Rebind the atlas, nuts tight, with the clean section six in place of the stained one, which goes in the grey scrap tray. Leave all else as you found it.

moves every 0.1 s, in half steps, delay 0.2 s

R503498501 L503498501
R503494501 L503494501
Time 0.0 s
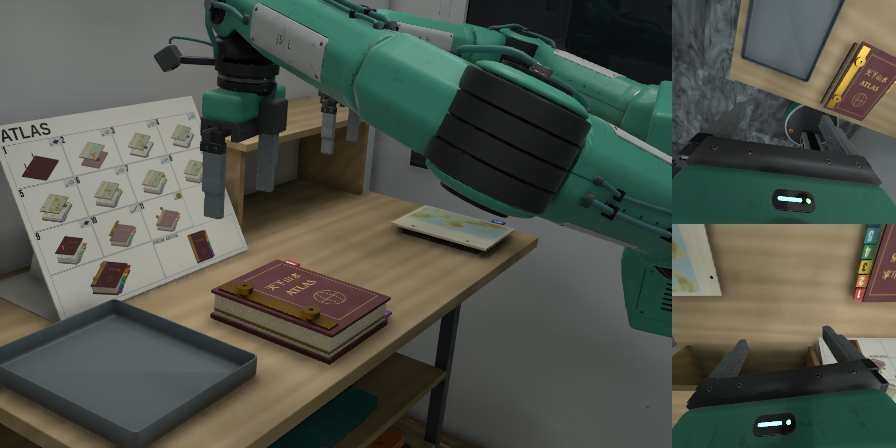C519 R508592610500600501462501408110e593549650 L478575470500600500539500592110e535534397

R503484501e497488497 L503484501e495486504
R504470498e497474497 L504470500e497470503
R504458498e497464497 L504458500e498460505
R504450500e496460495 L504448500e496458506
R503450501e497458497 L503448501e494458507
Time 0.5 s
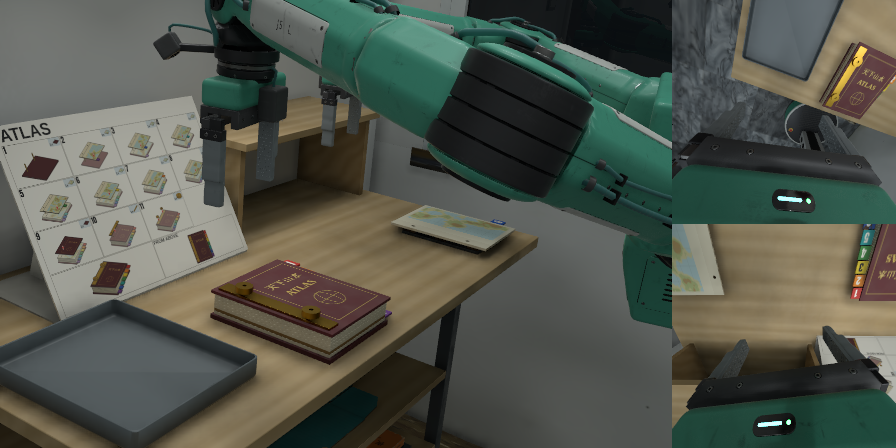C519 R508586610500600501461501408110e593544650 L478569470500600500539500592110e535529397

R503458501e497460497 L503456501e496458506
R503464501e497464497 L503464501e496460506
R503462501e497466497 L503462501e495464504
R503460501e497464497 L503460501e495462504
R503460501e497462497 L503458501e495460504
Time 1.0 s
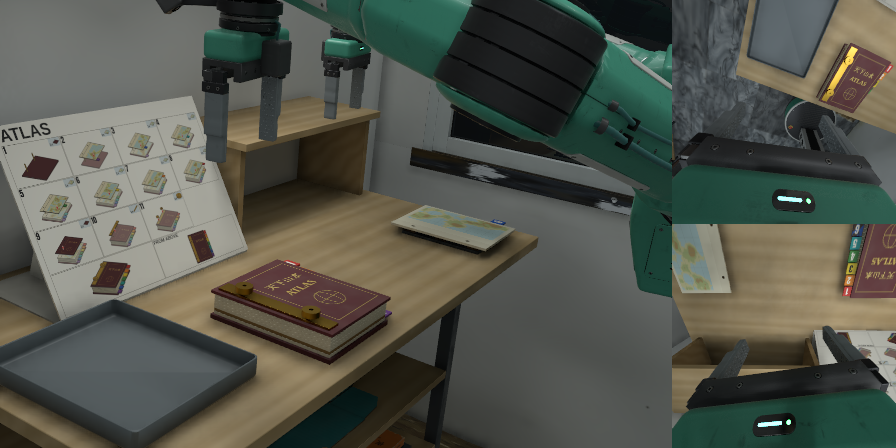C519 R508575610500600501461501408110e593535650 L478558470500600500539500592110e535519397

R503458501e497462497 L504458500e495458504
R503456501e497460497 L504456500e496456506
R504458500e497462497 L503458503e496458506
R504460500e497464497 L503460501e496462506
R503466501e497468497 L503466501e495464504
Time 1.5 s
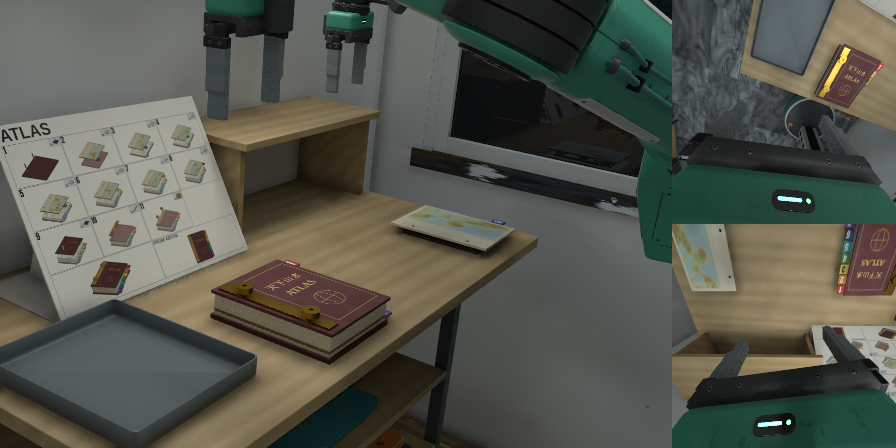C519 R508563610500600501462501408110e593521650 L479546470500600500539500592110e535506397

R503478501e496474500 L503476501e495470502
Le495484504
hold
hold
hold
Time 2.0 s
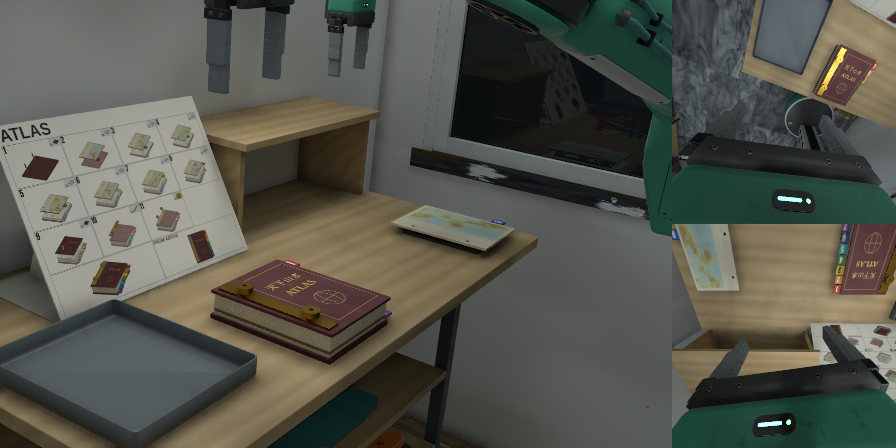C519 R508559610500600501462501408110e593516650 L478541470500600500539500592110e535500397

hold
B499501498
B492506486
B482513469
B474519454
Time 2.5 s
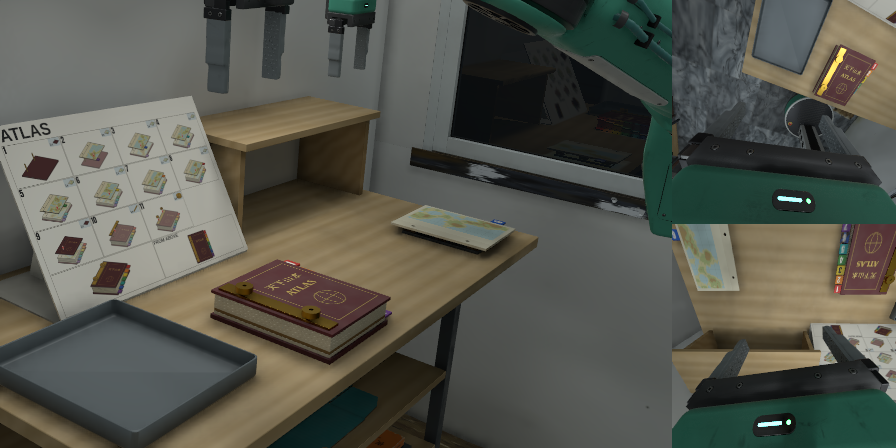C519 R510559611501600501460501408110e596516650 L478541472500600500540500591110e534500398

B471522447
B472521450
B477517460
B487510477
hold
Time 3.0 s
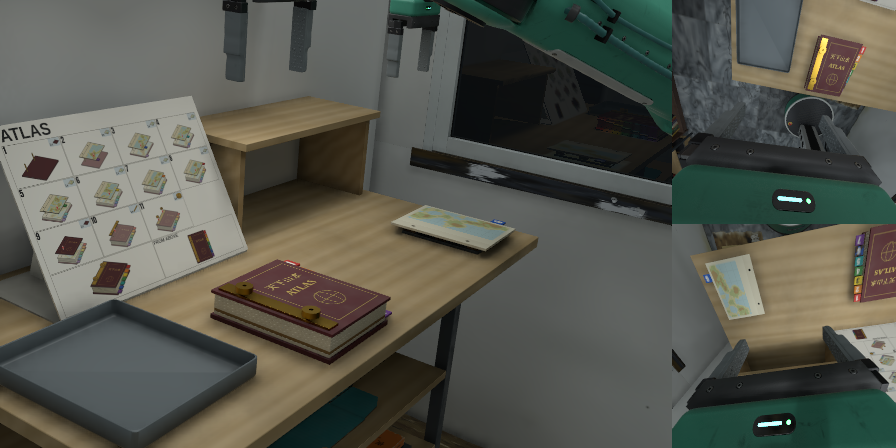C519 R538557617500600501445501416110e625516643 L484540485499600500555500584110e526500402

hold
hold
hold
hold
hold
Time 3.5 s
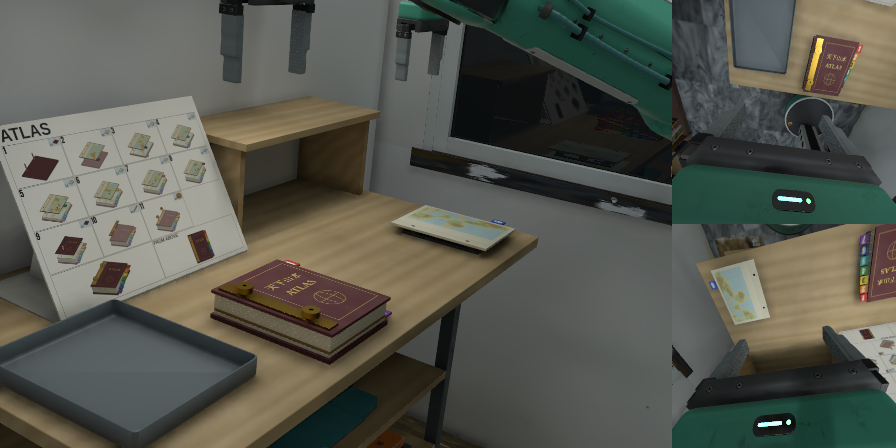C519 R541559618501600501443501418110e632516640 L483541488500600500557500582110e524500404

hold
hold
hold
hold
R520512507500512500460 L503512508500520500460
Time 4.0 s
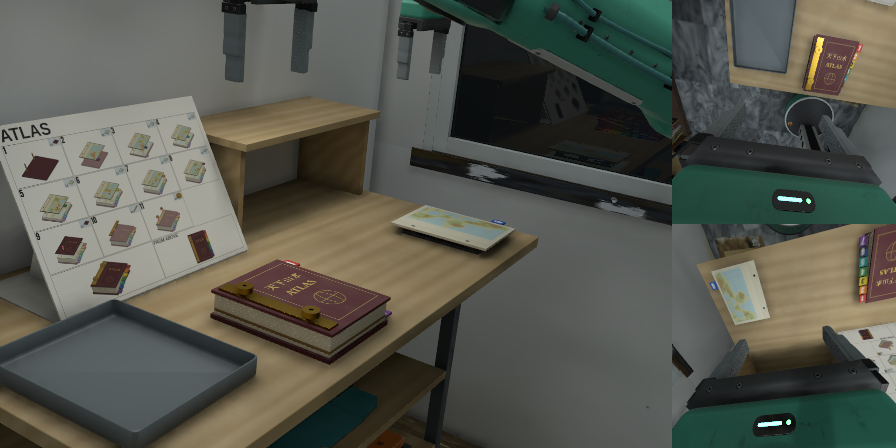C519 R541558618500600501443501418110e632516640 L483541488500600500557500582110e524500404

R535528521500526500460 L500532517500546500460
R549544533500538500460 L499552528500568500460
R560554540500544500460 L496566535500584500460e480518527
R565558541498548501473 L496574538501596502476e480518530
R568560542498552501500 L496576538501604502500e476524535
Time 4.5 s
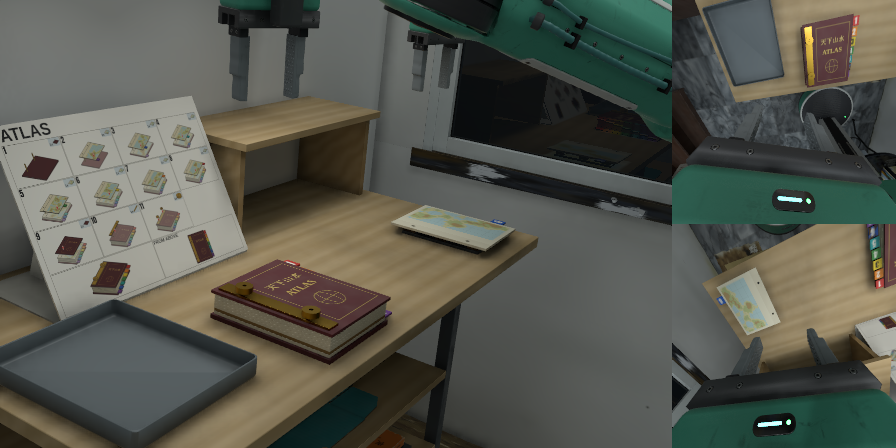C519 R551568624500600501424501436045e643520645 L482552493500600500589500546041e520504408

R568560542500552500500 L497578540500606500500e476528538
R567560540499552498500 L494578539500604500500e475530543
R565560541500552500500 L494580539501604502500e477532542
R567560543500552500500 L494580539503606500500e478532544
R567560540500550500500 L494578539502604499500e479534545
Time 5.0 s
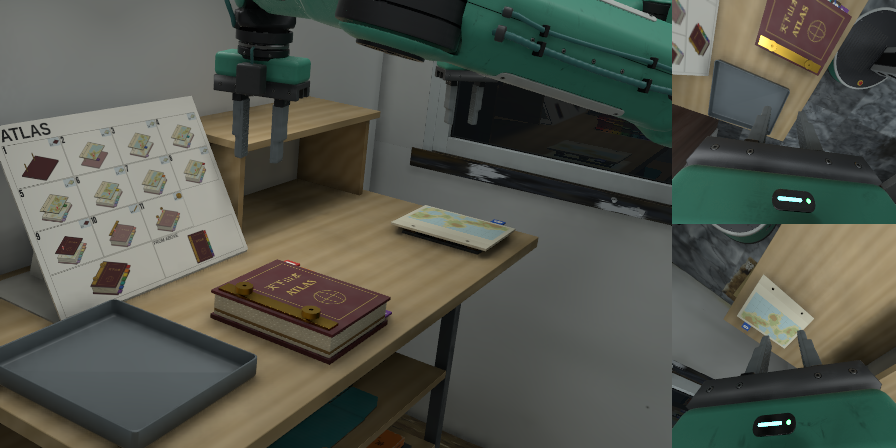C519 R569585636500600500402500481039e662528651 L480575504500600500586500448038e514511418

R567560540500550500500 L493578538501604502500e480536547
R565560541500552500500 L494580539501606502500e481538551
R563560538500550500500 L494578539501604502500e484536552
R559566536500546500500 L493580538501604502500e485542554
R552574533500542500500 L495578536500604500500e488544551
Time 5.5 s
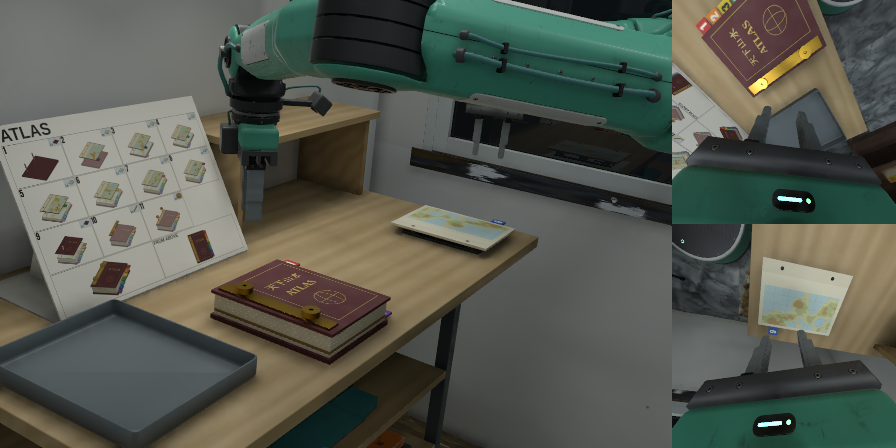C519 R587603648500600500405500530039e681534653 L478598516500600500502500400038e509521430

R537578523500530500500 L495570534502594499500e491538549
R525578514500520500500 L493562530503584500500
R515562506500510500500 L494548522501566502500
R506542501 L498532514501546502500
R502518499 L502516506501522502500
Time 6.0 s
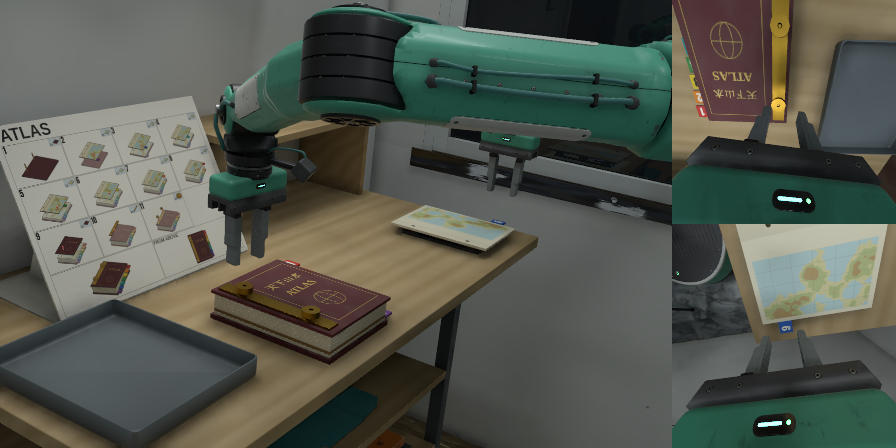C519 R596624654500600500416500554039e687541652 L476617525500600499426500432038e507531442

R502502499
L500498497
R500498497 L500498497500500500500
hold
hold
hold
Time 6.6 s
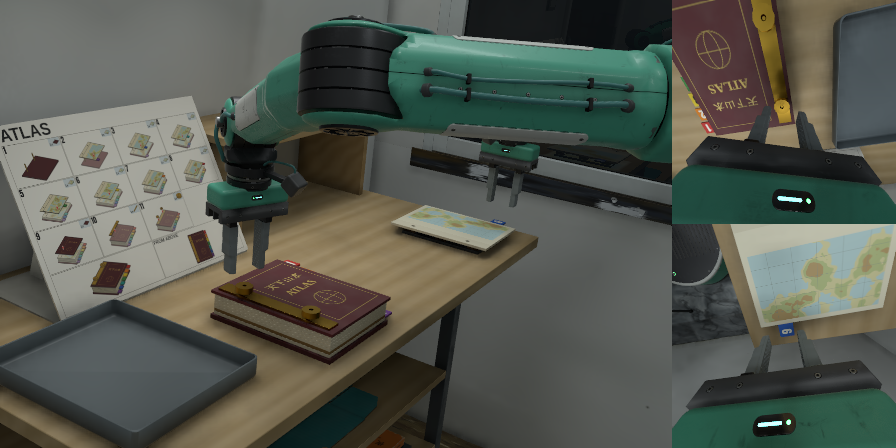C519 R596626655500600500415500553039e686542652 L476619526500600500420500440038e507533443

hold
hold
R502496496500502500500 L502496496
hold
R502496496 L502496496
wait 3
L502520503502512499500
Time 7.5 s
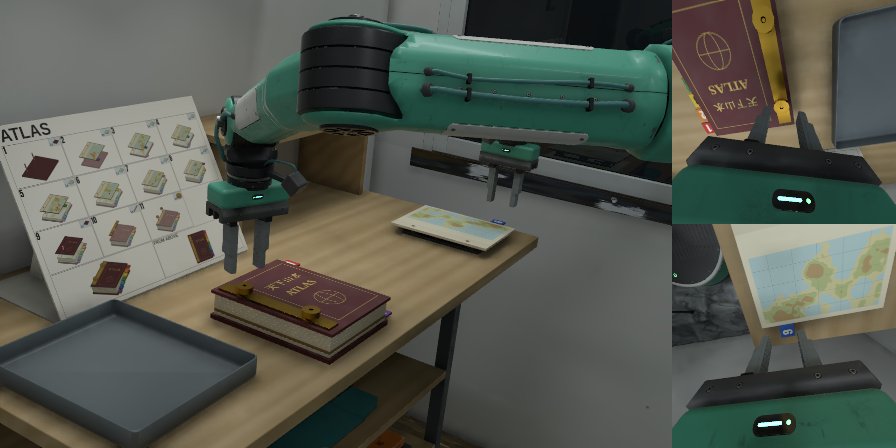C519 R596626654500600500416500554039e687542652 L476619526500600500420500440038e507533443

R502498499 L504540505502524499500
L502542503500518500500e500520520
L503532500500508500500e500510517
L503516500e499508516
Le501508504
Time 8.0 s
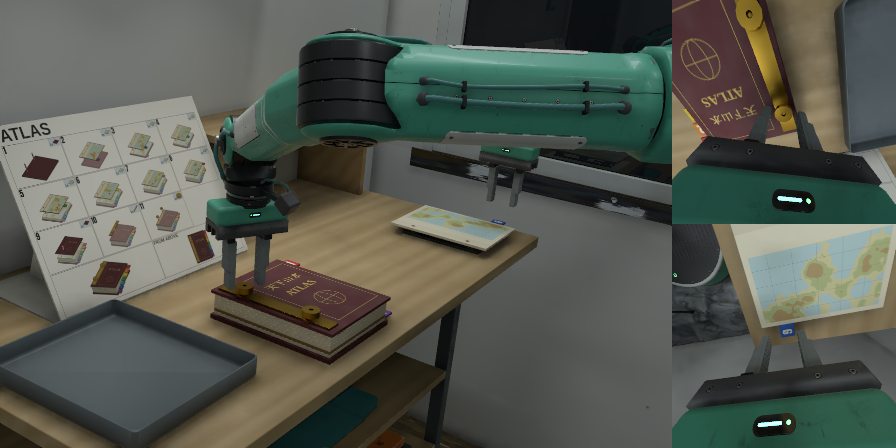C519 R596626654500600500416500554039e686542652 L476627527500600500413500451038e507536446

L502496499501500502500
L500498497
hold
L500498497500500500479
hold
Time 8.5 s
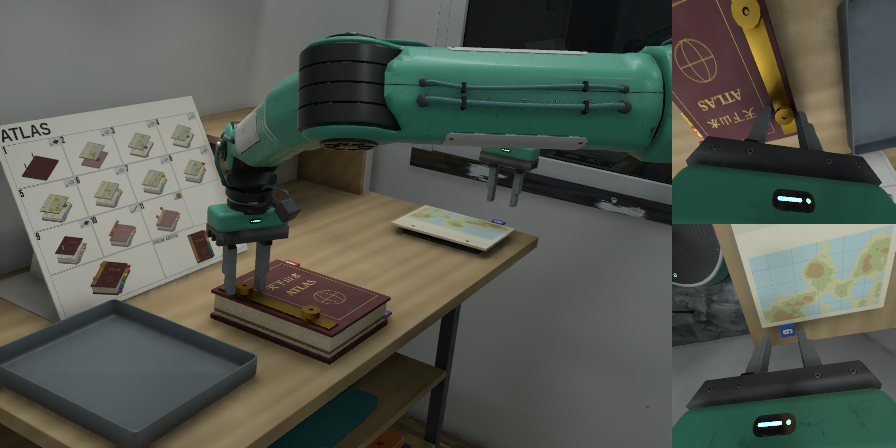C519 R596626654500600500416500554039e687542652 L476628527500600500413500451038e507537446

hold
L502498499
hold
hold
L502498499500500500490
hold
L503498500
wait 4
R502516503 L503498500500450500500
R503532508 L503498500500400500500e500498507
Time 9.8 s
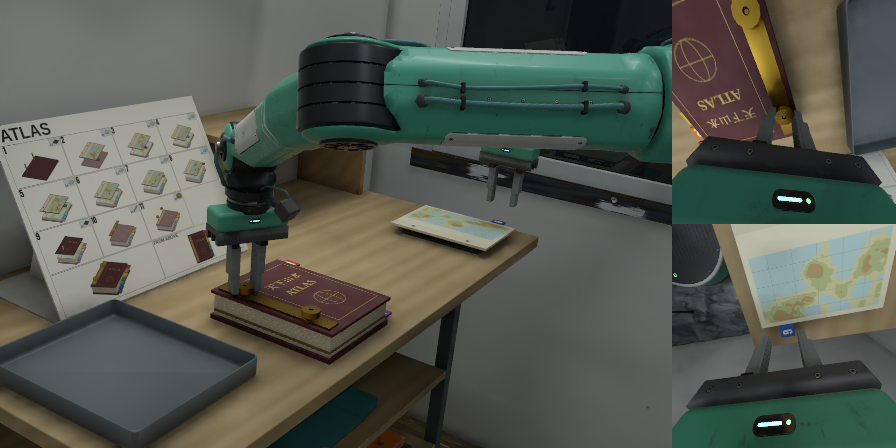C519 R596626654500600500416500554039e686542652 L476628527500600500413500450025e507537446

R503540510500498500500 L503498500500386500500
R503540510 L504498499500386500500e498498511
R504536505e487512500 L504498499500384500500
R503526500 L504498499500382500500
R502512499 L503498500500382500500
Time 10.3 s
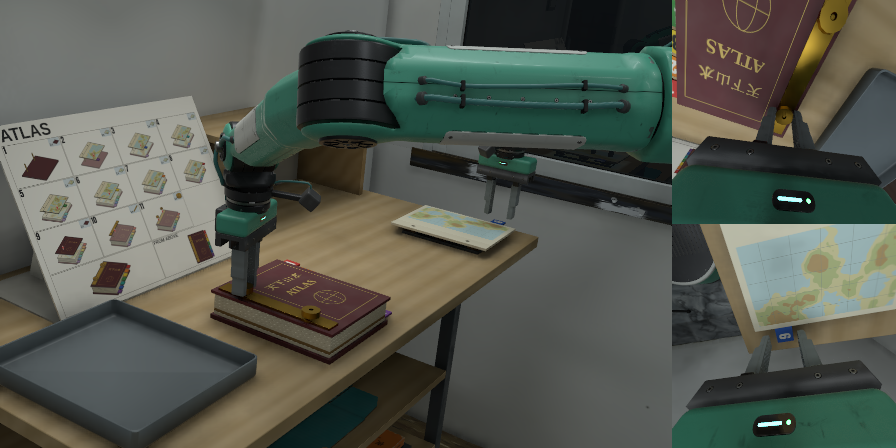C519 R596635656500600500415500553039e685545652 L476628527500600500476500403024e507536446

L503498500500384500500
Re493502500 L503498500500382500500e500498510
L503498500499382498500
L503498500499386498500e500498510
L503498500500384500500
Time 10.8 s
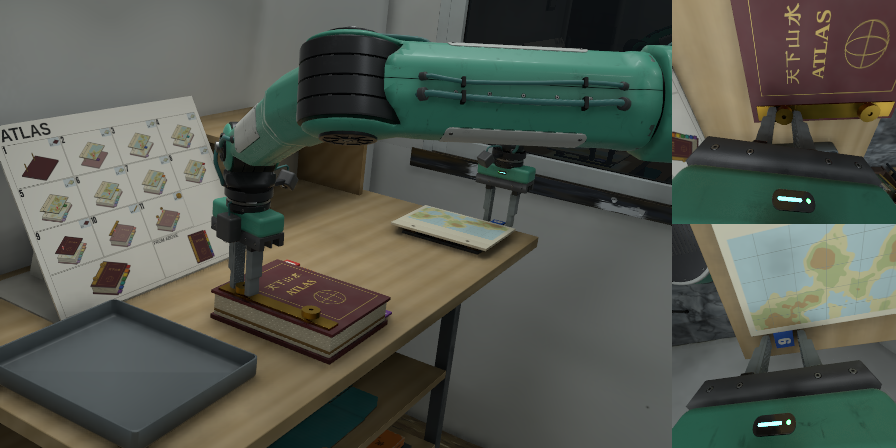C519 R597638657500600500415500553039e684546652 L476628527500600500584500447024e507535447

L503498500500384500500e498494511
R502498499 L503498500500382500500
L501498502500384500500e498498511
L501498502502384499500
L501498502500384500500e500496507
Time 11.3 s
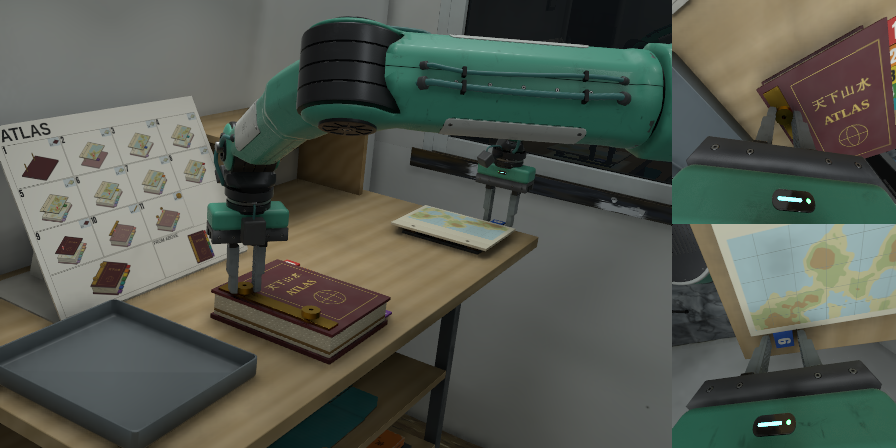C519 R597639657500600500415500553039e684546652 L476628527500600500591500542024e507533447

L501498502500384500500
Re491500502 L501498502500382500500e500492510
L500498500501386502500
L500498500500384500500e502490509
L502498499500382500500
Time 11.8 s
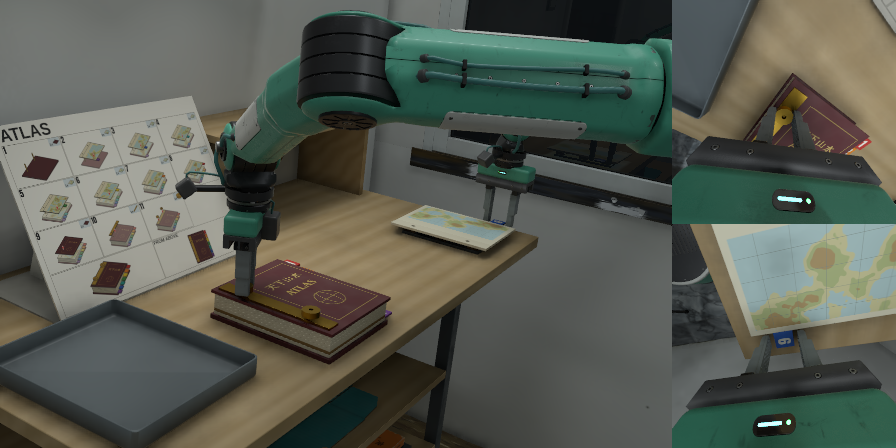C519 R597639657500600500415500553039e683545652 L476628527500600501490499599024e507531448

L502498499500384500500
L502498499500384500500e501490512
L502498499500382500500
L502498499500390500500
L502498499500434500500
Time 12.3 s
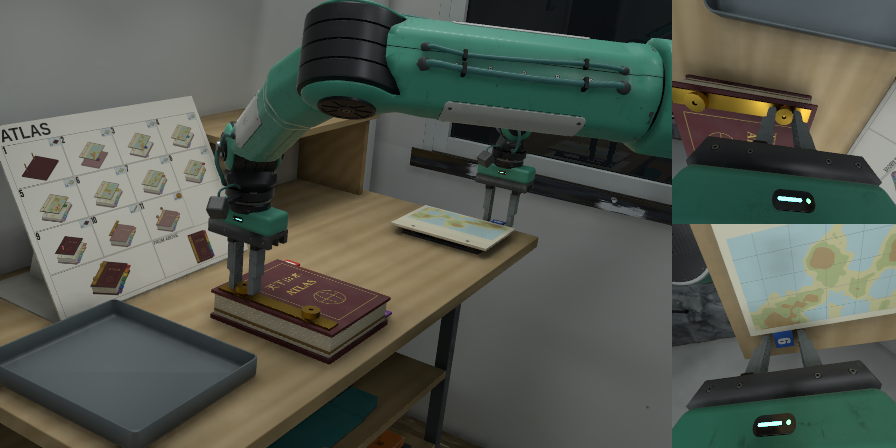C519 R597639657500600500415500553039e683545652 L476628527500600501411500545024e507528450

R500498497501500502461 L502498499500478500510
L502498499500496500509
R502498499
hold
hold
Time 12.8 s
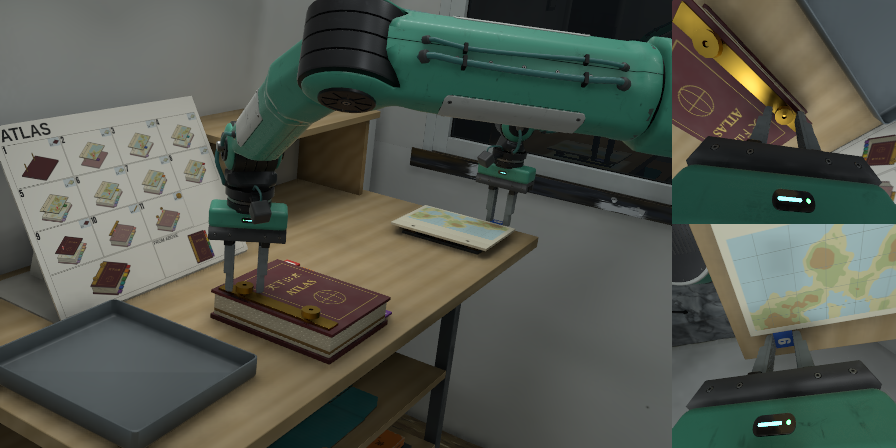C519 R597639657499600500415499553026e684545652 L476628527500600501400500493034e507528450

hold
R499478496500502500500 L502498499500550500500e500500507
R497458490500504500500 L502498499500600500500
R490456473500512500500 L502498499500614500500
R481464451500524500500 L501500494500616500500e500512497
R467478432500534500500 L500498497501616502500
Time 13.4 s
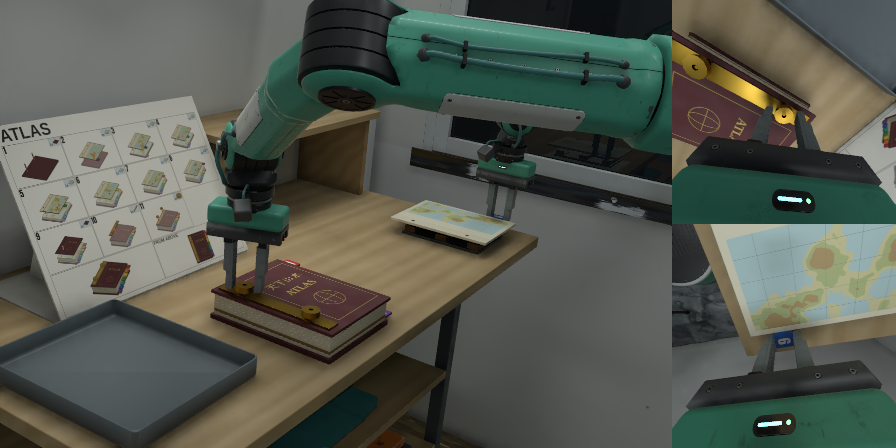C519 R596634656500600500416500555026e684543652 L476627528500600501405500530033e507528450

R461492417500540500500 L502498499501616502500
R457498408498544501500 L500500497500616500500e500512503
R457498408498544501500 L500500497500616500500
R459498411498544501500 L502496499500616500500e500512503
R459498408498544501500 L503498498500616500500
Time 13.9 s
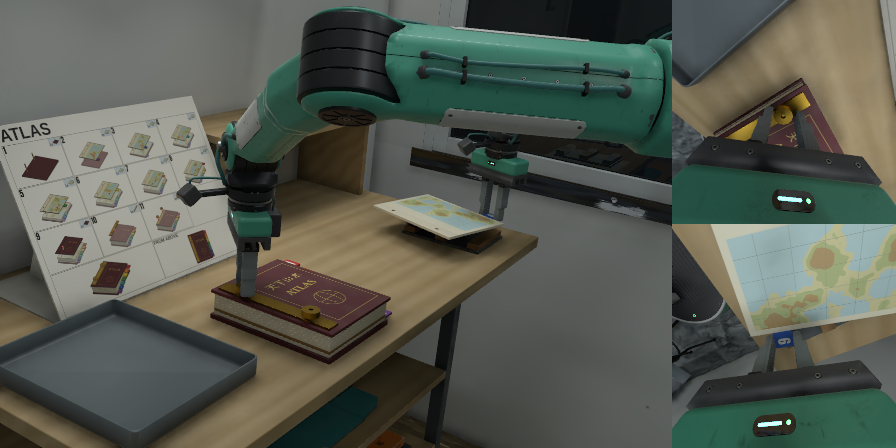C519 R587630637500600500439500579026e675544652 L476628527500600501486499599033e507531448

R459498411498544501500 L502498499500616500500e500510503
R459498411500544500500 L502500496500614500500
R457498412501544502500 L502498499500614500500e501508502
R458500409501546502500 L503498498500618500500
R458500409500546500500 L502496499500618500500e501504504
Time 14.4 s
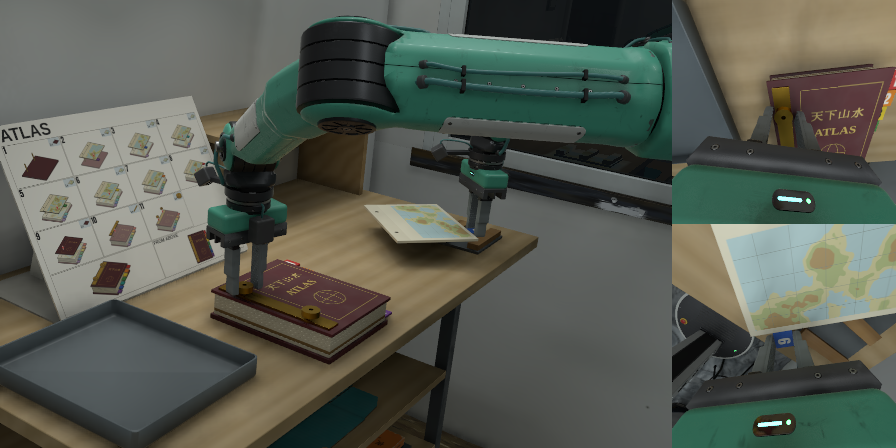C519 R575630612500600500478500598026e658549649 L476628527500600501582499557033e507533447

R459498411498544501500 L502498499501614502500
R459498411500544503500 L503498500501616502500e499508508
R460498413501544502500 L503498498500616500500
R461498417501544502500 L502498499500616500500e501508504
R463498423501540502500 L502498499500616500500
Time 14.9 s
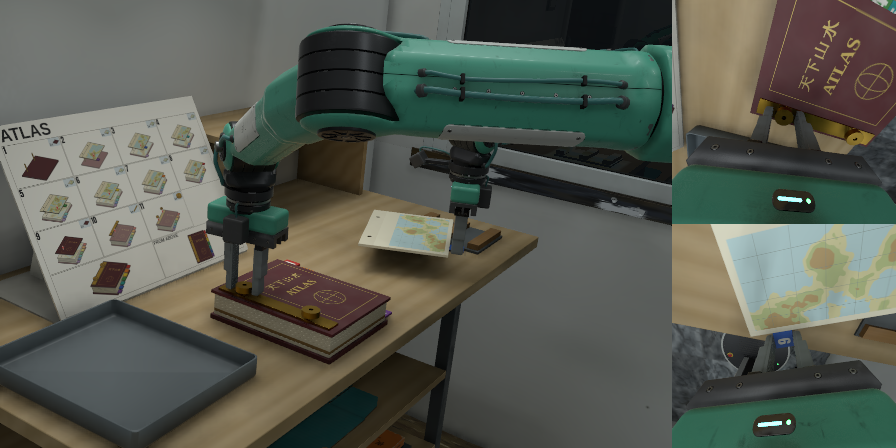C519 R562630584500600500526500596026e634557639 L476628527501600500580500440033e507535447

R473500440500530500500 L503498500500616500500e500508507
R483500460500520500500 L503498500501614502500
R493496480501510502500 L503496500501614502500e499506506
R499496496 L504498499500616500500
L503496500500616500500e501506502
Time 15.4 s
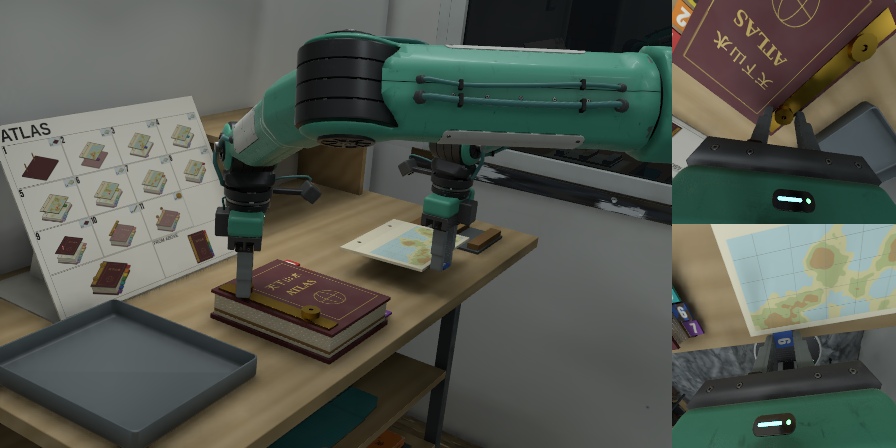C519 R554631568500600500553500585026e623561632 L476628527500600500493500400033e507536446

L502496499500606500487
L502498499500566500500
hold
hold
R503498500500502500500 L503500500500500500500
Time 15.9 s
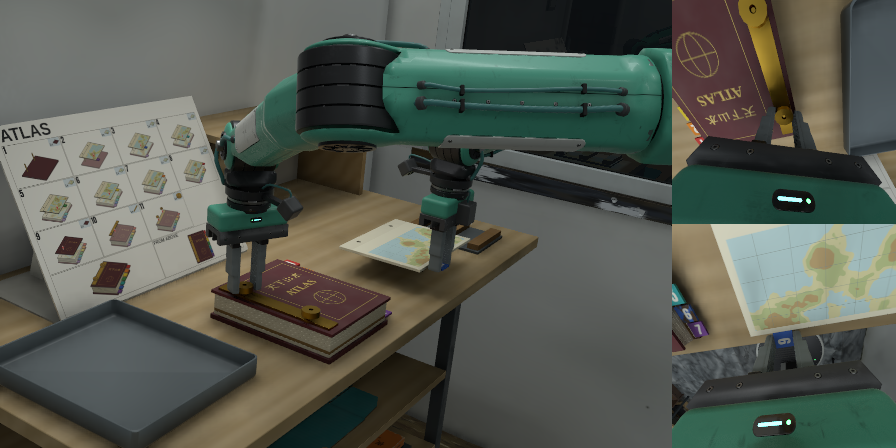C519 R554630568500600500554500584026e622561631 L476628527500600500414500449026e507537446

L503500500500500500491
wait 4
R501498502
hold
hold
R503498500
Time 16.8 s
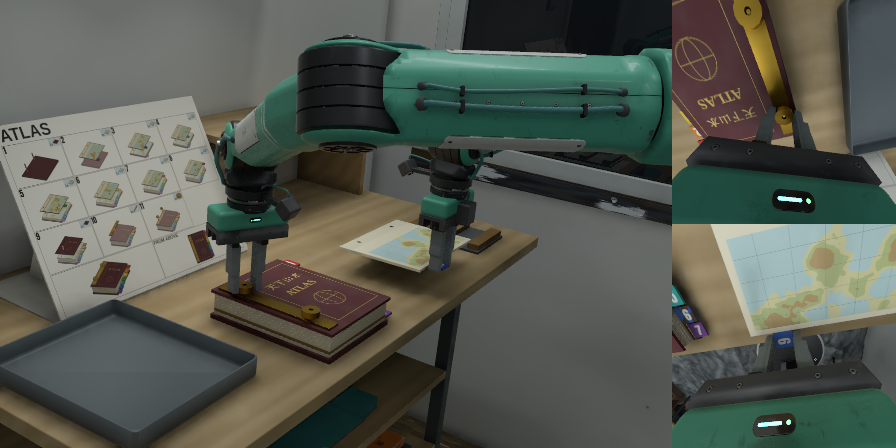C519 R554630568500600500554500584026e622561631 L476628527500600500414500449026e507538446

hold
R503502500 L503500500500492500500
R503518500 L503500500500450500500e500496510
R501536502 L503498500500406500500
R500542500 L503498500500386500500e500496507
R500540500 L503500500500384500500
R503530500 L503500500500386500500
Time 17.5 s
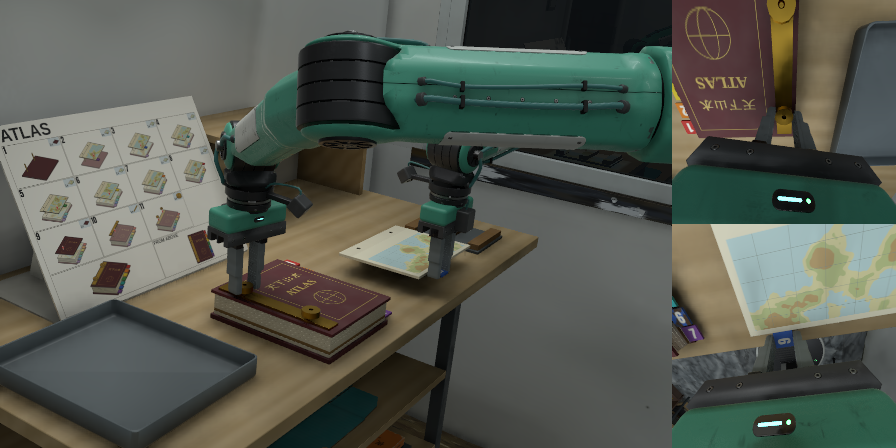C519 R554636568500600500554500584026e622564630 L476628527500600500448500415026e507536446

R503522500 L503498500500384500500e500498507
L503498500500384500500
L503498500500384500500e498500511
L503498500500386500500
L503498500499386498500e500498507
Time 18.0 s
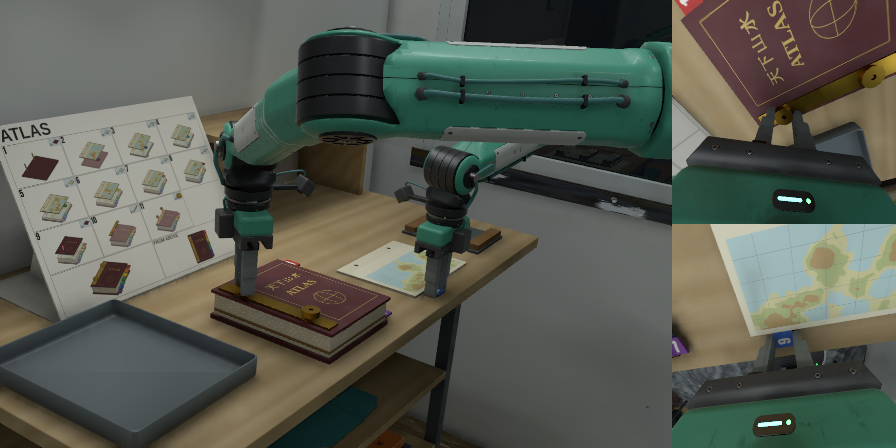C519 R553643568499600500554500584026e622566629 L476628527501600500544500410026e507536446

L503498500499382498500
L503498500500384500500e498498511
L503498500500386500500
L503498500499386498500e498494511
L503498500499384498500
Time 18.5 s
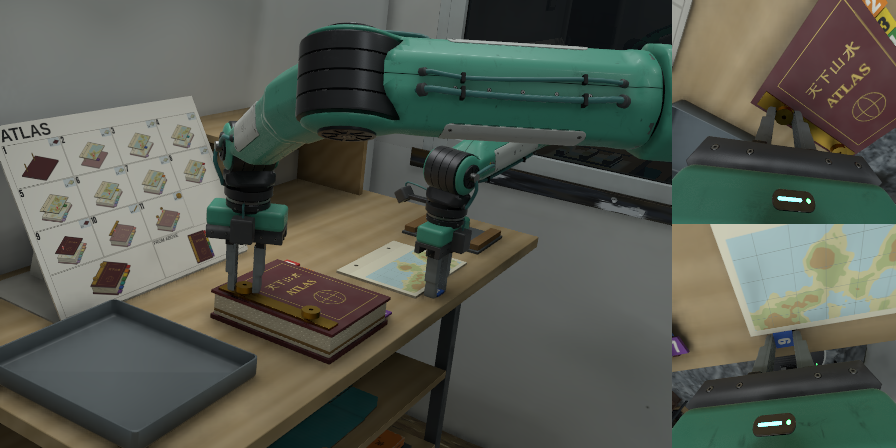C519 R553643568499600500554500584026e622567629 L476627527500600501599499512026e507534447

R503500500 L503498500500382500500
Re499502498 L503498500500384500500e500496510
L503498500500384500500
L503498500500386500500e500496513
L503498500500384500500
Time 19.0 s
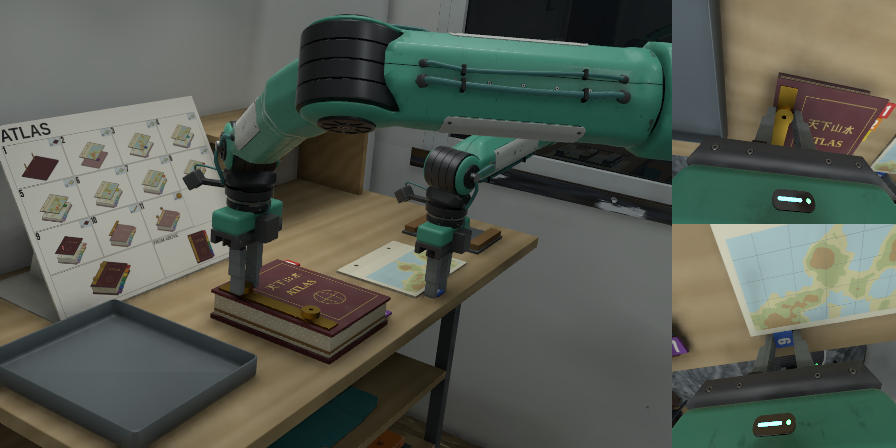C519 R553643568500600500554500584026e622567629 L476627527500600501543499590026e507532448

L503498500500384500500e499496516
L503498500500382500500
L503498500500384500500e501492512
L502498499500386500500
L502498499500382500500e499496516
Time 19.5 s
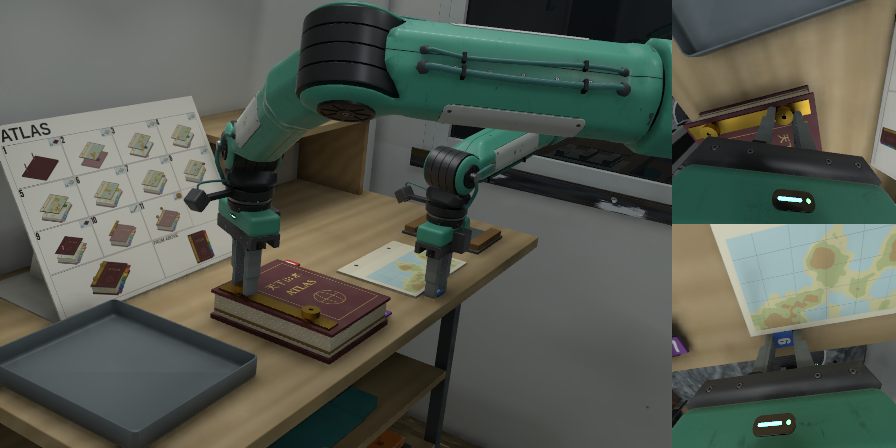C519 R553643568500600500554500584026e622567629 L476627527499600501430499571026e507529449

L502498499500392500500
L503498500500434500500
R502500499500500500513 L503498500500478500510
L503498500500498500507
hold
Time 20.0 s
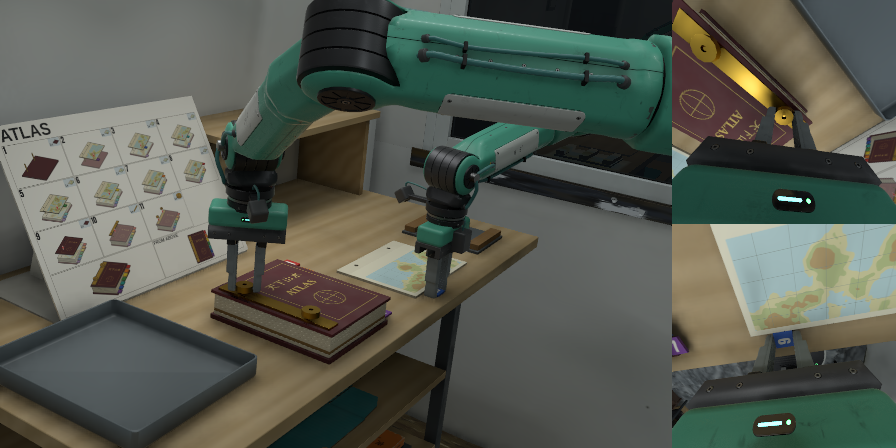C519 R553643568500600500554500584026e623567629 L476627527499600500400499495026e507527450

hold
hold
L502498499
hold
hold
L503498500
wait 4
L504498502
hold
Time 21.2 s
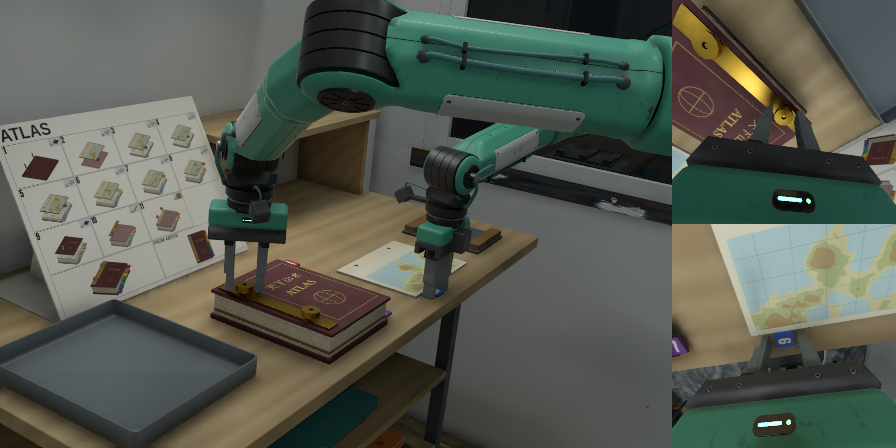C519 R553643568500600500554500584039e622567629 L476628527499600500400499494033e507528450

hold
hold
R503476500 L502496499500548500500e499506506
R502452499498500501540 L502496499500598500500
R494434502488500507540 L502498499500616500500e500512500
R489430506475500516540 L504498499500616500500
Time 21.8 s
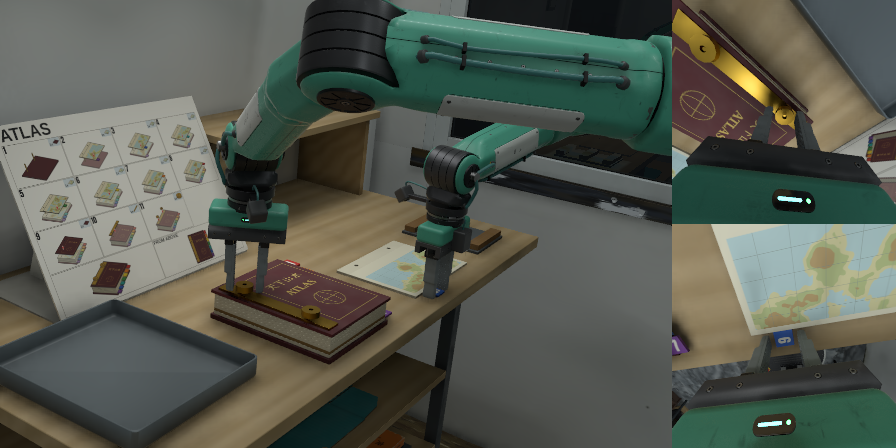C519 R553641568500600500554500584039e622566629 L476628527500600500400500509033e507528450

R481432511462500526529 L504496502500616500500e500514500
R474442512451500531500 L503498500500614500500
R471444514446500535500 L503498500501614502500e498514504
R470444517445500536500 L502498499501616502500
R470446517445500536500 L502498499500616500500e499512506
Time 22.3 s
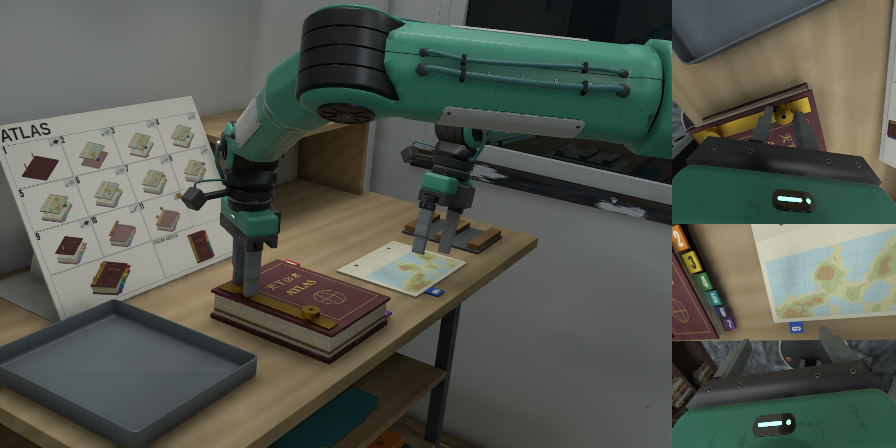C519 R548622570479592468550538578100e641565640 L476628527500600501475499597033e507531448

R472446516445500536500 L503500498500616500500
R469446515446500538500 L503498500500616500500e498510504
R466454511447502536500 L502498499500616500500
R459476495451502531500 L502496499500614500500e499508506
R456500478457500527500 L502498499500614500500
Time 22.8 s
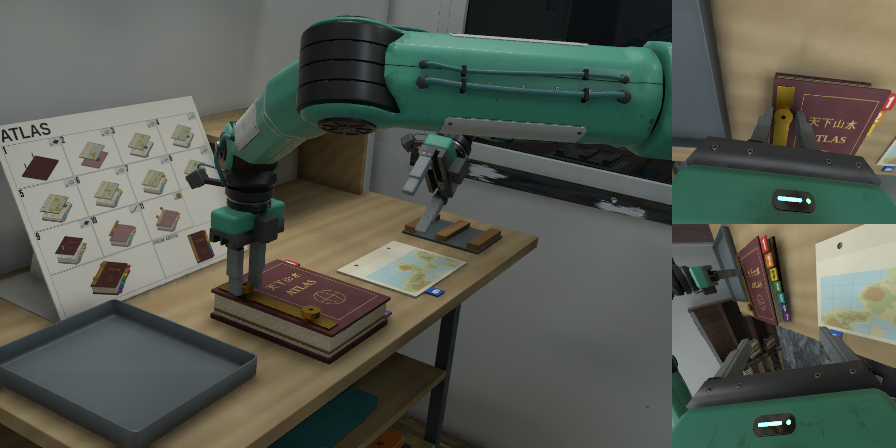C519 R539607575454553429528585545100e656580639 L476628527501600501576499565033e507534447

R461528464475500516500 L502498499501616502500
R468546457490502507500 L502500499501616502500e501504504
R470552453 L502498499500616500500
R474552455 L502498499500614500500e500508507
R478544464 L503500498500616500500
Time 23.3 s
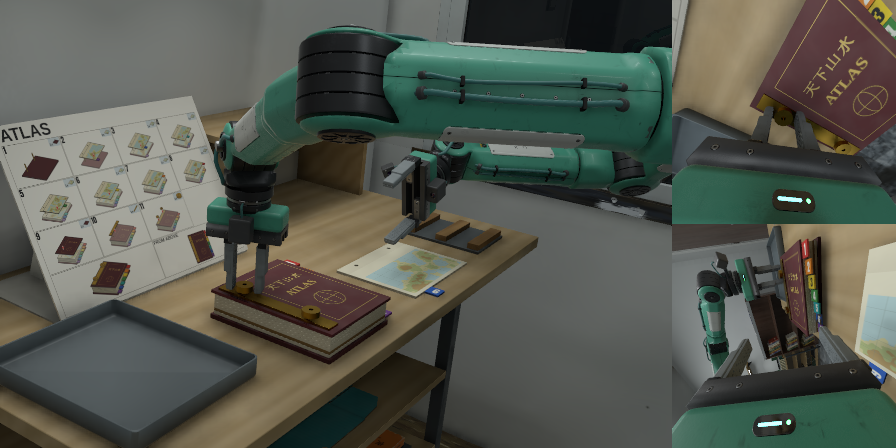C519 R528612567447525419513597521100e650596625 L476627527501600501591500460033e507535447

R485532474 L503496500501616502500e499508506
R494514485 L503498500501616502500
L503496500500616500500e500502507
R503496500 L502496499500616500500
R503500500 L502498499501616502500
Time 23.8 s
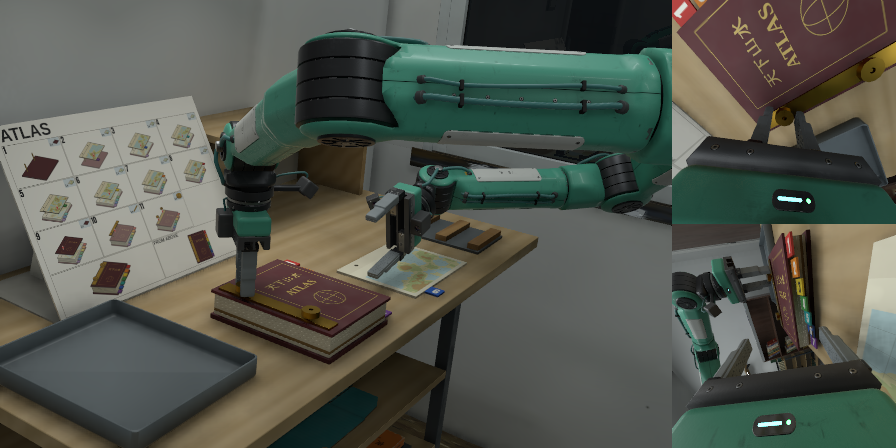C519 R524622560447525419514597521100e645600621 L476628527500600500515500401033e507536446

L503500498501614502500e500508503
L503498500500608500488
L503496500500566500500
L503498500
hold
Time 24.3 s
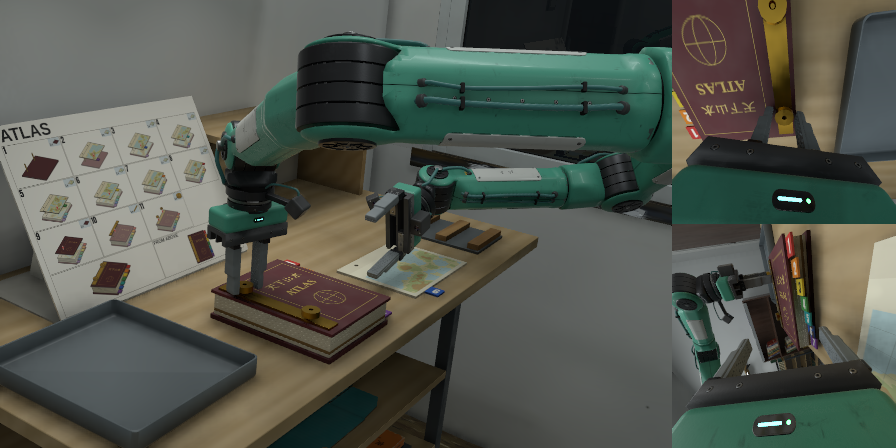C519 R524621560447525419514597521100e645600620 L476628527500600500419500441026e507537446

hold
L503498500500500500490
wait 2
L503498500500450500500e500496507
L503498500500400500500
L503498500500384500500e500498507
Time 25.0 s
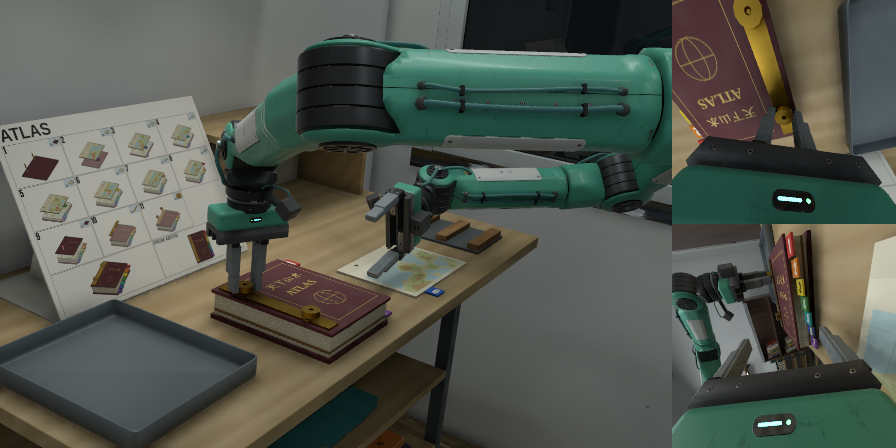C519 R524621560447525419514597521100e645600620 L476628527500600500416500445026e507537446

L503498500500384500500
L503498500500384500500e500496507
L503498500500384500500
L503498500500382500500
L503498500500384500500e500496507
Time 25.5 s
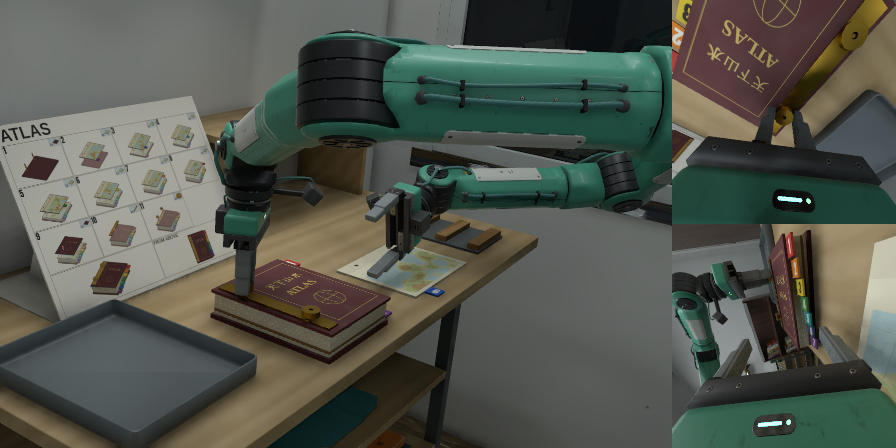C519 R524621560447525419514597521100e645600620 L476627527500600500500500400026e507536446

L503498500500386500500
Re495502496 L503498500500382500500e499498508
L503498500500384500500
L503498500500386500500e499498508
L503498500500384500500
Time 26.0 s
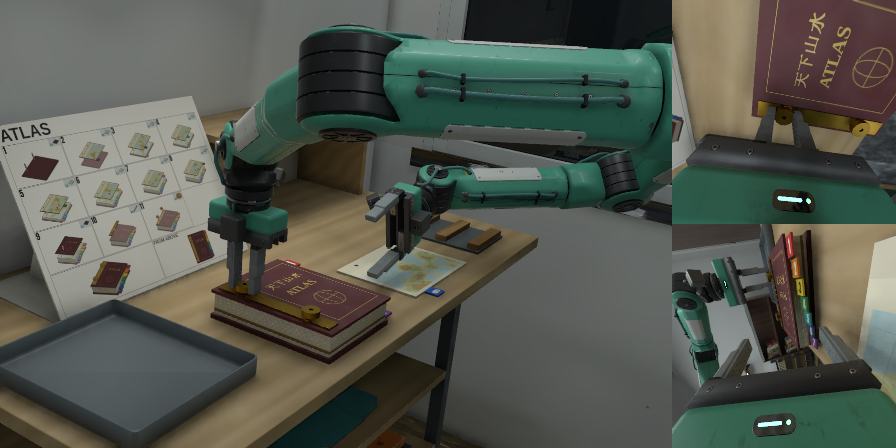C519 R524621560447525419514597521100e645600620 L476627527500600500595500467026e507535447

L503498500500384500500e500496507
L503498500502384499500
L503498500502386499500e499498508
L503498500500384500500
Re496502498 L503498500499382498500e501494512
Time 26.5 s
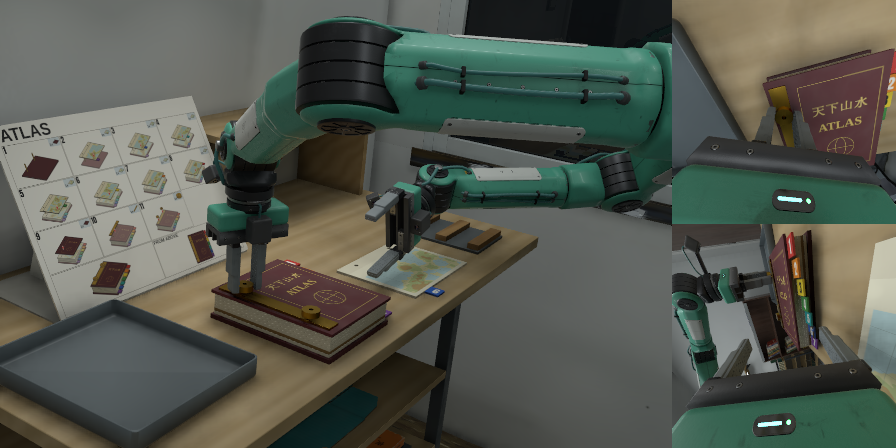C519 R524621560447525419514597521100e645600620 L476627527500600501578499562026e507533447

L503498500502384499500
L503498500500384500500e500496510
L503498500500386500500
L503498500500382500500e501492512
L503498500500384500500
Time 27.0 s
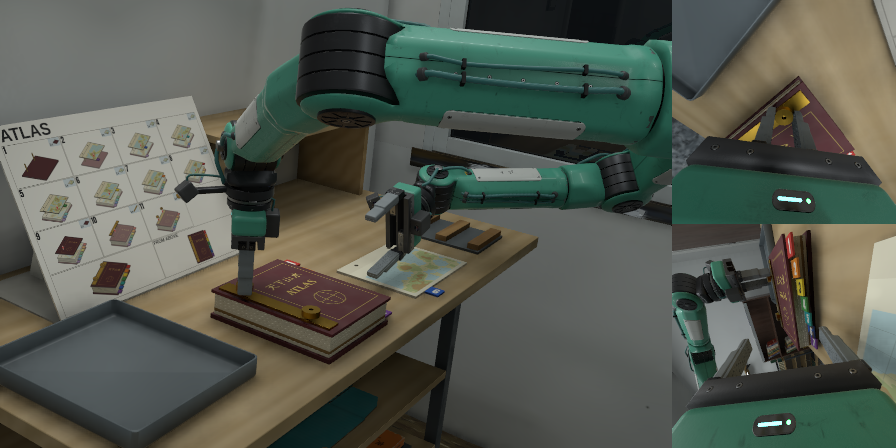C519 R524621560447525419514597521100e645599620 L476627527500600501468499595026e507531449

L503498500500384500500e501492512
L503498500500384500500
L503498500500390500500
L503498500500434500500e500498513
L503498500500478500510
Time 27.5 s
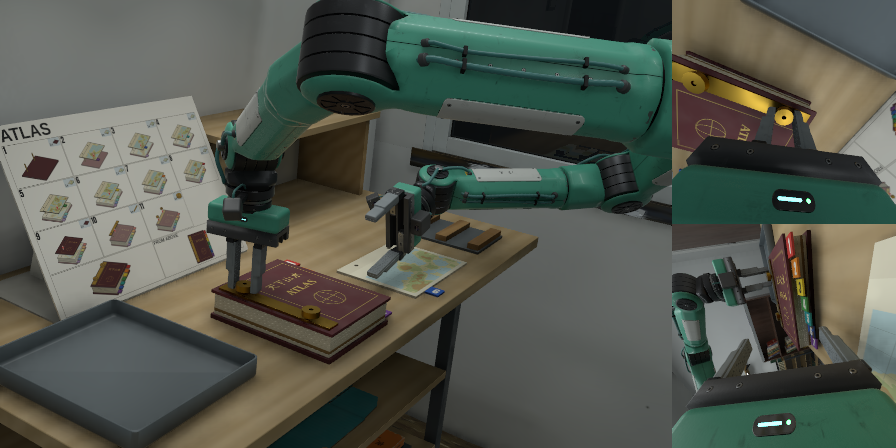C519 R524621560447525419514597521100e645600620 L476627527499600500401499513026e507528450

L503498500500496500507
hold
hold
hold
hold
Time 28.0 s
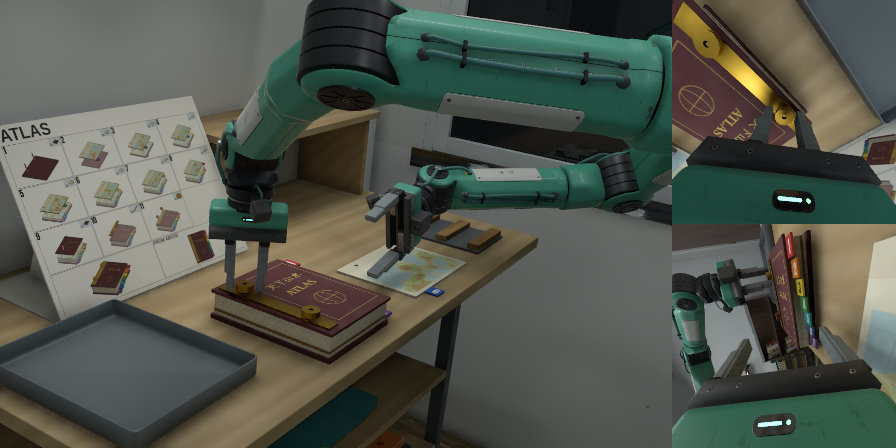C519 R524621560447525419514597521100e645600620 L476627527500600500400500494033e507527451

hold
L502498499500550500500
L502498499500600500500e498516501
L502498499500614500500
L503496500500616500500e500512503
L504498499500616500500
L503498500501614502500e500510500
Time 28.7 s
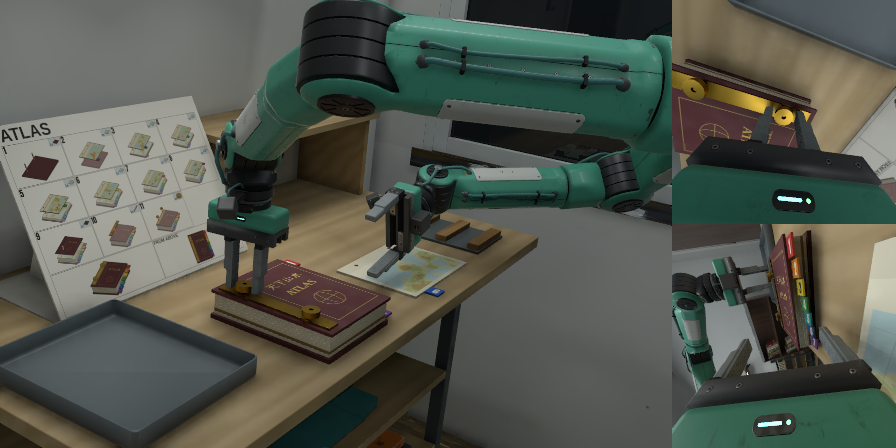C519 R524621560447525419514597521100e645599620 L476627527500600501414500551033e507529449

L502498499501616502500
L502498499500618500500e500512500
L503498498500616500500
L503498500500616500500e501510504
L503500500500616500500
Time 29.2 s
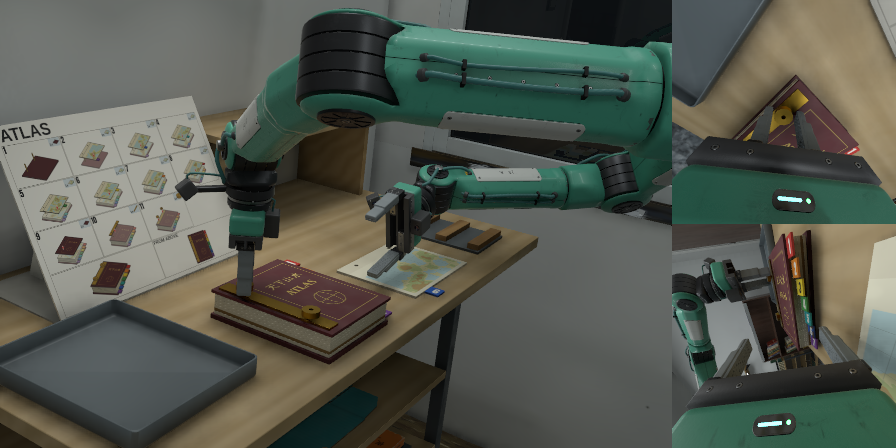C519 R524621560447525419514597521100e645600620 L476627527500600501520499598033e507532447

L501496502500616500500e499508506
L502498499500616500500
L504498499501616502500e499510506
L504498499501616502500
L503496500501614502500e499508508
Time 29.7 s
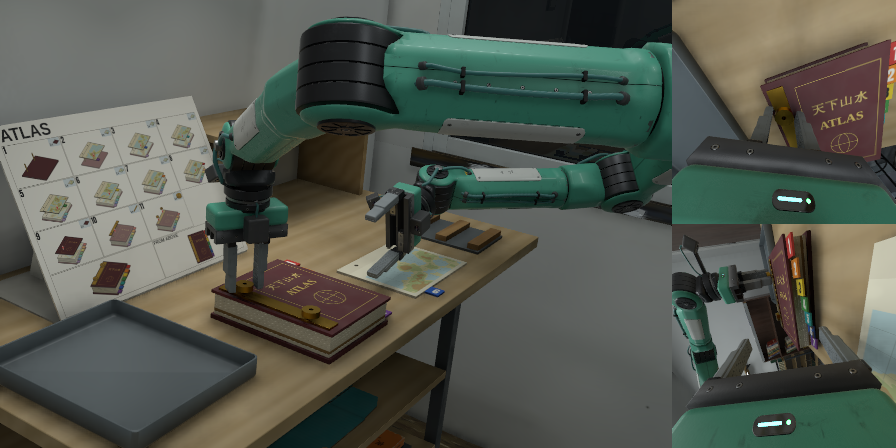C519 R524621560447525419514597521100e645600620 L476628527501600501597499525033e507534447

L502498499500614500500
L502498499500616500500e501508504
L502498499501616502500
L503498500501614502500e501504504
L504498499500616500500
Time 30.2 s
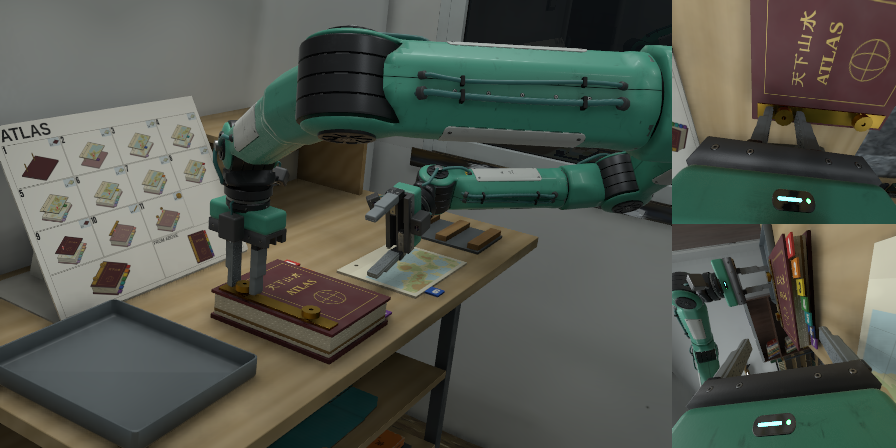C519 R524621560447525419514597521100e645600620 L476627527501600500573499432033e507535447

L503496500501618502500
L502498499501616502500e499506506
L502498499500616500500
L503496500500616500500e501504504
L502498499501608502488
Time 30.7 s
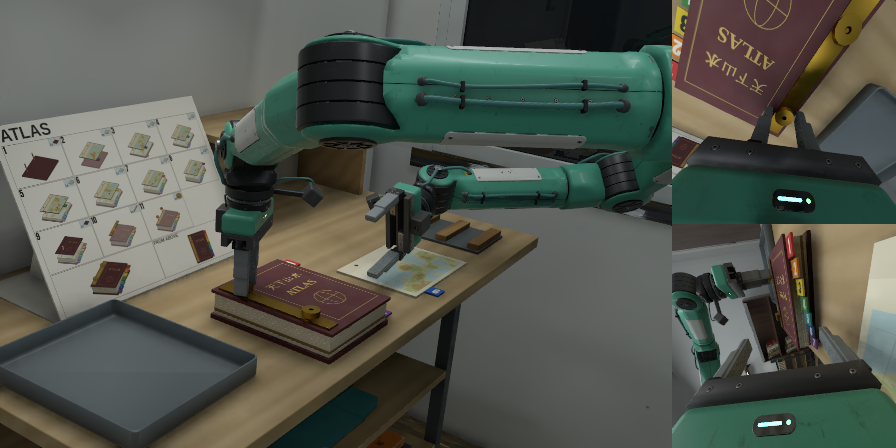C519 R524621560447525419514597521100e645600620 L476627527500600500470500404033e507536446

L502498499501566502500
L504500499500520500500
L503500500500502500492
hold
hold
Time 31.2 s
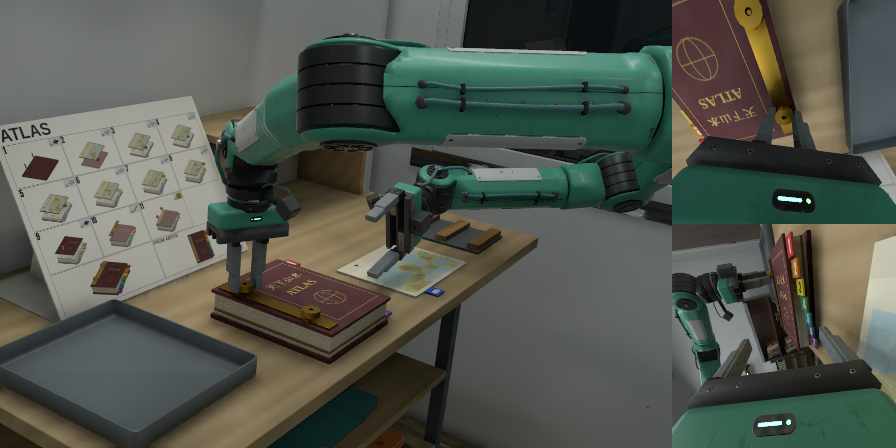C519 R524621560447525419514597521100e645599620 L476627527500600500414500450025e507537446

L503500500500500500504
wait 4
L503498500500450500500e500498507
L503498500500400500500
L503498500500384500500e498502511
L503498500500384500500
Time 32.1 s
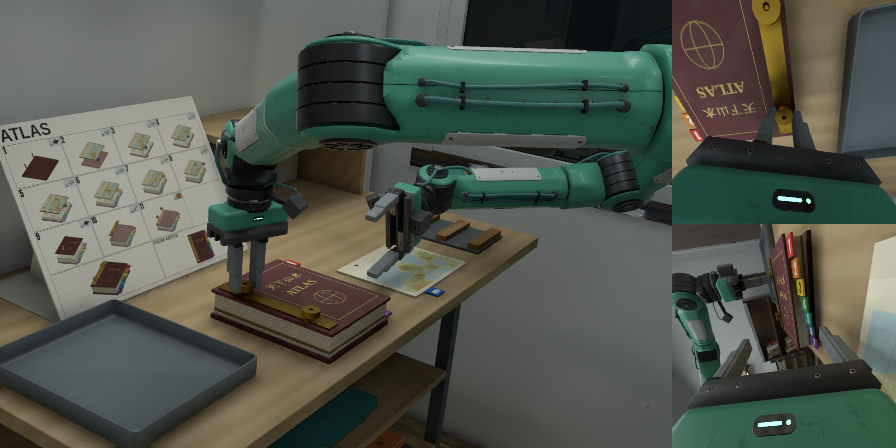C519 R524621560447525419514597521100e645599620 L476627527500600500430500429024e507537446

L503498500500384500500e500498507
L503498500500384500500
L503498500500382500500e500496510
L503498500499384498500
L503498500499386498500e500498507
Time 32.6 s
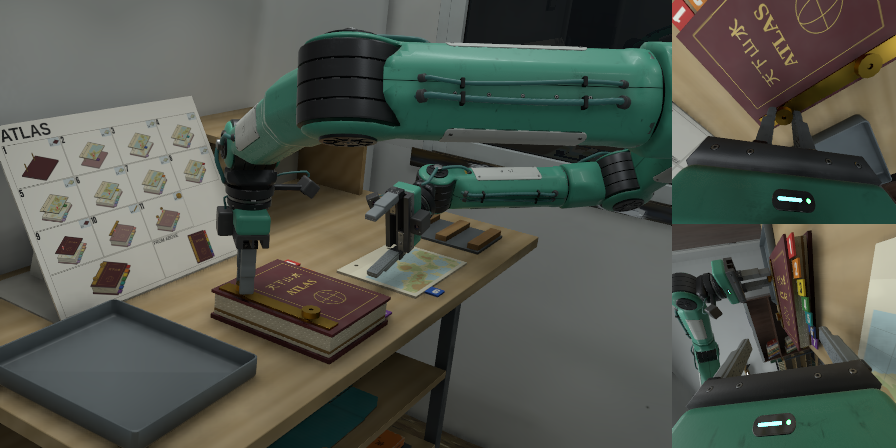C519 R524621560447525419514597521100e645599620 L476627527500600500534500406024e507536446

L503498500500384500500
L503498500500382500500e498498511
L503498500500382500500
L503498500500384500500e500494507
L503498500500386500500
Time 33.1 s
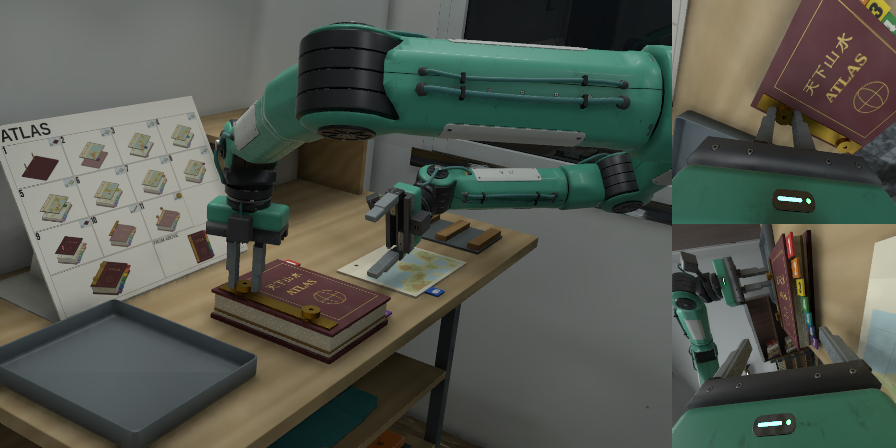C519 R524621560447525419514597521100e645600620 L476627527500600501600500501024e507534447

L503498500500382500500e499498508
L503498500500382500500
L503498500500384500500e500496510
L503498500502384499500
Re495500496 L503498500500384500500e501494512
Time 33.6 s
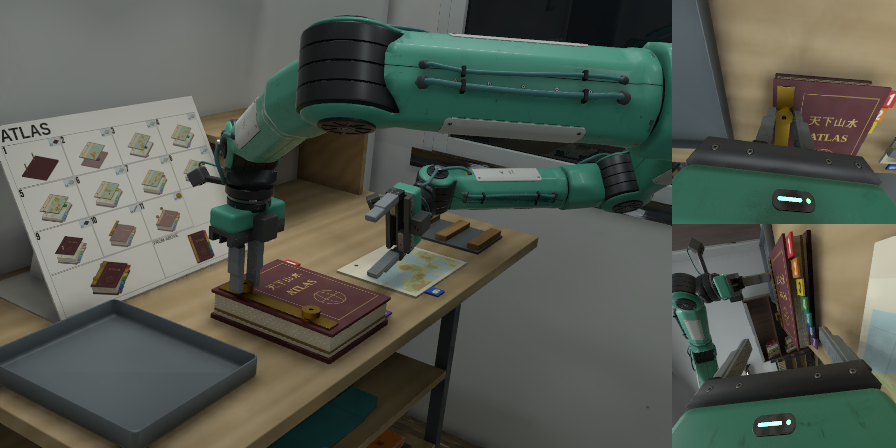C519 R524621560447525419514597521100e645600620 L476627527500600501553499585024e507533447

L503498500500384500500
L503498500502384499500e500496513
L503498500500384500500
L503498500500384500500e500496513
L503498500500384500500
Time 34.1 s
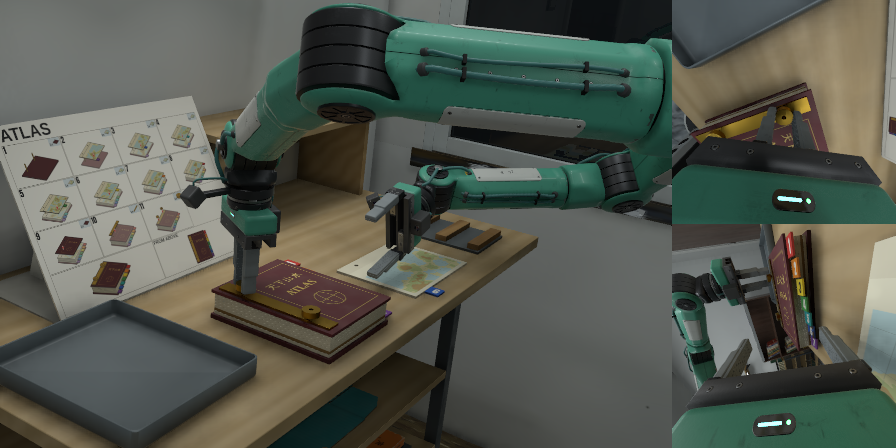C519 R524622560447525419514597521100e645600620 L476627527500600501447499585024e507530449

L503498500500384500500e501492514
L503498500500390500500
L503498500500434500500
L503498500500478500510
L503498500500496500509
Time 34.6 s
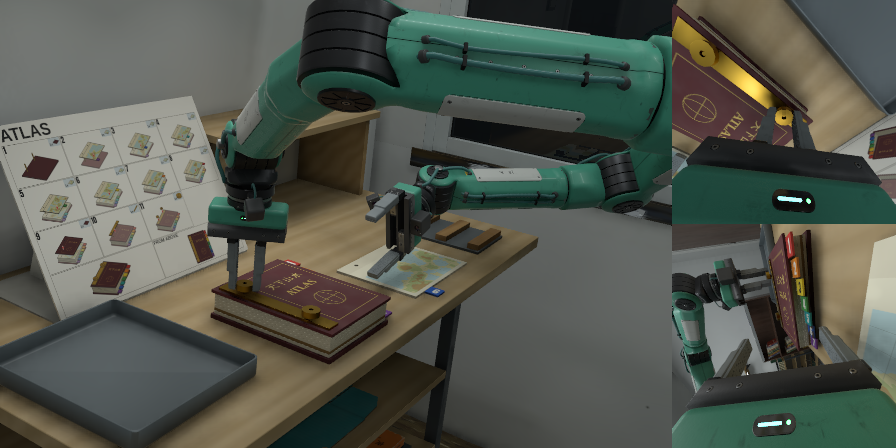C519 R524621560447525419514597521100e645600620 L476627527500600500400500495024e507527450

hold
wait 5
L502498499
hold
hold
hold
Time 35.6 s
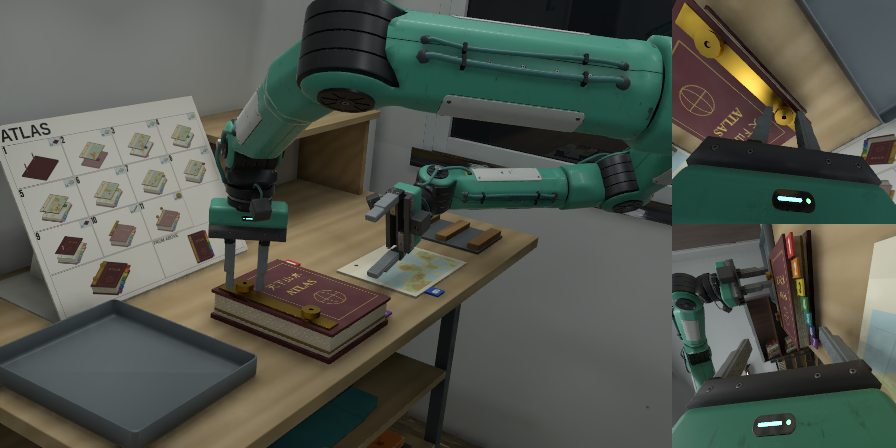C519 R524621560447525419514597521100e645600620 L476627527500600500400500493033e507528450

L502498499500550500500e501504502
L502498499500600500500
L503498500500614500500e500512497
L503498500502614499500
L503498500500616500500e500512500
L503498498501616502500
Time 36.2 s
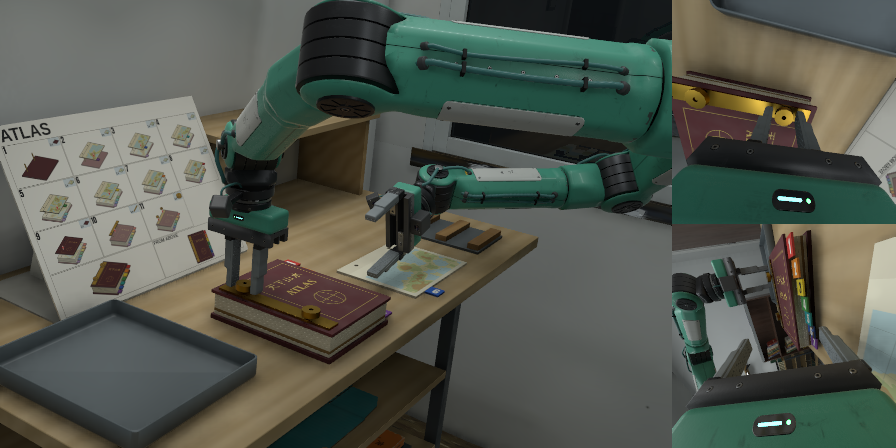C519 R524621560447525419514597521100e645600620 L476627527500600500420500560033e507529449

L503498500500616500500e500514500
L502498499500614500500e500512503
L501496502501616502500
L503498498500616500500e498512501
L504498499500616500500e500508507
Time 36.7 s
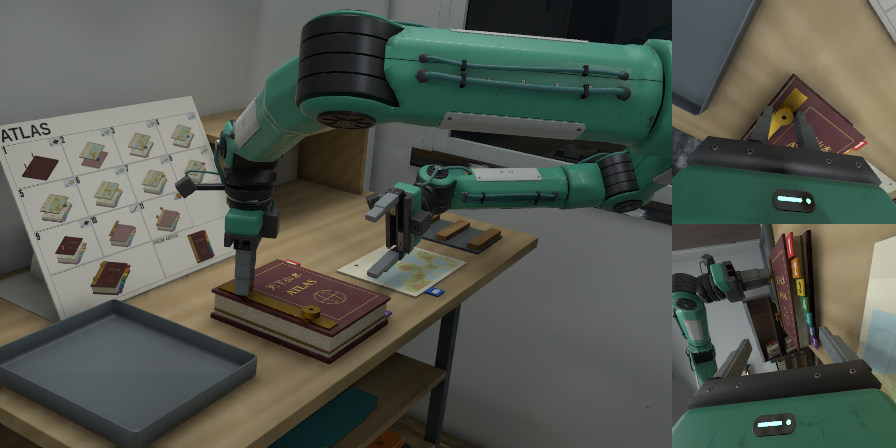C519 R524621560447525419514597521100e645599620 L476627527500600501530499595033e507532447

L503498500500616500500
L503498500500614500500e499510508
L502498499500616500500
L503496500501616502500e499510506
L503498498501618502500
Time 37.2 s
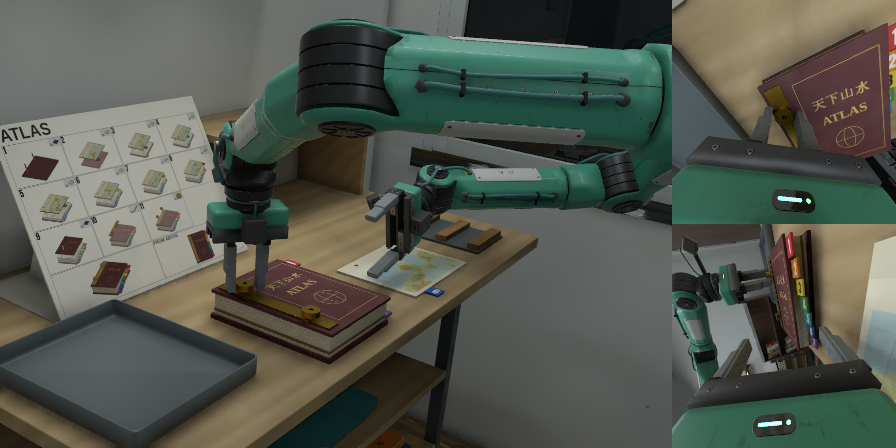C519 R524621560447525419514597521100e645600620 L476627527501600501599499515033e507534447

L502498499500616500500e500504507
L502498499500616500500
L503498500501614502500
L503500498501616502500e499508506
L502496499500616500500
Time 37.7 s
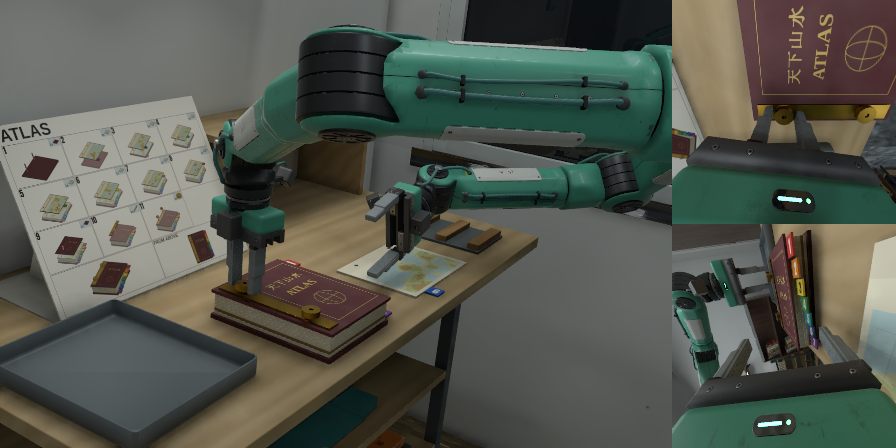C519 R524621560447525419514597521100e645600620 L476627527501600500565500424033e507535447

L501496502500616500500e500508507
L503498500501616502500
L502498499501616502500e499504506
L503498498500616500500
L503496500500608500487
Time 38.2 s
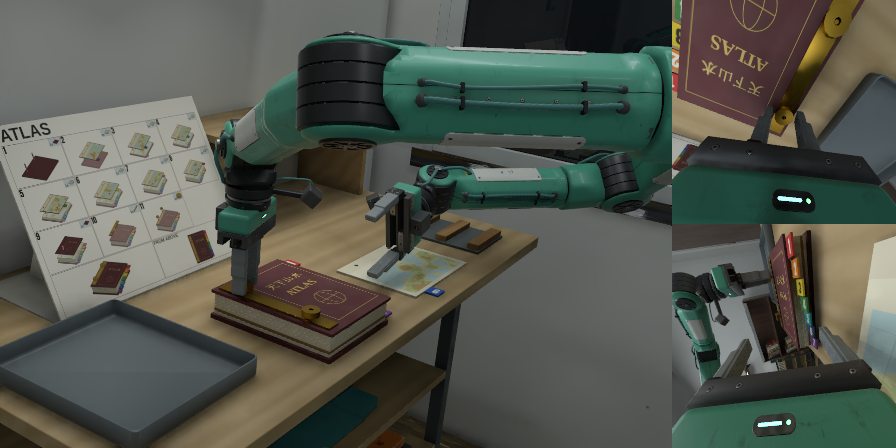C519 R524621560447525419514597521100e645600620 L476627527500600500460500408033e507537446

L503498500500566500500e501504504
L502498499500520500500
hold
hold
L502498499500500500492
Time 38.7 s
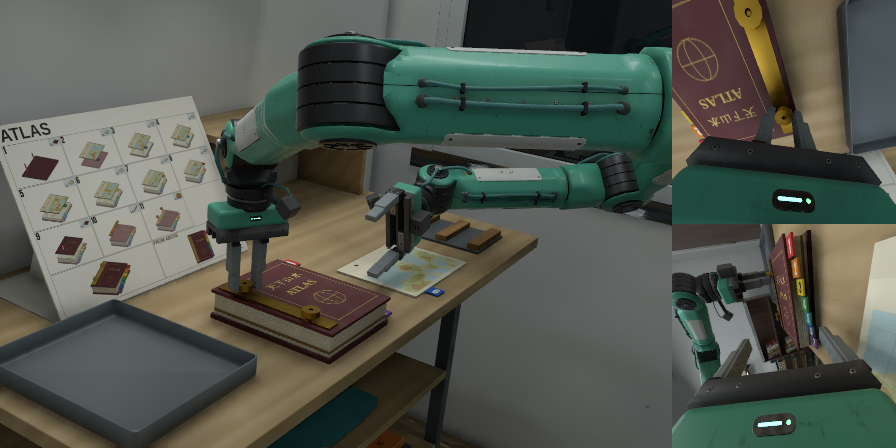C519 R524621560447525419514597521100e645600620 L476627527500600500413500450026e507537446

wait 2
L502498499500450500500
L502498499500400500500e501500504
L502498499500386500500
L502498499500386500500e498498511
Re494498502 L502498499500386500500
L502498499500384500500
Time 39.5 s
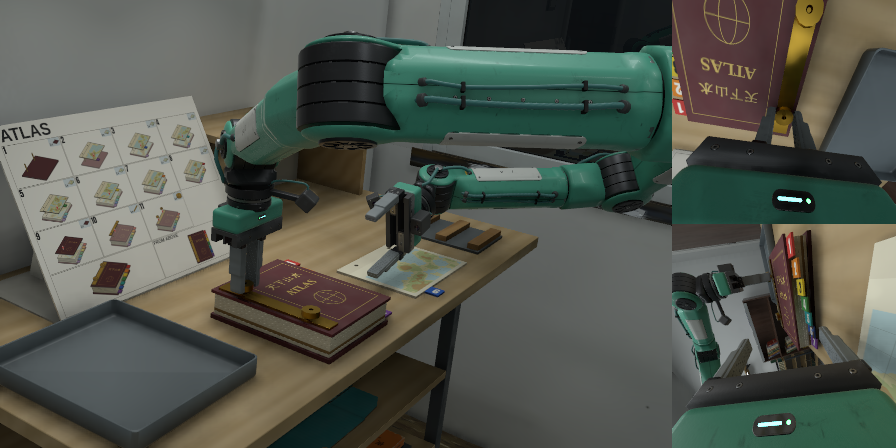C519 R524621560447525419514597521100e645600620 L476627527500600500467500406026e507536446

L502498499500384500500
L502498499499384498500e500500507
L502498499499382498500
L503498498497382500500e500498507
L503498498497384500500
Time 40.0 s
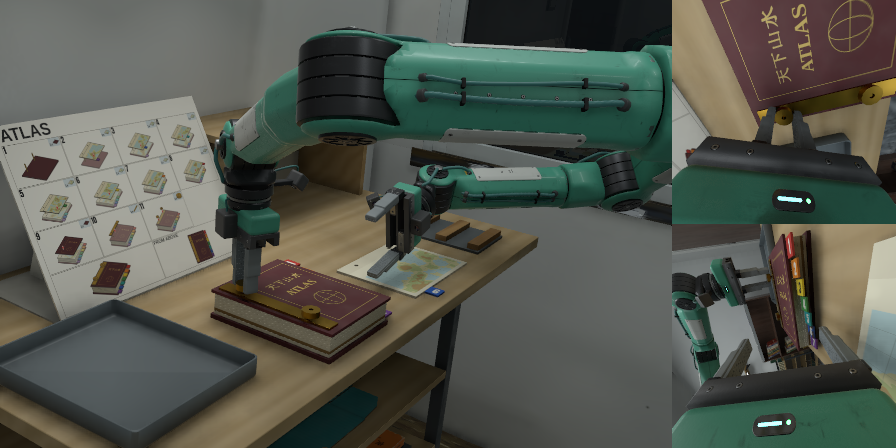C519 R524621560447525419514597521100e645599621 L476627527501600501571500429026e507535446

L503498498499386498500e498494511
L503498498500384500500
L503498498499384498500
L503498498499384498500e498498511
L502498499500384500500
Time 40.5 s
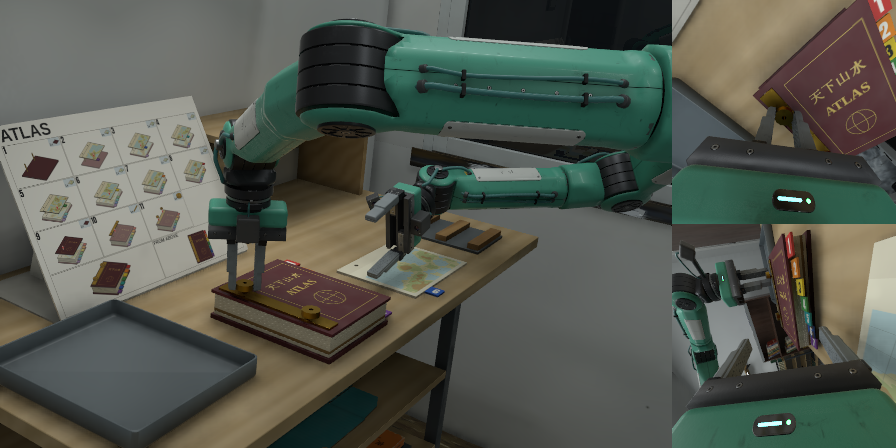C519 R524621560447525419514597521100e645600621 L476627527500600501598499522026e507534446

L503498500500382500500e498496511
L504498499499384498500
Re495502496 L502498499499386498500e500494513
L502498499500384500500
L503498500498382501500e501492512
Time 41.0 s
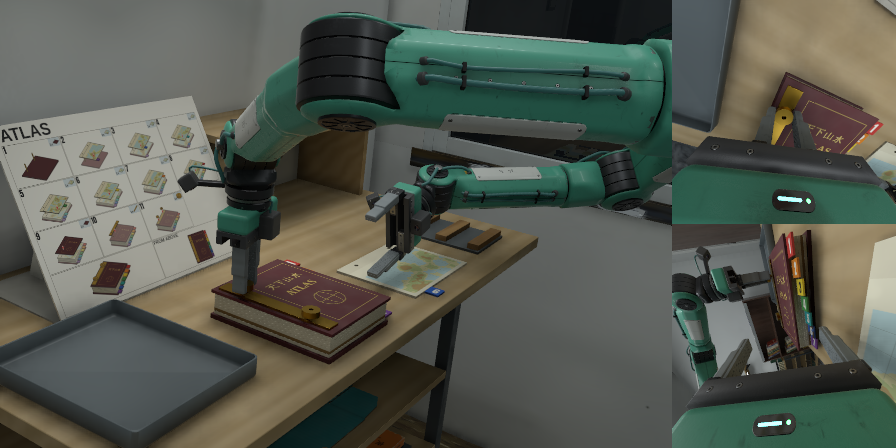C519 R524621560447525419514597521100e645599620 L476627527500600501522499597026e507532447

L503498500500384500500
L502498499500384500500e500496513
L503498498500384500500
L503498500500384500500e501492514
L502496499500392500500
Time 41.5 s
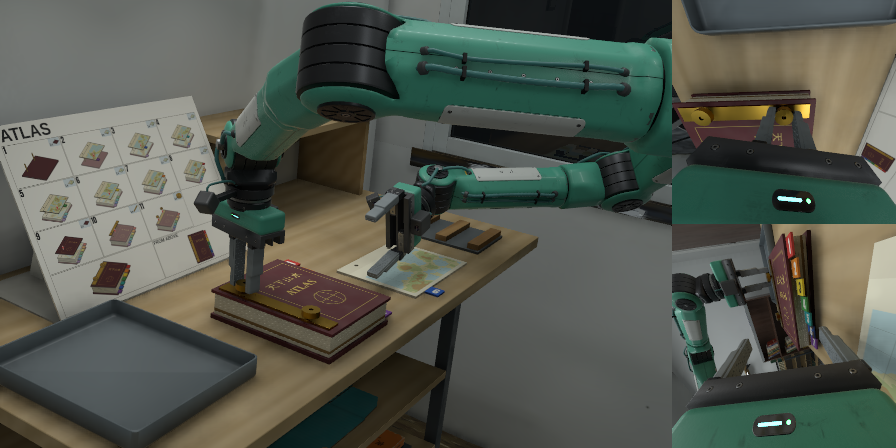C519 R524621560447525419514597521100e645599620 L476627527500600501422500563025e507529449

L502484499500436500500
L502472499500478500500
L503476500
hold
hold
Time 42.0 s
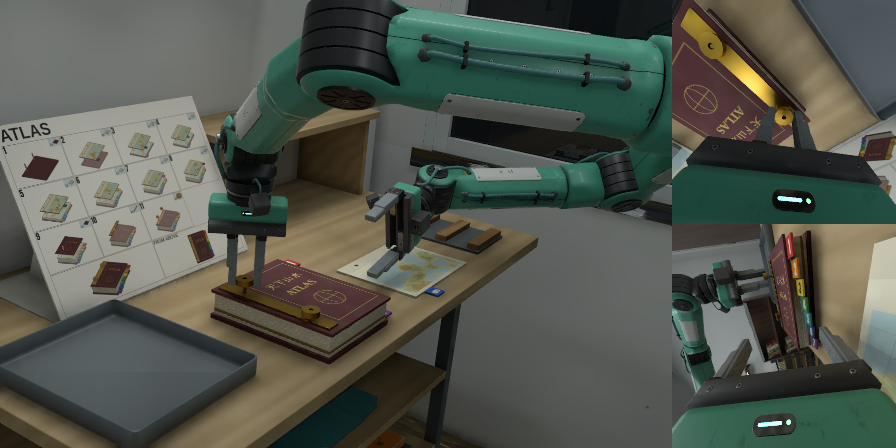C519 R524621560447525419514597521100e645599621 L476624527500600500400500493025e507526449

hold
hold
L497496502500522500500
L489496506500546500500e499510516
L481496511500568500500e500512520
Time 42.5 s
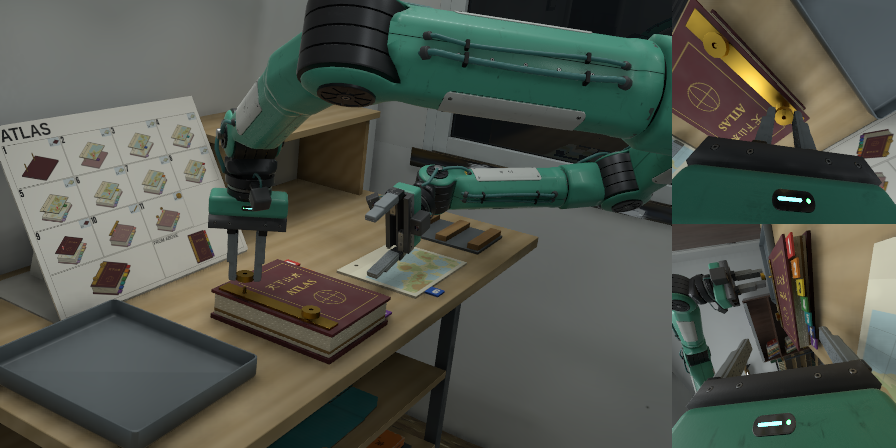C519 R524621560447525419514597521100e645599621 L476623527500600500400500496025e507526449

L479496515501584502500e500516520
L476496515501590502500e499520523
L475494516500594500500e500522527
L475494516500596500500e502520526
L476496515501596502500e500520530
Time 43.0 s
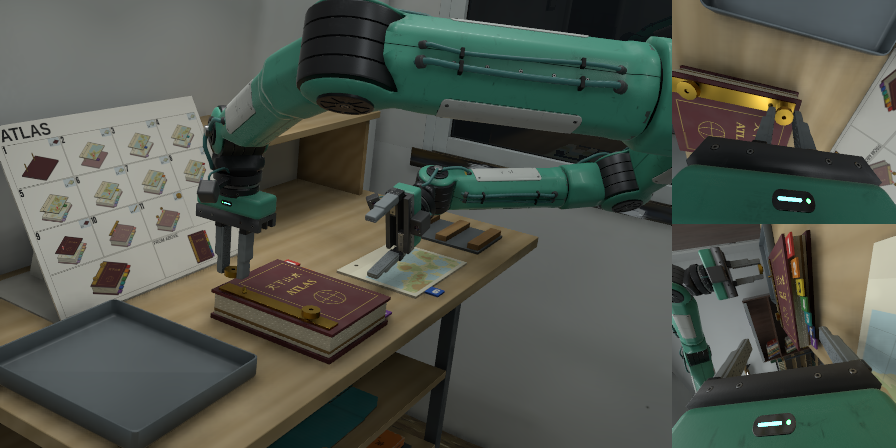C519 R524621560447525419514597521100e645600621 L470623531500600501424500564025e507530454

L475496513501596502500e500520527
L475494516501596502500e502524533
L475498516500596500500e505524536
L476508515500594500500e506530538
L483536510501574502500e504542539
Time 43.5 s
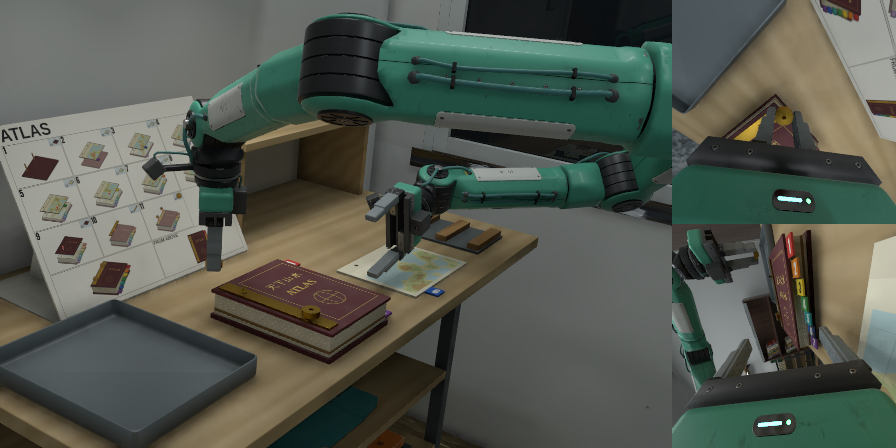C519 R524621560447525419514597521100e645599621 L463622535500600501496499600025e507534459

L488562507500552503500e510550537
L495568504500528503500e509554538
L500556500e509542528
L504542499
L504524499
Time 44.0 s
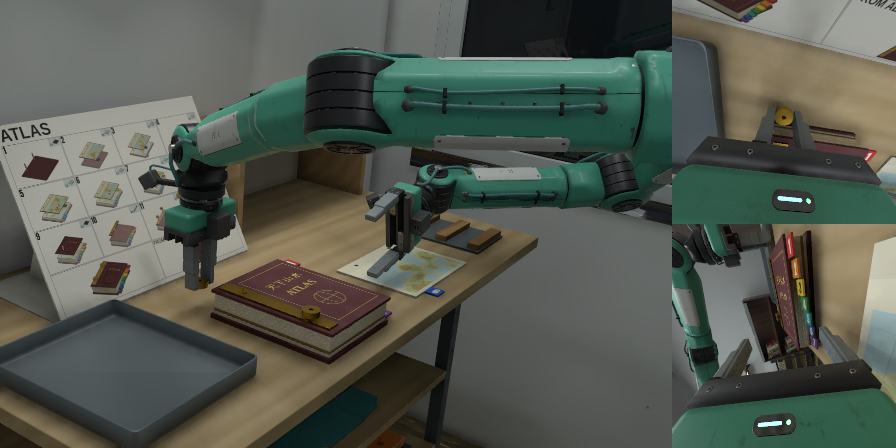C519 R524621560447525419514597521100e645599621 L458636538501600500554499584025e509546468

L503510498500500500500
hold
L503498500
hold
hold
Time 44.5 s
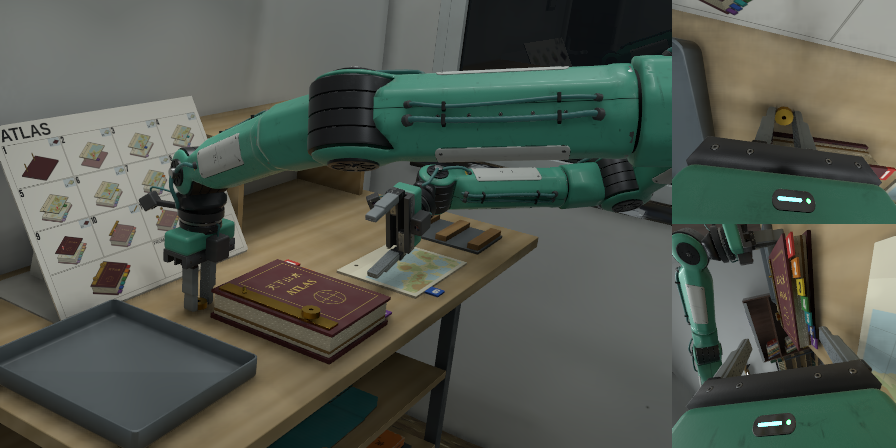C519 R524621560447525419514597521100e645599621 L458641538500600501554499584025e510548469

hold
L503498498500500500511
hold
hold
hold
L503498500
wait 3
L503484498
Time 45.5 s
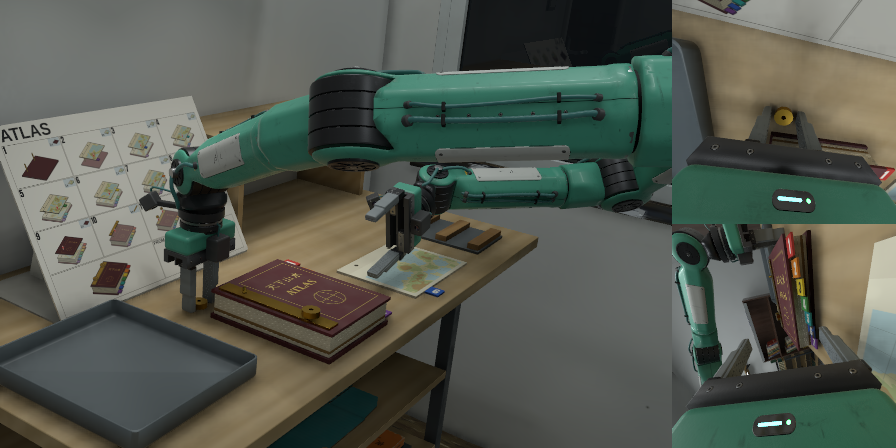C519 R524621560447525419514597521100e645599621 L458641538501600501554499584036e510548469

L503460498
L503430498500504500500
L505406496500510500500e492446483
L517412490500536500500
L535438479500578500500
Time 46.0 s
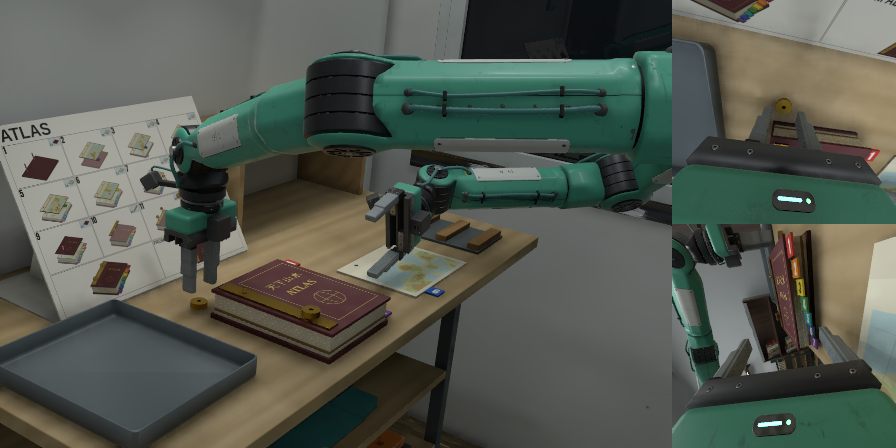C519 R524621560447525419514597521100e645599621 L458630538500600501556499583036e509543466

L546468471500604500500e494482452
L547486470500612500500e496488458
L549496469499616498500e497496460
L549496471499614498500e500500463
L549496471500612500500e501498462
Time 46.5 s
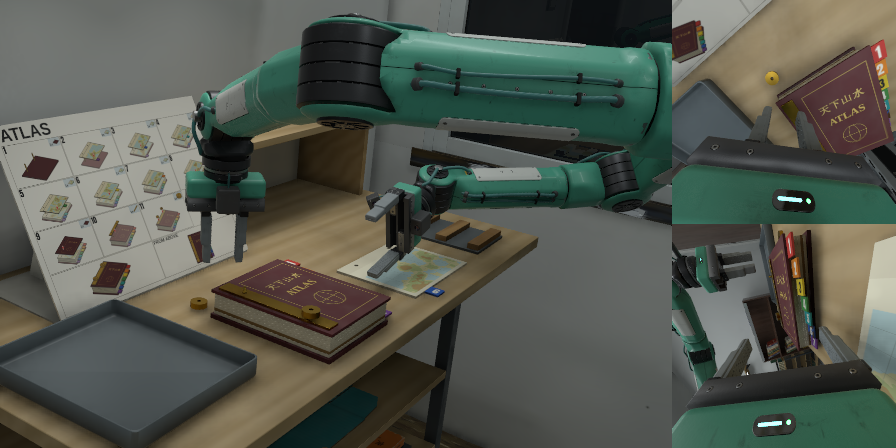C519 R524621560447525419514597521100e645599621 L468619531500600500599500512036e507533452

L549498471500612500500e503494463
L549498471500616500500e502498466
L549494471500614500500e502502466
Re495496494 L549496471500614500500e503498468
L550498470500614500500e505498469
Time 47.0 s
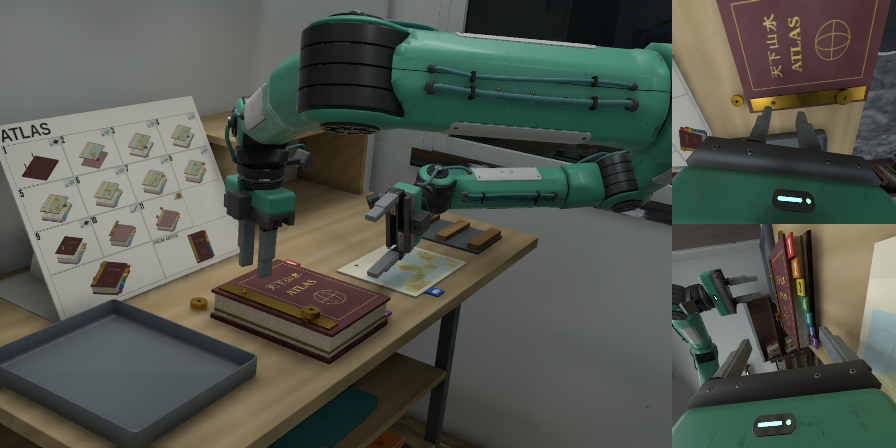C519 R524621560447525419514597521100e645599620 L482618522500600500546500411036e507531438

L550498470500614500500e505502469
L549494471500616500500e506498468
L547496473500610500500e505498474
L544498472500604500500e507498475
Re494500499 L538496477499588498500
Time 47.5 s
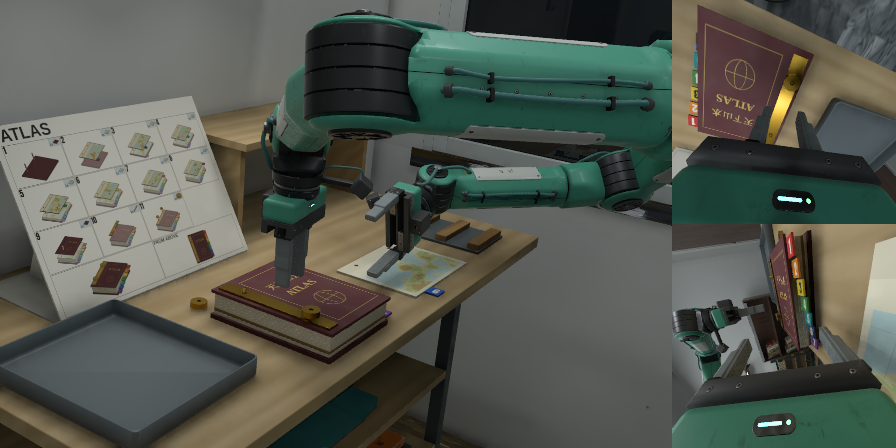C519 R524622560447525419514597521100e645599620 L495618514499600501442500418036e509530427

L528496487499562498500e502502489
Re496496495 L517496492502536499500e501506494
L508502494500514500500e500504500
hold
hold
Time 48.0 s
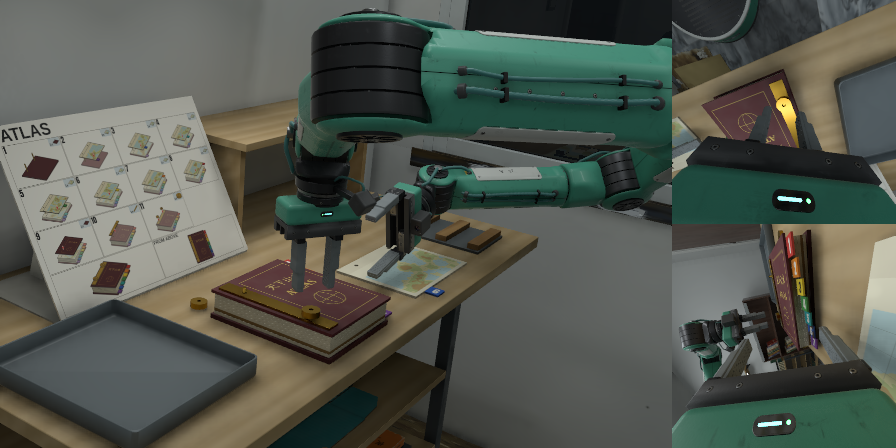C519 R524622559447525419514597521100e645599620 L502618510500600501409500458036e510529423

hold
L504498499
hold
hold
hold
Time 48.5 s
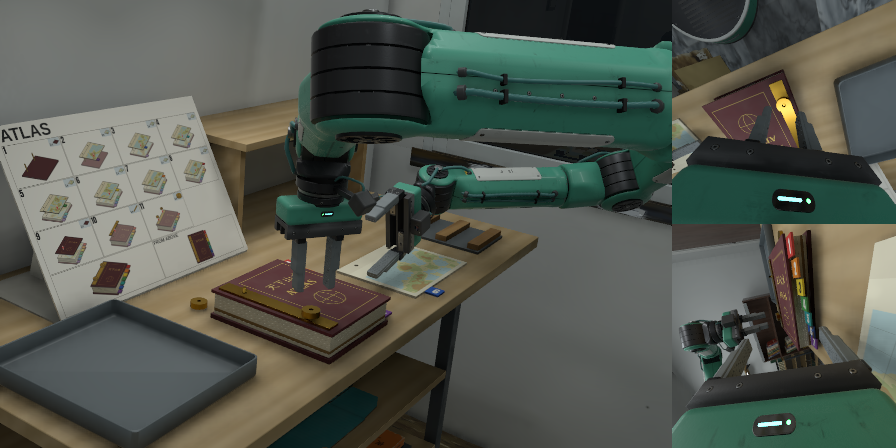C519 R524621560447525419514597521100e645599621 L502618511500600501409500458036e510529423

L501512502500510500500
L502526503500522500500
L502532503500524500500
L501532502500520500500
L503528500500512500500
L503524500
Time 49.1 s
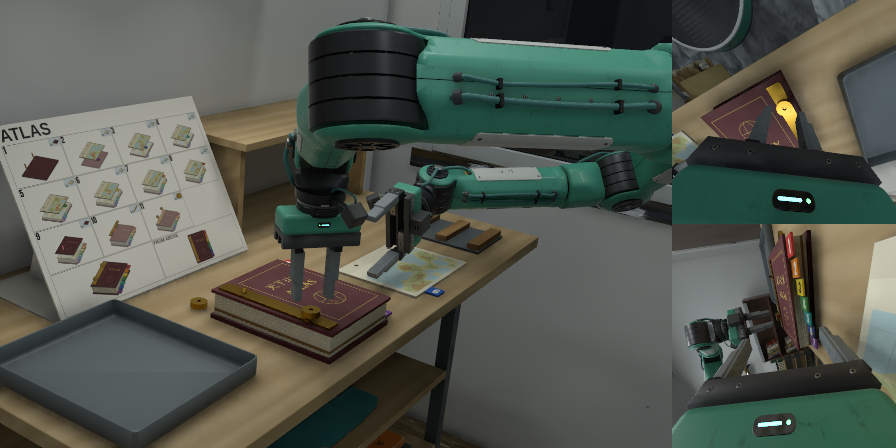C519 R524621560447525419514597521100e645599620 L501624511500600500404500471036e510533425

L503512500
hold
hold
L502498499500502500481
hold
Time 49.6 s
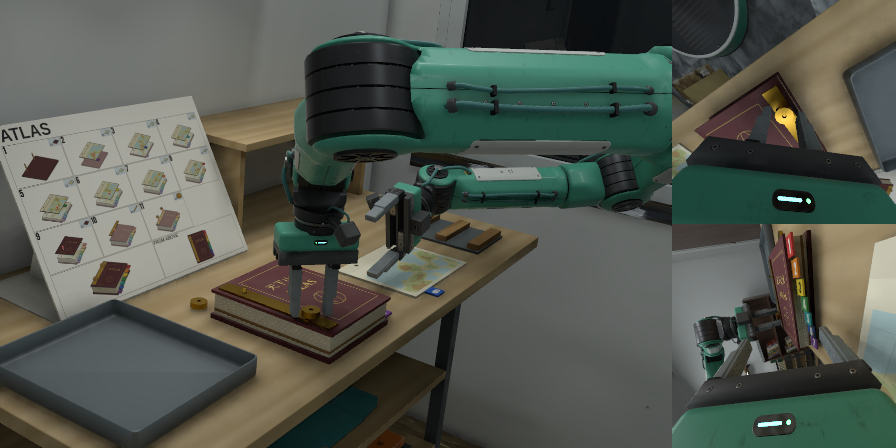C519 R524621560447525419514597521100e645599620 L501628511500600500403500475036e509534426

hold
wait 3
L503498500500450500500e498498507
L503498500500400500500
L503498500498386501500
L503498500498384501500e499508506
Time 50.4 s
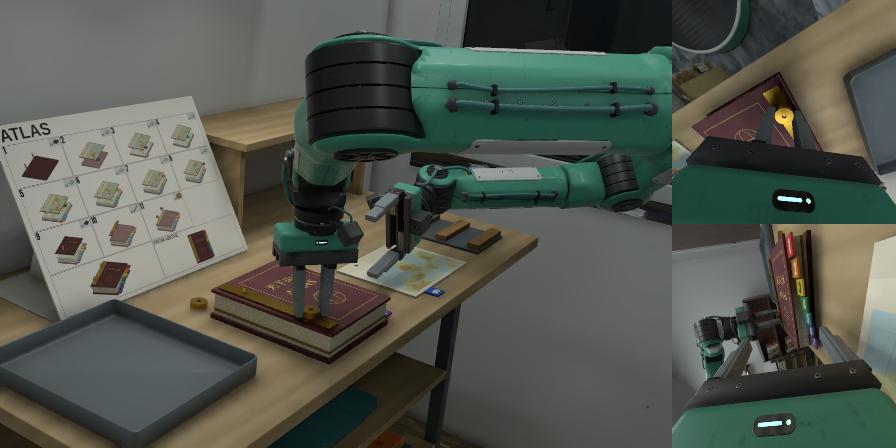C519 R524621560447525419514597521100e645600621 L501628511500600501408501460026e509534426

L503498500498382501500
L504498502498384501500e498502507
L504498502498384501500
L504498502498384501500
L505498504500382500500e499506506
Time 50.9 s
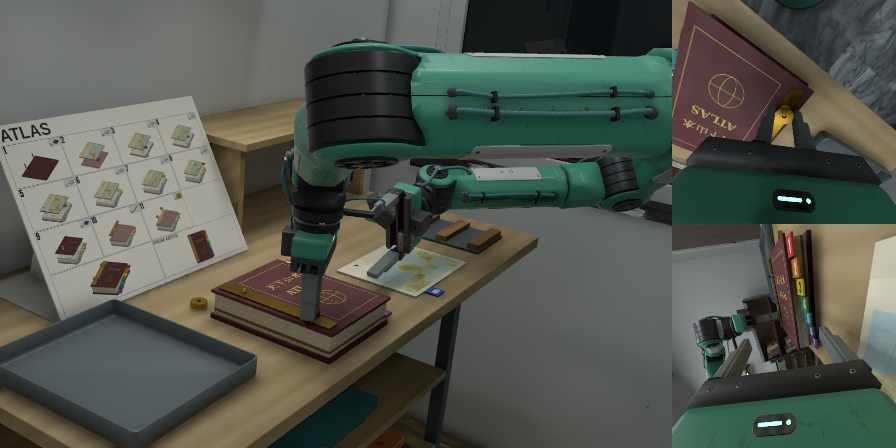C519 R524622559447525419514597521100e645600621 L501628511500600500506500400026e509536426

L505498504500382500500
L505498504500382500500
L504498505500386500500e499508506
L504498505500384500500
L502498506500382500500e499506506
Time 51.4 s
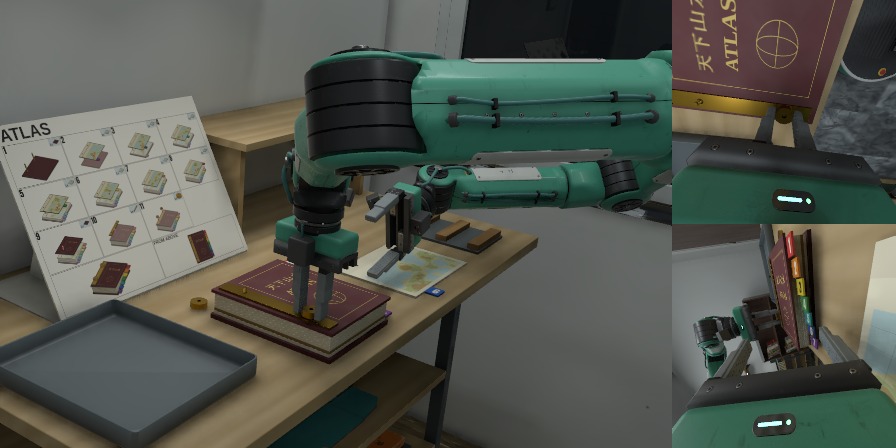C519 R524621559447525419514597521100e645599620 L501628511500600499588500453026e510538425

L502498506500384500500
L501498504500384500500e500508503
L501498504501384502500
L501498504500384503500e500506503
L500498503500384503500
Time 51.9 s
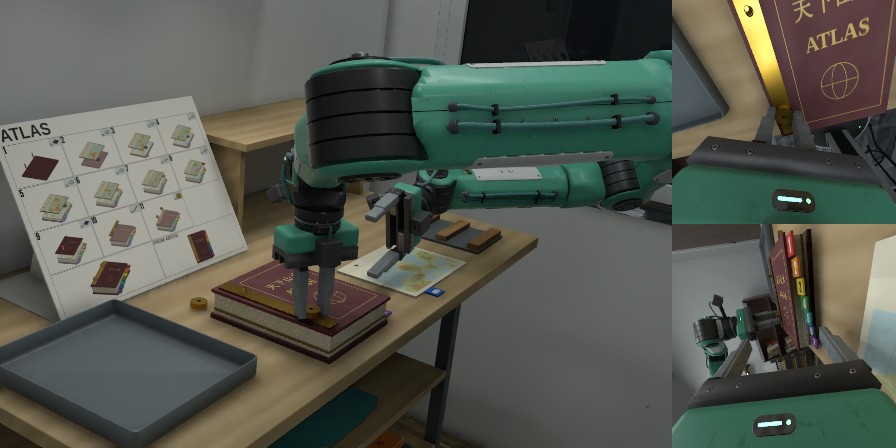C519 R524621559447525419514597521100e645599620 L502628511501600499581499559026e510539425

L500498503500384503500e500506503
L500498503500382503500
L500498503498384501500e500506503
L498498501500384500500
L500498500498382501500e500504500
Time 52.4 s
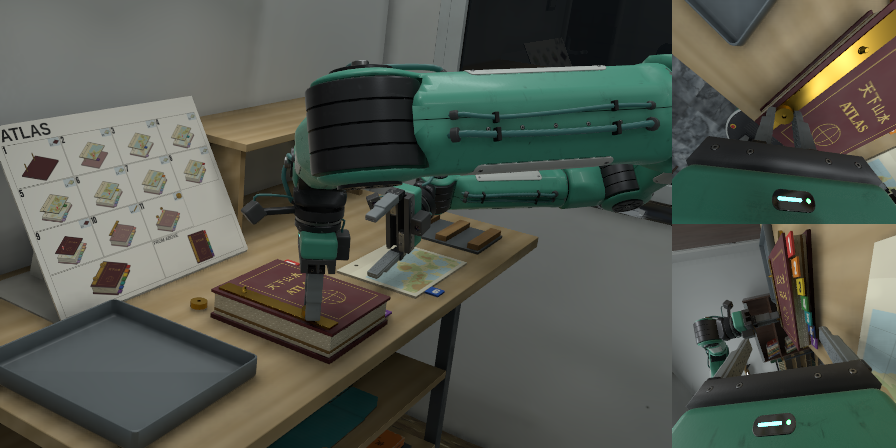C519 R524621560447525419514597521100e645599621 L502628511501600500472500596026e510541424

L500498500498384501500
L500498500498392501500
L500498500498432501500
L502498499498478501510
L502498499500498500507
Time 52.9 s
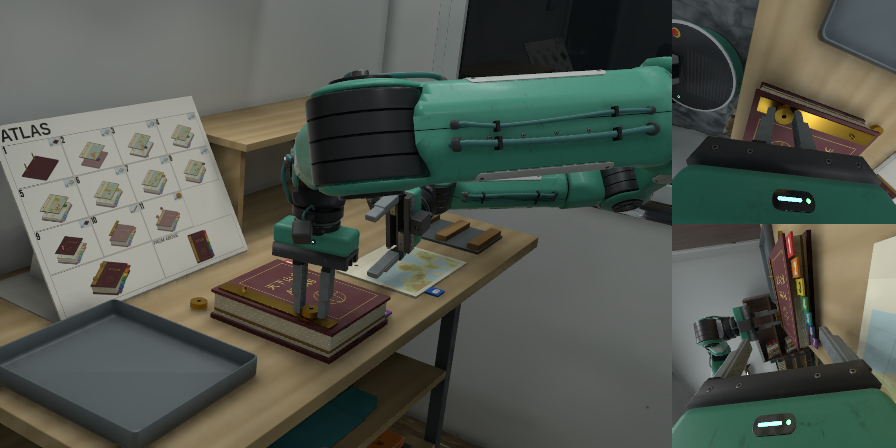C519 R524621560447525419514597521100e645599621 L501628512501600501403501523026e511543423

L503498500500500500500
Le498494507
hold
hold
hold
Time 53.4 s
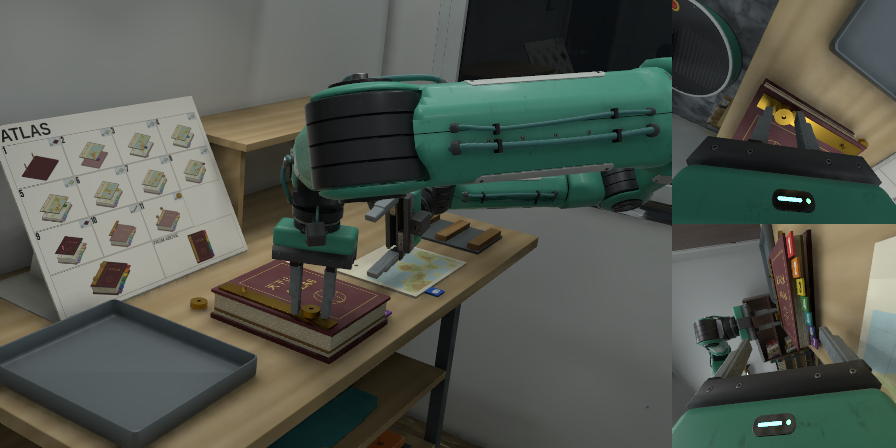C519 R524621560447525419514597521100e645599621 L501628511501600501402501519033e511543423

L502498499
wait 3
L503498500500550500500
L503498500500600500500e498496507
L503498500501614502500
L503496500503614500500e498492507
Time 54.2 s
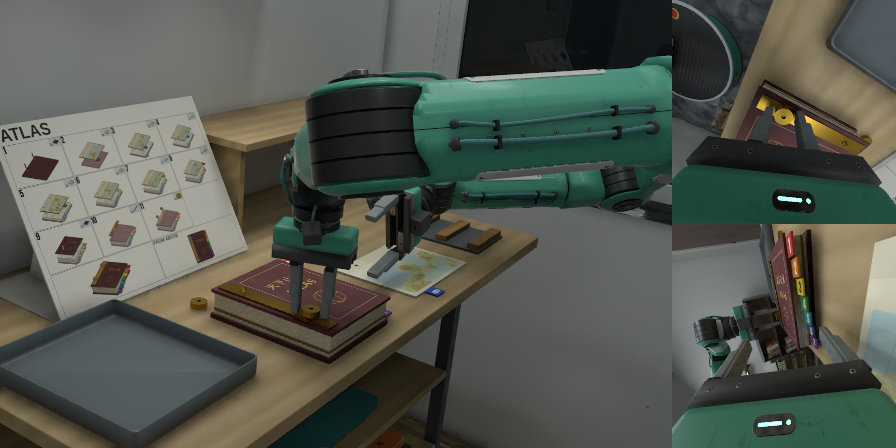C519 R524621560447525419514597521100e645599620 L501628511501600500406501535033e511542423

L502498499502616499500
L502498499500618500500
L503498500500616500500e497494510
L503498500500614500500
L503498500500616500500
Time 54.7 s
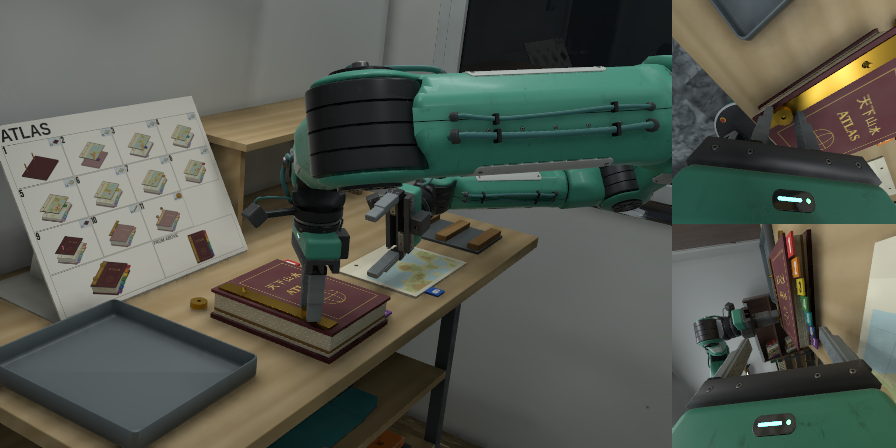C519 R524621560447525419514597521100e645599621 L501628511501600500490500599033e510541424

L502498499500616500500e497494510
L502496499500614500500
L503496500500614500500e498490507
L503498500500616500500
L503498500502616499500
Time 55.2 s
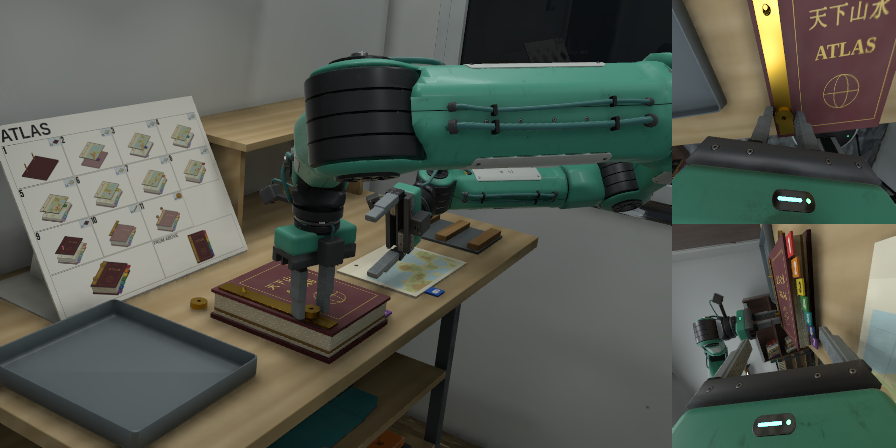C519 R524621560447525419514597521100e645599621 L501628511501600500585500553033e510539425

L503498500502616499500e498494507
L502498499500616500500
L503496500501616502500
L503496500501616502500e499496506
L502498499500616500500
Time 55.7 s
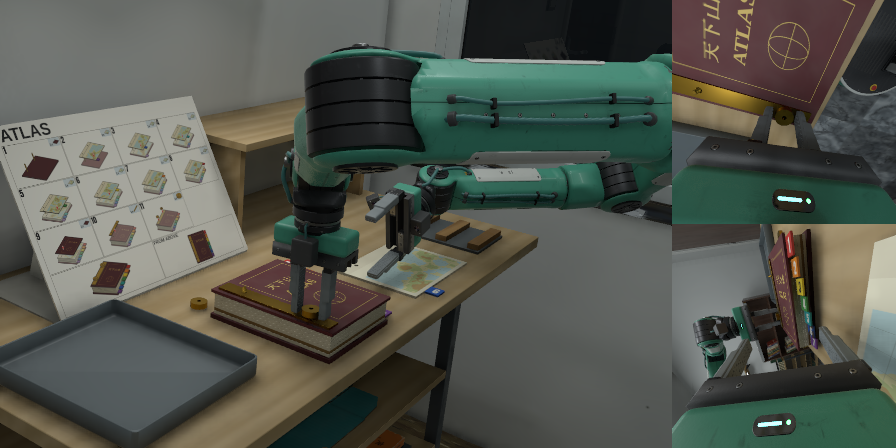C519 R524622560447525419514597521100e645600621 L501628511500600499585499447033e510537426

L500500500500616500500e497492510
L503500500500614500500
L503496500502614499500
L503496500502616499500e499498506
L503498500500616500500
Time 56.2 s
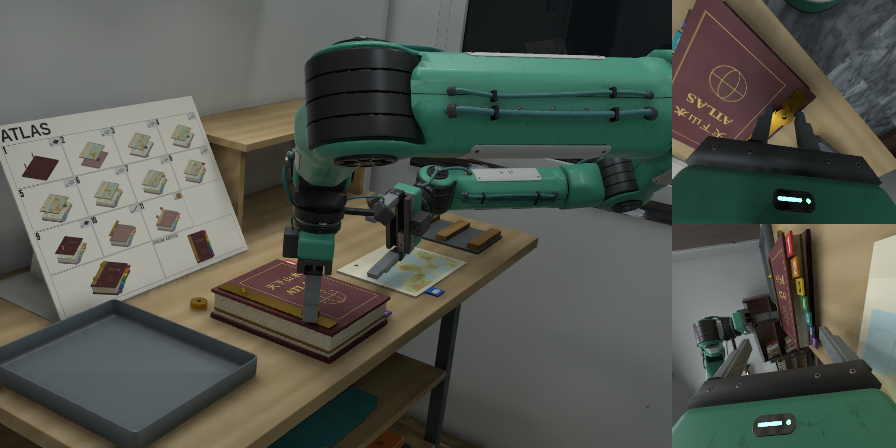C519 R524621560447525419514597521100e645600621 L501628511500600500478500402033e509535426

L503498500501616502500e497494510
L503500500502606499488
L503496500502566499500
L503496500500522500500
L503496500500504500500
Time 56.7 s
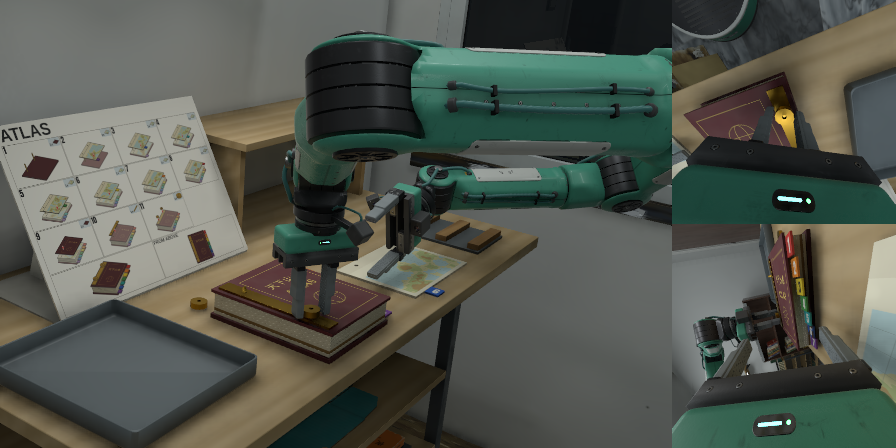C519 R524621560447525419514597521100e645600621 L501628511501600500405501469026e509534426

hold
L503496500500500500490
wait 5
L503494500
hold
hold
L503494500500450500500e499500506
L501494502500400500500
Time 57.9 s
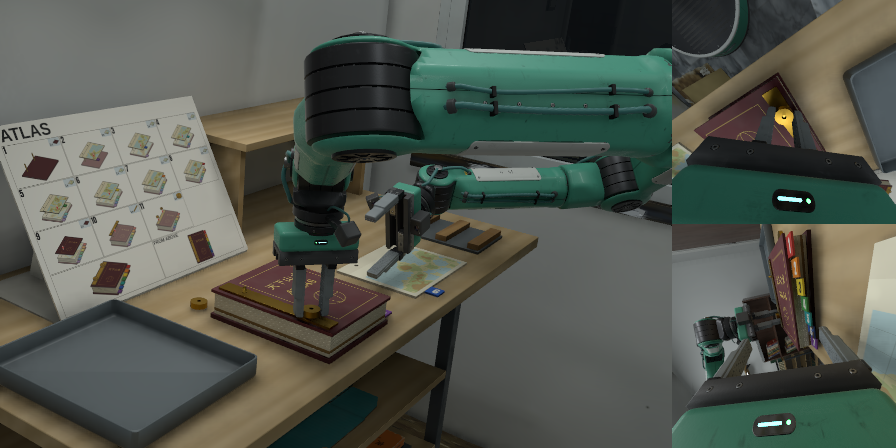C519 R524621560447525419514597521100e645600621 L501628511501600500404501474026e509534426

L503494500498384501500e498500507
L503494500498384501500
L504494502498384501500
L504494502498384501500e499508506
L504494502498386501500
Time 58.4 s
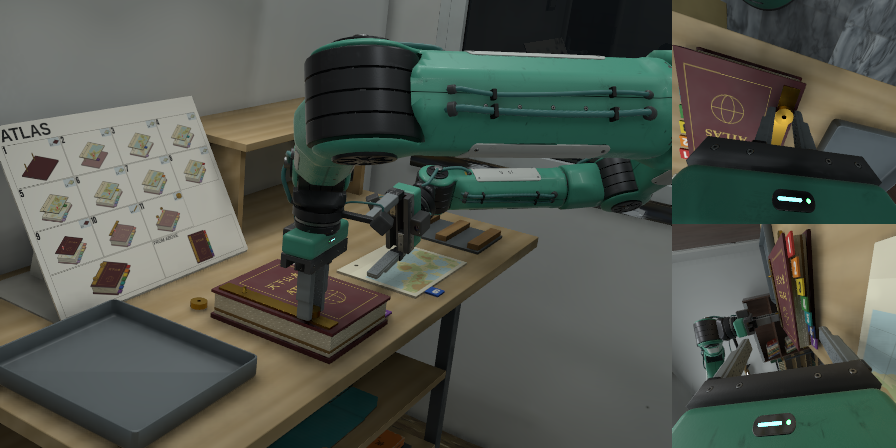C519 R523621560447525419514597521100e645600621 L501628511500600500465500406026e509535426

L504494502498386501500e499504506
L501494502498384501500
L502494503498382501500e498500507
L503494500500382500500
L502494503500386500500
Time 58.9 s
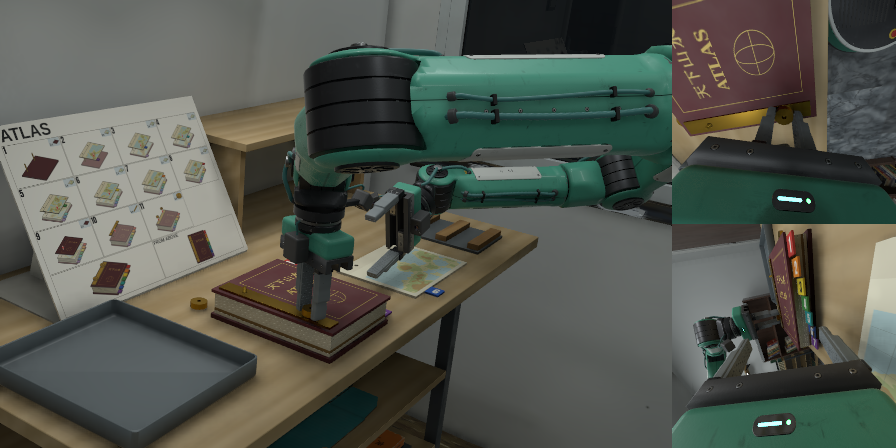C519 R524621559447525419514597521100e645598620 L501628511500600500568500427026e510537425

L502494503500384500500e499504506
L503494500500384500500
L503494500500384500500e499504506
L503494500499382498500
L503494500497384500500
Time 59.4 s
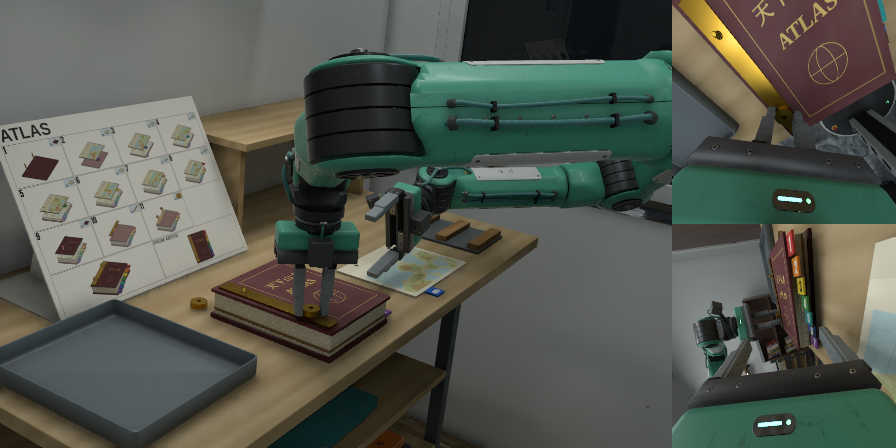C519 R524622560447525419514597521100e645599621 L501628511500600500592500540026e510538425

L503494500498384501500e500504503
L503494500500384503500
L503496500498384501500e500504500
L502496499500384500500
L502496499498384501500
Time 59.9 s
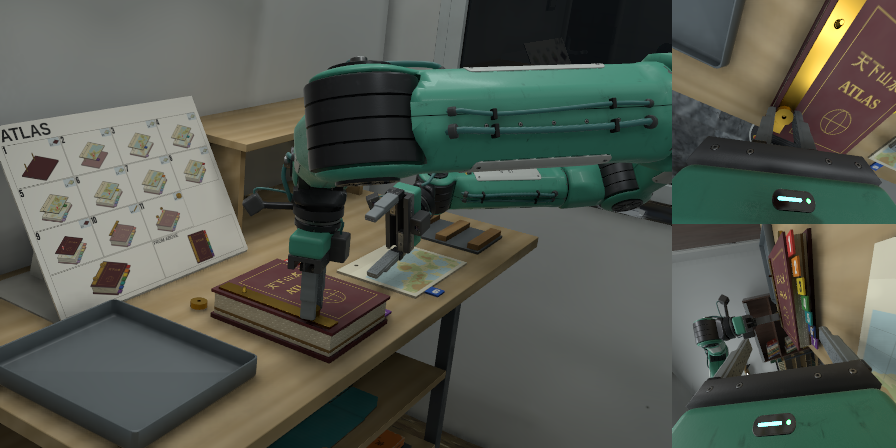C519 R524621560447525419514597521100e645599621 L502628512501600500504500600026e510540424

L502496499498386501500e500504500
L502496499498382501500
L502496499498384501500e500504503
L502496499498392501500
L502496499500432500500
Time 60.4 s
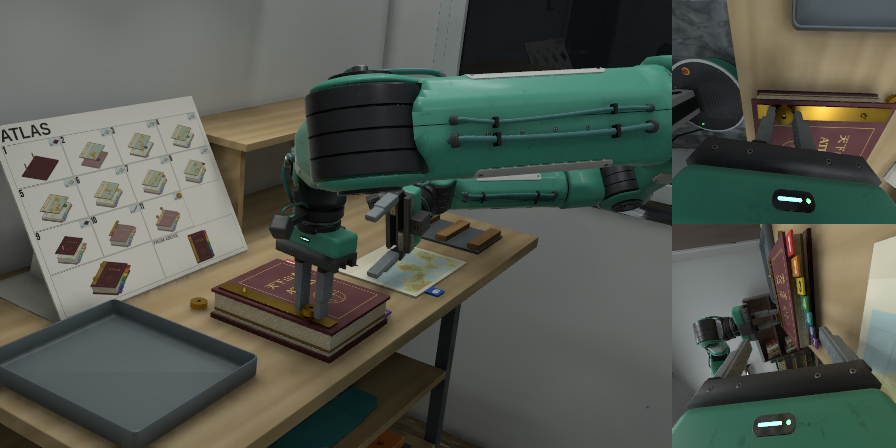C519 R524621560447525419514597521100e645599621 L501628512501600501418500557026e510541424

L502496499500478500510
L503496498500498500507
hold
hold
L503498500
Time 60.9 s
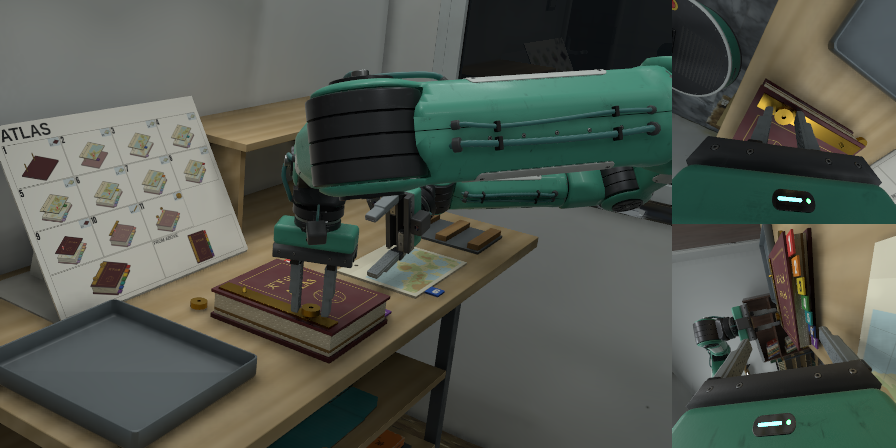C519 R524621560447525419514597521100e645599621 L501627511500600501402500519033e511542423

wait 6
L503500500
hold
hold
hold
L502498499500548500500e497494510
L502498499500598500500
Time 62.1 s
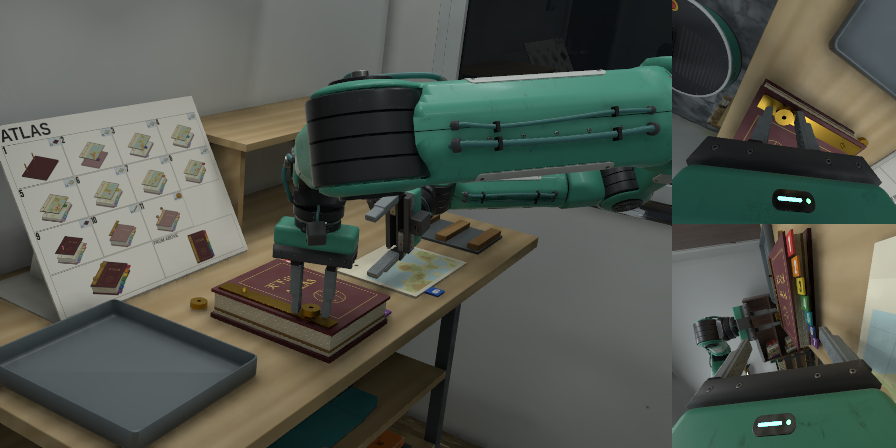C519 R524621560447525419514597521100e645599621 L501628512501600501402500520033e511542423

L503496500500614500500
L503498500500616500500e497496510
L503498500500616500500
L503496500500616500500e497494510
L503498500502616499500
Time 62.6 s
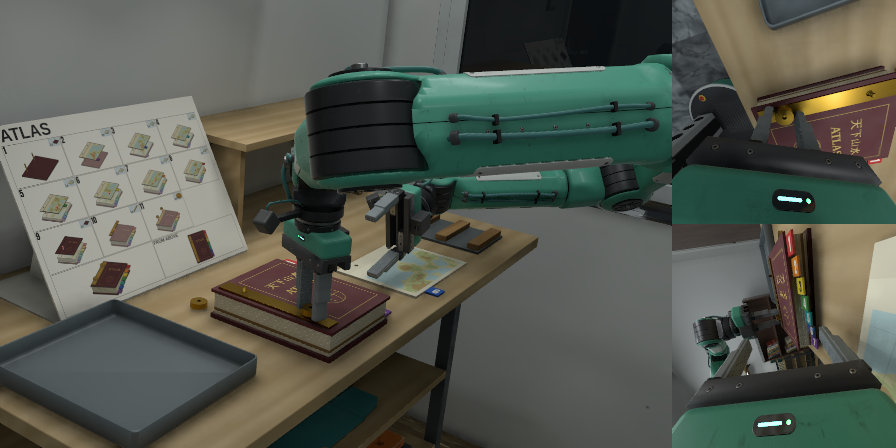C519 R524621560447525419514597521100e645599620 L501628511501600500457500590033e510541424

L500498500502616499500e498494507
L502498499500616500500
L503496500500616500500e497494510
L503496500500616500500
L502498499500616500500e498492507
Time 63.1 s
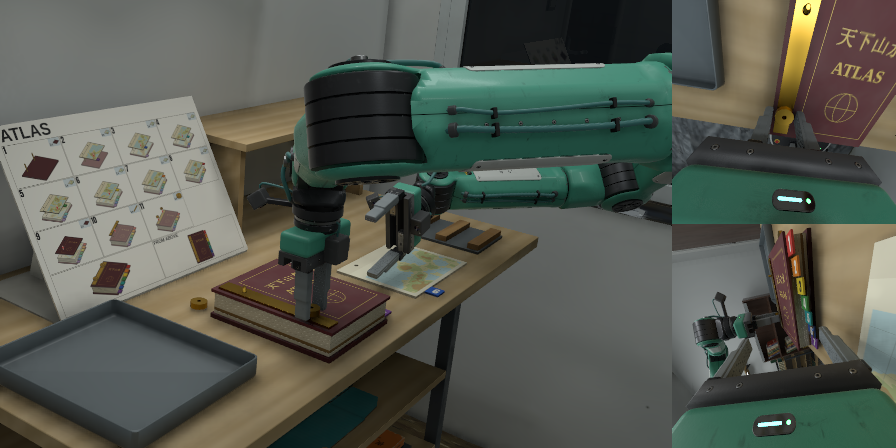C519 R524621560447525419514597521100e645599621 L501628511501600499563500578033e510539425

L502500499502616499500
L503498500502614499500e498492507
L503496500501614502500
L503496500501616502500
L503498500500616500500e499496508
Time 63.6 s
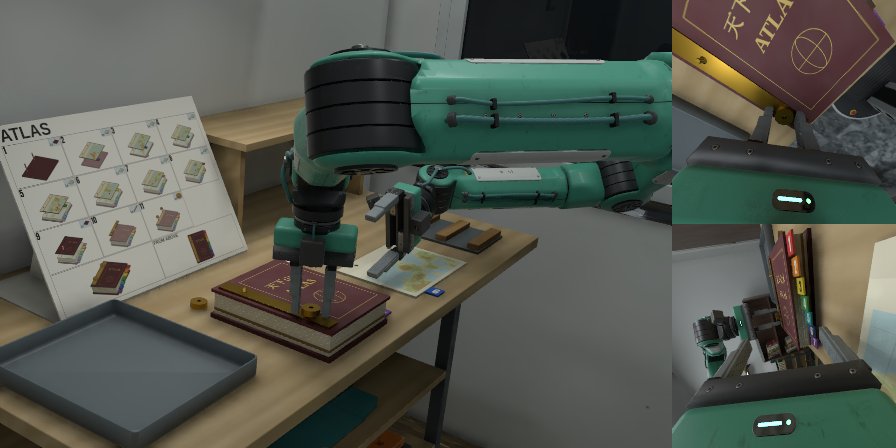C519 R524621560447525419514597521100e645600621 L501628511501600500597499478033e510537426

L502498499500616500500
L503498500500614500500
L503500500500616500500e498496507
L501498502502618499500
L503496500502614499500e498492504
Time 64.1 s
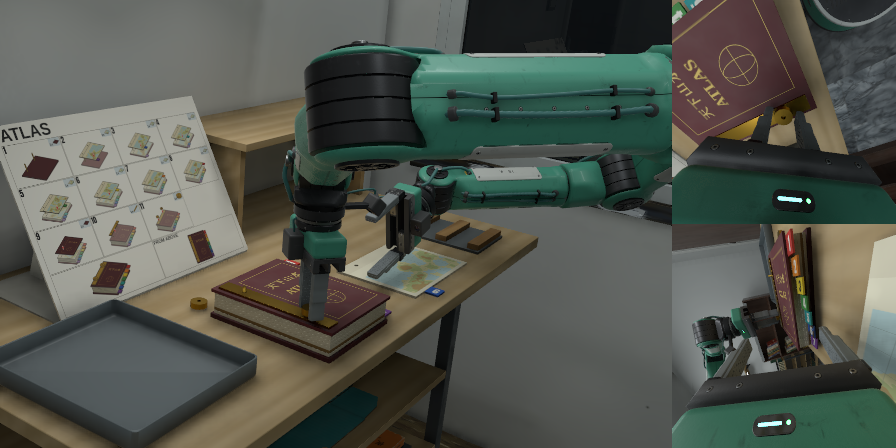C519 R524622559447525419514597521100e645599620 L501628511500600500511500401033e509536426

L502496499501614502500
L503498500501616502500
L503498500500616500500e498494507
L502498499500608500488
L503498500502566499500
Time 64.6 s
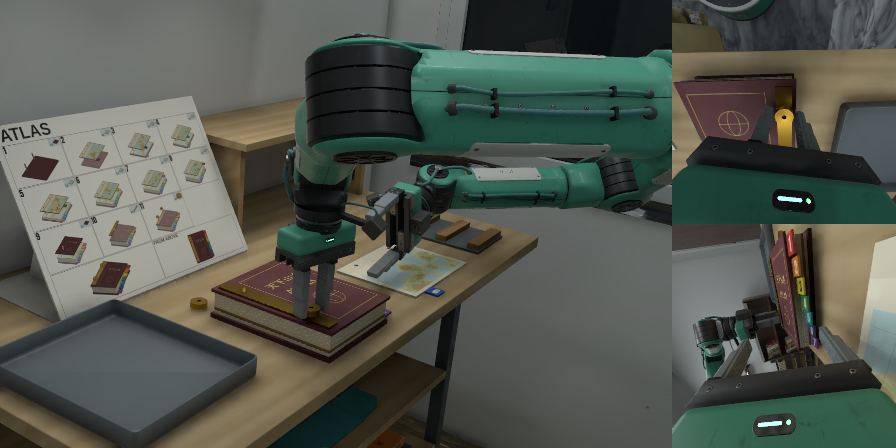C519 R524621560447525419514597521100e645600621 L501628512500600500422500437033e509535426

L503498500502520499500
L503498500500504500493
hold
hold
L502498499500448500500
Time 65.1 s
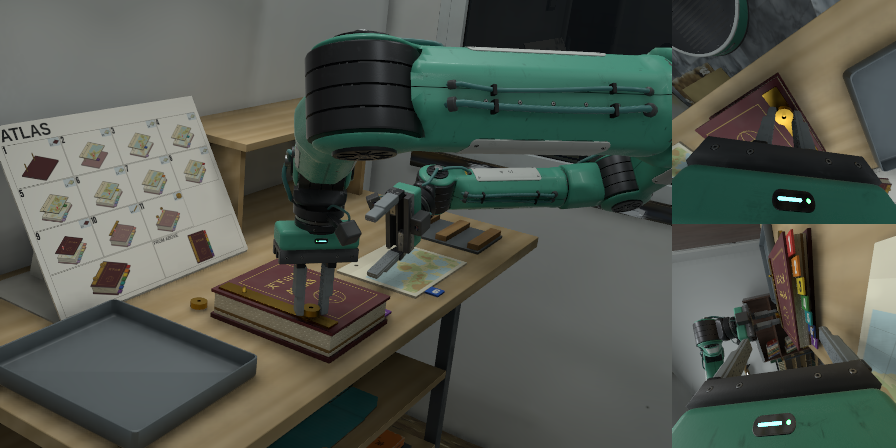C519 R524621560447525419514597521100e645600621 L501627512500600501403500474024e509534426

L502498499500400500500e500504503
L502498499498386501500
L502498499498384501500e498502507
L503498500498384501500
L503498500498384501500
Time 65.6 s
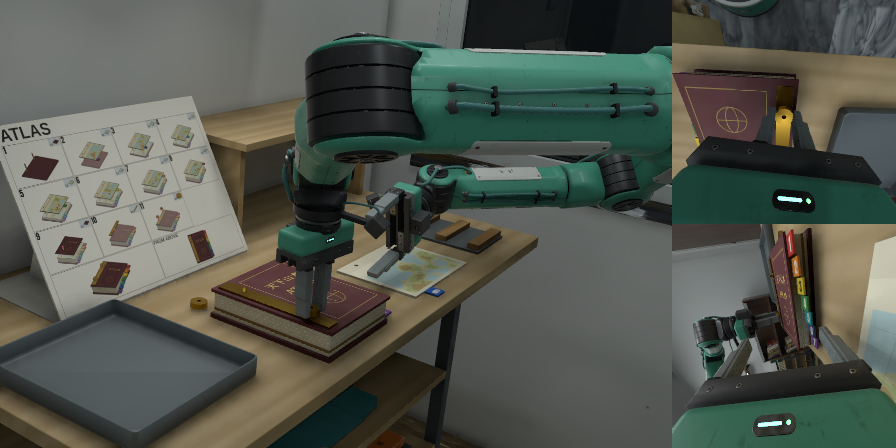C519 R524621560447525419514597521100e645599620 L501627512500600501444501417024e509535426

L503498500498384501500e499508506
L502498499499384498500
L502498499499384498500e499504506
L503498500497384500500
L503498500497384500500e498502507
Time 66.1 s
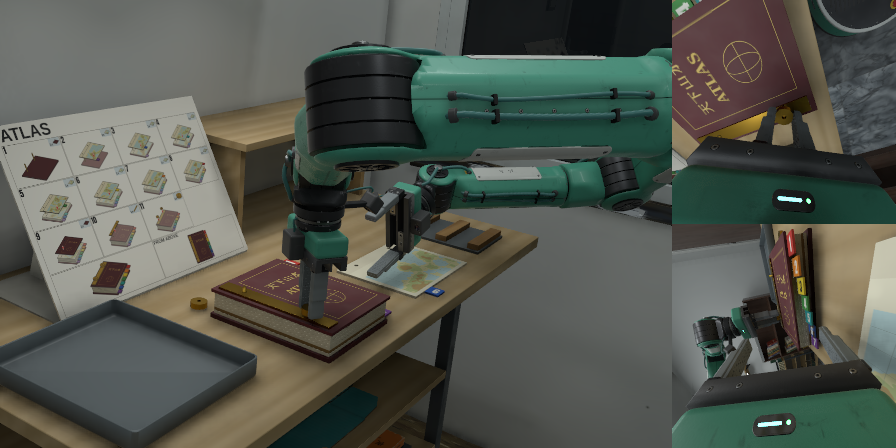C519 R524621560447525419514597521100e645599620 L501627512500600500550500413024e510536425

L503498500498382501500
L503498500498384501500
L503498500500382500500e500504503
L503498500500384500500
L503498500500386500500
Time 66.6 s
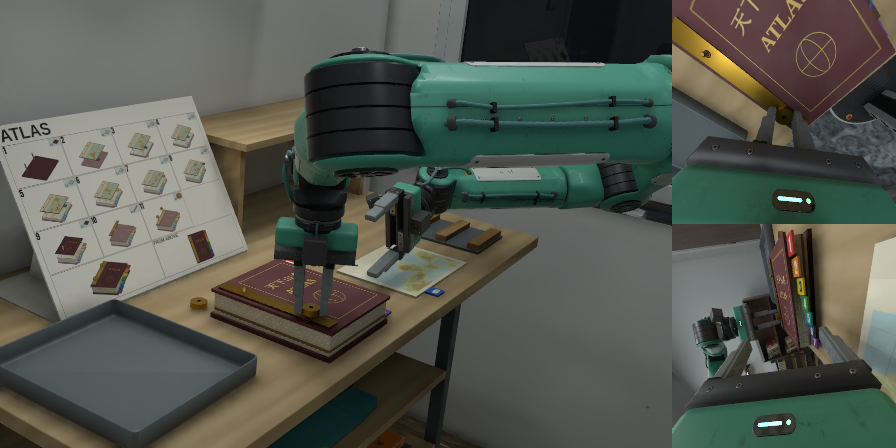C519 R524621560447525419514597521100e645600621 L501627512500600500598500519024e510538425

L503498500500384500500e500504503
L503498500498382501500
L503498500497384500500
L503498500500386500500e500506503
L503498500500384500500
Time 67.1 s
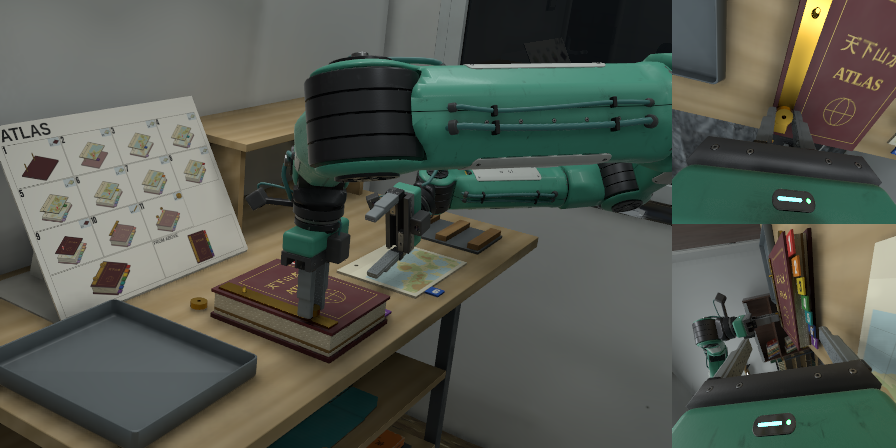C519 R524621560447525419514597521100e645599621 L501627512501600500537500593024e510539425

L503498500498384501500
L502498499498384501500e501510502
L502498499500386500500
L502498499500382500500e500504503
L503498500498392501500
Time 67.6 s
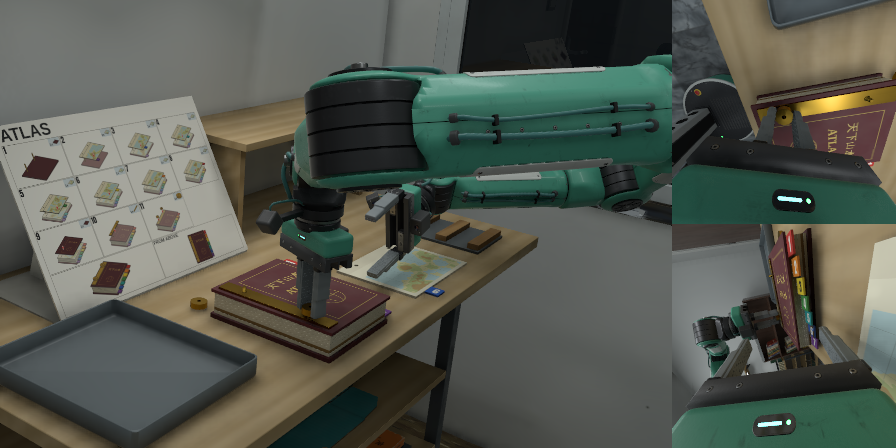C519 R524621560447525419514597521100e645599621 L501627512501600501432500574024e510541424

L503498500498434501500
L503498500500480500510
L502498499500498500509
hold
L503498500
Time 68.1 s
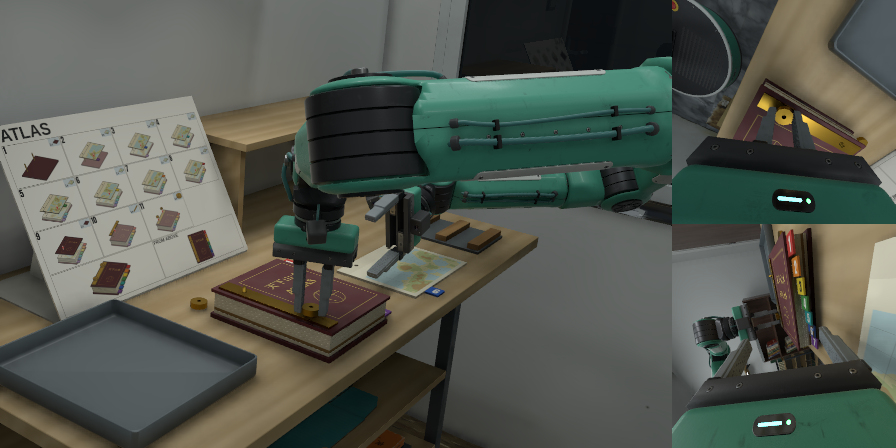C519 R524621560447525419514597521100e645599621 L501627512500600501402500520033e510542423

hold
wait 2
L503498500500550500500
L503498500500598500500e498494507
L503498500500614500500
L502498499502616499500e498492507
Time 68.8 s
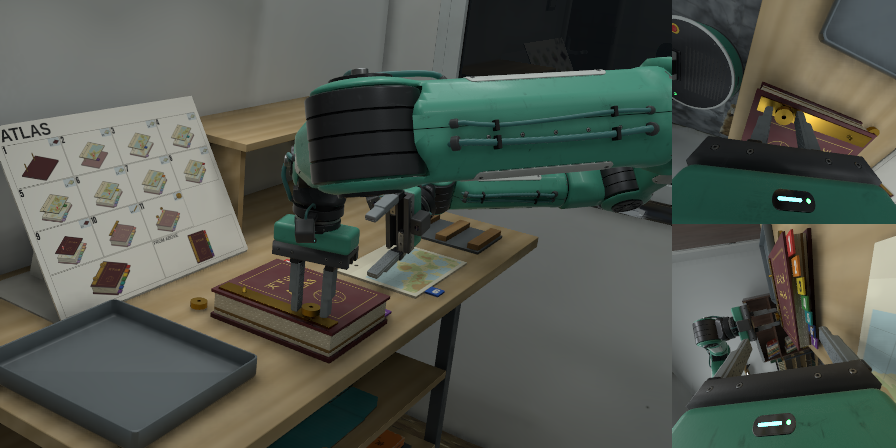C519 R524621560447525419514597521100e645599621 L501627512501600500416500554033e510541424

L503498498502616499500
L502496499500614500500
L503498500500616500500e497496510
L503498500500616500500
L503498500500614500500e497494510
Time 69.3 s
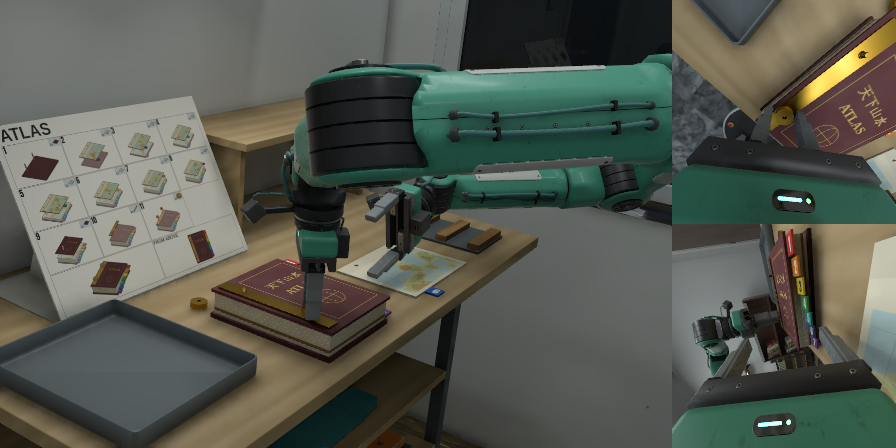C519 R524621560447525419514597521100e645599621 L501627511501600500501500600033e510540424

L503498500502616499500
L502498499502616499500e498490507
L502498499500614500500
L503496500500614500500
L503498500500616500500e498494507
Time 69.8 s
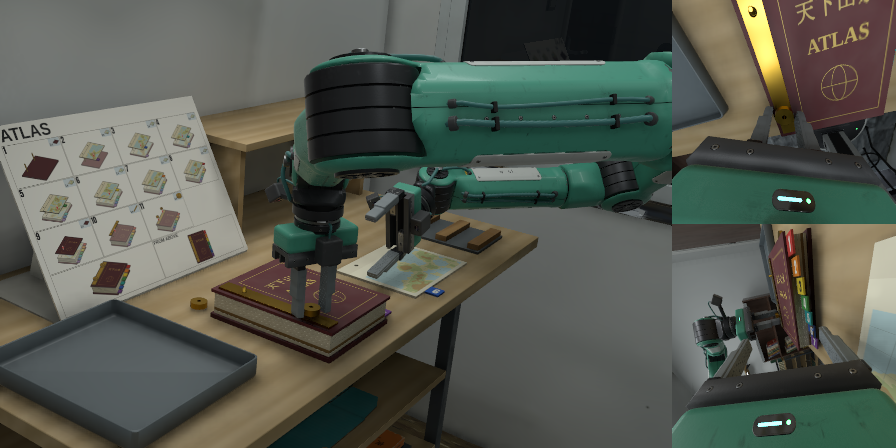C519 R524621560447525419514597521100e645599621 L501627511501600499595499532033e510538425

L502498499501616502500
L501498502503616500500
L501496502502616499500e499496508
L502498499500616500500
L503500500501616502500e497492510
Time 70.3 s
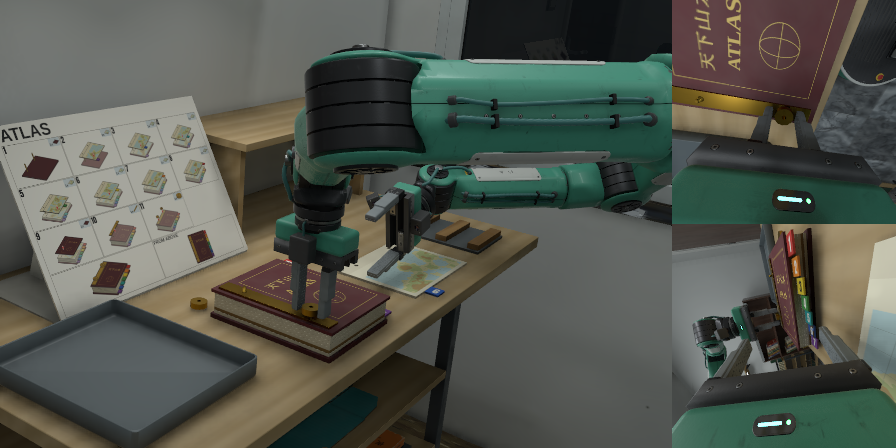C519 R524621560447525419514597521100e645599621 L501627512500600500571500429033e510537426

L504500499500614500500
L501494502500616500500
L503496500500616500500e498492507
L503500498502618499500
L503498500502616499500
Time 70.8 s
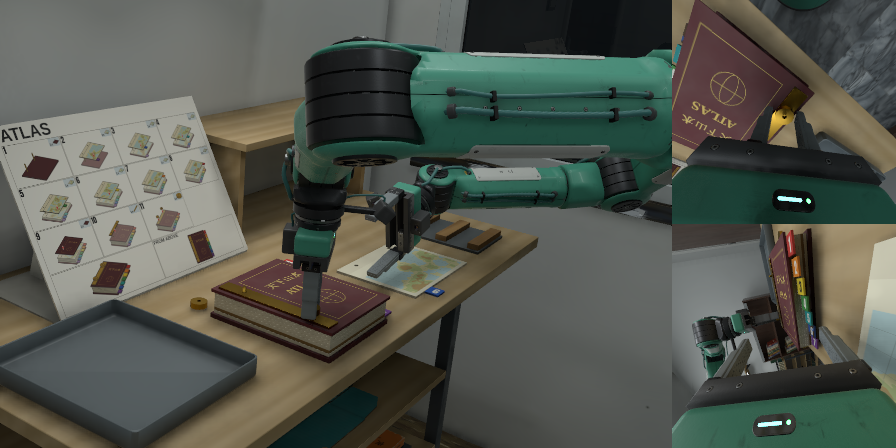C519 R524621560447525419514597521100e645600621 L501627512500600500478500402033e509535426

L502498499501614502500e499498506
L503498500501606502487
L503498500500566500500
L503498500500522500500
hold
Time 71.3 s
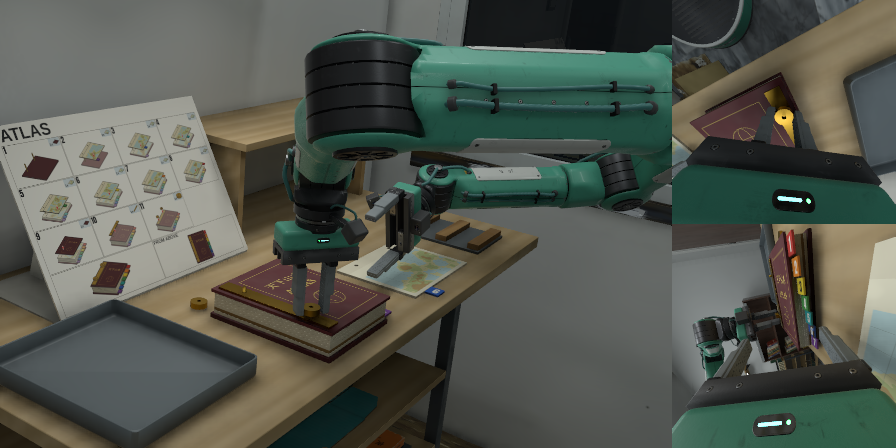C519 R524621560447525419514597521100e645599620 L501627512500600501405500470026e509534426

hold
L503498500500500500492
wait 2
L503498500500450500500e498498507
L503498500500400500500
L502498499500386500500
L502498499500386500500e500506503
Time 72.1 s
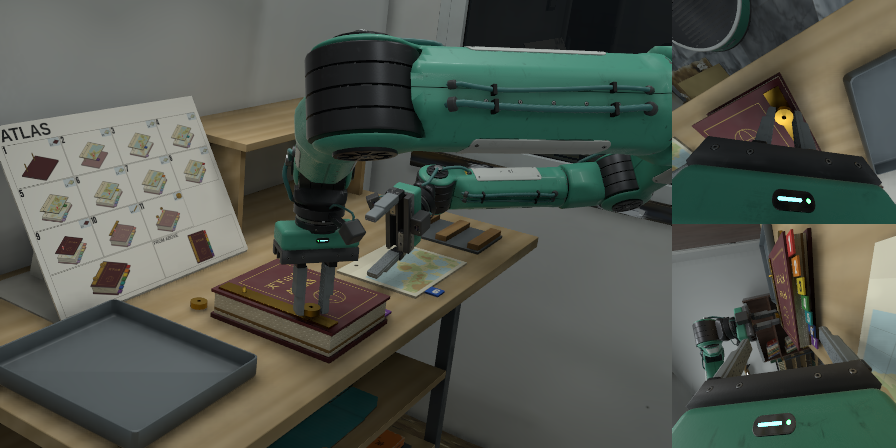C519 R524621560447525419514597521100e645599621 L501627512500600500409500459026e509534427

L502498499500384500500
L503498500500382500500e499506506
L503498500498384501500
L502498499498386501500e499506506
L502498499499384498500
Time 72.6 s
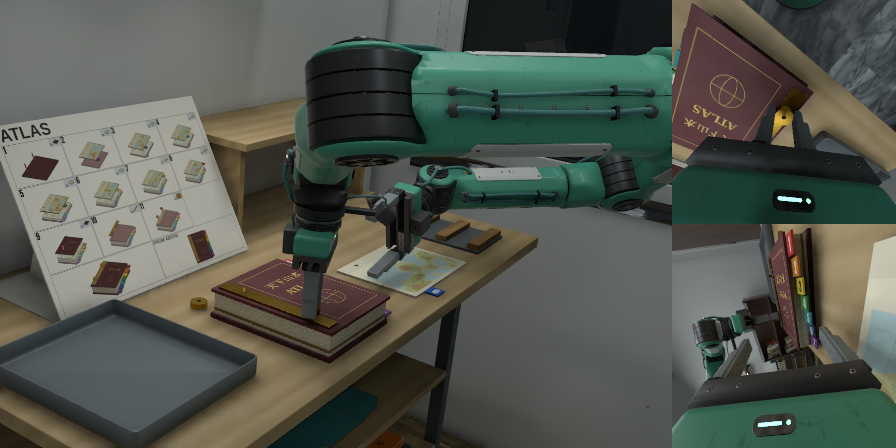C519 R524621560447525419514597521100e645599620 L501627512500600500508500400026e509536426

L502498499499384498500e499506506
L502498499498384501500
L502498499498386501500e498504507
L503498500498384501500
L503498500498382501500
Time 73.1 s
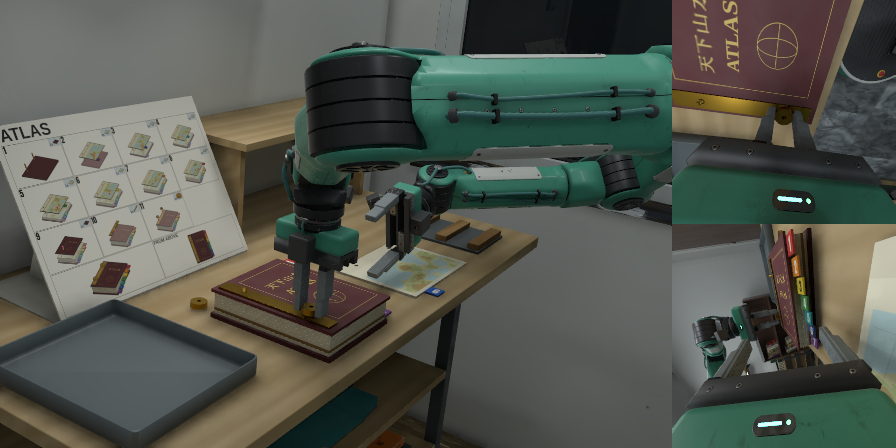C519 R524621560447525419514597521100e645599621 L501627512500600500593500463026e510537426

L503498500500386500500e500502503
L502498499500384500500
L502498499500384500500
L503498500500382500500e500504500
L503498500500386500500
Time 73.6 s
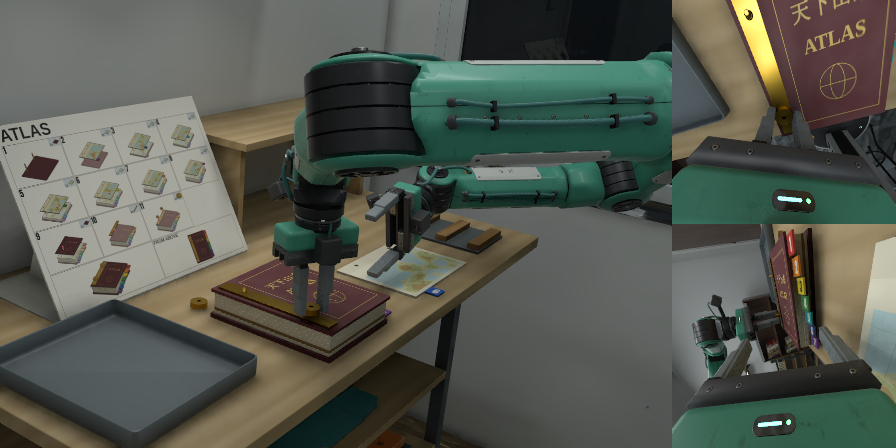C519 R524621560447525419514597521100e645599621 L501627512501600499581500558026e510538425

L503498500498386501500
L503498500498386501500e500506503
L503498500500384500500
L503498500500382500500
L503498500498384501500e500506503
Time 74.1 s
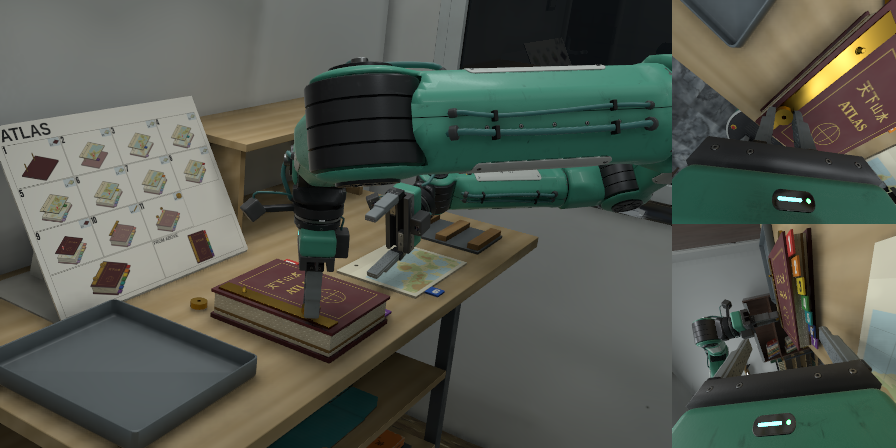C519 R524621560447525419514597521100e645599621 L501627512501600500472500596025e510540424

L503498500498384501500
L503498500500392500500
L503498500500434500500e500502503
L503498500500478500510
L503498500500496500508
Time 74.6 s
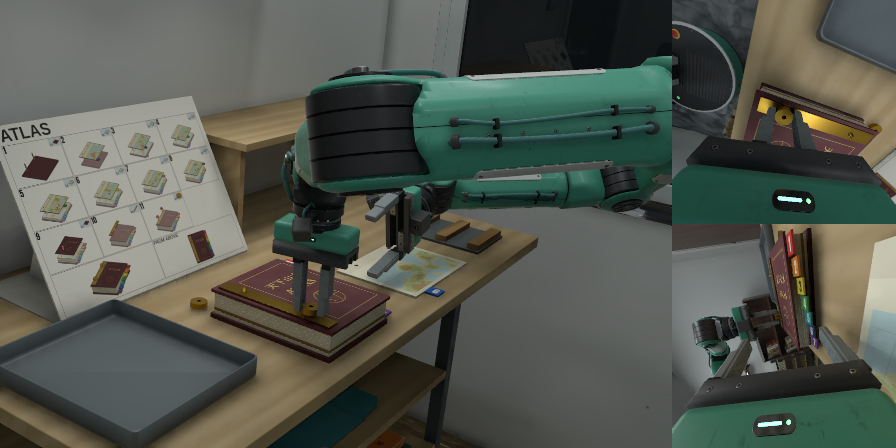C519 R524621560447525419514597521100e645599621 L501627512501600501403500524025e510542423

hold
hold
hold
hold
L502498499500550500500
L502498499500600500500
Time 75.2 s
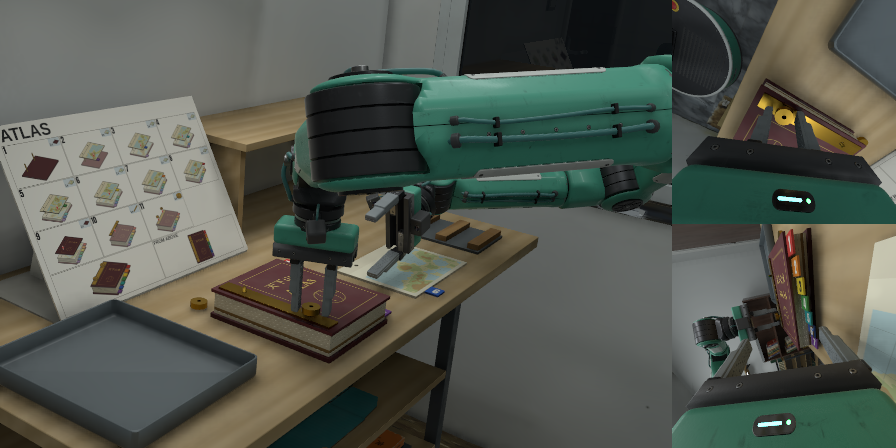C519 R524621560447525419514597521100e645599620 L501627512501600501402500520033e510541423

L503498500500616500500e497496510
L503498500500616500500
L503498500500616500500e498494507
L503498498502614499500
L502496499502616499500e498492507
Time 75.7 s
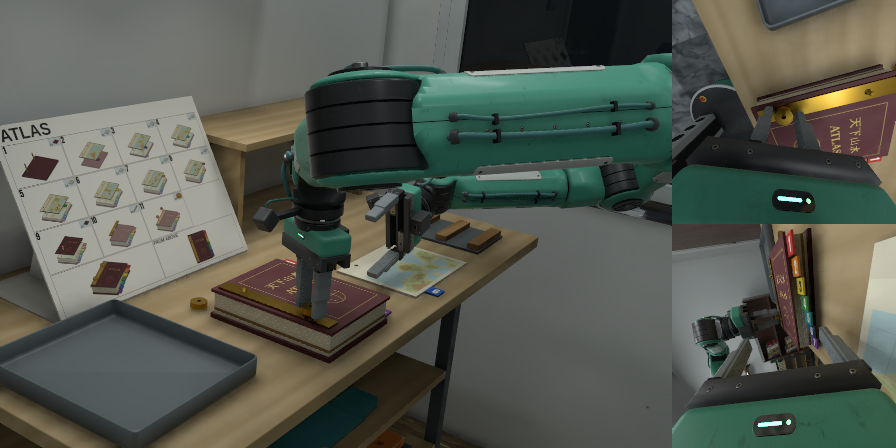C519 R524621560447525419514597521100e645599620 L501627512501600500468500595033e510540424

L502498499500616500500
L503498500500614500500e497494510
L503498500500616500500
L503498500502616499500e497492510
L503498500502616499500
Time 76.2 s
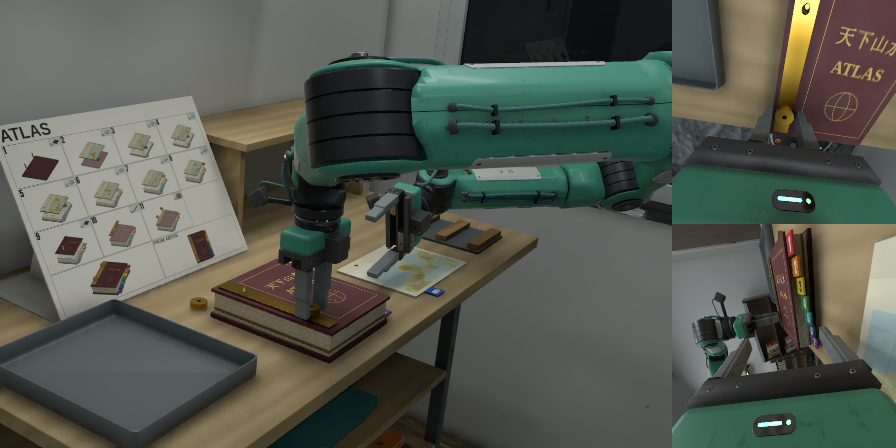C519 R524621560447525419514597521100e645599620 L501627511501600499572500570033e510539425

L502498499501616502500
L503498500501616502500e498494507
L503498500500616500500
L501496502500616500500
L501496502500616500500e499496508
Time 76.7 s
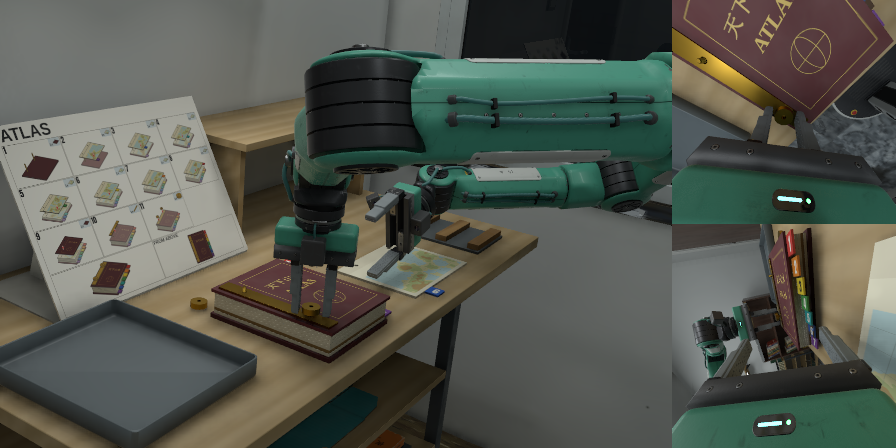C519 R524622560447525419514597521100e645600621 L501627511500600500597500477033e510537425

L502498499500618500500
L503500498502616499500e498490507
L504500499502616499500
L501494502501616502500
L503496500501616502500e499498506
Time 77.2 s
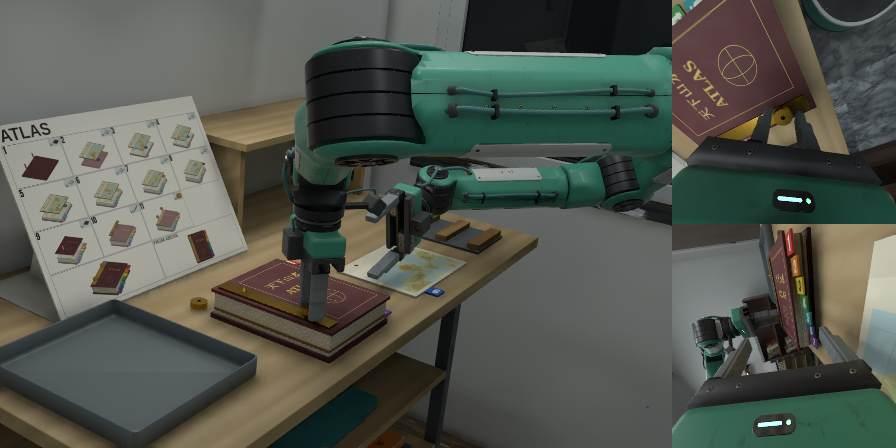C519 R524622559447525419514597521100e645599620 L501628511500600500522500402033e509535426

L503500500500616500500
L503498500502616499500e497494510
L503498500502616499500
L503496500500608500487
L502498499500566500500
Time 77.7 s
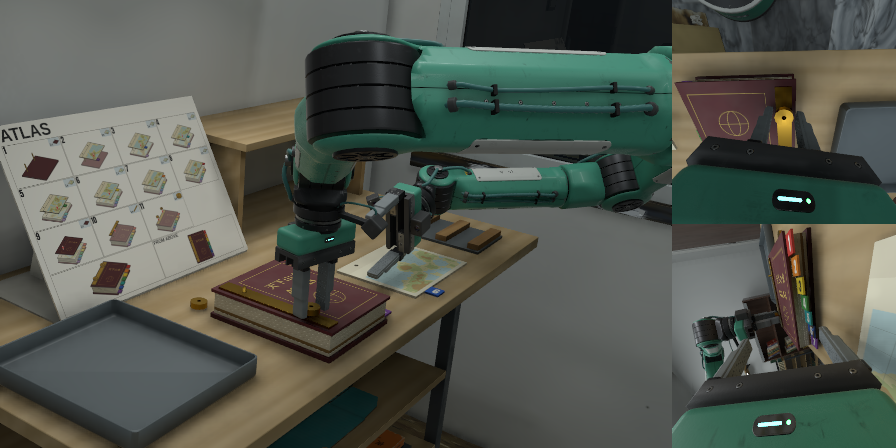C519 R524622560447525419514597521100e645600621 L501627512500600501415501447033e509534426

hold
hold
L502498499500500500500
hold
L502498499500500500490
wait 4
L502498499500450500500e498496507
L502498499500400500500
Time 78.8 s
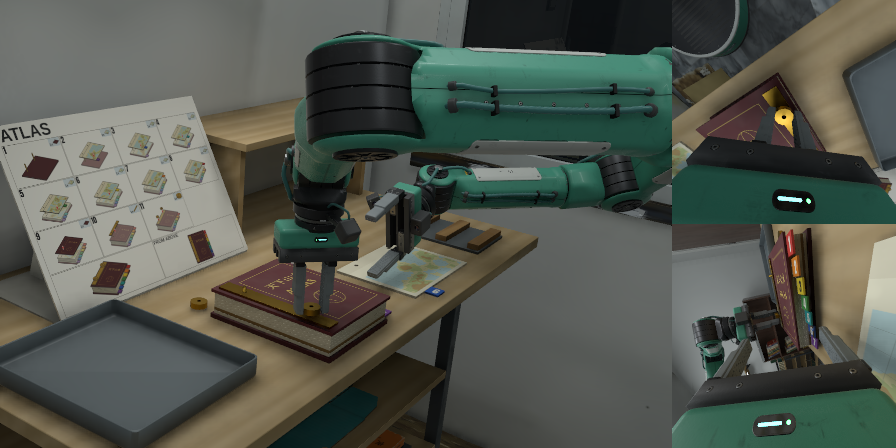C519 R524621560447525419514597521100e645599621 L501627512500600500403501474026e509534426

L502498499498386501500
L502498499498384501500e500508503
L502498499498382501500
L502498499498384501500e499504506
L502498499498386501500
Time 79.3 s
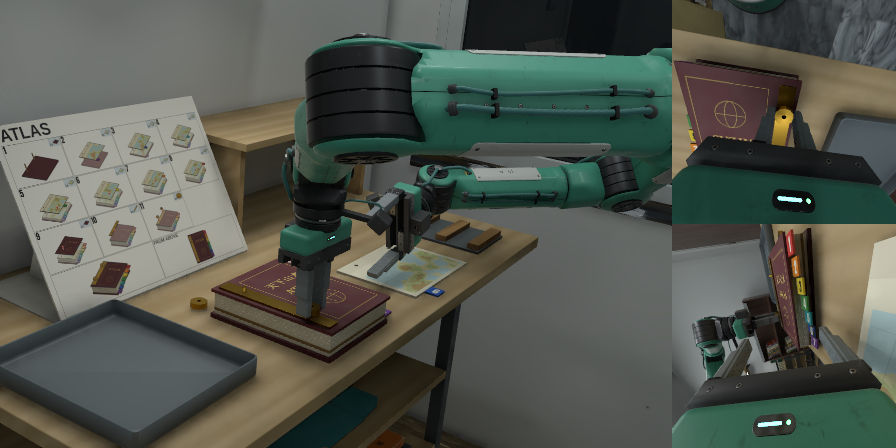C519 R524621560447525419514597521100e645599621 L501627512500600501453501412026e509535426

L502498499498384501500e498500507
L502498499497384500500
L502498499497384500500
L503498500498382501500e499506506
L502498499497386500500
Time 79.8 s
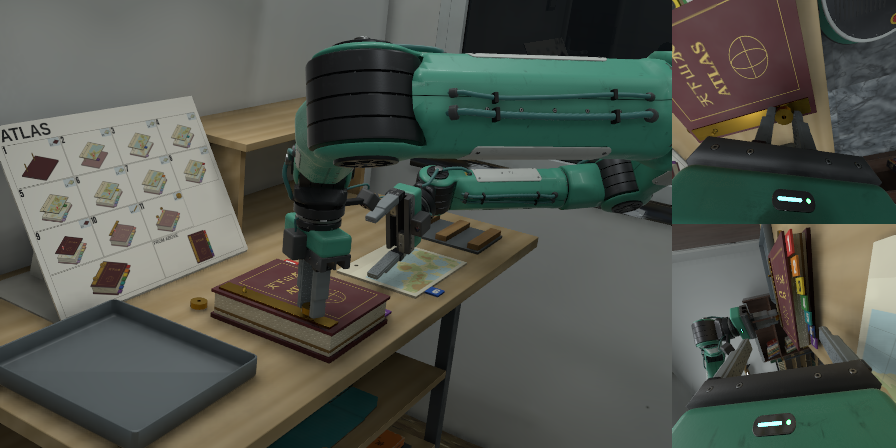C519 R524622560447525419514597521100e645600621 L501627512500600500559500419026e510536425

L503498500499386498500e499506506
L503498500500384500500
L503498500498384501500e500506503
L502498499498384501500
L503498500500382500500e500506503
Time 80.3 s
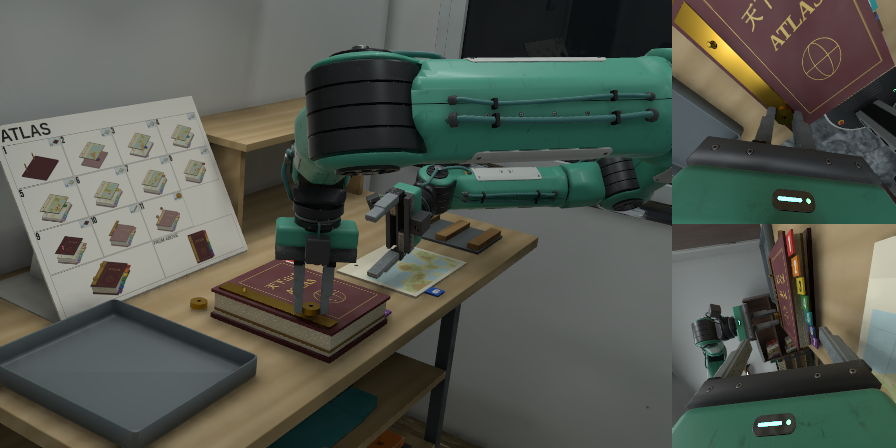C519 R524621560447525419514597521100e645599620 L501627512501600500598500518026e510538425

L503498500500382500500
L502498499500384500500e500506503
L502498499498386501500
L503498500498386501500
L503498500500386500500e500504503
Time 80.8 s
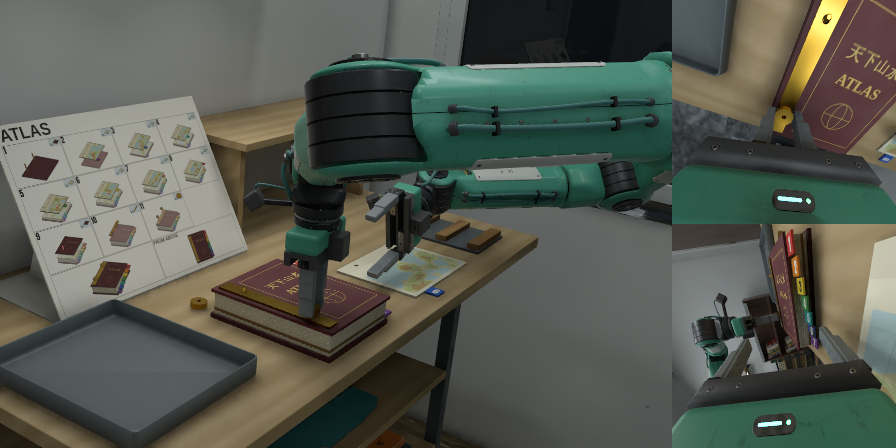C519 R524621560447525419514597521100e645599621 L501627512501600500526500597026e510539425

L502498499500384500500
L502498499498384501500
L503498500498384501500e500504503
L503496500500392503500
L503484500501434502500
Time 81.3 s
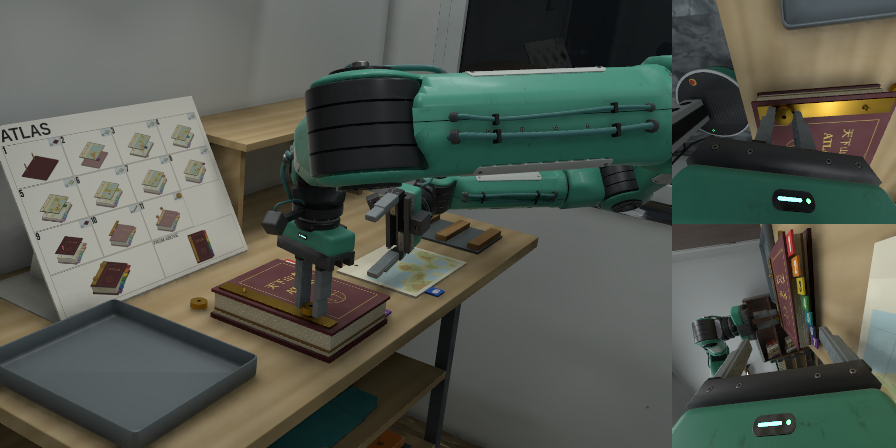C519 R524621560447525419514597521100e645599621 L501627512501600500425501566026e510541424

L502474499
L502478499
L503490500
hold
hold
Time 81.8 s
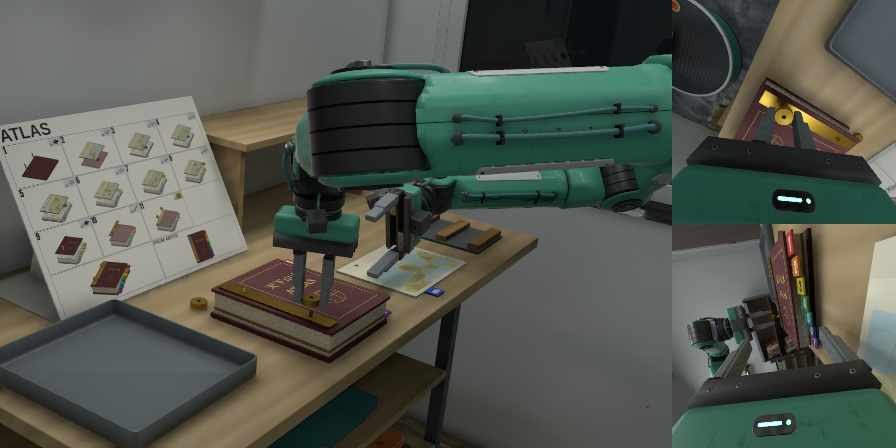C519 R524621560447525419514597521100e645599621 L501623511500600501402500520026e511540422

L488498517500522500500
L471496534500550500500
L455494551500574500500e486500562
L445494560500588500500e486498572
L438492568500598500500e488500584
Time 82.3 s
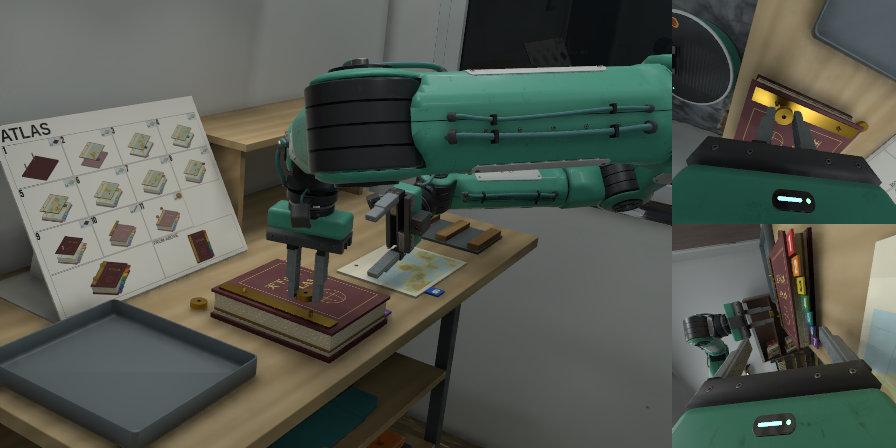C519 R524621560447525419514597521100e645599620 L497623517501600501411501545026e509540430

L437492566501602502500e492506580
L436490568501602502500e496508588
L438492568501600502500e501510589
L437494569501602502500e506514595
L439500565501598502500e511518599
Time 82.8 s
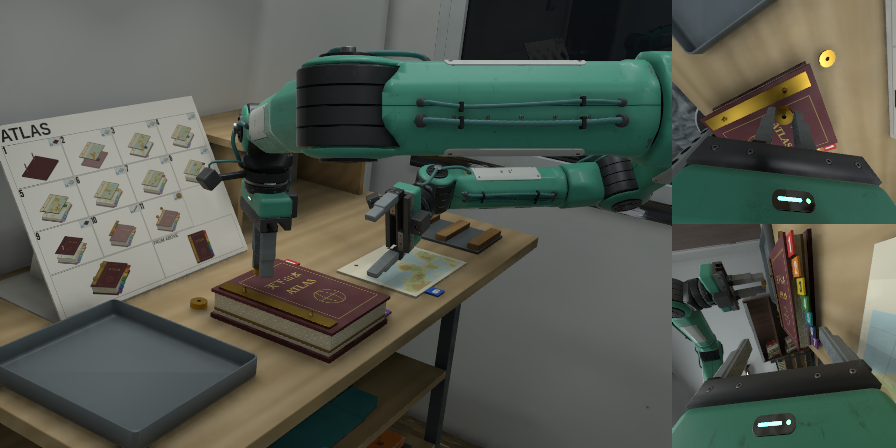C519 R524621560447525419514597521100e645599621 L480622533502600500474501597026e507541448

L454534552501580502500e517534590
L468566534501556502500
L485576516500530503500
L497566502
L502548496
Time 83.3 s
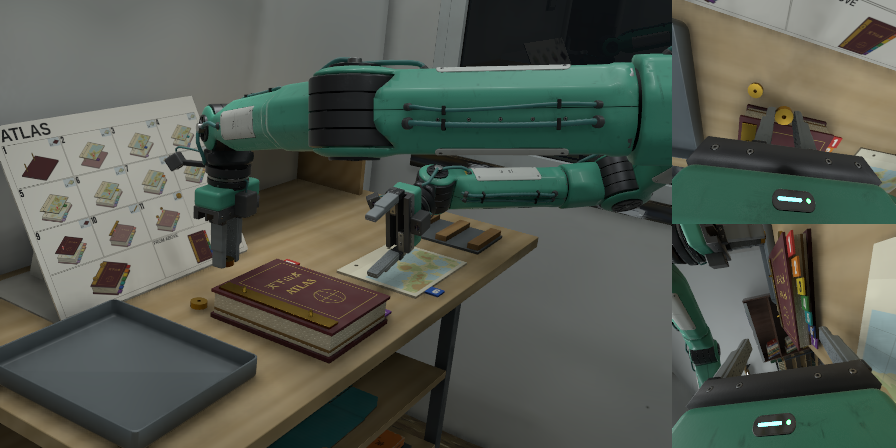C519 R524621560447525419514597521100e645599621 L466629549502600499552500586026e510548471

L503530498
L504512499
hold
hold
hold
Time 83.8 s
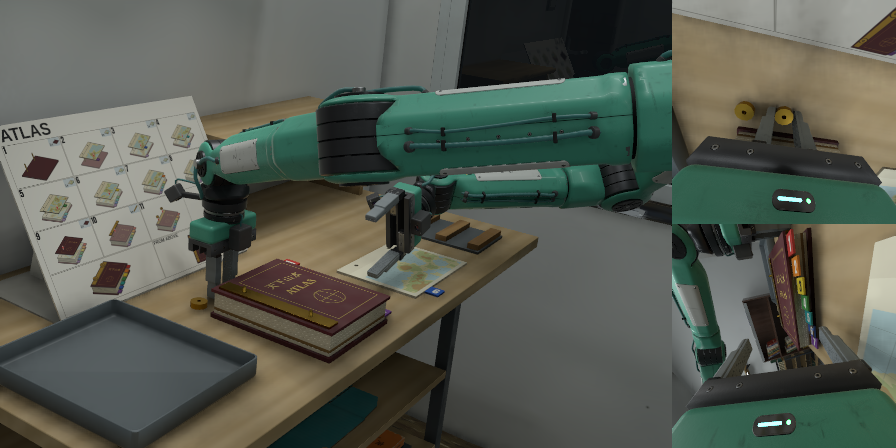C519 R524621560447525419514597521100e645599621 L465641550500600499555501584026e513555475

L502500499500500500510
hold
hold
hold
L503484498
L503460498
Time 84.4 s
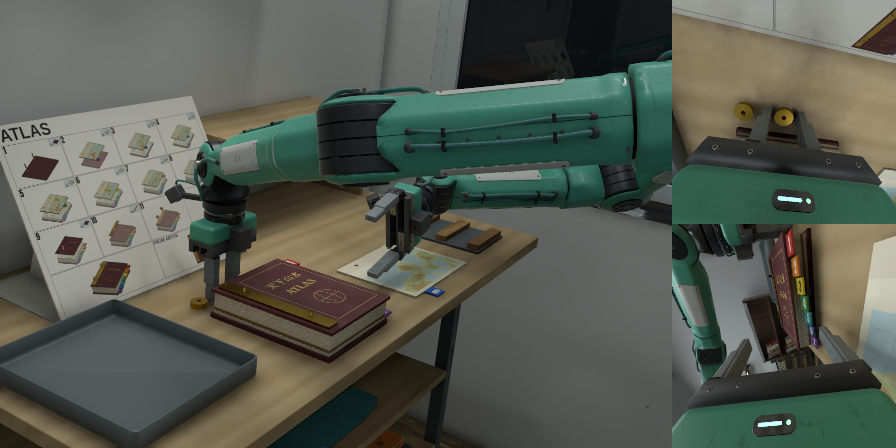C519 R524621560447525419514597521100e645599621 L465641550500600499555501584036e513555475

L503432498e490462490
L504408495e486448485
L518412477
L545438449502500499500
L563468424
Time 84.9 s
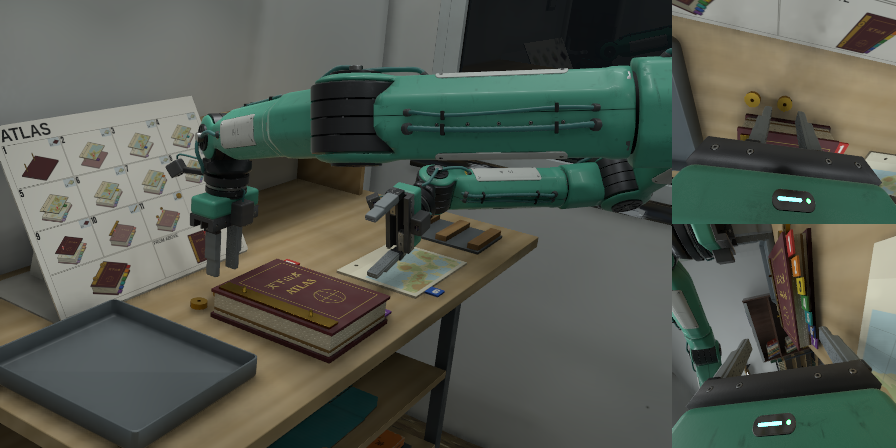C519 R524621560447525419514597521100e645599621 L465628549500600499555501584036e510547471

L572486412e493482396
L574498412e499482404
L570500420
L560500433
L543498451
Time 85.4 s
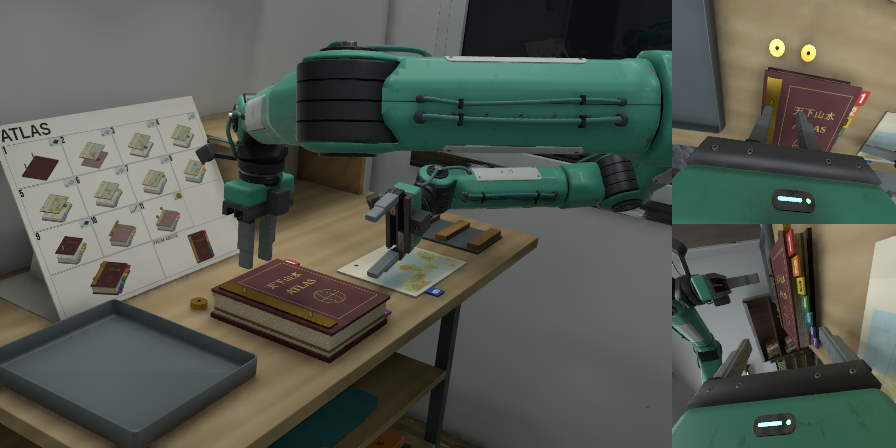C519 R524621559447525419514597521100e645600621 L481619530500600500555500584036e507539443

L527500470
hold
L503500498
hold
hold
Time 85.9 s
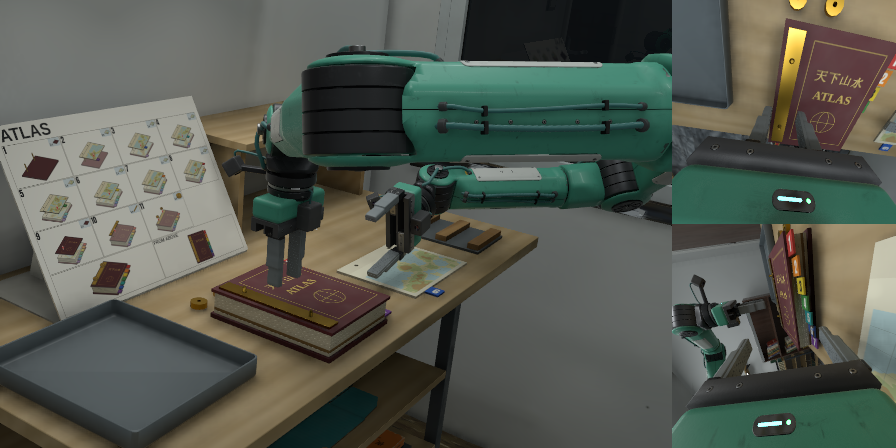C519 R524621560447525419514597521100e645600621 L491619518500600500555500584036e509538430

hold
L502512499
L502528499
L504534499
L504534499
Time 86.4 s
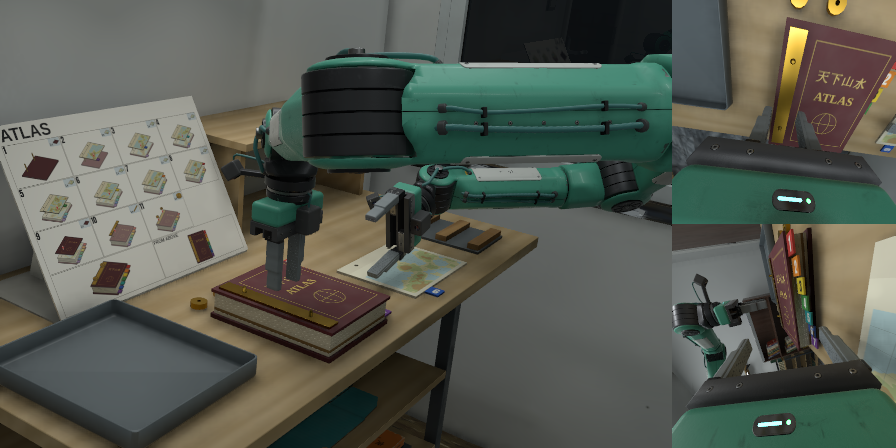C519 R524621560447525419514597521100e645600621 L491622518500600500555500584036e509540431

L503528498501500502500
L504522499
L503510500
hold
hold
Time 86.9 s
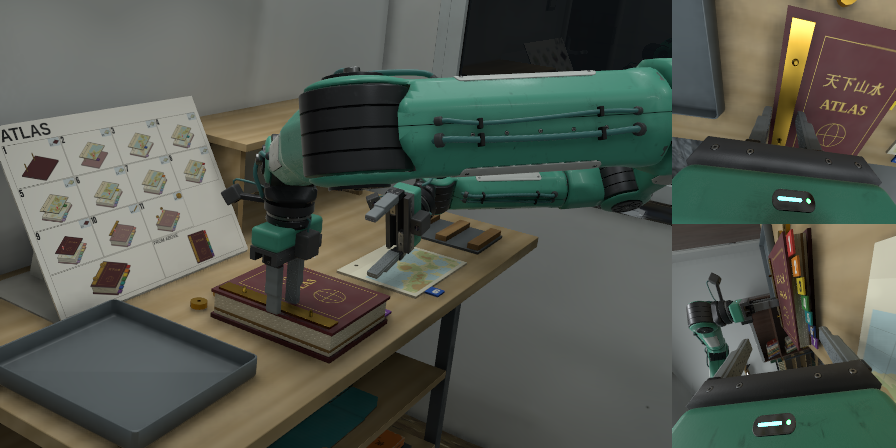C519 R524621560447525419514597521100e645600621 L491629518500600500555500584036e509543431

L503498500500500500480
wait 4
L502498499500500500490
hold
hold
L503482500e498486507
L502468503500502500500e498482507
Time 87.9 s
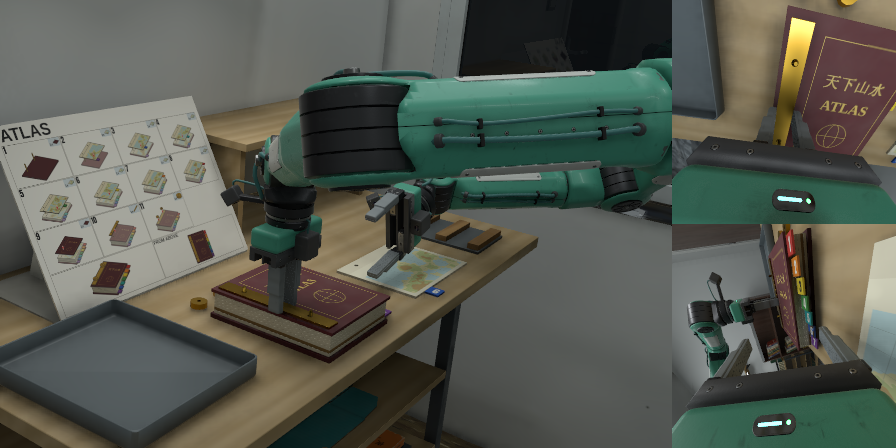C519 R524621560447525419514597521100e645600621 L491630518500600500555500584023e509543432

L502458513500508500500
L501460529500520500500
L498472561501542502500
L498488591501560502500
L499496606500568500500e494504609
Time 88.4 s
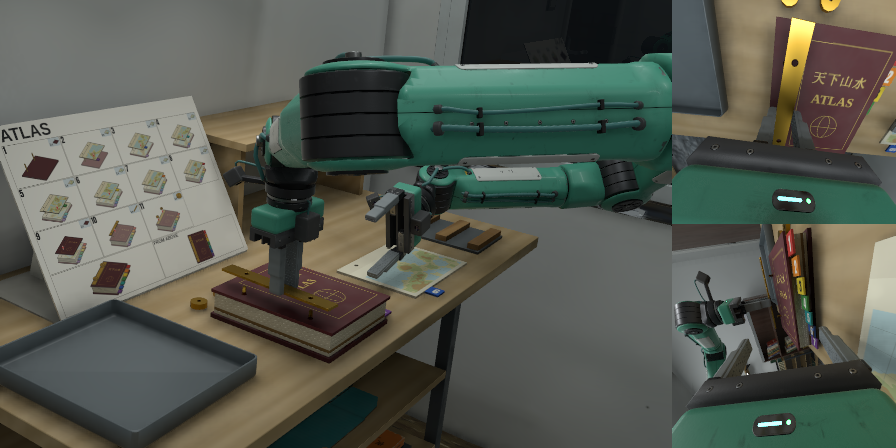C519 R524621559447525419514597521100e645599621 L491622523500600500564499577023e508540437

L497496607500572500500
L497494604501570502500
L501496602501570502500
L499496603501572502500
L497498604501572502500e530512615
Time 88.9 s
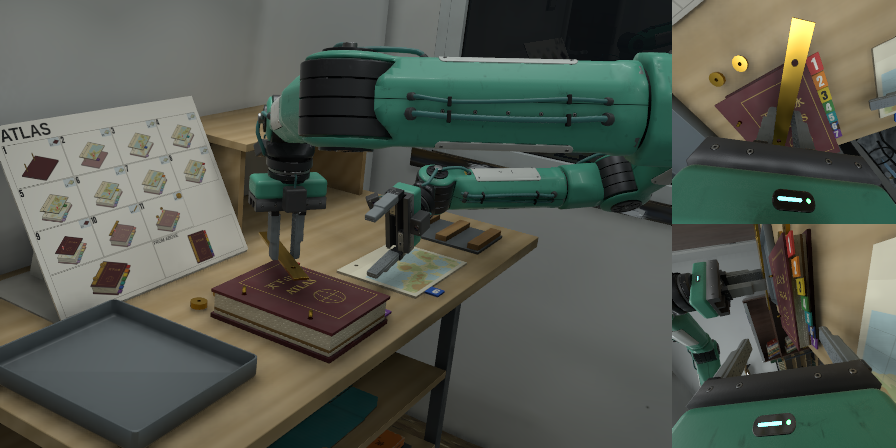C519 R524621560447525419514597521100e645600621 L489621549501600500596499527023e507541460

L497500604501570502500e540512617
L497506600501568502500e550522615
L499536576501554502500e552538601
L499564548502536503500e550550580
L498576521501518502500e545554554
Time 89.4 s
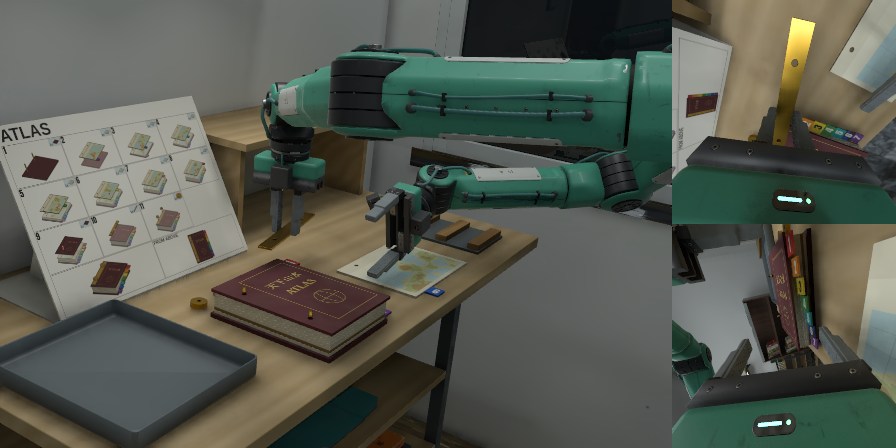C519 R524621560447525419514597521100e645599621 L489622578501600499592499460023e516545491

L500566503e535546534
L501548494501500502500
L501530494
L504514495
hold
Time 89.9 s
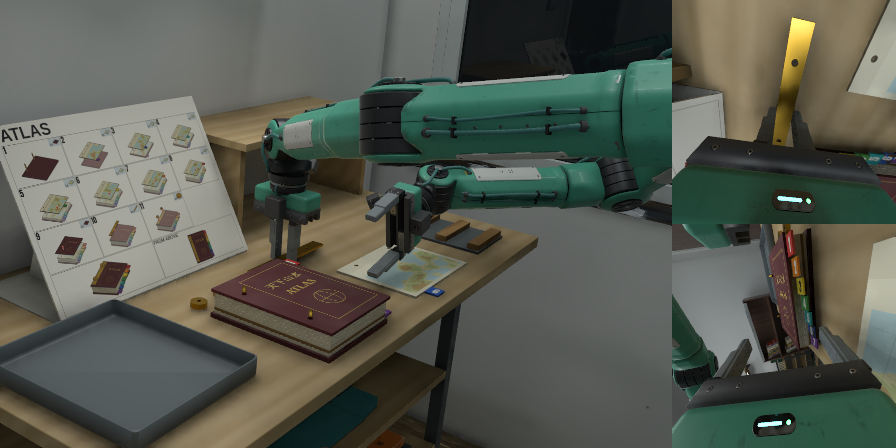C519 R524621560447525419514597521100e645599621 L488640585500600500584500445023e526557504

hold
hold
hold
L501496494
L500496493
hold
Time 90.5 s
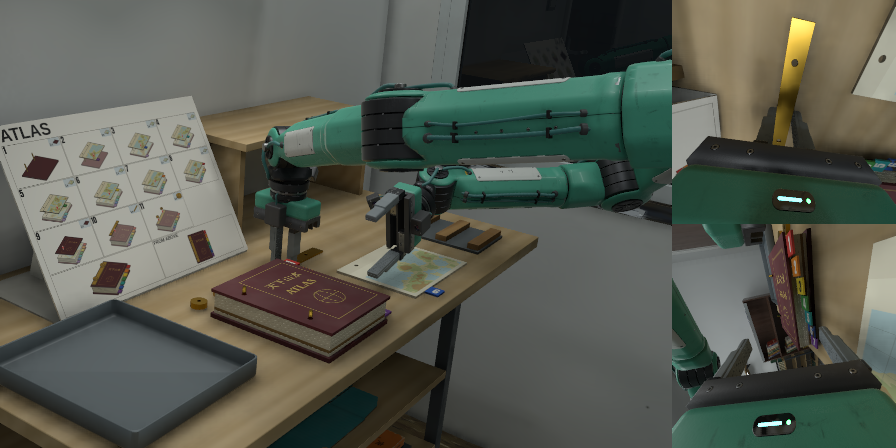C519 R524621560447525419514597521100e645599621 L488641585500600500584500445023e526558503

hold
hold
L503498498500500500511
hold
L503496498
hold
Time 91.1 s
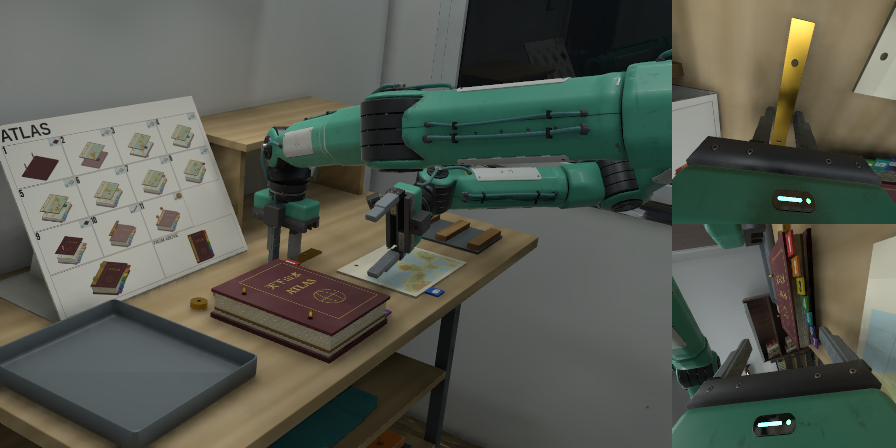C519 R524621560447525419514597521100e645599621 L488641584500600500584500445034e526558503

L502486496
L502464496
R497502492 L502436496
R490508483 L502410493e478450484
R485512476 L506416471500500500491e466448458
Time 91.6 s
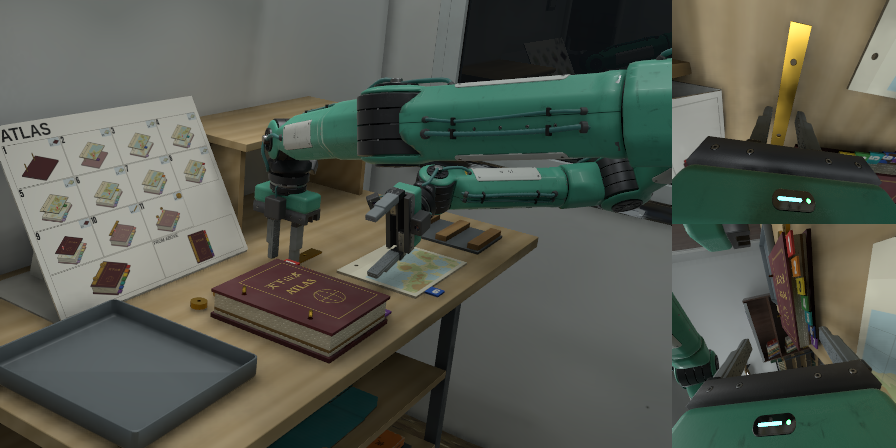C519 R523622559447525419514597521100e645599620 L488634584500600500584500445034e523554501

R484514475 L511440434e454460422
R483516473 L517468405e452474399
R483516473 L519488391e459484394
R483512473 L521498387e467490392
R481506474 L522498389500500497500e476492393
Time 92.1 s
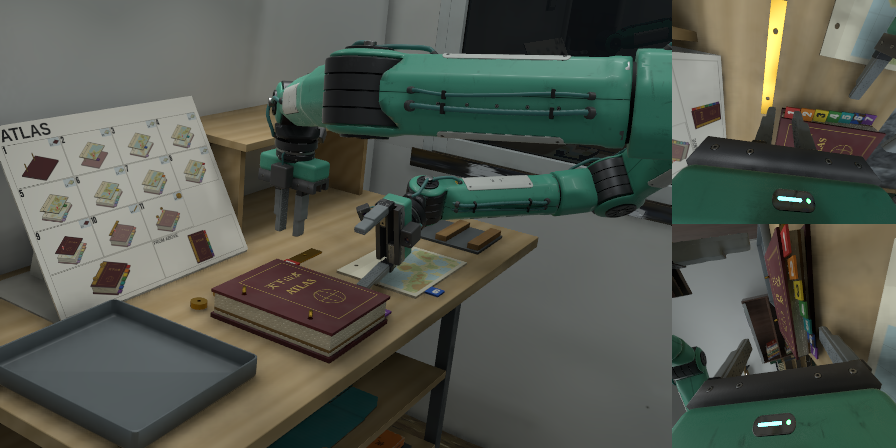C519 R519626553447525419514597521100e641601616 L491620569499600500584501445025e513543483

R483504473 L521498390e484492398
R485502474 L519500389
R491500482 L522500389
R497500492 L522500389
R502498499 L520498396
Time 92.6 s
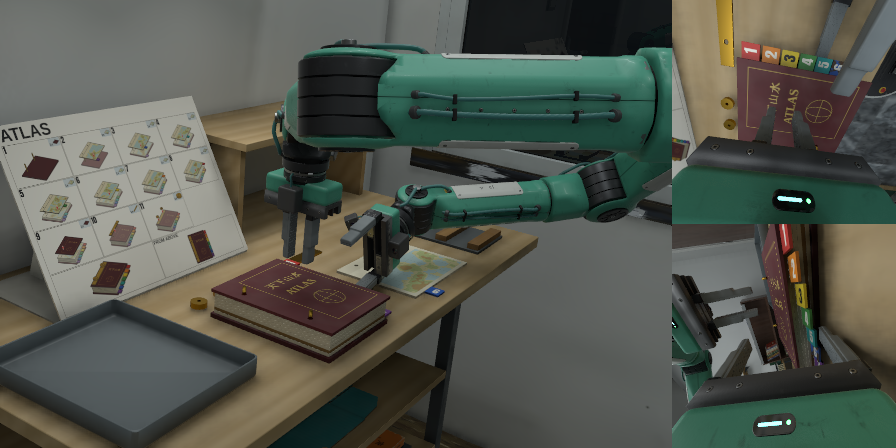C519 R514628546447525419514597521100e634602610 L496620535500600501584501445025e507539445

L519498401e513492410
L518498420e513490430
L512498442
L509498466
L505498486
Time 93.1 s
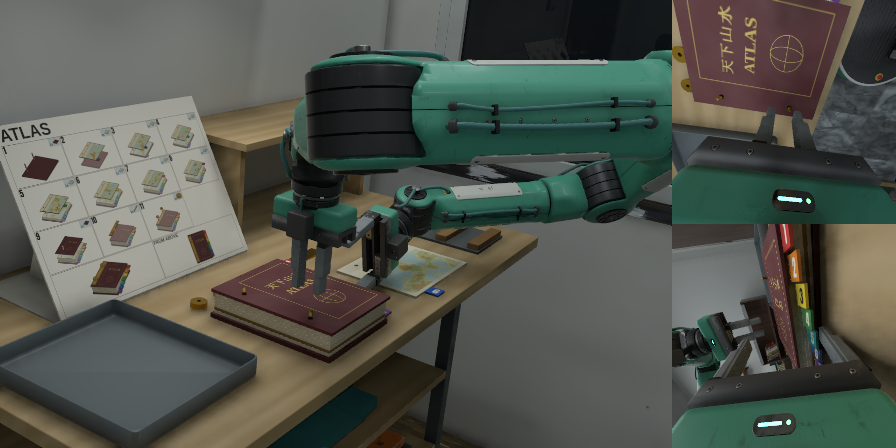C519 R514628546447525419514597521100e634603610 L500620511500600501584501445025e510537422

hold
hold
hold
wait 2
L504498502
L504498505
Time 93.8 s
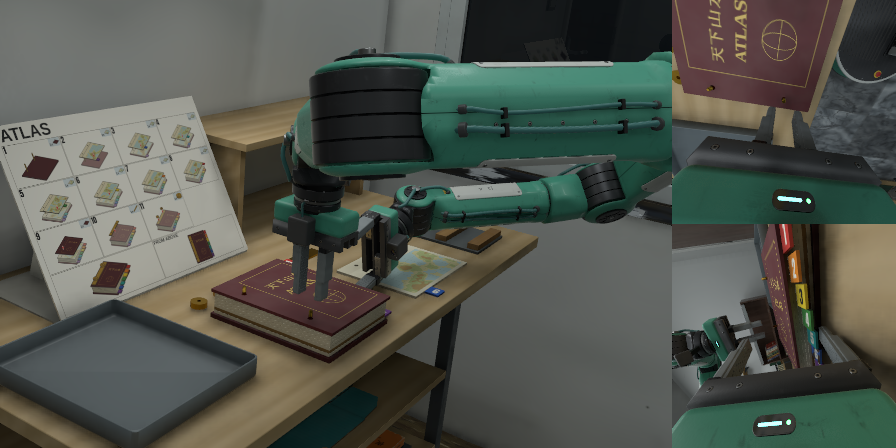C519 R514628546447525419514597521100e634602610 L501620510500600500584500445025e511537421

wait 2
L503498500
hold
L503500500
L503514500
L501530502
L501536502
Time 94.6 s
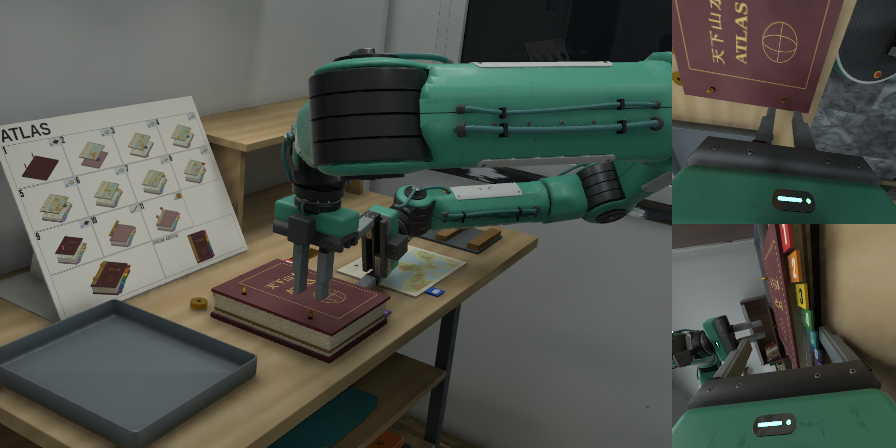C519 R514628546447525419514597521100e634602610 L501621510500600500584500445025e511538422

L503530500498500501500
L503516500
hold
hold
R503498500500500500460 L503498500500500500475
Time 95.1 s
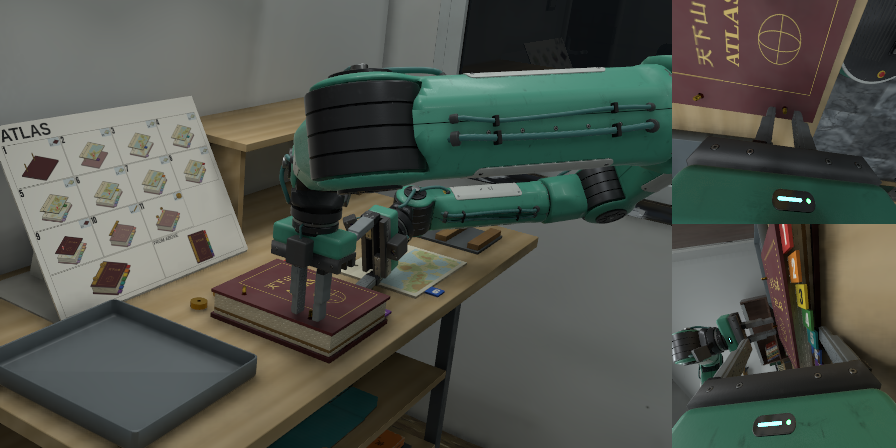C519 R513628546447525419514597521100e634602610 L500628510500600500584500445025e510541423

R503498500500500500460
R502496499500500500460
R500494497498500501469
hold
hold
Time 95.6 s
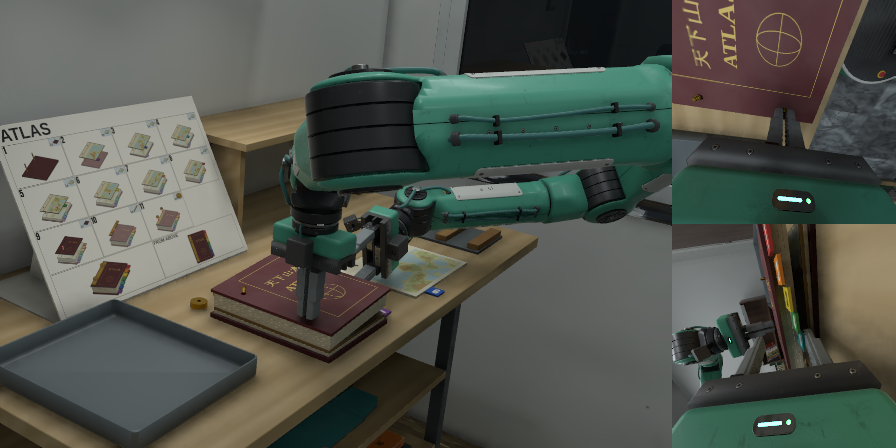C519 R514628546447526419514597521041e634603610 L500628510500600499584500445005e510541423

hold
R495498486497500502500
R487500475494500505500
R483500470492500506500
R482500469492500506500
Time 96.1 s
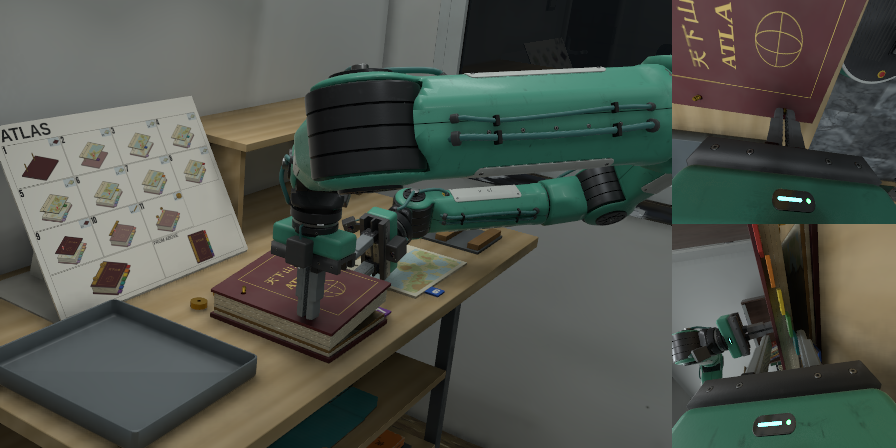C519 R513629544447524419513597520038e634603609 L500628510500600499584500445005e510541423

R481502461492500506500
R484502472492500506500
R491498484
R497496492498500501462
R502496499
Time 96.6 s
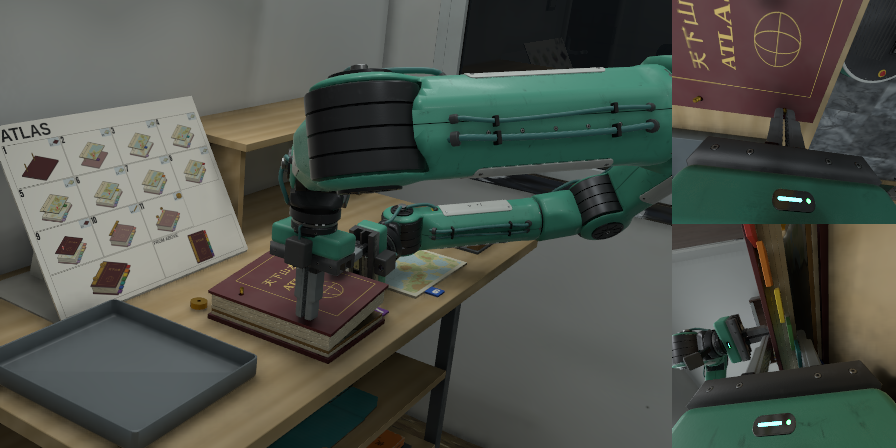C519 R508630537446516417509599513038e629607599 L500628510500600499584500445005e510541423

hold
R502498499
hold
hold
hold
hold
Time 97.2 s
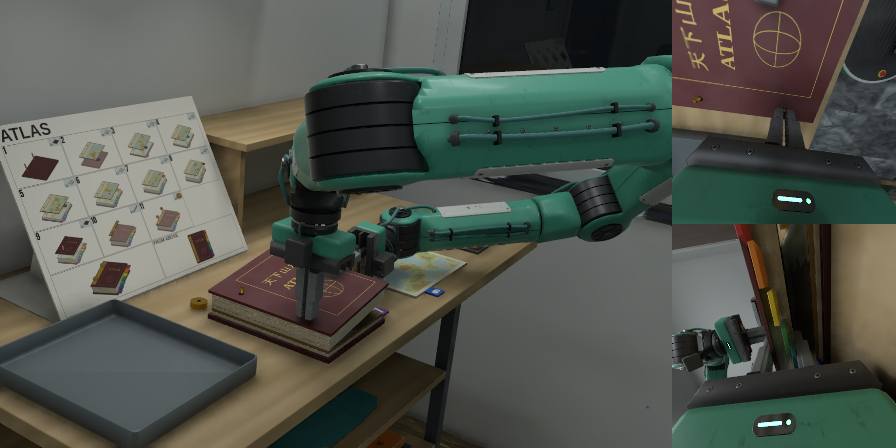C519 R508630537446515417508599512028e629608599 L500628510500600499584500445005e510541423

hold
hold
L505498504502500499520
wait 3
R503496500 L503494498
R503488500498502501500 L503476500
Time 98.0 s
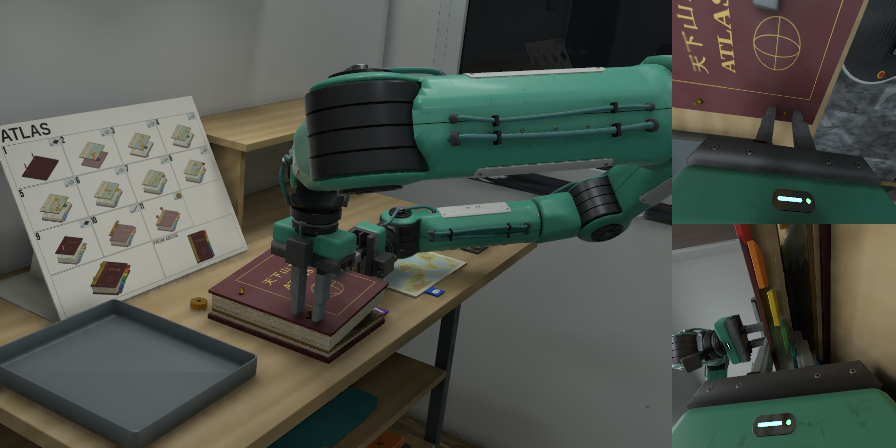C519 R508630537446515417508599512028e629608599 L500628511500600500584500445025e510541424

R503478500497502502500 L503454500
R502464499 L502438496e501474492
R503454498496500505500 L497430492e502468489
R504454499 L496428488e502470483
R504460499 L494432485
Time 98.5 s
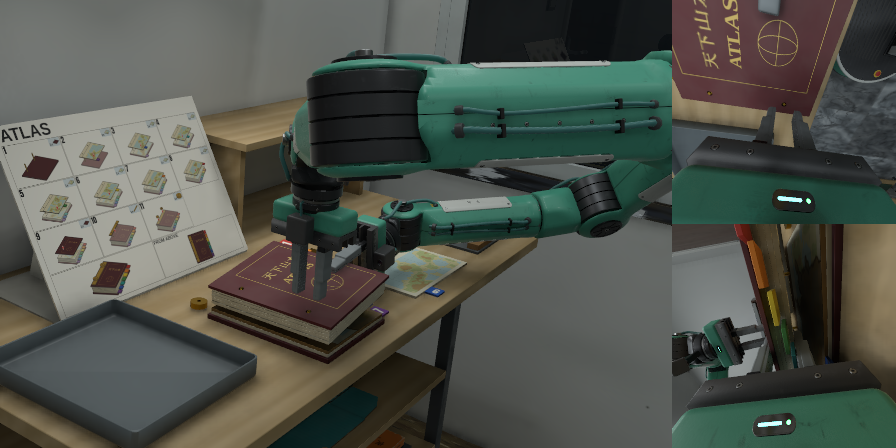C519 R508625537446515417509599512028e629606602 L500616509500600500584500445025e511535420

R503458500 L492442486
R503462500 L497460490
R503476500 L501478494
hold
hold
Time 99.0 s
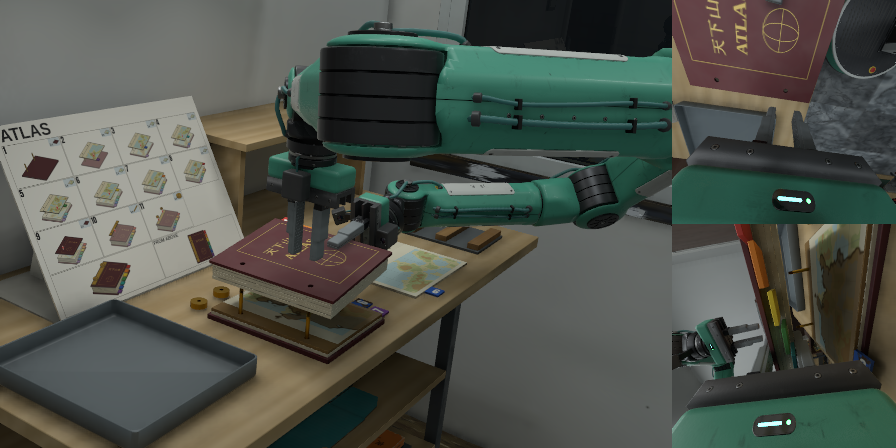C519 R508617537446515417508599512028e629603605 L498603506500600500584500445025e513531416

R504492499
L503498500
hold
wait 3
R508484514
R513476530
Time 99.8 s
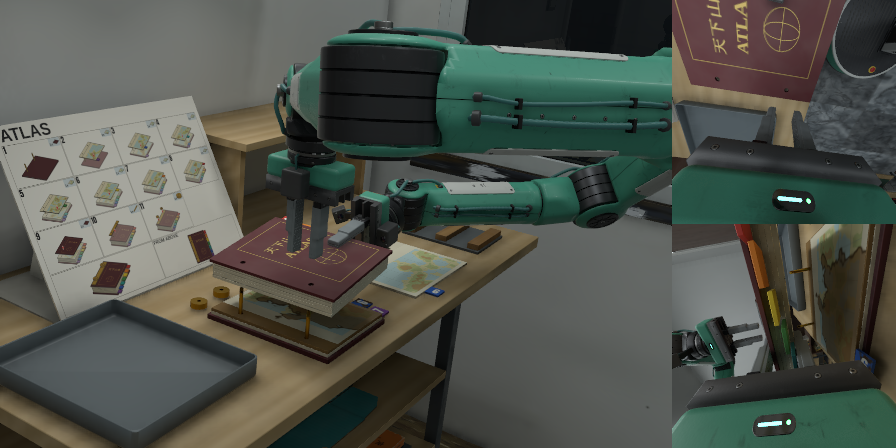C519 R508617537446515417508599512028e629603605 L498603506500600500584500445025e513531416

R516470545
R520468555496500505500 L505498504500496500513
R524468562 L510498510500476500500
R527472570496500505500 L516496518501454502500
R526478575495500506500 L520496527501436502500e491494529
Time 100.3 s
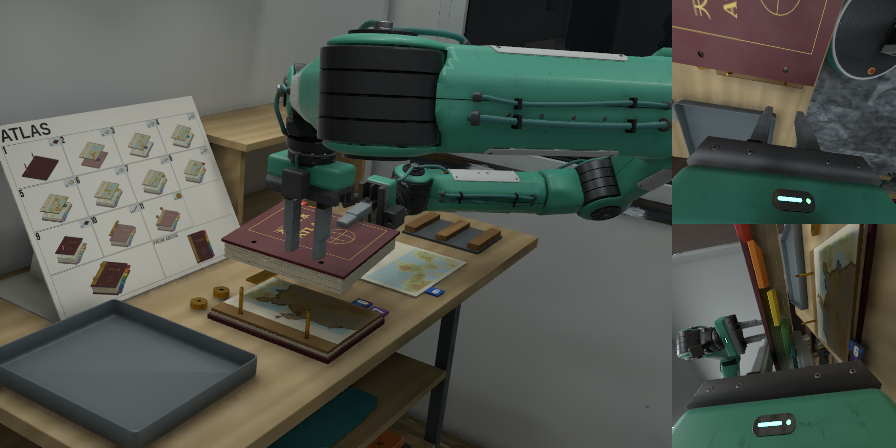C519 R511612548446514417508599511028e633601611 L498603507500600500586499449038e512531416

R525484574492500506500 L524498532500426500500
R526486575492500506500 L523496535500420500500
R526484575495502506500 L523496535500418500500
R526486575495502506500 L525498534500418500500
R526488573493500508500 L525498534500420500500
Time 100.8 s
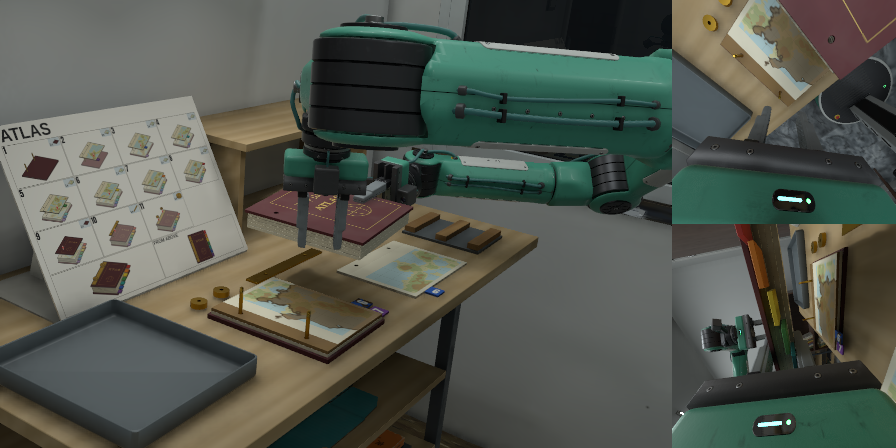C519 R518608569446510416506600508028e641600619 L503603515500600500599500513038e511531422

R526488573492500506500 L525498534500420500500e491498542
R526488575494500505500 L525498534500418500500e492496536
R526486575495500506500 L524498532500418500500e493502538
R525488574495502506500 L524500532500420500500e494502539
R524486572492502506500 L525496534501420502500
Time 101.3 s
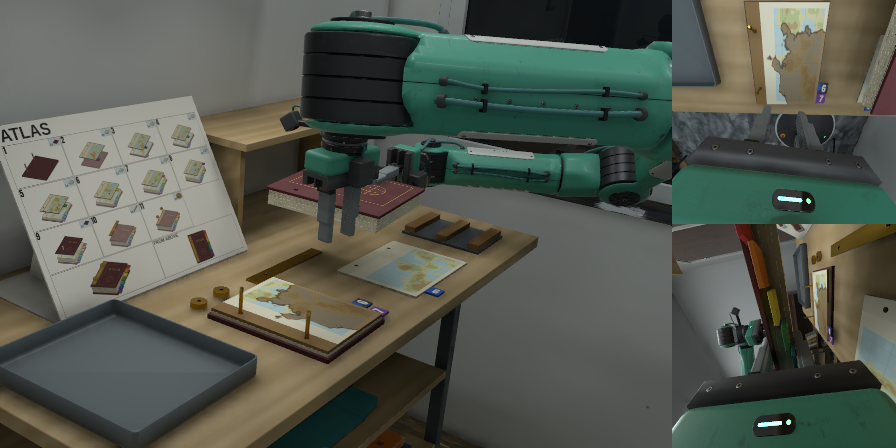C519 R525606592446505416503600504028e648597624 L510603525500600500555500584038e508531433

R525486571 L524496532501418502500
R521486559495500506500 L524498532500420500500
R517488550 L524500532500420500500
R513490538496500505500 L523506531500418500500e497506540
R509490526 L523512531501418502500e498506541
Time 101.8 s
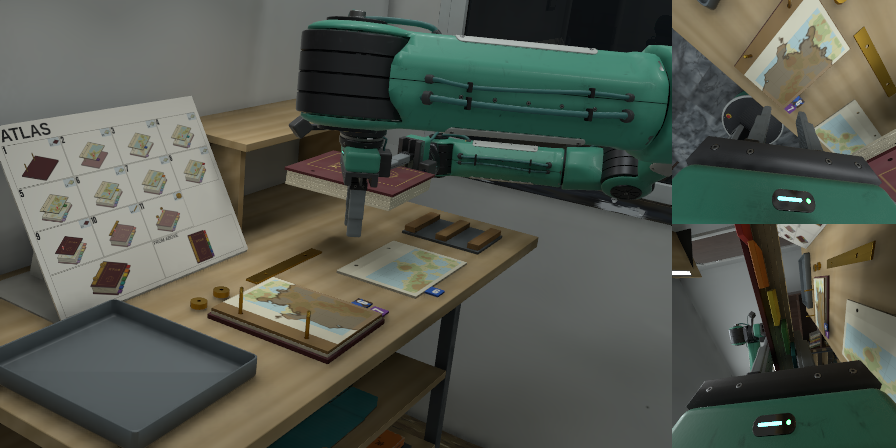C519 R531605610446500416500600500028e650594628 L516603535500600500480500598038e507532443

R507492510 L524524532501420502500e499512543
L523538531503424500500
L518558524503438500500
L512574513500458500500
L506566505500480500500
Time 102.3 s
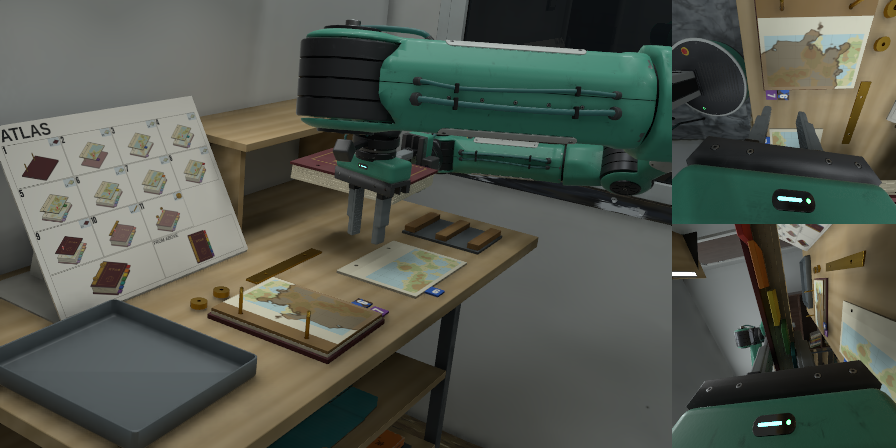C519 R532604614446500416500600500028e650593628 L521611543499600500423499564038e507535452

L503546500
L502522496e502508509
L502504496
hold
R502494499
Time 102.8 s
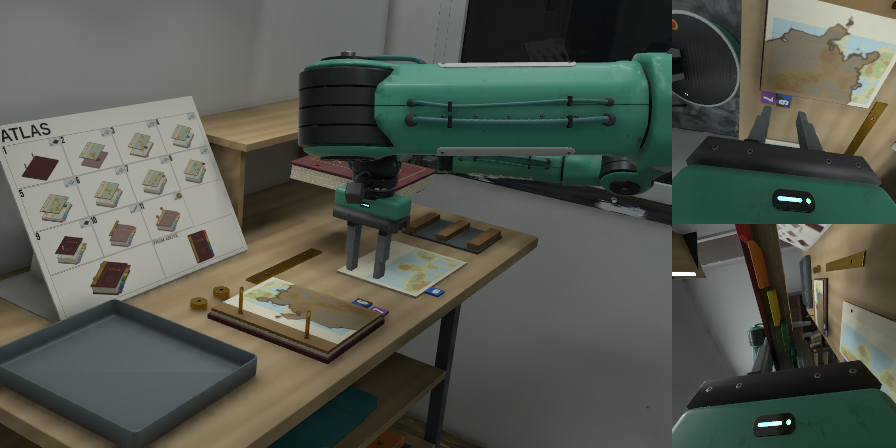C519 R532604614446500416500600500028e650593628 L522624545499600500415499553038e507543456

hold
hold
hold
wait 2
L501498494
hold
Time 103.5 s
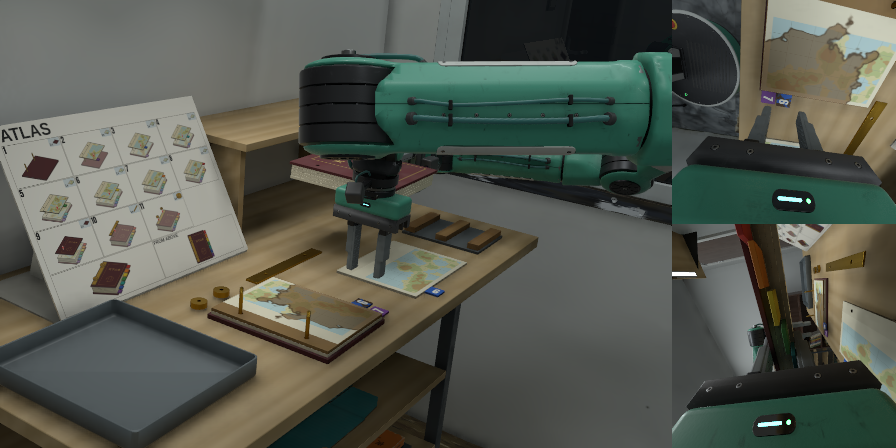C519 R532604614446500416500600500028e650593628 L522624545499600500416499554038e507543456

hold
L502498499
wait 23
L503518498
L504538499500498500500
L504546502
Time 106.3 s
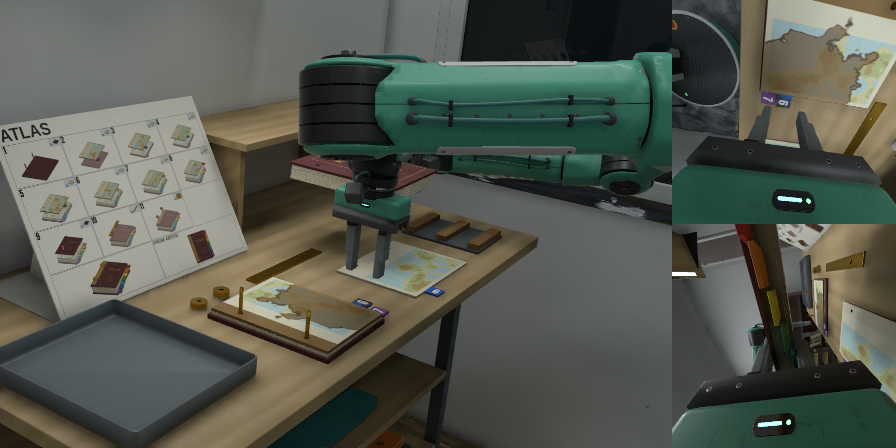C519 R532604614446500416500600500028e650593628 L521624544499600500416499554038e507543456

L504546502
L503540500
L503528498
L500512497
hold
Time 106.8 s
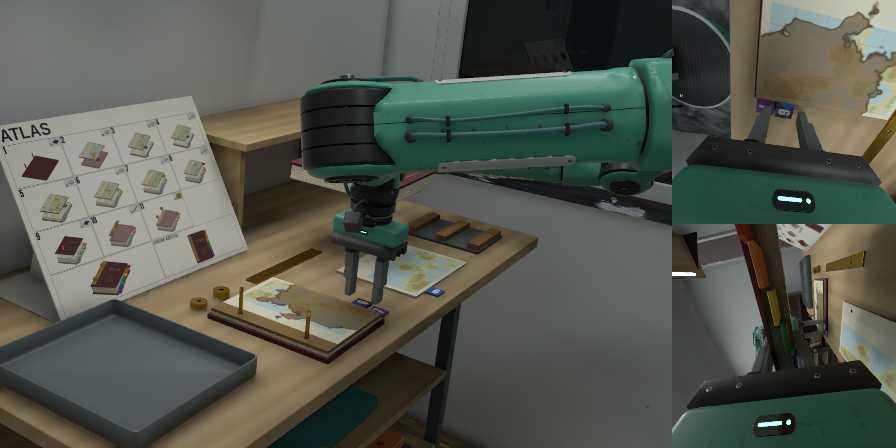C519 R532604614446500416500600500028e650593628 L522636545500600500415500553038e508550458

hold
L503498498500500500462
hold
hold
hold
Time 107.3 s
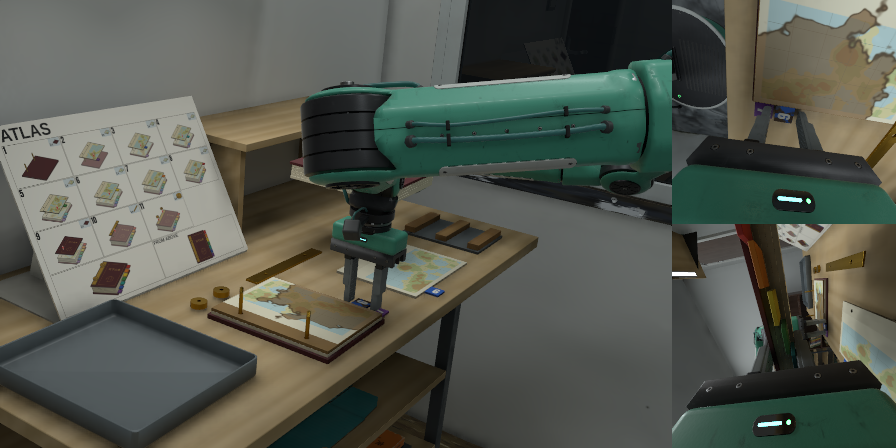C519 R532604614446500416500600500028e650593628 L522638545500600500415500553032e509551458

L502498499
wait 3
L502488499
L502478499e498488501
L500468497500500500500e497478502
L502462496
L502456499
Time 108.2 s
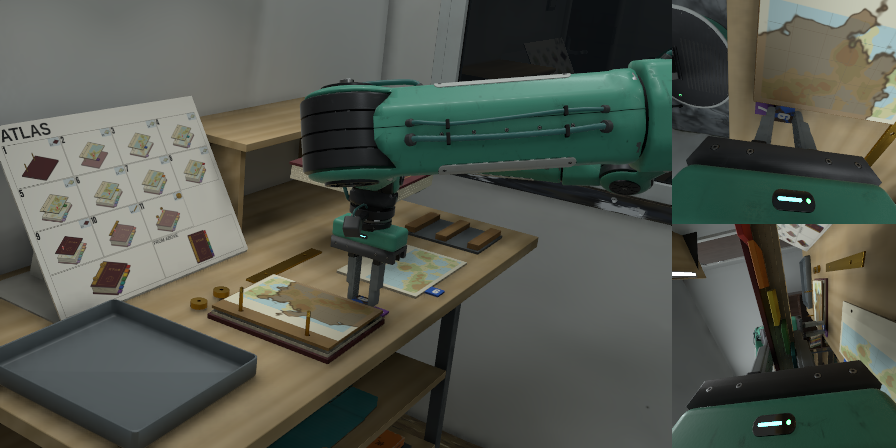C519 R532604614446500416500600500028e650593628 L522636545500600500415500553026e508548458

L502454499
L499450496
L494450489
L469466468
L441482444e498488447
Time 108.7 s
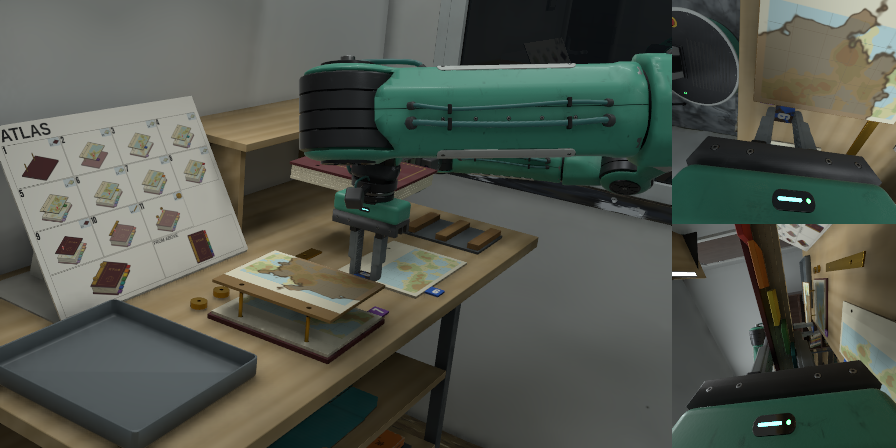C519 R532604614446500416500600500028e650593628 L522625545500600500415500553026e507544456

L430494430e500488433
L427496425e503492433
L426498428e505494439
L429498431e507496445
L428496429e509500448
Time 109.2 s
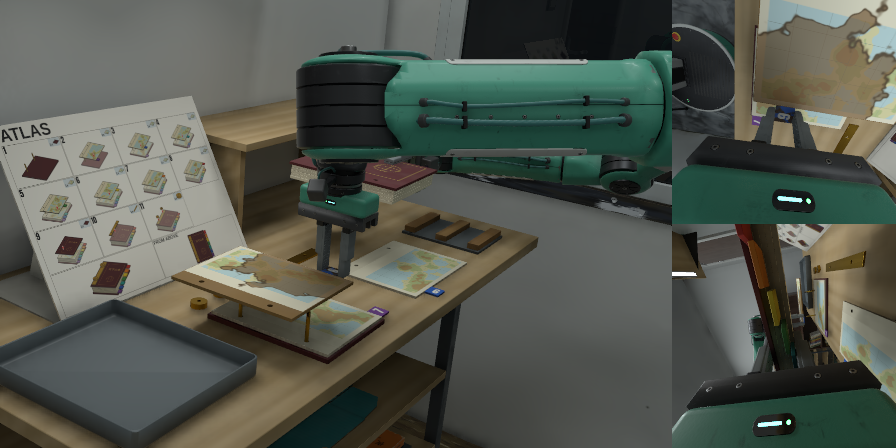C519 R532604614446500416500600500028e650593628 L506620530501600500415500553026e507540440

L428498429e510498450
L428498429e509496458
L428498429e508498467
L429494431e509500468
L432498431e508502474
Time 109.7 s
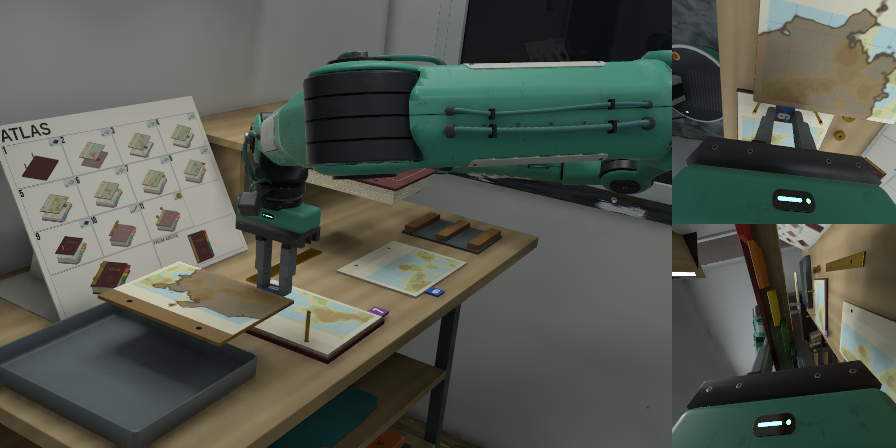C519 R532604614446500416500600500028e650593628 L483621509501600501415500553026e511538422

L438514436e505510484
L449528448e502512496
L469534468
L490532490
L502520499
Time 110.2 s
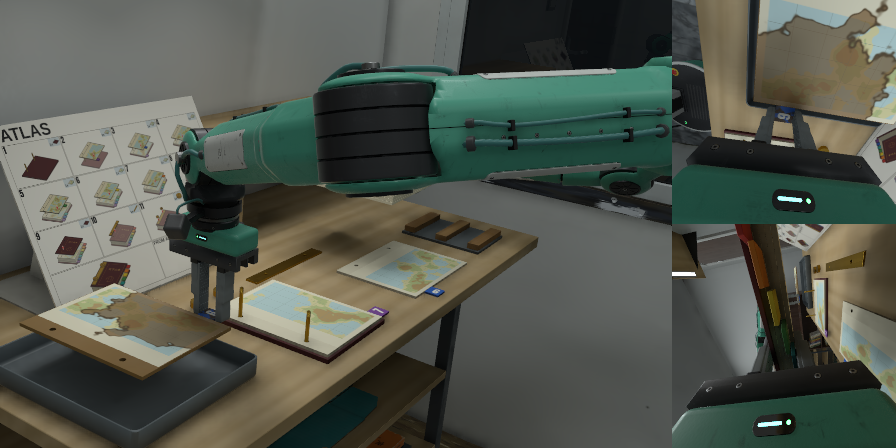C519 R532604614446500416500600500028e650593628 L466625493501600501415500553026e512541417

hold
hold
hold
hold
hold
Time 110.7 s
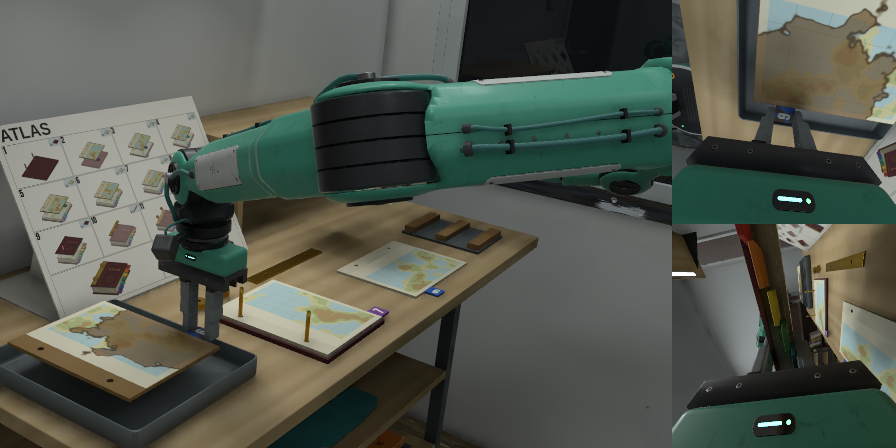C519 R532604614446500416500600500028e650593628 L465629492500600500415500553026e512542417

hold
hold
L503496500
hold
hold
L504496499
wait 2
L502500499
L504514502500502503500
L507530502
L506536501
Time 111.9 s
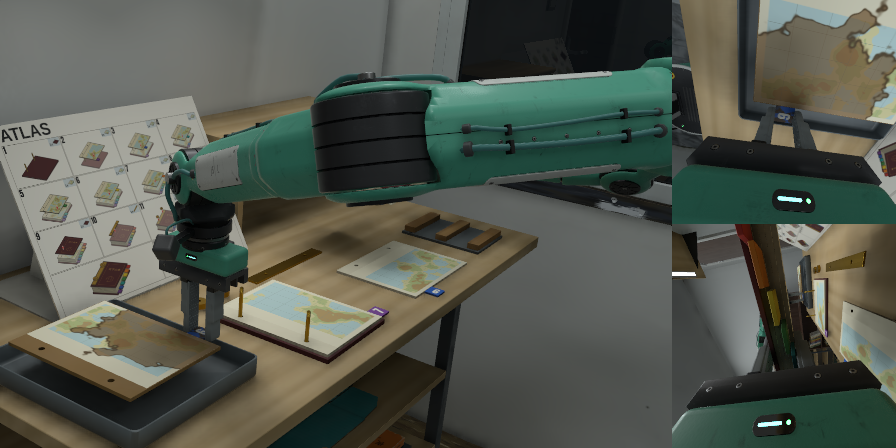C519 R532604614446500416500600500028e650593628 L465630493500600500415500553026e512543418

L503534500
L502526499
L502516499
L504506499
hold
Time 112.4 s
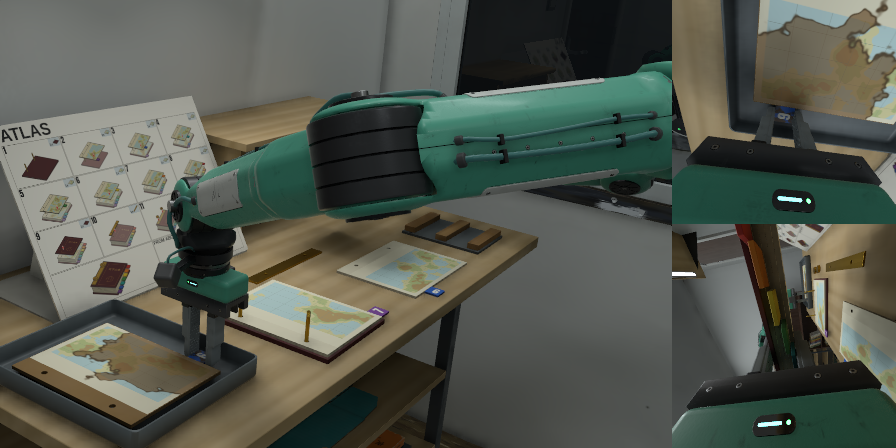C519 R532604614446500416500600500028e650593628 L466639493500600500416500554026e512546420

L502496499
hold
hold
hold
L503496500500500500512
hold
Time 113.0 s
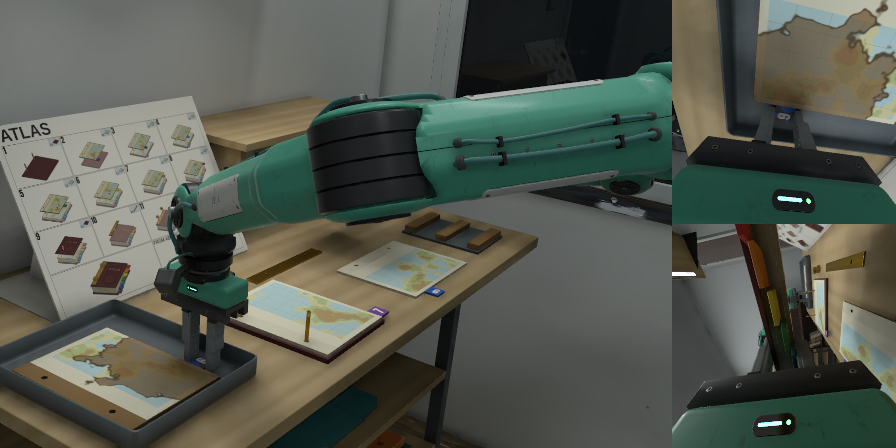C519 R532604614446500416500600500028e650593628 L466640493500600500416500554026e512547420

hold
L503498498
L503492498
L503472498
L503444500e498474497
L504418502500502500500e500466490
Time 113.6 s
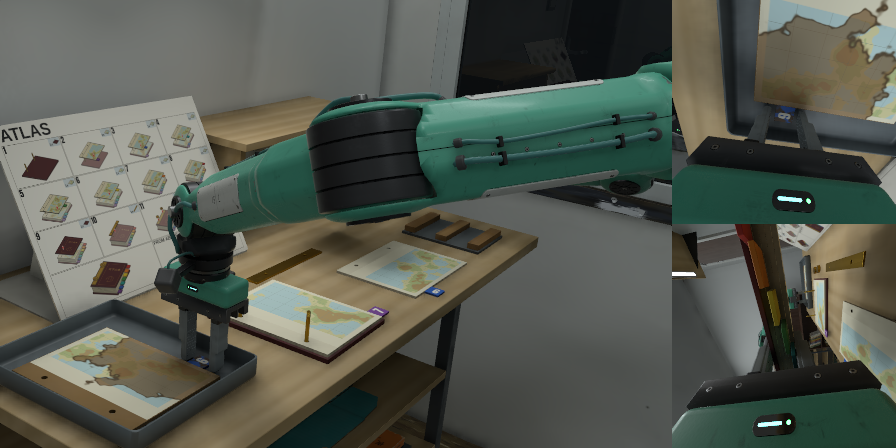C519 R532604614446500416500600500028e650593628 L466640493500600500416500554038e512547420

L516408511500508500500e500468493
L547428537500522500500e496476505
L576456563500538500500e491484524
L592480577499546498500e487492540
L594494580499548498500e485502551
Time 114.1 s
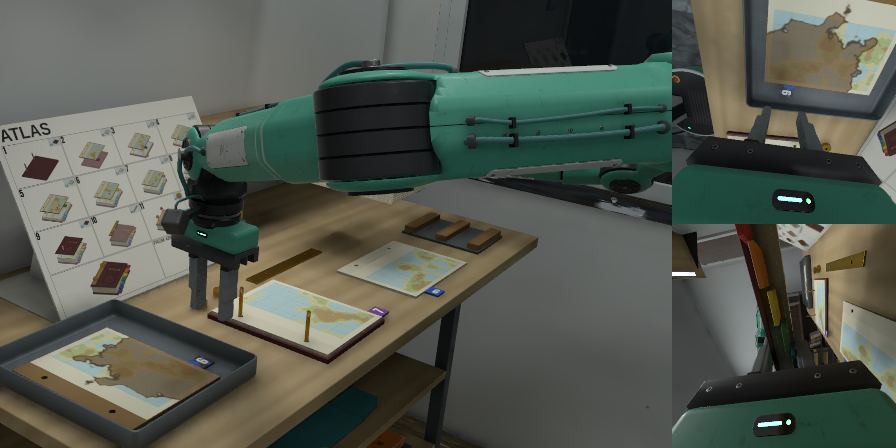C519 R532604614446500416500600500028e650593628 L473620499499600500423499564038e512538418

L597500580500548500500e486506558
Re491506492 L596498579500548500500e485502564
L597498577500548500500e486506572
L598498579500548500500e488506578
L596498579502548499500e492506586
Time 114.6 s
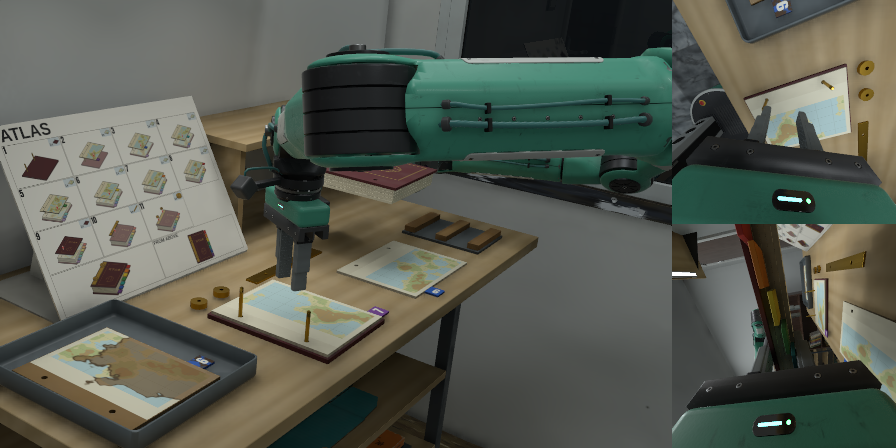C519 R532604614446500416500600500028e649592628 L496619519499600500456500590038e509538430

L596498579500548497500e495510588
L597496580500550500500e500510597
L594498577500548500500e505508601
L598500579502548499500e509506600
L594498577502548499500e516504602
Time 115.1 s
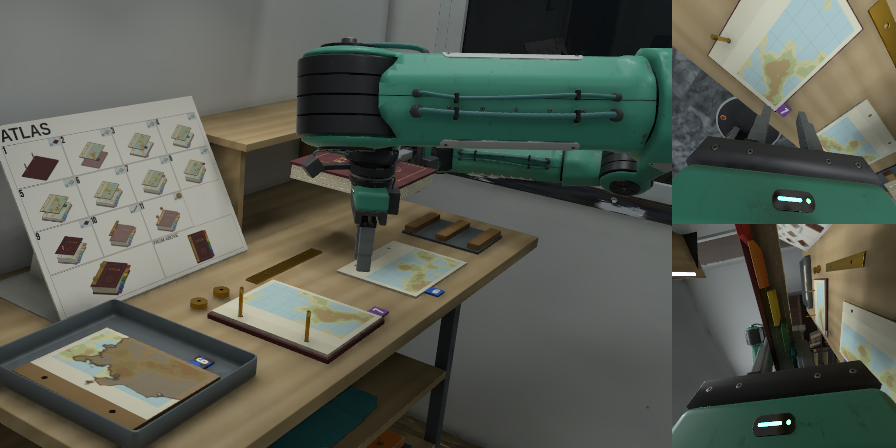C519 R532604614446500416500600500028e650593628 L525619544499600500507500600038e507539458

L596498579500550500500
L588506572500544500500
L568530554502534499500
L544550532502522499500
L520550513
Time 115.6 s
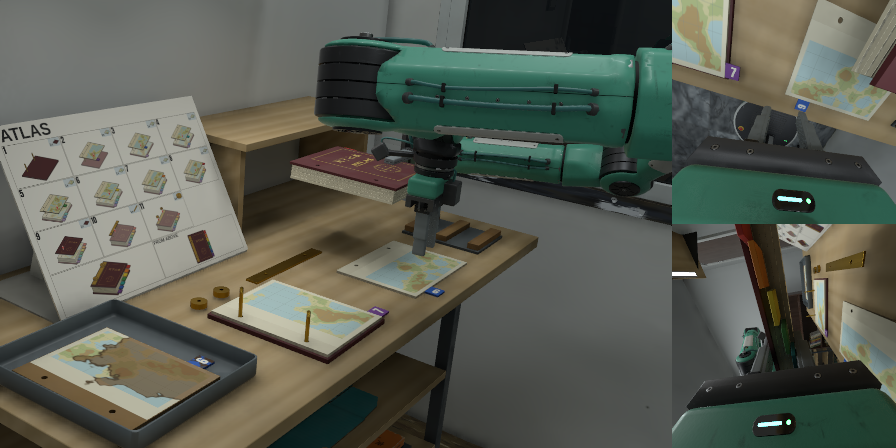C519 R532604614446500416500600500028e650593628 L550621565500600499549501587038e513543484

L504534499501502502500e507520510
L502516496e504506505
hold
hold
hold
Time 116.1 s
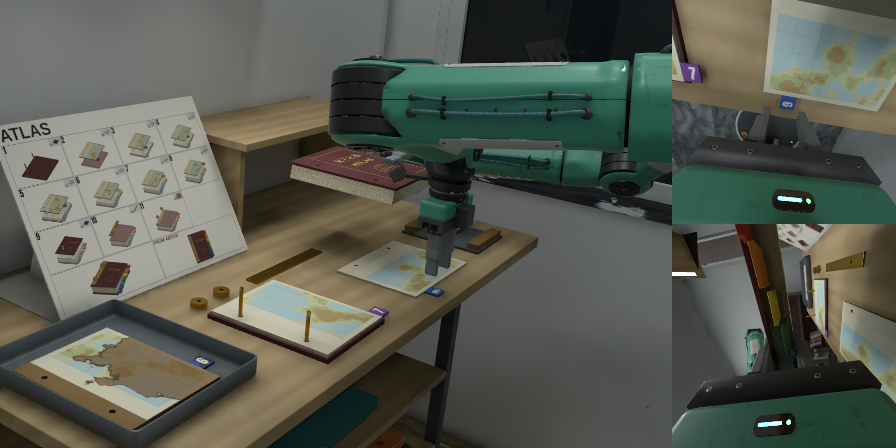C519 R532604614446500416500600500028e650593628 L554631568499600500555501584038e516547488

hold
hold
hold
L499498496
L498498494
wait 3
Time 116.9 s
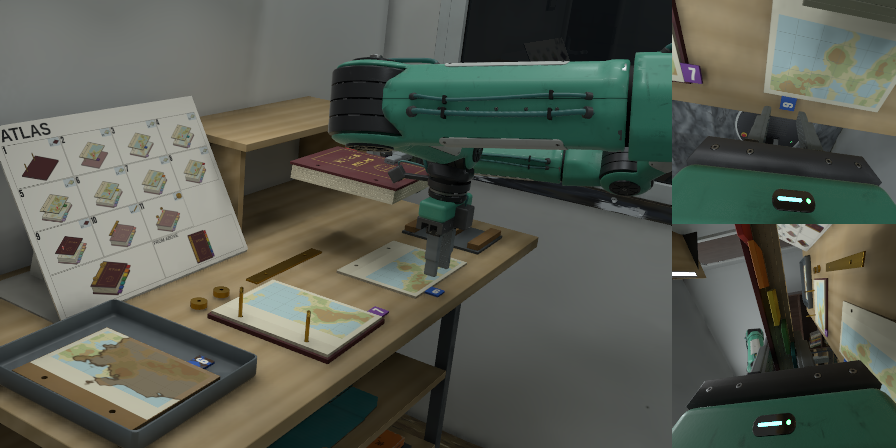C519 R532604614446500416500600500028e650593628 L554631568499600500555500584038e515547488

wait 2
L504514499
L507530502502500499500
L505536504
L505534504
L503530500500500500500
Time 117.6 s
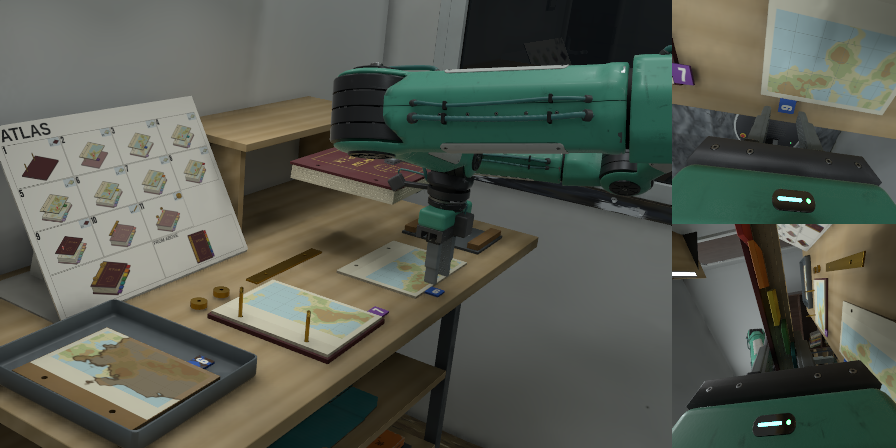C519 R532604614446500416500600500028e650593628 L554635568500600500555500584038e516550488

L503522498
L503510498
L502502496
hold
hold
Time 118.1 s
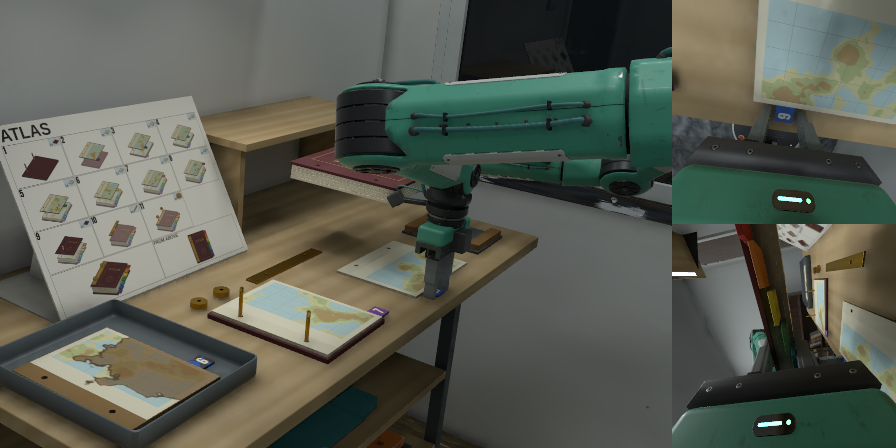C519 R532604614446500416500600500028e650593628 L555642569500600500555500584038e518555490

L500498497500500500462
hold
hold
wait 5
L500476497e497484502
L500452497e493470500
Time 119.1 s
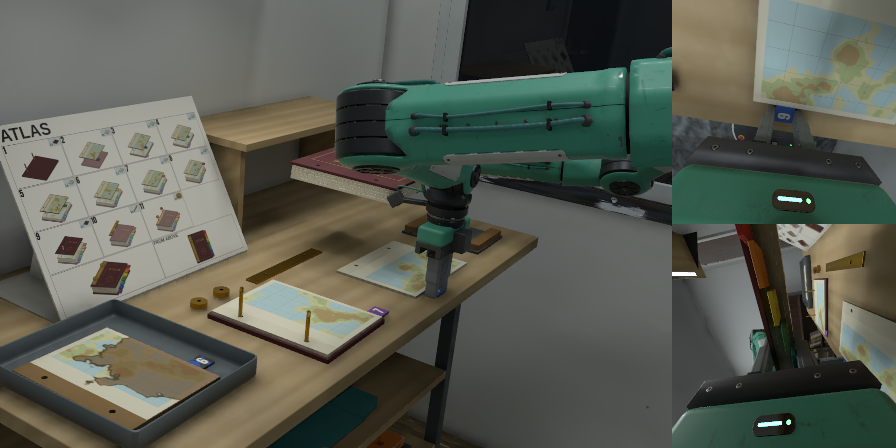C519 R532604614446500416500600500028e650593628 L555642569500600500555500584026e518555490

L500434497e490464493
L499430496502498499500e490466490
L490432490502486499500e488466484
L480440483500472500500
L472458476500458500500
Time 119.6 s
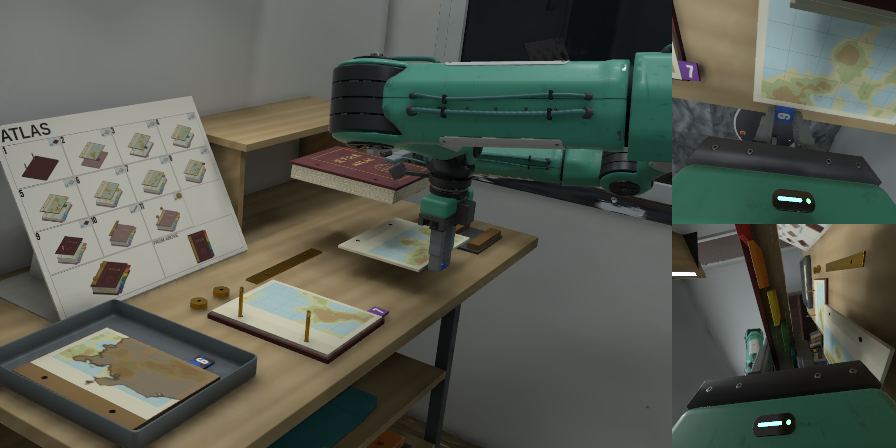C519 R532604614446500416500600500028e650593628 L554628569501600500553500585026e516547488

L463476470500448500500
L463490467501448502500
L463494467501448502500e489496466
L462498469500446500500
L463498470500446500500
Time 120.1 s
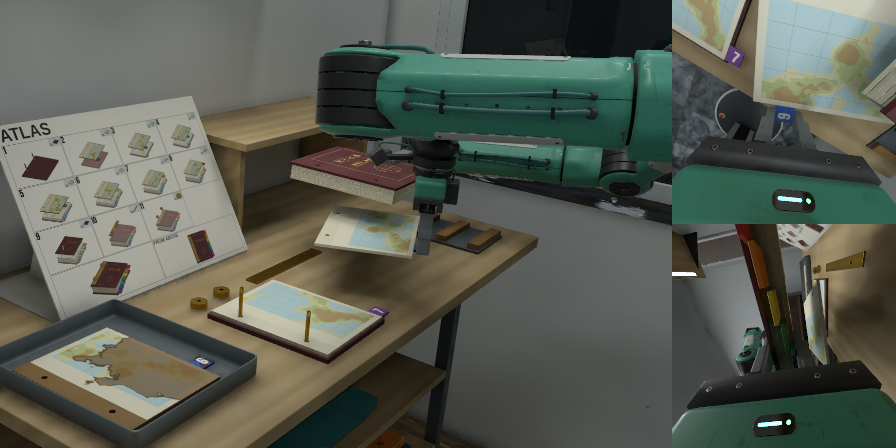C519 R532604614446500416500600500028e650593628 L544620561501600500506500600026e511542477

R502494496 L462498469501446502500
L462498469501448502500
L463498467501448502500e495500469
L465498469500446503500e495496469
L463496470500446503500e495500466
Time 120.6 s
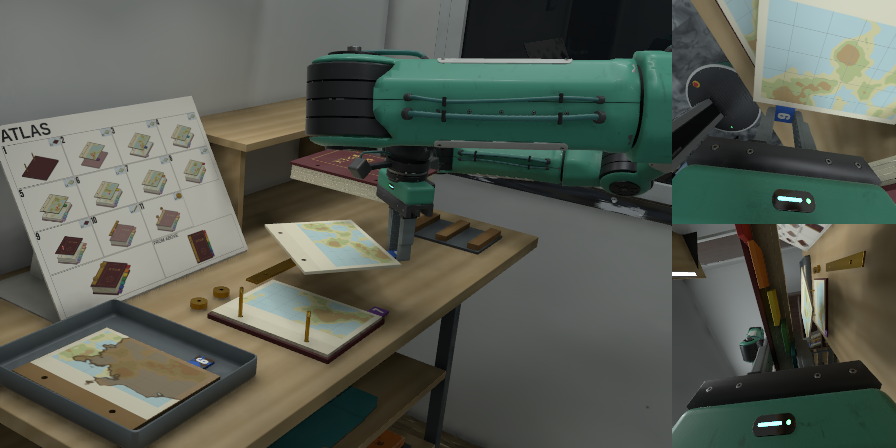C519 R532604614446500416500600500028e650593628 L534620554501600500460500591026e509543467

L463498470500448500500e496502468
L463500470500450500500
L468504474500456503500
L484516485500474503500
L495522494
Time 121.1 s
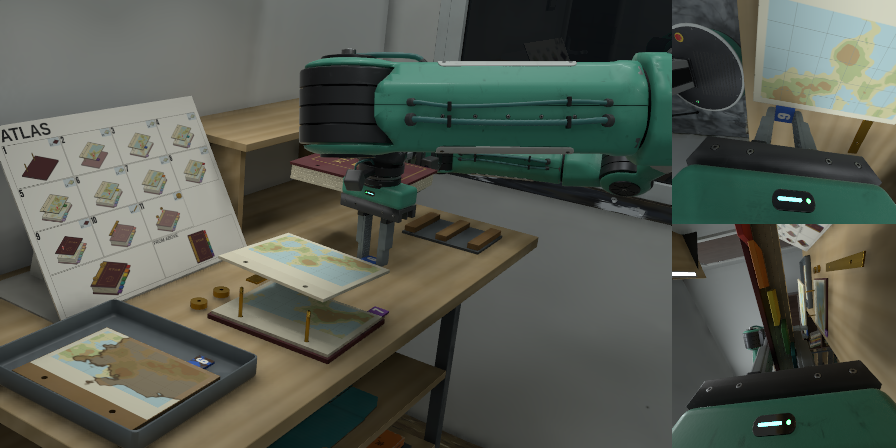C519 R532604614446500416500600500028e650593628 L523621546501600500420500560026e507543457

L500514497498498501500
hold
hold
L503496498501500502500
hold
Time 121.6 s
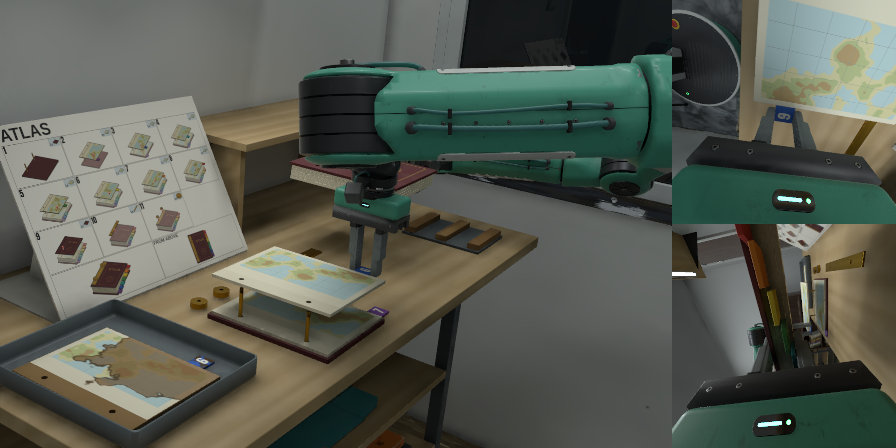C519 R532604614446500416500600500028e650593628 L522624545500600500415501553026e508545456

hold
hold
hold
hold
L502498499
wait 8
L503502498
L503506498
L502508499
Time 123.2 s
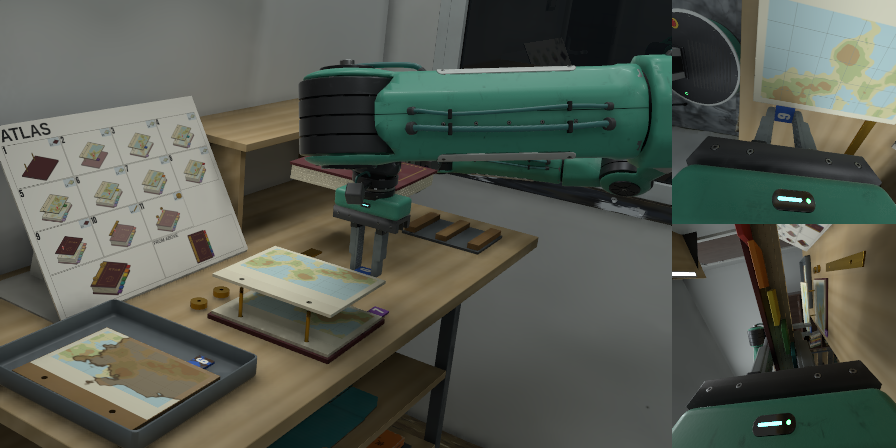C519 R532604614446500416500600500028e650593628 L522625545500600500415500553026e508545456

L500508497
L502508496
L503510498
L502514499
L502516499
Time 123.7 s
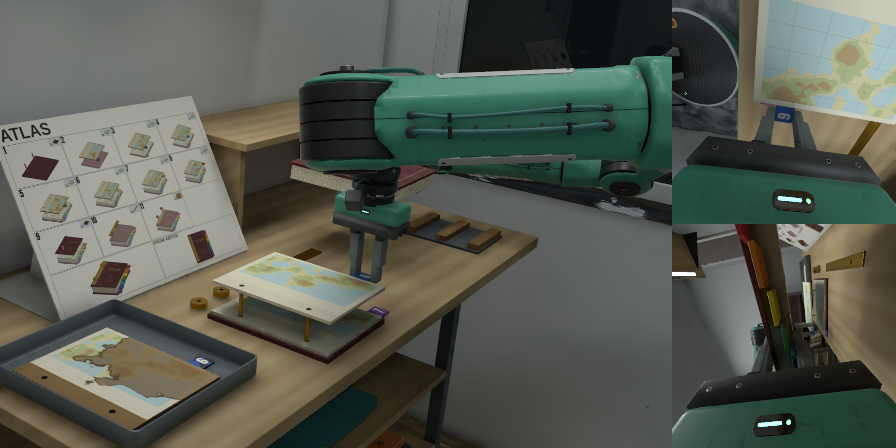C519 R532604614446500416500600500028e650593628 L522627545500600500415500553026e508547456

hold
L502500496
hold
hold
L502496499
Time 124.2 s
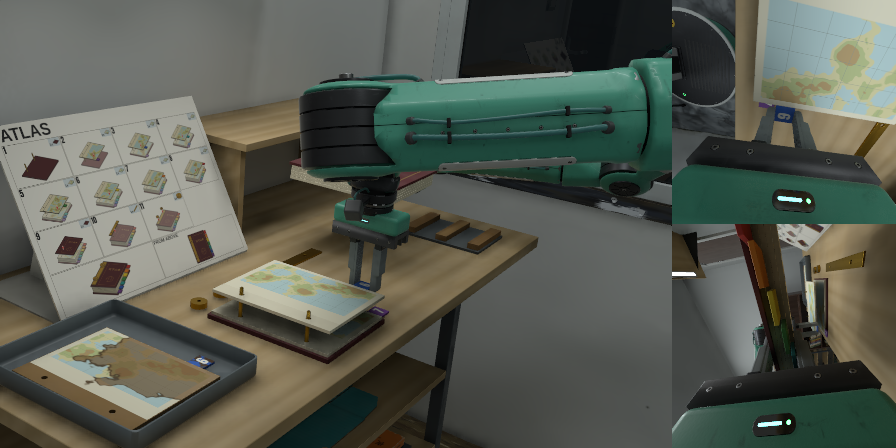C519 R532604614446500416500600500028e650593628 L522631545500600500415500553026e508549456

hold
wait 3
L502508499
L502520499e503510510
L500526497e503510510
L500524497e503514508
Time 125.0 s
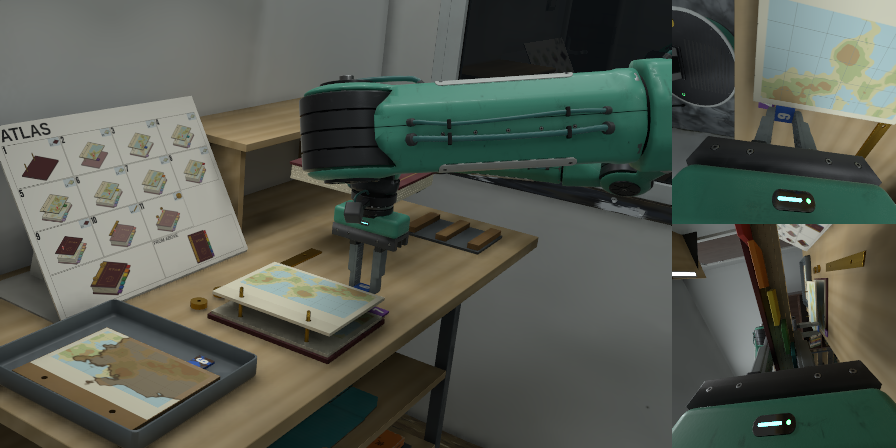C519 R532604614446500416500600500028e650593628 L522633545500600500415500553026e508550457

L503520498e503514508
L503514498e502508506
hold
hold
L500498497
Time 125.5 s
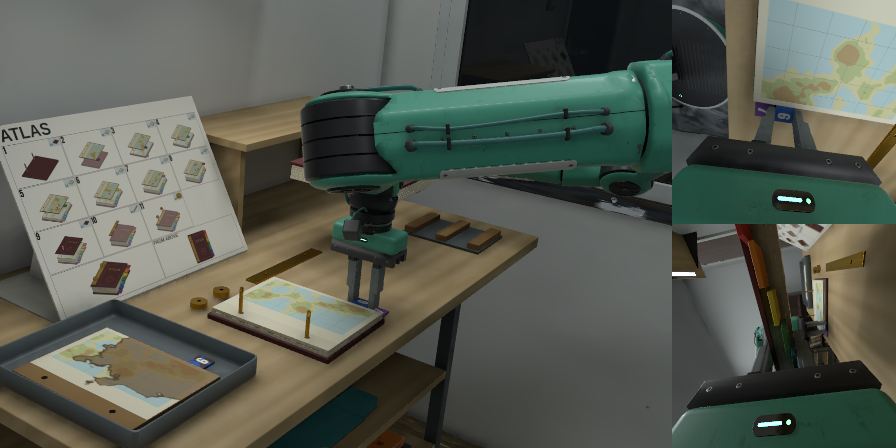C519 R532604614446500416500600500028e650593628 L522638545500600500415500553026e509552458

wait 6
L502498499500500500510
hold
hold
L502498496
L502494496
L503474498
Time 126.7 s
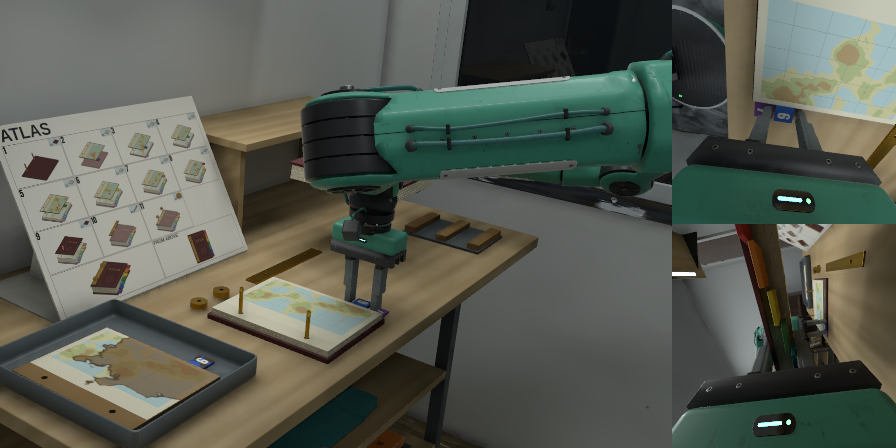C519 R532604614446500416500600500028e650593628 L522639545500600500415500553036e509552458

L502450499
L499432496500506500500
L497422492500516500489e493458488
L490430480500540500500e494458482
R501494494 L485444469499564498500e496466471
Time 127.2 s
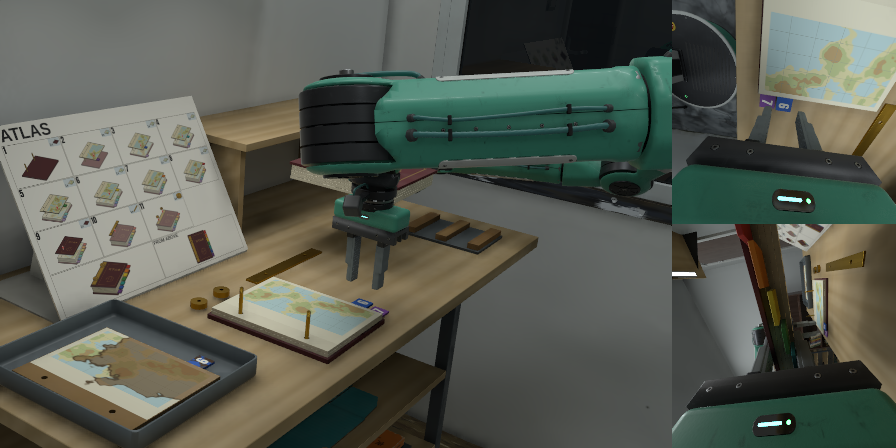C519 R532604614446500416500600500028e650593628 L522625544500600500419500558033e507545455

R496494478 L482462466499574498500e498480467
R491496462 L478474464500576500500e499484468
R486500448498500501500 L480482463500576500500e499484466
R484498438501500502500 L483486463502576499500e501490472
R482498429503500500500 L481486464500576500500e502492469
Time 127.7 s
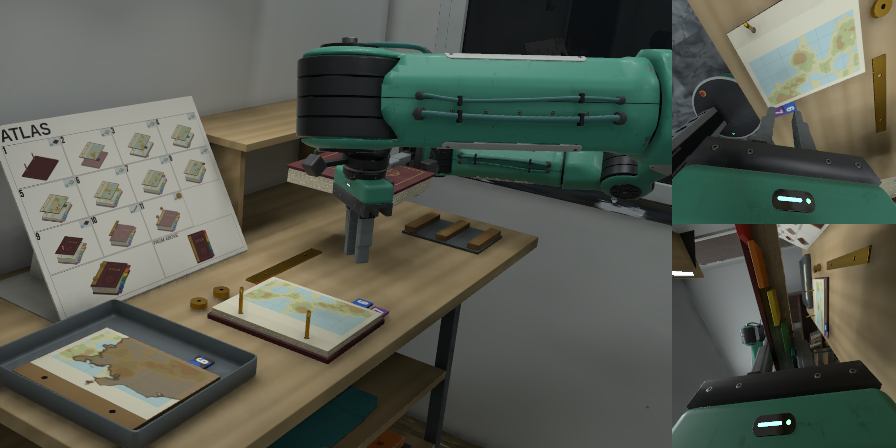C519 R530605607445501416501600500028e650595626 L516615535500600500474500597025e507538445

R480500425 L481484464500576500500e503494473
R480502423501498502500 L482484466500576500500e503492473
R480500423503498500500 L481486464500576500500e503490468
R480500425501500502500 L481486464500576500500e503490473
R478500424501500502500 L479484465500578500500
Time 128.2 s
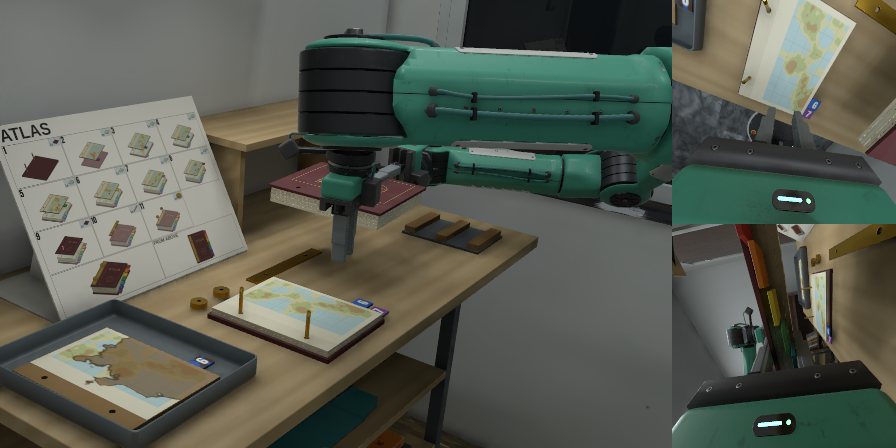C519 R523607587446506416504600505028e647598623 L510611526500600500545500589025e508535435

R480502423501500502500 L482484466500576500500
R480498425501500502500 L482484466500576500500
R481502424502498499500 L482486466500576500500e508494477
R481500424 L482484466500576500500e507492475
R481502424501500502500 L482484466500578500500e508490474
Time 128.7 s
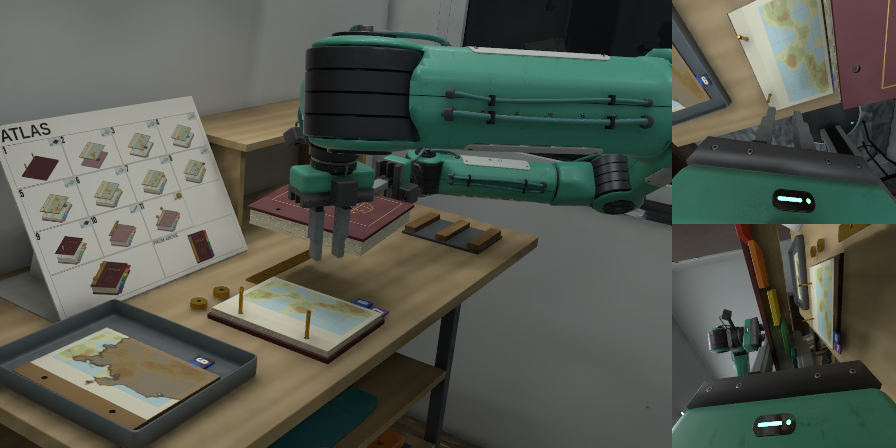C519 R517609568445510417506599508028e642600619 L505608517501600500591499541025e509533427

R482508426501500502500 L482486466500576500500
R482510429500500503500 L483484468500574500500
R482516436500500503500 L485486469500570500500
R486516444 L487488475501558502500
R488516454 L492490483501542502500
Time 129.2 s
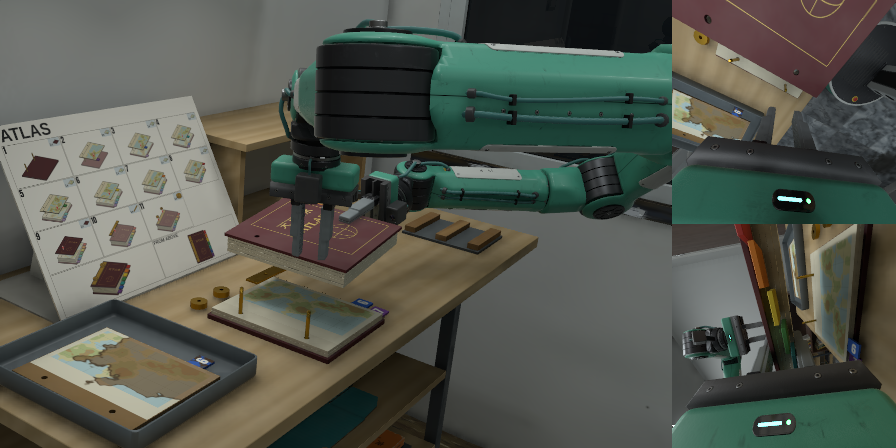C519 R510613545446514417508599511028e633601610 L498604507501600500593499464025e512531416

R495512466 L498494491500522500500
R499506478
R500500490
hold
hold
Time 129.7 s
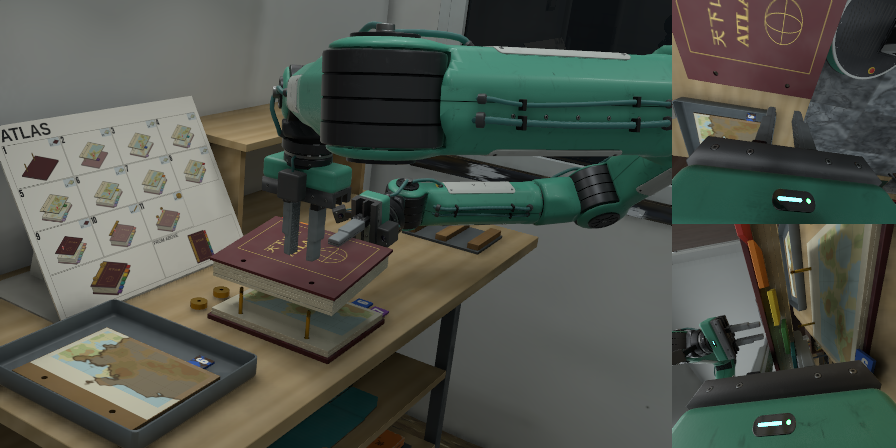C519 R508617537446514417508599512028e629603604 L497603505501600500585500447025e513531414

hold
hold
L504496502
L507496502
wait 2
R504492499
hold
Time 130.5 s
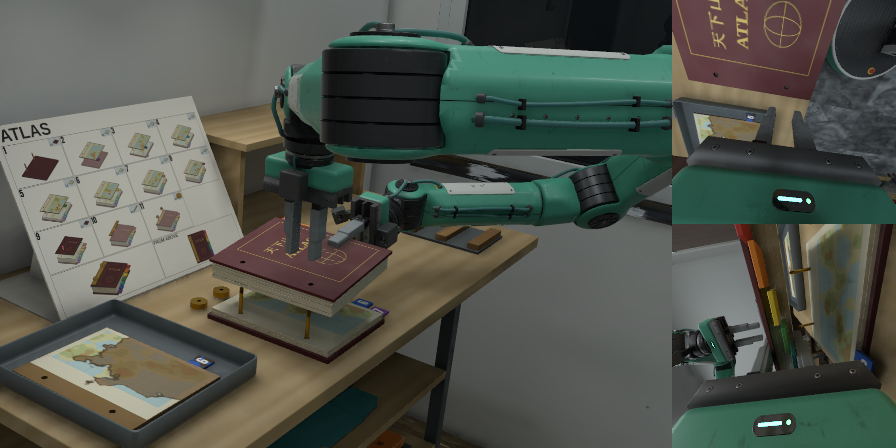C519 R508617537446514417508599512028e629603604 L497603505501600500585500447025e513531414

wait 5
R503500500
R502508503
R504510502
R503508500
R503506500
R503506500
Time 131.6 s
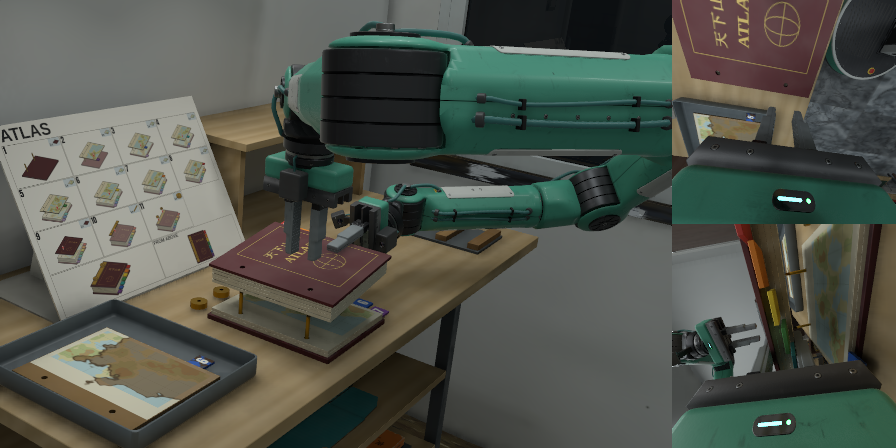C519 R508620537446514417508599512028e629604603 L497603505501600500585499447025e513531414

R504508499
R504508499
R503502500
hold
hold
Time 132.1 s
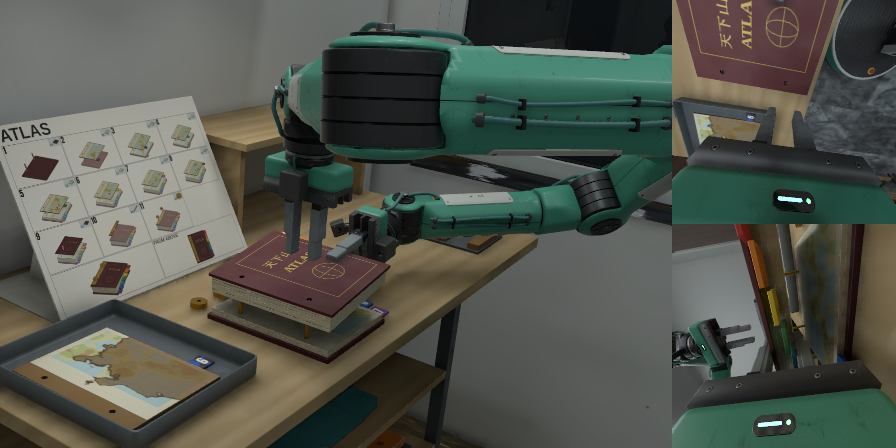C519 R508624537446514417508599511028e629606601 L497603505501600500585499447025e513531414

hold
L504500502
R504500499 L506512505e495500516
R503510500 L509528508
R503514500 L508534511
R503514500 L508540511
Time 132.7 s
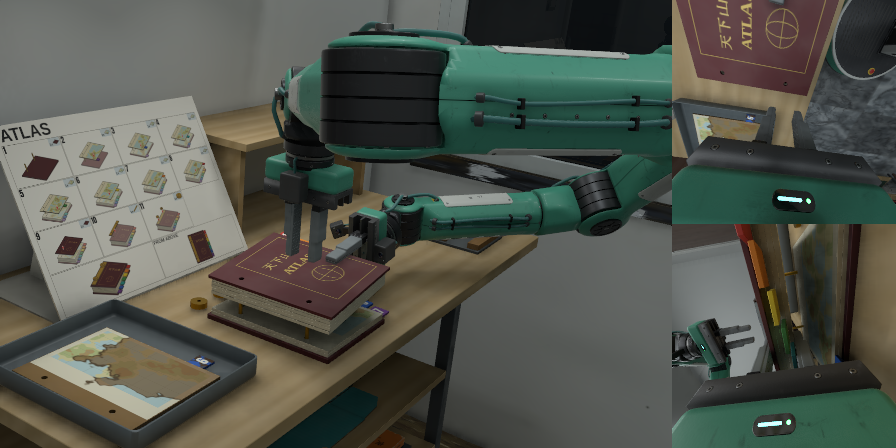C519 R508625537446514417508599512028e629606600 L498606506501600500585499447025e512532416

R503514500 L508540511500500503500
R503510500 L510538510
R503504500 L509532508
R503496500498500504510 L508526507
L505514506
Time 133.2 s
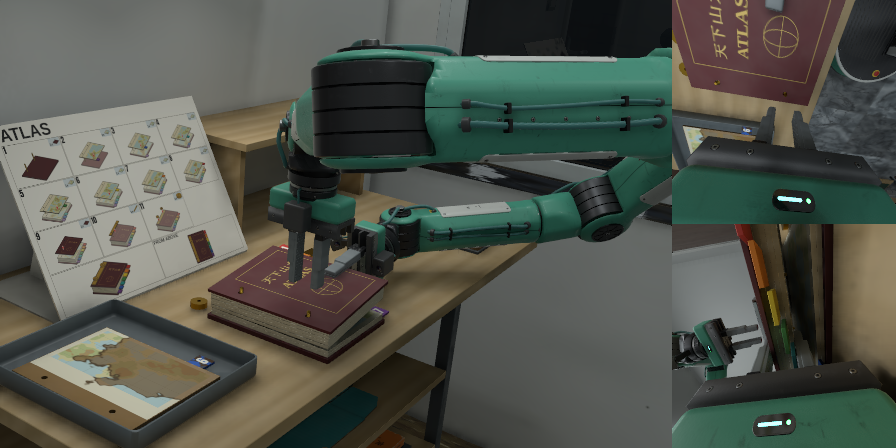C519 R508630537446514417508599511028e629608598 L499617509500600500585500447025e511536420

hold
R504498499500500500500
hold
L504496499
hold
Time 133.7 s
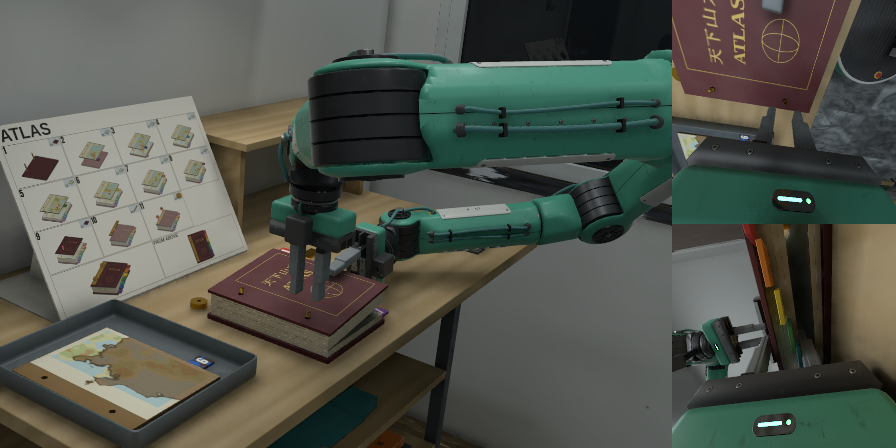C519 R508630537446513417507599511039e629608598 L499620510500600500585500447025e511537421

hold
hold
L503516500
L504534502500502500500e497512512
L503534500e496512515
L503526500e497508512
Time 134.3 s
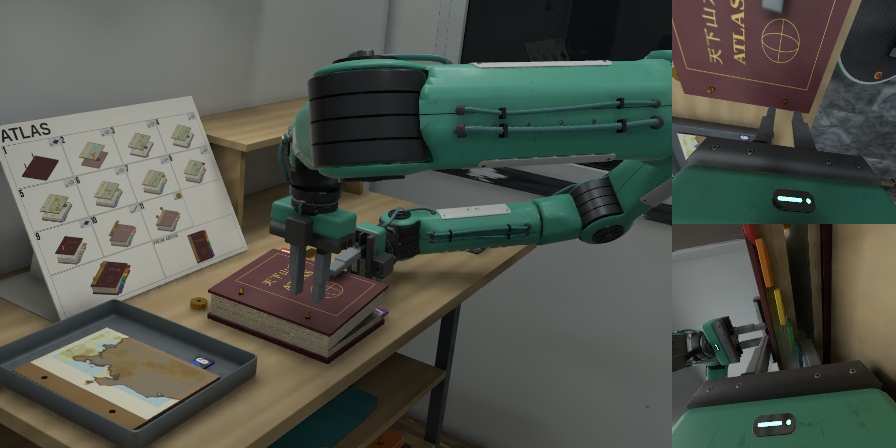C519 R508630537446513417507599511039e629608598 L500622510500600500585500447025e511538421

L503514500e499510508
L503502500e499506506
hold
L504498502500500500475
L503496500
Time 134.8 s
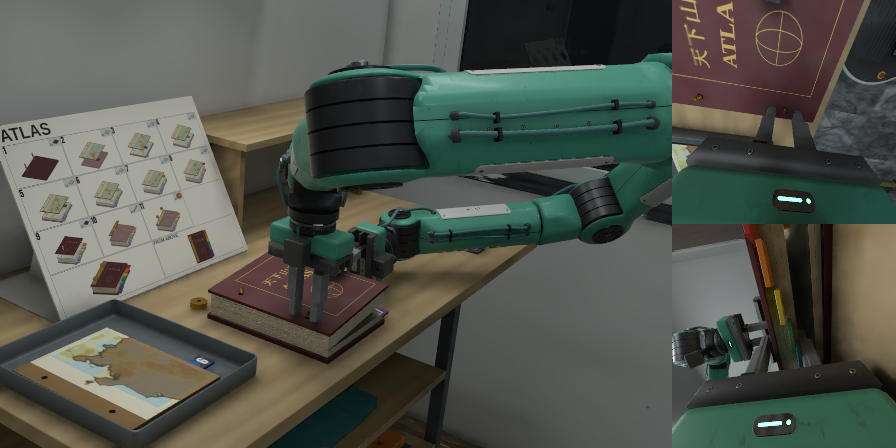C519 R508630537446513417507599511039e629608598 L500628510500600500584500446025e510540423

hold
hold
R505496504
R512492513503500498500
R519490523508500494500
R523490528511502494500
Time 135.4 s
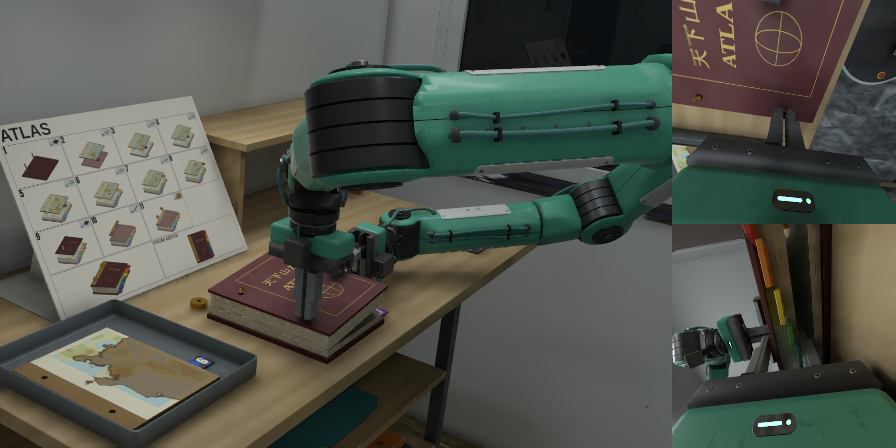C519 R508630537446513417507599511039e630608599 L500628510500600500584500446005e510540423

R525490531511502494500
R523490531508500494500
R521492525508500494500
R515492514
R508494507502500499540
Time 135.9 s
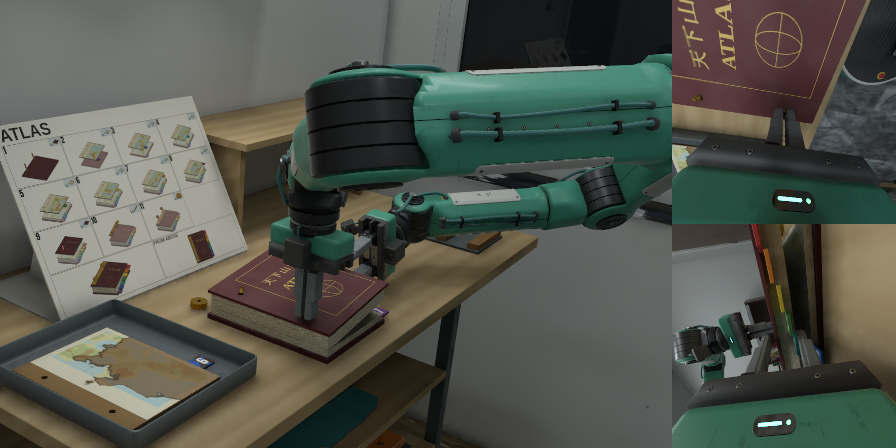C519 R513628545446523419513597519039e635603610 L500628510500600500584500446005e510540423

R503496500500500500540
R502498499500500500540
R503498500500500500537
hold
hold
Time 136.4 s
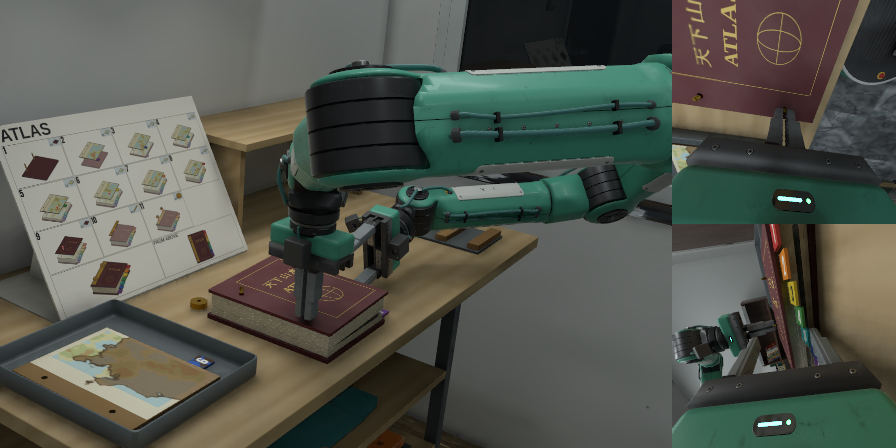C519 R514628546446525420514597521081e635603611 L500628510500600500584500446005e510540423

hold
hold
L503496500500500500529
hold
hold
L503498500
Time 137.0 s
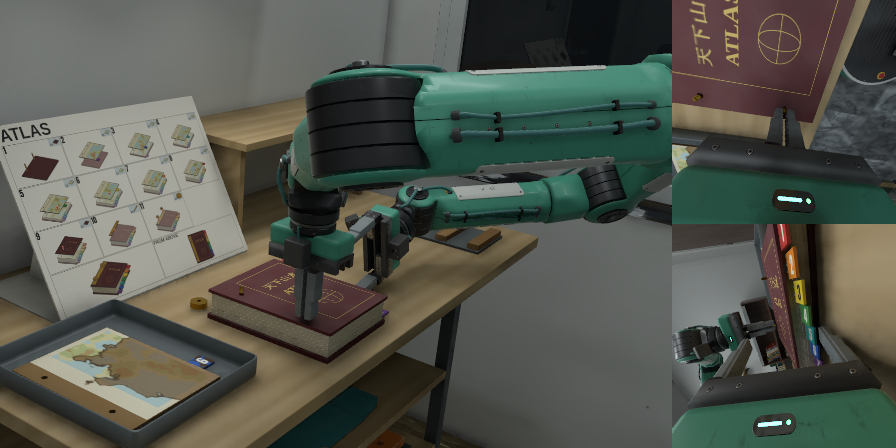C519 R514628546446525419514597521100e635602611 L500628510500600500584500446015e510540423

hold
hold
R509494508 L502486503
R519490523 L502466509
R527488537 L495460534
R533486541 L486470568
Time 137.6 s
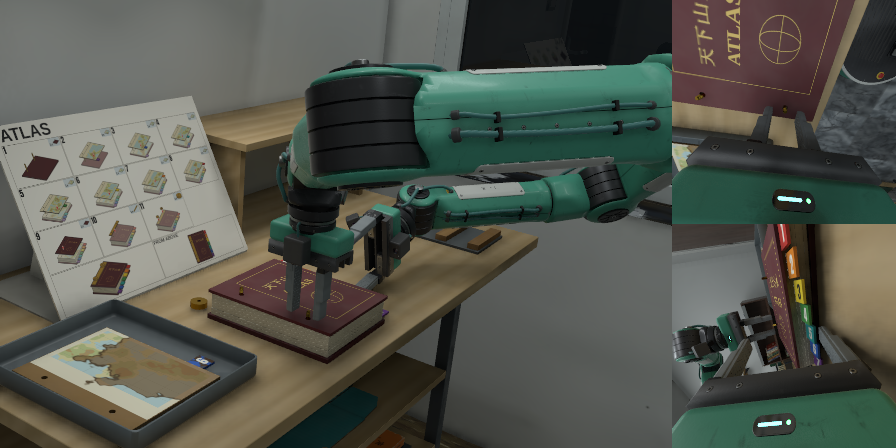C519 R515627548446525420514597521100e637602613 L499625510500600500584500446034e510539423

R536480545 L478482591
R541472552 L475492601e486502602
R548464559 L475498603e491506609
R559460563 L476498605e498510611
R564456567 L476496602e505512611
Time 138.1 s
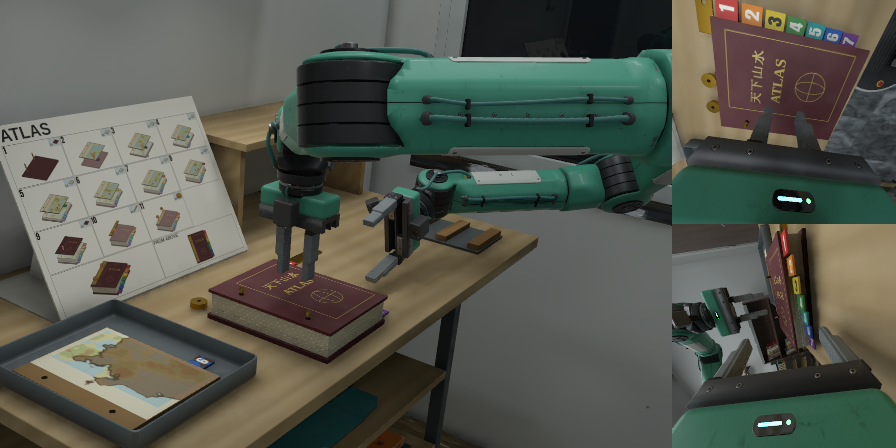C519 R526621562446525420514597521100e648599622 L493621535501600500584499446034e507539446

R565452571 L475496603e512514613
R563456568 L475498603e520516615
R558458564 L473498602
R548462554 L475508593
R539474539500498500500 L480530577
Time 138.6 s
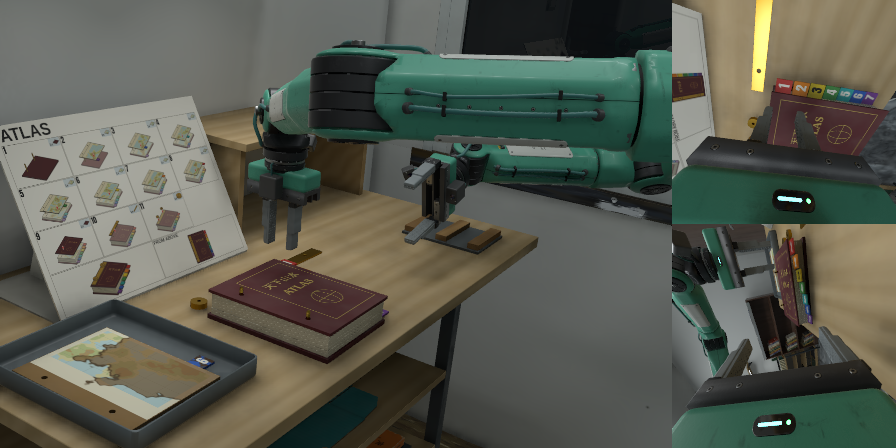C519 R543609582446525420514597521100e666591633 L486620564501600499584499446034e511543477

R521482522 L485540551501502504500
R509492506 L493540520
L497528500
L501514494
hold
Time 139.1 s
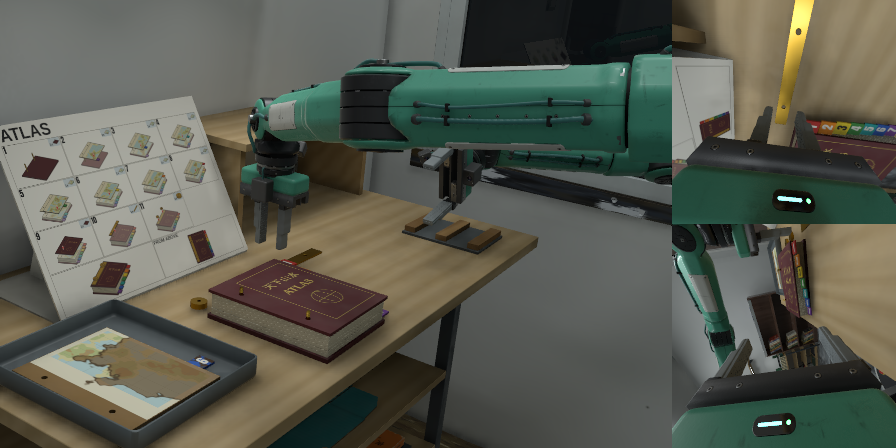C519 R548606588446525419514597521100e672588636 L482630577500600499584500445034e519550493

L500498497
hold
hold
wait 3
R499498496 L501498494
L500498493
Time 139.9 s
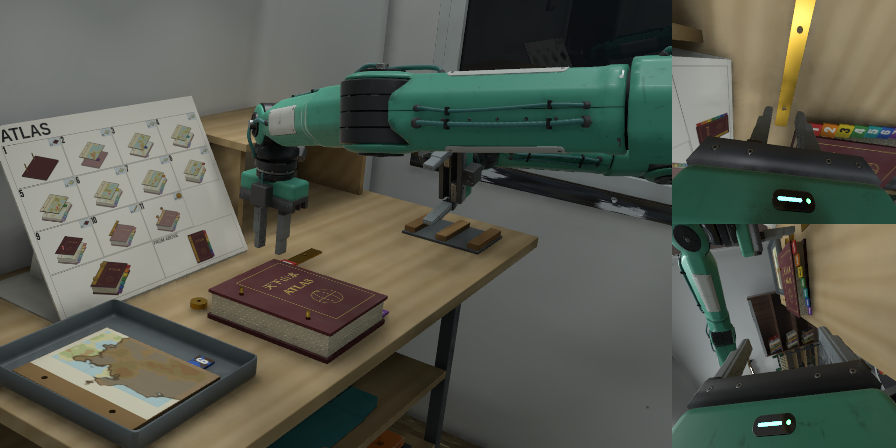C519 R548606588446525419514597521100e672588636 L482630577500600500584500445034e519551493

hold
hold
hold
L504512502
L506528505502500499500
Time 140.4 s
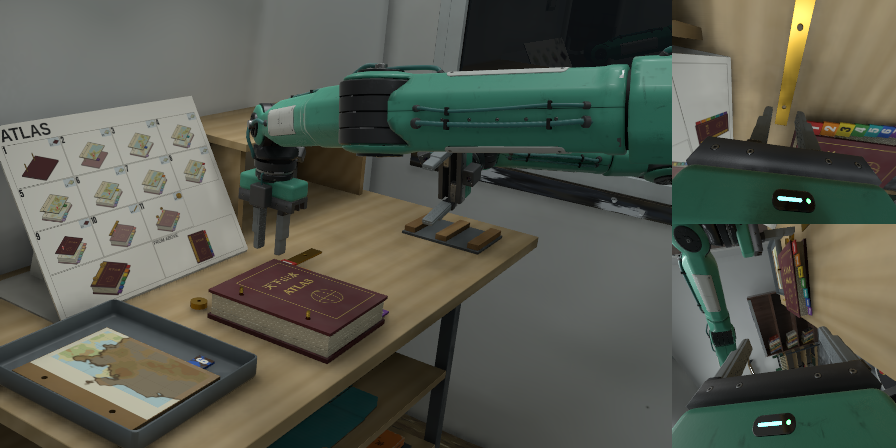C519 R548606588446525419514597521100e671588636 L482630576499600500584500445034e518551493

R500498497 L509536506
L508538504
L507532502
L504524499e514512519
L502510496
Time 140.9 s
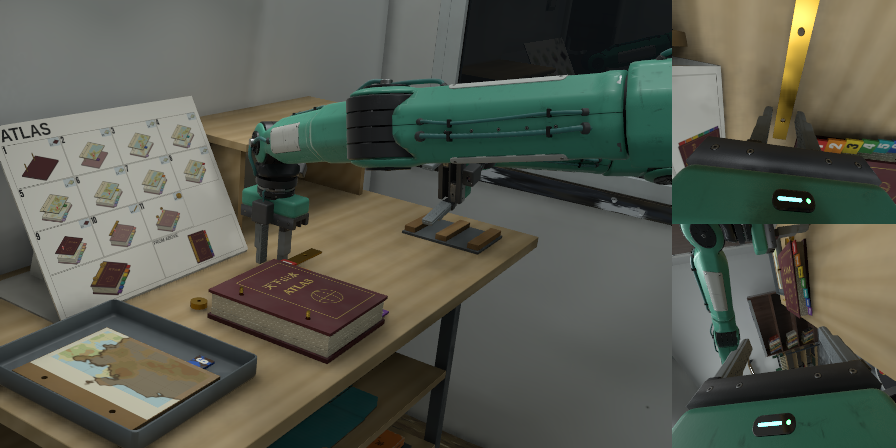C519 R548606588446525419514597521100e671588636 L484640578500600500584500445034e522557497

hold
hold
L500498497
L500498497500500500482
hold
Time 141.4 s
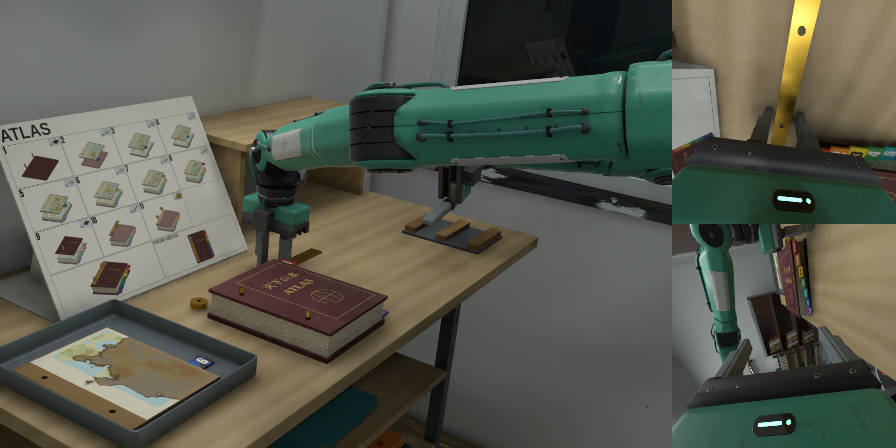C519 R548606588446525419514597521100e671588636 L484642578500600500584500446034e522557497

hold
hold
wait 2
L502474496500500500490
L502446496
L501418494502498499500
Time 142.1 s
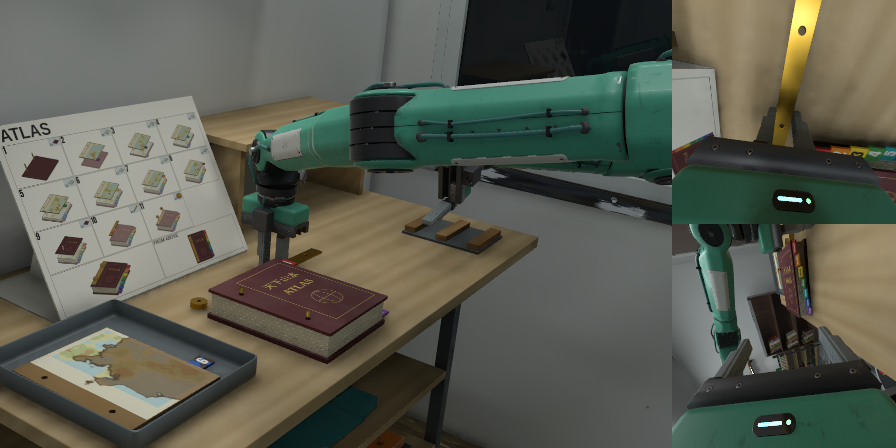C519 R548606588446525419514597521100e671588636 L484640578500600500584500445024e521556497

L504404485502492499500
L509422456500470500500e467452445
L516456424499448498500e464462417
L518480407500438497500e465478406
L519492404500436497500e473488406
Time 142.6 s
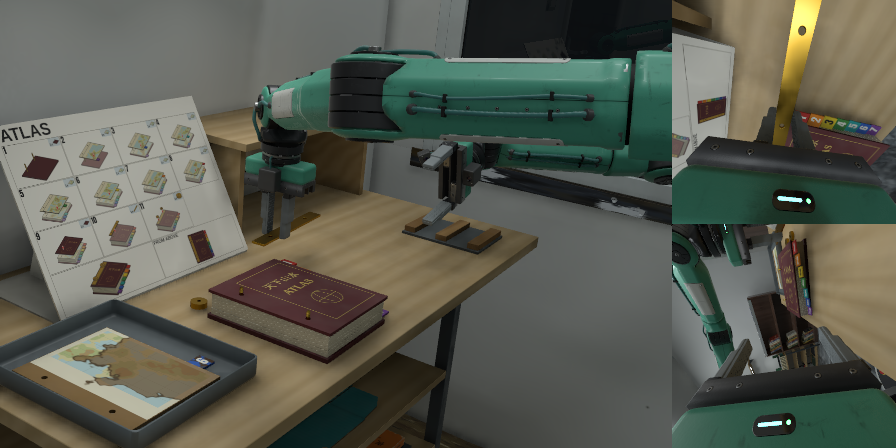C519 R548606588446525419514597521100e671588636 L485622572499600500592501460023e515545487

L520498406499434498500e481492410
L520500406499434498500e486492411
L521498405500434500500e491494410
L521498405500434500500e495492409
L519498404500434497500e500492413
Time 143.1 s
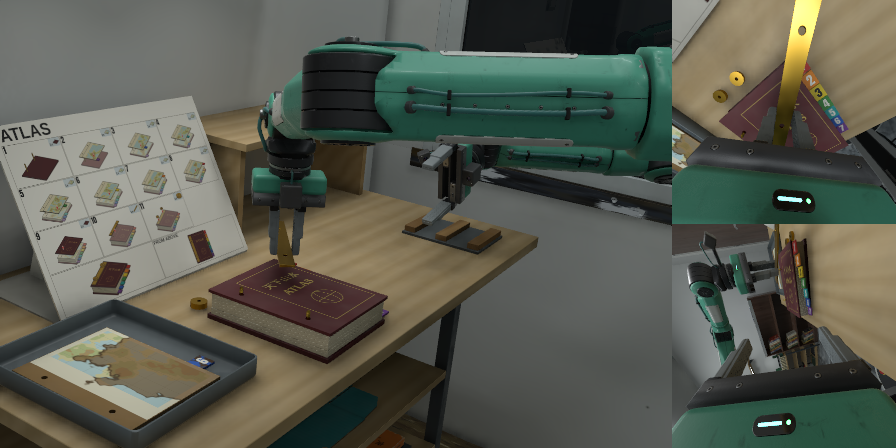C519 R548606588446525419514597521100e671588636 L490620546500600500598500521023e507540460

L519500404500434497500
L520500406500434500500
L520506413499440498500
L515512439499458498500
L509520466500476500500
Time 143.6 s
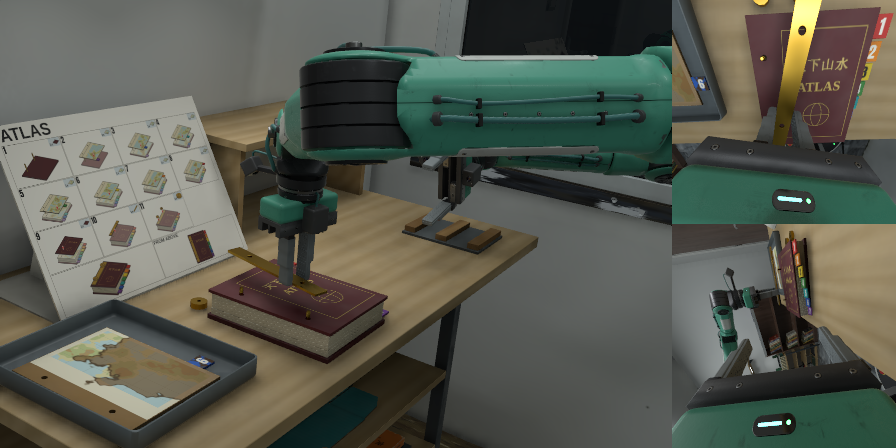C519 R548606587446525419514597521100e671588635 L495621518500600500563499578023e509538429

L504514485500488500500
L502504496
hold
hold
hold
hold
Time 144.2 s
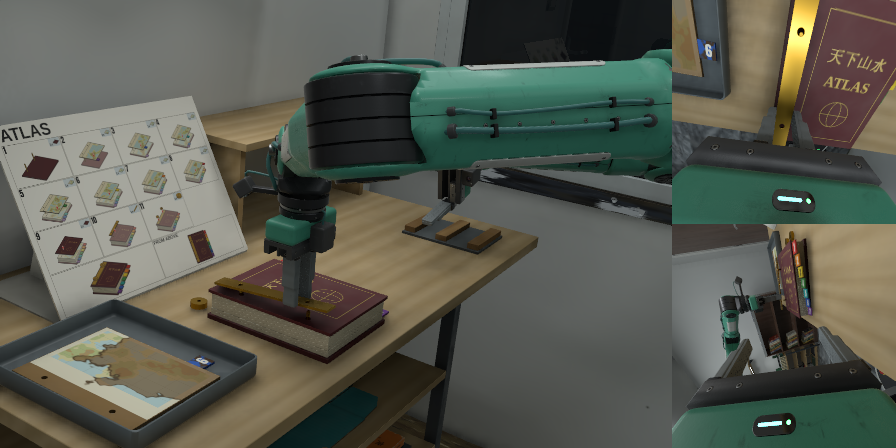C519 R548606588446525419514597521100e671588635 L496624513501600500553499585023e510540425

L503496500
L502496503
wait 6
L503502498
L505506496
L506510495
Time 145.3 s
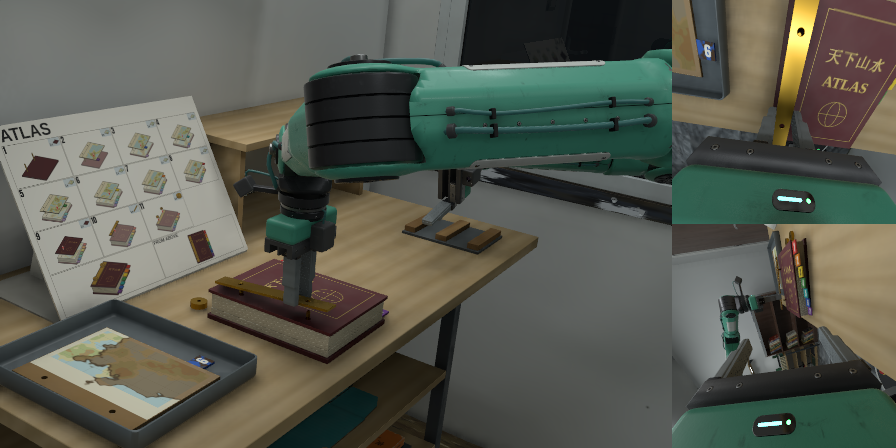C519 R548606588446525419514597521100e671588635 L496624514501600500553499585023e510540426

L505512496
R502498499 L502510499
L502510499
L503512498
L503512498
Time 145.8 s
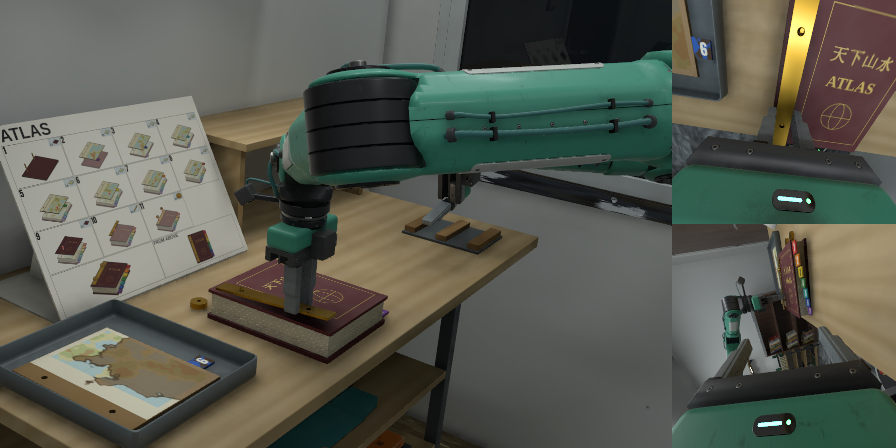C519 R548606587446525419514597521100e671588635 L497627513501600500553499585024e510541426

L502506499
L502502499
hold
hold
hold
L502500499498500501510
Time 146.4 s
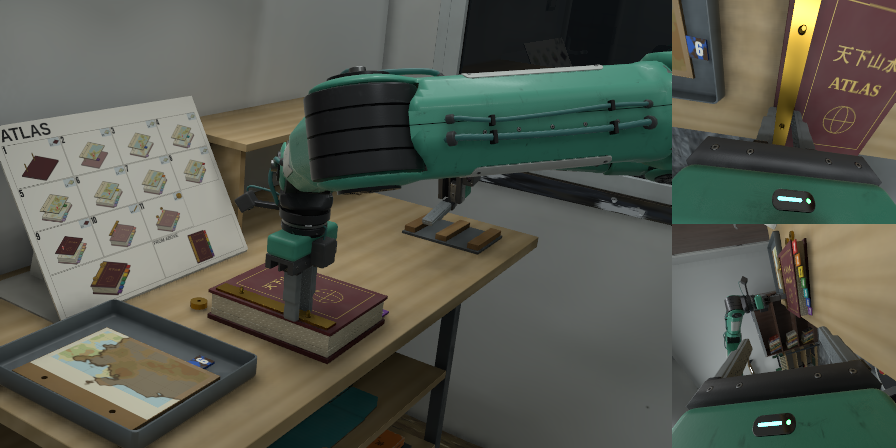C519 R548606587446525419514597521100e671588635 L497630513500600501553499585023e510542426

L502500499498500501507
hold
hold
L504498502500502500500
L506498508500504500500
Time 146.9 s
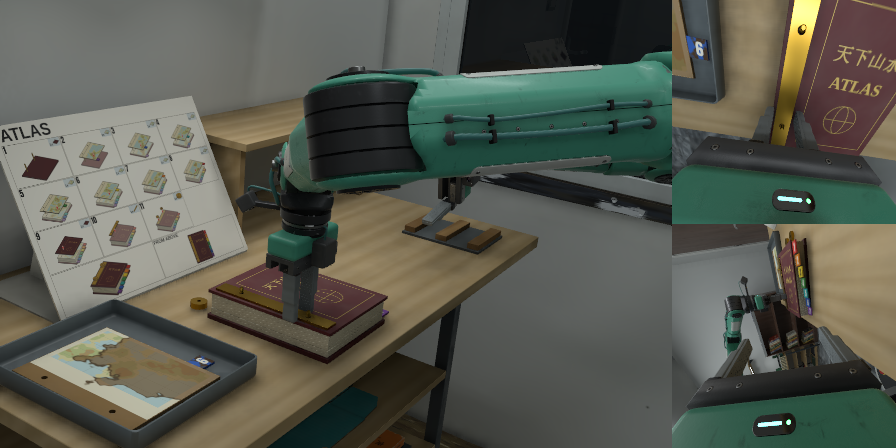C519 R548606587446525419514597521100e671588635 L497630513500600500554500584030e510542426

L506498508
hold
L500498497502498499500
L495498486502494499500
L492498483500494500500
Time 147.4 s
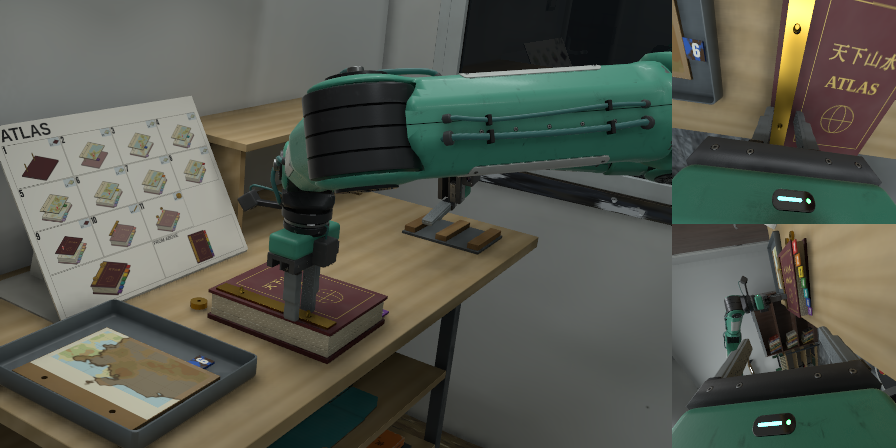C519 R548606587446525419514597521100e671588635 L497630514500600500554500584030e510542427

hold
L502498499
L504498505500502500500
L505498506
hold
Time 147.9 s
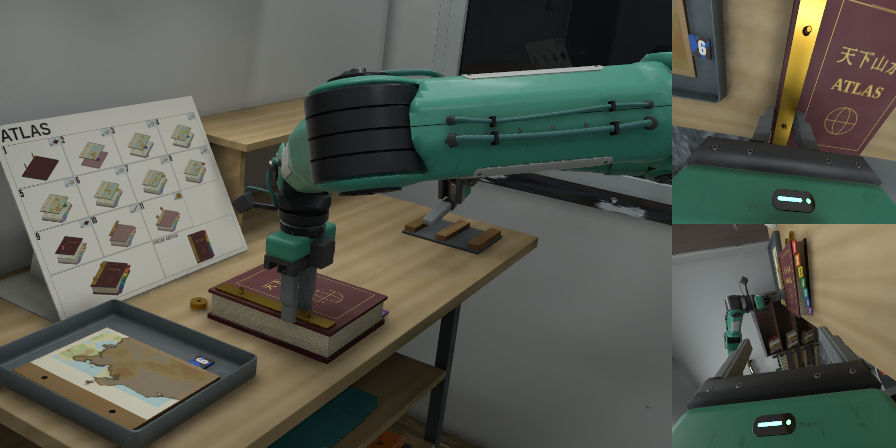C519 R548606588446525419514597521100e671588636 L496630513501600500552499585030e510542425

hold
hold
L500474503
L490454507500502500506
L461456524e491478532
L432470543498500501500
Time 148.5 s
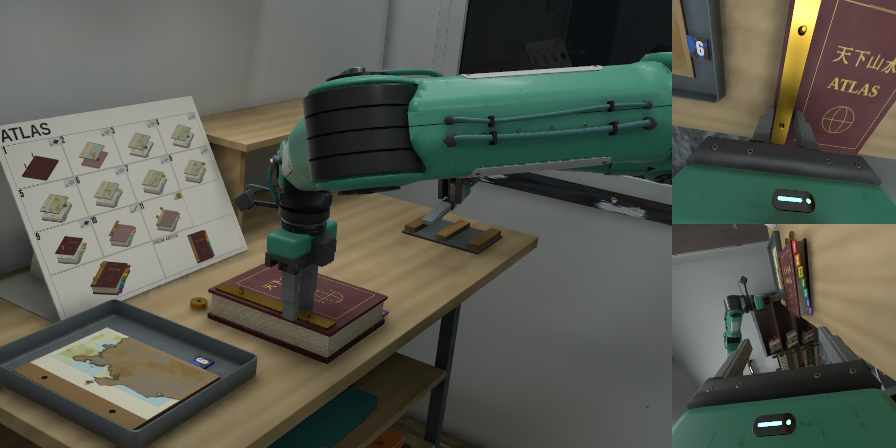C519 R548606587446525419514597521100e671588635 L496626514501600501553499585034e510541426

L414484556
L407494559
L405498560
L408502558500502503500e499514603
L421518548e505520598
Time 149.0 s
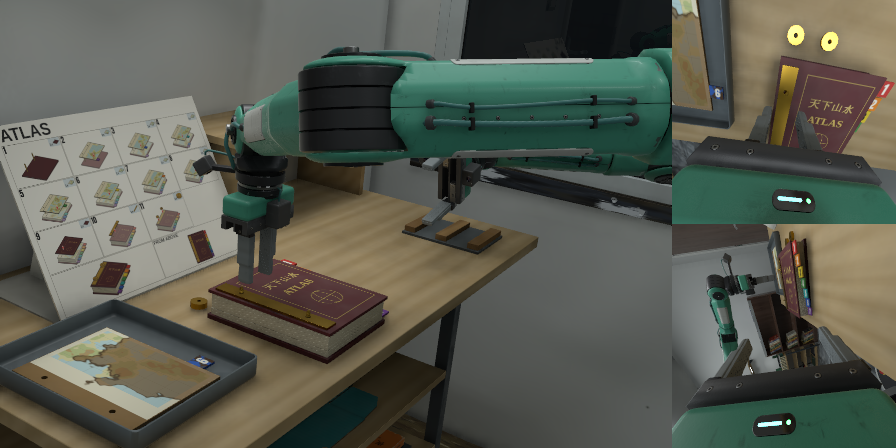C519 R547606588446525419514597521100e671588636 L477621526501600500554500584036e507540441

L437536539e510534594
L465544521
L488540504
L499524496
hold
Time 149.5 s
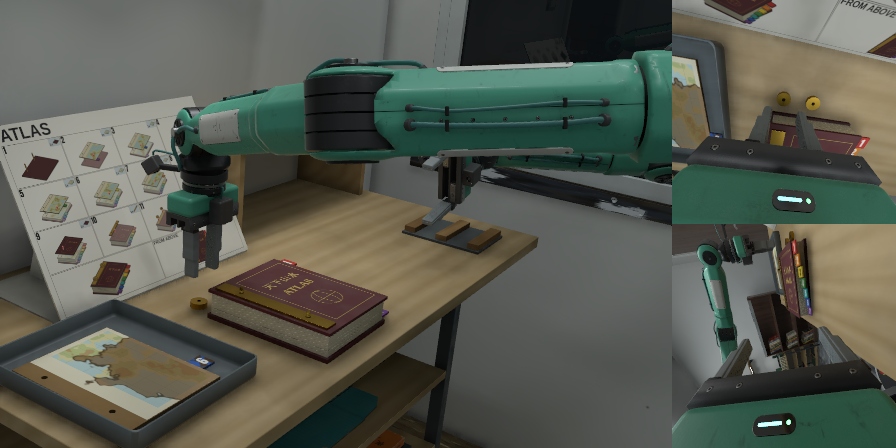C519 R548606588446525419514597521100e671588636 L458629538501600499554500584036e509548464

hold
hold
hold
hold
hold
hold
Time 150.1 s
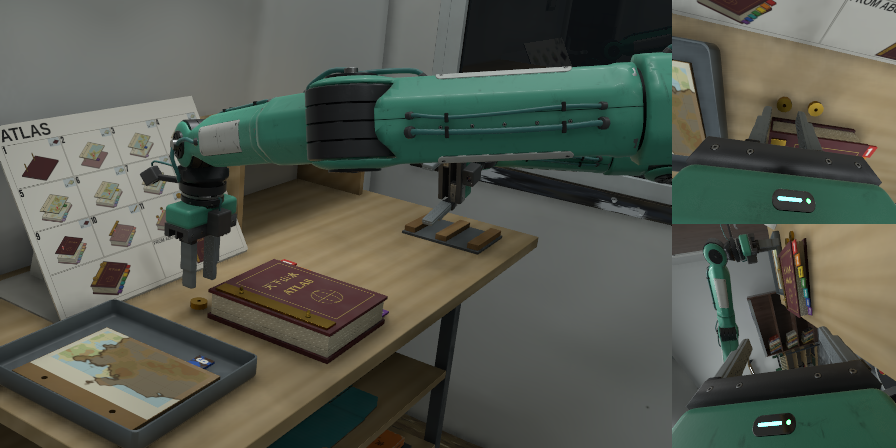C519 R548606588446525419514597521100e671588635 L458631538500600499554501584036e509548464

L502498496
hold
L502498499
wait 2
L503512498
L503528498502500499500
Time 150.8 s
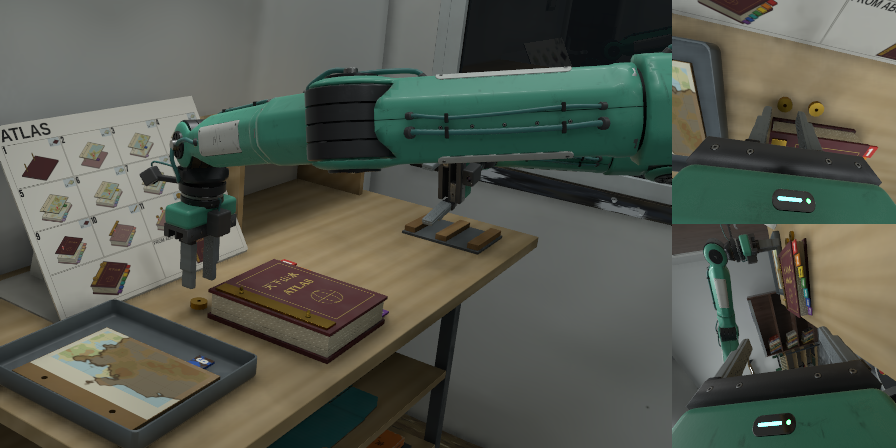C519 R548606588446525419514597521100e671588636 L458631538500600499554501584036e509548464

L504534499
L504532499
L503526500
L502520499
L502508499
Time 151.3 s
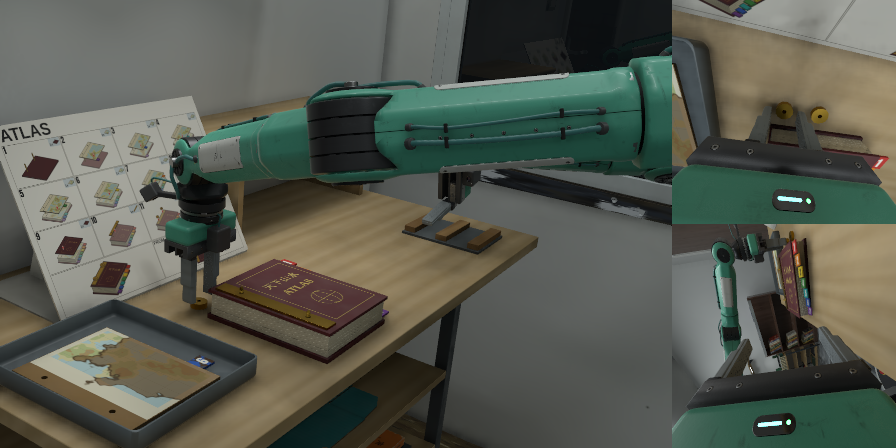C519 R548606588446525419514597521100e671588636 L458639538501600500554500584036e510554466

hold
L503498498
L503498498500500500484
hold
hold
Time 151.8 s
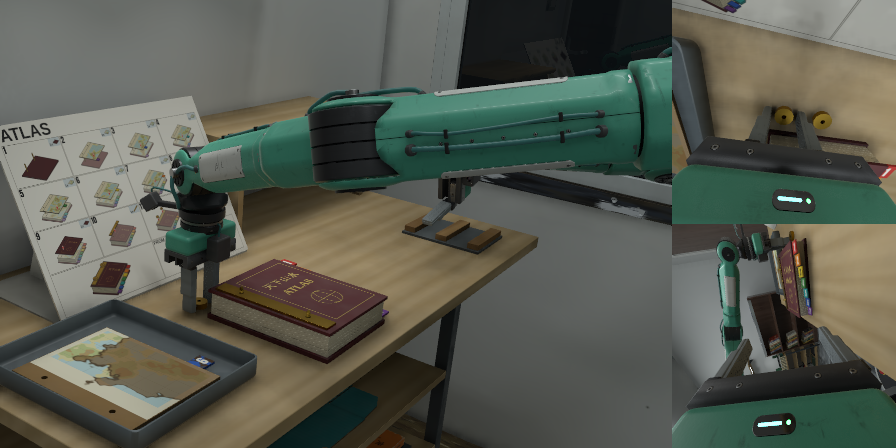C519 R548606588446525419514597521100e671588635 L458641538500600500554500584036e511554466

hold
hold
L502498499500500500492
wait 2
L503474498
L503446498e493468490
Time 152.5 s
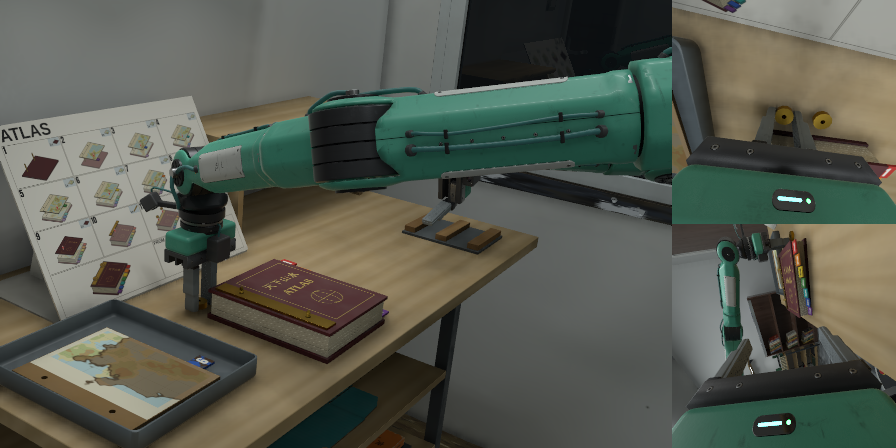C519 R548606588446525419514597521100e671588635 L458641538501600500554500584025e511555467

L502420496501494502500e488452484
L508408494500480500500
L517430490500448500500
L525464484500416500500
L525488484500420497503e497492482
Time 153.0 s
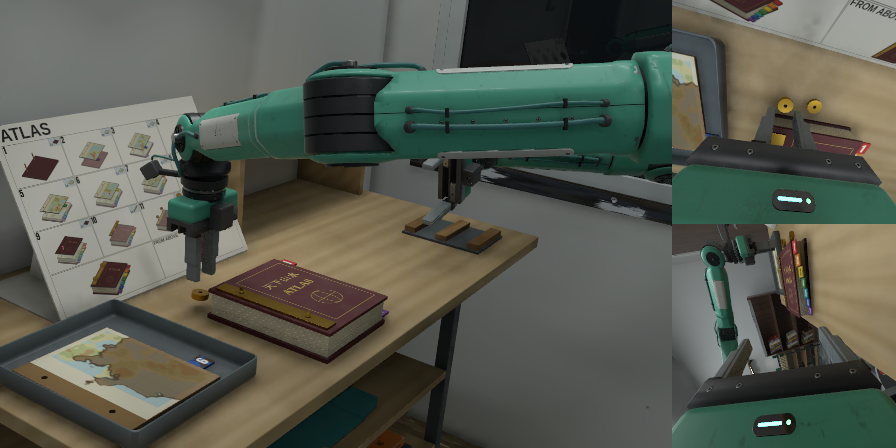C519 R548606588446525419514597521100e671588636 L459623537500600500543500590018e508543459

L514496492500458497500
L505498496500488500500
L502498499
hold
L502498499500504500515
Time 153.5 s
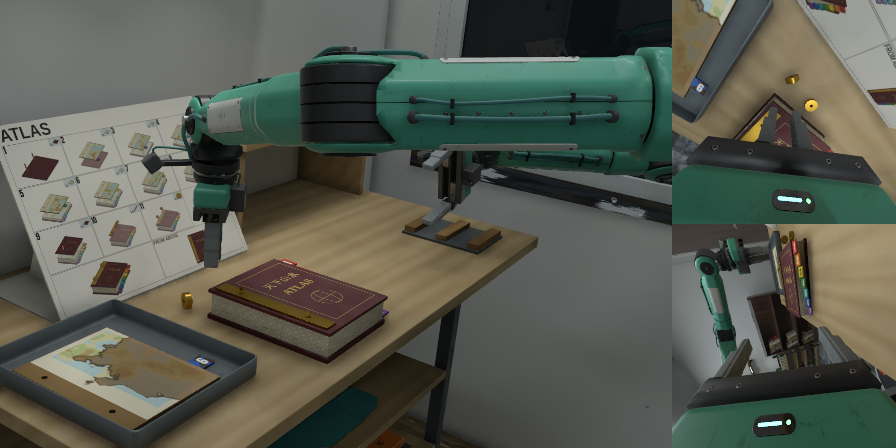C519 R548606588446525419514597521100e671588635 L463621535500600500500500600021e507542455

L499502498500520500500
L494504502500542500500
L488506504500560500500
L486508505500572500500
L486508505500578500500e505508526
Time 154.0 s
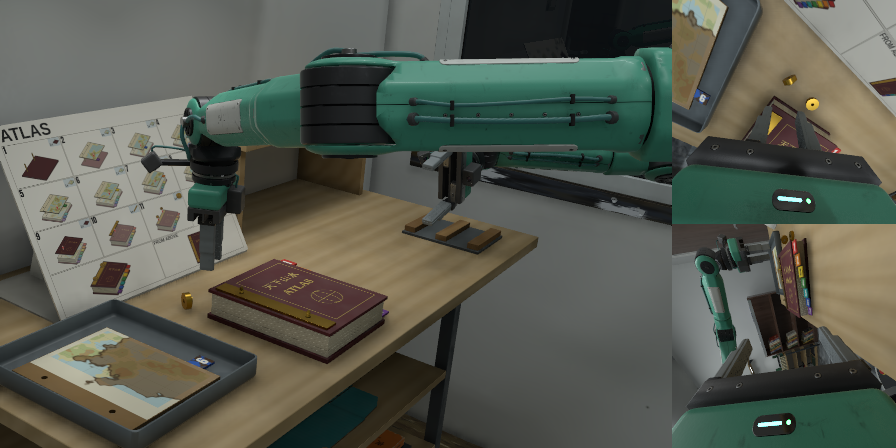C519 R548606587446525419514597521100e671588635 L462622535500600500516500599036e507543456

L485508504500580500500e504506529
L484512505501578502500e504514532
L488522504501570502500
L494528502500544500500
L497528500500520500500
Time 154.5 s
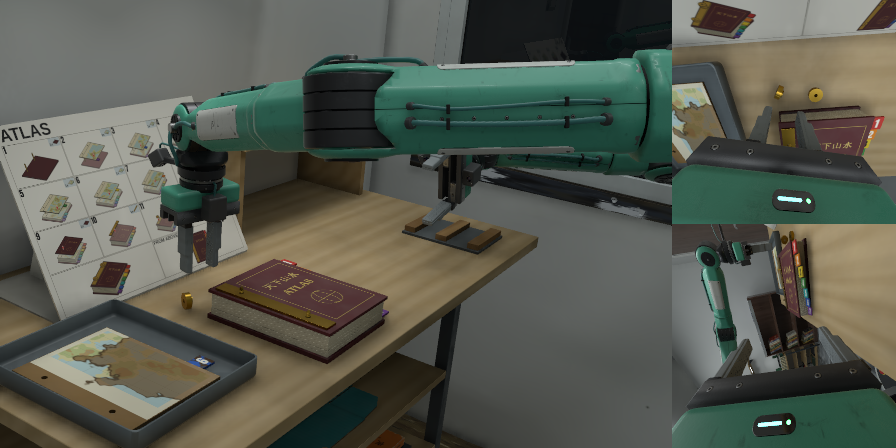C519 R548606588446525419514597521100e671587635 L457626537500600500582500557036e509546463

L500514500
hold
hold
hold
hold
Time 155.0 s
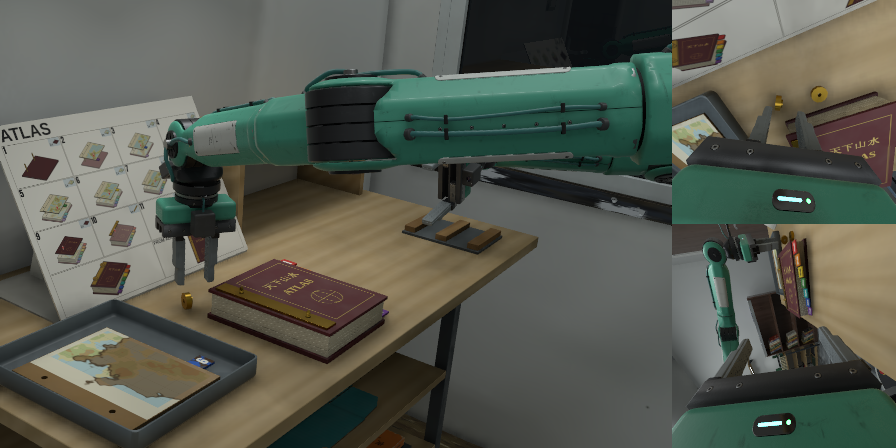C519 R548606588446525419514597521100e671587635 L456630537500600500590499544036e509549464

L500514497498500501500
L502530499
L504530502
L505518504
L510508503
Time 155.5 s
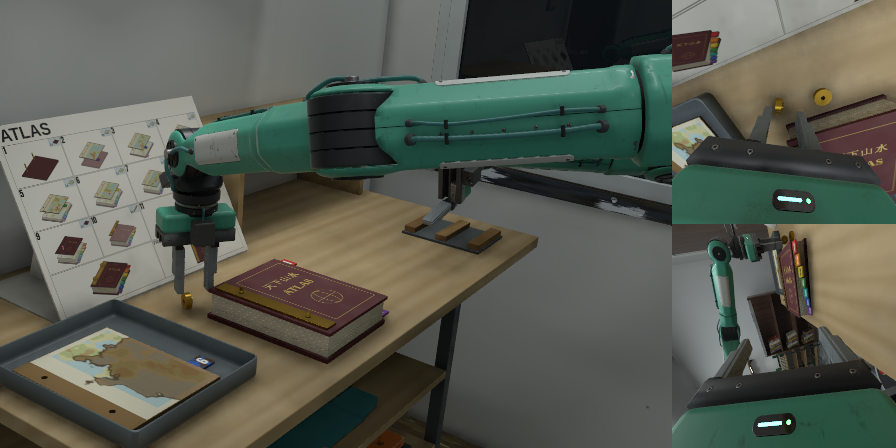C519 R548606588446525419514597521100e671587635 L456636538500600500590500544036e510552467

L514502502
L515496504
L515492504500498500500
L508486501500486500500
L502480499500470500500e499488508
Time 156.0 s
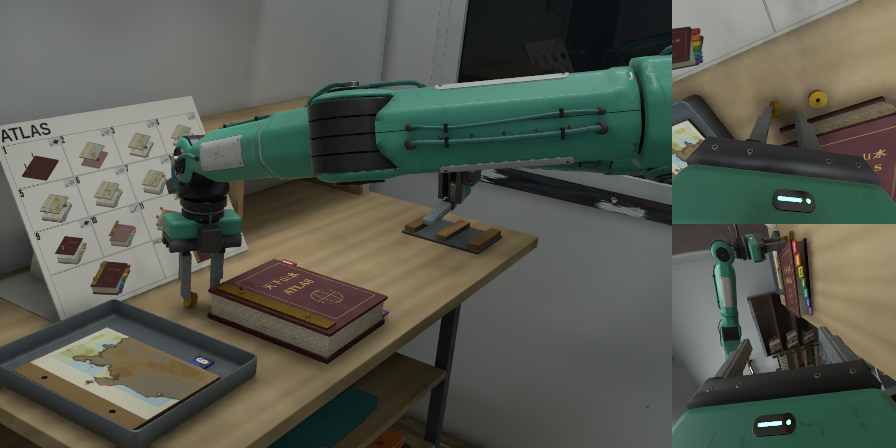C519 R548606588446525419514597521100e671587635 L459636539500600500590500545036e510552466

L498478497501452502500
L498480497501440502500
L498486497500444500500
L498490497500458500500
L500494497500478500500
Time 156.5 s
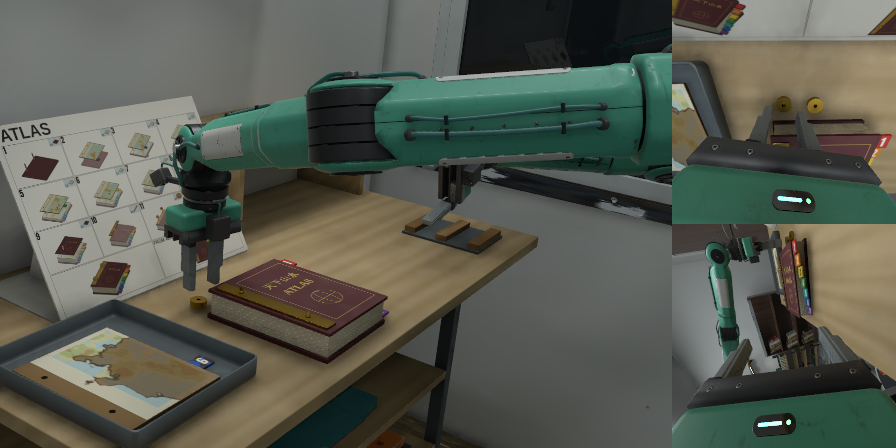C519 R548606588446525419514597521100e671587635 L458632539500600500562501579036e509549465

hold
hold
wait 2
L502518499
L503540500502500499500
L503544500
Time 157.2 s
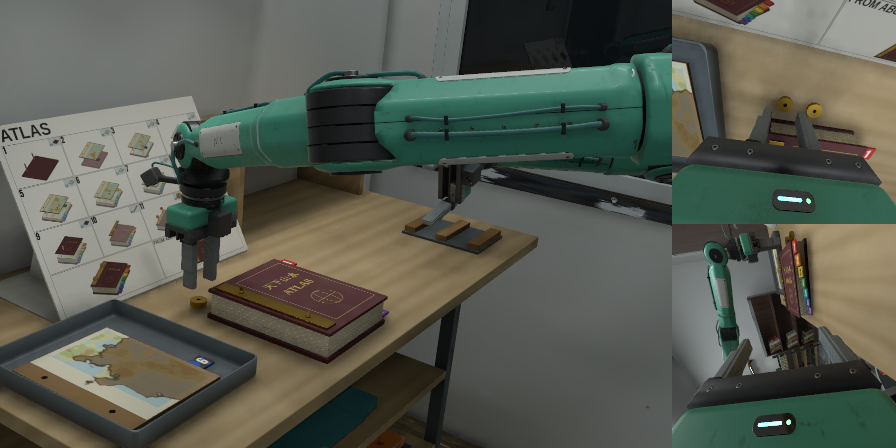C519 R548606588446525419514597521100e671587635 L458632539500600500554501584036e510550465

L500532500e508516524
L502516499
hold
hold
hold
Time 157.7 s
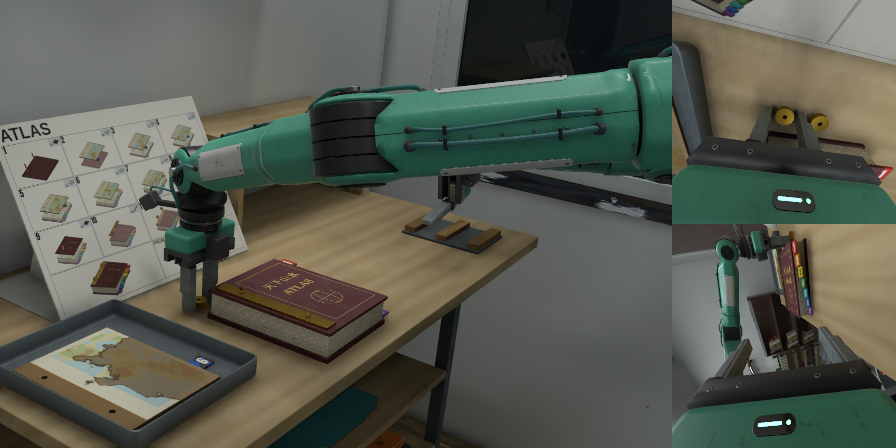C519 R548606588446525419514597521100e671588636 L458641539500600500554500584036e511554468

L502498499500500500485
hold
hold
hold
hold
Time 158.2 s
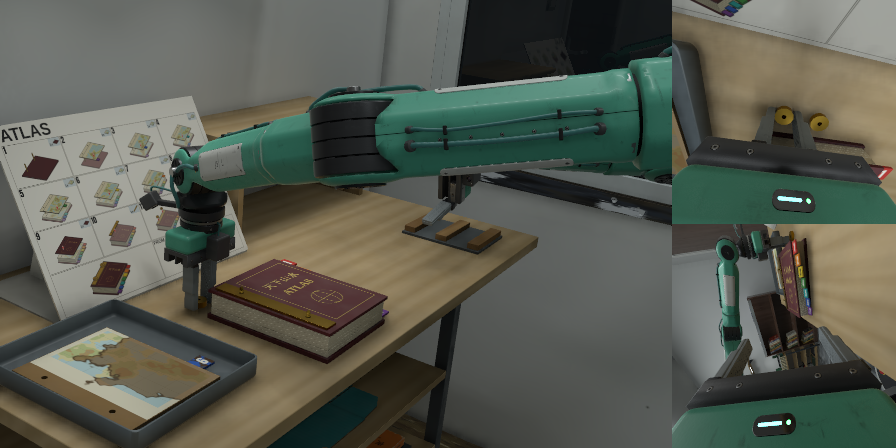C519 R548606588446525419514597521100e671588636 L458641539500600500554500584026e511554468

L503498498500500500490
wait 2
L500474497
L500446497500498500500
L503420498501492502500
L510410493500480500500
L519430489500448500500e491462477
L525462484500416500500e494474475
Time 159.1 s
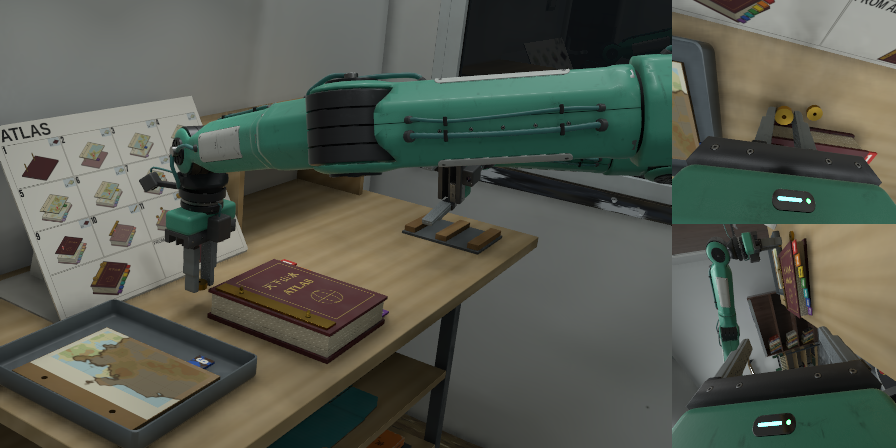C519 R548606588446525419514597521100e671588636 L458628539499600500550500587026e508546462

L530486480502404499500e496488471
L530494480502402499500e497496475
L530494480500400500500e500496473
L530496480500400500500e499496476
L530496480500400500500e499496478
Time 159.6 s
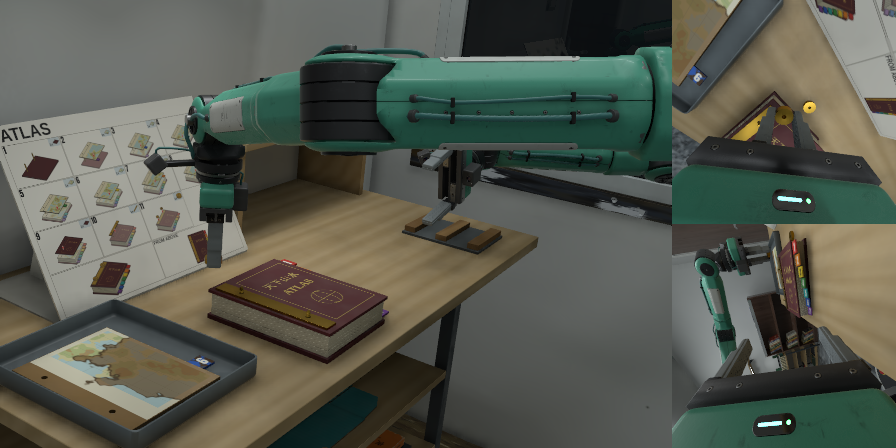C519 R548606588446525419514597521100e671587635 L465621534499600500470500595026e507541452

L530496480502400499500e499496478
L529498479500404500500
L527502480500412500500
L522508486500430500500
L514512492500456500500
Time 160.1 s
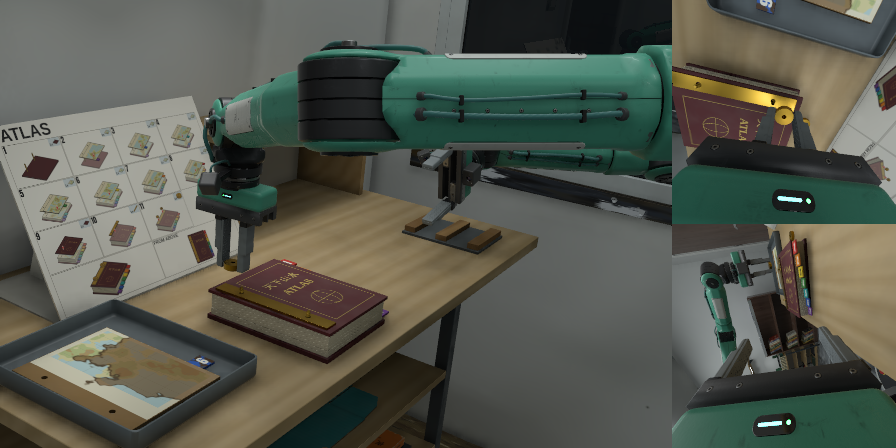C519 R548606588446525419514597521100e671587635 L472620529499600500409499541026e507539446

L508508494500478500500
hold
hold
L502496499500500500500
hold
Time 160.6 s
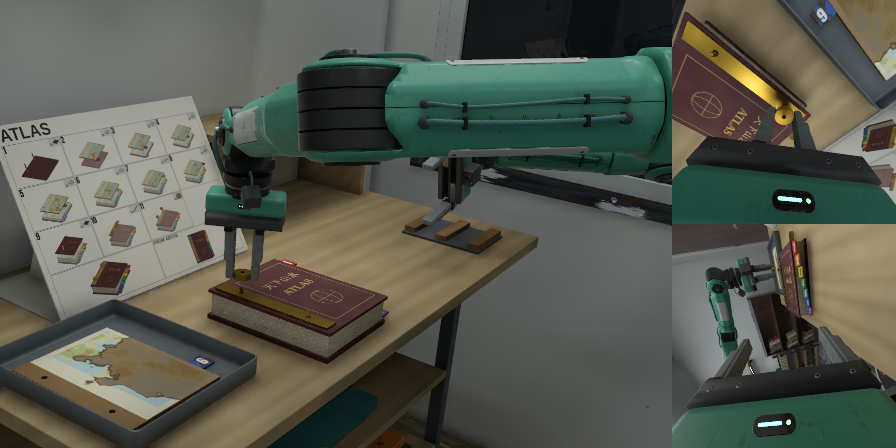C519 R548606587446525419514597521100e671587635 L475622527500600500400500504026e507541443

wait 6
L503506500500492500500
L503512500500484500500e500504513
L503514500500484500500
L500512500501490502500
L502512499
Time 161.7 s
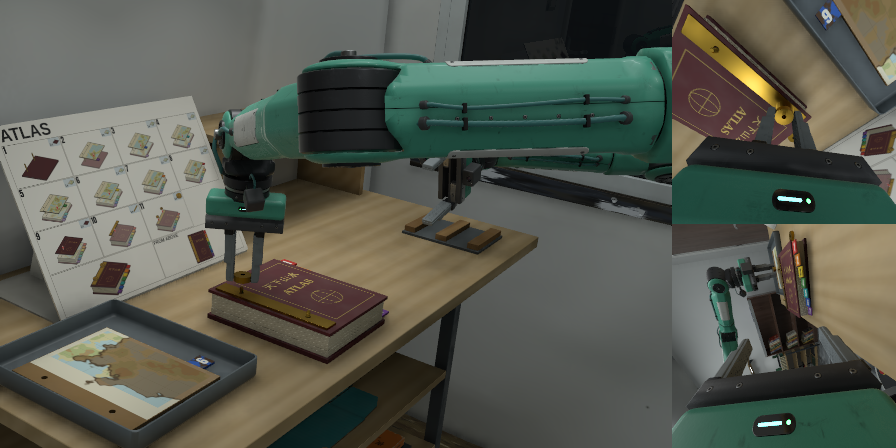C519 R548606587446525419514597521100e671587635 L475624527500600500400500497026e507541444

L502510499
L502506499
L503502500
hold
hold
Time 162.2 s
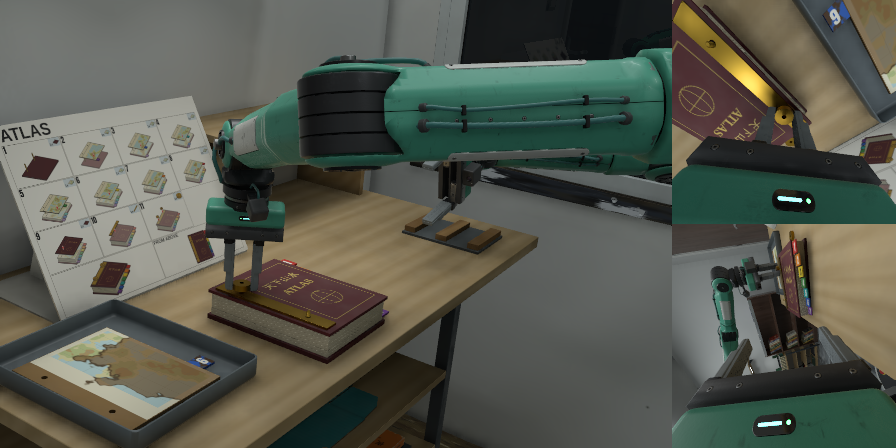C519 R548606587446525419514597521100e671587635 L475627527499600500400499493026e507542444

L503502500500550500500
L503502500500600500500e498502511
L503502500500614500500
L503502500500616500500
L500502500500618500500e500504507
L500502500500618500500
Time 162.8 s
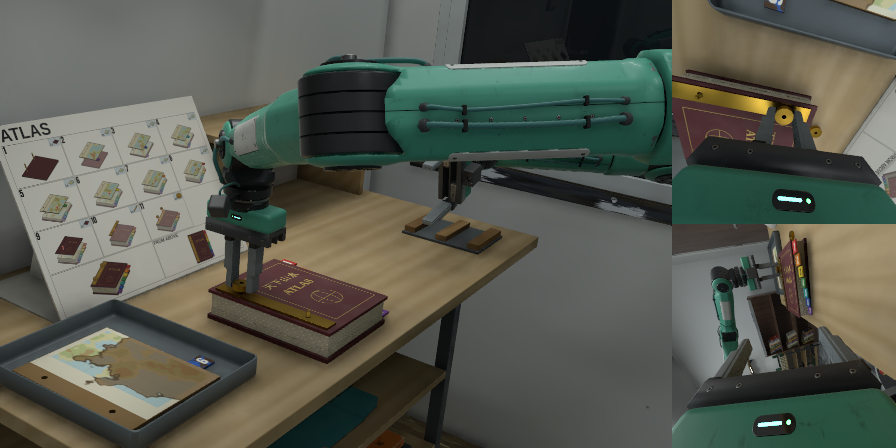C519 R548606587446525419514597521100e671588635 L475627527499600501426499568026e507543444

L501502502500618500500e500500507
L501502502500616500500
L500502503500616500500
L500502503500618500500e500502510
L500502503500618500500
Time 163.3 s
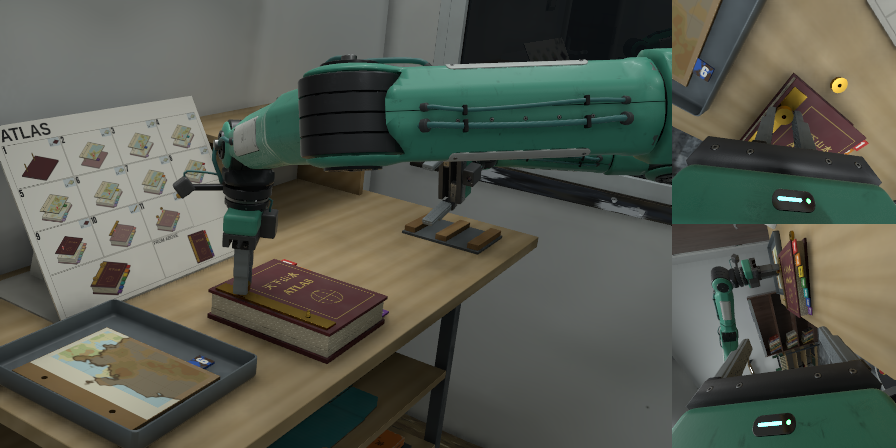C519 R548606587446525419514597521100e671588635 L475627527500600501529499596026e507543444

L500502503500618500500e500502510
L502502503500616500500
L502502503503616500500e499502508
L502502503502618499500
L502502503500620500500
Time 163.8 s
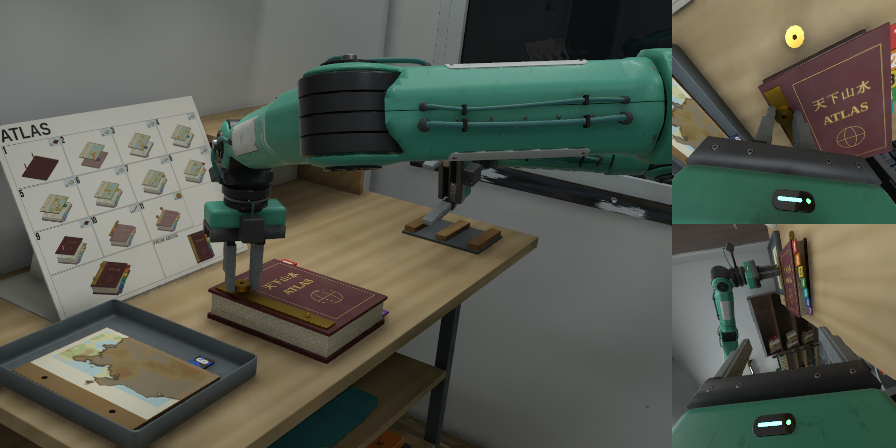C519 R548606587446525419514597521100e671588635 L475627527500600500599500517026e507542444

L502502503500618500500e500504510
L504502505502616499500
L505502504502618499500e500504507
L505502504502618499500
L504502502500618500500e498502511
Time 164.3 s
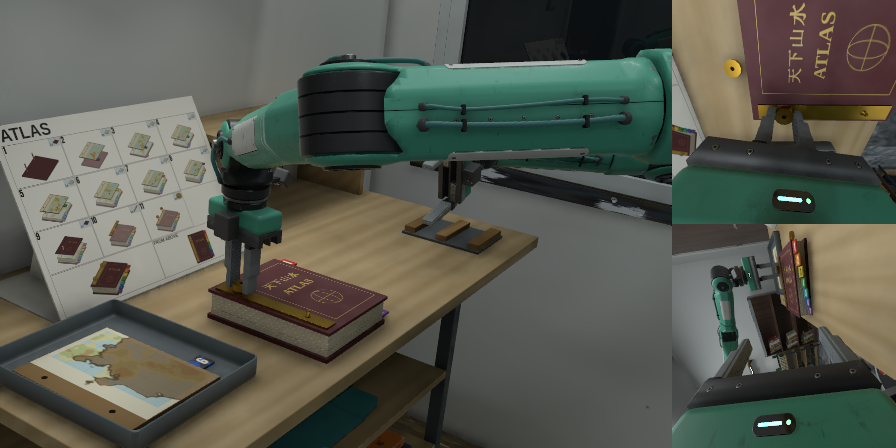C519 R548606587446525419514597521100e671588635 L475627527500600500566500425026e507542445

L504502502500618500500
L504502502500618500500e501502504
L506502501500618500500
L506502501499616498500
L506502501499610498500e500502510
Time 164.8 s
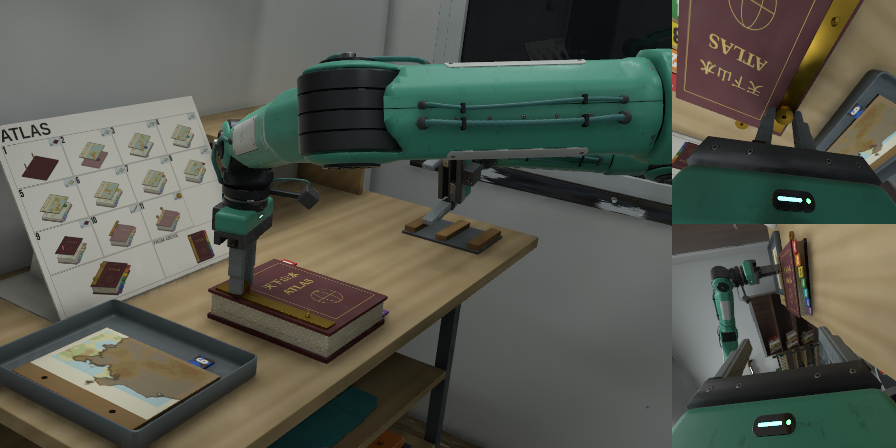C519 R548606588446525419514597521100e671588635 L475627527499600500451500413026e507542444

L504502499500568500500
L504502499500524500510
L504502499500506500507
hold
hold
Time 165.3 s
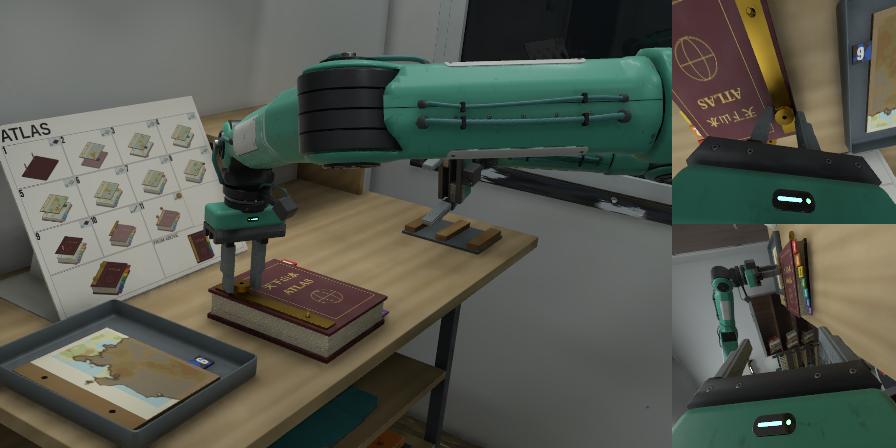C519 R548606588446525419514597521100e671587635 L475628527499600500414499449036e507542445

hold
hold
L502498499500450500500
L502498499500400500500e501502504
L502498499500384500500
L502498499500384500500e500502507
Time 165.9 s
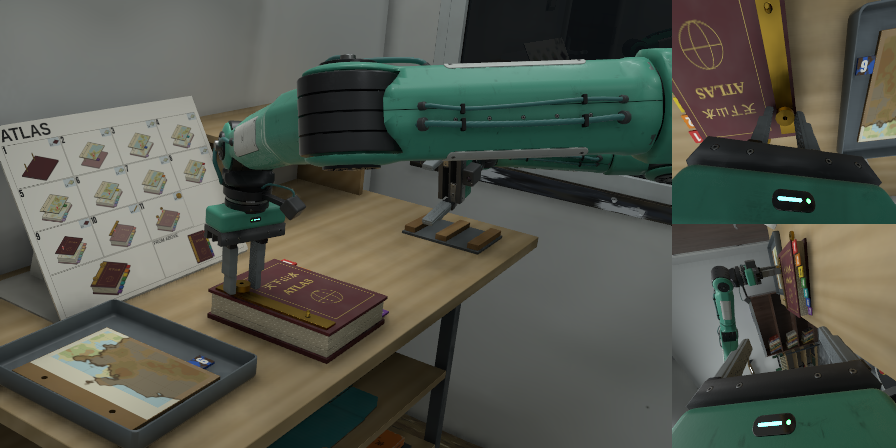C519 R548606588446525419514597521100e671588635 L475628527500600500438500422033e507542445

L502498499500382500500
L502498499500382500500e501502504
L502500499500386500500
L503498500498384501500e500502507
L503498498498384501500
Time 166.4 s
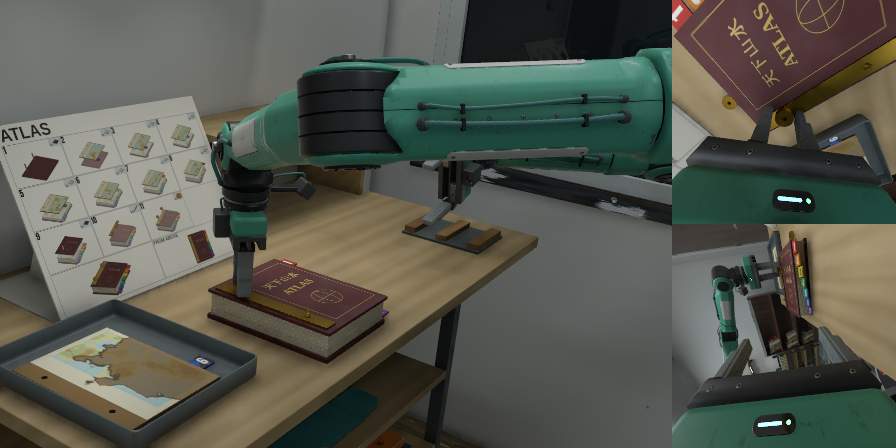C519 R548606587446525419514597521100e671587635 L475628527500600500534500406033e507542445

L502496499500386500500e499500508
L502498499500382500500
L502498499500382500500
L502498499500384500500e501502504
L502498499500386500500
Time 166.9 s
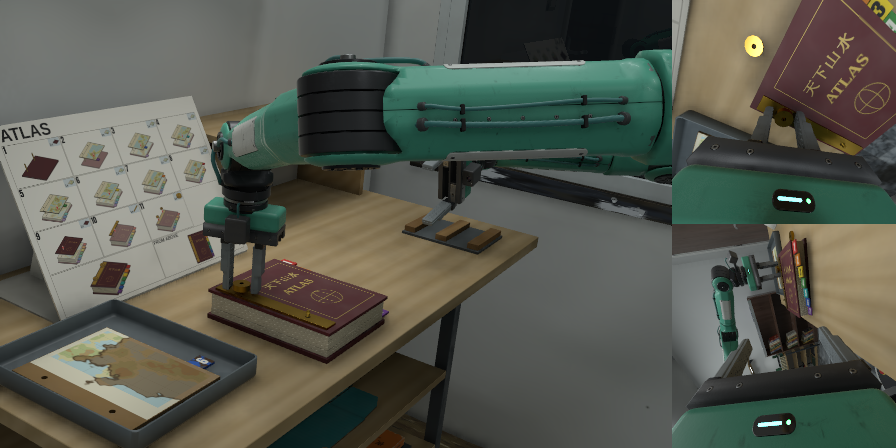C519 R548606588446525419514597521100e671588636 L475628527500600500600500501033e507543444

L503498500500384500500e501500504
L502500499500384500500
L502496499500386500500
L502498499500384500500e499500508
L502498499500384500500
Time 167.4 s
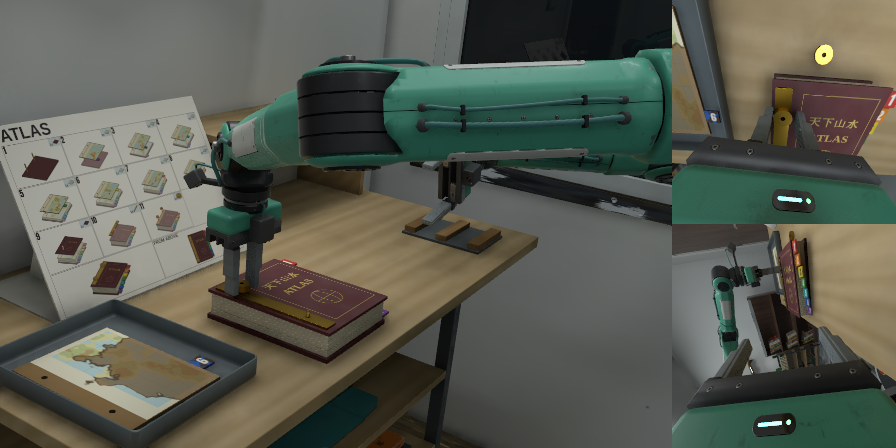C519 R548606588446525419514597521100e671588635 L475628527500600501543499590033e507543444

L502496499500384500500
L502498499500384500500e501502504
L502498499500386500500
L502498499498384501500
L503500498498382501500e500502507
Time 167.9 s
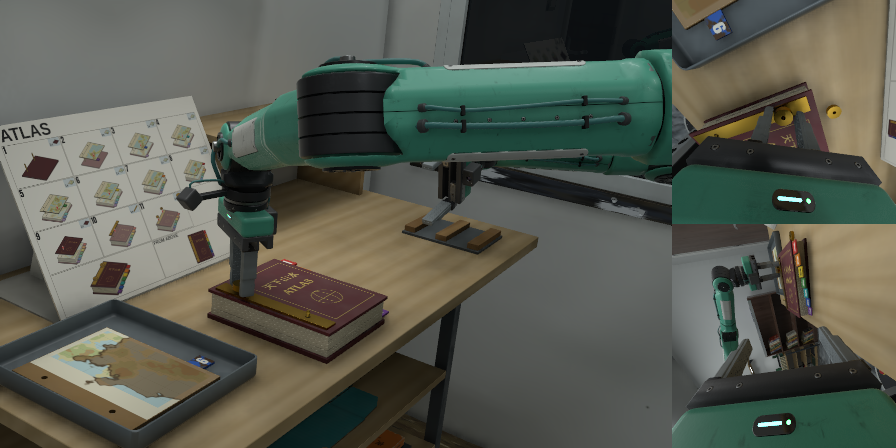C519 R548606588446525419514597521100e671587635 L475628528500600501438499578033e507543444

L503498500501384502500
L502496499501392502488e499500506
L503498498500434500500
L502498499500478500492
hold
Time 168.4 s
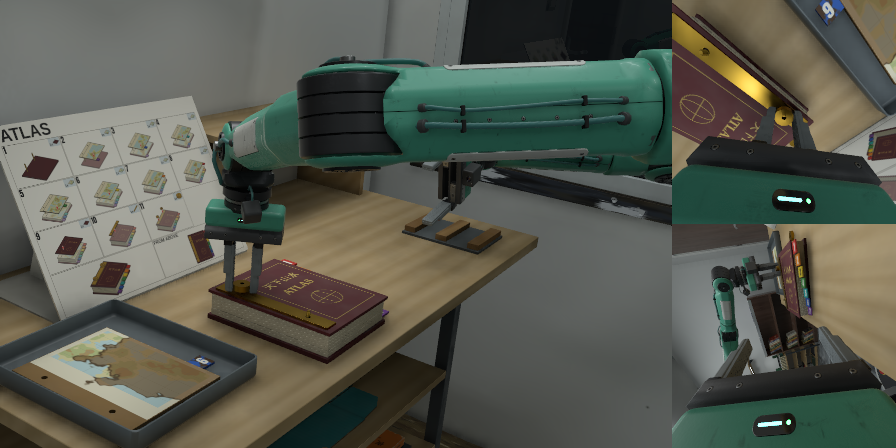C519 R548606587446525419514597521100e671588636 L475628527499600500400499494025e507543444

hold
L503498500500500500504
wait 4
L502498499500550500500
L502498499500600500500e501504504
L502498499500616500500
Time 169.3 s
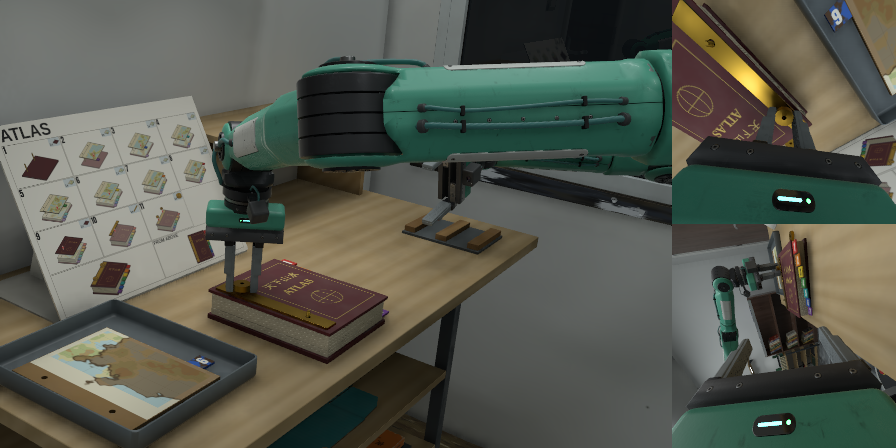C519 R548606587446525419514597521100e671588635 L475628527499600500400499508024e507543444

L502498499500616500500e499498508
L500498500500616500500
L500498500500616500500
L500496500500616500500e498500511
L501496502500616500500
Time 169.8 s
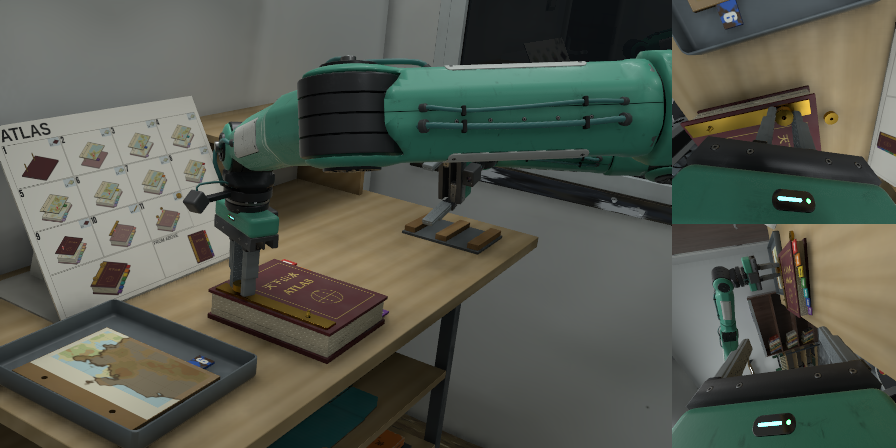C519 R548606587446525419514597521100e671588635 L475628527499600501453499588024e507543444

L501496502500616500500
L501498502500618500500e500502510
L501496502500616500500
L501496502500616500500e500500507
L501496502500618500500
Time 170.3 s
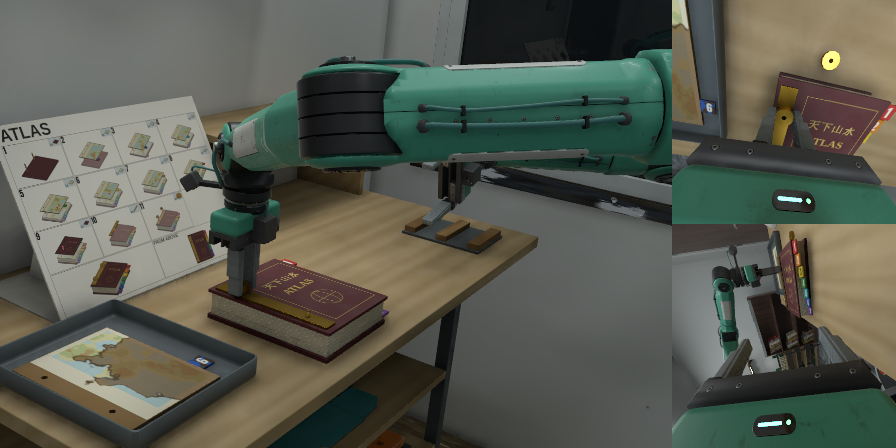C519 R548606587446525419514597521100e671588635 L475628527500600501559500580024e507543444

L501496502500618500500e500500507
L501496502500616500500
L503496500500616500500e498500511
L504496502500618500500
L504496502500616500500
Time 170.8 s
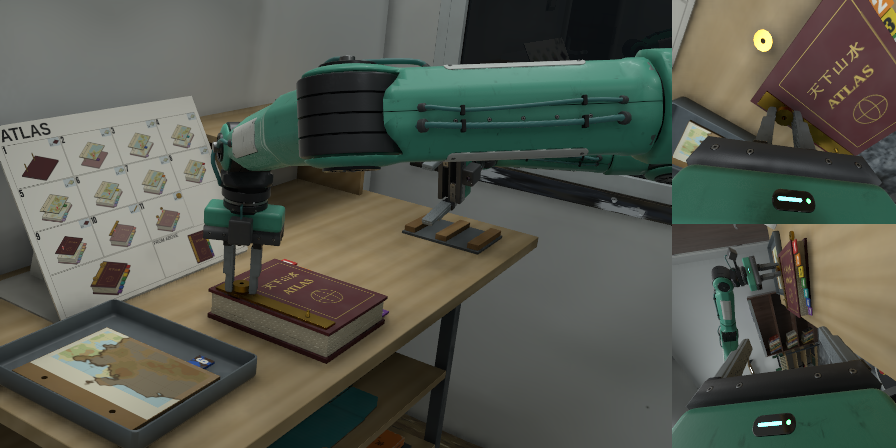C519 R548606587446525419514597521100e671588635 L475628527500600500595500470024e507542445

L504496502500618500500e500502507
L504496499500616500500
L504496499500616500500e498500511
L504496499499616498500
L504496499500618500500
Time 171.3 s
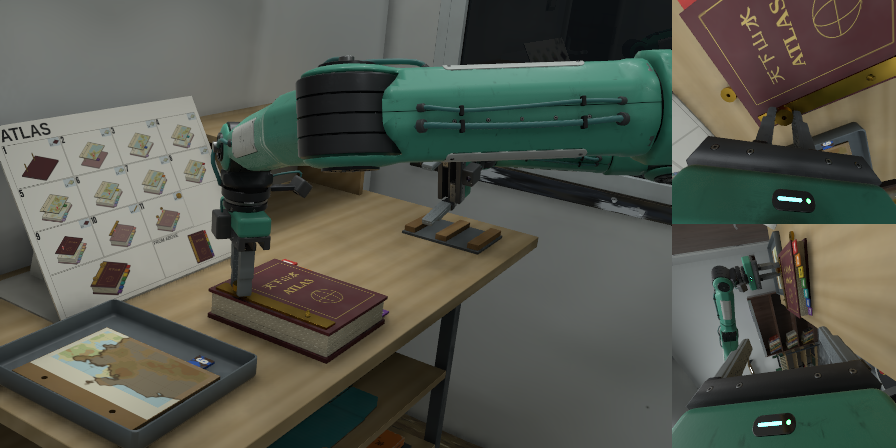C519 R547606588446525419514597521100e671588636 L475628527500600500515500401024e507542445

L504496499500618500500e501500504
L504496499500616500500
L504496499500606500500
L503496498500568500500e499500508
L503496498500522500510
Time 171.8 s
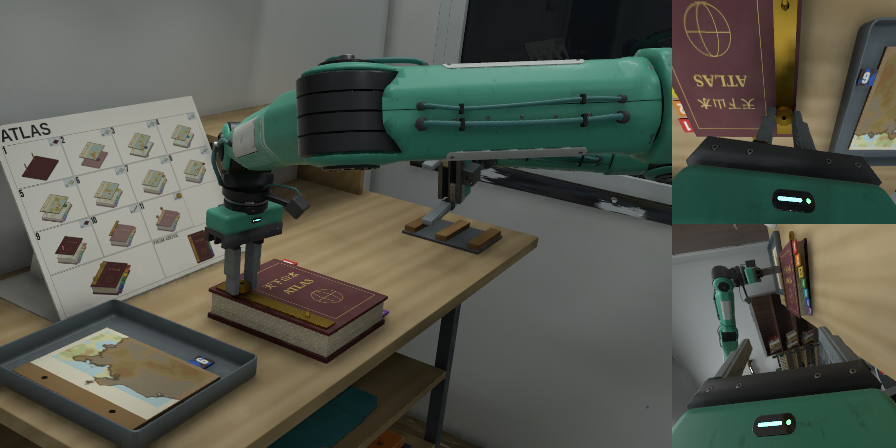C519 R548606588446525419514597521100e671587635 L475628528499600500419500442024e507543445

L503496498500504500509
hold
hold
hold
hold
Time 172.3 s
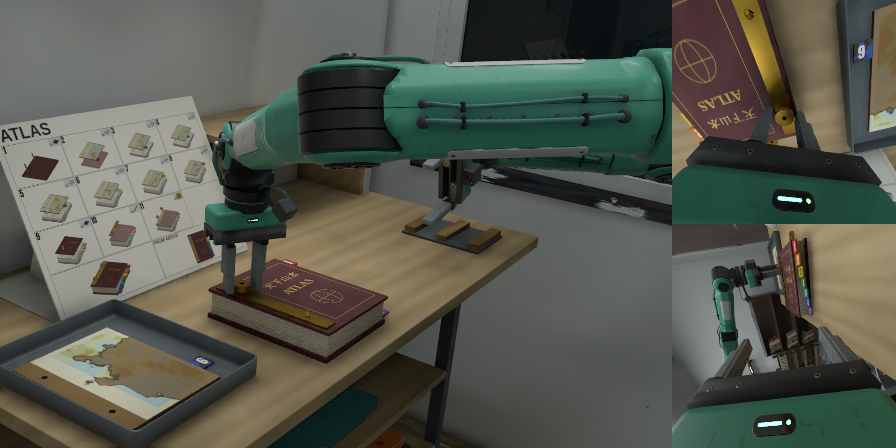C519 R548606587446525419514597521100e671588635 L475628527500600500413500451033e507542445

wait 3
L502498499500450500500
L502498499500400500500
L503498498500384500500e498502511
L503498498500382500500
L502498499500384500500
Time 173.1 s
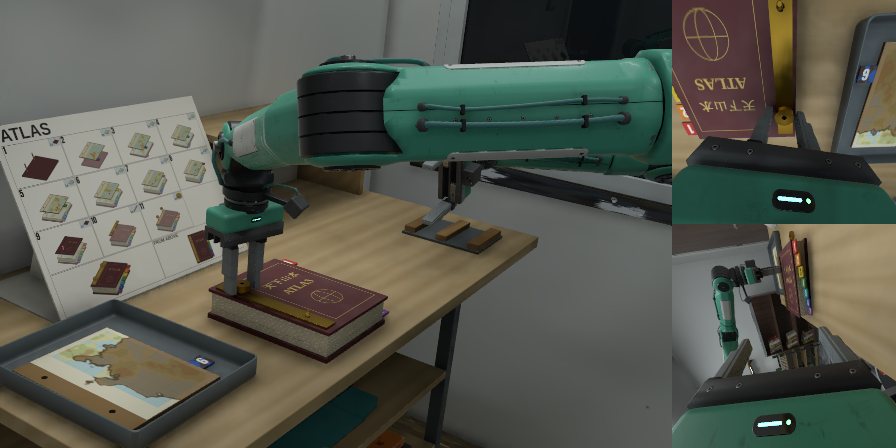C519 R548606588446525419514597521100e671588635 L475628527500600500447500415033e507542445

L502500499500384500500e500502507
L502498499500384500500
L502496499500384500500e499500508
L503498498499384498500
L503498500500386500500
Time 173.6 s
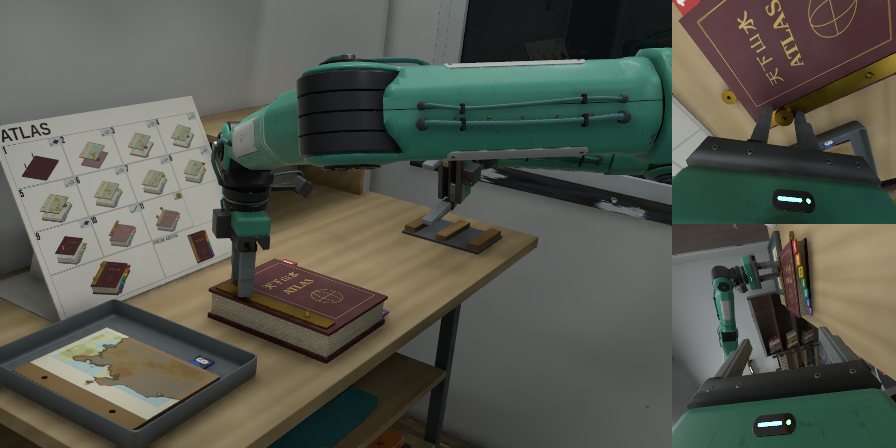C519 R548606587446525419514597521100e671588635 L475628527500600500554500416033e507542445

L502498499498384501500e500502507
L502498499500384500500
L502496499500384500500e501500504
L503498498500382500500
L502498499500382500500e499500508
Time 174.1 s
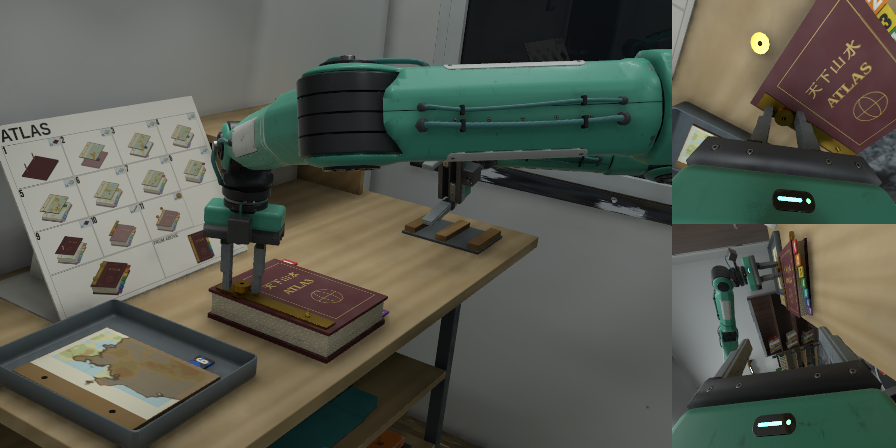C519 R548606588446525419514597521100e671587635 L475628528500600500599500511033e507543444

L502500499500386500500
L501496502500384500500
L502498499500382500500e500502507
L502498496500384500500
L502498499500384500500e501500504
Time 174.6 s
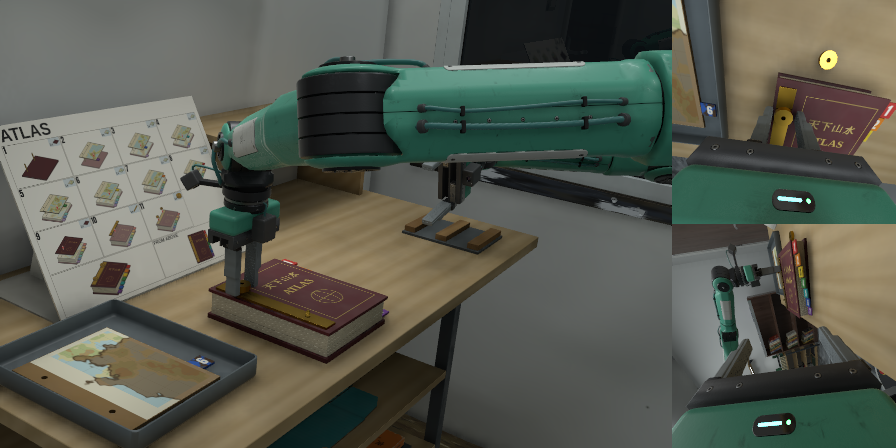C519 R548606588446525419514597521100e671588636 L475628528500600501543499590033e507543444

L502500499500386500500
L501496502501384502500
L502498499500384500500e501500504
L503498498500382500500
L502496499500382500500
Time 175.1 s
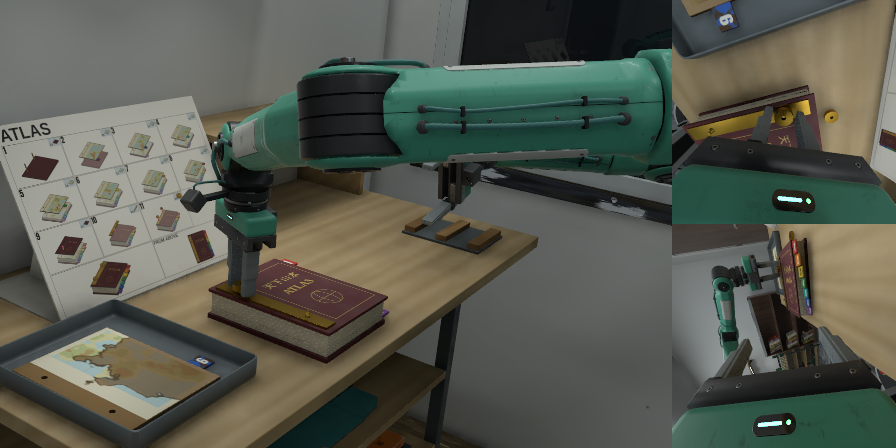C519 R548606588446525419514597521100e671587635 L475628528500600501430499571033e507543444

L502498499500392500487e501502504
L502498499500434500500
hold
hold
L502498499500500500500
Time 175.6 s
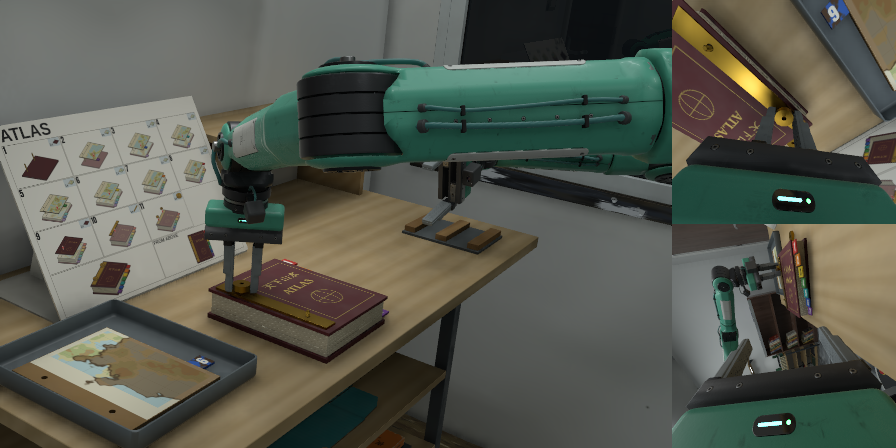C519 R548606587446525419514597521100e671587635 L475628527500600500400500494026e507543444

L502498499500500500491
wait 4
L503498500
hold
hold
L503498500500550500500
L503498500500600500500e501500504
L503498500501616502500
L503498500500614500500e501500504
L503498500500616500500
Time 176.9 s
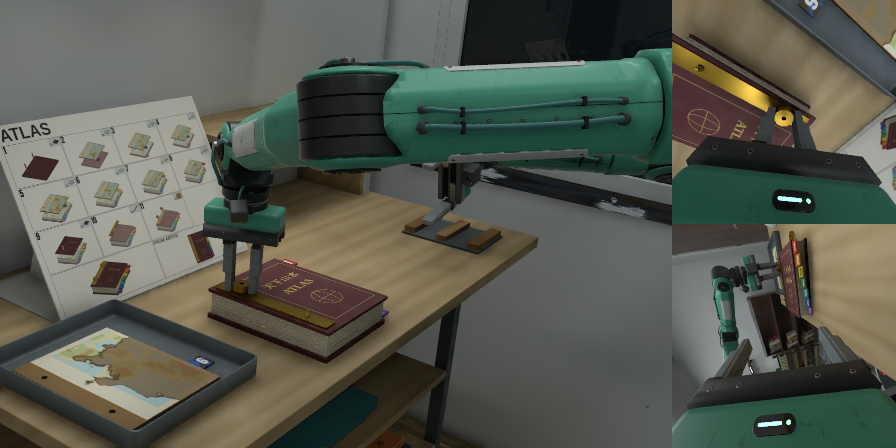C519 R548606587446525419514597521100e671587635 L475628527500600500405500530026e507543445

L503498500500616500500e501502504
L503498500500616500500
L503498500500616500500e501502504
L503498500502616499500
L503498500500614500500e498500511
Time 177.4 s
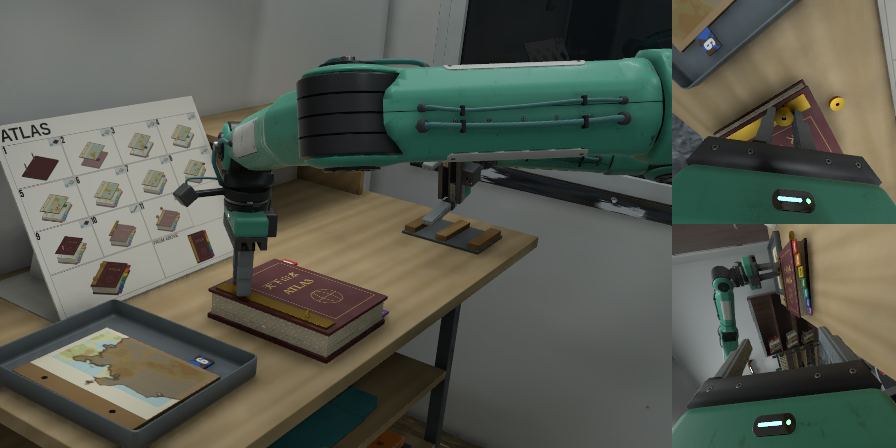C519 R548606587446525419514597521100e671587635 L475628527500600500485500599026e507543444

L503498500500616500500
L503498500500616500500
L503498500500616500500e500502510
L503498500500618500500
L503498500500616500500e500500507
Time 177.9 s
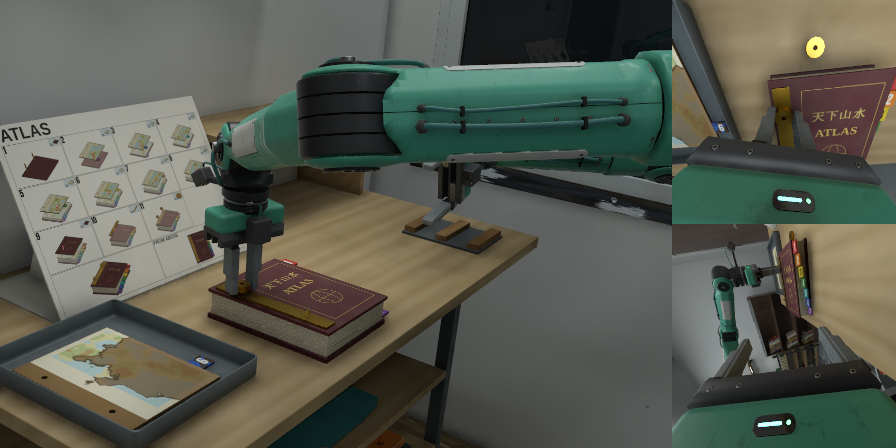C519 R548606587446525419514597521100e671588636 L475628528500600500582500557026e507543444

L503498500500616500500
L503498500500616500500
L503498500500616500500e501500504
L503498500500616500500
L503498500500616500500e501500504
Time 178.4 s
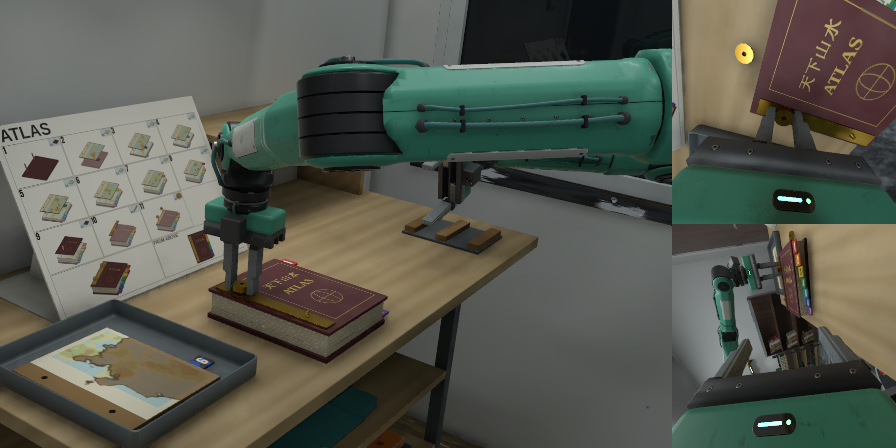C519 R548606587446525419514597521100e671587635 L475628528500600500587500451026e507543445

L503498500500618500500
L503498500499616498500
L503498500499616498500e500500507
L503498500502616499500
L503498500502618499500
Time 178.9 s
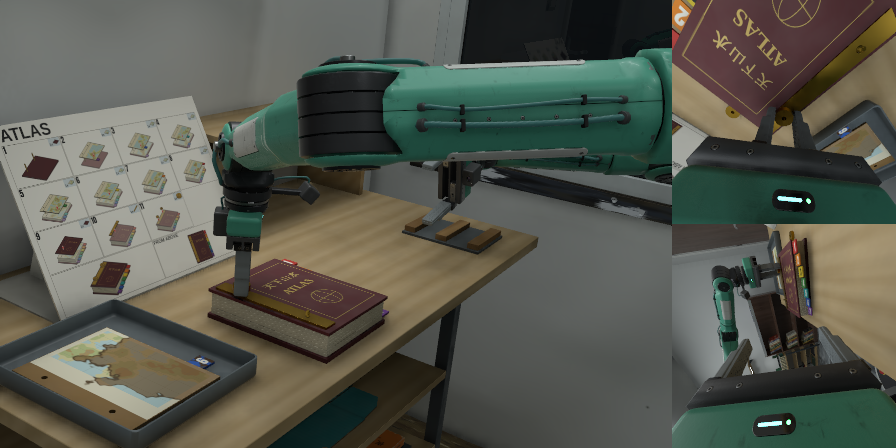C519 R548606587446525419514597521100e671588635 L475628527500600499483499401026e507542445

L503498500500608500500e501500504
L503498500500568500500
L503498500500524500510
L503498500500504500508
hold
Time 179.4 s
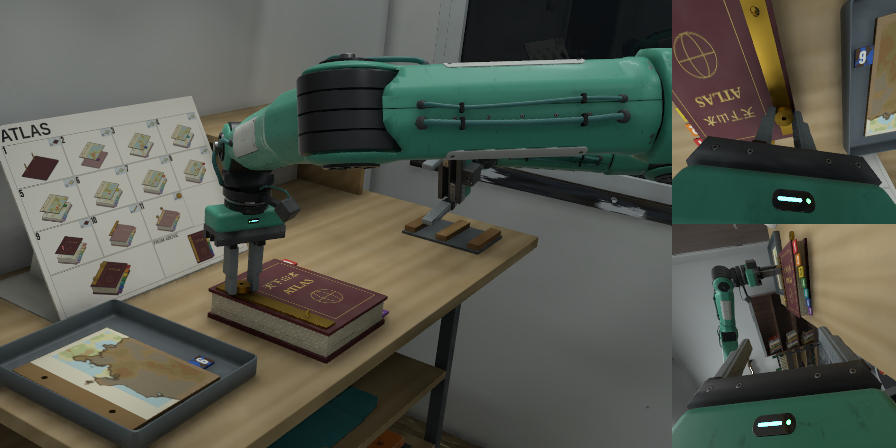C519 R548606587446525419514597521100e671587635 L475628527500600500414499449029e507542445

L500498497
hold
hold
hold
hold
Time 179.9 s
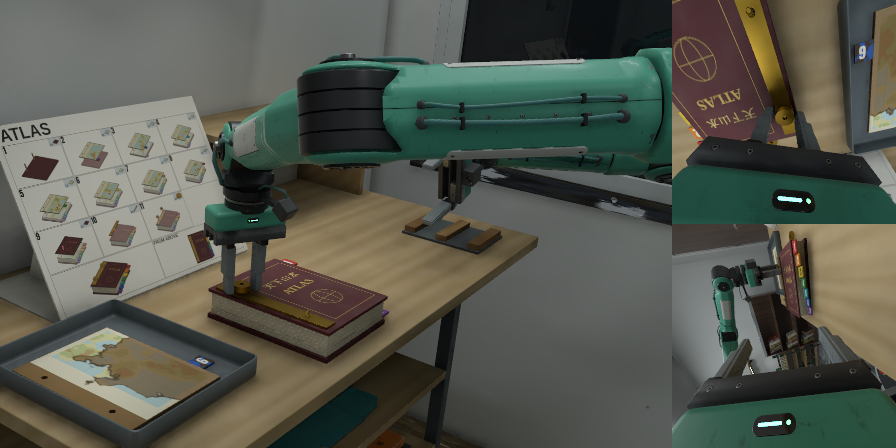C519 R548606588446525419514597521100e671587635 L475628528500600500414499450033e507542445

hold
L502498499500450500500
L502498499501400502500e499502508
L502498499501384502500
L502496499500384500500
L502498499500384500500e500502507
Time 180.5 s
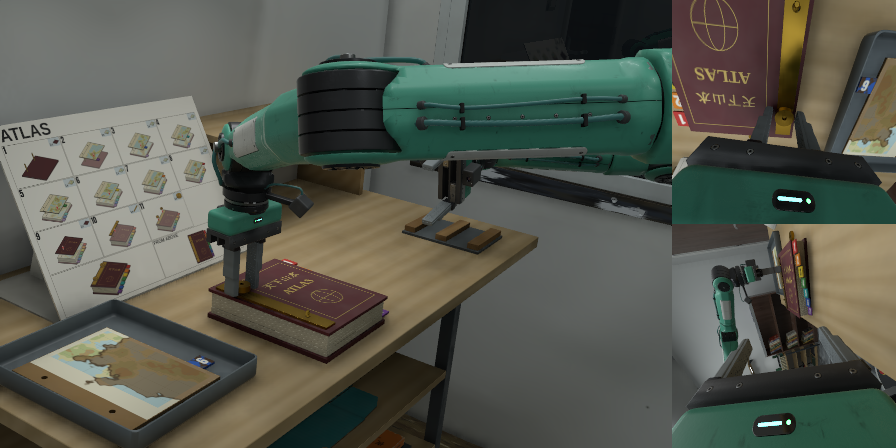C519 R548606588446525419514597521100e671588636 L475628528499600500458500409033e507542445

L503498498500384500500
L503496500500384500500e501500504
L502498499500386500500
L502498499500384500500e501502504
L503500498500382500500
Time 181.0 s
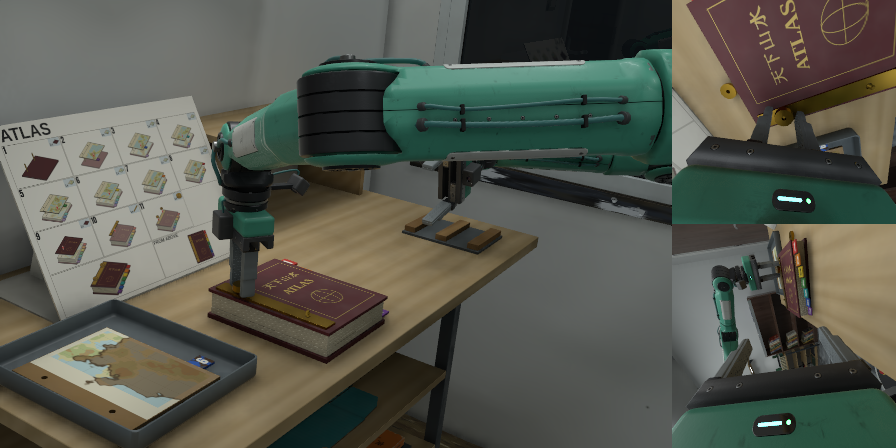C519 R548606587446525419514597521100e671588635 L475628528500600500563500422033e507543445

L503498500500384500500e498502511
L502498499500384500500
L500496500500384500500
L502498499500382500500e501502504
L502498499500384500500
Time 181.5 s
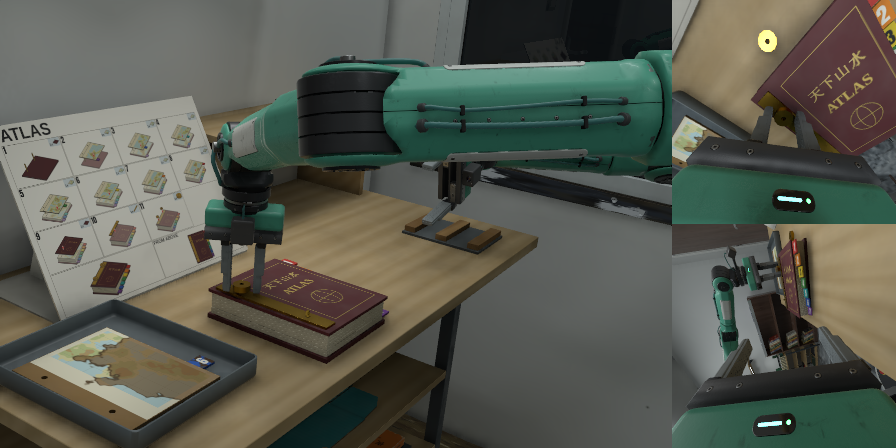C519 R548606588446525419514597521100e671588636 L475628528500600501597500523033e507543444

L502498499500384500500e498500511
L503500498500386500500
L503496500500384500500
L502498499500382500500e500504507
L502498499500384500500
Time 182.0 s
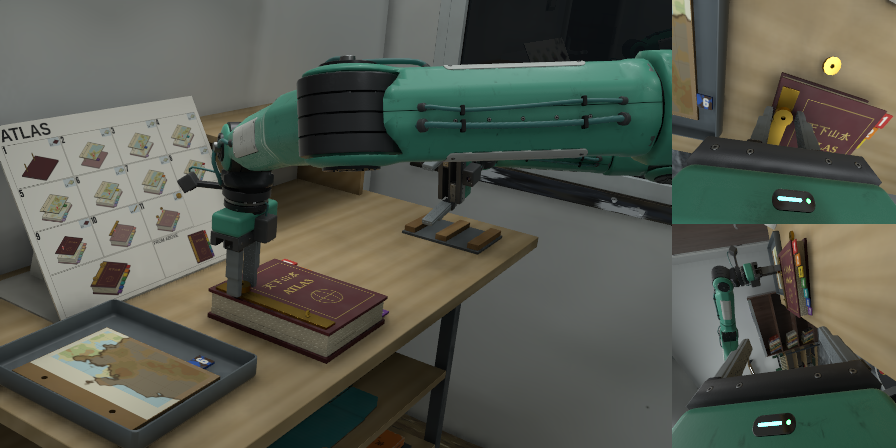C519 R548606588446525419514597521100e671588636 L475628528500600501533499595033e507543445

L502498499500384500500e501500504
L502498499500384500500
L502496499500384500500e499500508
L503498498500384500500
L502498499501384502500
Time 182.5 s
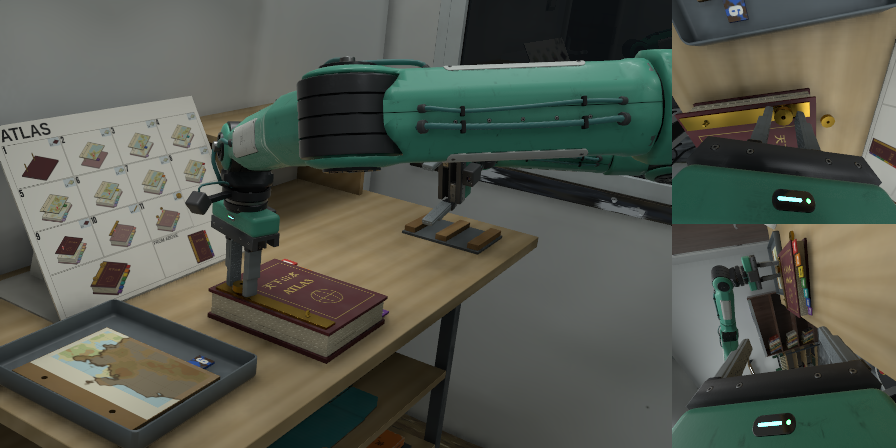C519 R548606587446525419514597521100e671588635 L475628528500600500429500570033e507543445

L502498499501392502487e499502508
L502498499500434500500
hold
L503496500500498500500
hold
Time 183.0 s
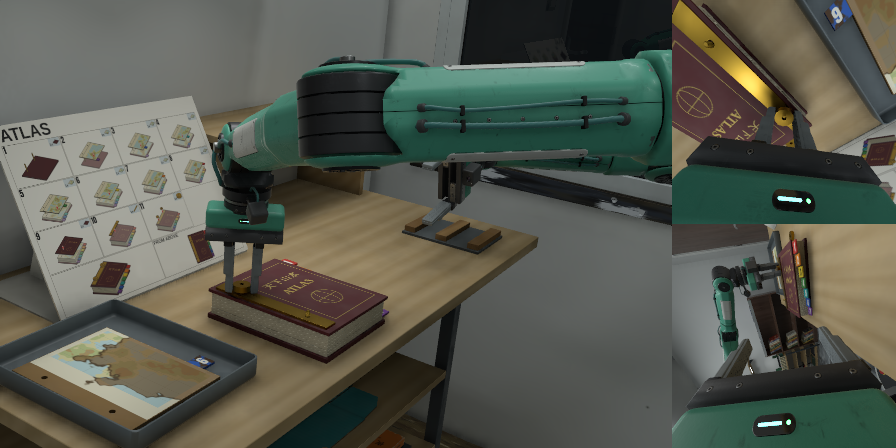C519 R548606587446525419514597521100e671588636 L475628528500600500400500492026e507543445

L502496499500500500490
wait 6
L503494500500550500500
L503494500500600500500
L503494500500616500500e501498504
L502494499500616500500
L502494499500614500500e501498504
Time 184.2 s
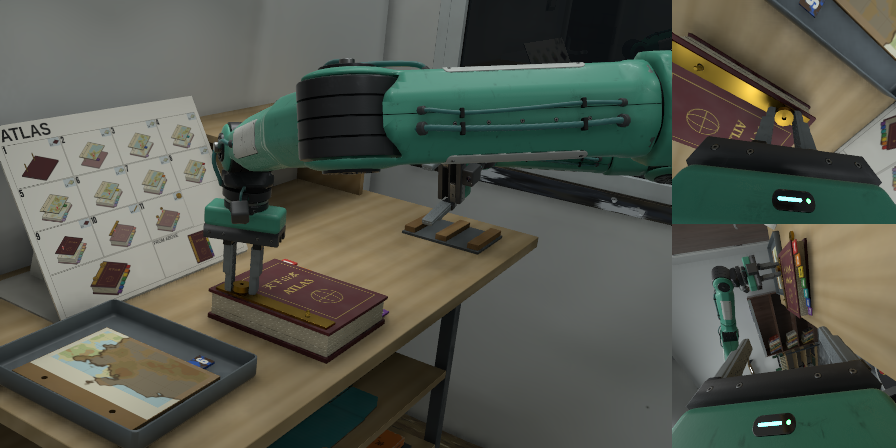C519 R548606587446525419514597521100e671588636 L475628528500600500404500530026e507543444

L502494499500616500500
L503494500500618500500e498500511
L503494500500616500500
L501494502500616500500
L503494500500618500500e500500507
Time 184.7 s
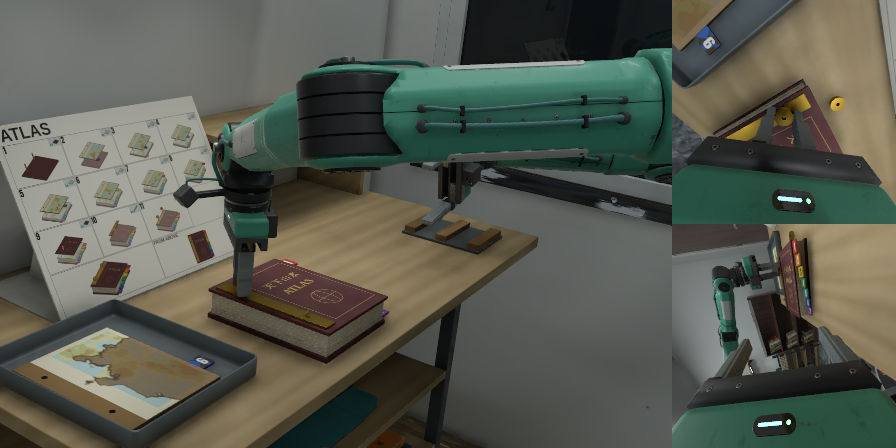C519 R548606587446525419514597521100e671588635 L475628528500600501485499599026e507542444

L502494499500616500500
L502494499500618500500e498498511
L503494500500616500500
L503494500500616500500
L502494499500616500500e500502507
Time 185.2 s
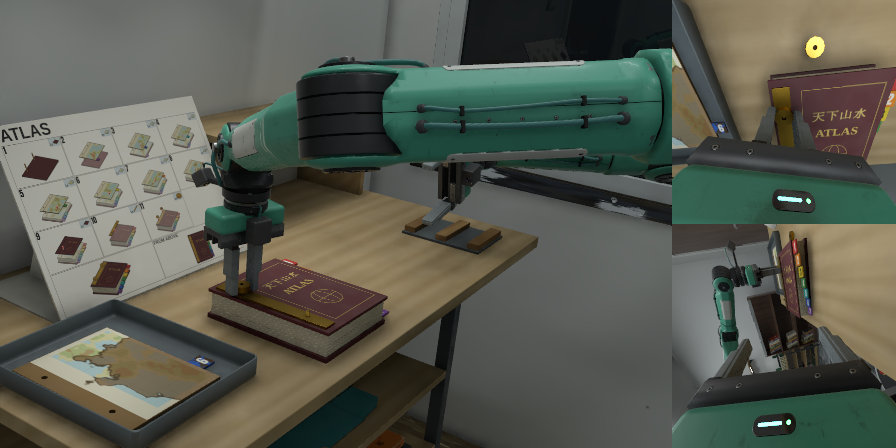C519 R548606587446525419514597521100e671588635 L475628528500600500582500557026e507542445

L502494499500616500500
L502494499500616500500e498498511
L503494498500616500500
L504494499500616500500
L503494498500616500500e498500511
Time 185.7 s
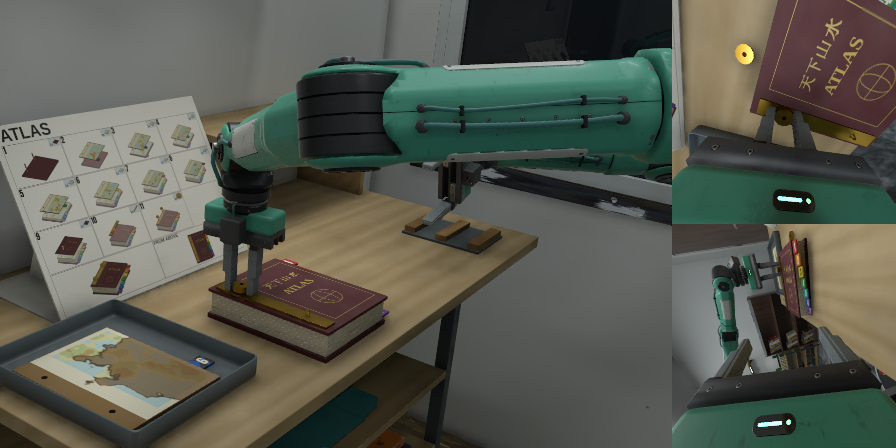C519 R548606587446525419514597521100e671588635 L475628528500600500580500441026e507543445

L503494498500618500500
L503494498500616500500
L503494498500616500500e499500508
L503494498500616500500
L503494498500618500500
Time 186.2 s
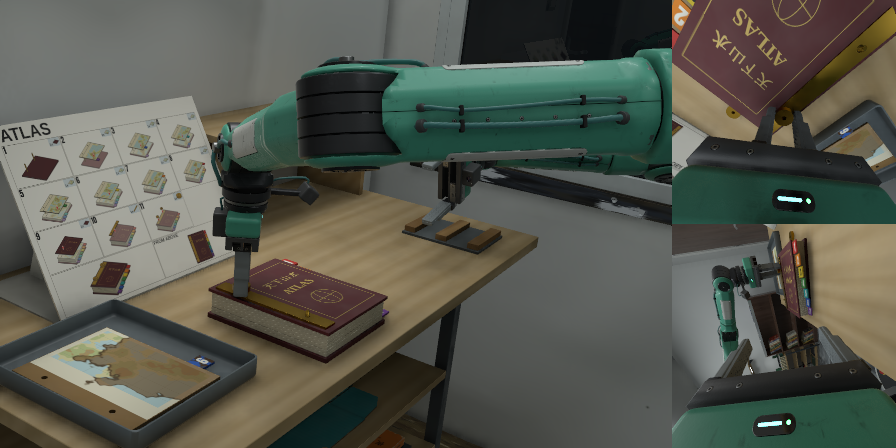C519 R548606588446525419514597521100e671588635 L475628528500600500482500402026e507542445

L503494498500606500500e498498511
L502494499500566500500
L502494499500524500510
L502494499500504500507
hold
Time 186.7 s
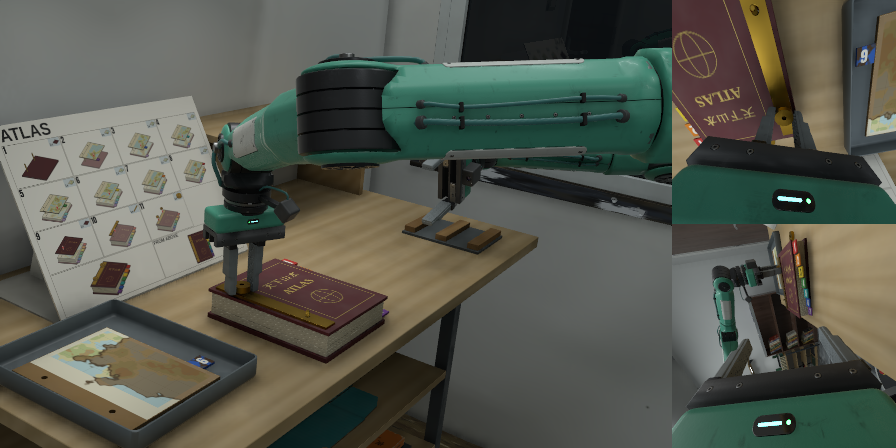C519 R548606588446525419514597521100e671587635 L475628528500600500414500449026e507542445

L503498498
hold
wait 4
L502500499
hold
hold
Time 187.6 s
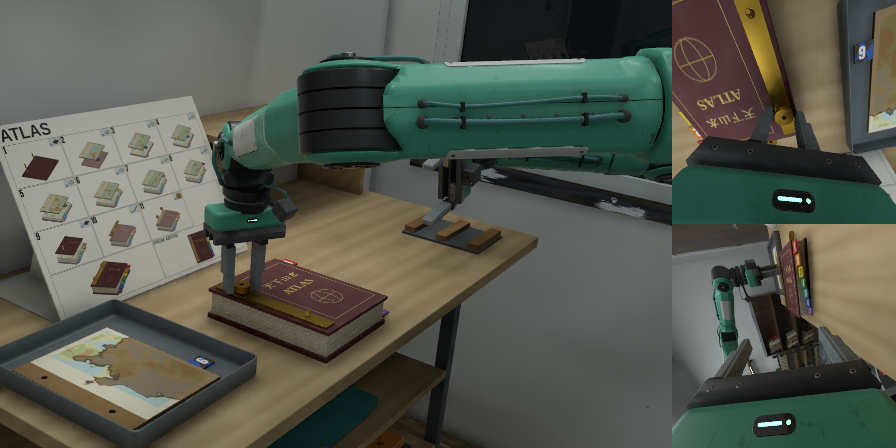C519 R548606587446525419514597521100e671587635 L475628528500600500414500450033e507542445

hold
L503498500500450500500
L503498500500400500500
L503498498500384500500e499502508
L502498496500384500500
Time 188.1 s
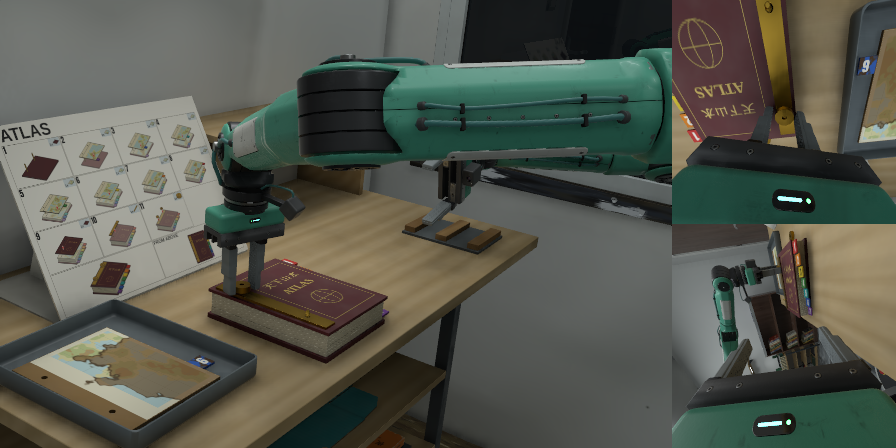C519 R548606588446525419514597521100e671587635 L475628528500600500430500428033e507542445

L502496499498386501500
L502498499498386501500e500500510
L503498500500384500500
L502498499500384500500e500504507
L502500496500384500500
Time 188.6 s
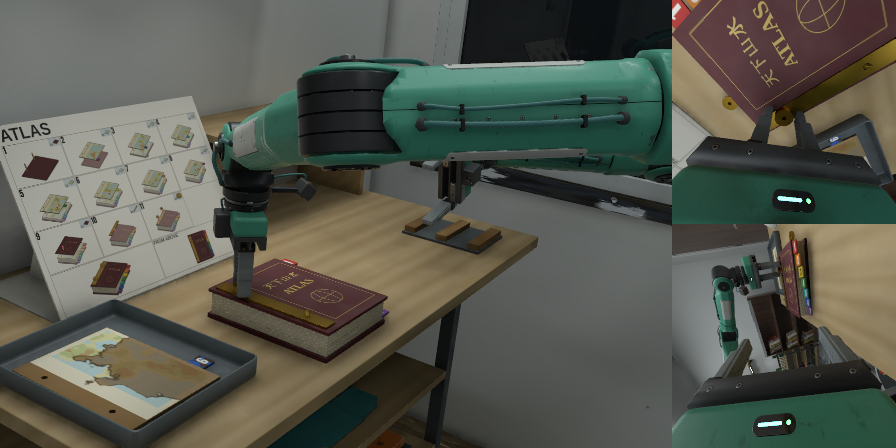C519 R548606588446525419514597521100e671588636 L475628528500600500534500406033e507542445

L502498499500384500500e501500504
L502498499500384500500
L503496500500384500500
L503498498500382500500e499502508
L502498499500384500500
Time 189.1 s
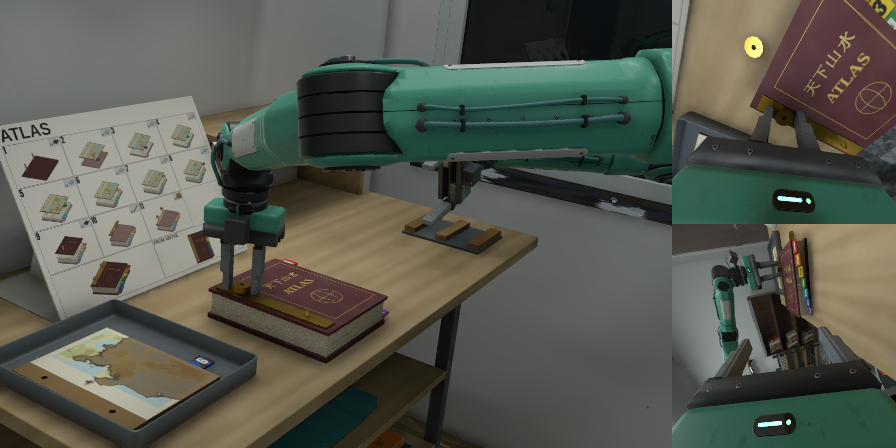C519 R548606587446525419514597521100e671587635 L475628528500600500599500489033e507543445

L503496500500384500500
L502498499500384500500e499502508
L502498499500382500500
L502498499500384500500e501500504
L502498499500384500500
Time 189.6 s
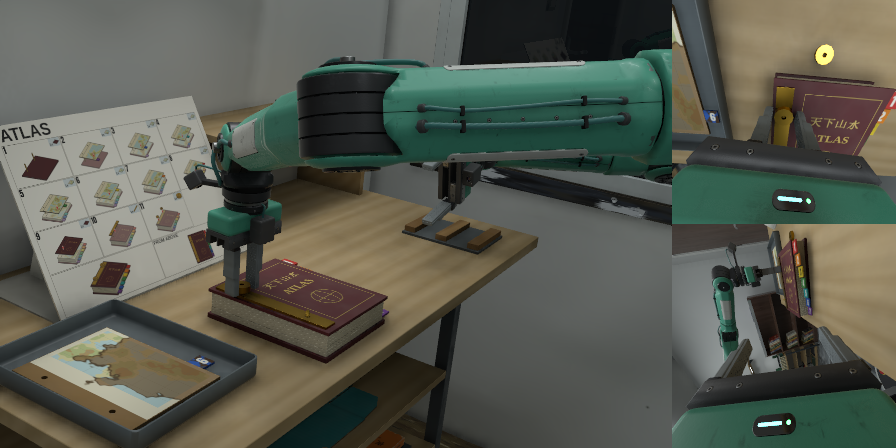C519 R548606588446525419514597521100e671588636 L475628528500600501543499590033e507543445

L502498499500384500500
L502500499500384500500e499502508
L502496499500384500500
L503496500501384502500
L502498499498384501500e500502510
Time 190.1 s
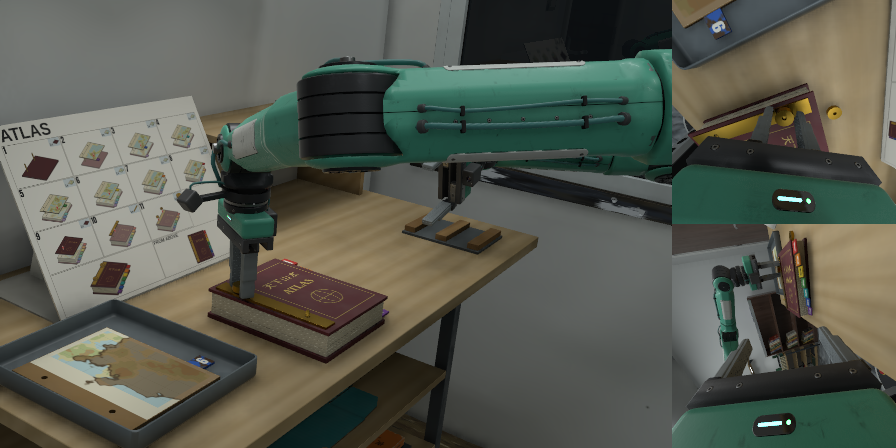C519 R548606587446525419514597521100e671588636 L475628528500600501437500578033e507543445

L502498499500384500500
L502498499500392500483
L503500498500434500500e501504504
L502496499501478502500
hold
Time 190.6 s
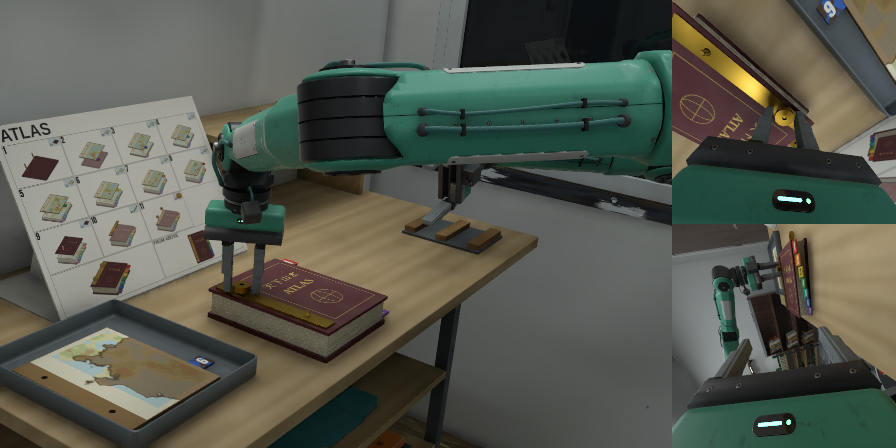C519 R548606588446525419514597521100e671588636 L475628528500600500400500496026e507544445

L502496499500500500500
hold
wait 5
L502494499500550500500
L502494499500600500500e499498508
L502494499500614500500
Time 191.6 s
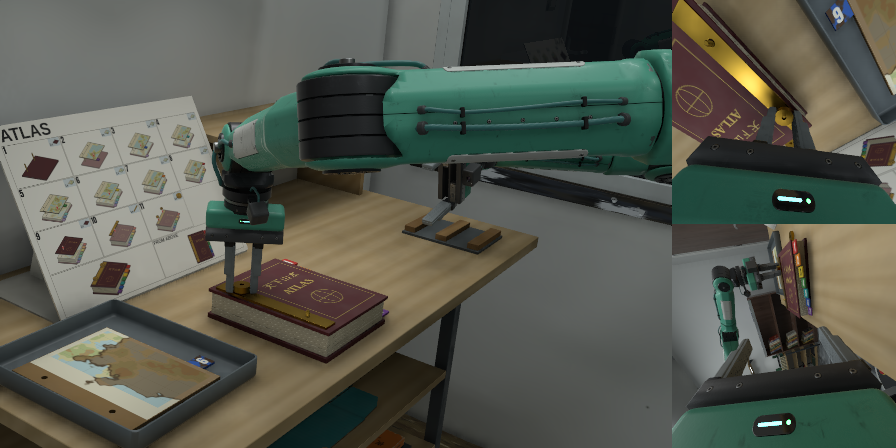C519 R548606588446525419514597521100e671587635 L475628528500600500400500508024e507543444

L502494499500616500500
L502494499500616500500e501498504
L502494499500618500500
L502494499500616500500e498498511
L502494499500616500500
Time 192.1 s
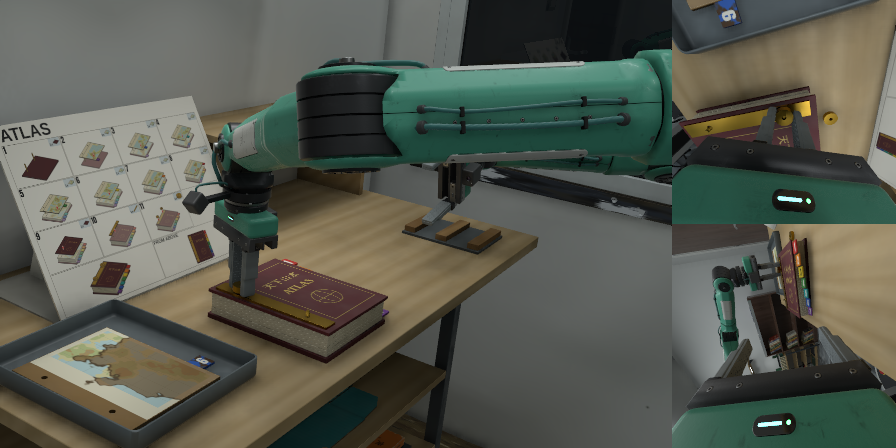C519 R548606588446525419514597521100e671587635 L475628528500600501463499593024e507543444

L502494499500616500500
L502494499500616500500e500502507
L502494499500616500500
L502494499500616500500e498498511
L502494499500618500500
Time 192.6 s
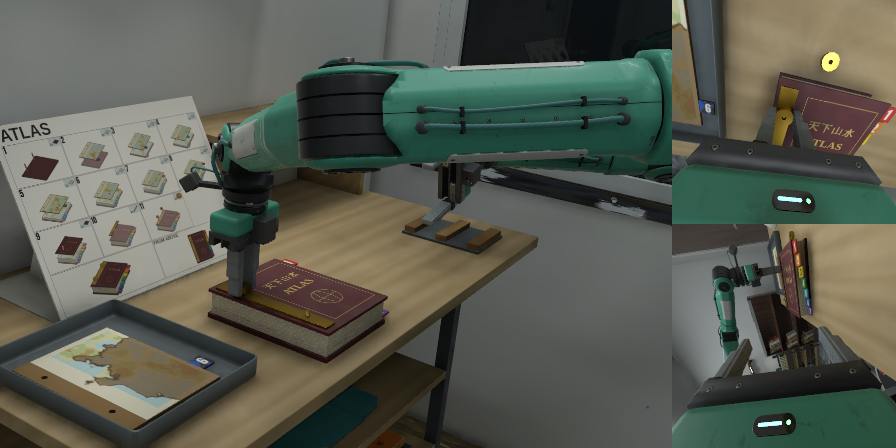C519 R548606588446525419514597521100e671587635 L475628528500600500568500574024e507543444

L503494500500616500500
L503494500500616500500e500500507
L502494499500612500500
L503494500500584500500
L502494499500554500500e498498511
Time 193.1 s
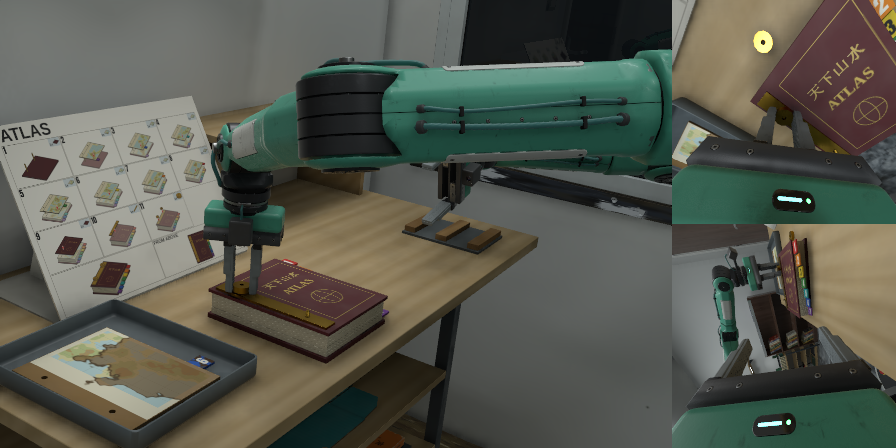C519 R547606587446525419514597521100e671588636 L475628528500600500598500482024e507543445

L502494499500542500500
L502494499500540500500
L502494499500538500500
L503494498500538500500
L503494498500540500500
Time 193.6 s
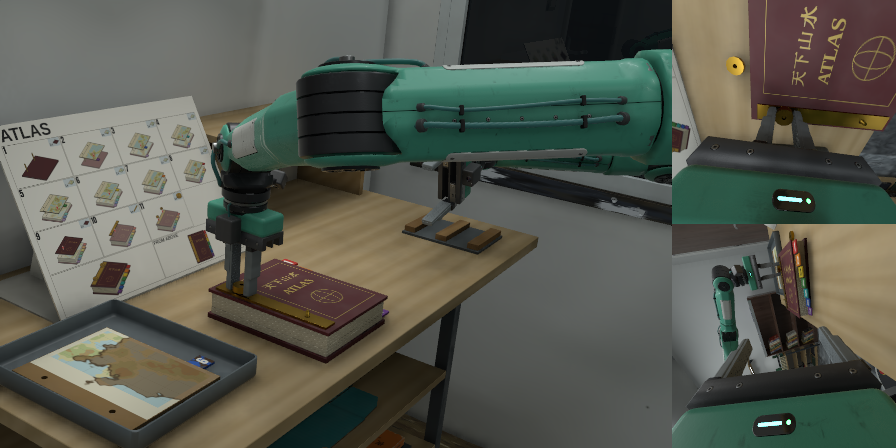C519 R548606587446525419514597521100e671588636 L475628528500600500578500437024e507543445

L504494499500540500500
L504494499500538500500e498496511
L504494499500540500500
L503494498500540500500
L503494498500544500500
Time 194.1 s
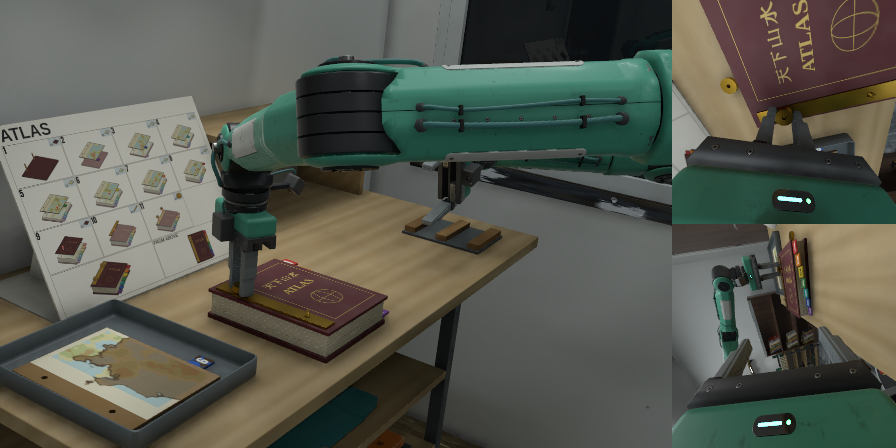C519 R547606587446525419514597521100e671588636 L475628528500600500550500413024e507542445

L503494498500572500500
L503494498500598500500e498498511
L503494498500582500500
L502498499500464500500
hold
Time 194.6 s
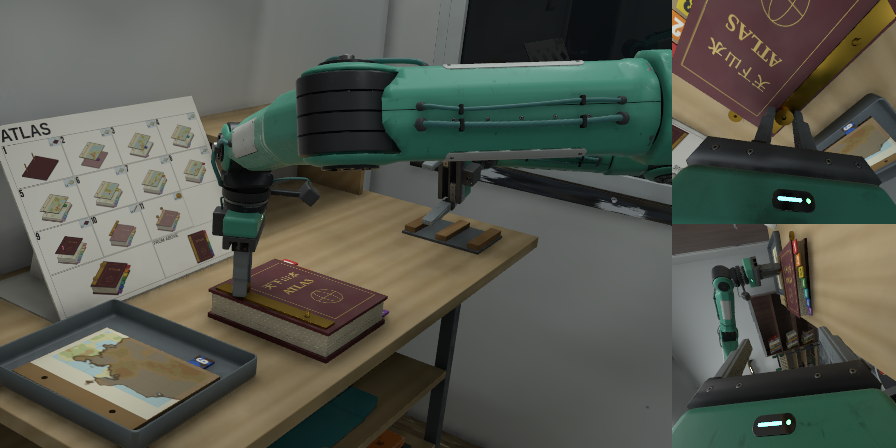C519 R548606588446525419514597521100e671588636 L475628528500600500482500402027e507542445

hold
hold
hold
L502498499500500500510
hold
hold
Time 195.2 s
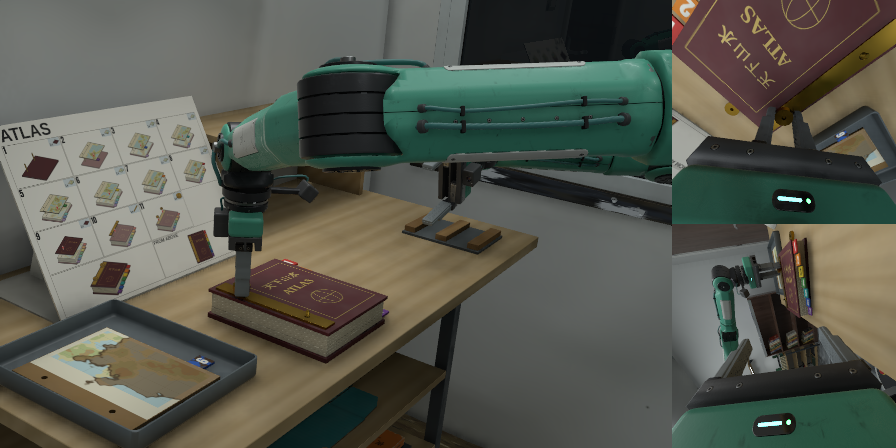C519 R548606587446525419514597521100e671588636 L475628528500600500511500401026e507543445

hold
L503490500500496500500
L500472503500484500500
L496462511501460502500
L491468522501430502500
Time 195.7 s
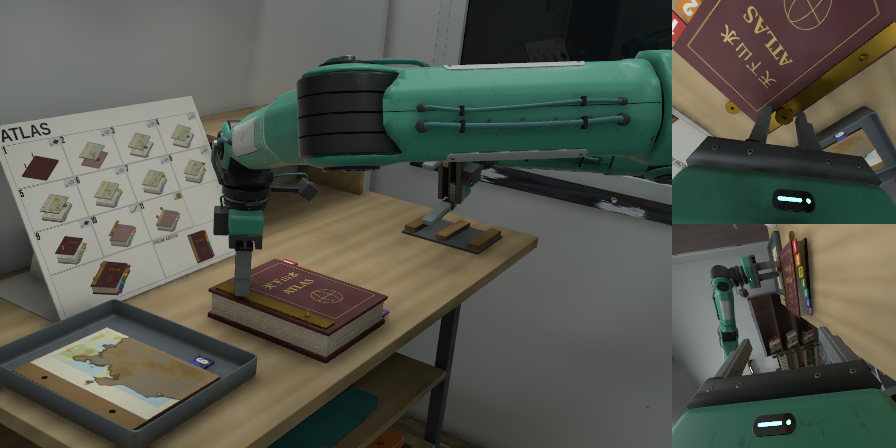C519 R548606587446525419514597521100e671588636 L475627528500600500514500401036e507543445

L489480528500408500500e499496538
L488492531500400500500e499500546
L488496531500396500500e500506547
L487498530500394500500e502508546
L487498530498396501500e505506546
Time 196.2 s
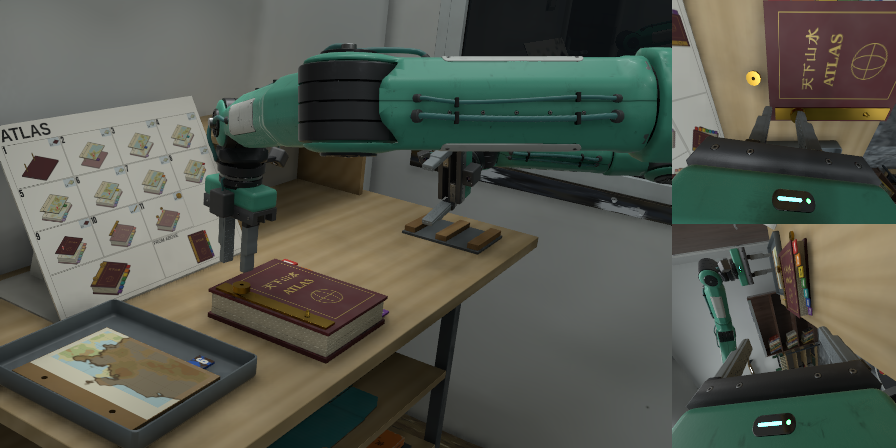C519 R548606588446525419514597521100e671588636 L472621535500600500580500440036e507540451

L488498531498394501500e506508548
L488498531501392502500e504510549
L488500531501394502500e508510544
L490508530501400502500e509510548
L490522527500406500500
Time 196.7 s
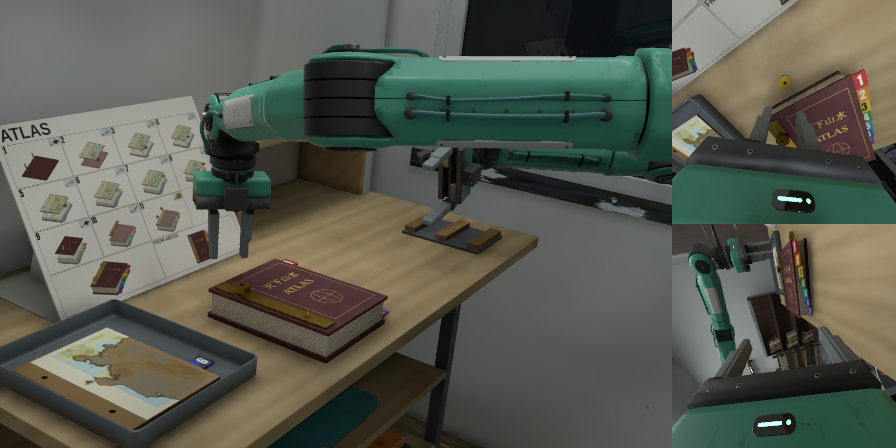C519 R548606588446525419514597521100e671588636 L467621545500600500589500546036e508542464

L491532519500430500500
L496538508501466502500
L500530500501490502500
L502514496
hold
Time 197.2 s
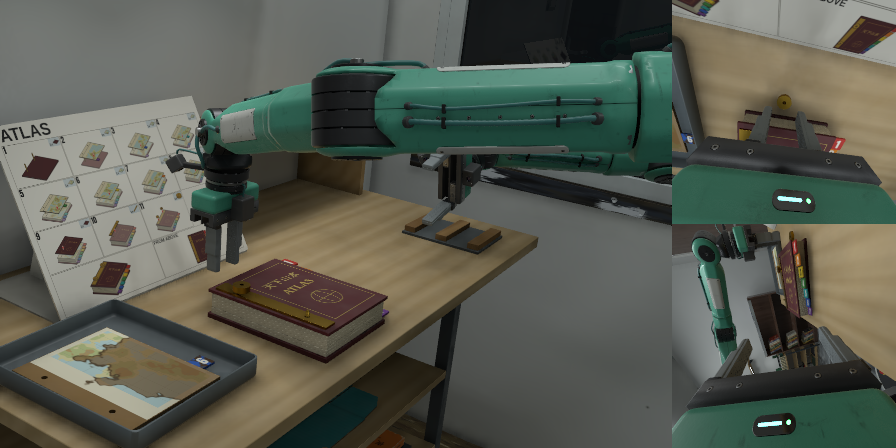C519 R548606588446525419514597521100e671588636 L465630550500600500553500585036e510548472

L502496499
hold
hold
hold
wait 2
L503500498
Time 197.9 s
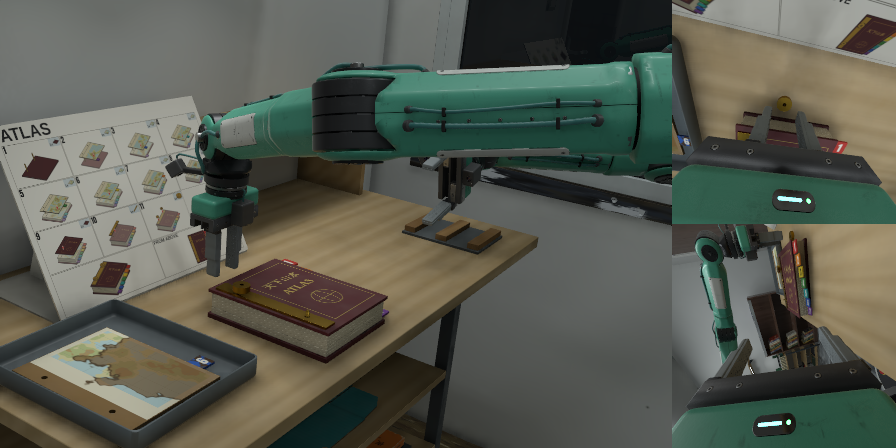C519 R548606588446525419514597521100e671588636 L465630550500600500554500584036e510548472

hold
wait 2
L500512497
L502526499
L503534498
L503534498
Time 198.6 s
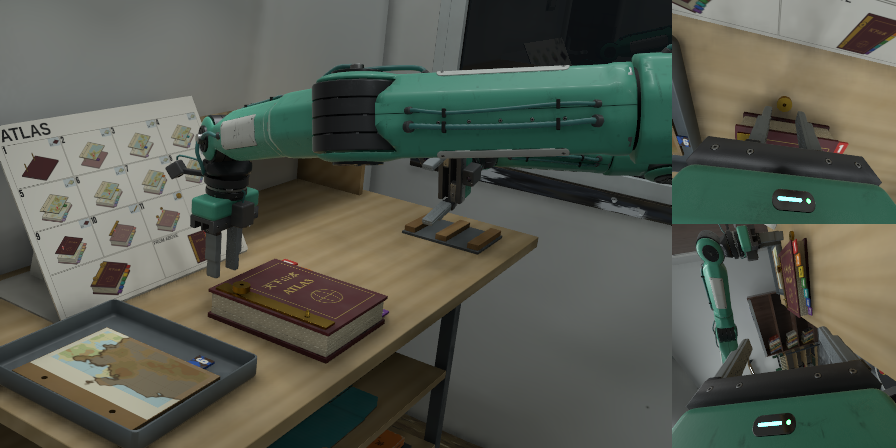C519 R548606588446525419514597521100e671588636 L465632549500600500554500584036e511549472

L503528498
L503520498
L503510498
hold
hold
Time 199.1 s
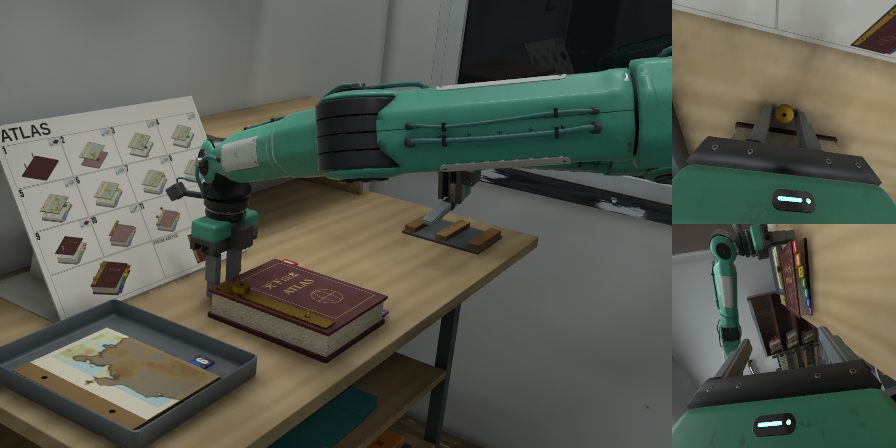C519 R548606588446525419514597521100e671588636 L466641549500600500554500584036e512554474

L502498499500500500485
hold
hold
hold
hold
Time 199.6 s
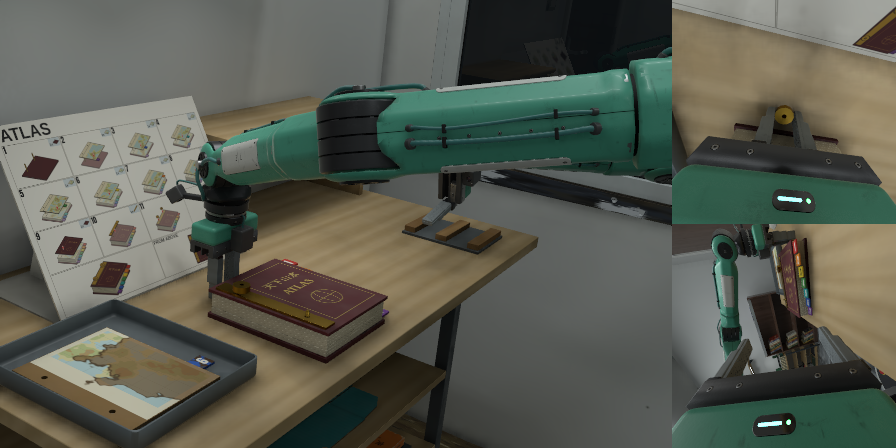C519 R548606588446525419514597521100e671588636 L466641550500600500554500584026e512554475

hold
L500476497500500500490e500484503
L500450497e493470498
L503426498502498499500e491462484
L508414491500492500500e488456477
L526424471500464500500e484454455
L545450449499434498500
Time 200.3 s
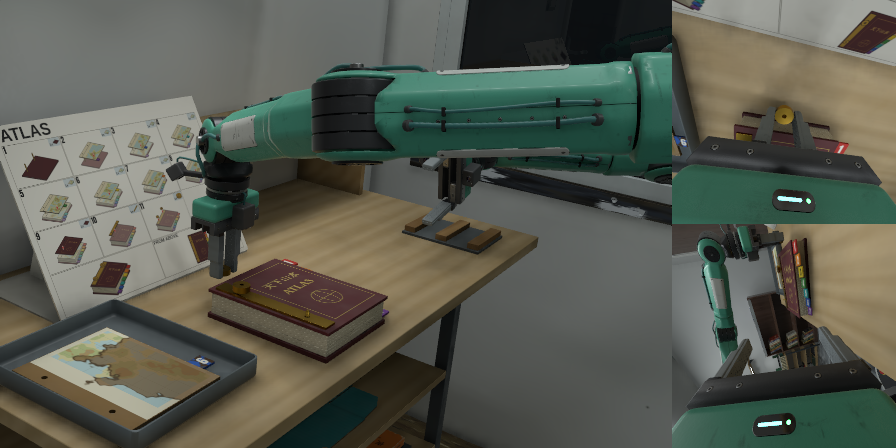C519 R548606588446525419514597521100e671588636 L466629549500600500552500585026e510548472

L557476436502416499500
L563492431502408499500
L563498431500406497500e499490421
L562500432500406497500e502488426
L563500431499404498500e505492429
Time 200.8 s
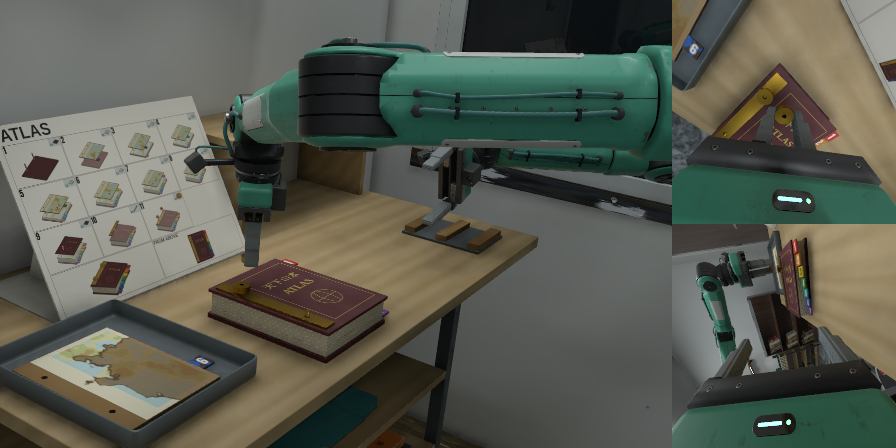C519 R548606587446525419514597521100e671588636 L479620534500600501485499599026e507539450

L563500431499408498500e509498428
L561500435499412498500e510498433
L556504441500418500500e511500444
L542510456499438498500
L524510475500464497500
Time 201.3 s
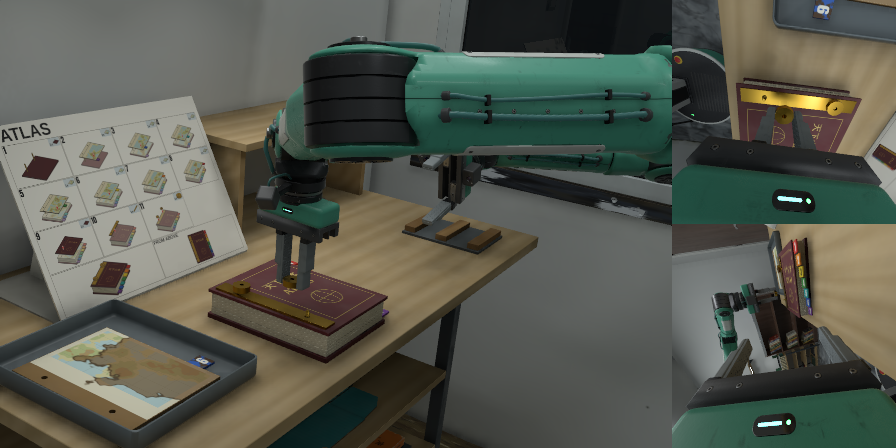C519 R548606587447525419514597521100e671588636 L497621514500600501411499545026e510537426

L512512486500482500500
hold
hold
hold
hold
hold
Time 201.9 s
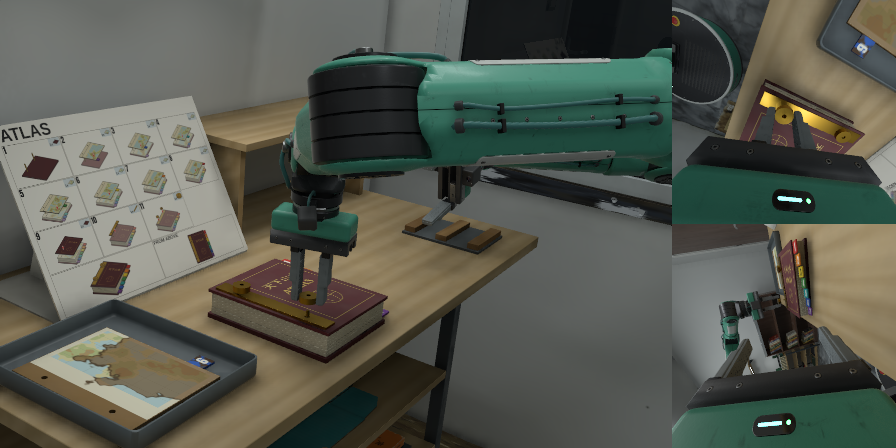C519 R548606587446525419514597521100e671588636 L500622511500600501404500529026e510538422

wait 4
L503498500
hold
hold
hold
L501506502500492500500
L502512506500482500500
L504512505500484500500
L502512503500490500500
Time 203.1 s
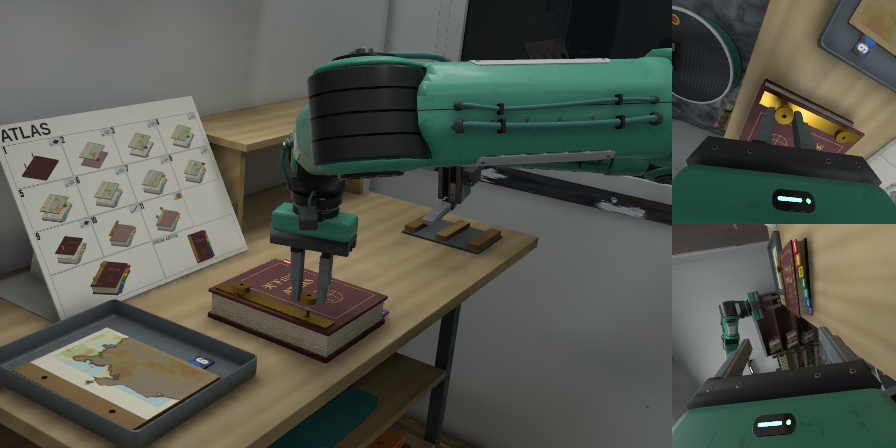C519 R548606587446525419514597521100e671588636 L500623511500600501404500527026e510538423

L503514500500494500500
L502512499
hold
hold
L503502500500550500500e498494507
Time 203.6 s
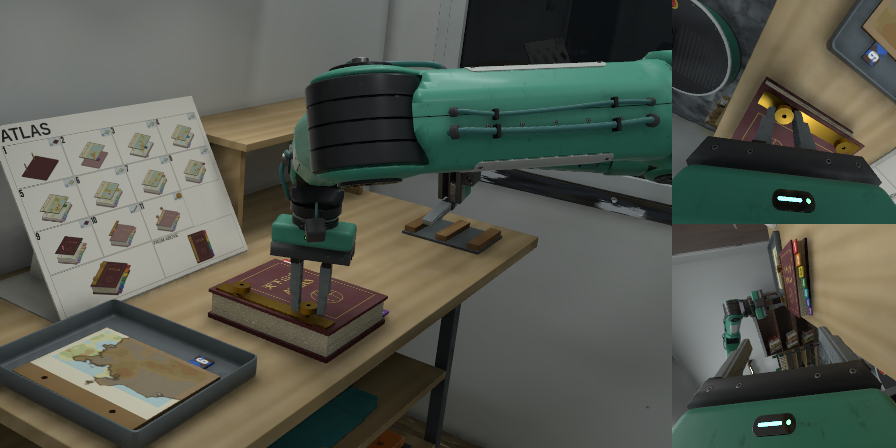C519 R548606587446525419514597521100e671588636 L500627512500600501402500518026e510540425

L503502500500600500500
L500502500502616499500
L500502500502616499500e498494507
L498502501502616499500
L498502501500616500500
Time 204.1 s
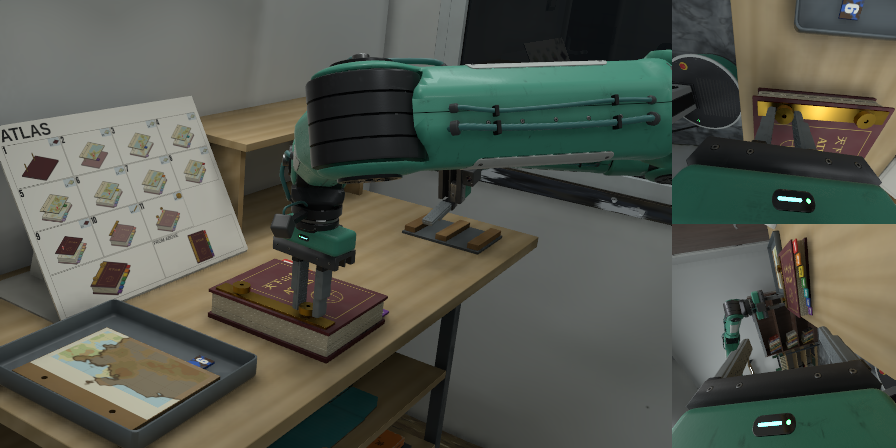C519 R548606587446525419514597521100e671588636 L501627512501600500437500578026e510538425

L500502503503618500500e499496508
L500502503503618500500
L498502504503618500500e497494512
L499502506503616500500
L499502506503618500500
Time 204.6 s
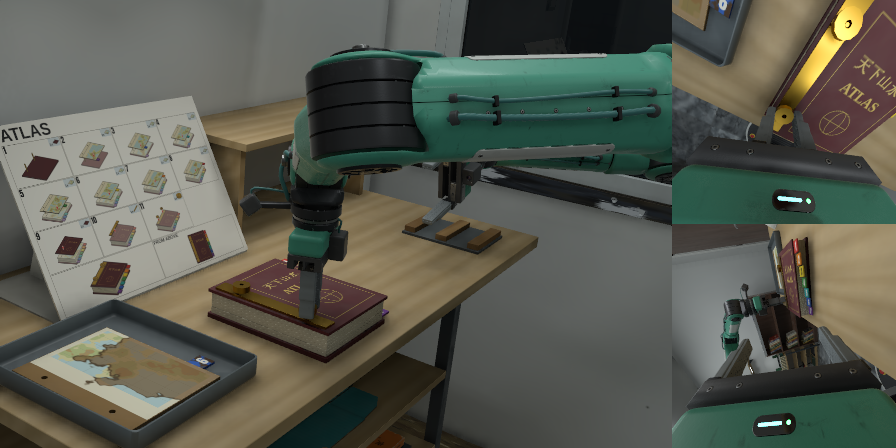C519 R548606587446525419514597521100e671588635 L501627511501600499542500591026e509537426

L501502504502620499500e497494510
L501502504502618499500
L504502505502618499500
L504502505502618499500e499498508
L504502505502618499500
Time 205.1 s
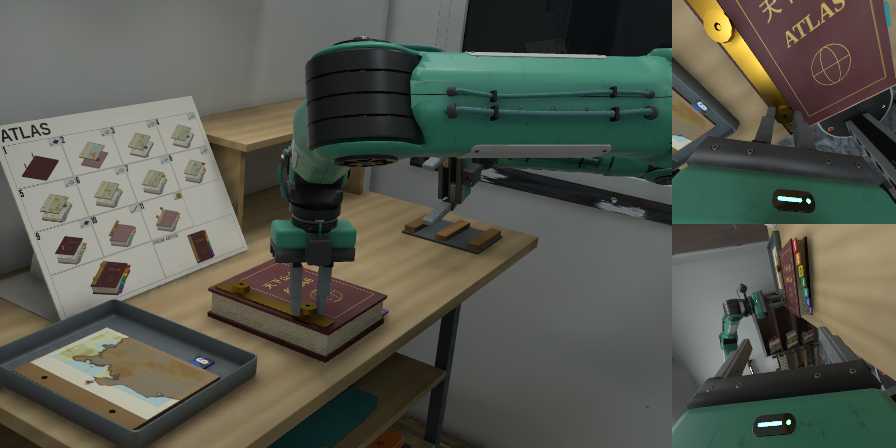C519 R548606587446525419514597521100e671588636 L500627511500600498600500502026e509536427

L505502504502618499500e497492510
L505502504502618499500
L507502502500618497500
L507502502500620497500e499500506
L506502501500616497500
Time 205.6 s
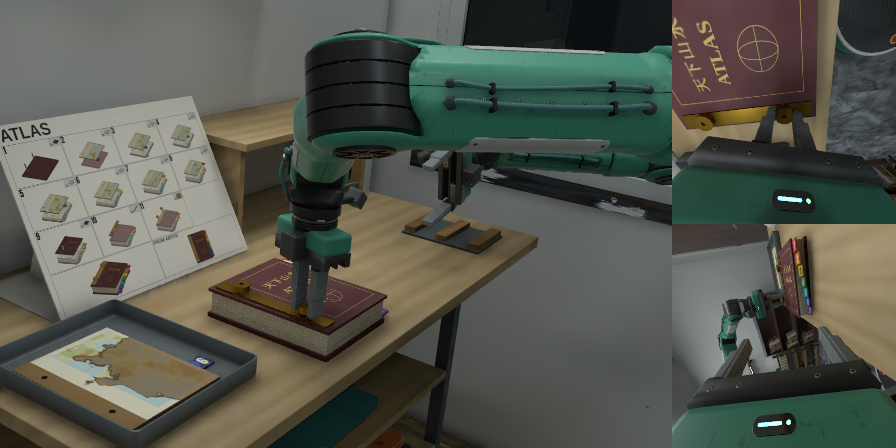C519 R547606588446525419514597521100e671588636 L500627512499600499544500410026e509534428

L507502500500618497500e498494507
L507500500502618499500
L506500498500618497500
L506500498500618497500e498494507
L506500498502610499500
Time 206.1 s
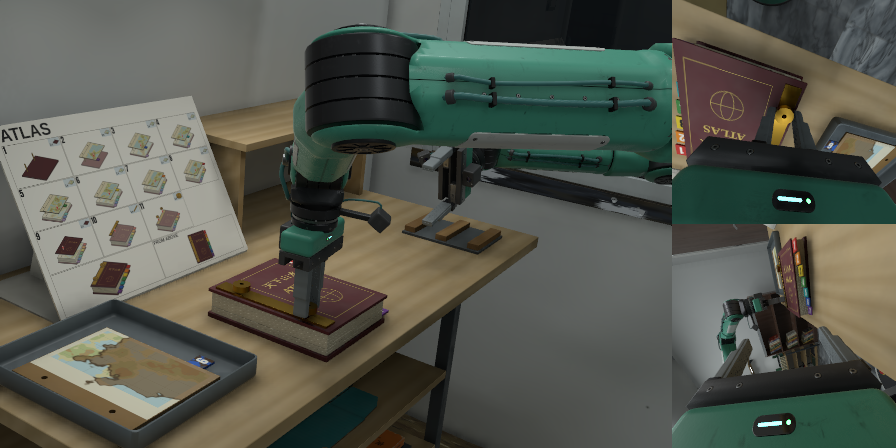C519 R548606588446525419514597521100e671588636 L500627513499600500448500415026e509533428

L505500496500570500500
L504502495499524498510
L504502495499504498507
hold
hold
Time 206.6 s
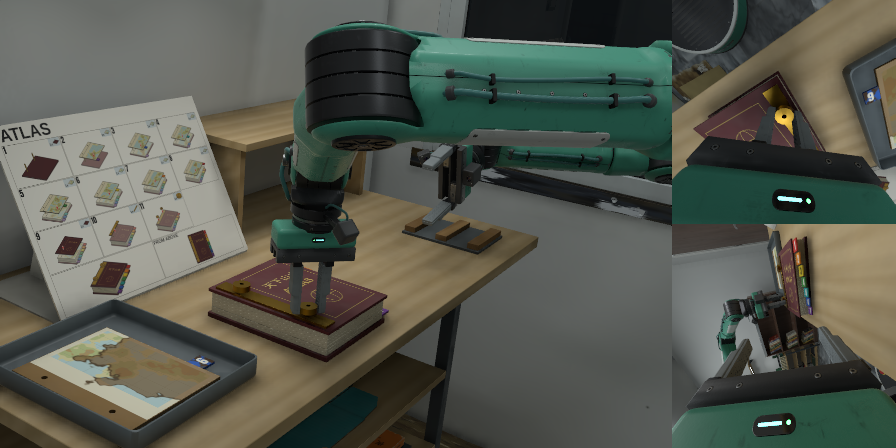C519 R548606588446525419514597521100e671588636 L500628513500600501404500473034e509532428

hold
hold
L502496499500450500500
L502496499500400500500e498500504
L502498499498386501500
L503498500498384501500
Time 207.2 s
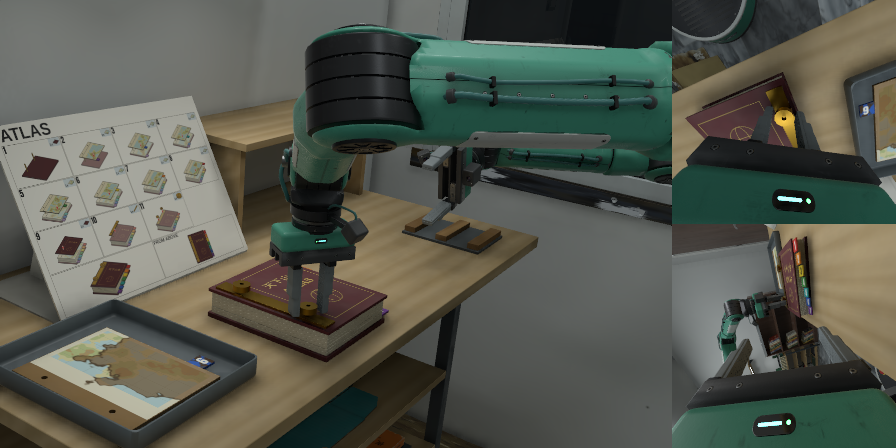C519 R548606587446525419514597521100e671588636 L500628512500600500414500449033e509533428

L502500499501386502500e500508503
L502498499501386502500
L502498499500384500500
L502498499498384501500e499506506
L502498499498386501500
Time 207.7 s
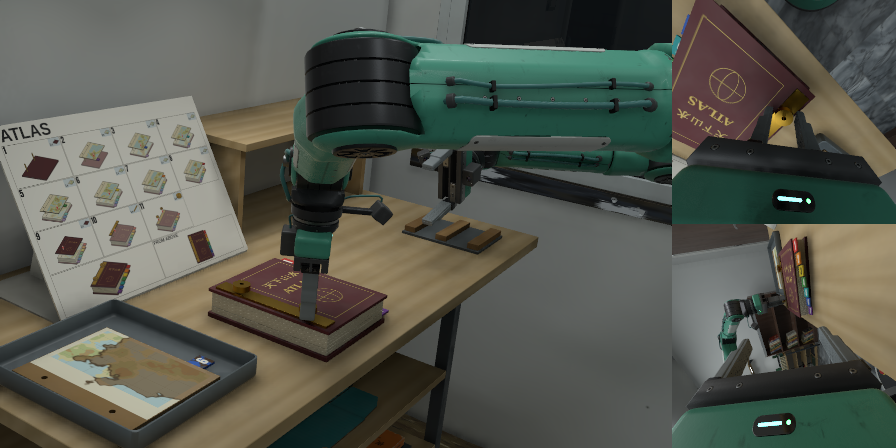C519 R548606587446525419514597521100e671588636 L500628512499600500509500400033e509534427

L503498500500384500500e498502504
L503502498500384500500
L502496499500384500500e500504503
L502496499500384500500
L502500499500384500500
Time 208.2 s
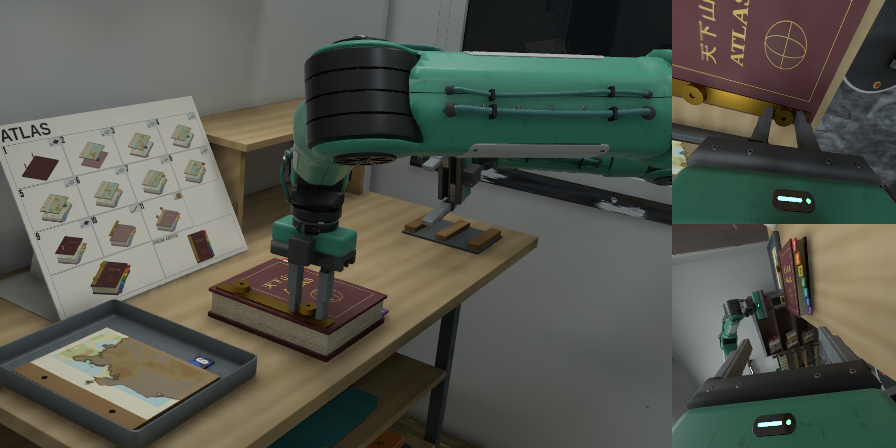C519 R547606588446525419514597521100e671588636 L500628512500600499597500475033e509535427

L502500499500384500500e500506503
L502498499500386500500
L503498500500386500500
L504498499500384500500e500506503
L502498499500384500500
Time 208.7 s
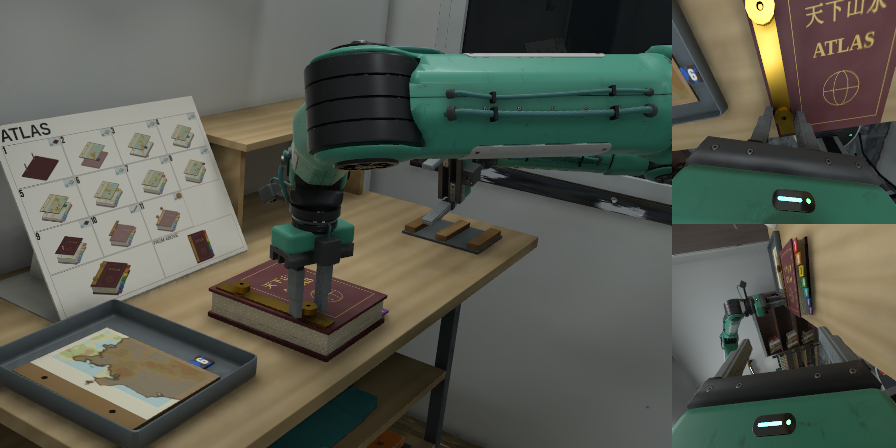C519 R548606587446525419514597521100e671588636 L500628512501600500573500568033e509536427

L502498499500384500500
L502498499500384500500e500504503
L503498500500384500500
L503498500500384500500
L502500499500384500500e500506503
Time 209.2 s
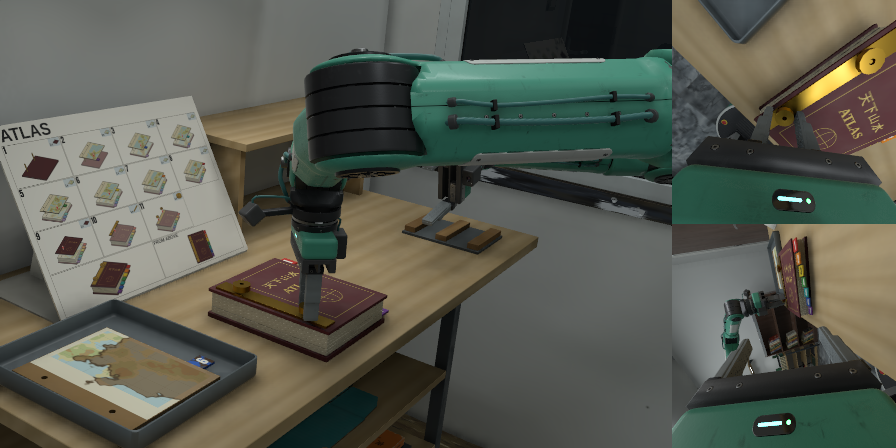C519 R548606587446525419514597521100e671588636 L500628512501600501471499596033e510538425

L502498499500384500500
L502496499500392500488
L502498499498434501500
hold
L502498499500498500491
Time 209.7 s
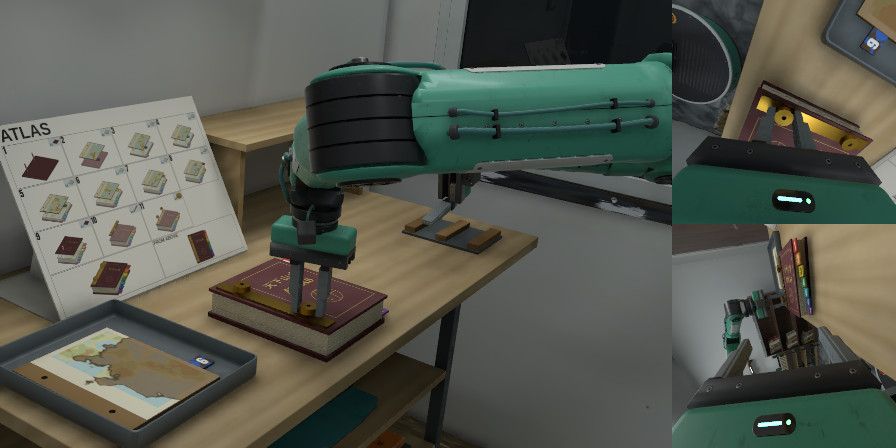C519 R548606588446525419514597521100e671588636 L500628512500600501402500521026e510540425

hold
hold
L502498499500550500500e499496506
L502498499500600500500
L502500499500614500500e497494510
L502500499502614499500
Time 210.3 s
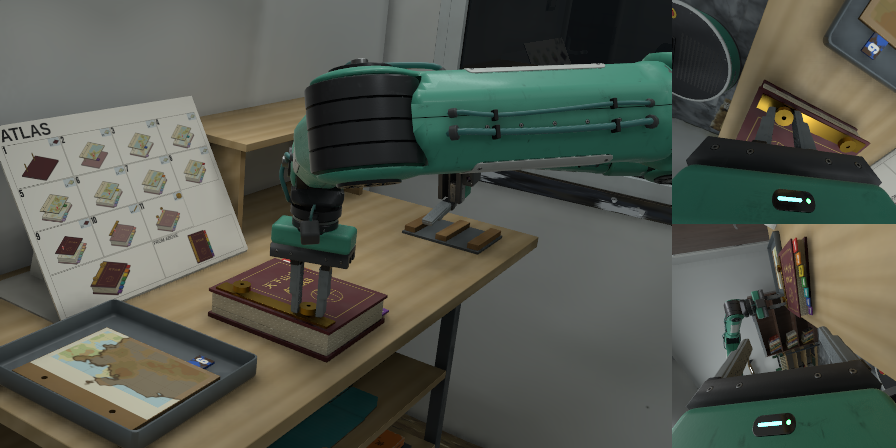C519 R548605587446525419514597521100e671587635 L500628512500600501411500545026e510540425

L502498499502616499500e498492507
L502498499500616500500
L502498499500618500500
L502498499500616500500e497492510
L502498499502614499500
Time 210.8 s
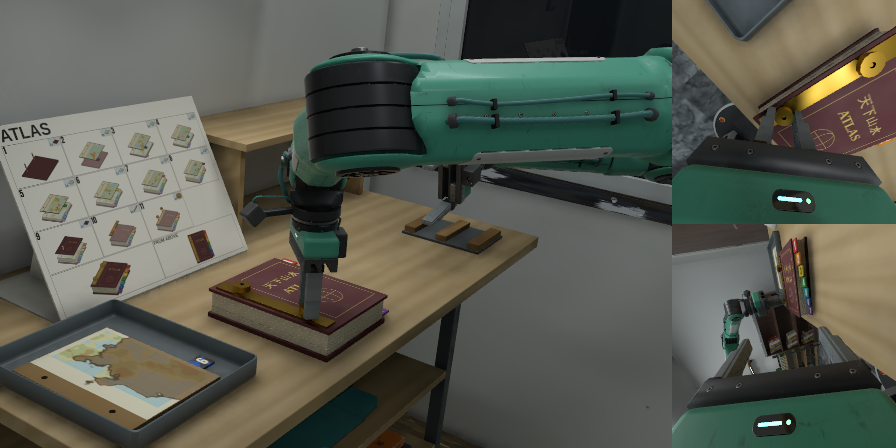C519 R548606588446525419514597521100e671588636 L501628512501600500501500600026e510538426

L502498499502618499500
L502498499502616499500e499498508
L502498499502614499500
L502498499500616500500e497494510
L502498499500618500500
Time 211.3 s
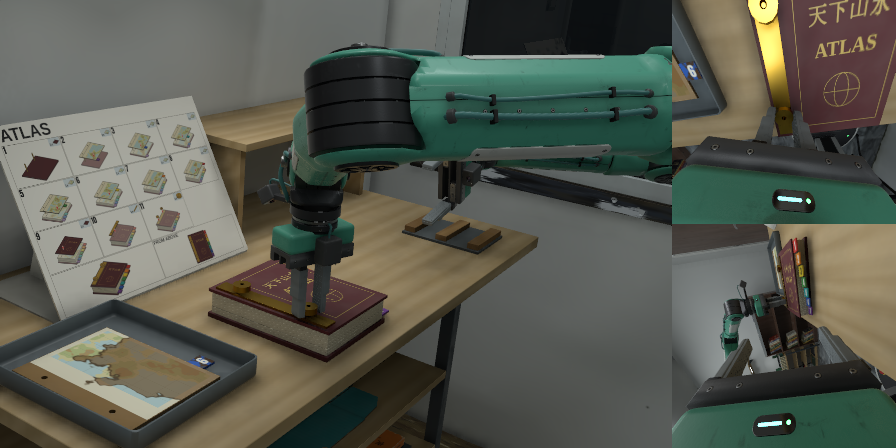C519 R548605587446525419514597521100e671587635 L500628512501600499590499544025e509536427

L502498499500616500500e498492507
L502498499502616499500
L502498499502614499500
L502498499500616500500e499498506
L502498499500618500500
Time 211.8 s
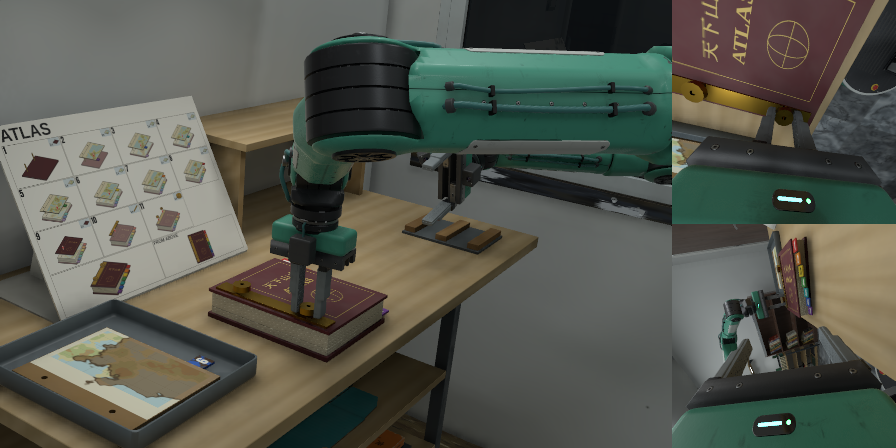C519 R548606588446525419514597521100e671588636 L500628512500600499578500438025e509535427

L503498500500618500500e497492510
L502498499502616499500
L502498499502616499500e500498503
L502498499500614500500
L502498499503616500500e498492507
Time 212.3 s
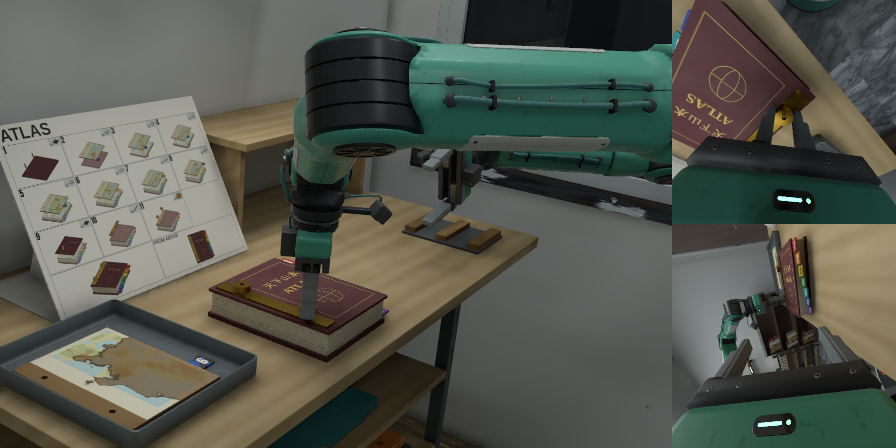C519 R548606587446525419514597521100e671588636 L500628512500600500489500401025e509534428

L502498499502616499500
L502498499500608500500
L502498499500566500500
L502498499500522500510
L502498499500502500508
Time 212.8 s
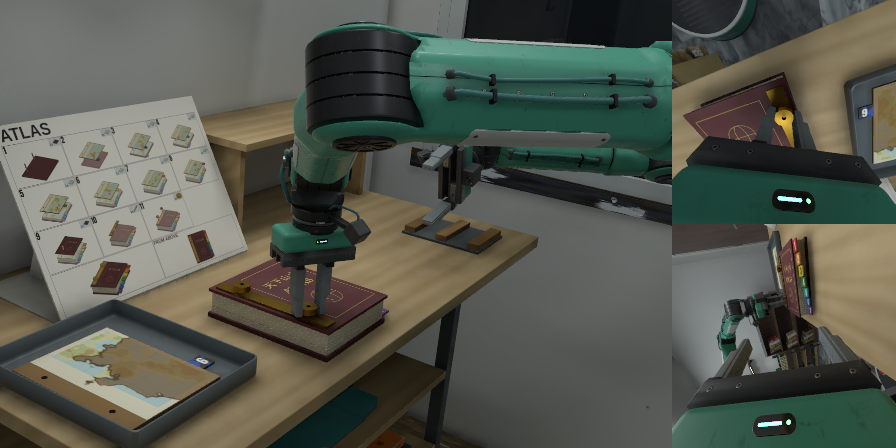C519 R548606588446525419514597521100e671588636 L500628512500600500405500470025e509533428

hold
hold
hold
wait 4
L502498499500452500500e498498507
L502498499500402500500
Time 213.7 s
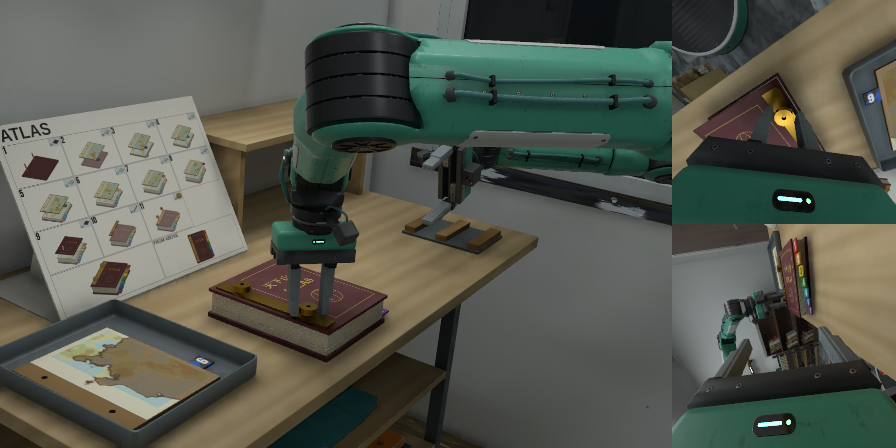C519 R548606587446525419514597521100e671588636 L500628512500600500404500473033e509533428

L502498499500386500500
L502498499498384501500e500508503
L502498499498384501500e498500507
L503498500501384502500
L503498500500384500500
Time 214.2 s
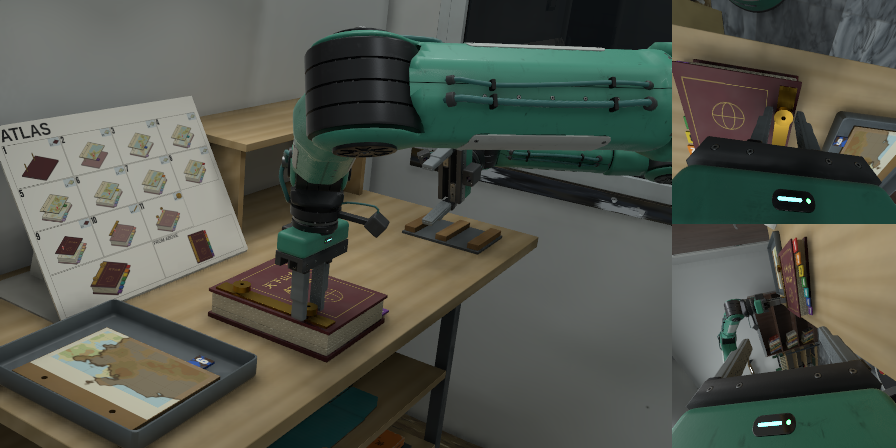C519 R548606587446525419514597521100e671588635 L500628512500600500454500411033e509533428

L502496499500384500500e499504506
L503500498498384501500
L503500498498384501500
L502500499500386500500e499508506
L500496500500386500500
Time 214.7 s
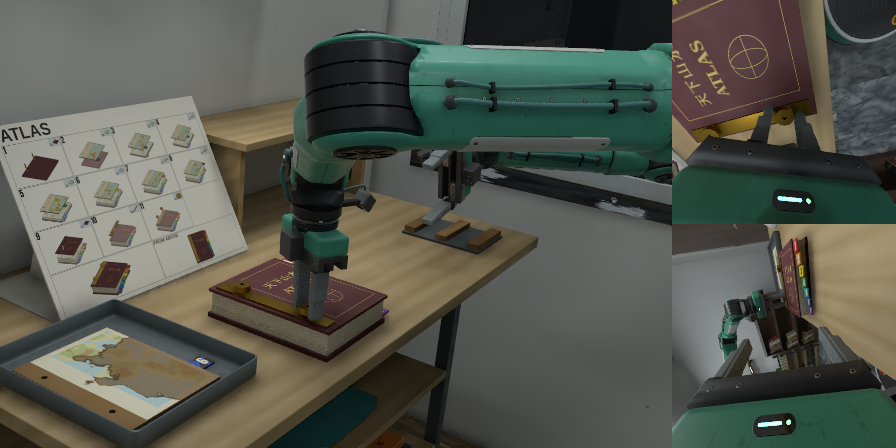C519 R548606587446525419514597521100e671588636 L500628512500600500560500420033e509534428

L502498499500384500500e499504506
L503498498500384500500
L503498500500386500500
L502498499498386501500e500508503
L502498499498384501500
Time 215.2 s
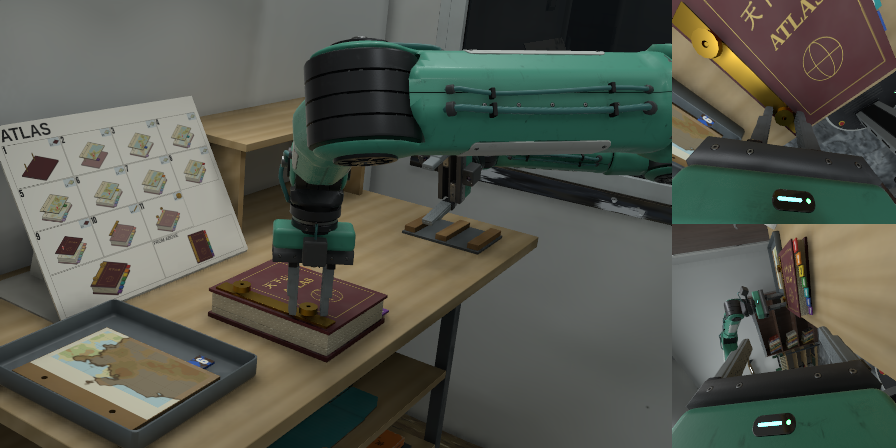C519 R548606587446525419514597521100e671588635 L500628512501600500596499530033e509537427

L503498500500384500500e500504503
L503498500500384500500
L502498499500384500500e500504503
L502500499500384500500
L502498499500384500500
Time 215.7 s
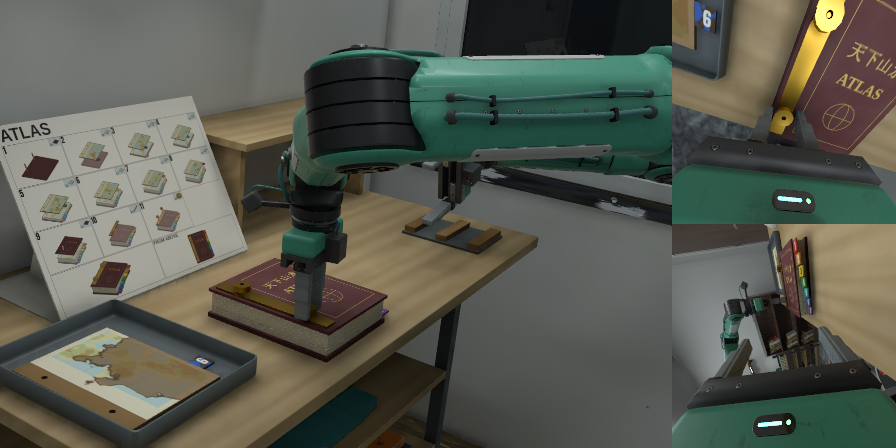C519 R548606588446525419514597521100e671588635 L500628512501600500527500596033e509538426

L502498499500382500500e500504500
L503498500498384501500
L503496500498384501500
L502498499501394502487e502510499
L502500499501434502500
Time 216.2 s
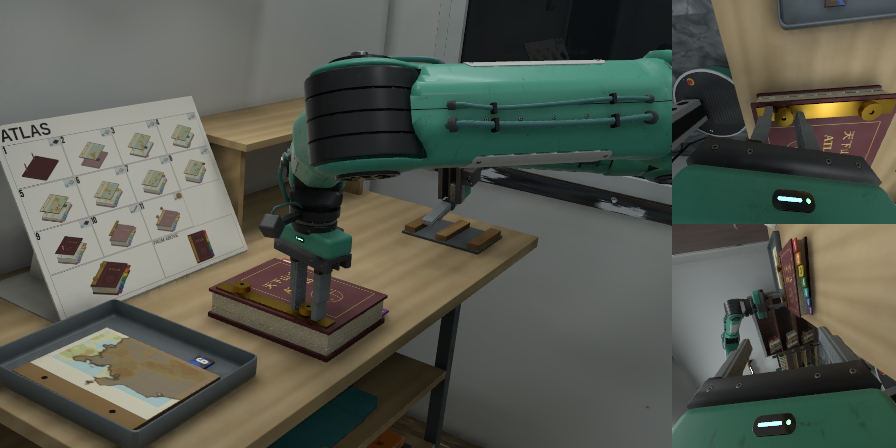C519 R548606587446525419514597521100e671588636 L500628512501600500424500565033e510539426

L502498499500478500500
hold
L502500499500500500493
L502500499500500500504
hold
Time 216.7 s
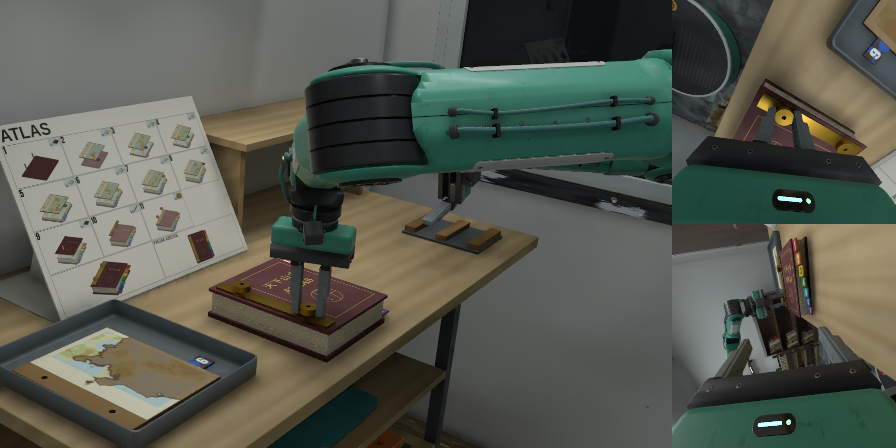C519 R548606587446525419514597521100e671588635 L500628512500600501402500520024e510540425

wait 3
L502500499500550500500
L502500499500600500500e498494507
L502500499500616500500
L502500499500616500500e498492507
L502498499502616499500
L502498499502616499500e498492507
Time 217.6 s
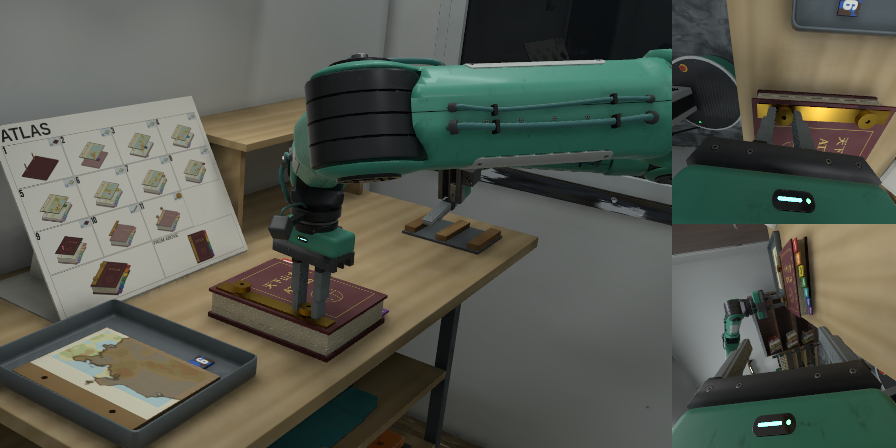C519 R548606587446525419514597521100e671588635 L500628512501600500430500572024e510539425

L502498499500616500500
L502498499500616500500
L502498499500616500500e497494510
L502498499502616499500
L500498500502618499500
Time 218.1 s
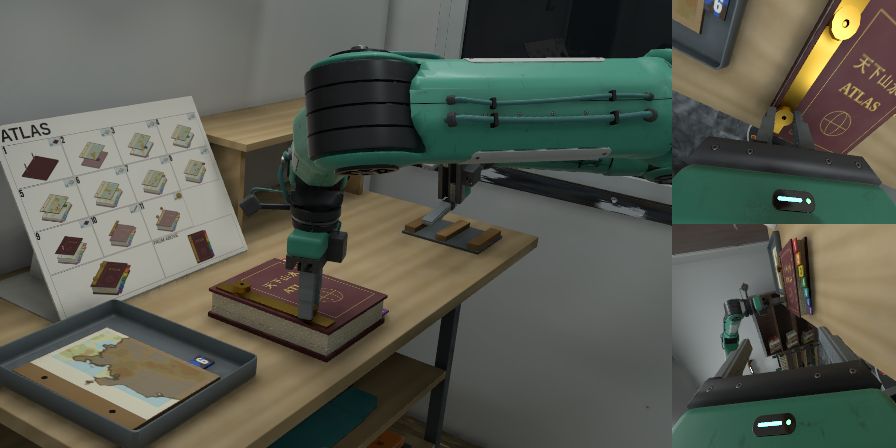C519 R548606588446525419514597521100e671588636 L501628512501600500544500590024e509537427

L500498500502616499500e499498508
L500498500502614499500
L502498499503614500500e497490510
L503498500503616500500
L503498500500616500500
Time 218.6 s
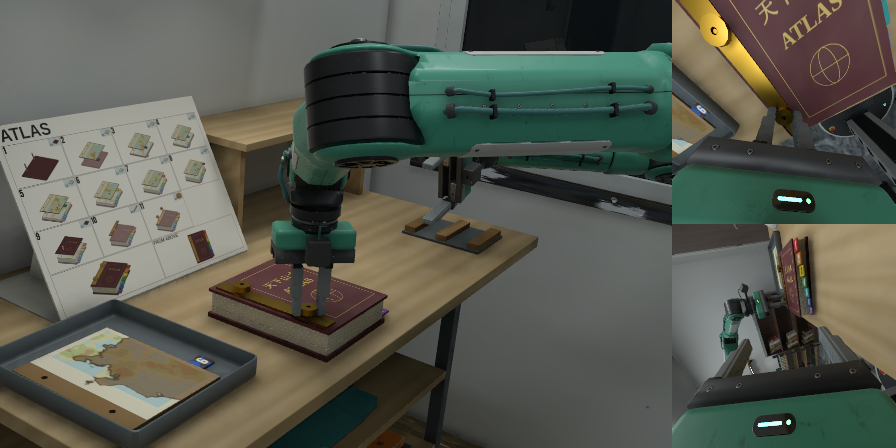C519 R548605587446525419514597521100e671587635 L500628512501600499599499510024e509536427

L503498500500614500500e499498508
L503498500500614500500
Re496498498 L503498500502616499500e498494507
L503498500502616499500
L503498500500616500500
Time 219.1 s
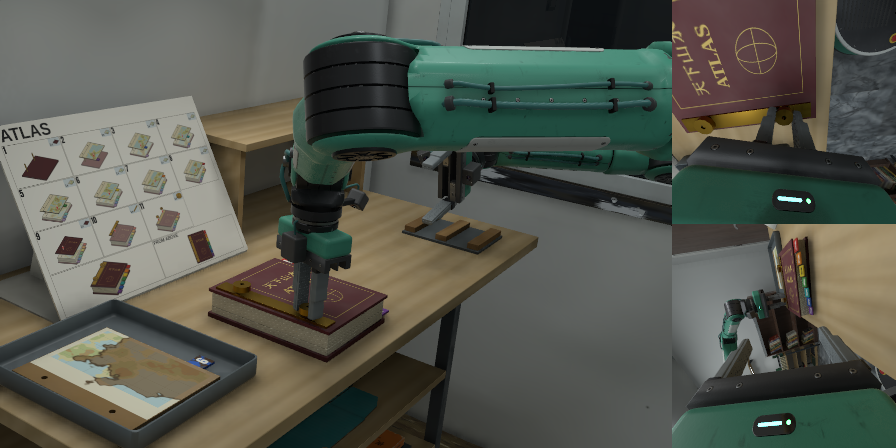C519 R548606587447525419514597521100e671587635 L500628512499600499543500410024e509534428

L503498500500618500500e498494507
L502498499500616500500
L502498499502616499500
L502498499502614499500e498494507
L502498499500606500500
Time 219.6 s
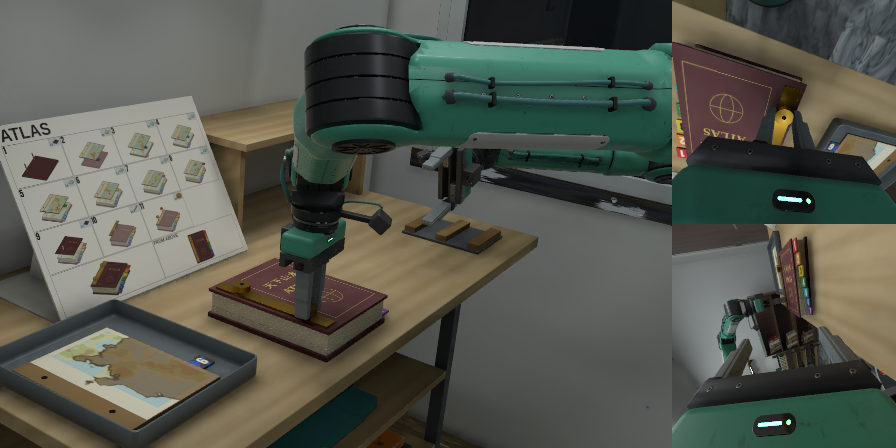C519 R548606588446525419514597521100e671588636 L500628512499600500447500415024e509533428

L502498499500566500500
L502498499500522500510
L502498499500504500509
hold
hold
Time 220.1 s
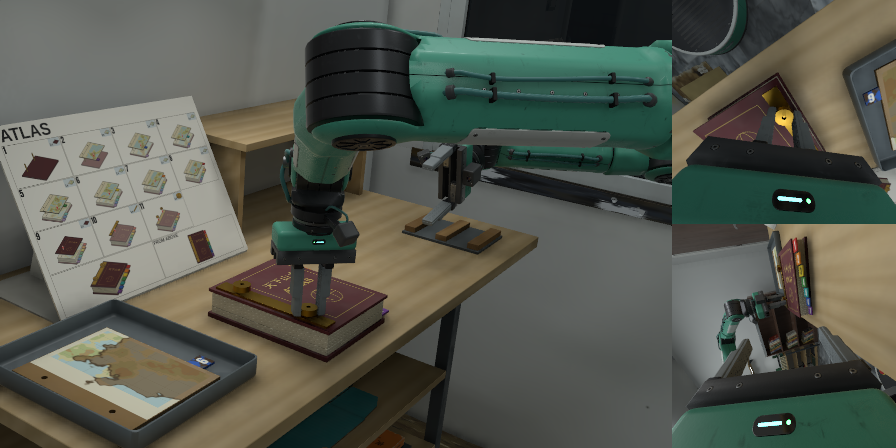C519 R548606588446525419514597521100e671588636 L500628512500600500404500474034e509532428

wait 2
L502498499500450500500
L502498499500400500500e500506503
L502498499500384500500
L502498499500386500500e499506506
L503498498500386500500
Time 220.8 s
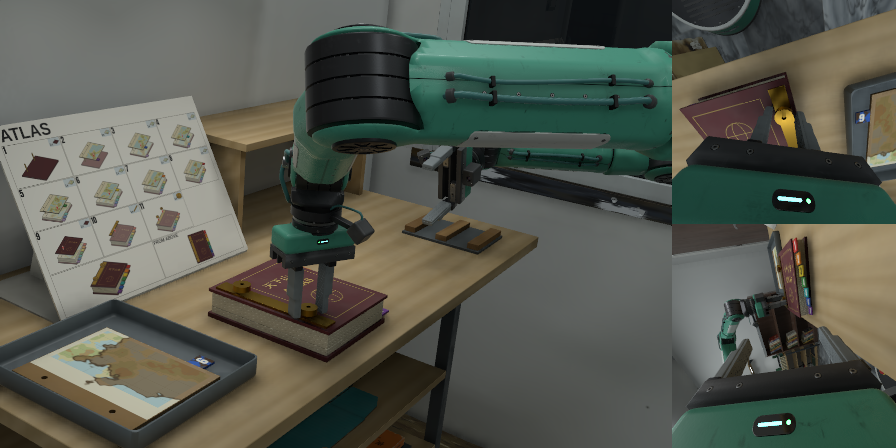C519 R548606588446525419514597521100e671587636 L500628512500600500420500440033e509533428

L503498500498384501500e498502507
L502500499498384501500
L502498499500384500500
L502496499500386500500e500502503
L503498498498384501500
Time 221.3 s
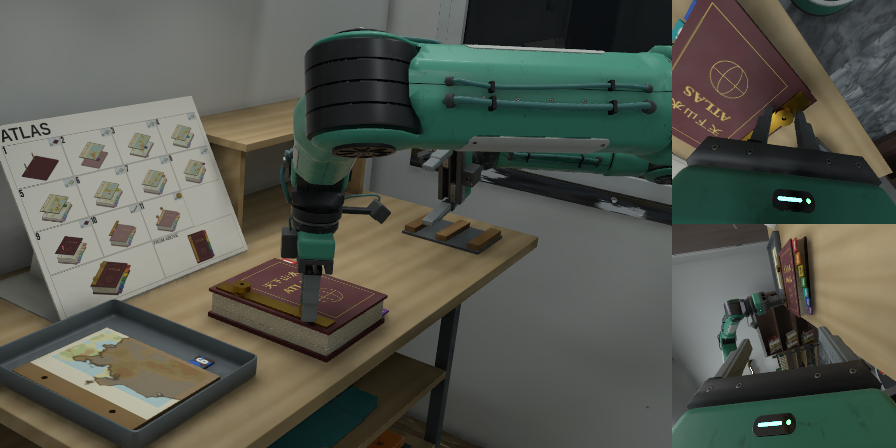C519 R548606588446525419514597521100e671588636 L500628512500600500520500402033e509534428

L502498499498382501500
L502500499500386500500e500508503
L502498499500384500500
L503498500500384500500e500506503
L502498499500382500500
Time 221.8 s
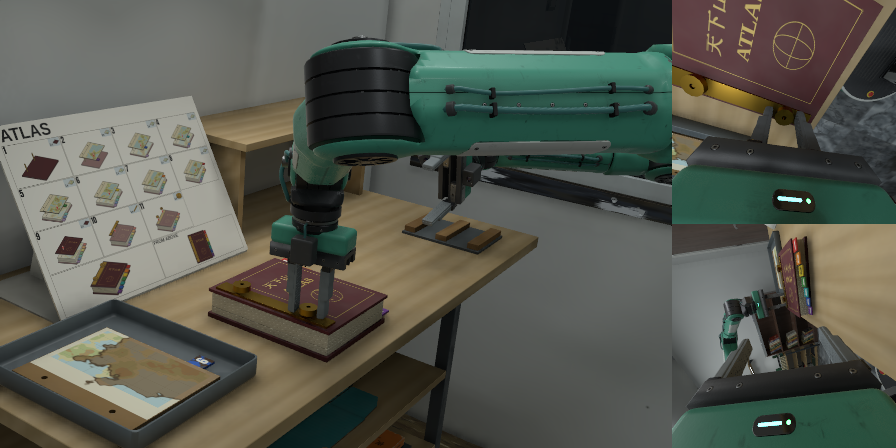C519 R548606587446525419514597521100e671588636 L500628512500600499599500485033e509536427

L502498499498384501500e500506503
L502498499498384501500
L503498500500386500500e500504503
L503500500500384500500
L502498499500384500500
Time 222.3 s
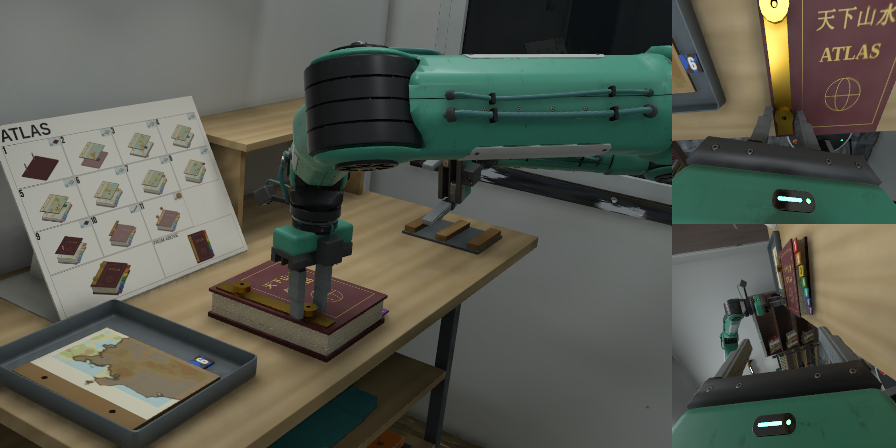C519 R548606587446525419514597521100e671587636 L500628512501600499566500575033e509537427

L503498498500384500500e500504500
L502498499500382500500
L501498502498384501500
L502498499498386501500e500506503
L503498500501384502500
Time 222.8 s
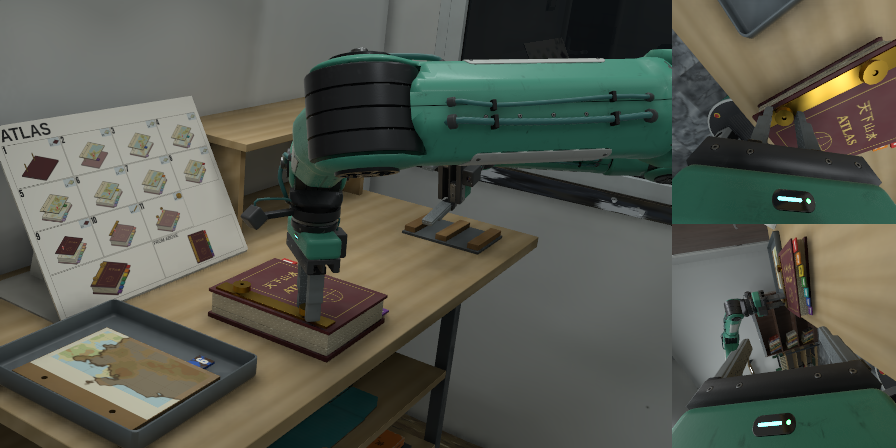C519 R548606587446525419514597521100e671588636 L500628512501600500460500592033e510538426

L502498499501392502487
L502498499500434500500
L502498499500476500500
hold
hold
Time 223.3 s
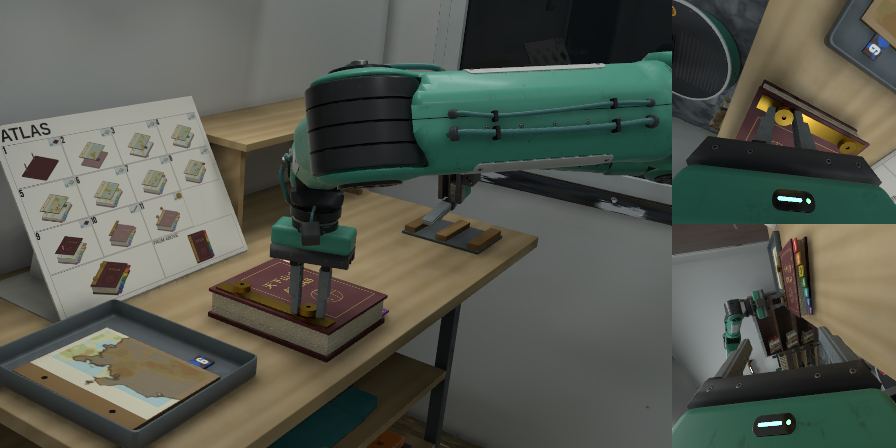C519 R548606587446525419514597521100e671588636 L500628512500600501402500521026e510541425

L502498499500502500492
Le498492507
hold
hold
L502498499500550500500
L502498499500598500500
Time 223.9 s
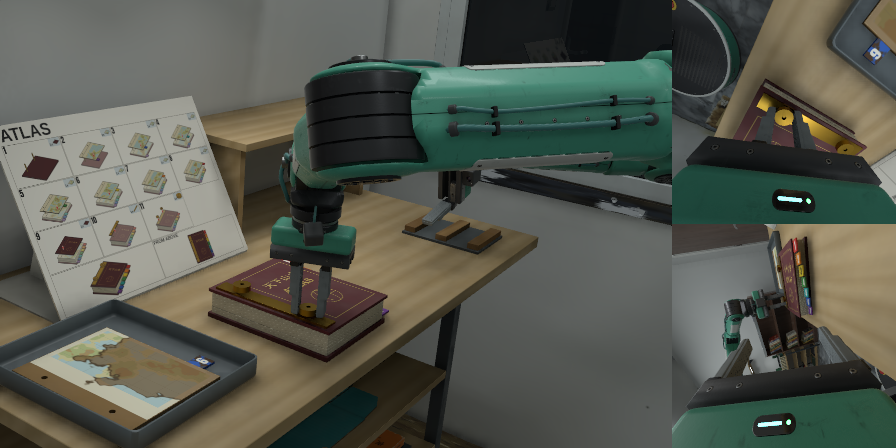C519 R548606588446525419514597521100e671588636 L500628512500600501402500520026e510540425

L502498499500614500500e497492510
L502498499500616500500
L502498499500616500500
L502498499502616499500e498494507
L502498499502616499500
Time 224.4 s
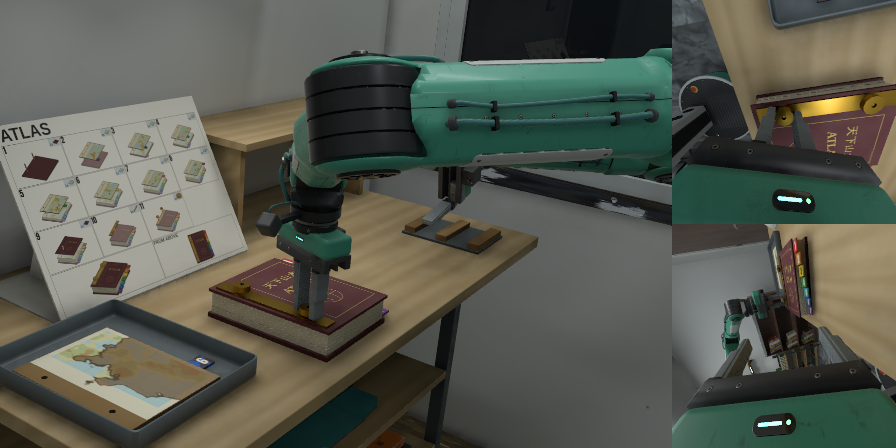C519 R548606588446525419514597521100e671588636 L500628512501600500457500590026e510539426

L502498499500616500500
L502498499500616500500e497492510
L502498499500616500500
L502498499500616500500
L502498499502616499500e499498506
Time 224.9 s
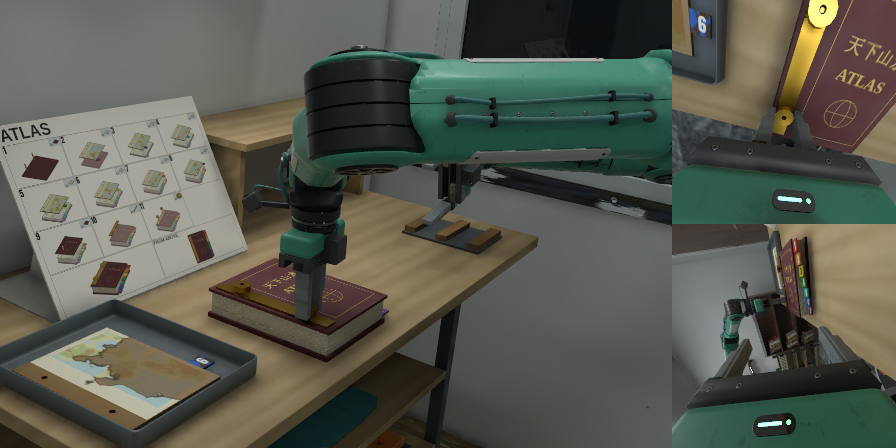C519 R548606587446525419514597521100e671588636 L500628512501600499563500578026e509537427

L502498499502616499500
L502498499502616499500e497490510
L502498499502616499500
L502498499500616500500
L503498500500616500500e499498506
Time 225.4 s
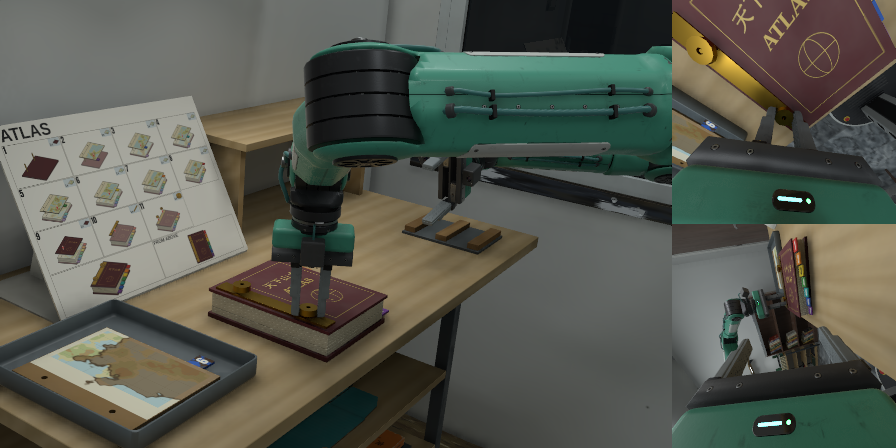C519 R548606587446525419514597521100e671589636 L500628512500600499597499478026e509535427

L503498500502614499500
Re496498498 L503498500502618499500e498492507
L502498499500616500500
L502498499500616500500
Re496500501 L502498499502616499500e499494506
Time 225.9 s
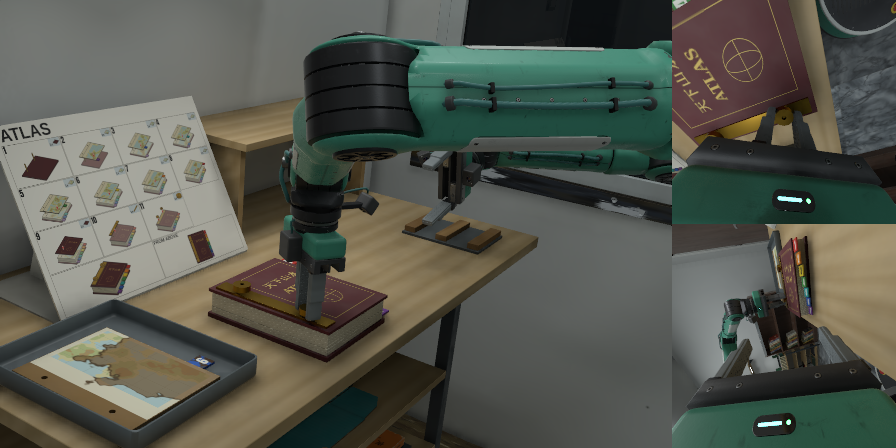C519 R548606587446525419514597521100e671587636 L500628512500600500523500403026e509534428

L502498499502614499500
L502498499501616502500
L502498499501616502500e498494507
L502496499502608499500
L502496499499566498500
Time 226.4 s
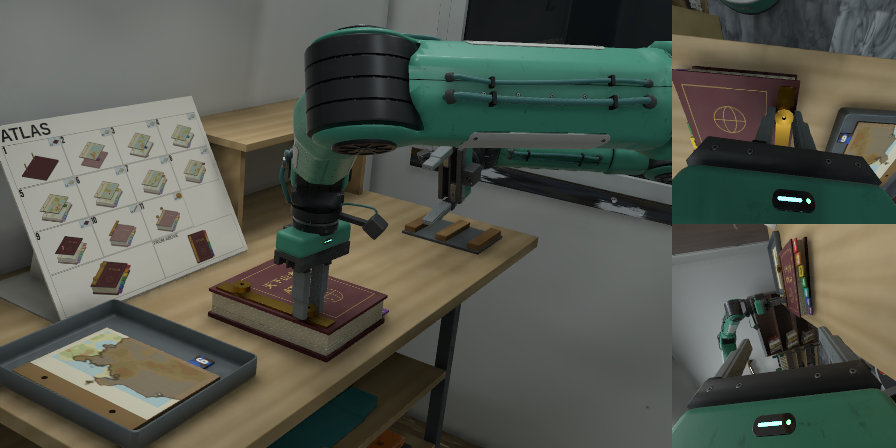C519 R548606588446525419514597521100e671587636 L500628512499600500422500437026e509532428

L502496499500524500510
L502496499500504500508
hold
hold
hold
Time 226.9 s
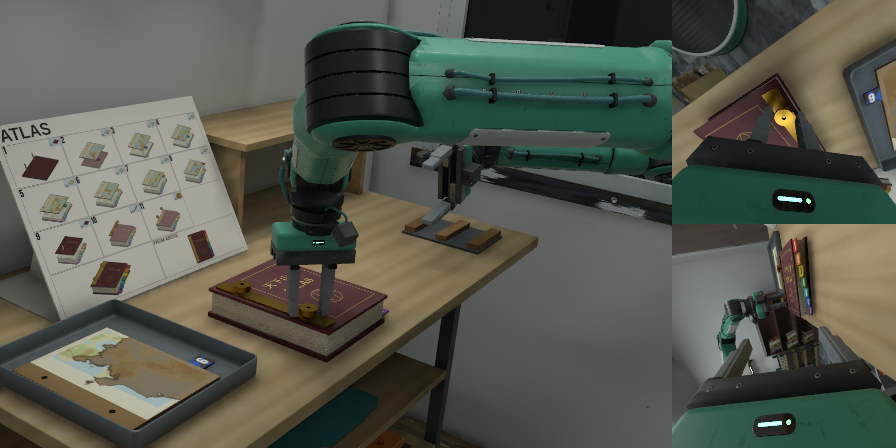C519 R548606587446525419514597521100e671587636 L500628512500600500404500474035e509532428

hold
L502500499501450502500
L502500499501400502500e498502504
L503498498500386500500
L503496500500384500500
L502498499500384500500e499508506
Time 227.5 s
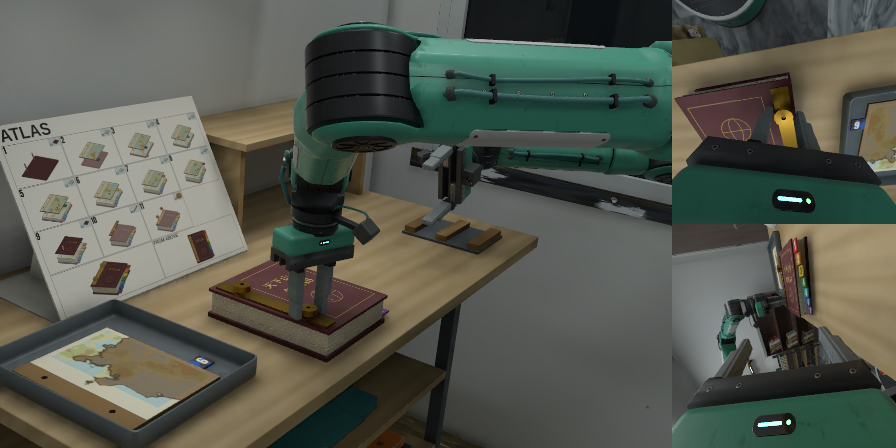C519 R548606587446525419514597521100e671587636 L500628512500600501435500424033e509533428

L502498499498384501500
L502498499498382501500
L502500499500384500500e499508506
L502498499500384500500
L502498499500386500500e499506506
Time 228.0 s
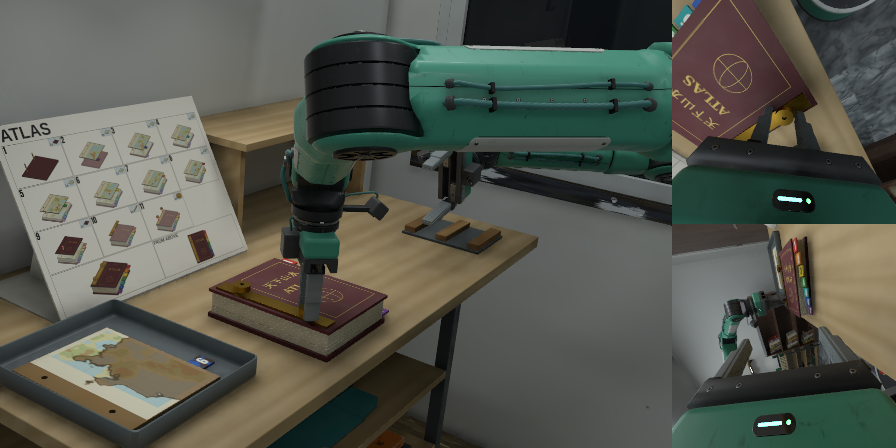C519 R548606587446525419514597521100e671587636 L500628512499600499531500405033e509534428

L502498499500386500500
L502498499498384501500e500506503
Re496508498 L503500498498384501500
L503498500500386500500e500506503
L503498500500384500500
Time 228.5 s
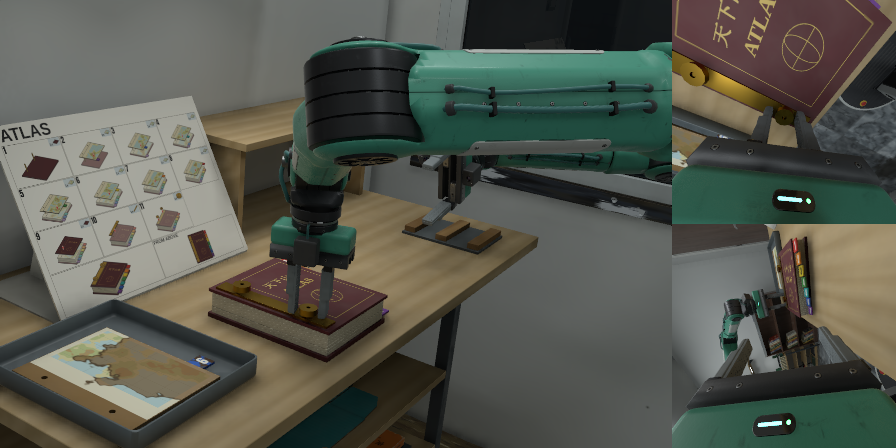C519 R548606588446525419514597521100e671587636 L500628512500600499600500496033e509536427

L502496499500382500500e500502503
L503500498500384500500
L502498499500384500500e500504503
L502498499500384500500
L502498499498386501500
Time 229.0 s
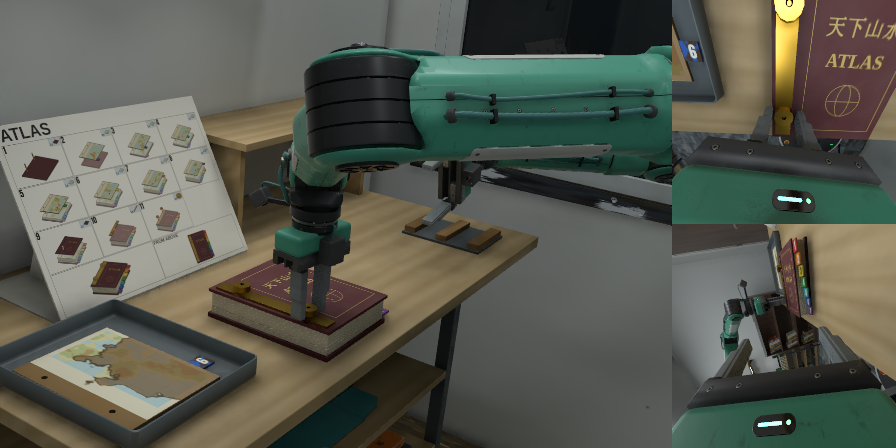C519 R548606587446525419514597521100e671588636 L501628512501600500556500583033e509537426

L503498500498384501500e500508503
L503498500500384500500
L503498500500384500500e500502500
L502498499500384500500
L500498500501384502500
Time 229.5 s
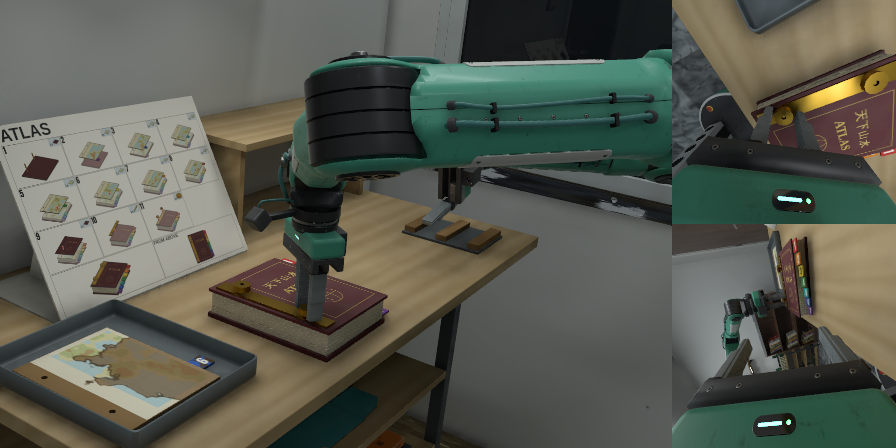C519 R548606588446525419514597521100e671588636 L501628512501600500450500587033e510539426

L502500499498392501483e500506503
L502498499498432501500
hold
L502496499501498502500
hold
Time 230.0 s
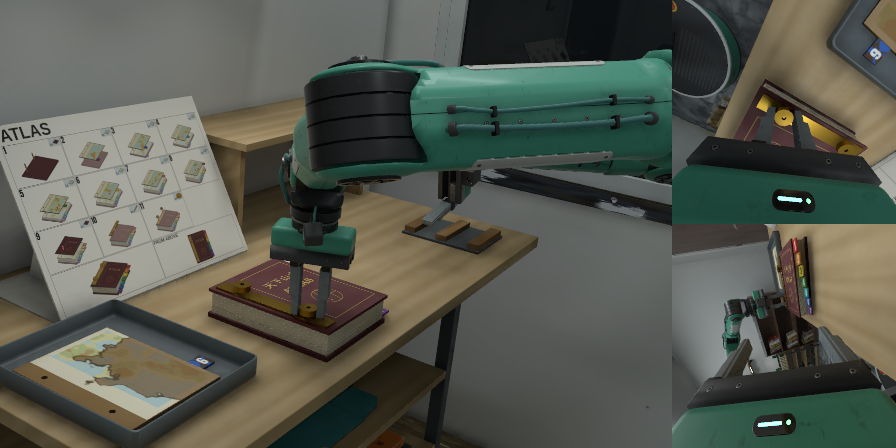C519 R548606587446525419514597521100e671588636 L500628512500600500402500519026e510540425

L502496499500500500500
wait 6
L502494499500550500500
L502494499500600500500
L502494499500614500500e498492507
L502494499502616499500
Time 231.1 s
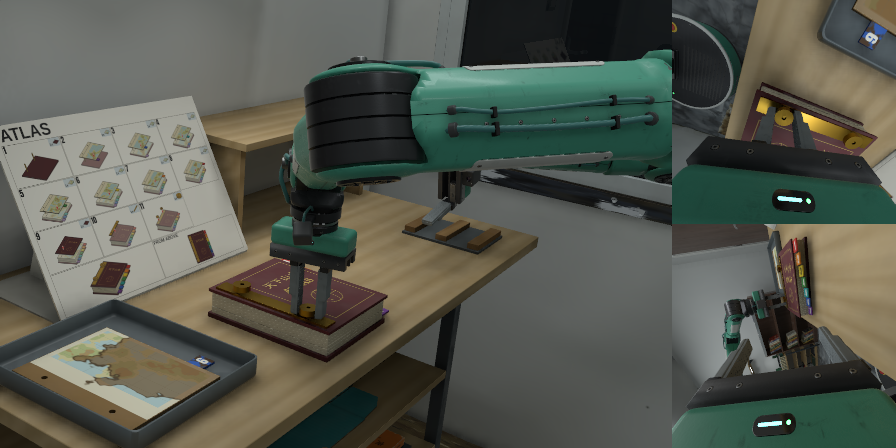C519 R548606588446525419514597521100e671588636 L500628512500600500416500554026e510540425

L502494499502616499500e498490507
L502494499500616500500
L502494499500616500500
L502494499500618500500e497492510
L502494499500614500500
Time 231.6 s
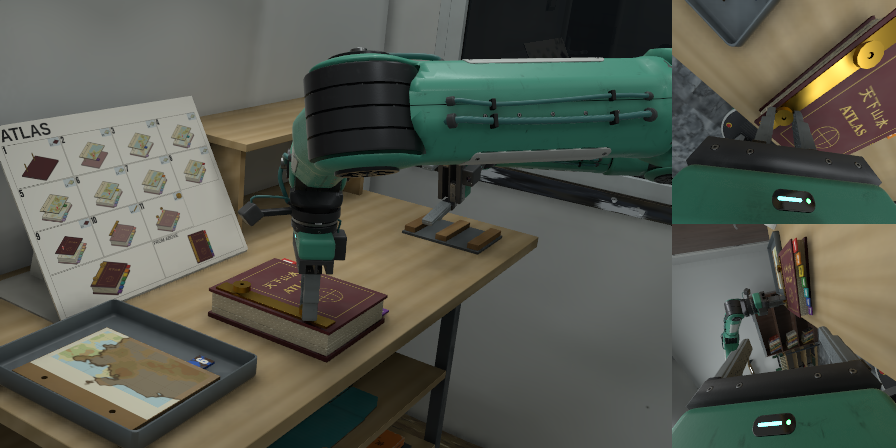C519 R548606588446525419514597521100e671588636 L500628512501600500501500600026e510538426

L502494499502614499500
L502494499502616499500e499496506
L502494499502618499500
L502494499500616500500e497490510
L503494500500616500500
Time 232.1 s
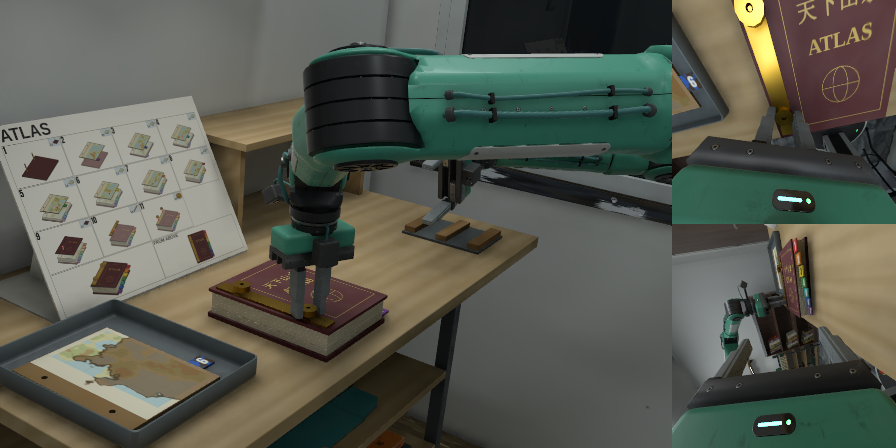C519 R547605587446525419514597521100e671587636 L500628512501600499590500544026e509537427

L503494500502614499500
L503494500502616499500e499496506
L503494500502616499500
L503494500500610500500e498490507
L503494500500584500500
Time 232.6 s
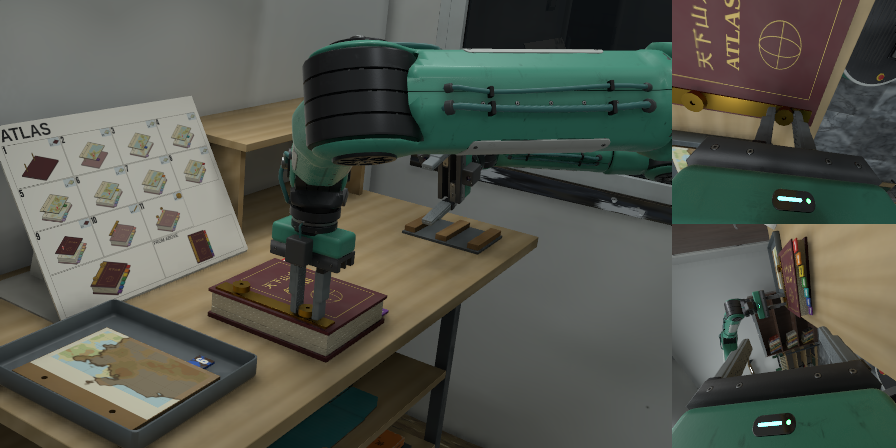C519 R547605587446525419514597521100e671587635 L500628512500600499579500438026e509535427

L503494500500556500500
L504494499500542500500
L504494499500540500500
L503494500500538500500
L503494500500538500500e498492507
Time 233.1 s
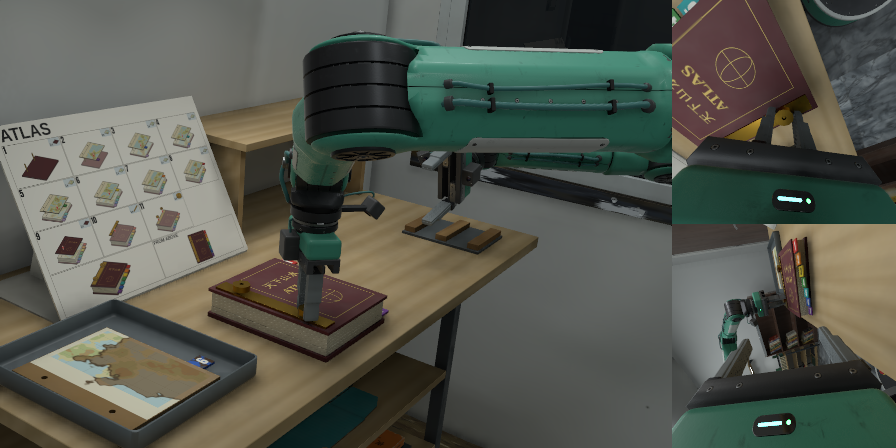C519 R547606587446525419514597521100e671588636 L500628512499600499525500403026e509534428

L503494500502540499500
L503494500500540500500
L503494500500538500500
L503494500500538500500
L503494500500540500500
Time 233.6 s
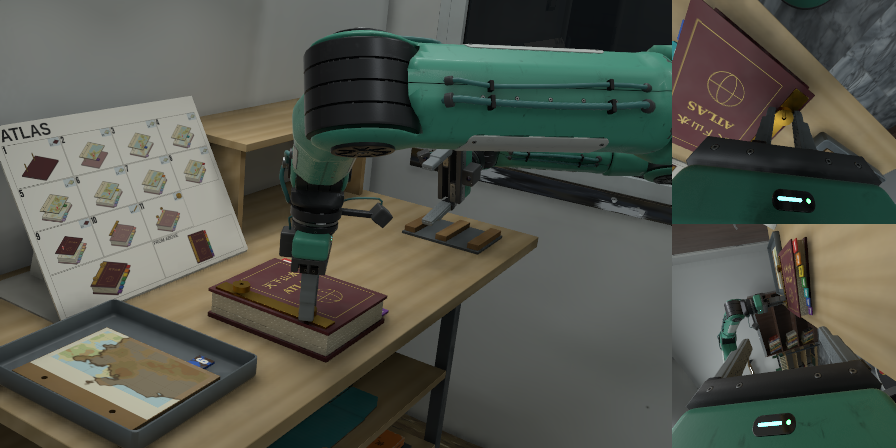C519 R547606588446525419514597521100e671588636 L500628512499600500488500401026e509534428

L503494500500540500500
L503494500502540499500e499496506
L503494500502540499500
L503494500500540500500
L503494500500540500500
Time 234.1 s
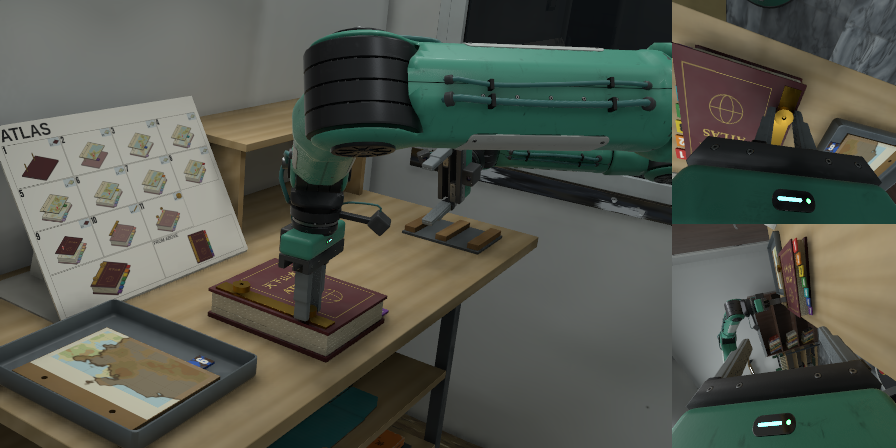C519 R548606587446525419514597521100e671587635 L500628512500600500450500414026e509533428

L503494500500540500500
L503494500501540502500
L503494500501538502500e498494504
L503494500500538500500
L503494500500540500500
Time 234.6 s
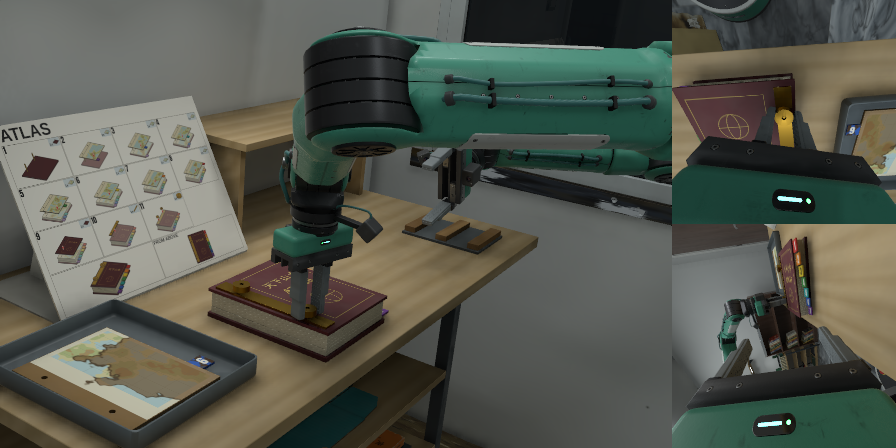C519 R548606587446525419514597521100e671588636 L500628512499600501422500438026e509533428

L503494500500540500500
L504496499502538499500
L504496499502536499500
L503496498500522500500
hold
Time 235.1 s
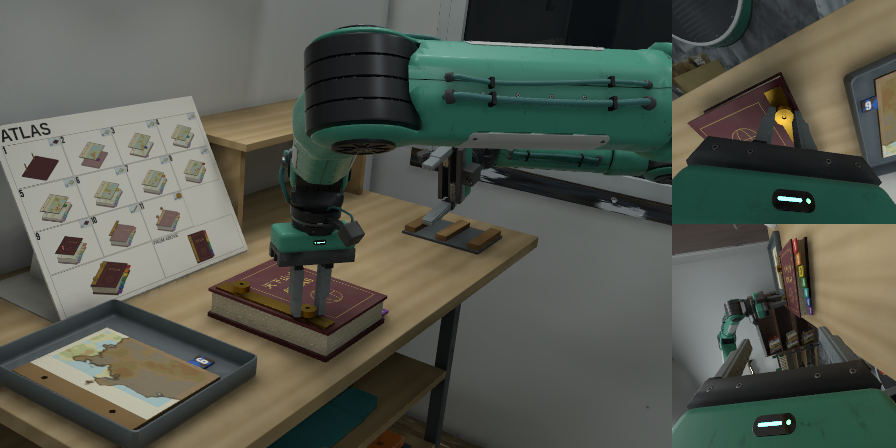C519 R548606587446525419514597521100e671588636 L500628512500600501404500471025e509533428

hold
L503496500500500500510
L503496500500500500509
hold
hold
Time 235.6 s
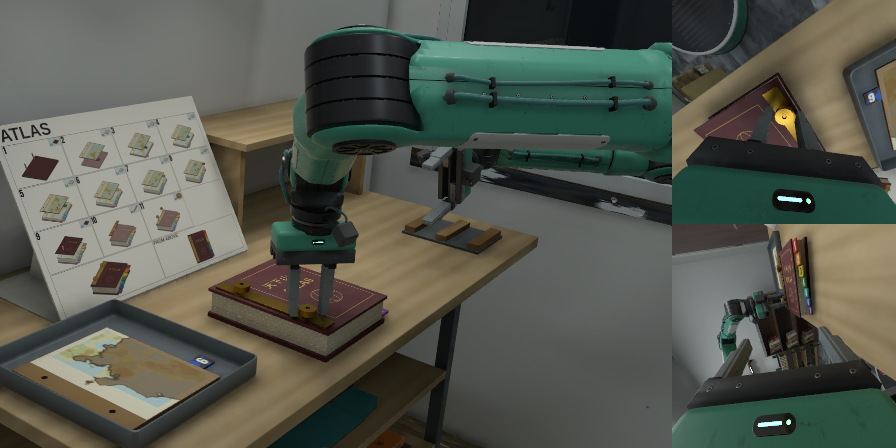C519 R548606587446525419514597521100e671588636 L500628512500600501404500473033e509533428

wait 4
L503500498
hold
hold
hold
L502498499500450500500e497494510
L502498499500400500500
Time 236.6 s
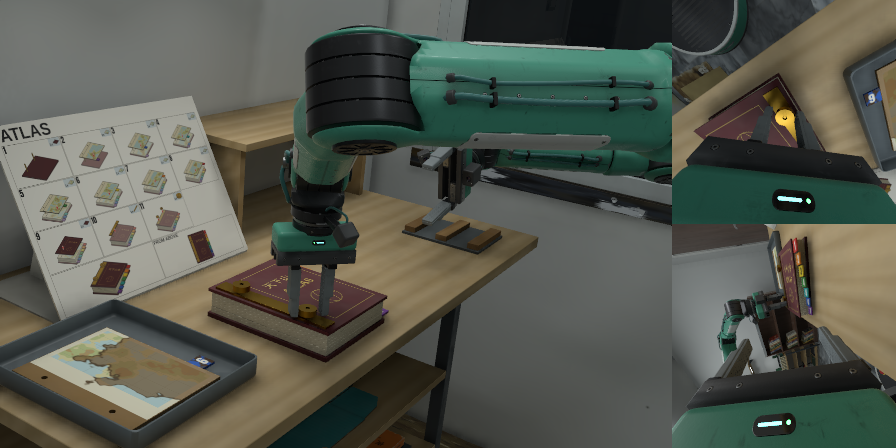C519 R548606587446525419514597521100e671588636 L500628512500600501404500473033e509533428

L502498499498386501500
L502500499498384501500e499510506
L500498500500384500500
Re497500500 L502498499500384500500e499504506
L503498498498384501500
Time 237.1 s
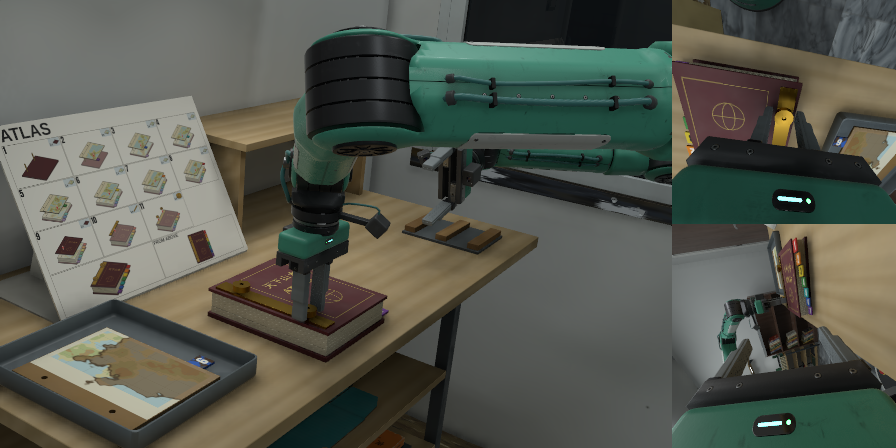C519 R548606587446525419514597521100e671587635 L500628512499600500464500407033e509534428

L503496500498386501500e499506506
L502498499500384500500
L502498499501384502500e500506503
L502500499500384500500
L503498500500386500500e499506506
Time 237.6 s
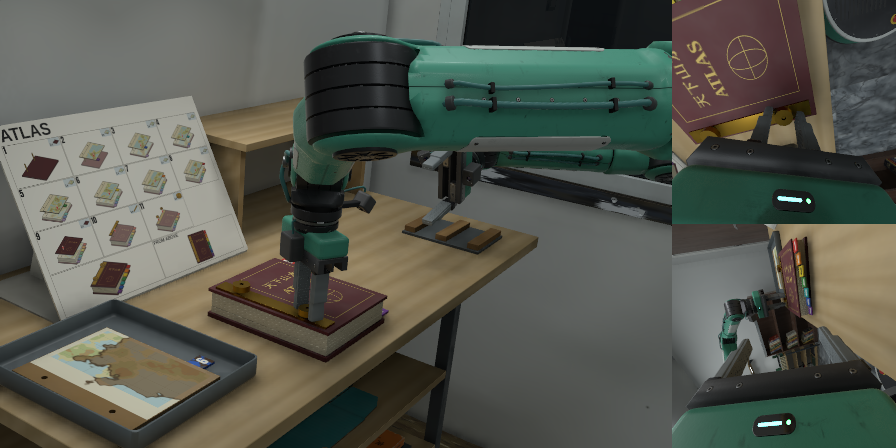C519 R548606588446525419514597521100e671587636 L500628512500600499560500420033e509535427

L502498499498384501500
L503498498498392501483e500506503
L502498499500434500500
hold
hold
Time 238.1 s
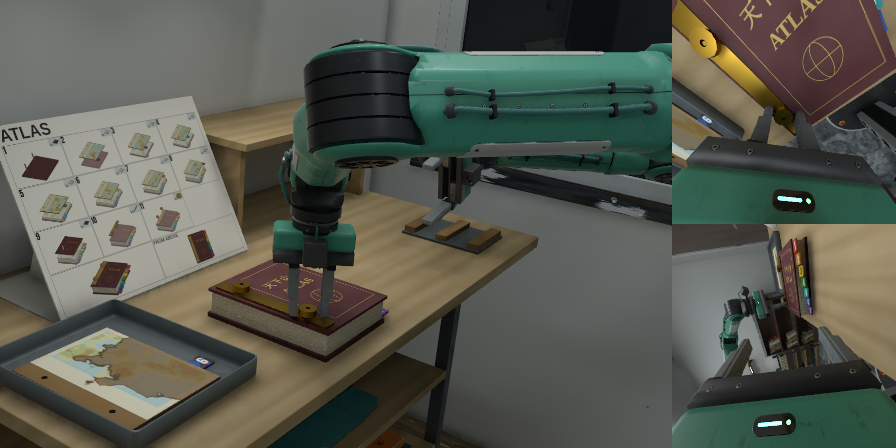C519 R548606587446525419514597521100e671587636 L500628512500600499597500523025e509536427

hold
hold
L503498500500530500490
L503498500502562499500e498494507
L503498500502574499500
L503498500500572500500
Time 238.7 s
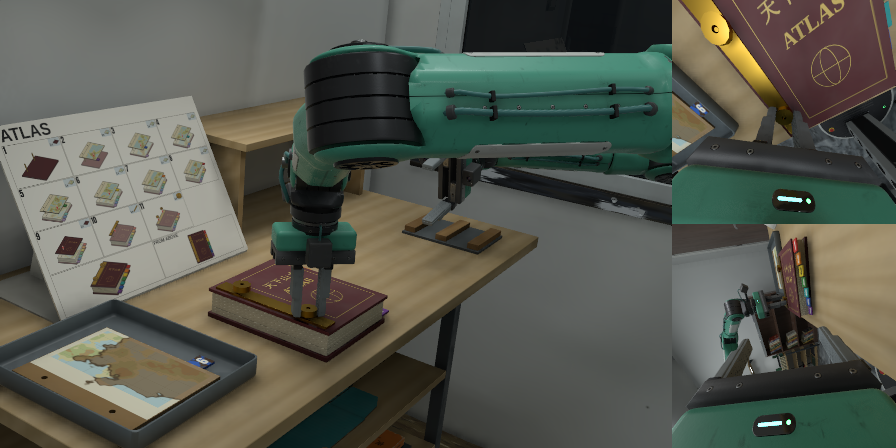C519 R548606587446525419514597521100e671588636 L500628512500600499599500511024e509536427

L503498500500556500500
L503498500500538500500
L503498500500528500500
L502498499500494500500
hold
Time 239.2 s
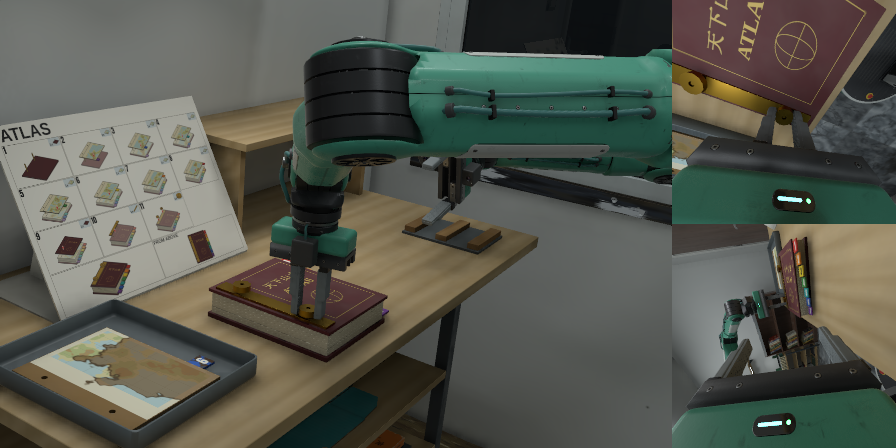C519 R548606587446525419514597521100e671588636 L500628512500600499593500464025e509536427

hold
L502498499500500500500
hold
L502498499500500500512
hold
hold
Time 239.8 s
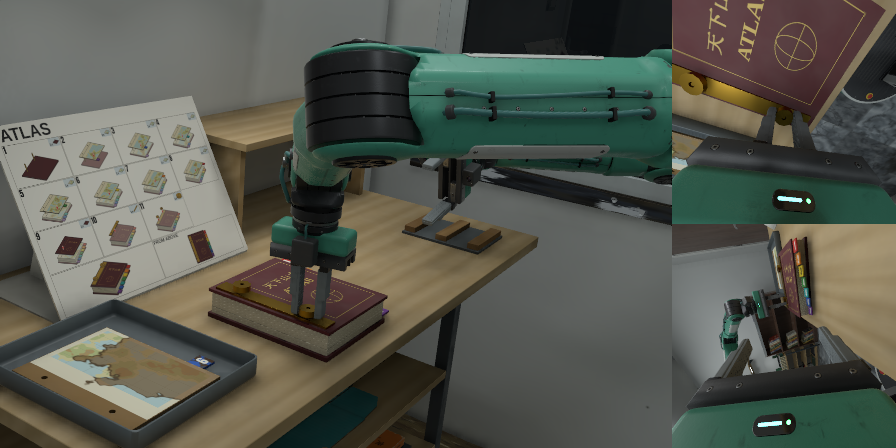C519 R548606588446525419514597521100e671588636 L500628512500600499594500466028e509536427

hold
L502494499
L502474499
L503452498
Re496502498 L507436492e503470488
L512426486
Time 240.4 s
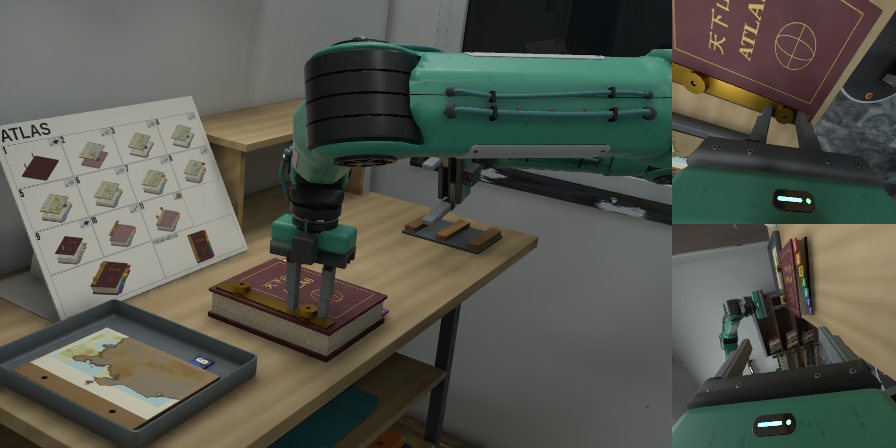C519 R548606588446525419514597521100e671588636 L500625512500600499594500466036e510534425

L518424477
L523430471
L527434465
L525438467
L520450473e513478473
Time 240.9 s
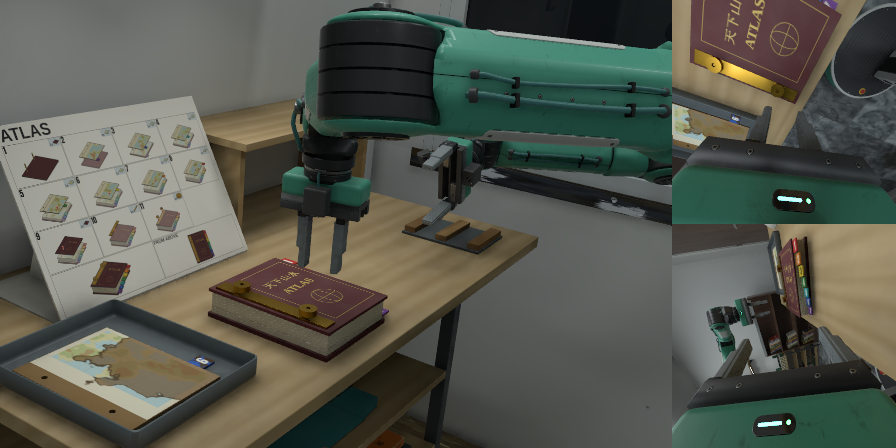C519 R548606587446525419514597521100e671588636 L504607507499600500594500466036e512527418

L514466482
L507482490
hold
hold
hold
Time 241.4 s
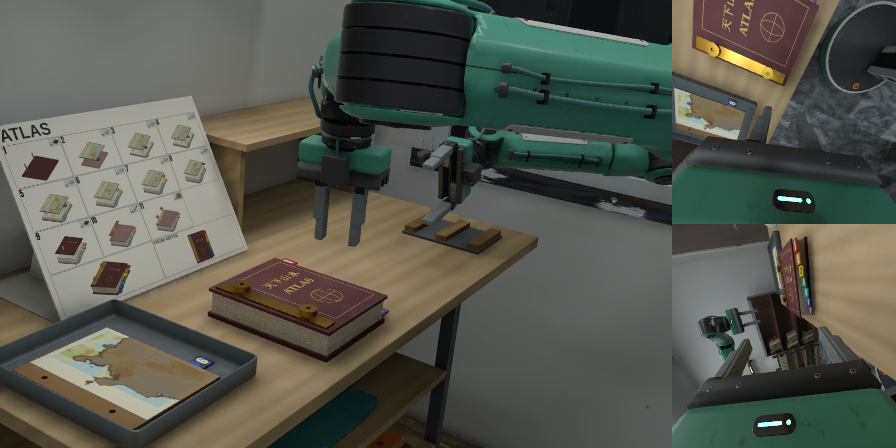C519 R548606587446525419514597521100e671588636 L508596501500600499594500466036e515523410

hold
hold
hold
hold
hold
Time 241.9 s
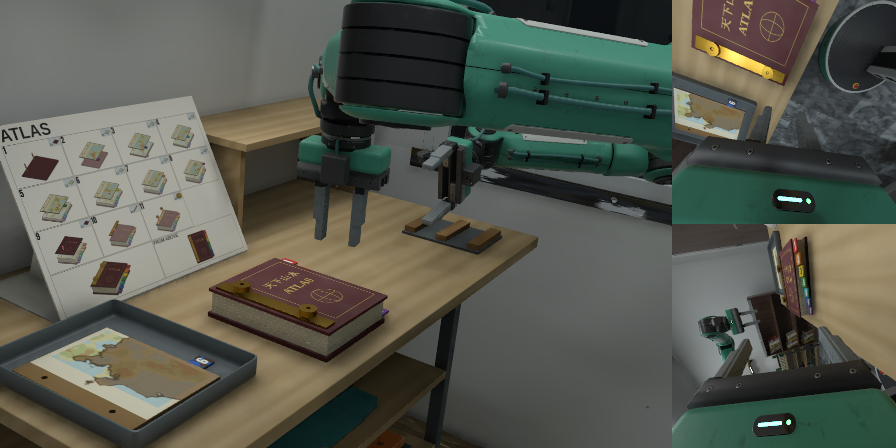C519 R548606587446525419514597521100e671588636 L508596501500600499594500466036e515523410

hold
hold
hold
hold
hold
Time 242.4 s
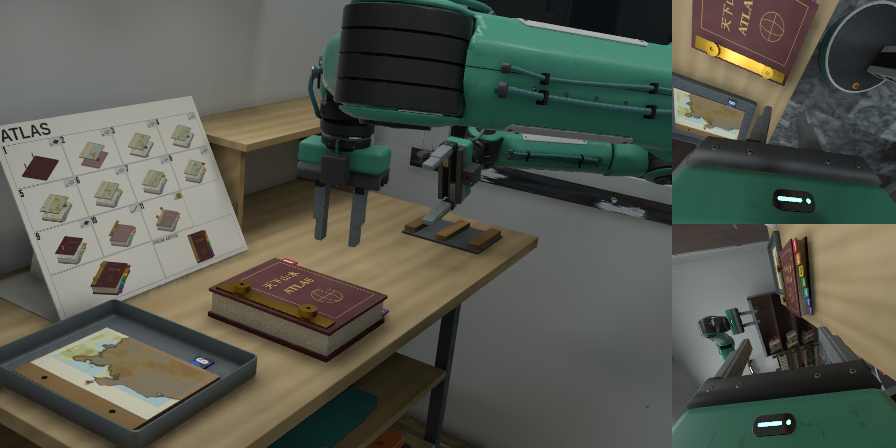C519 R548606587446525419514597521100e671588636 L508596501500600499594500466036e515523410

done
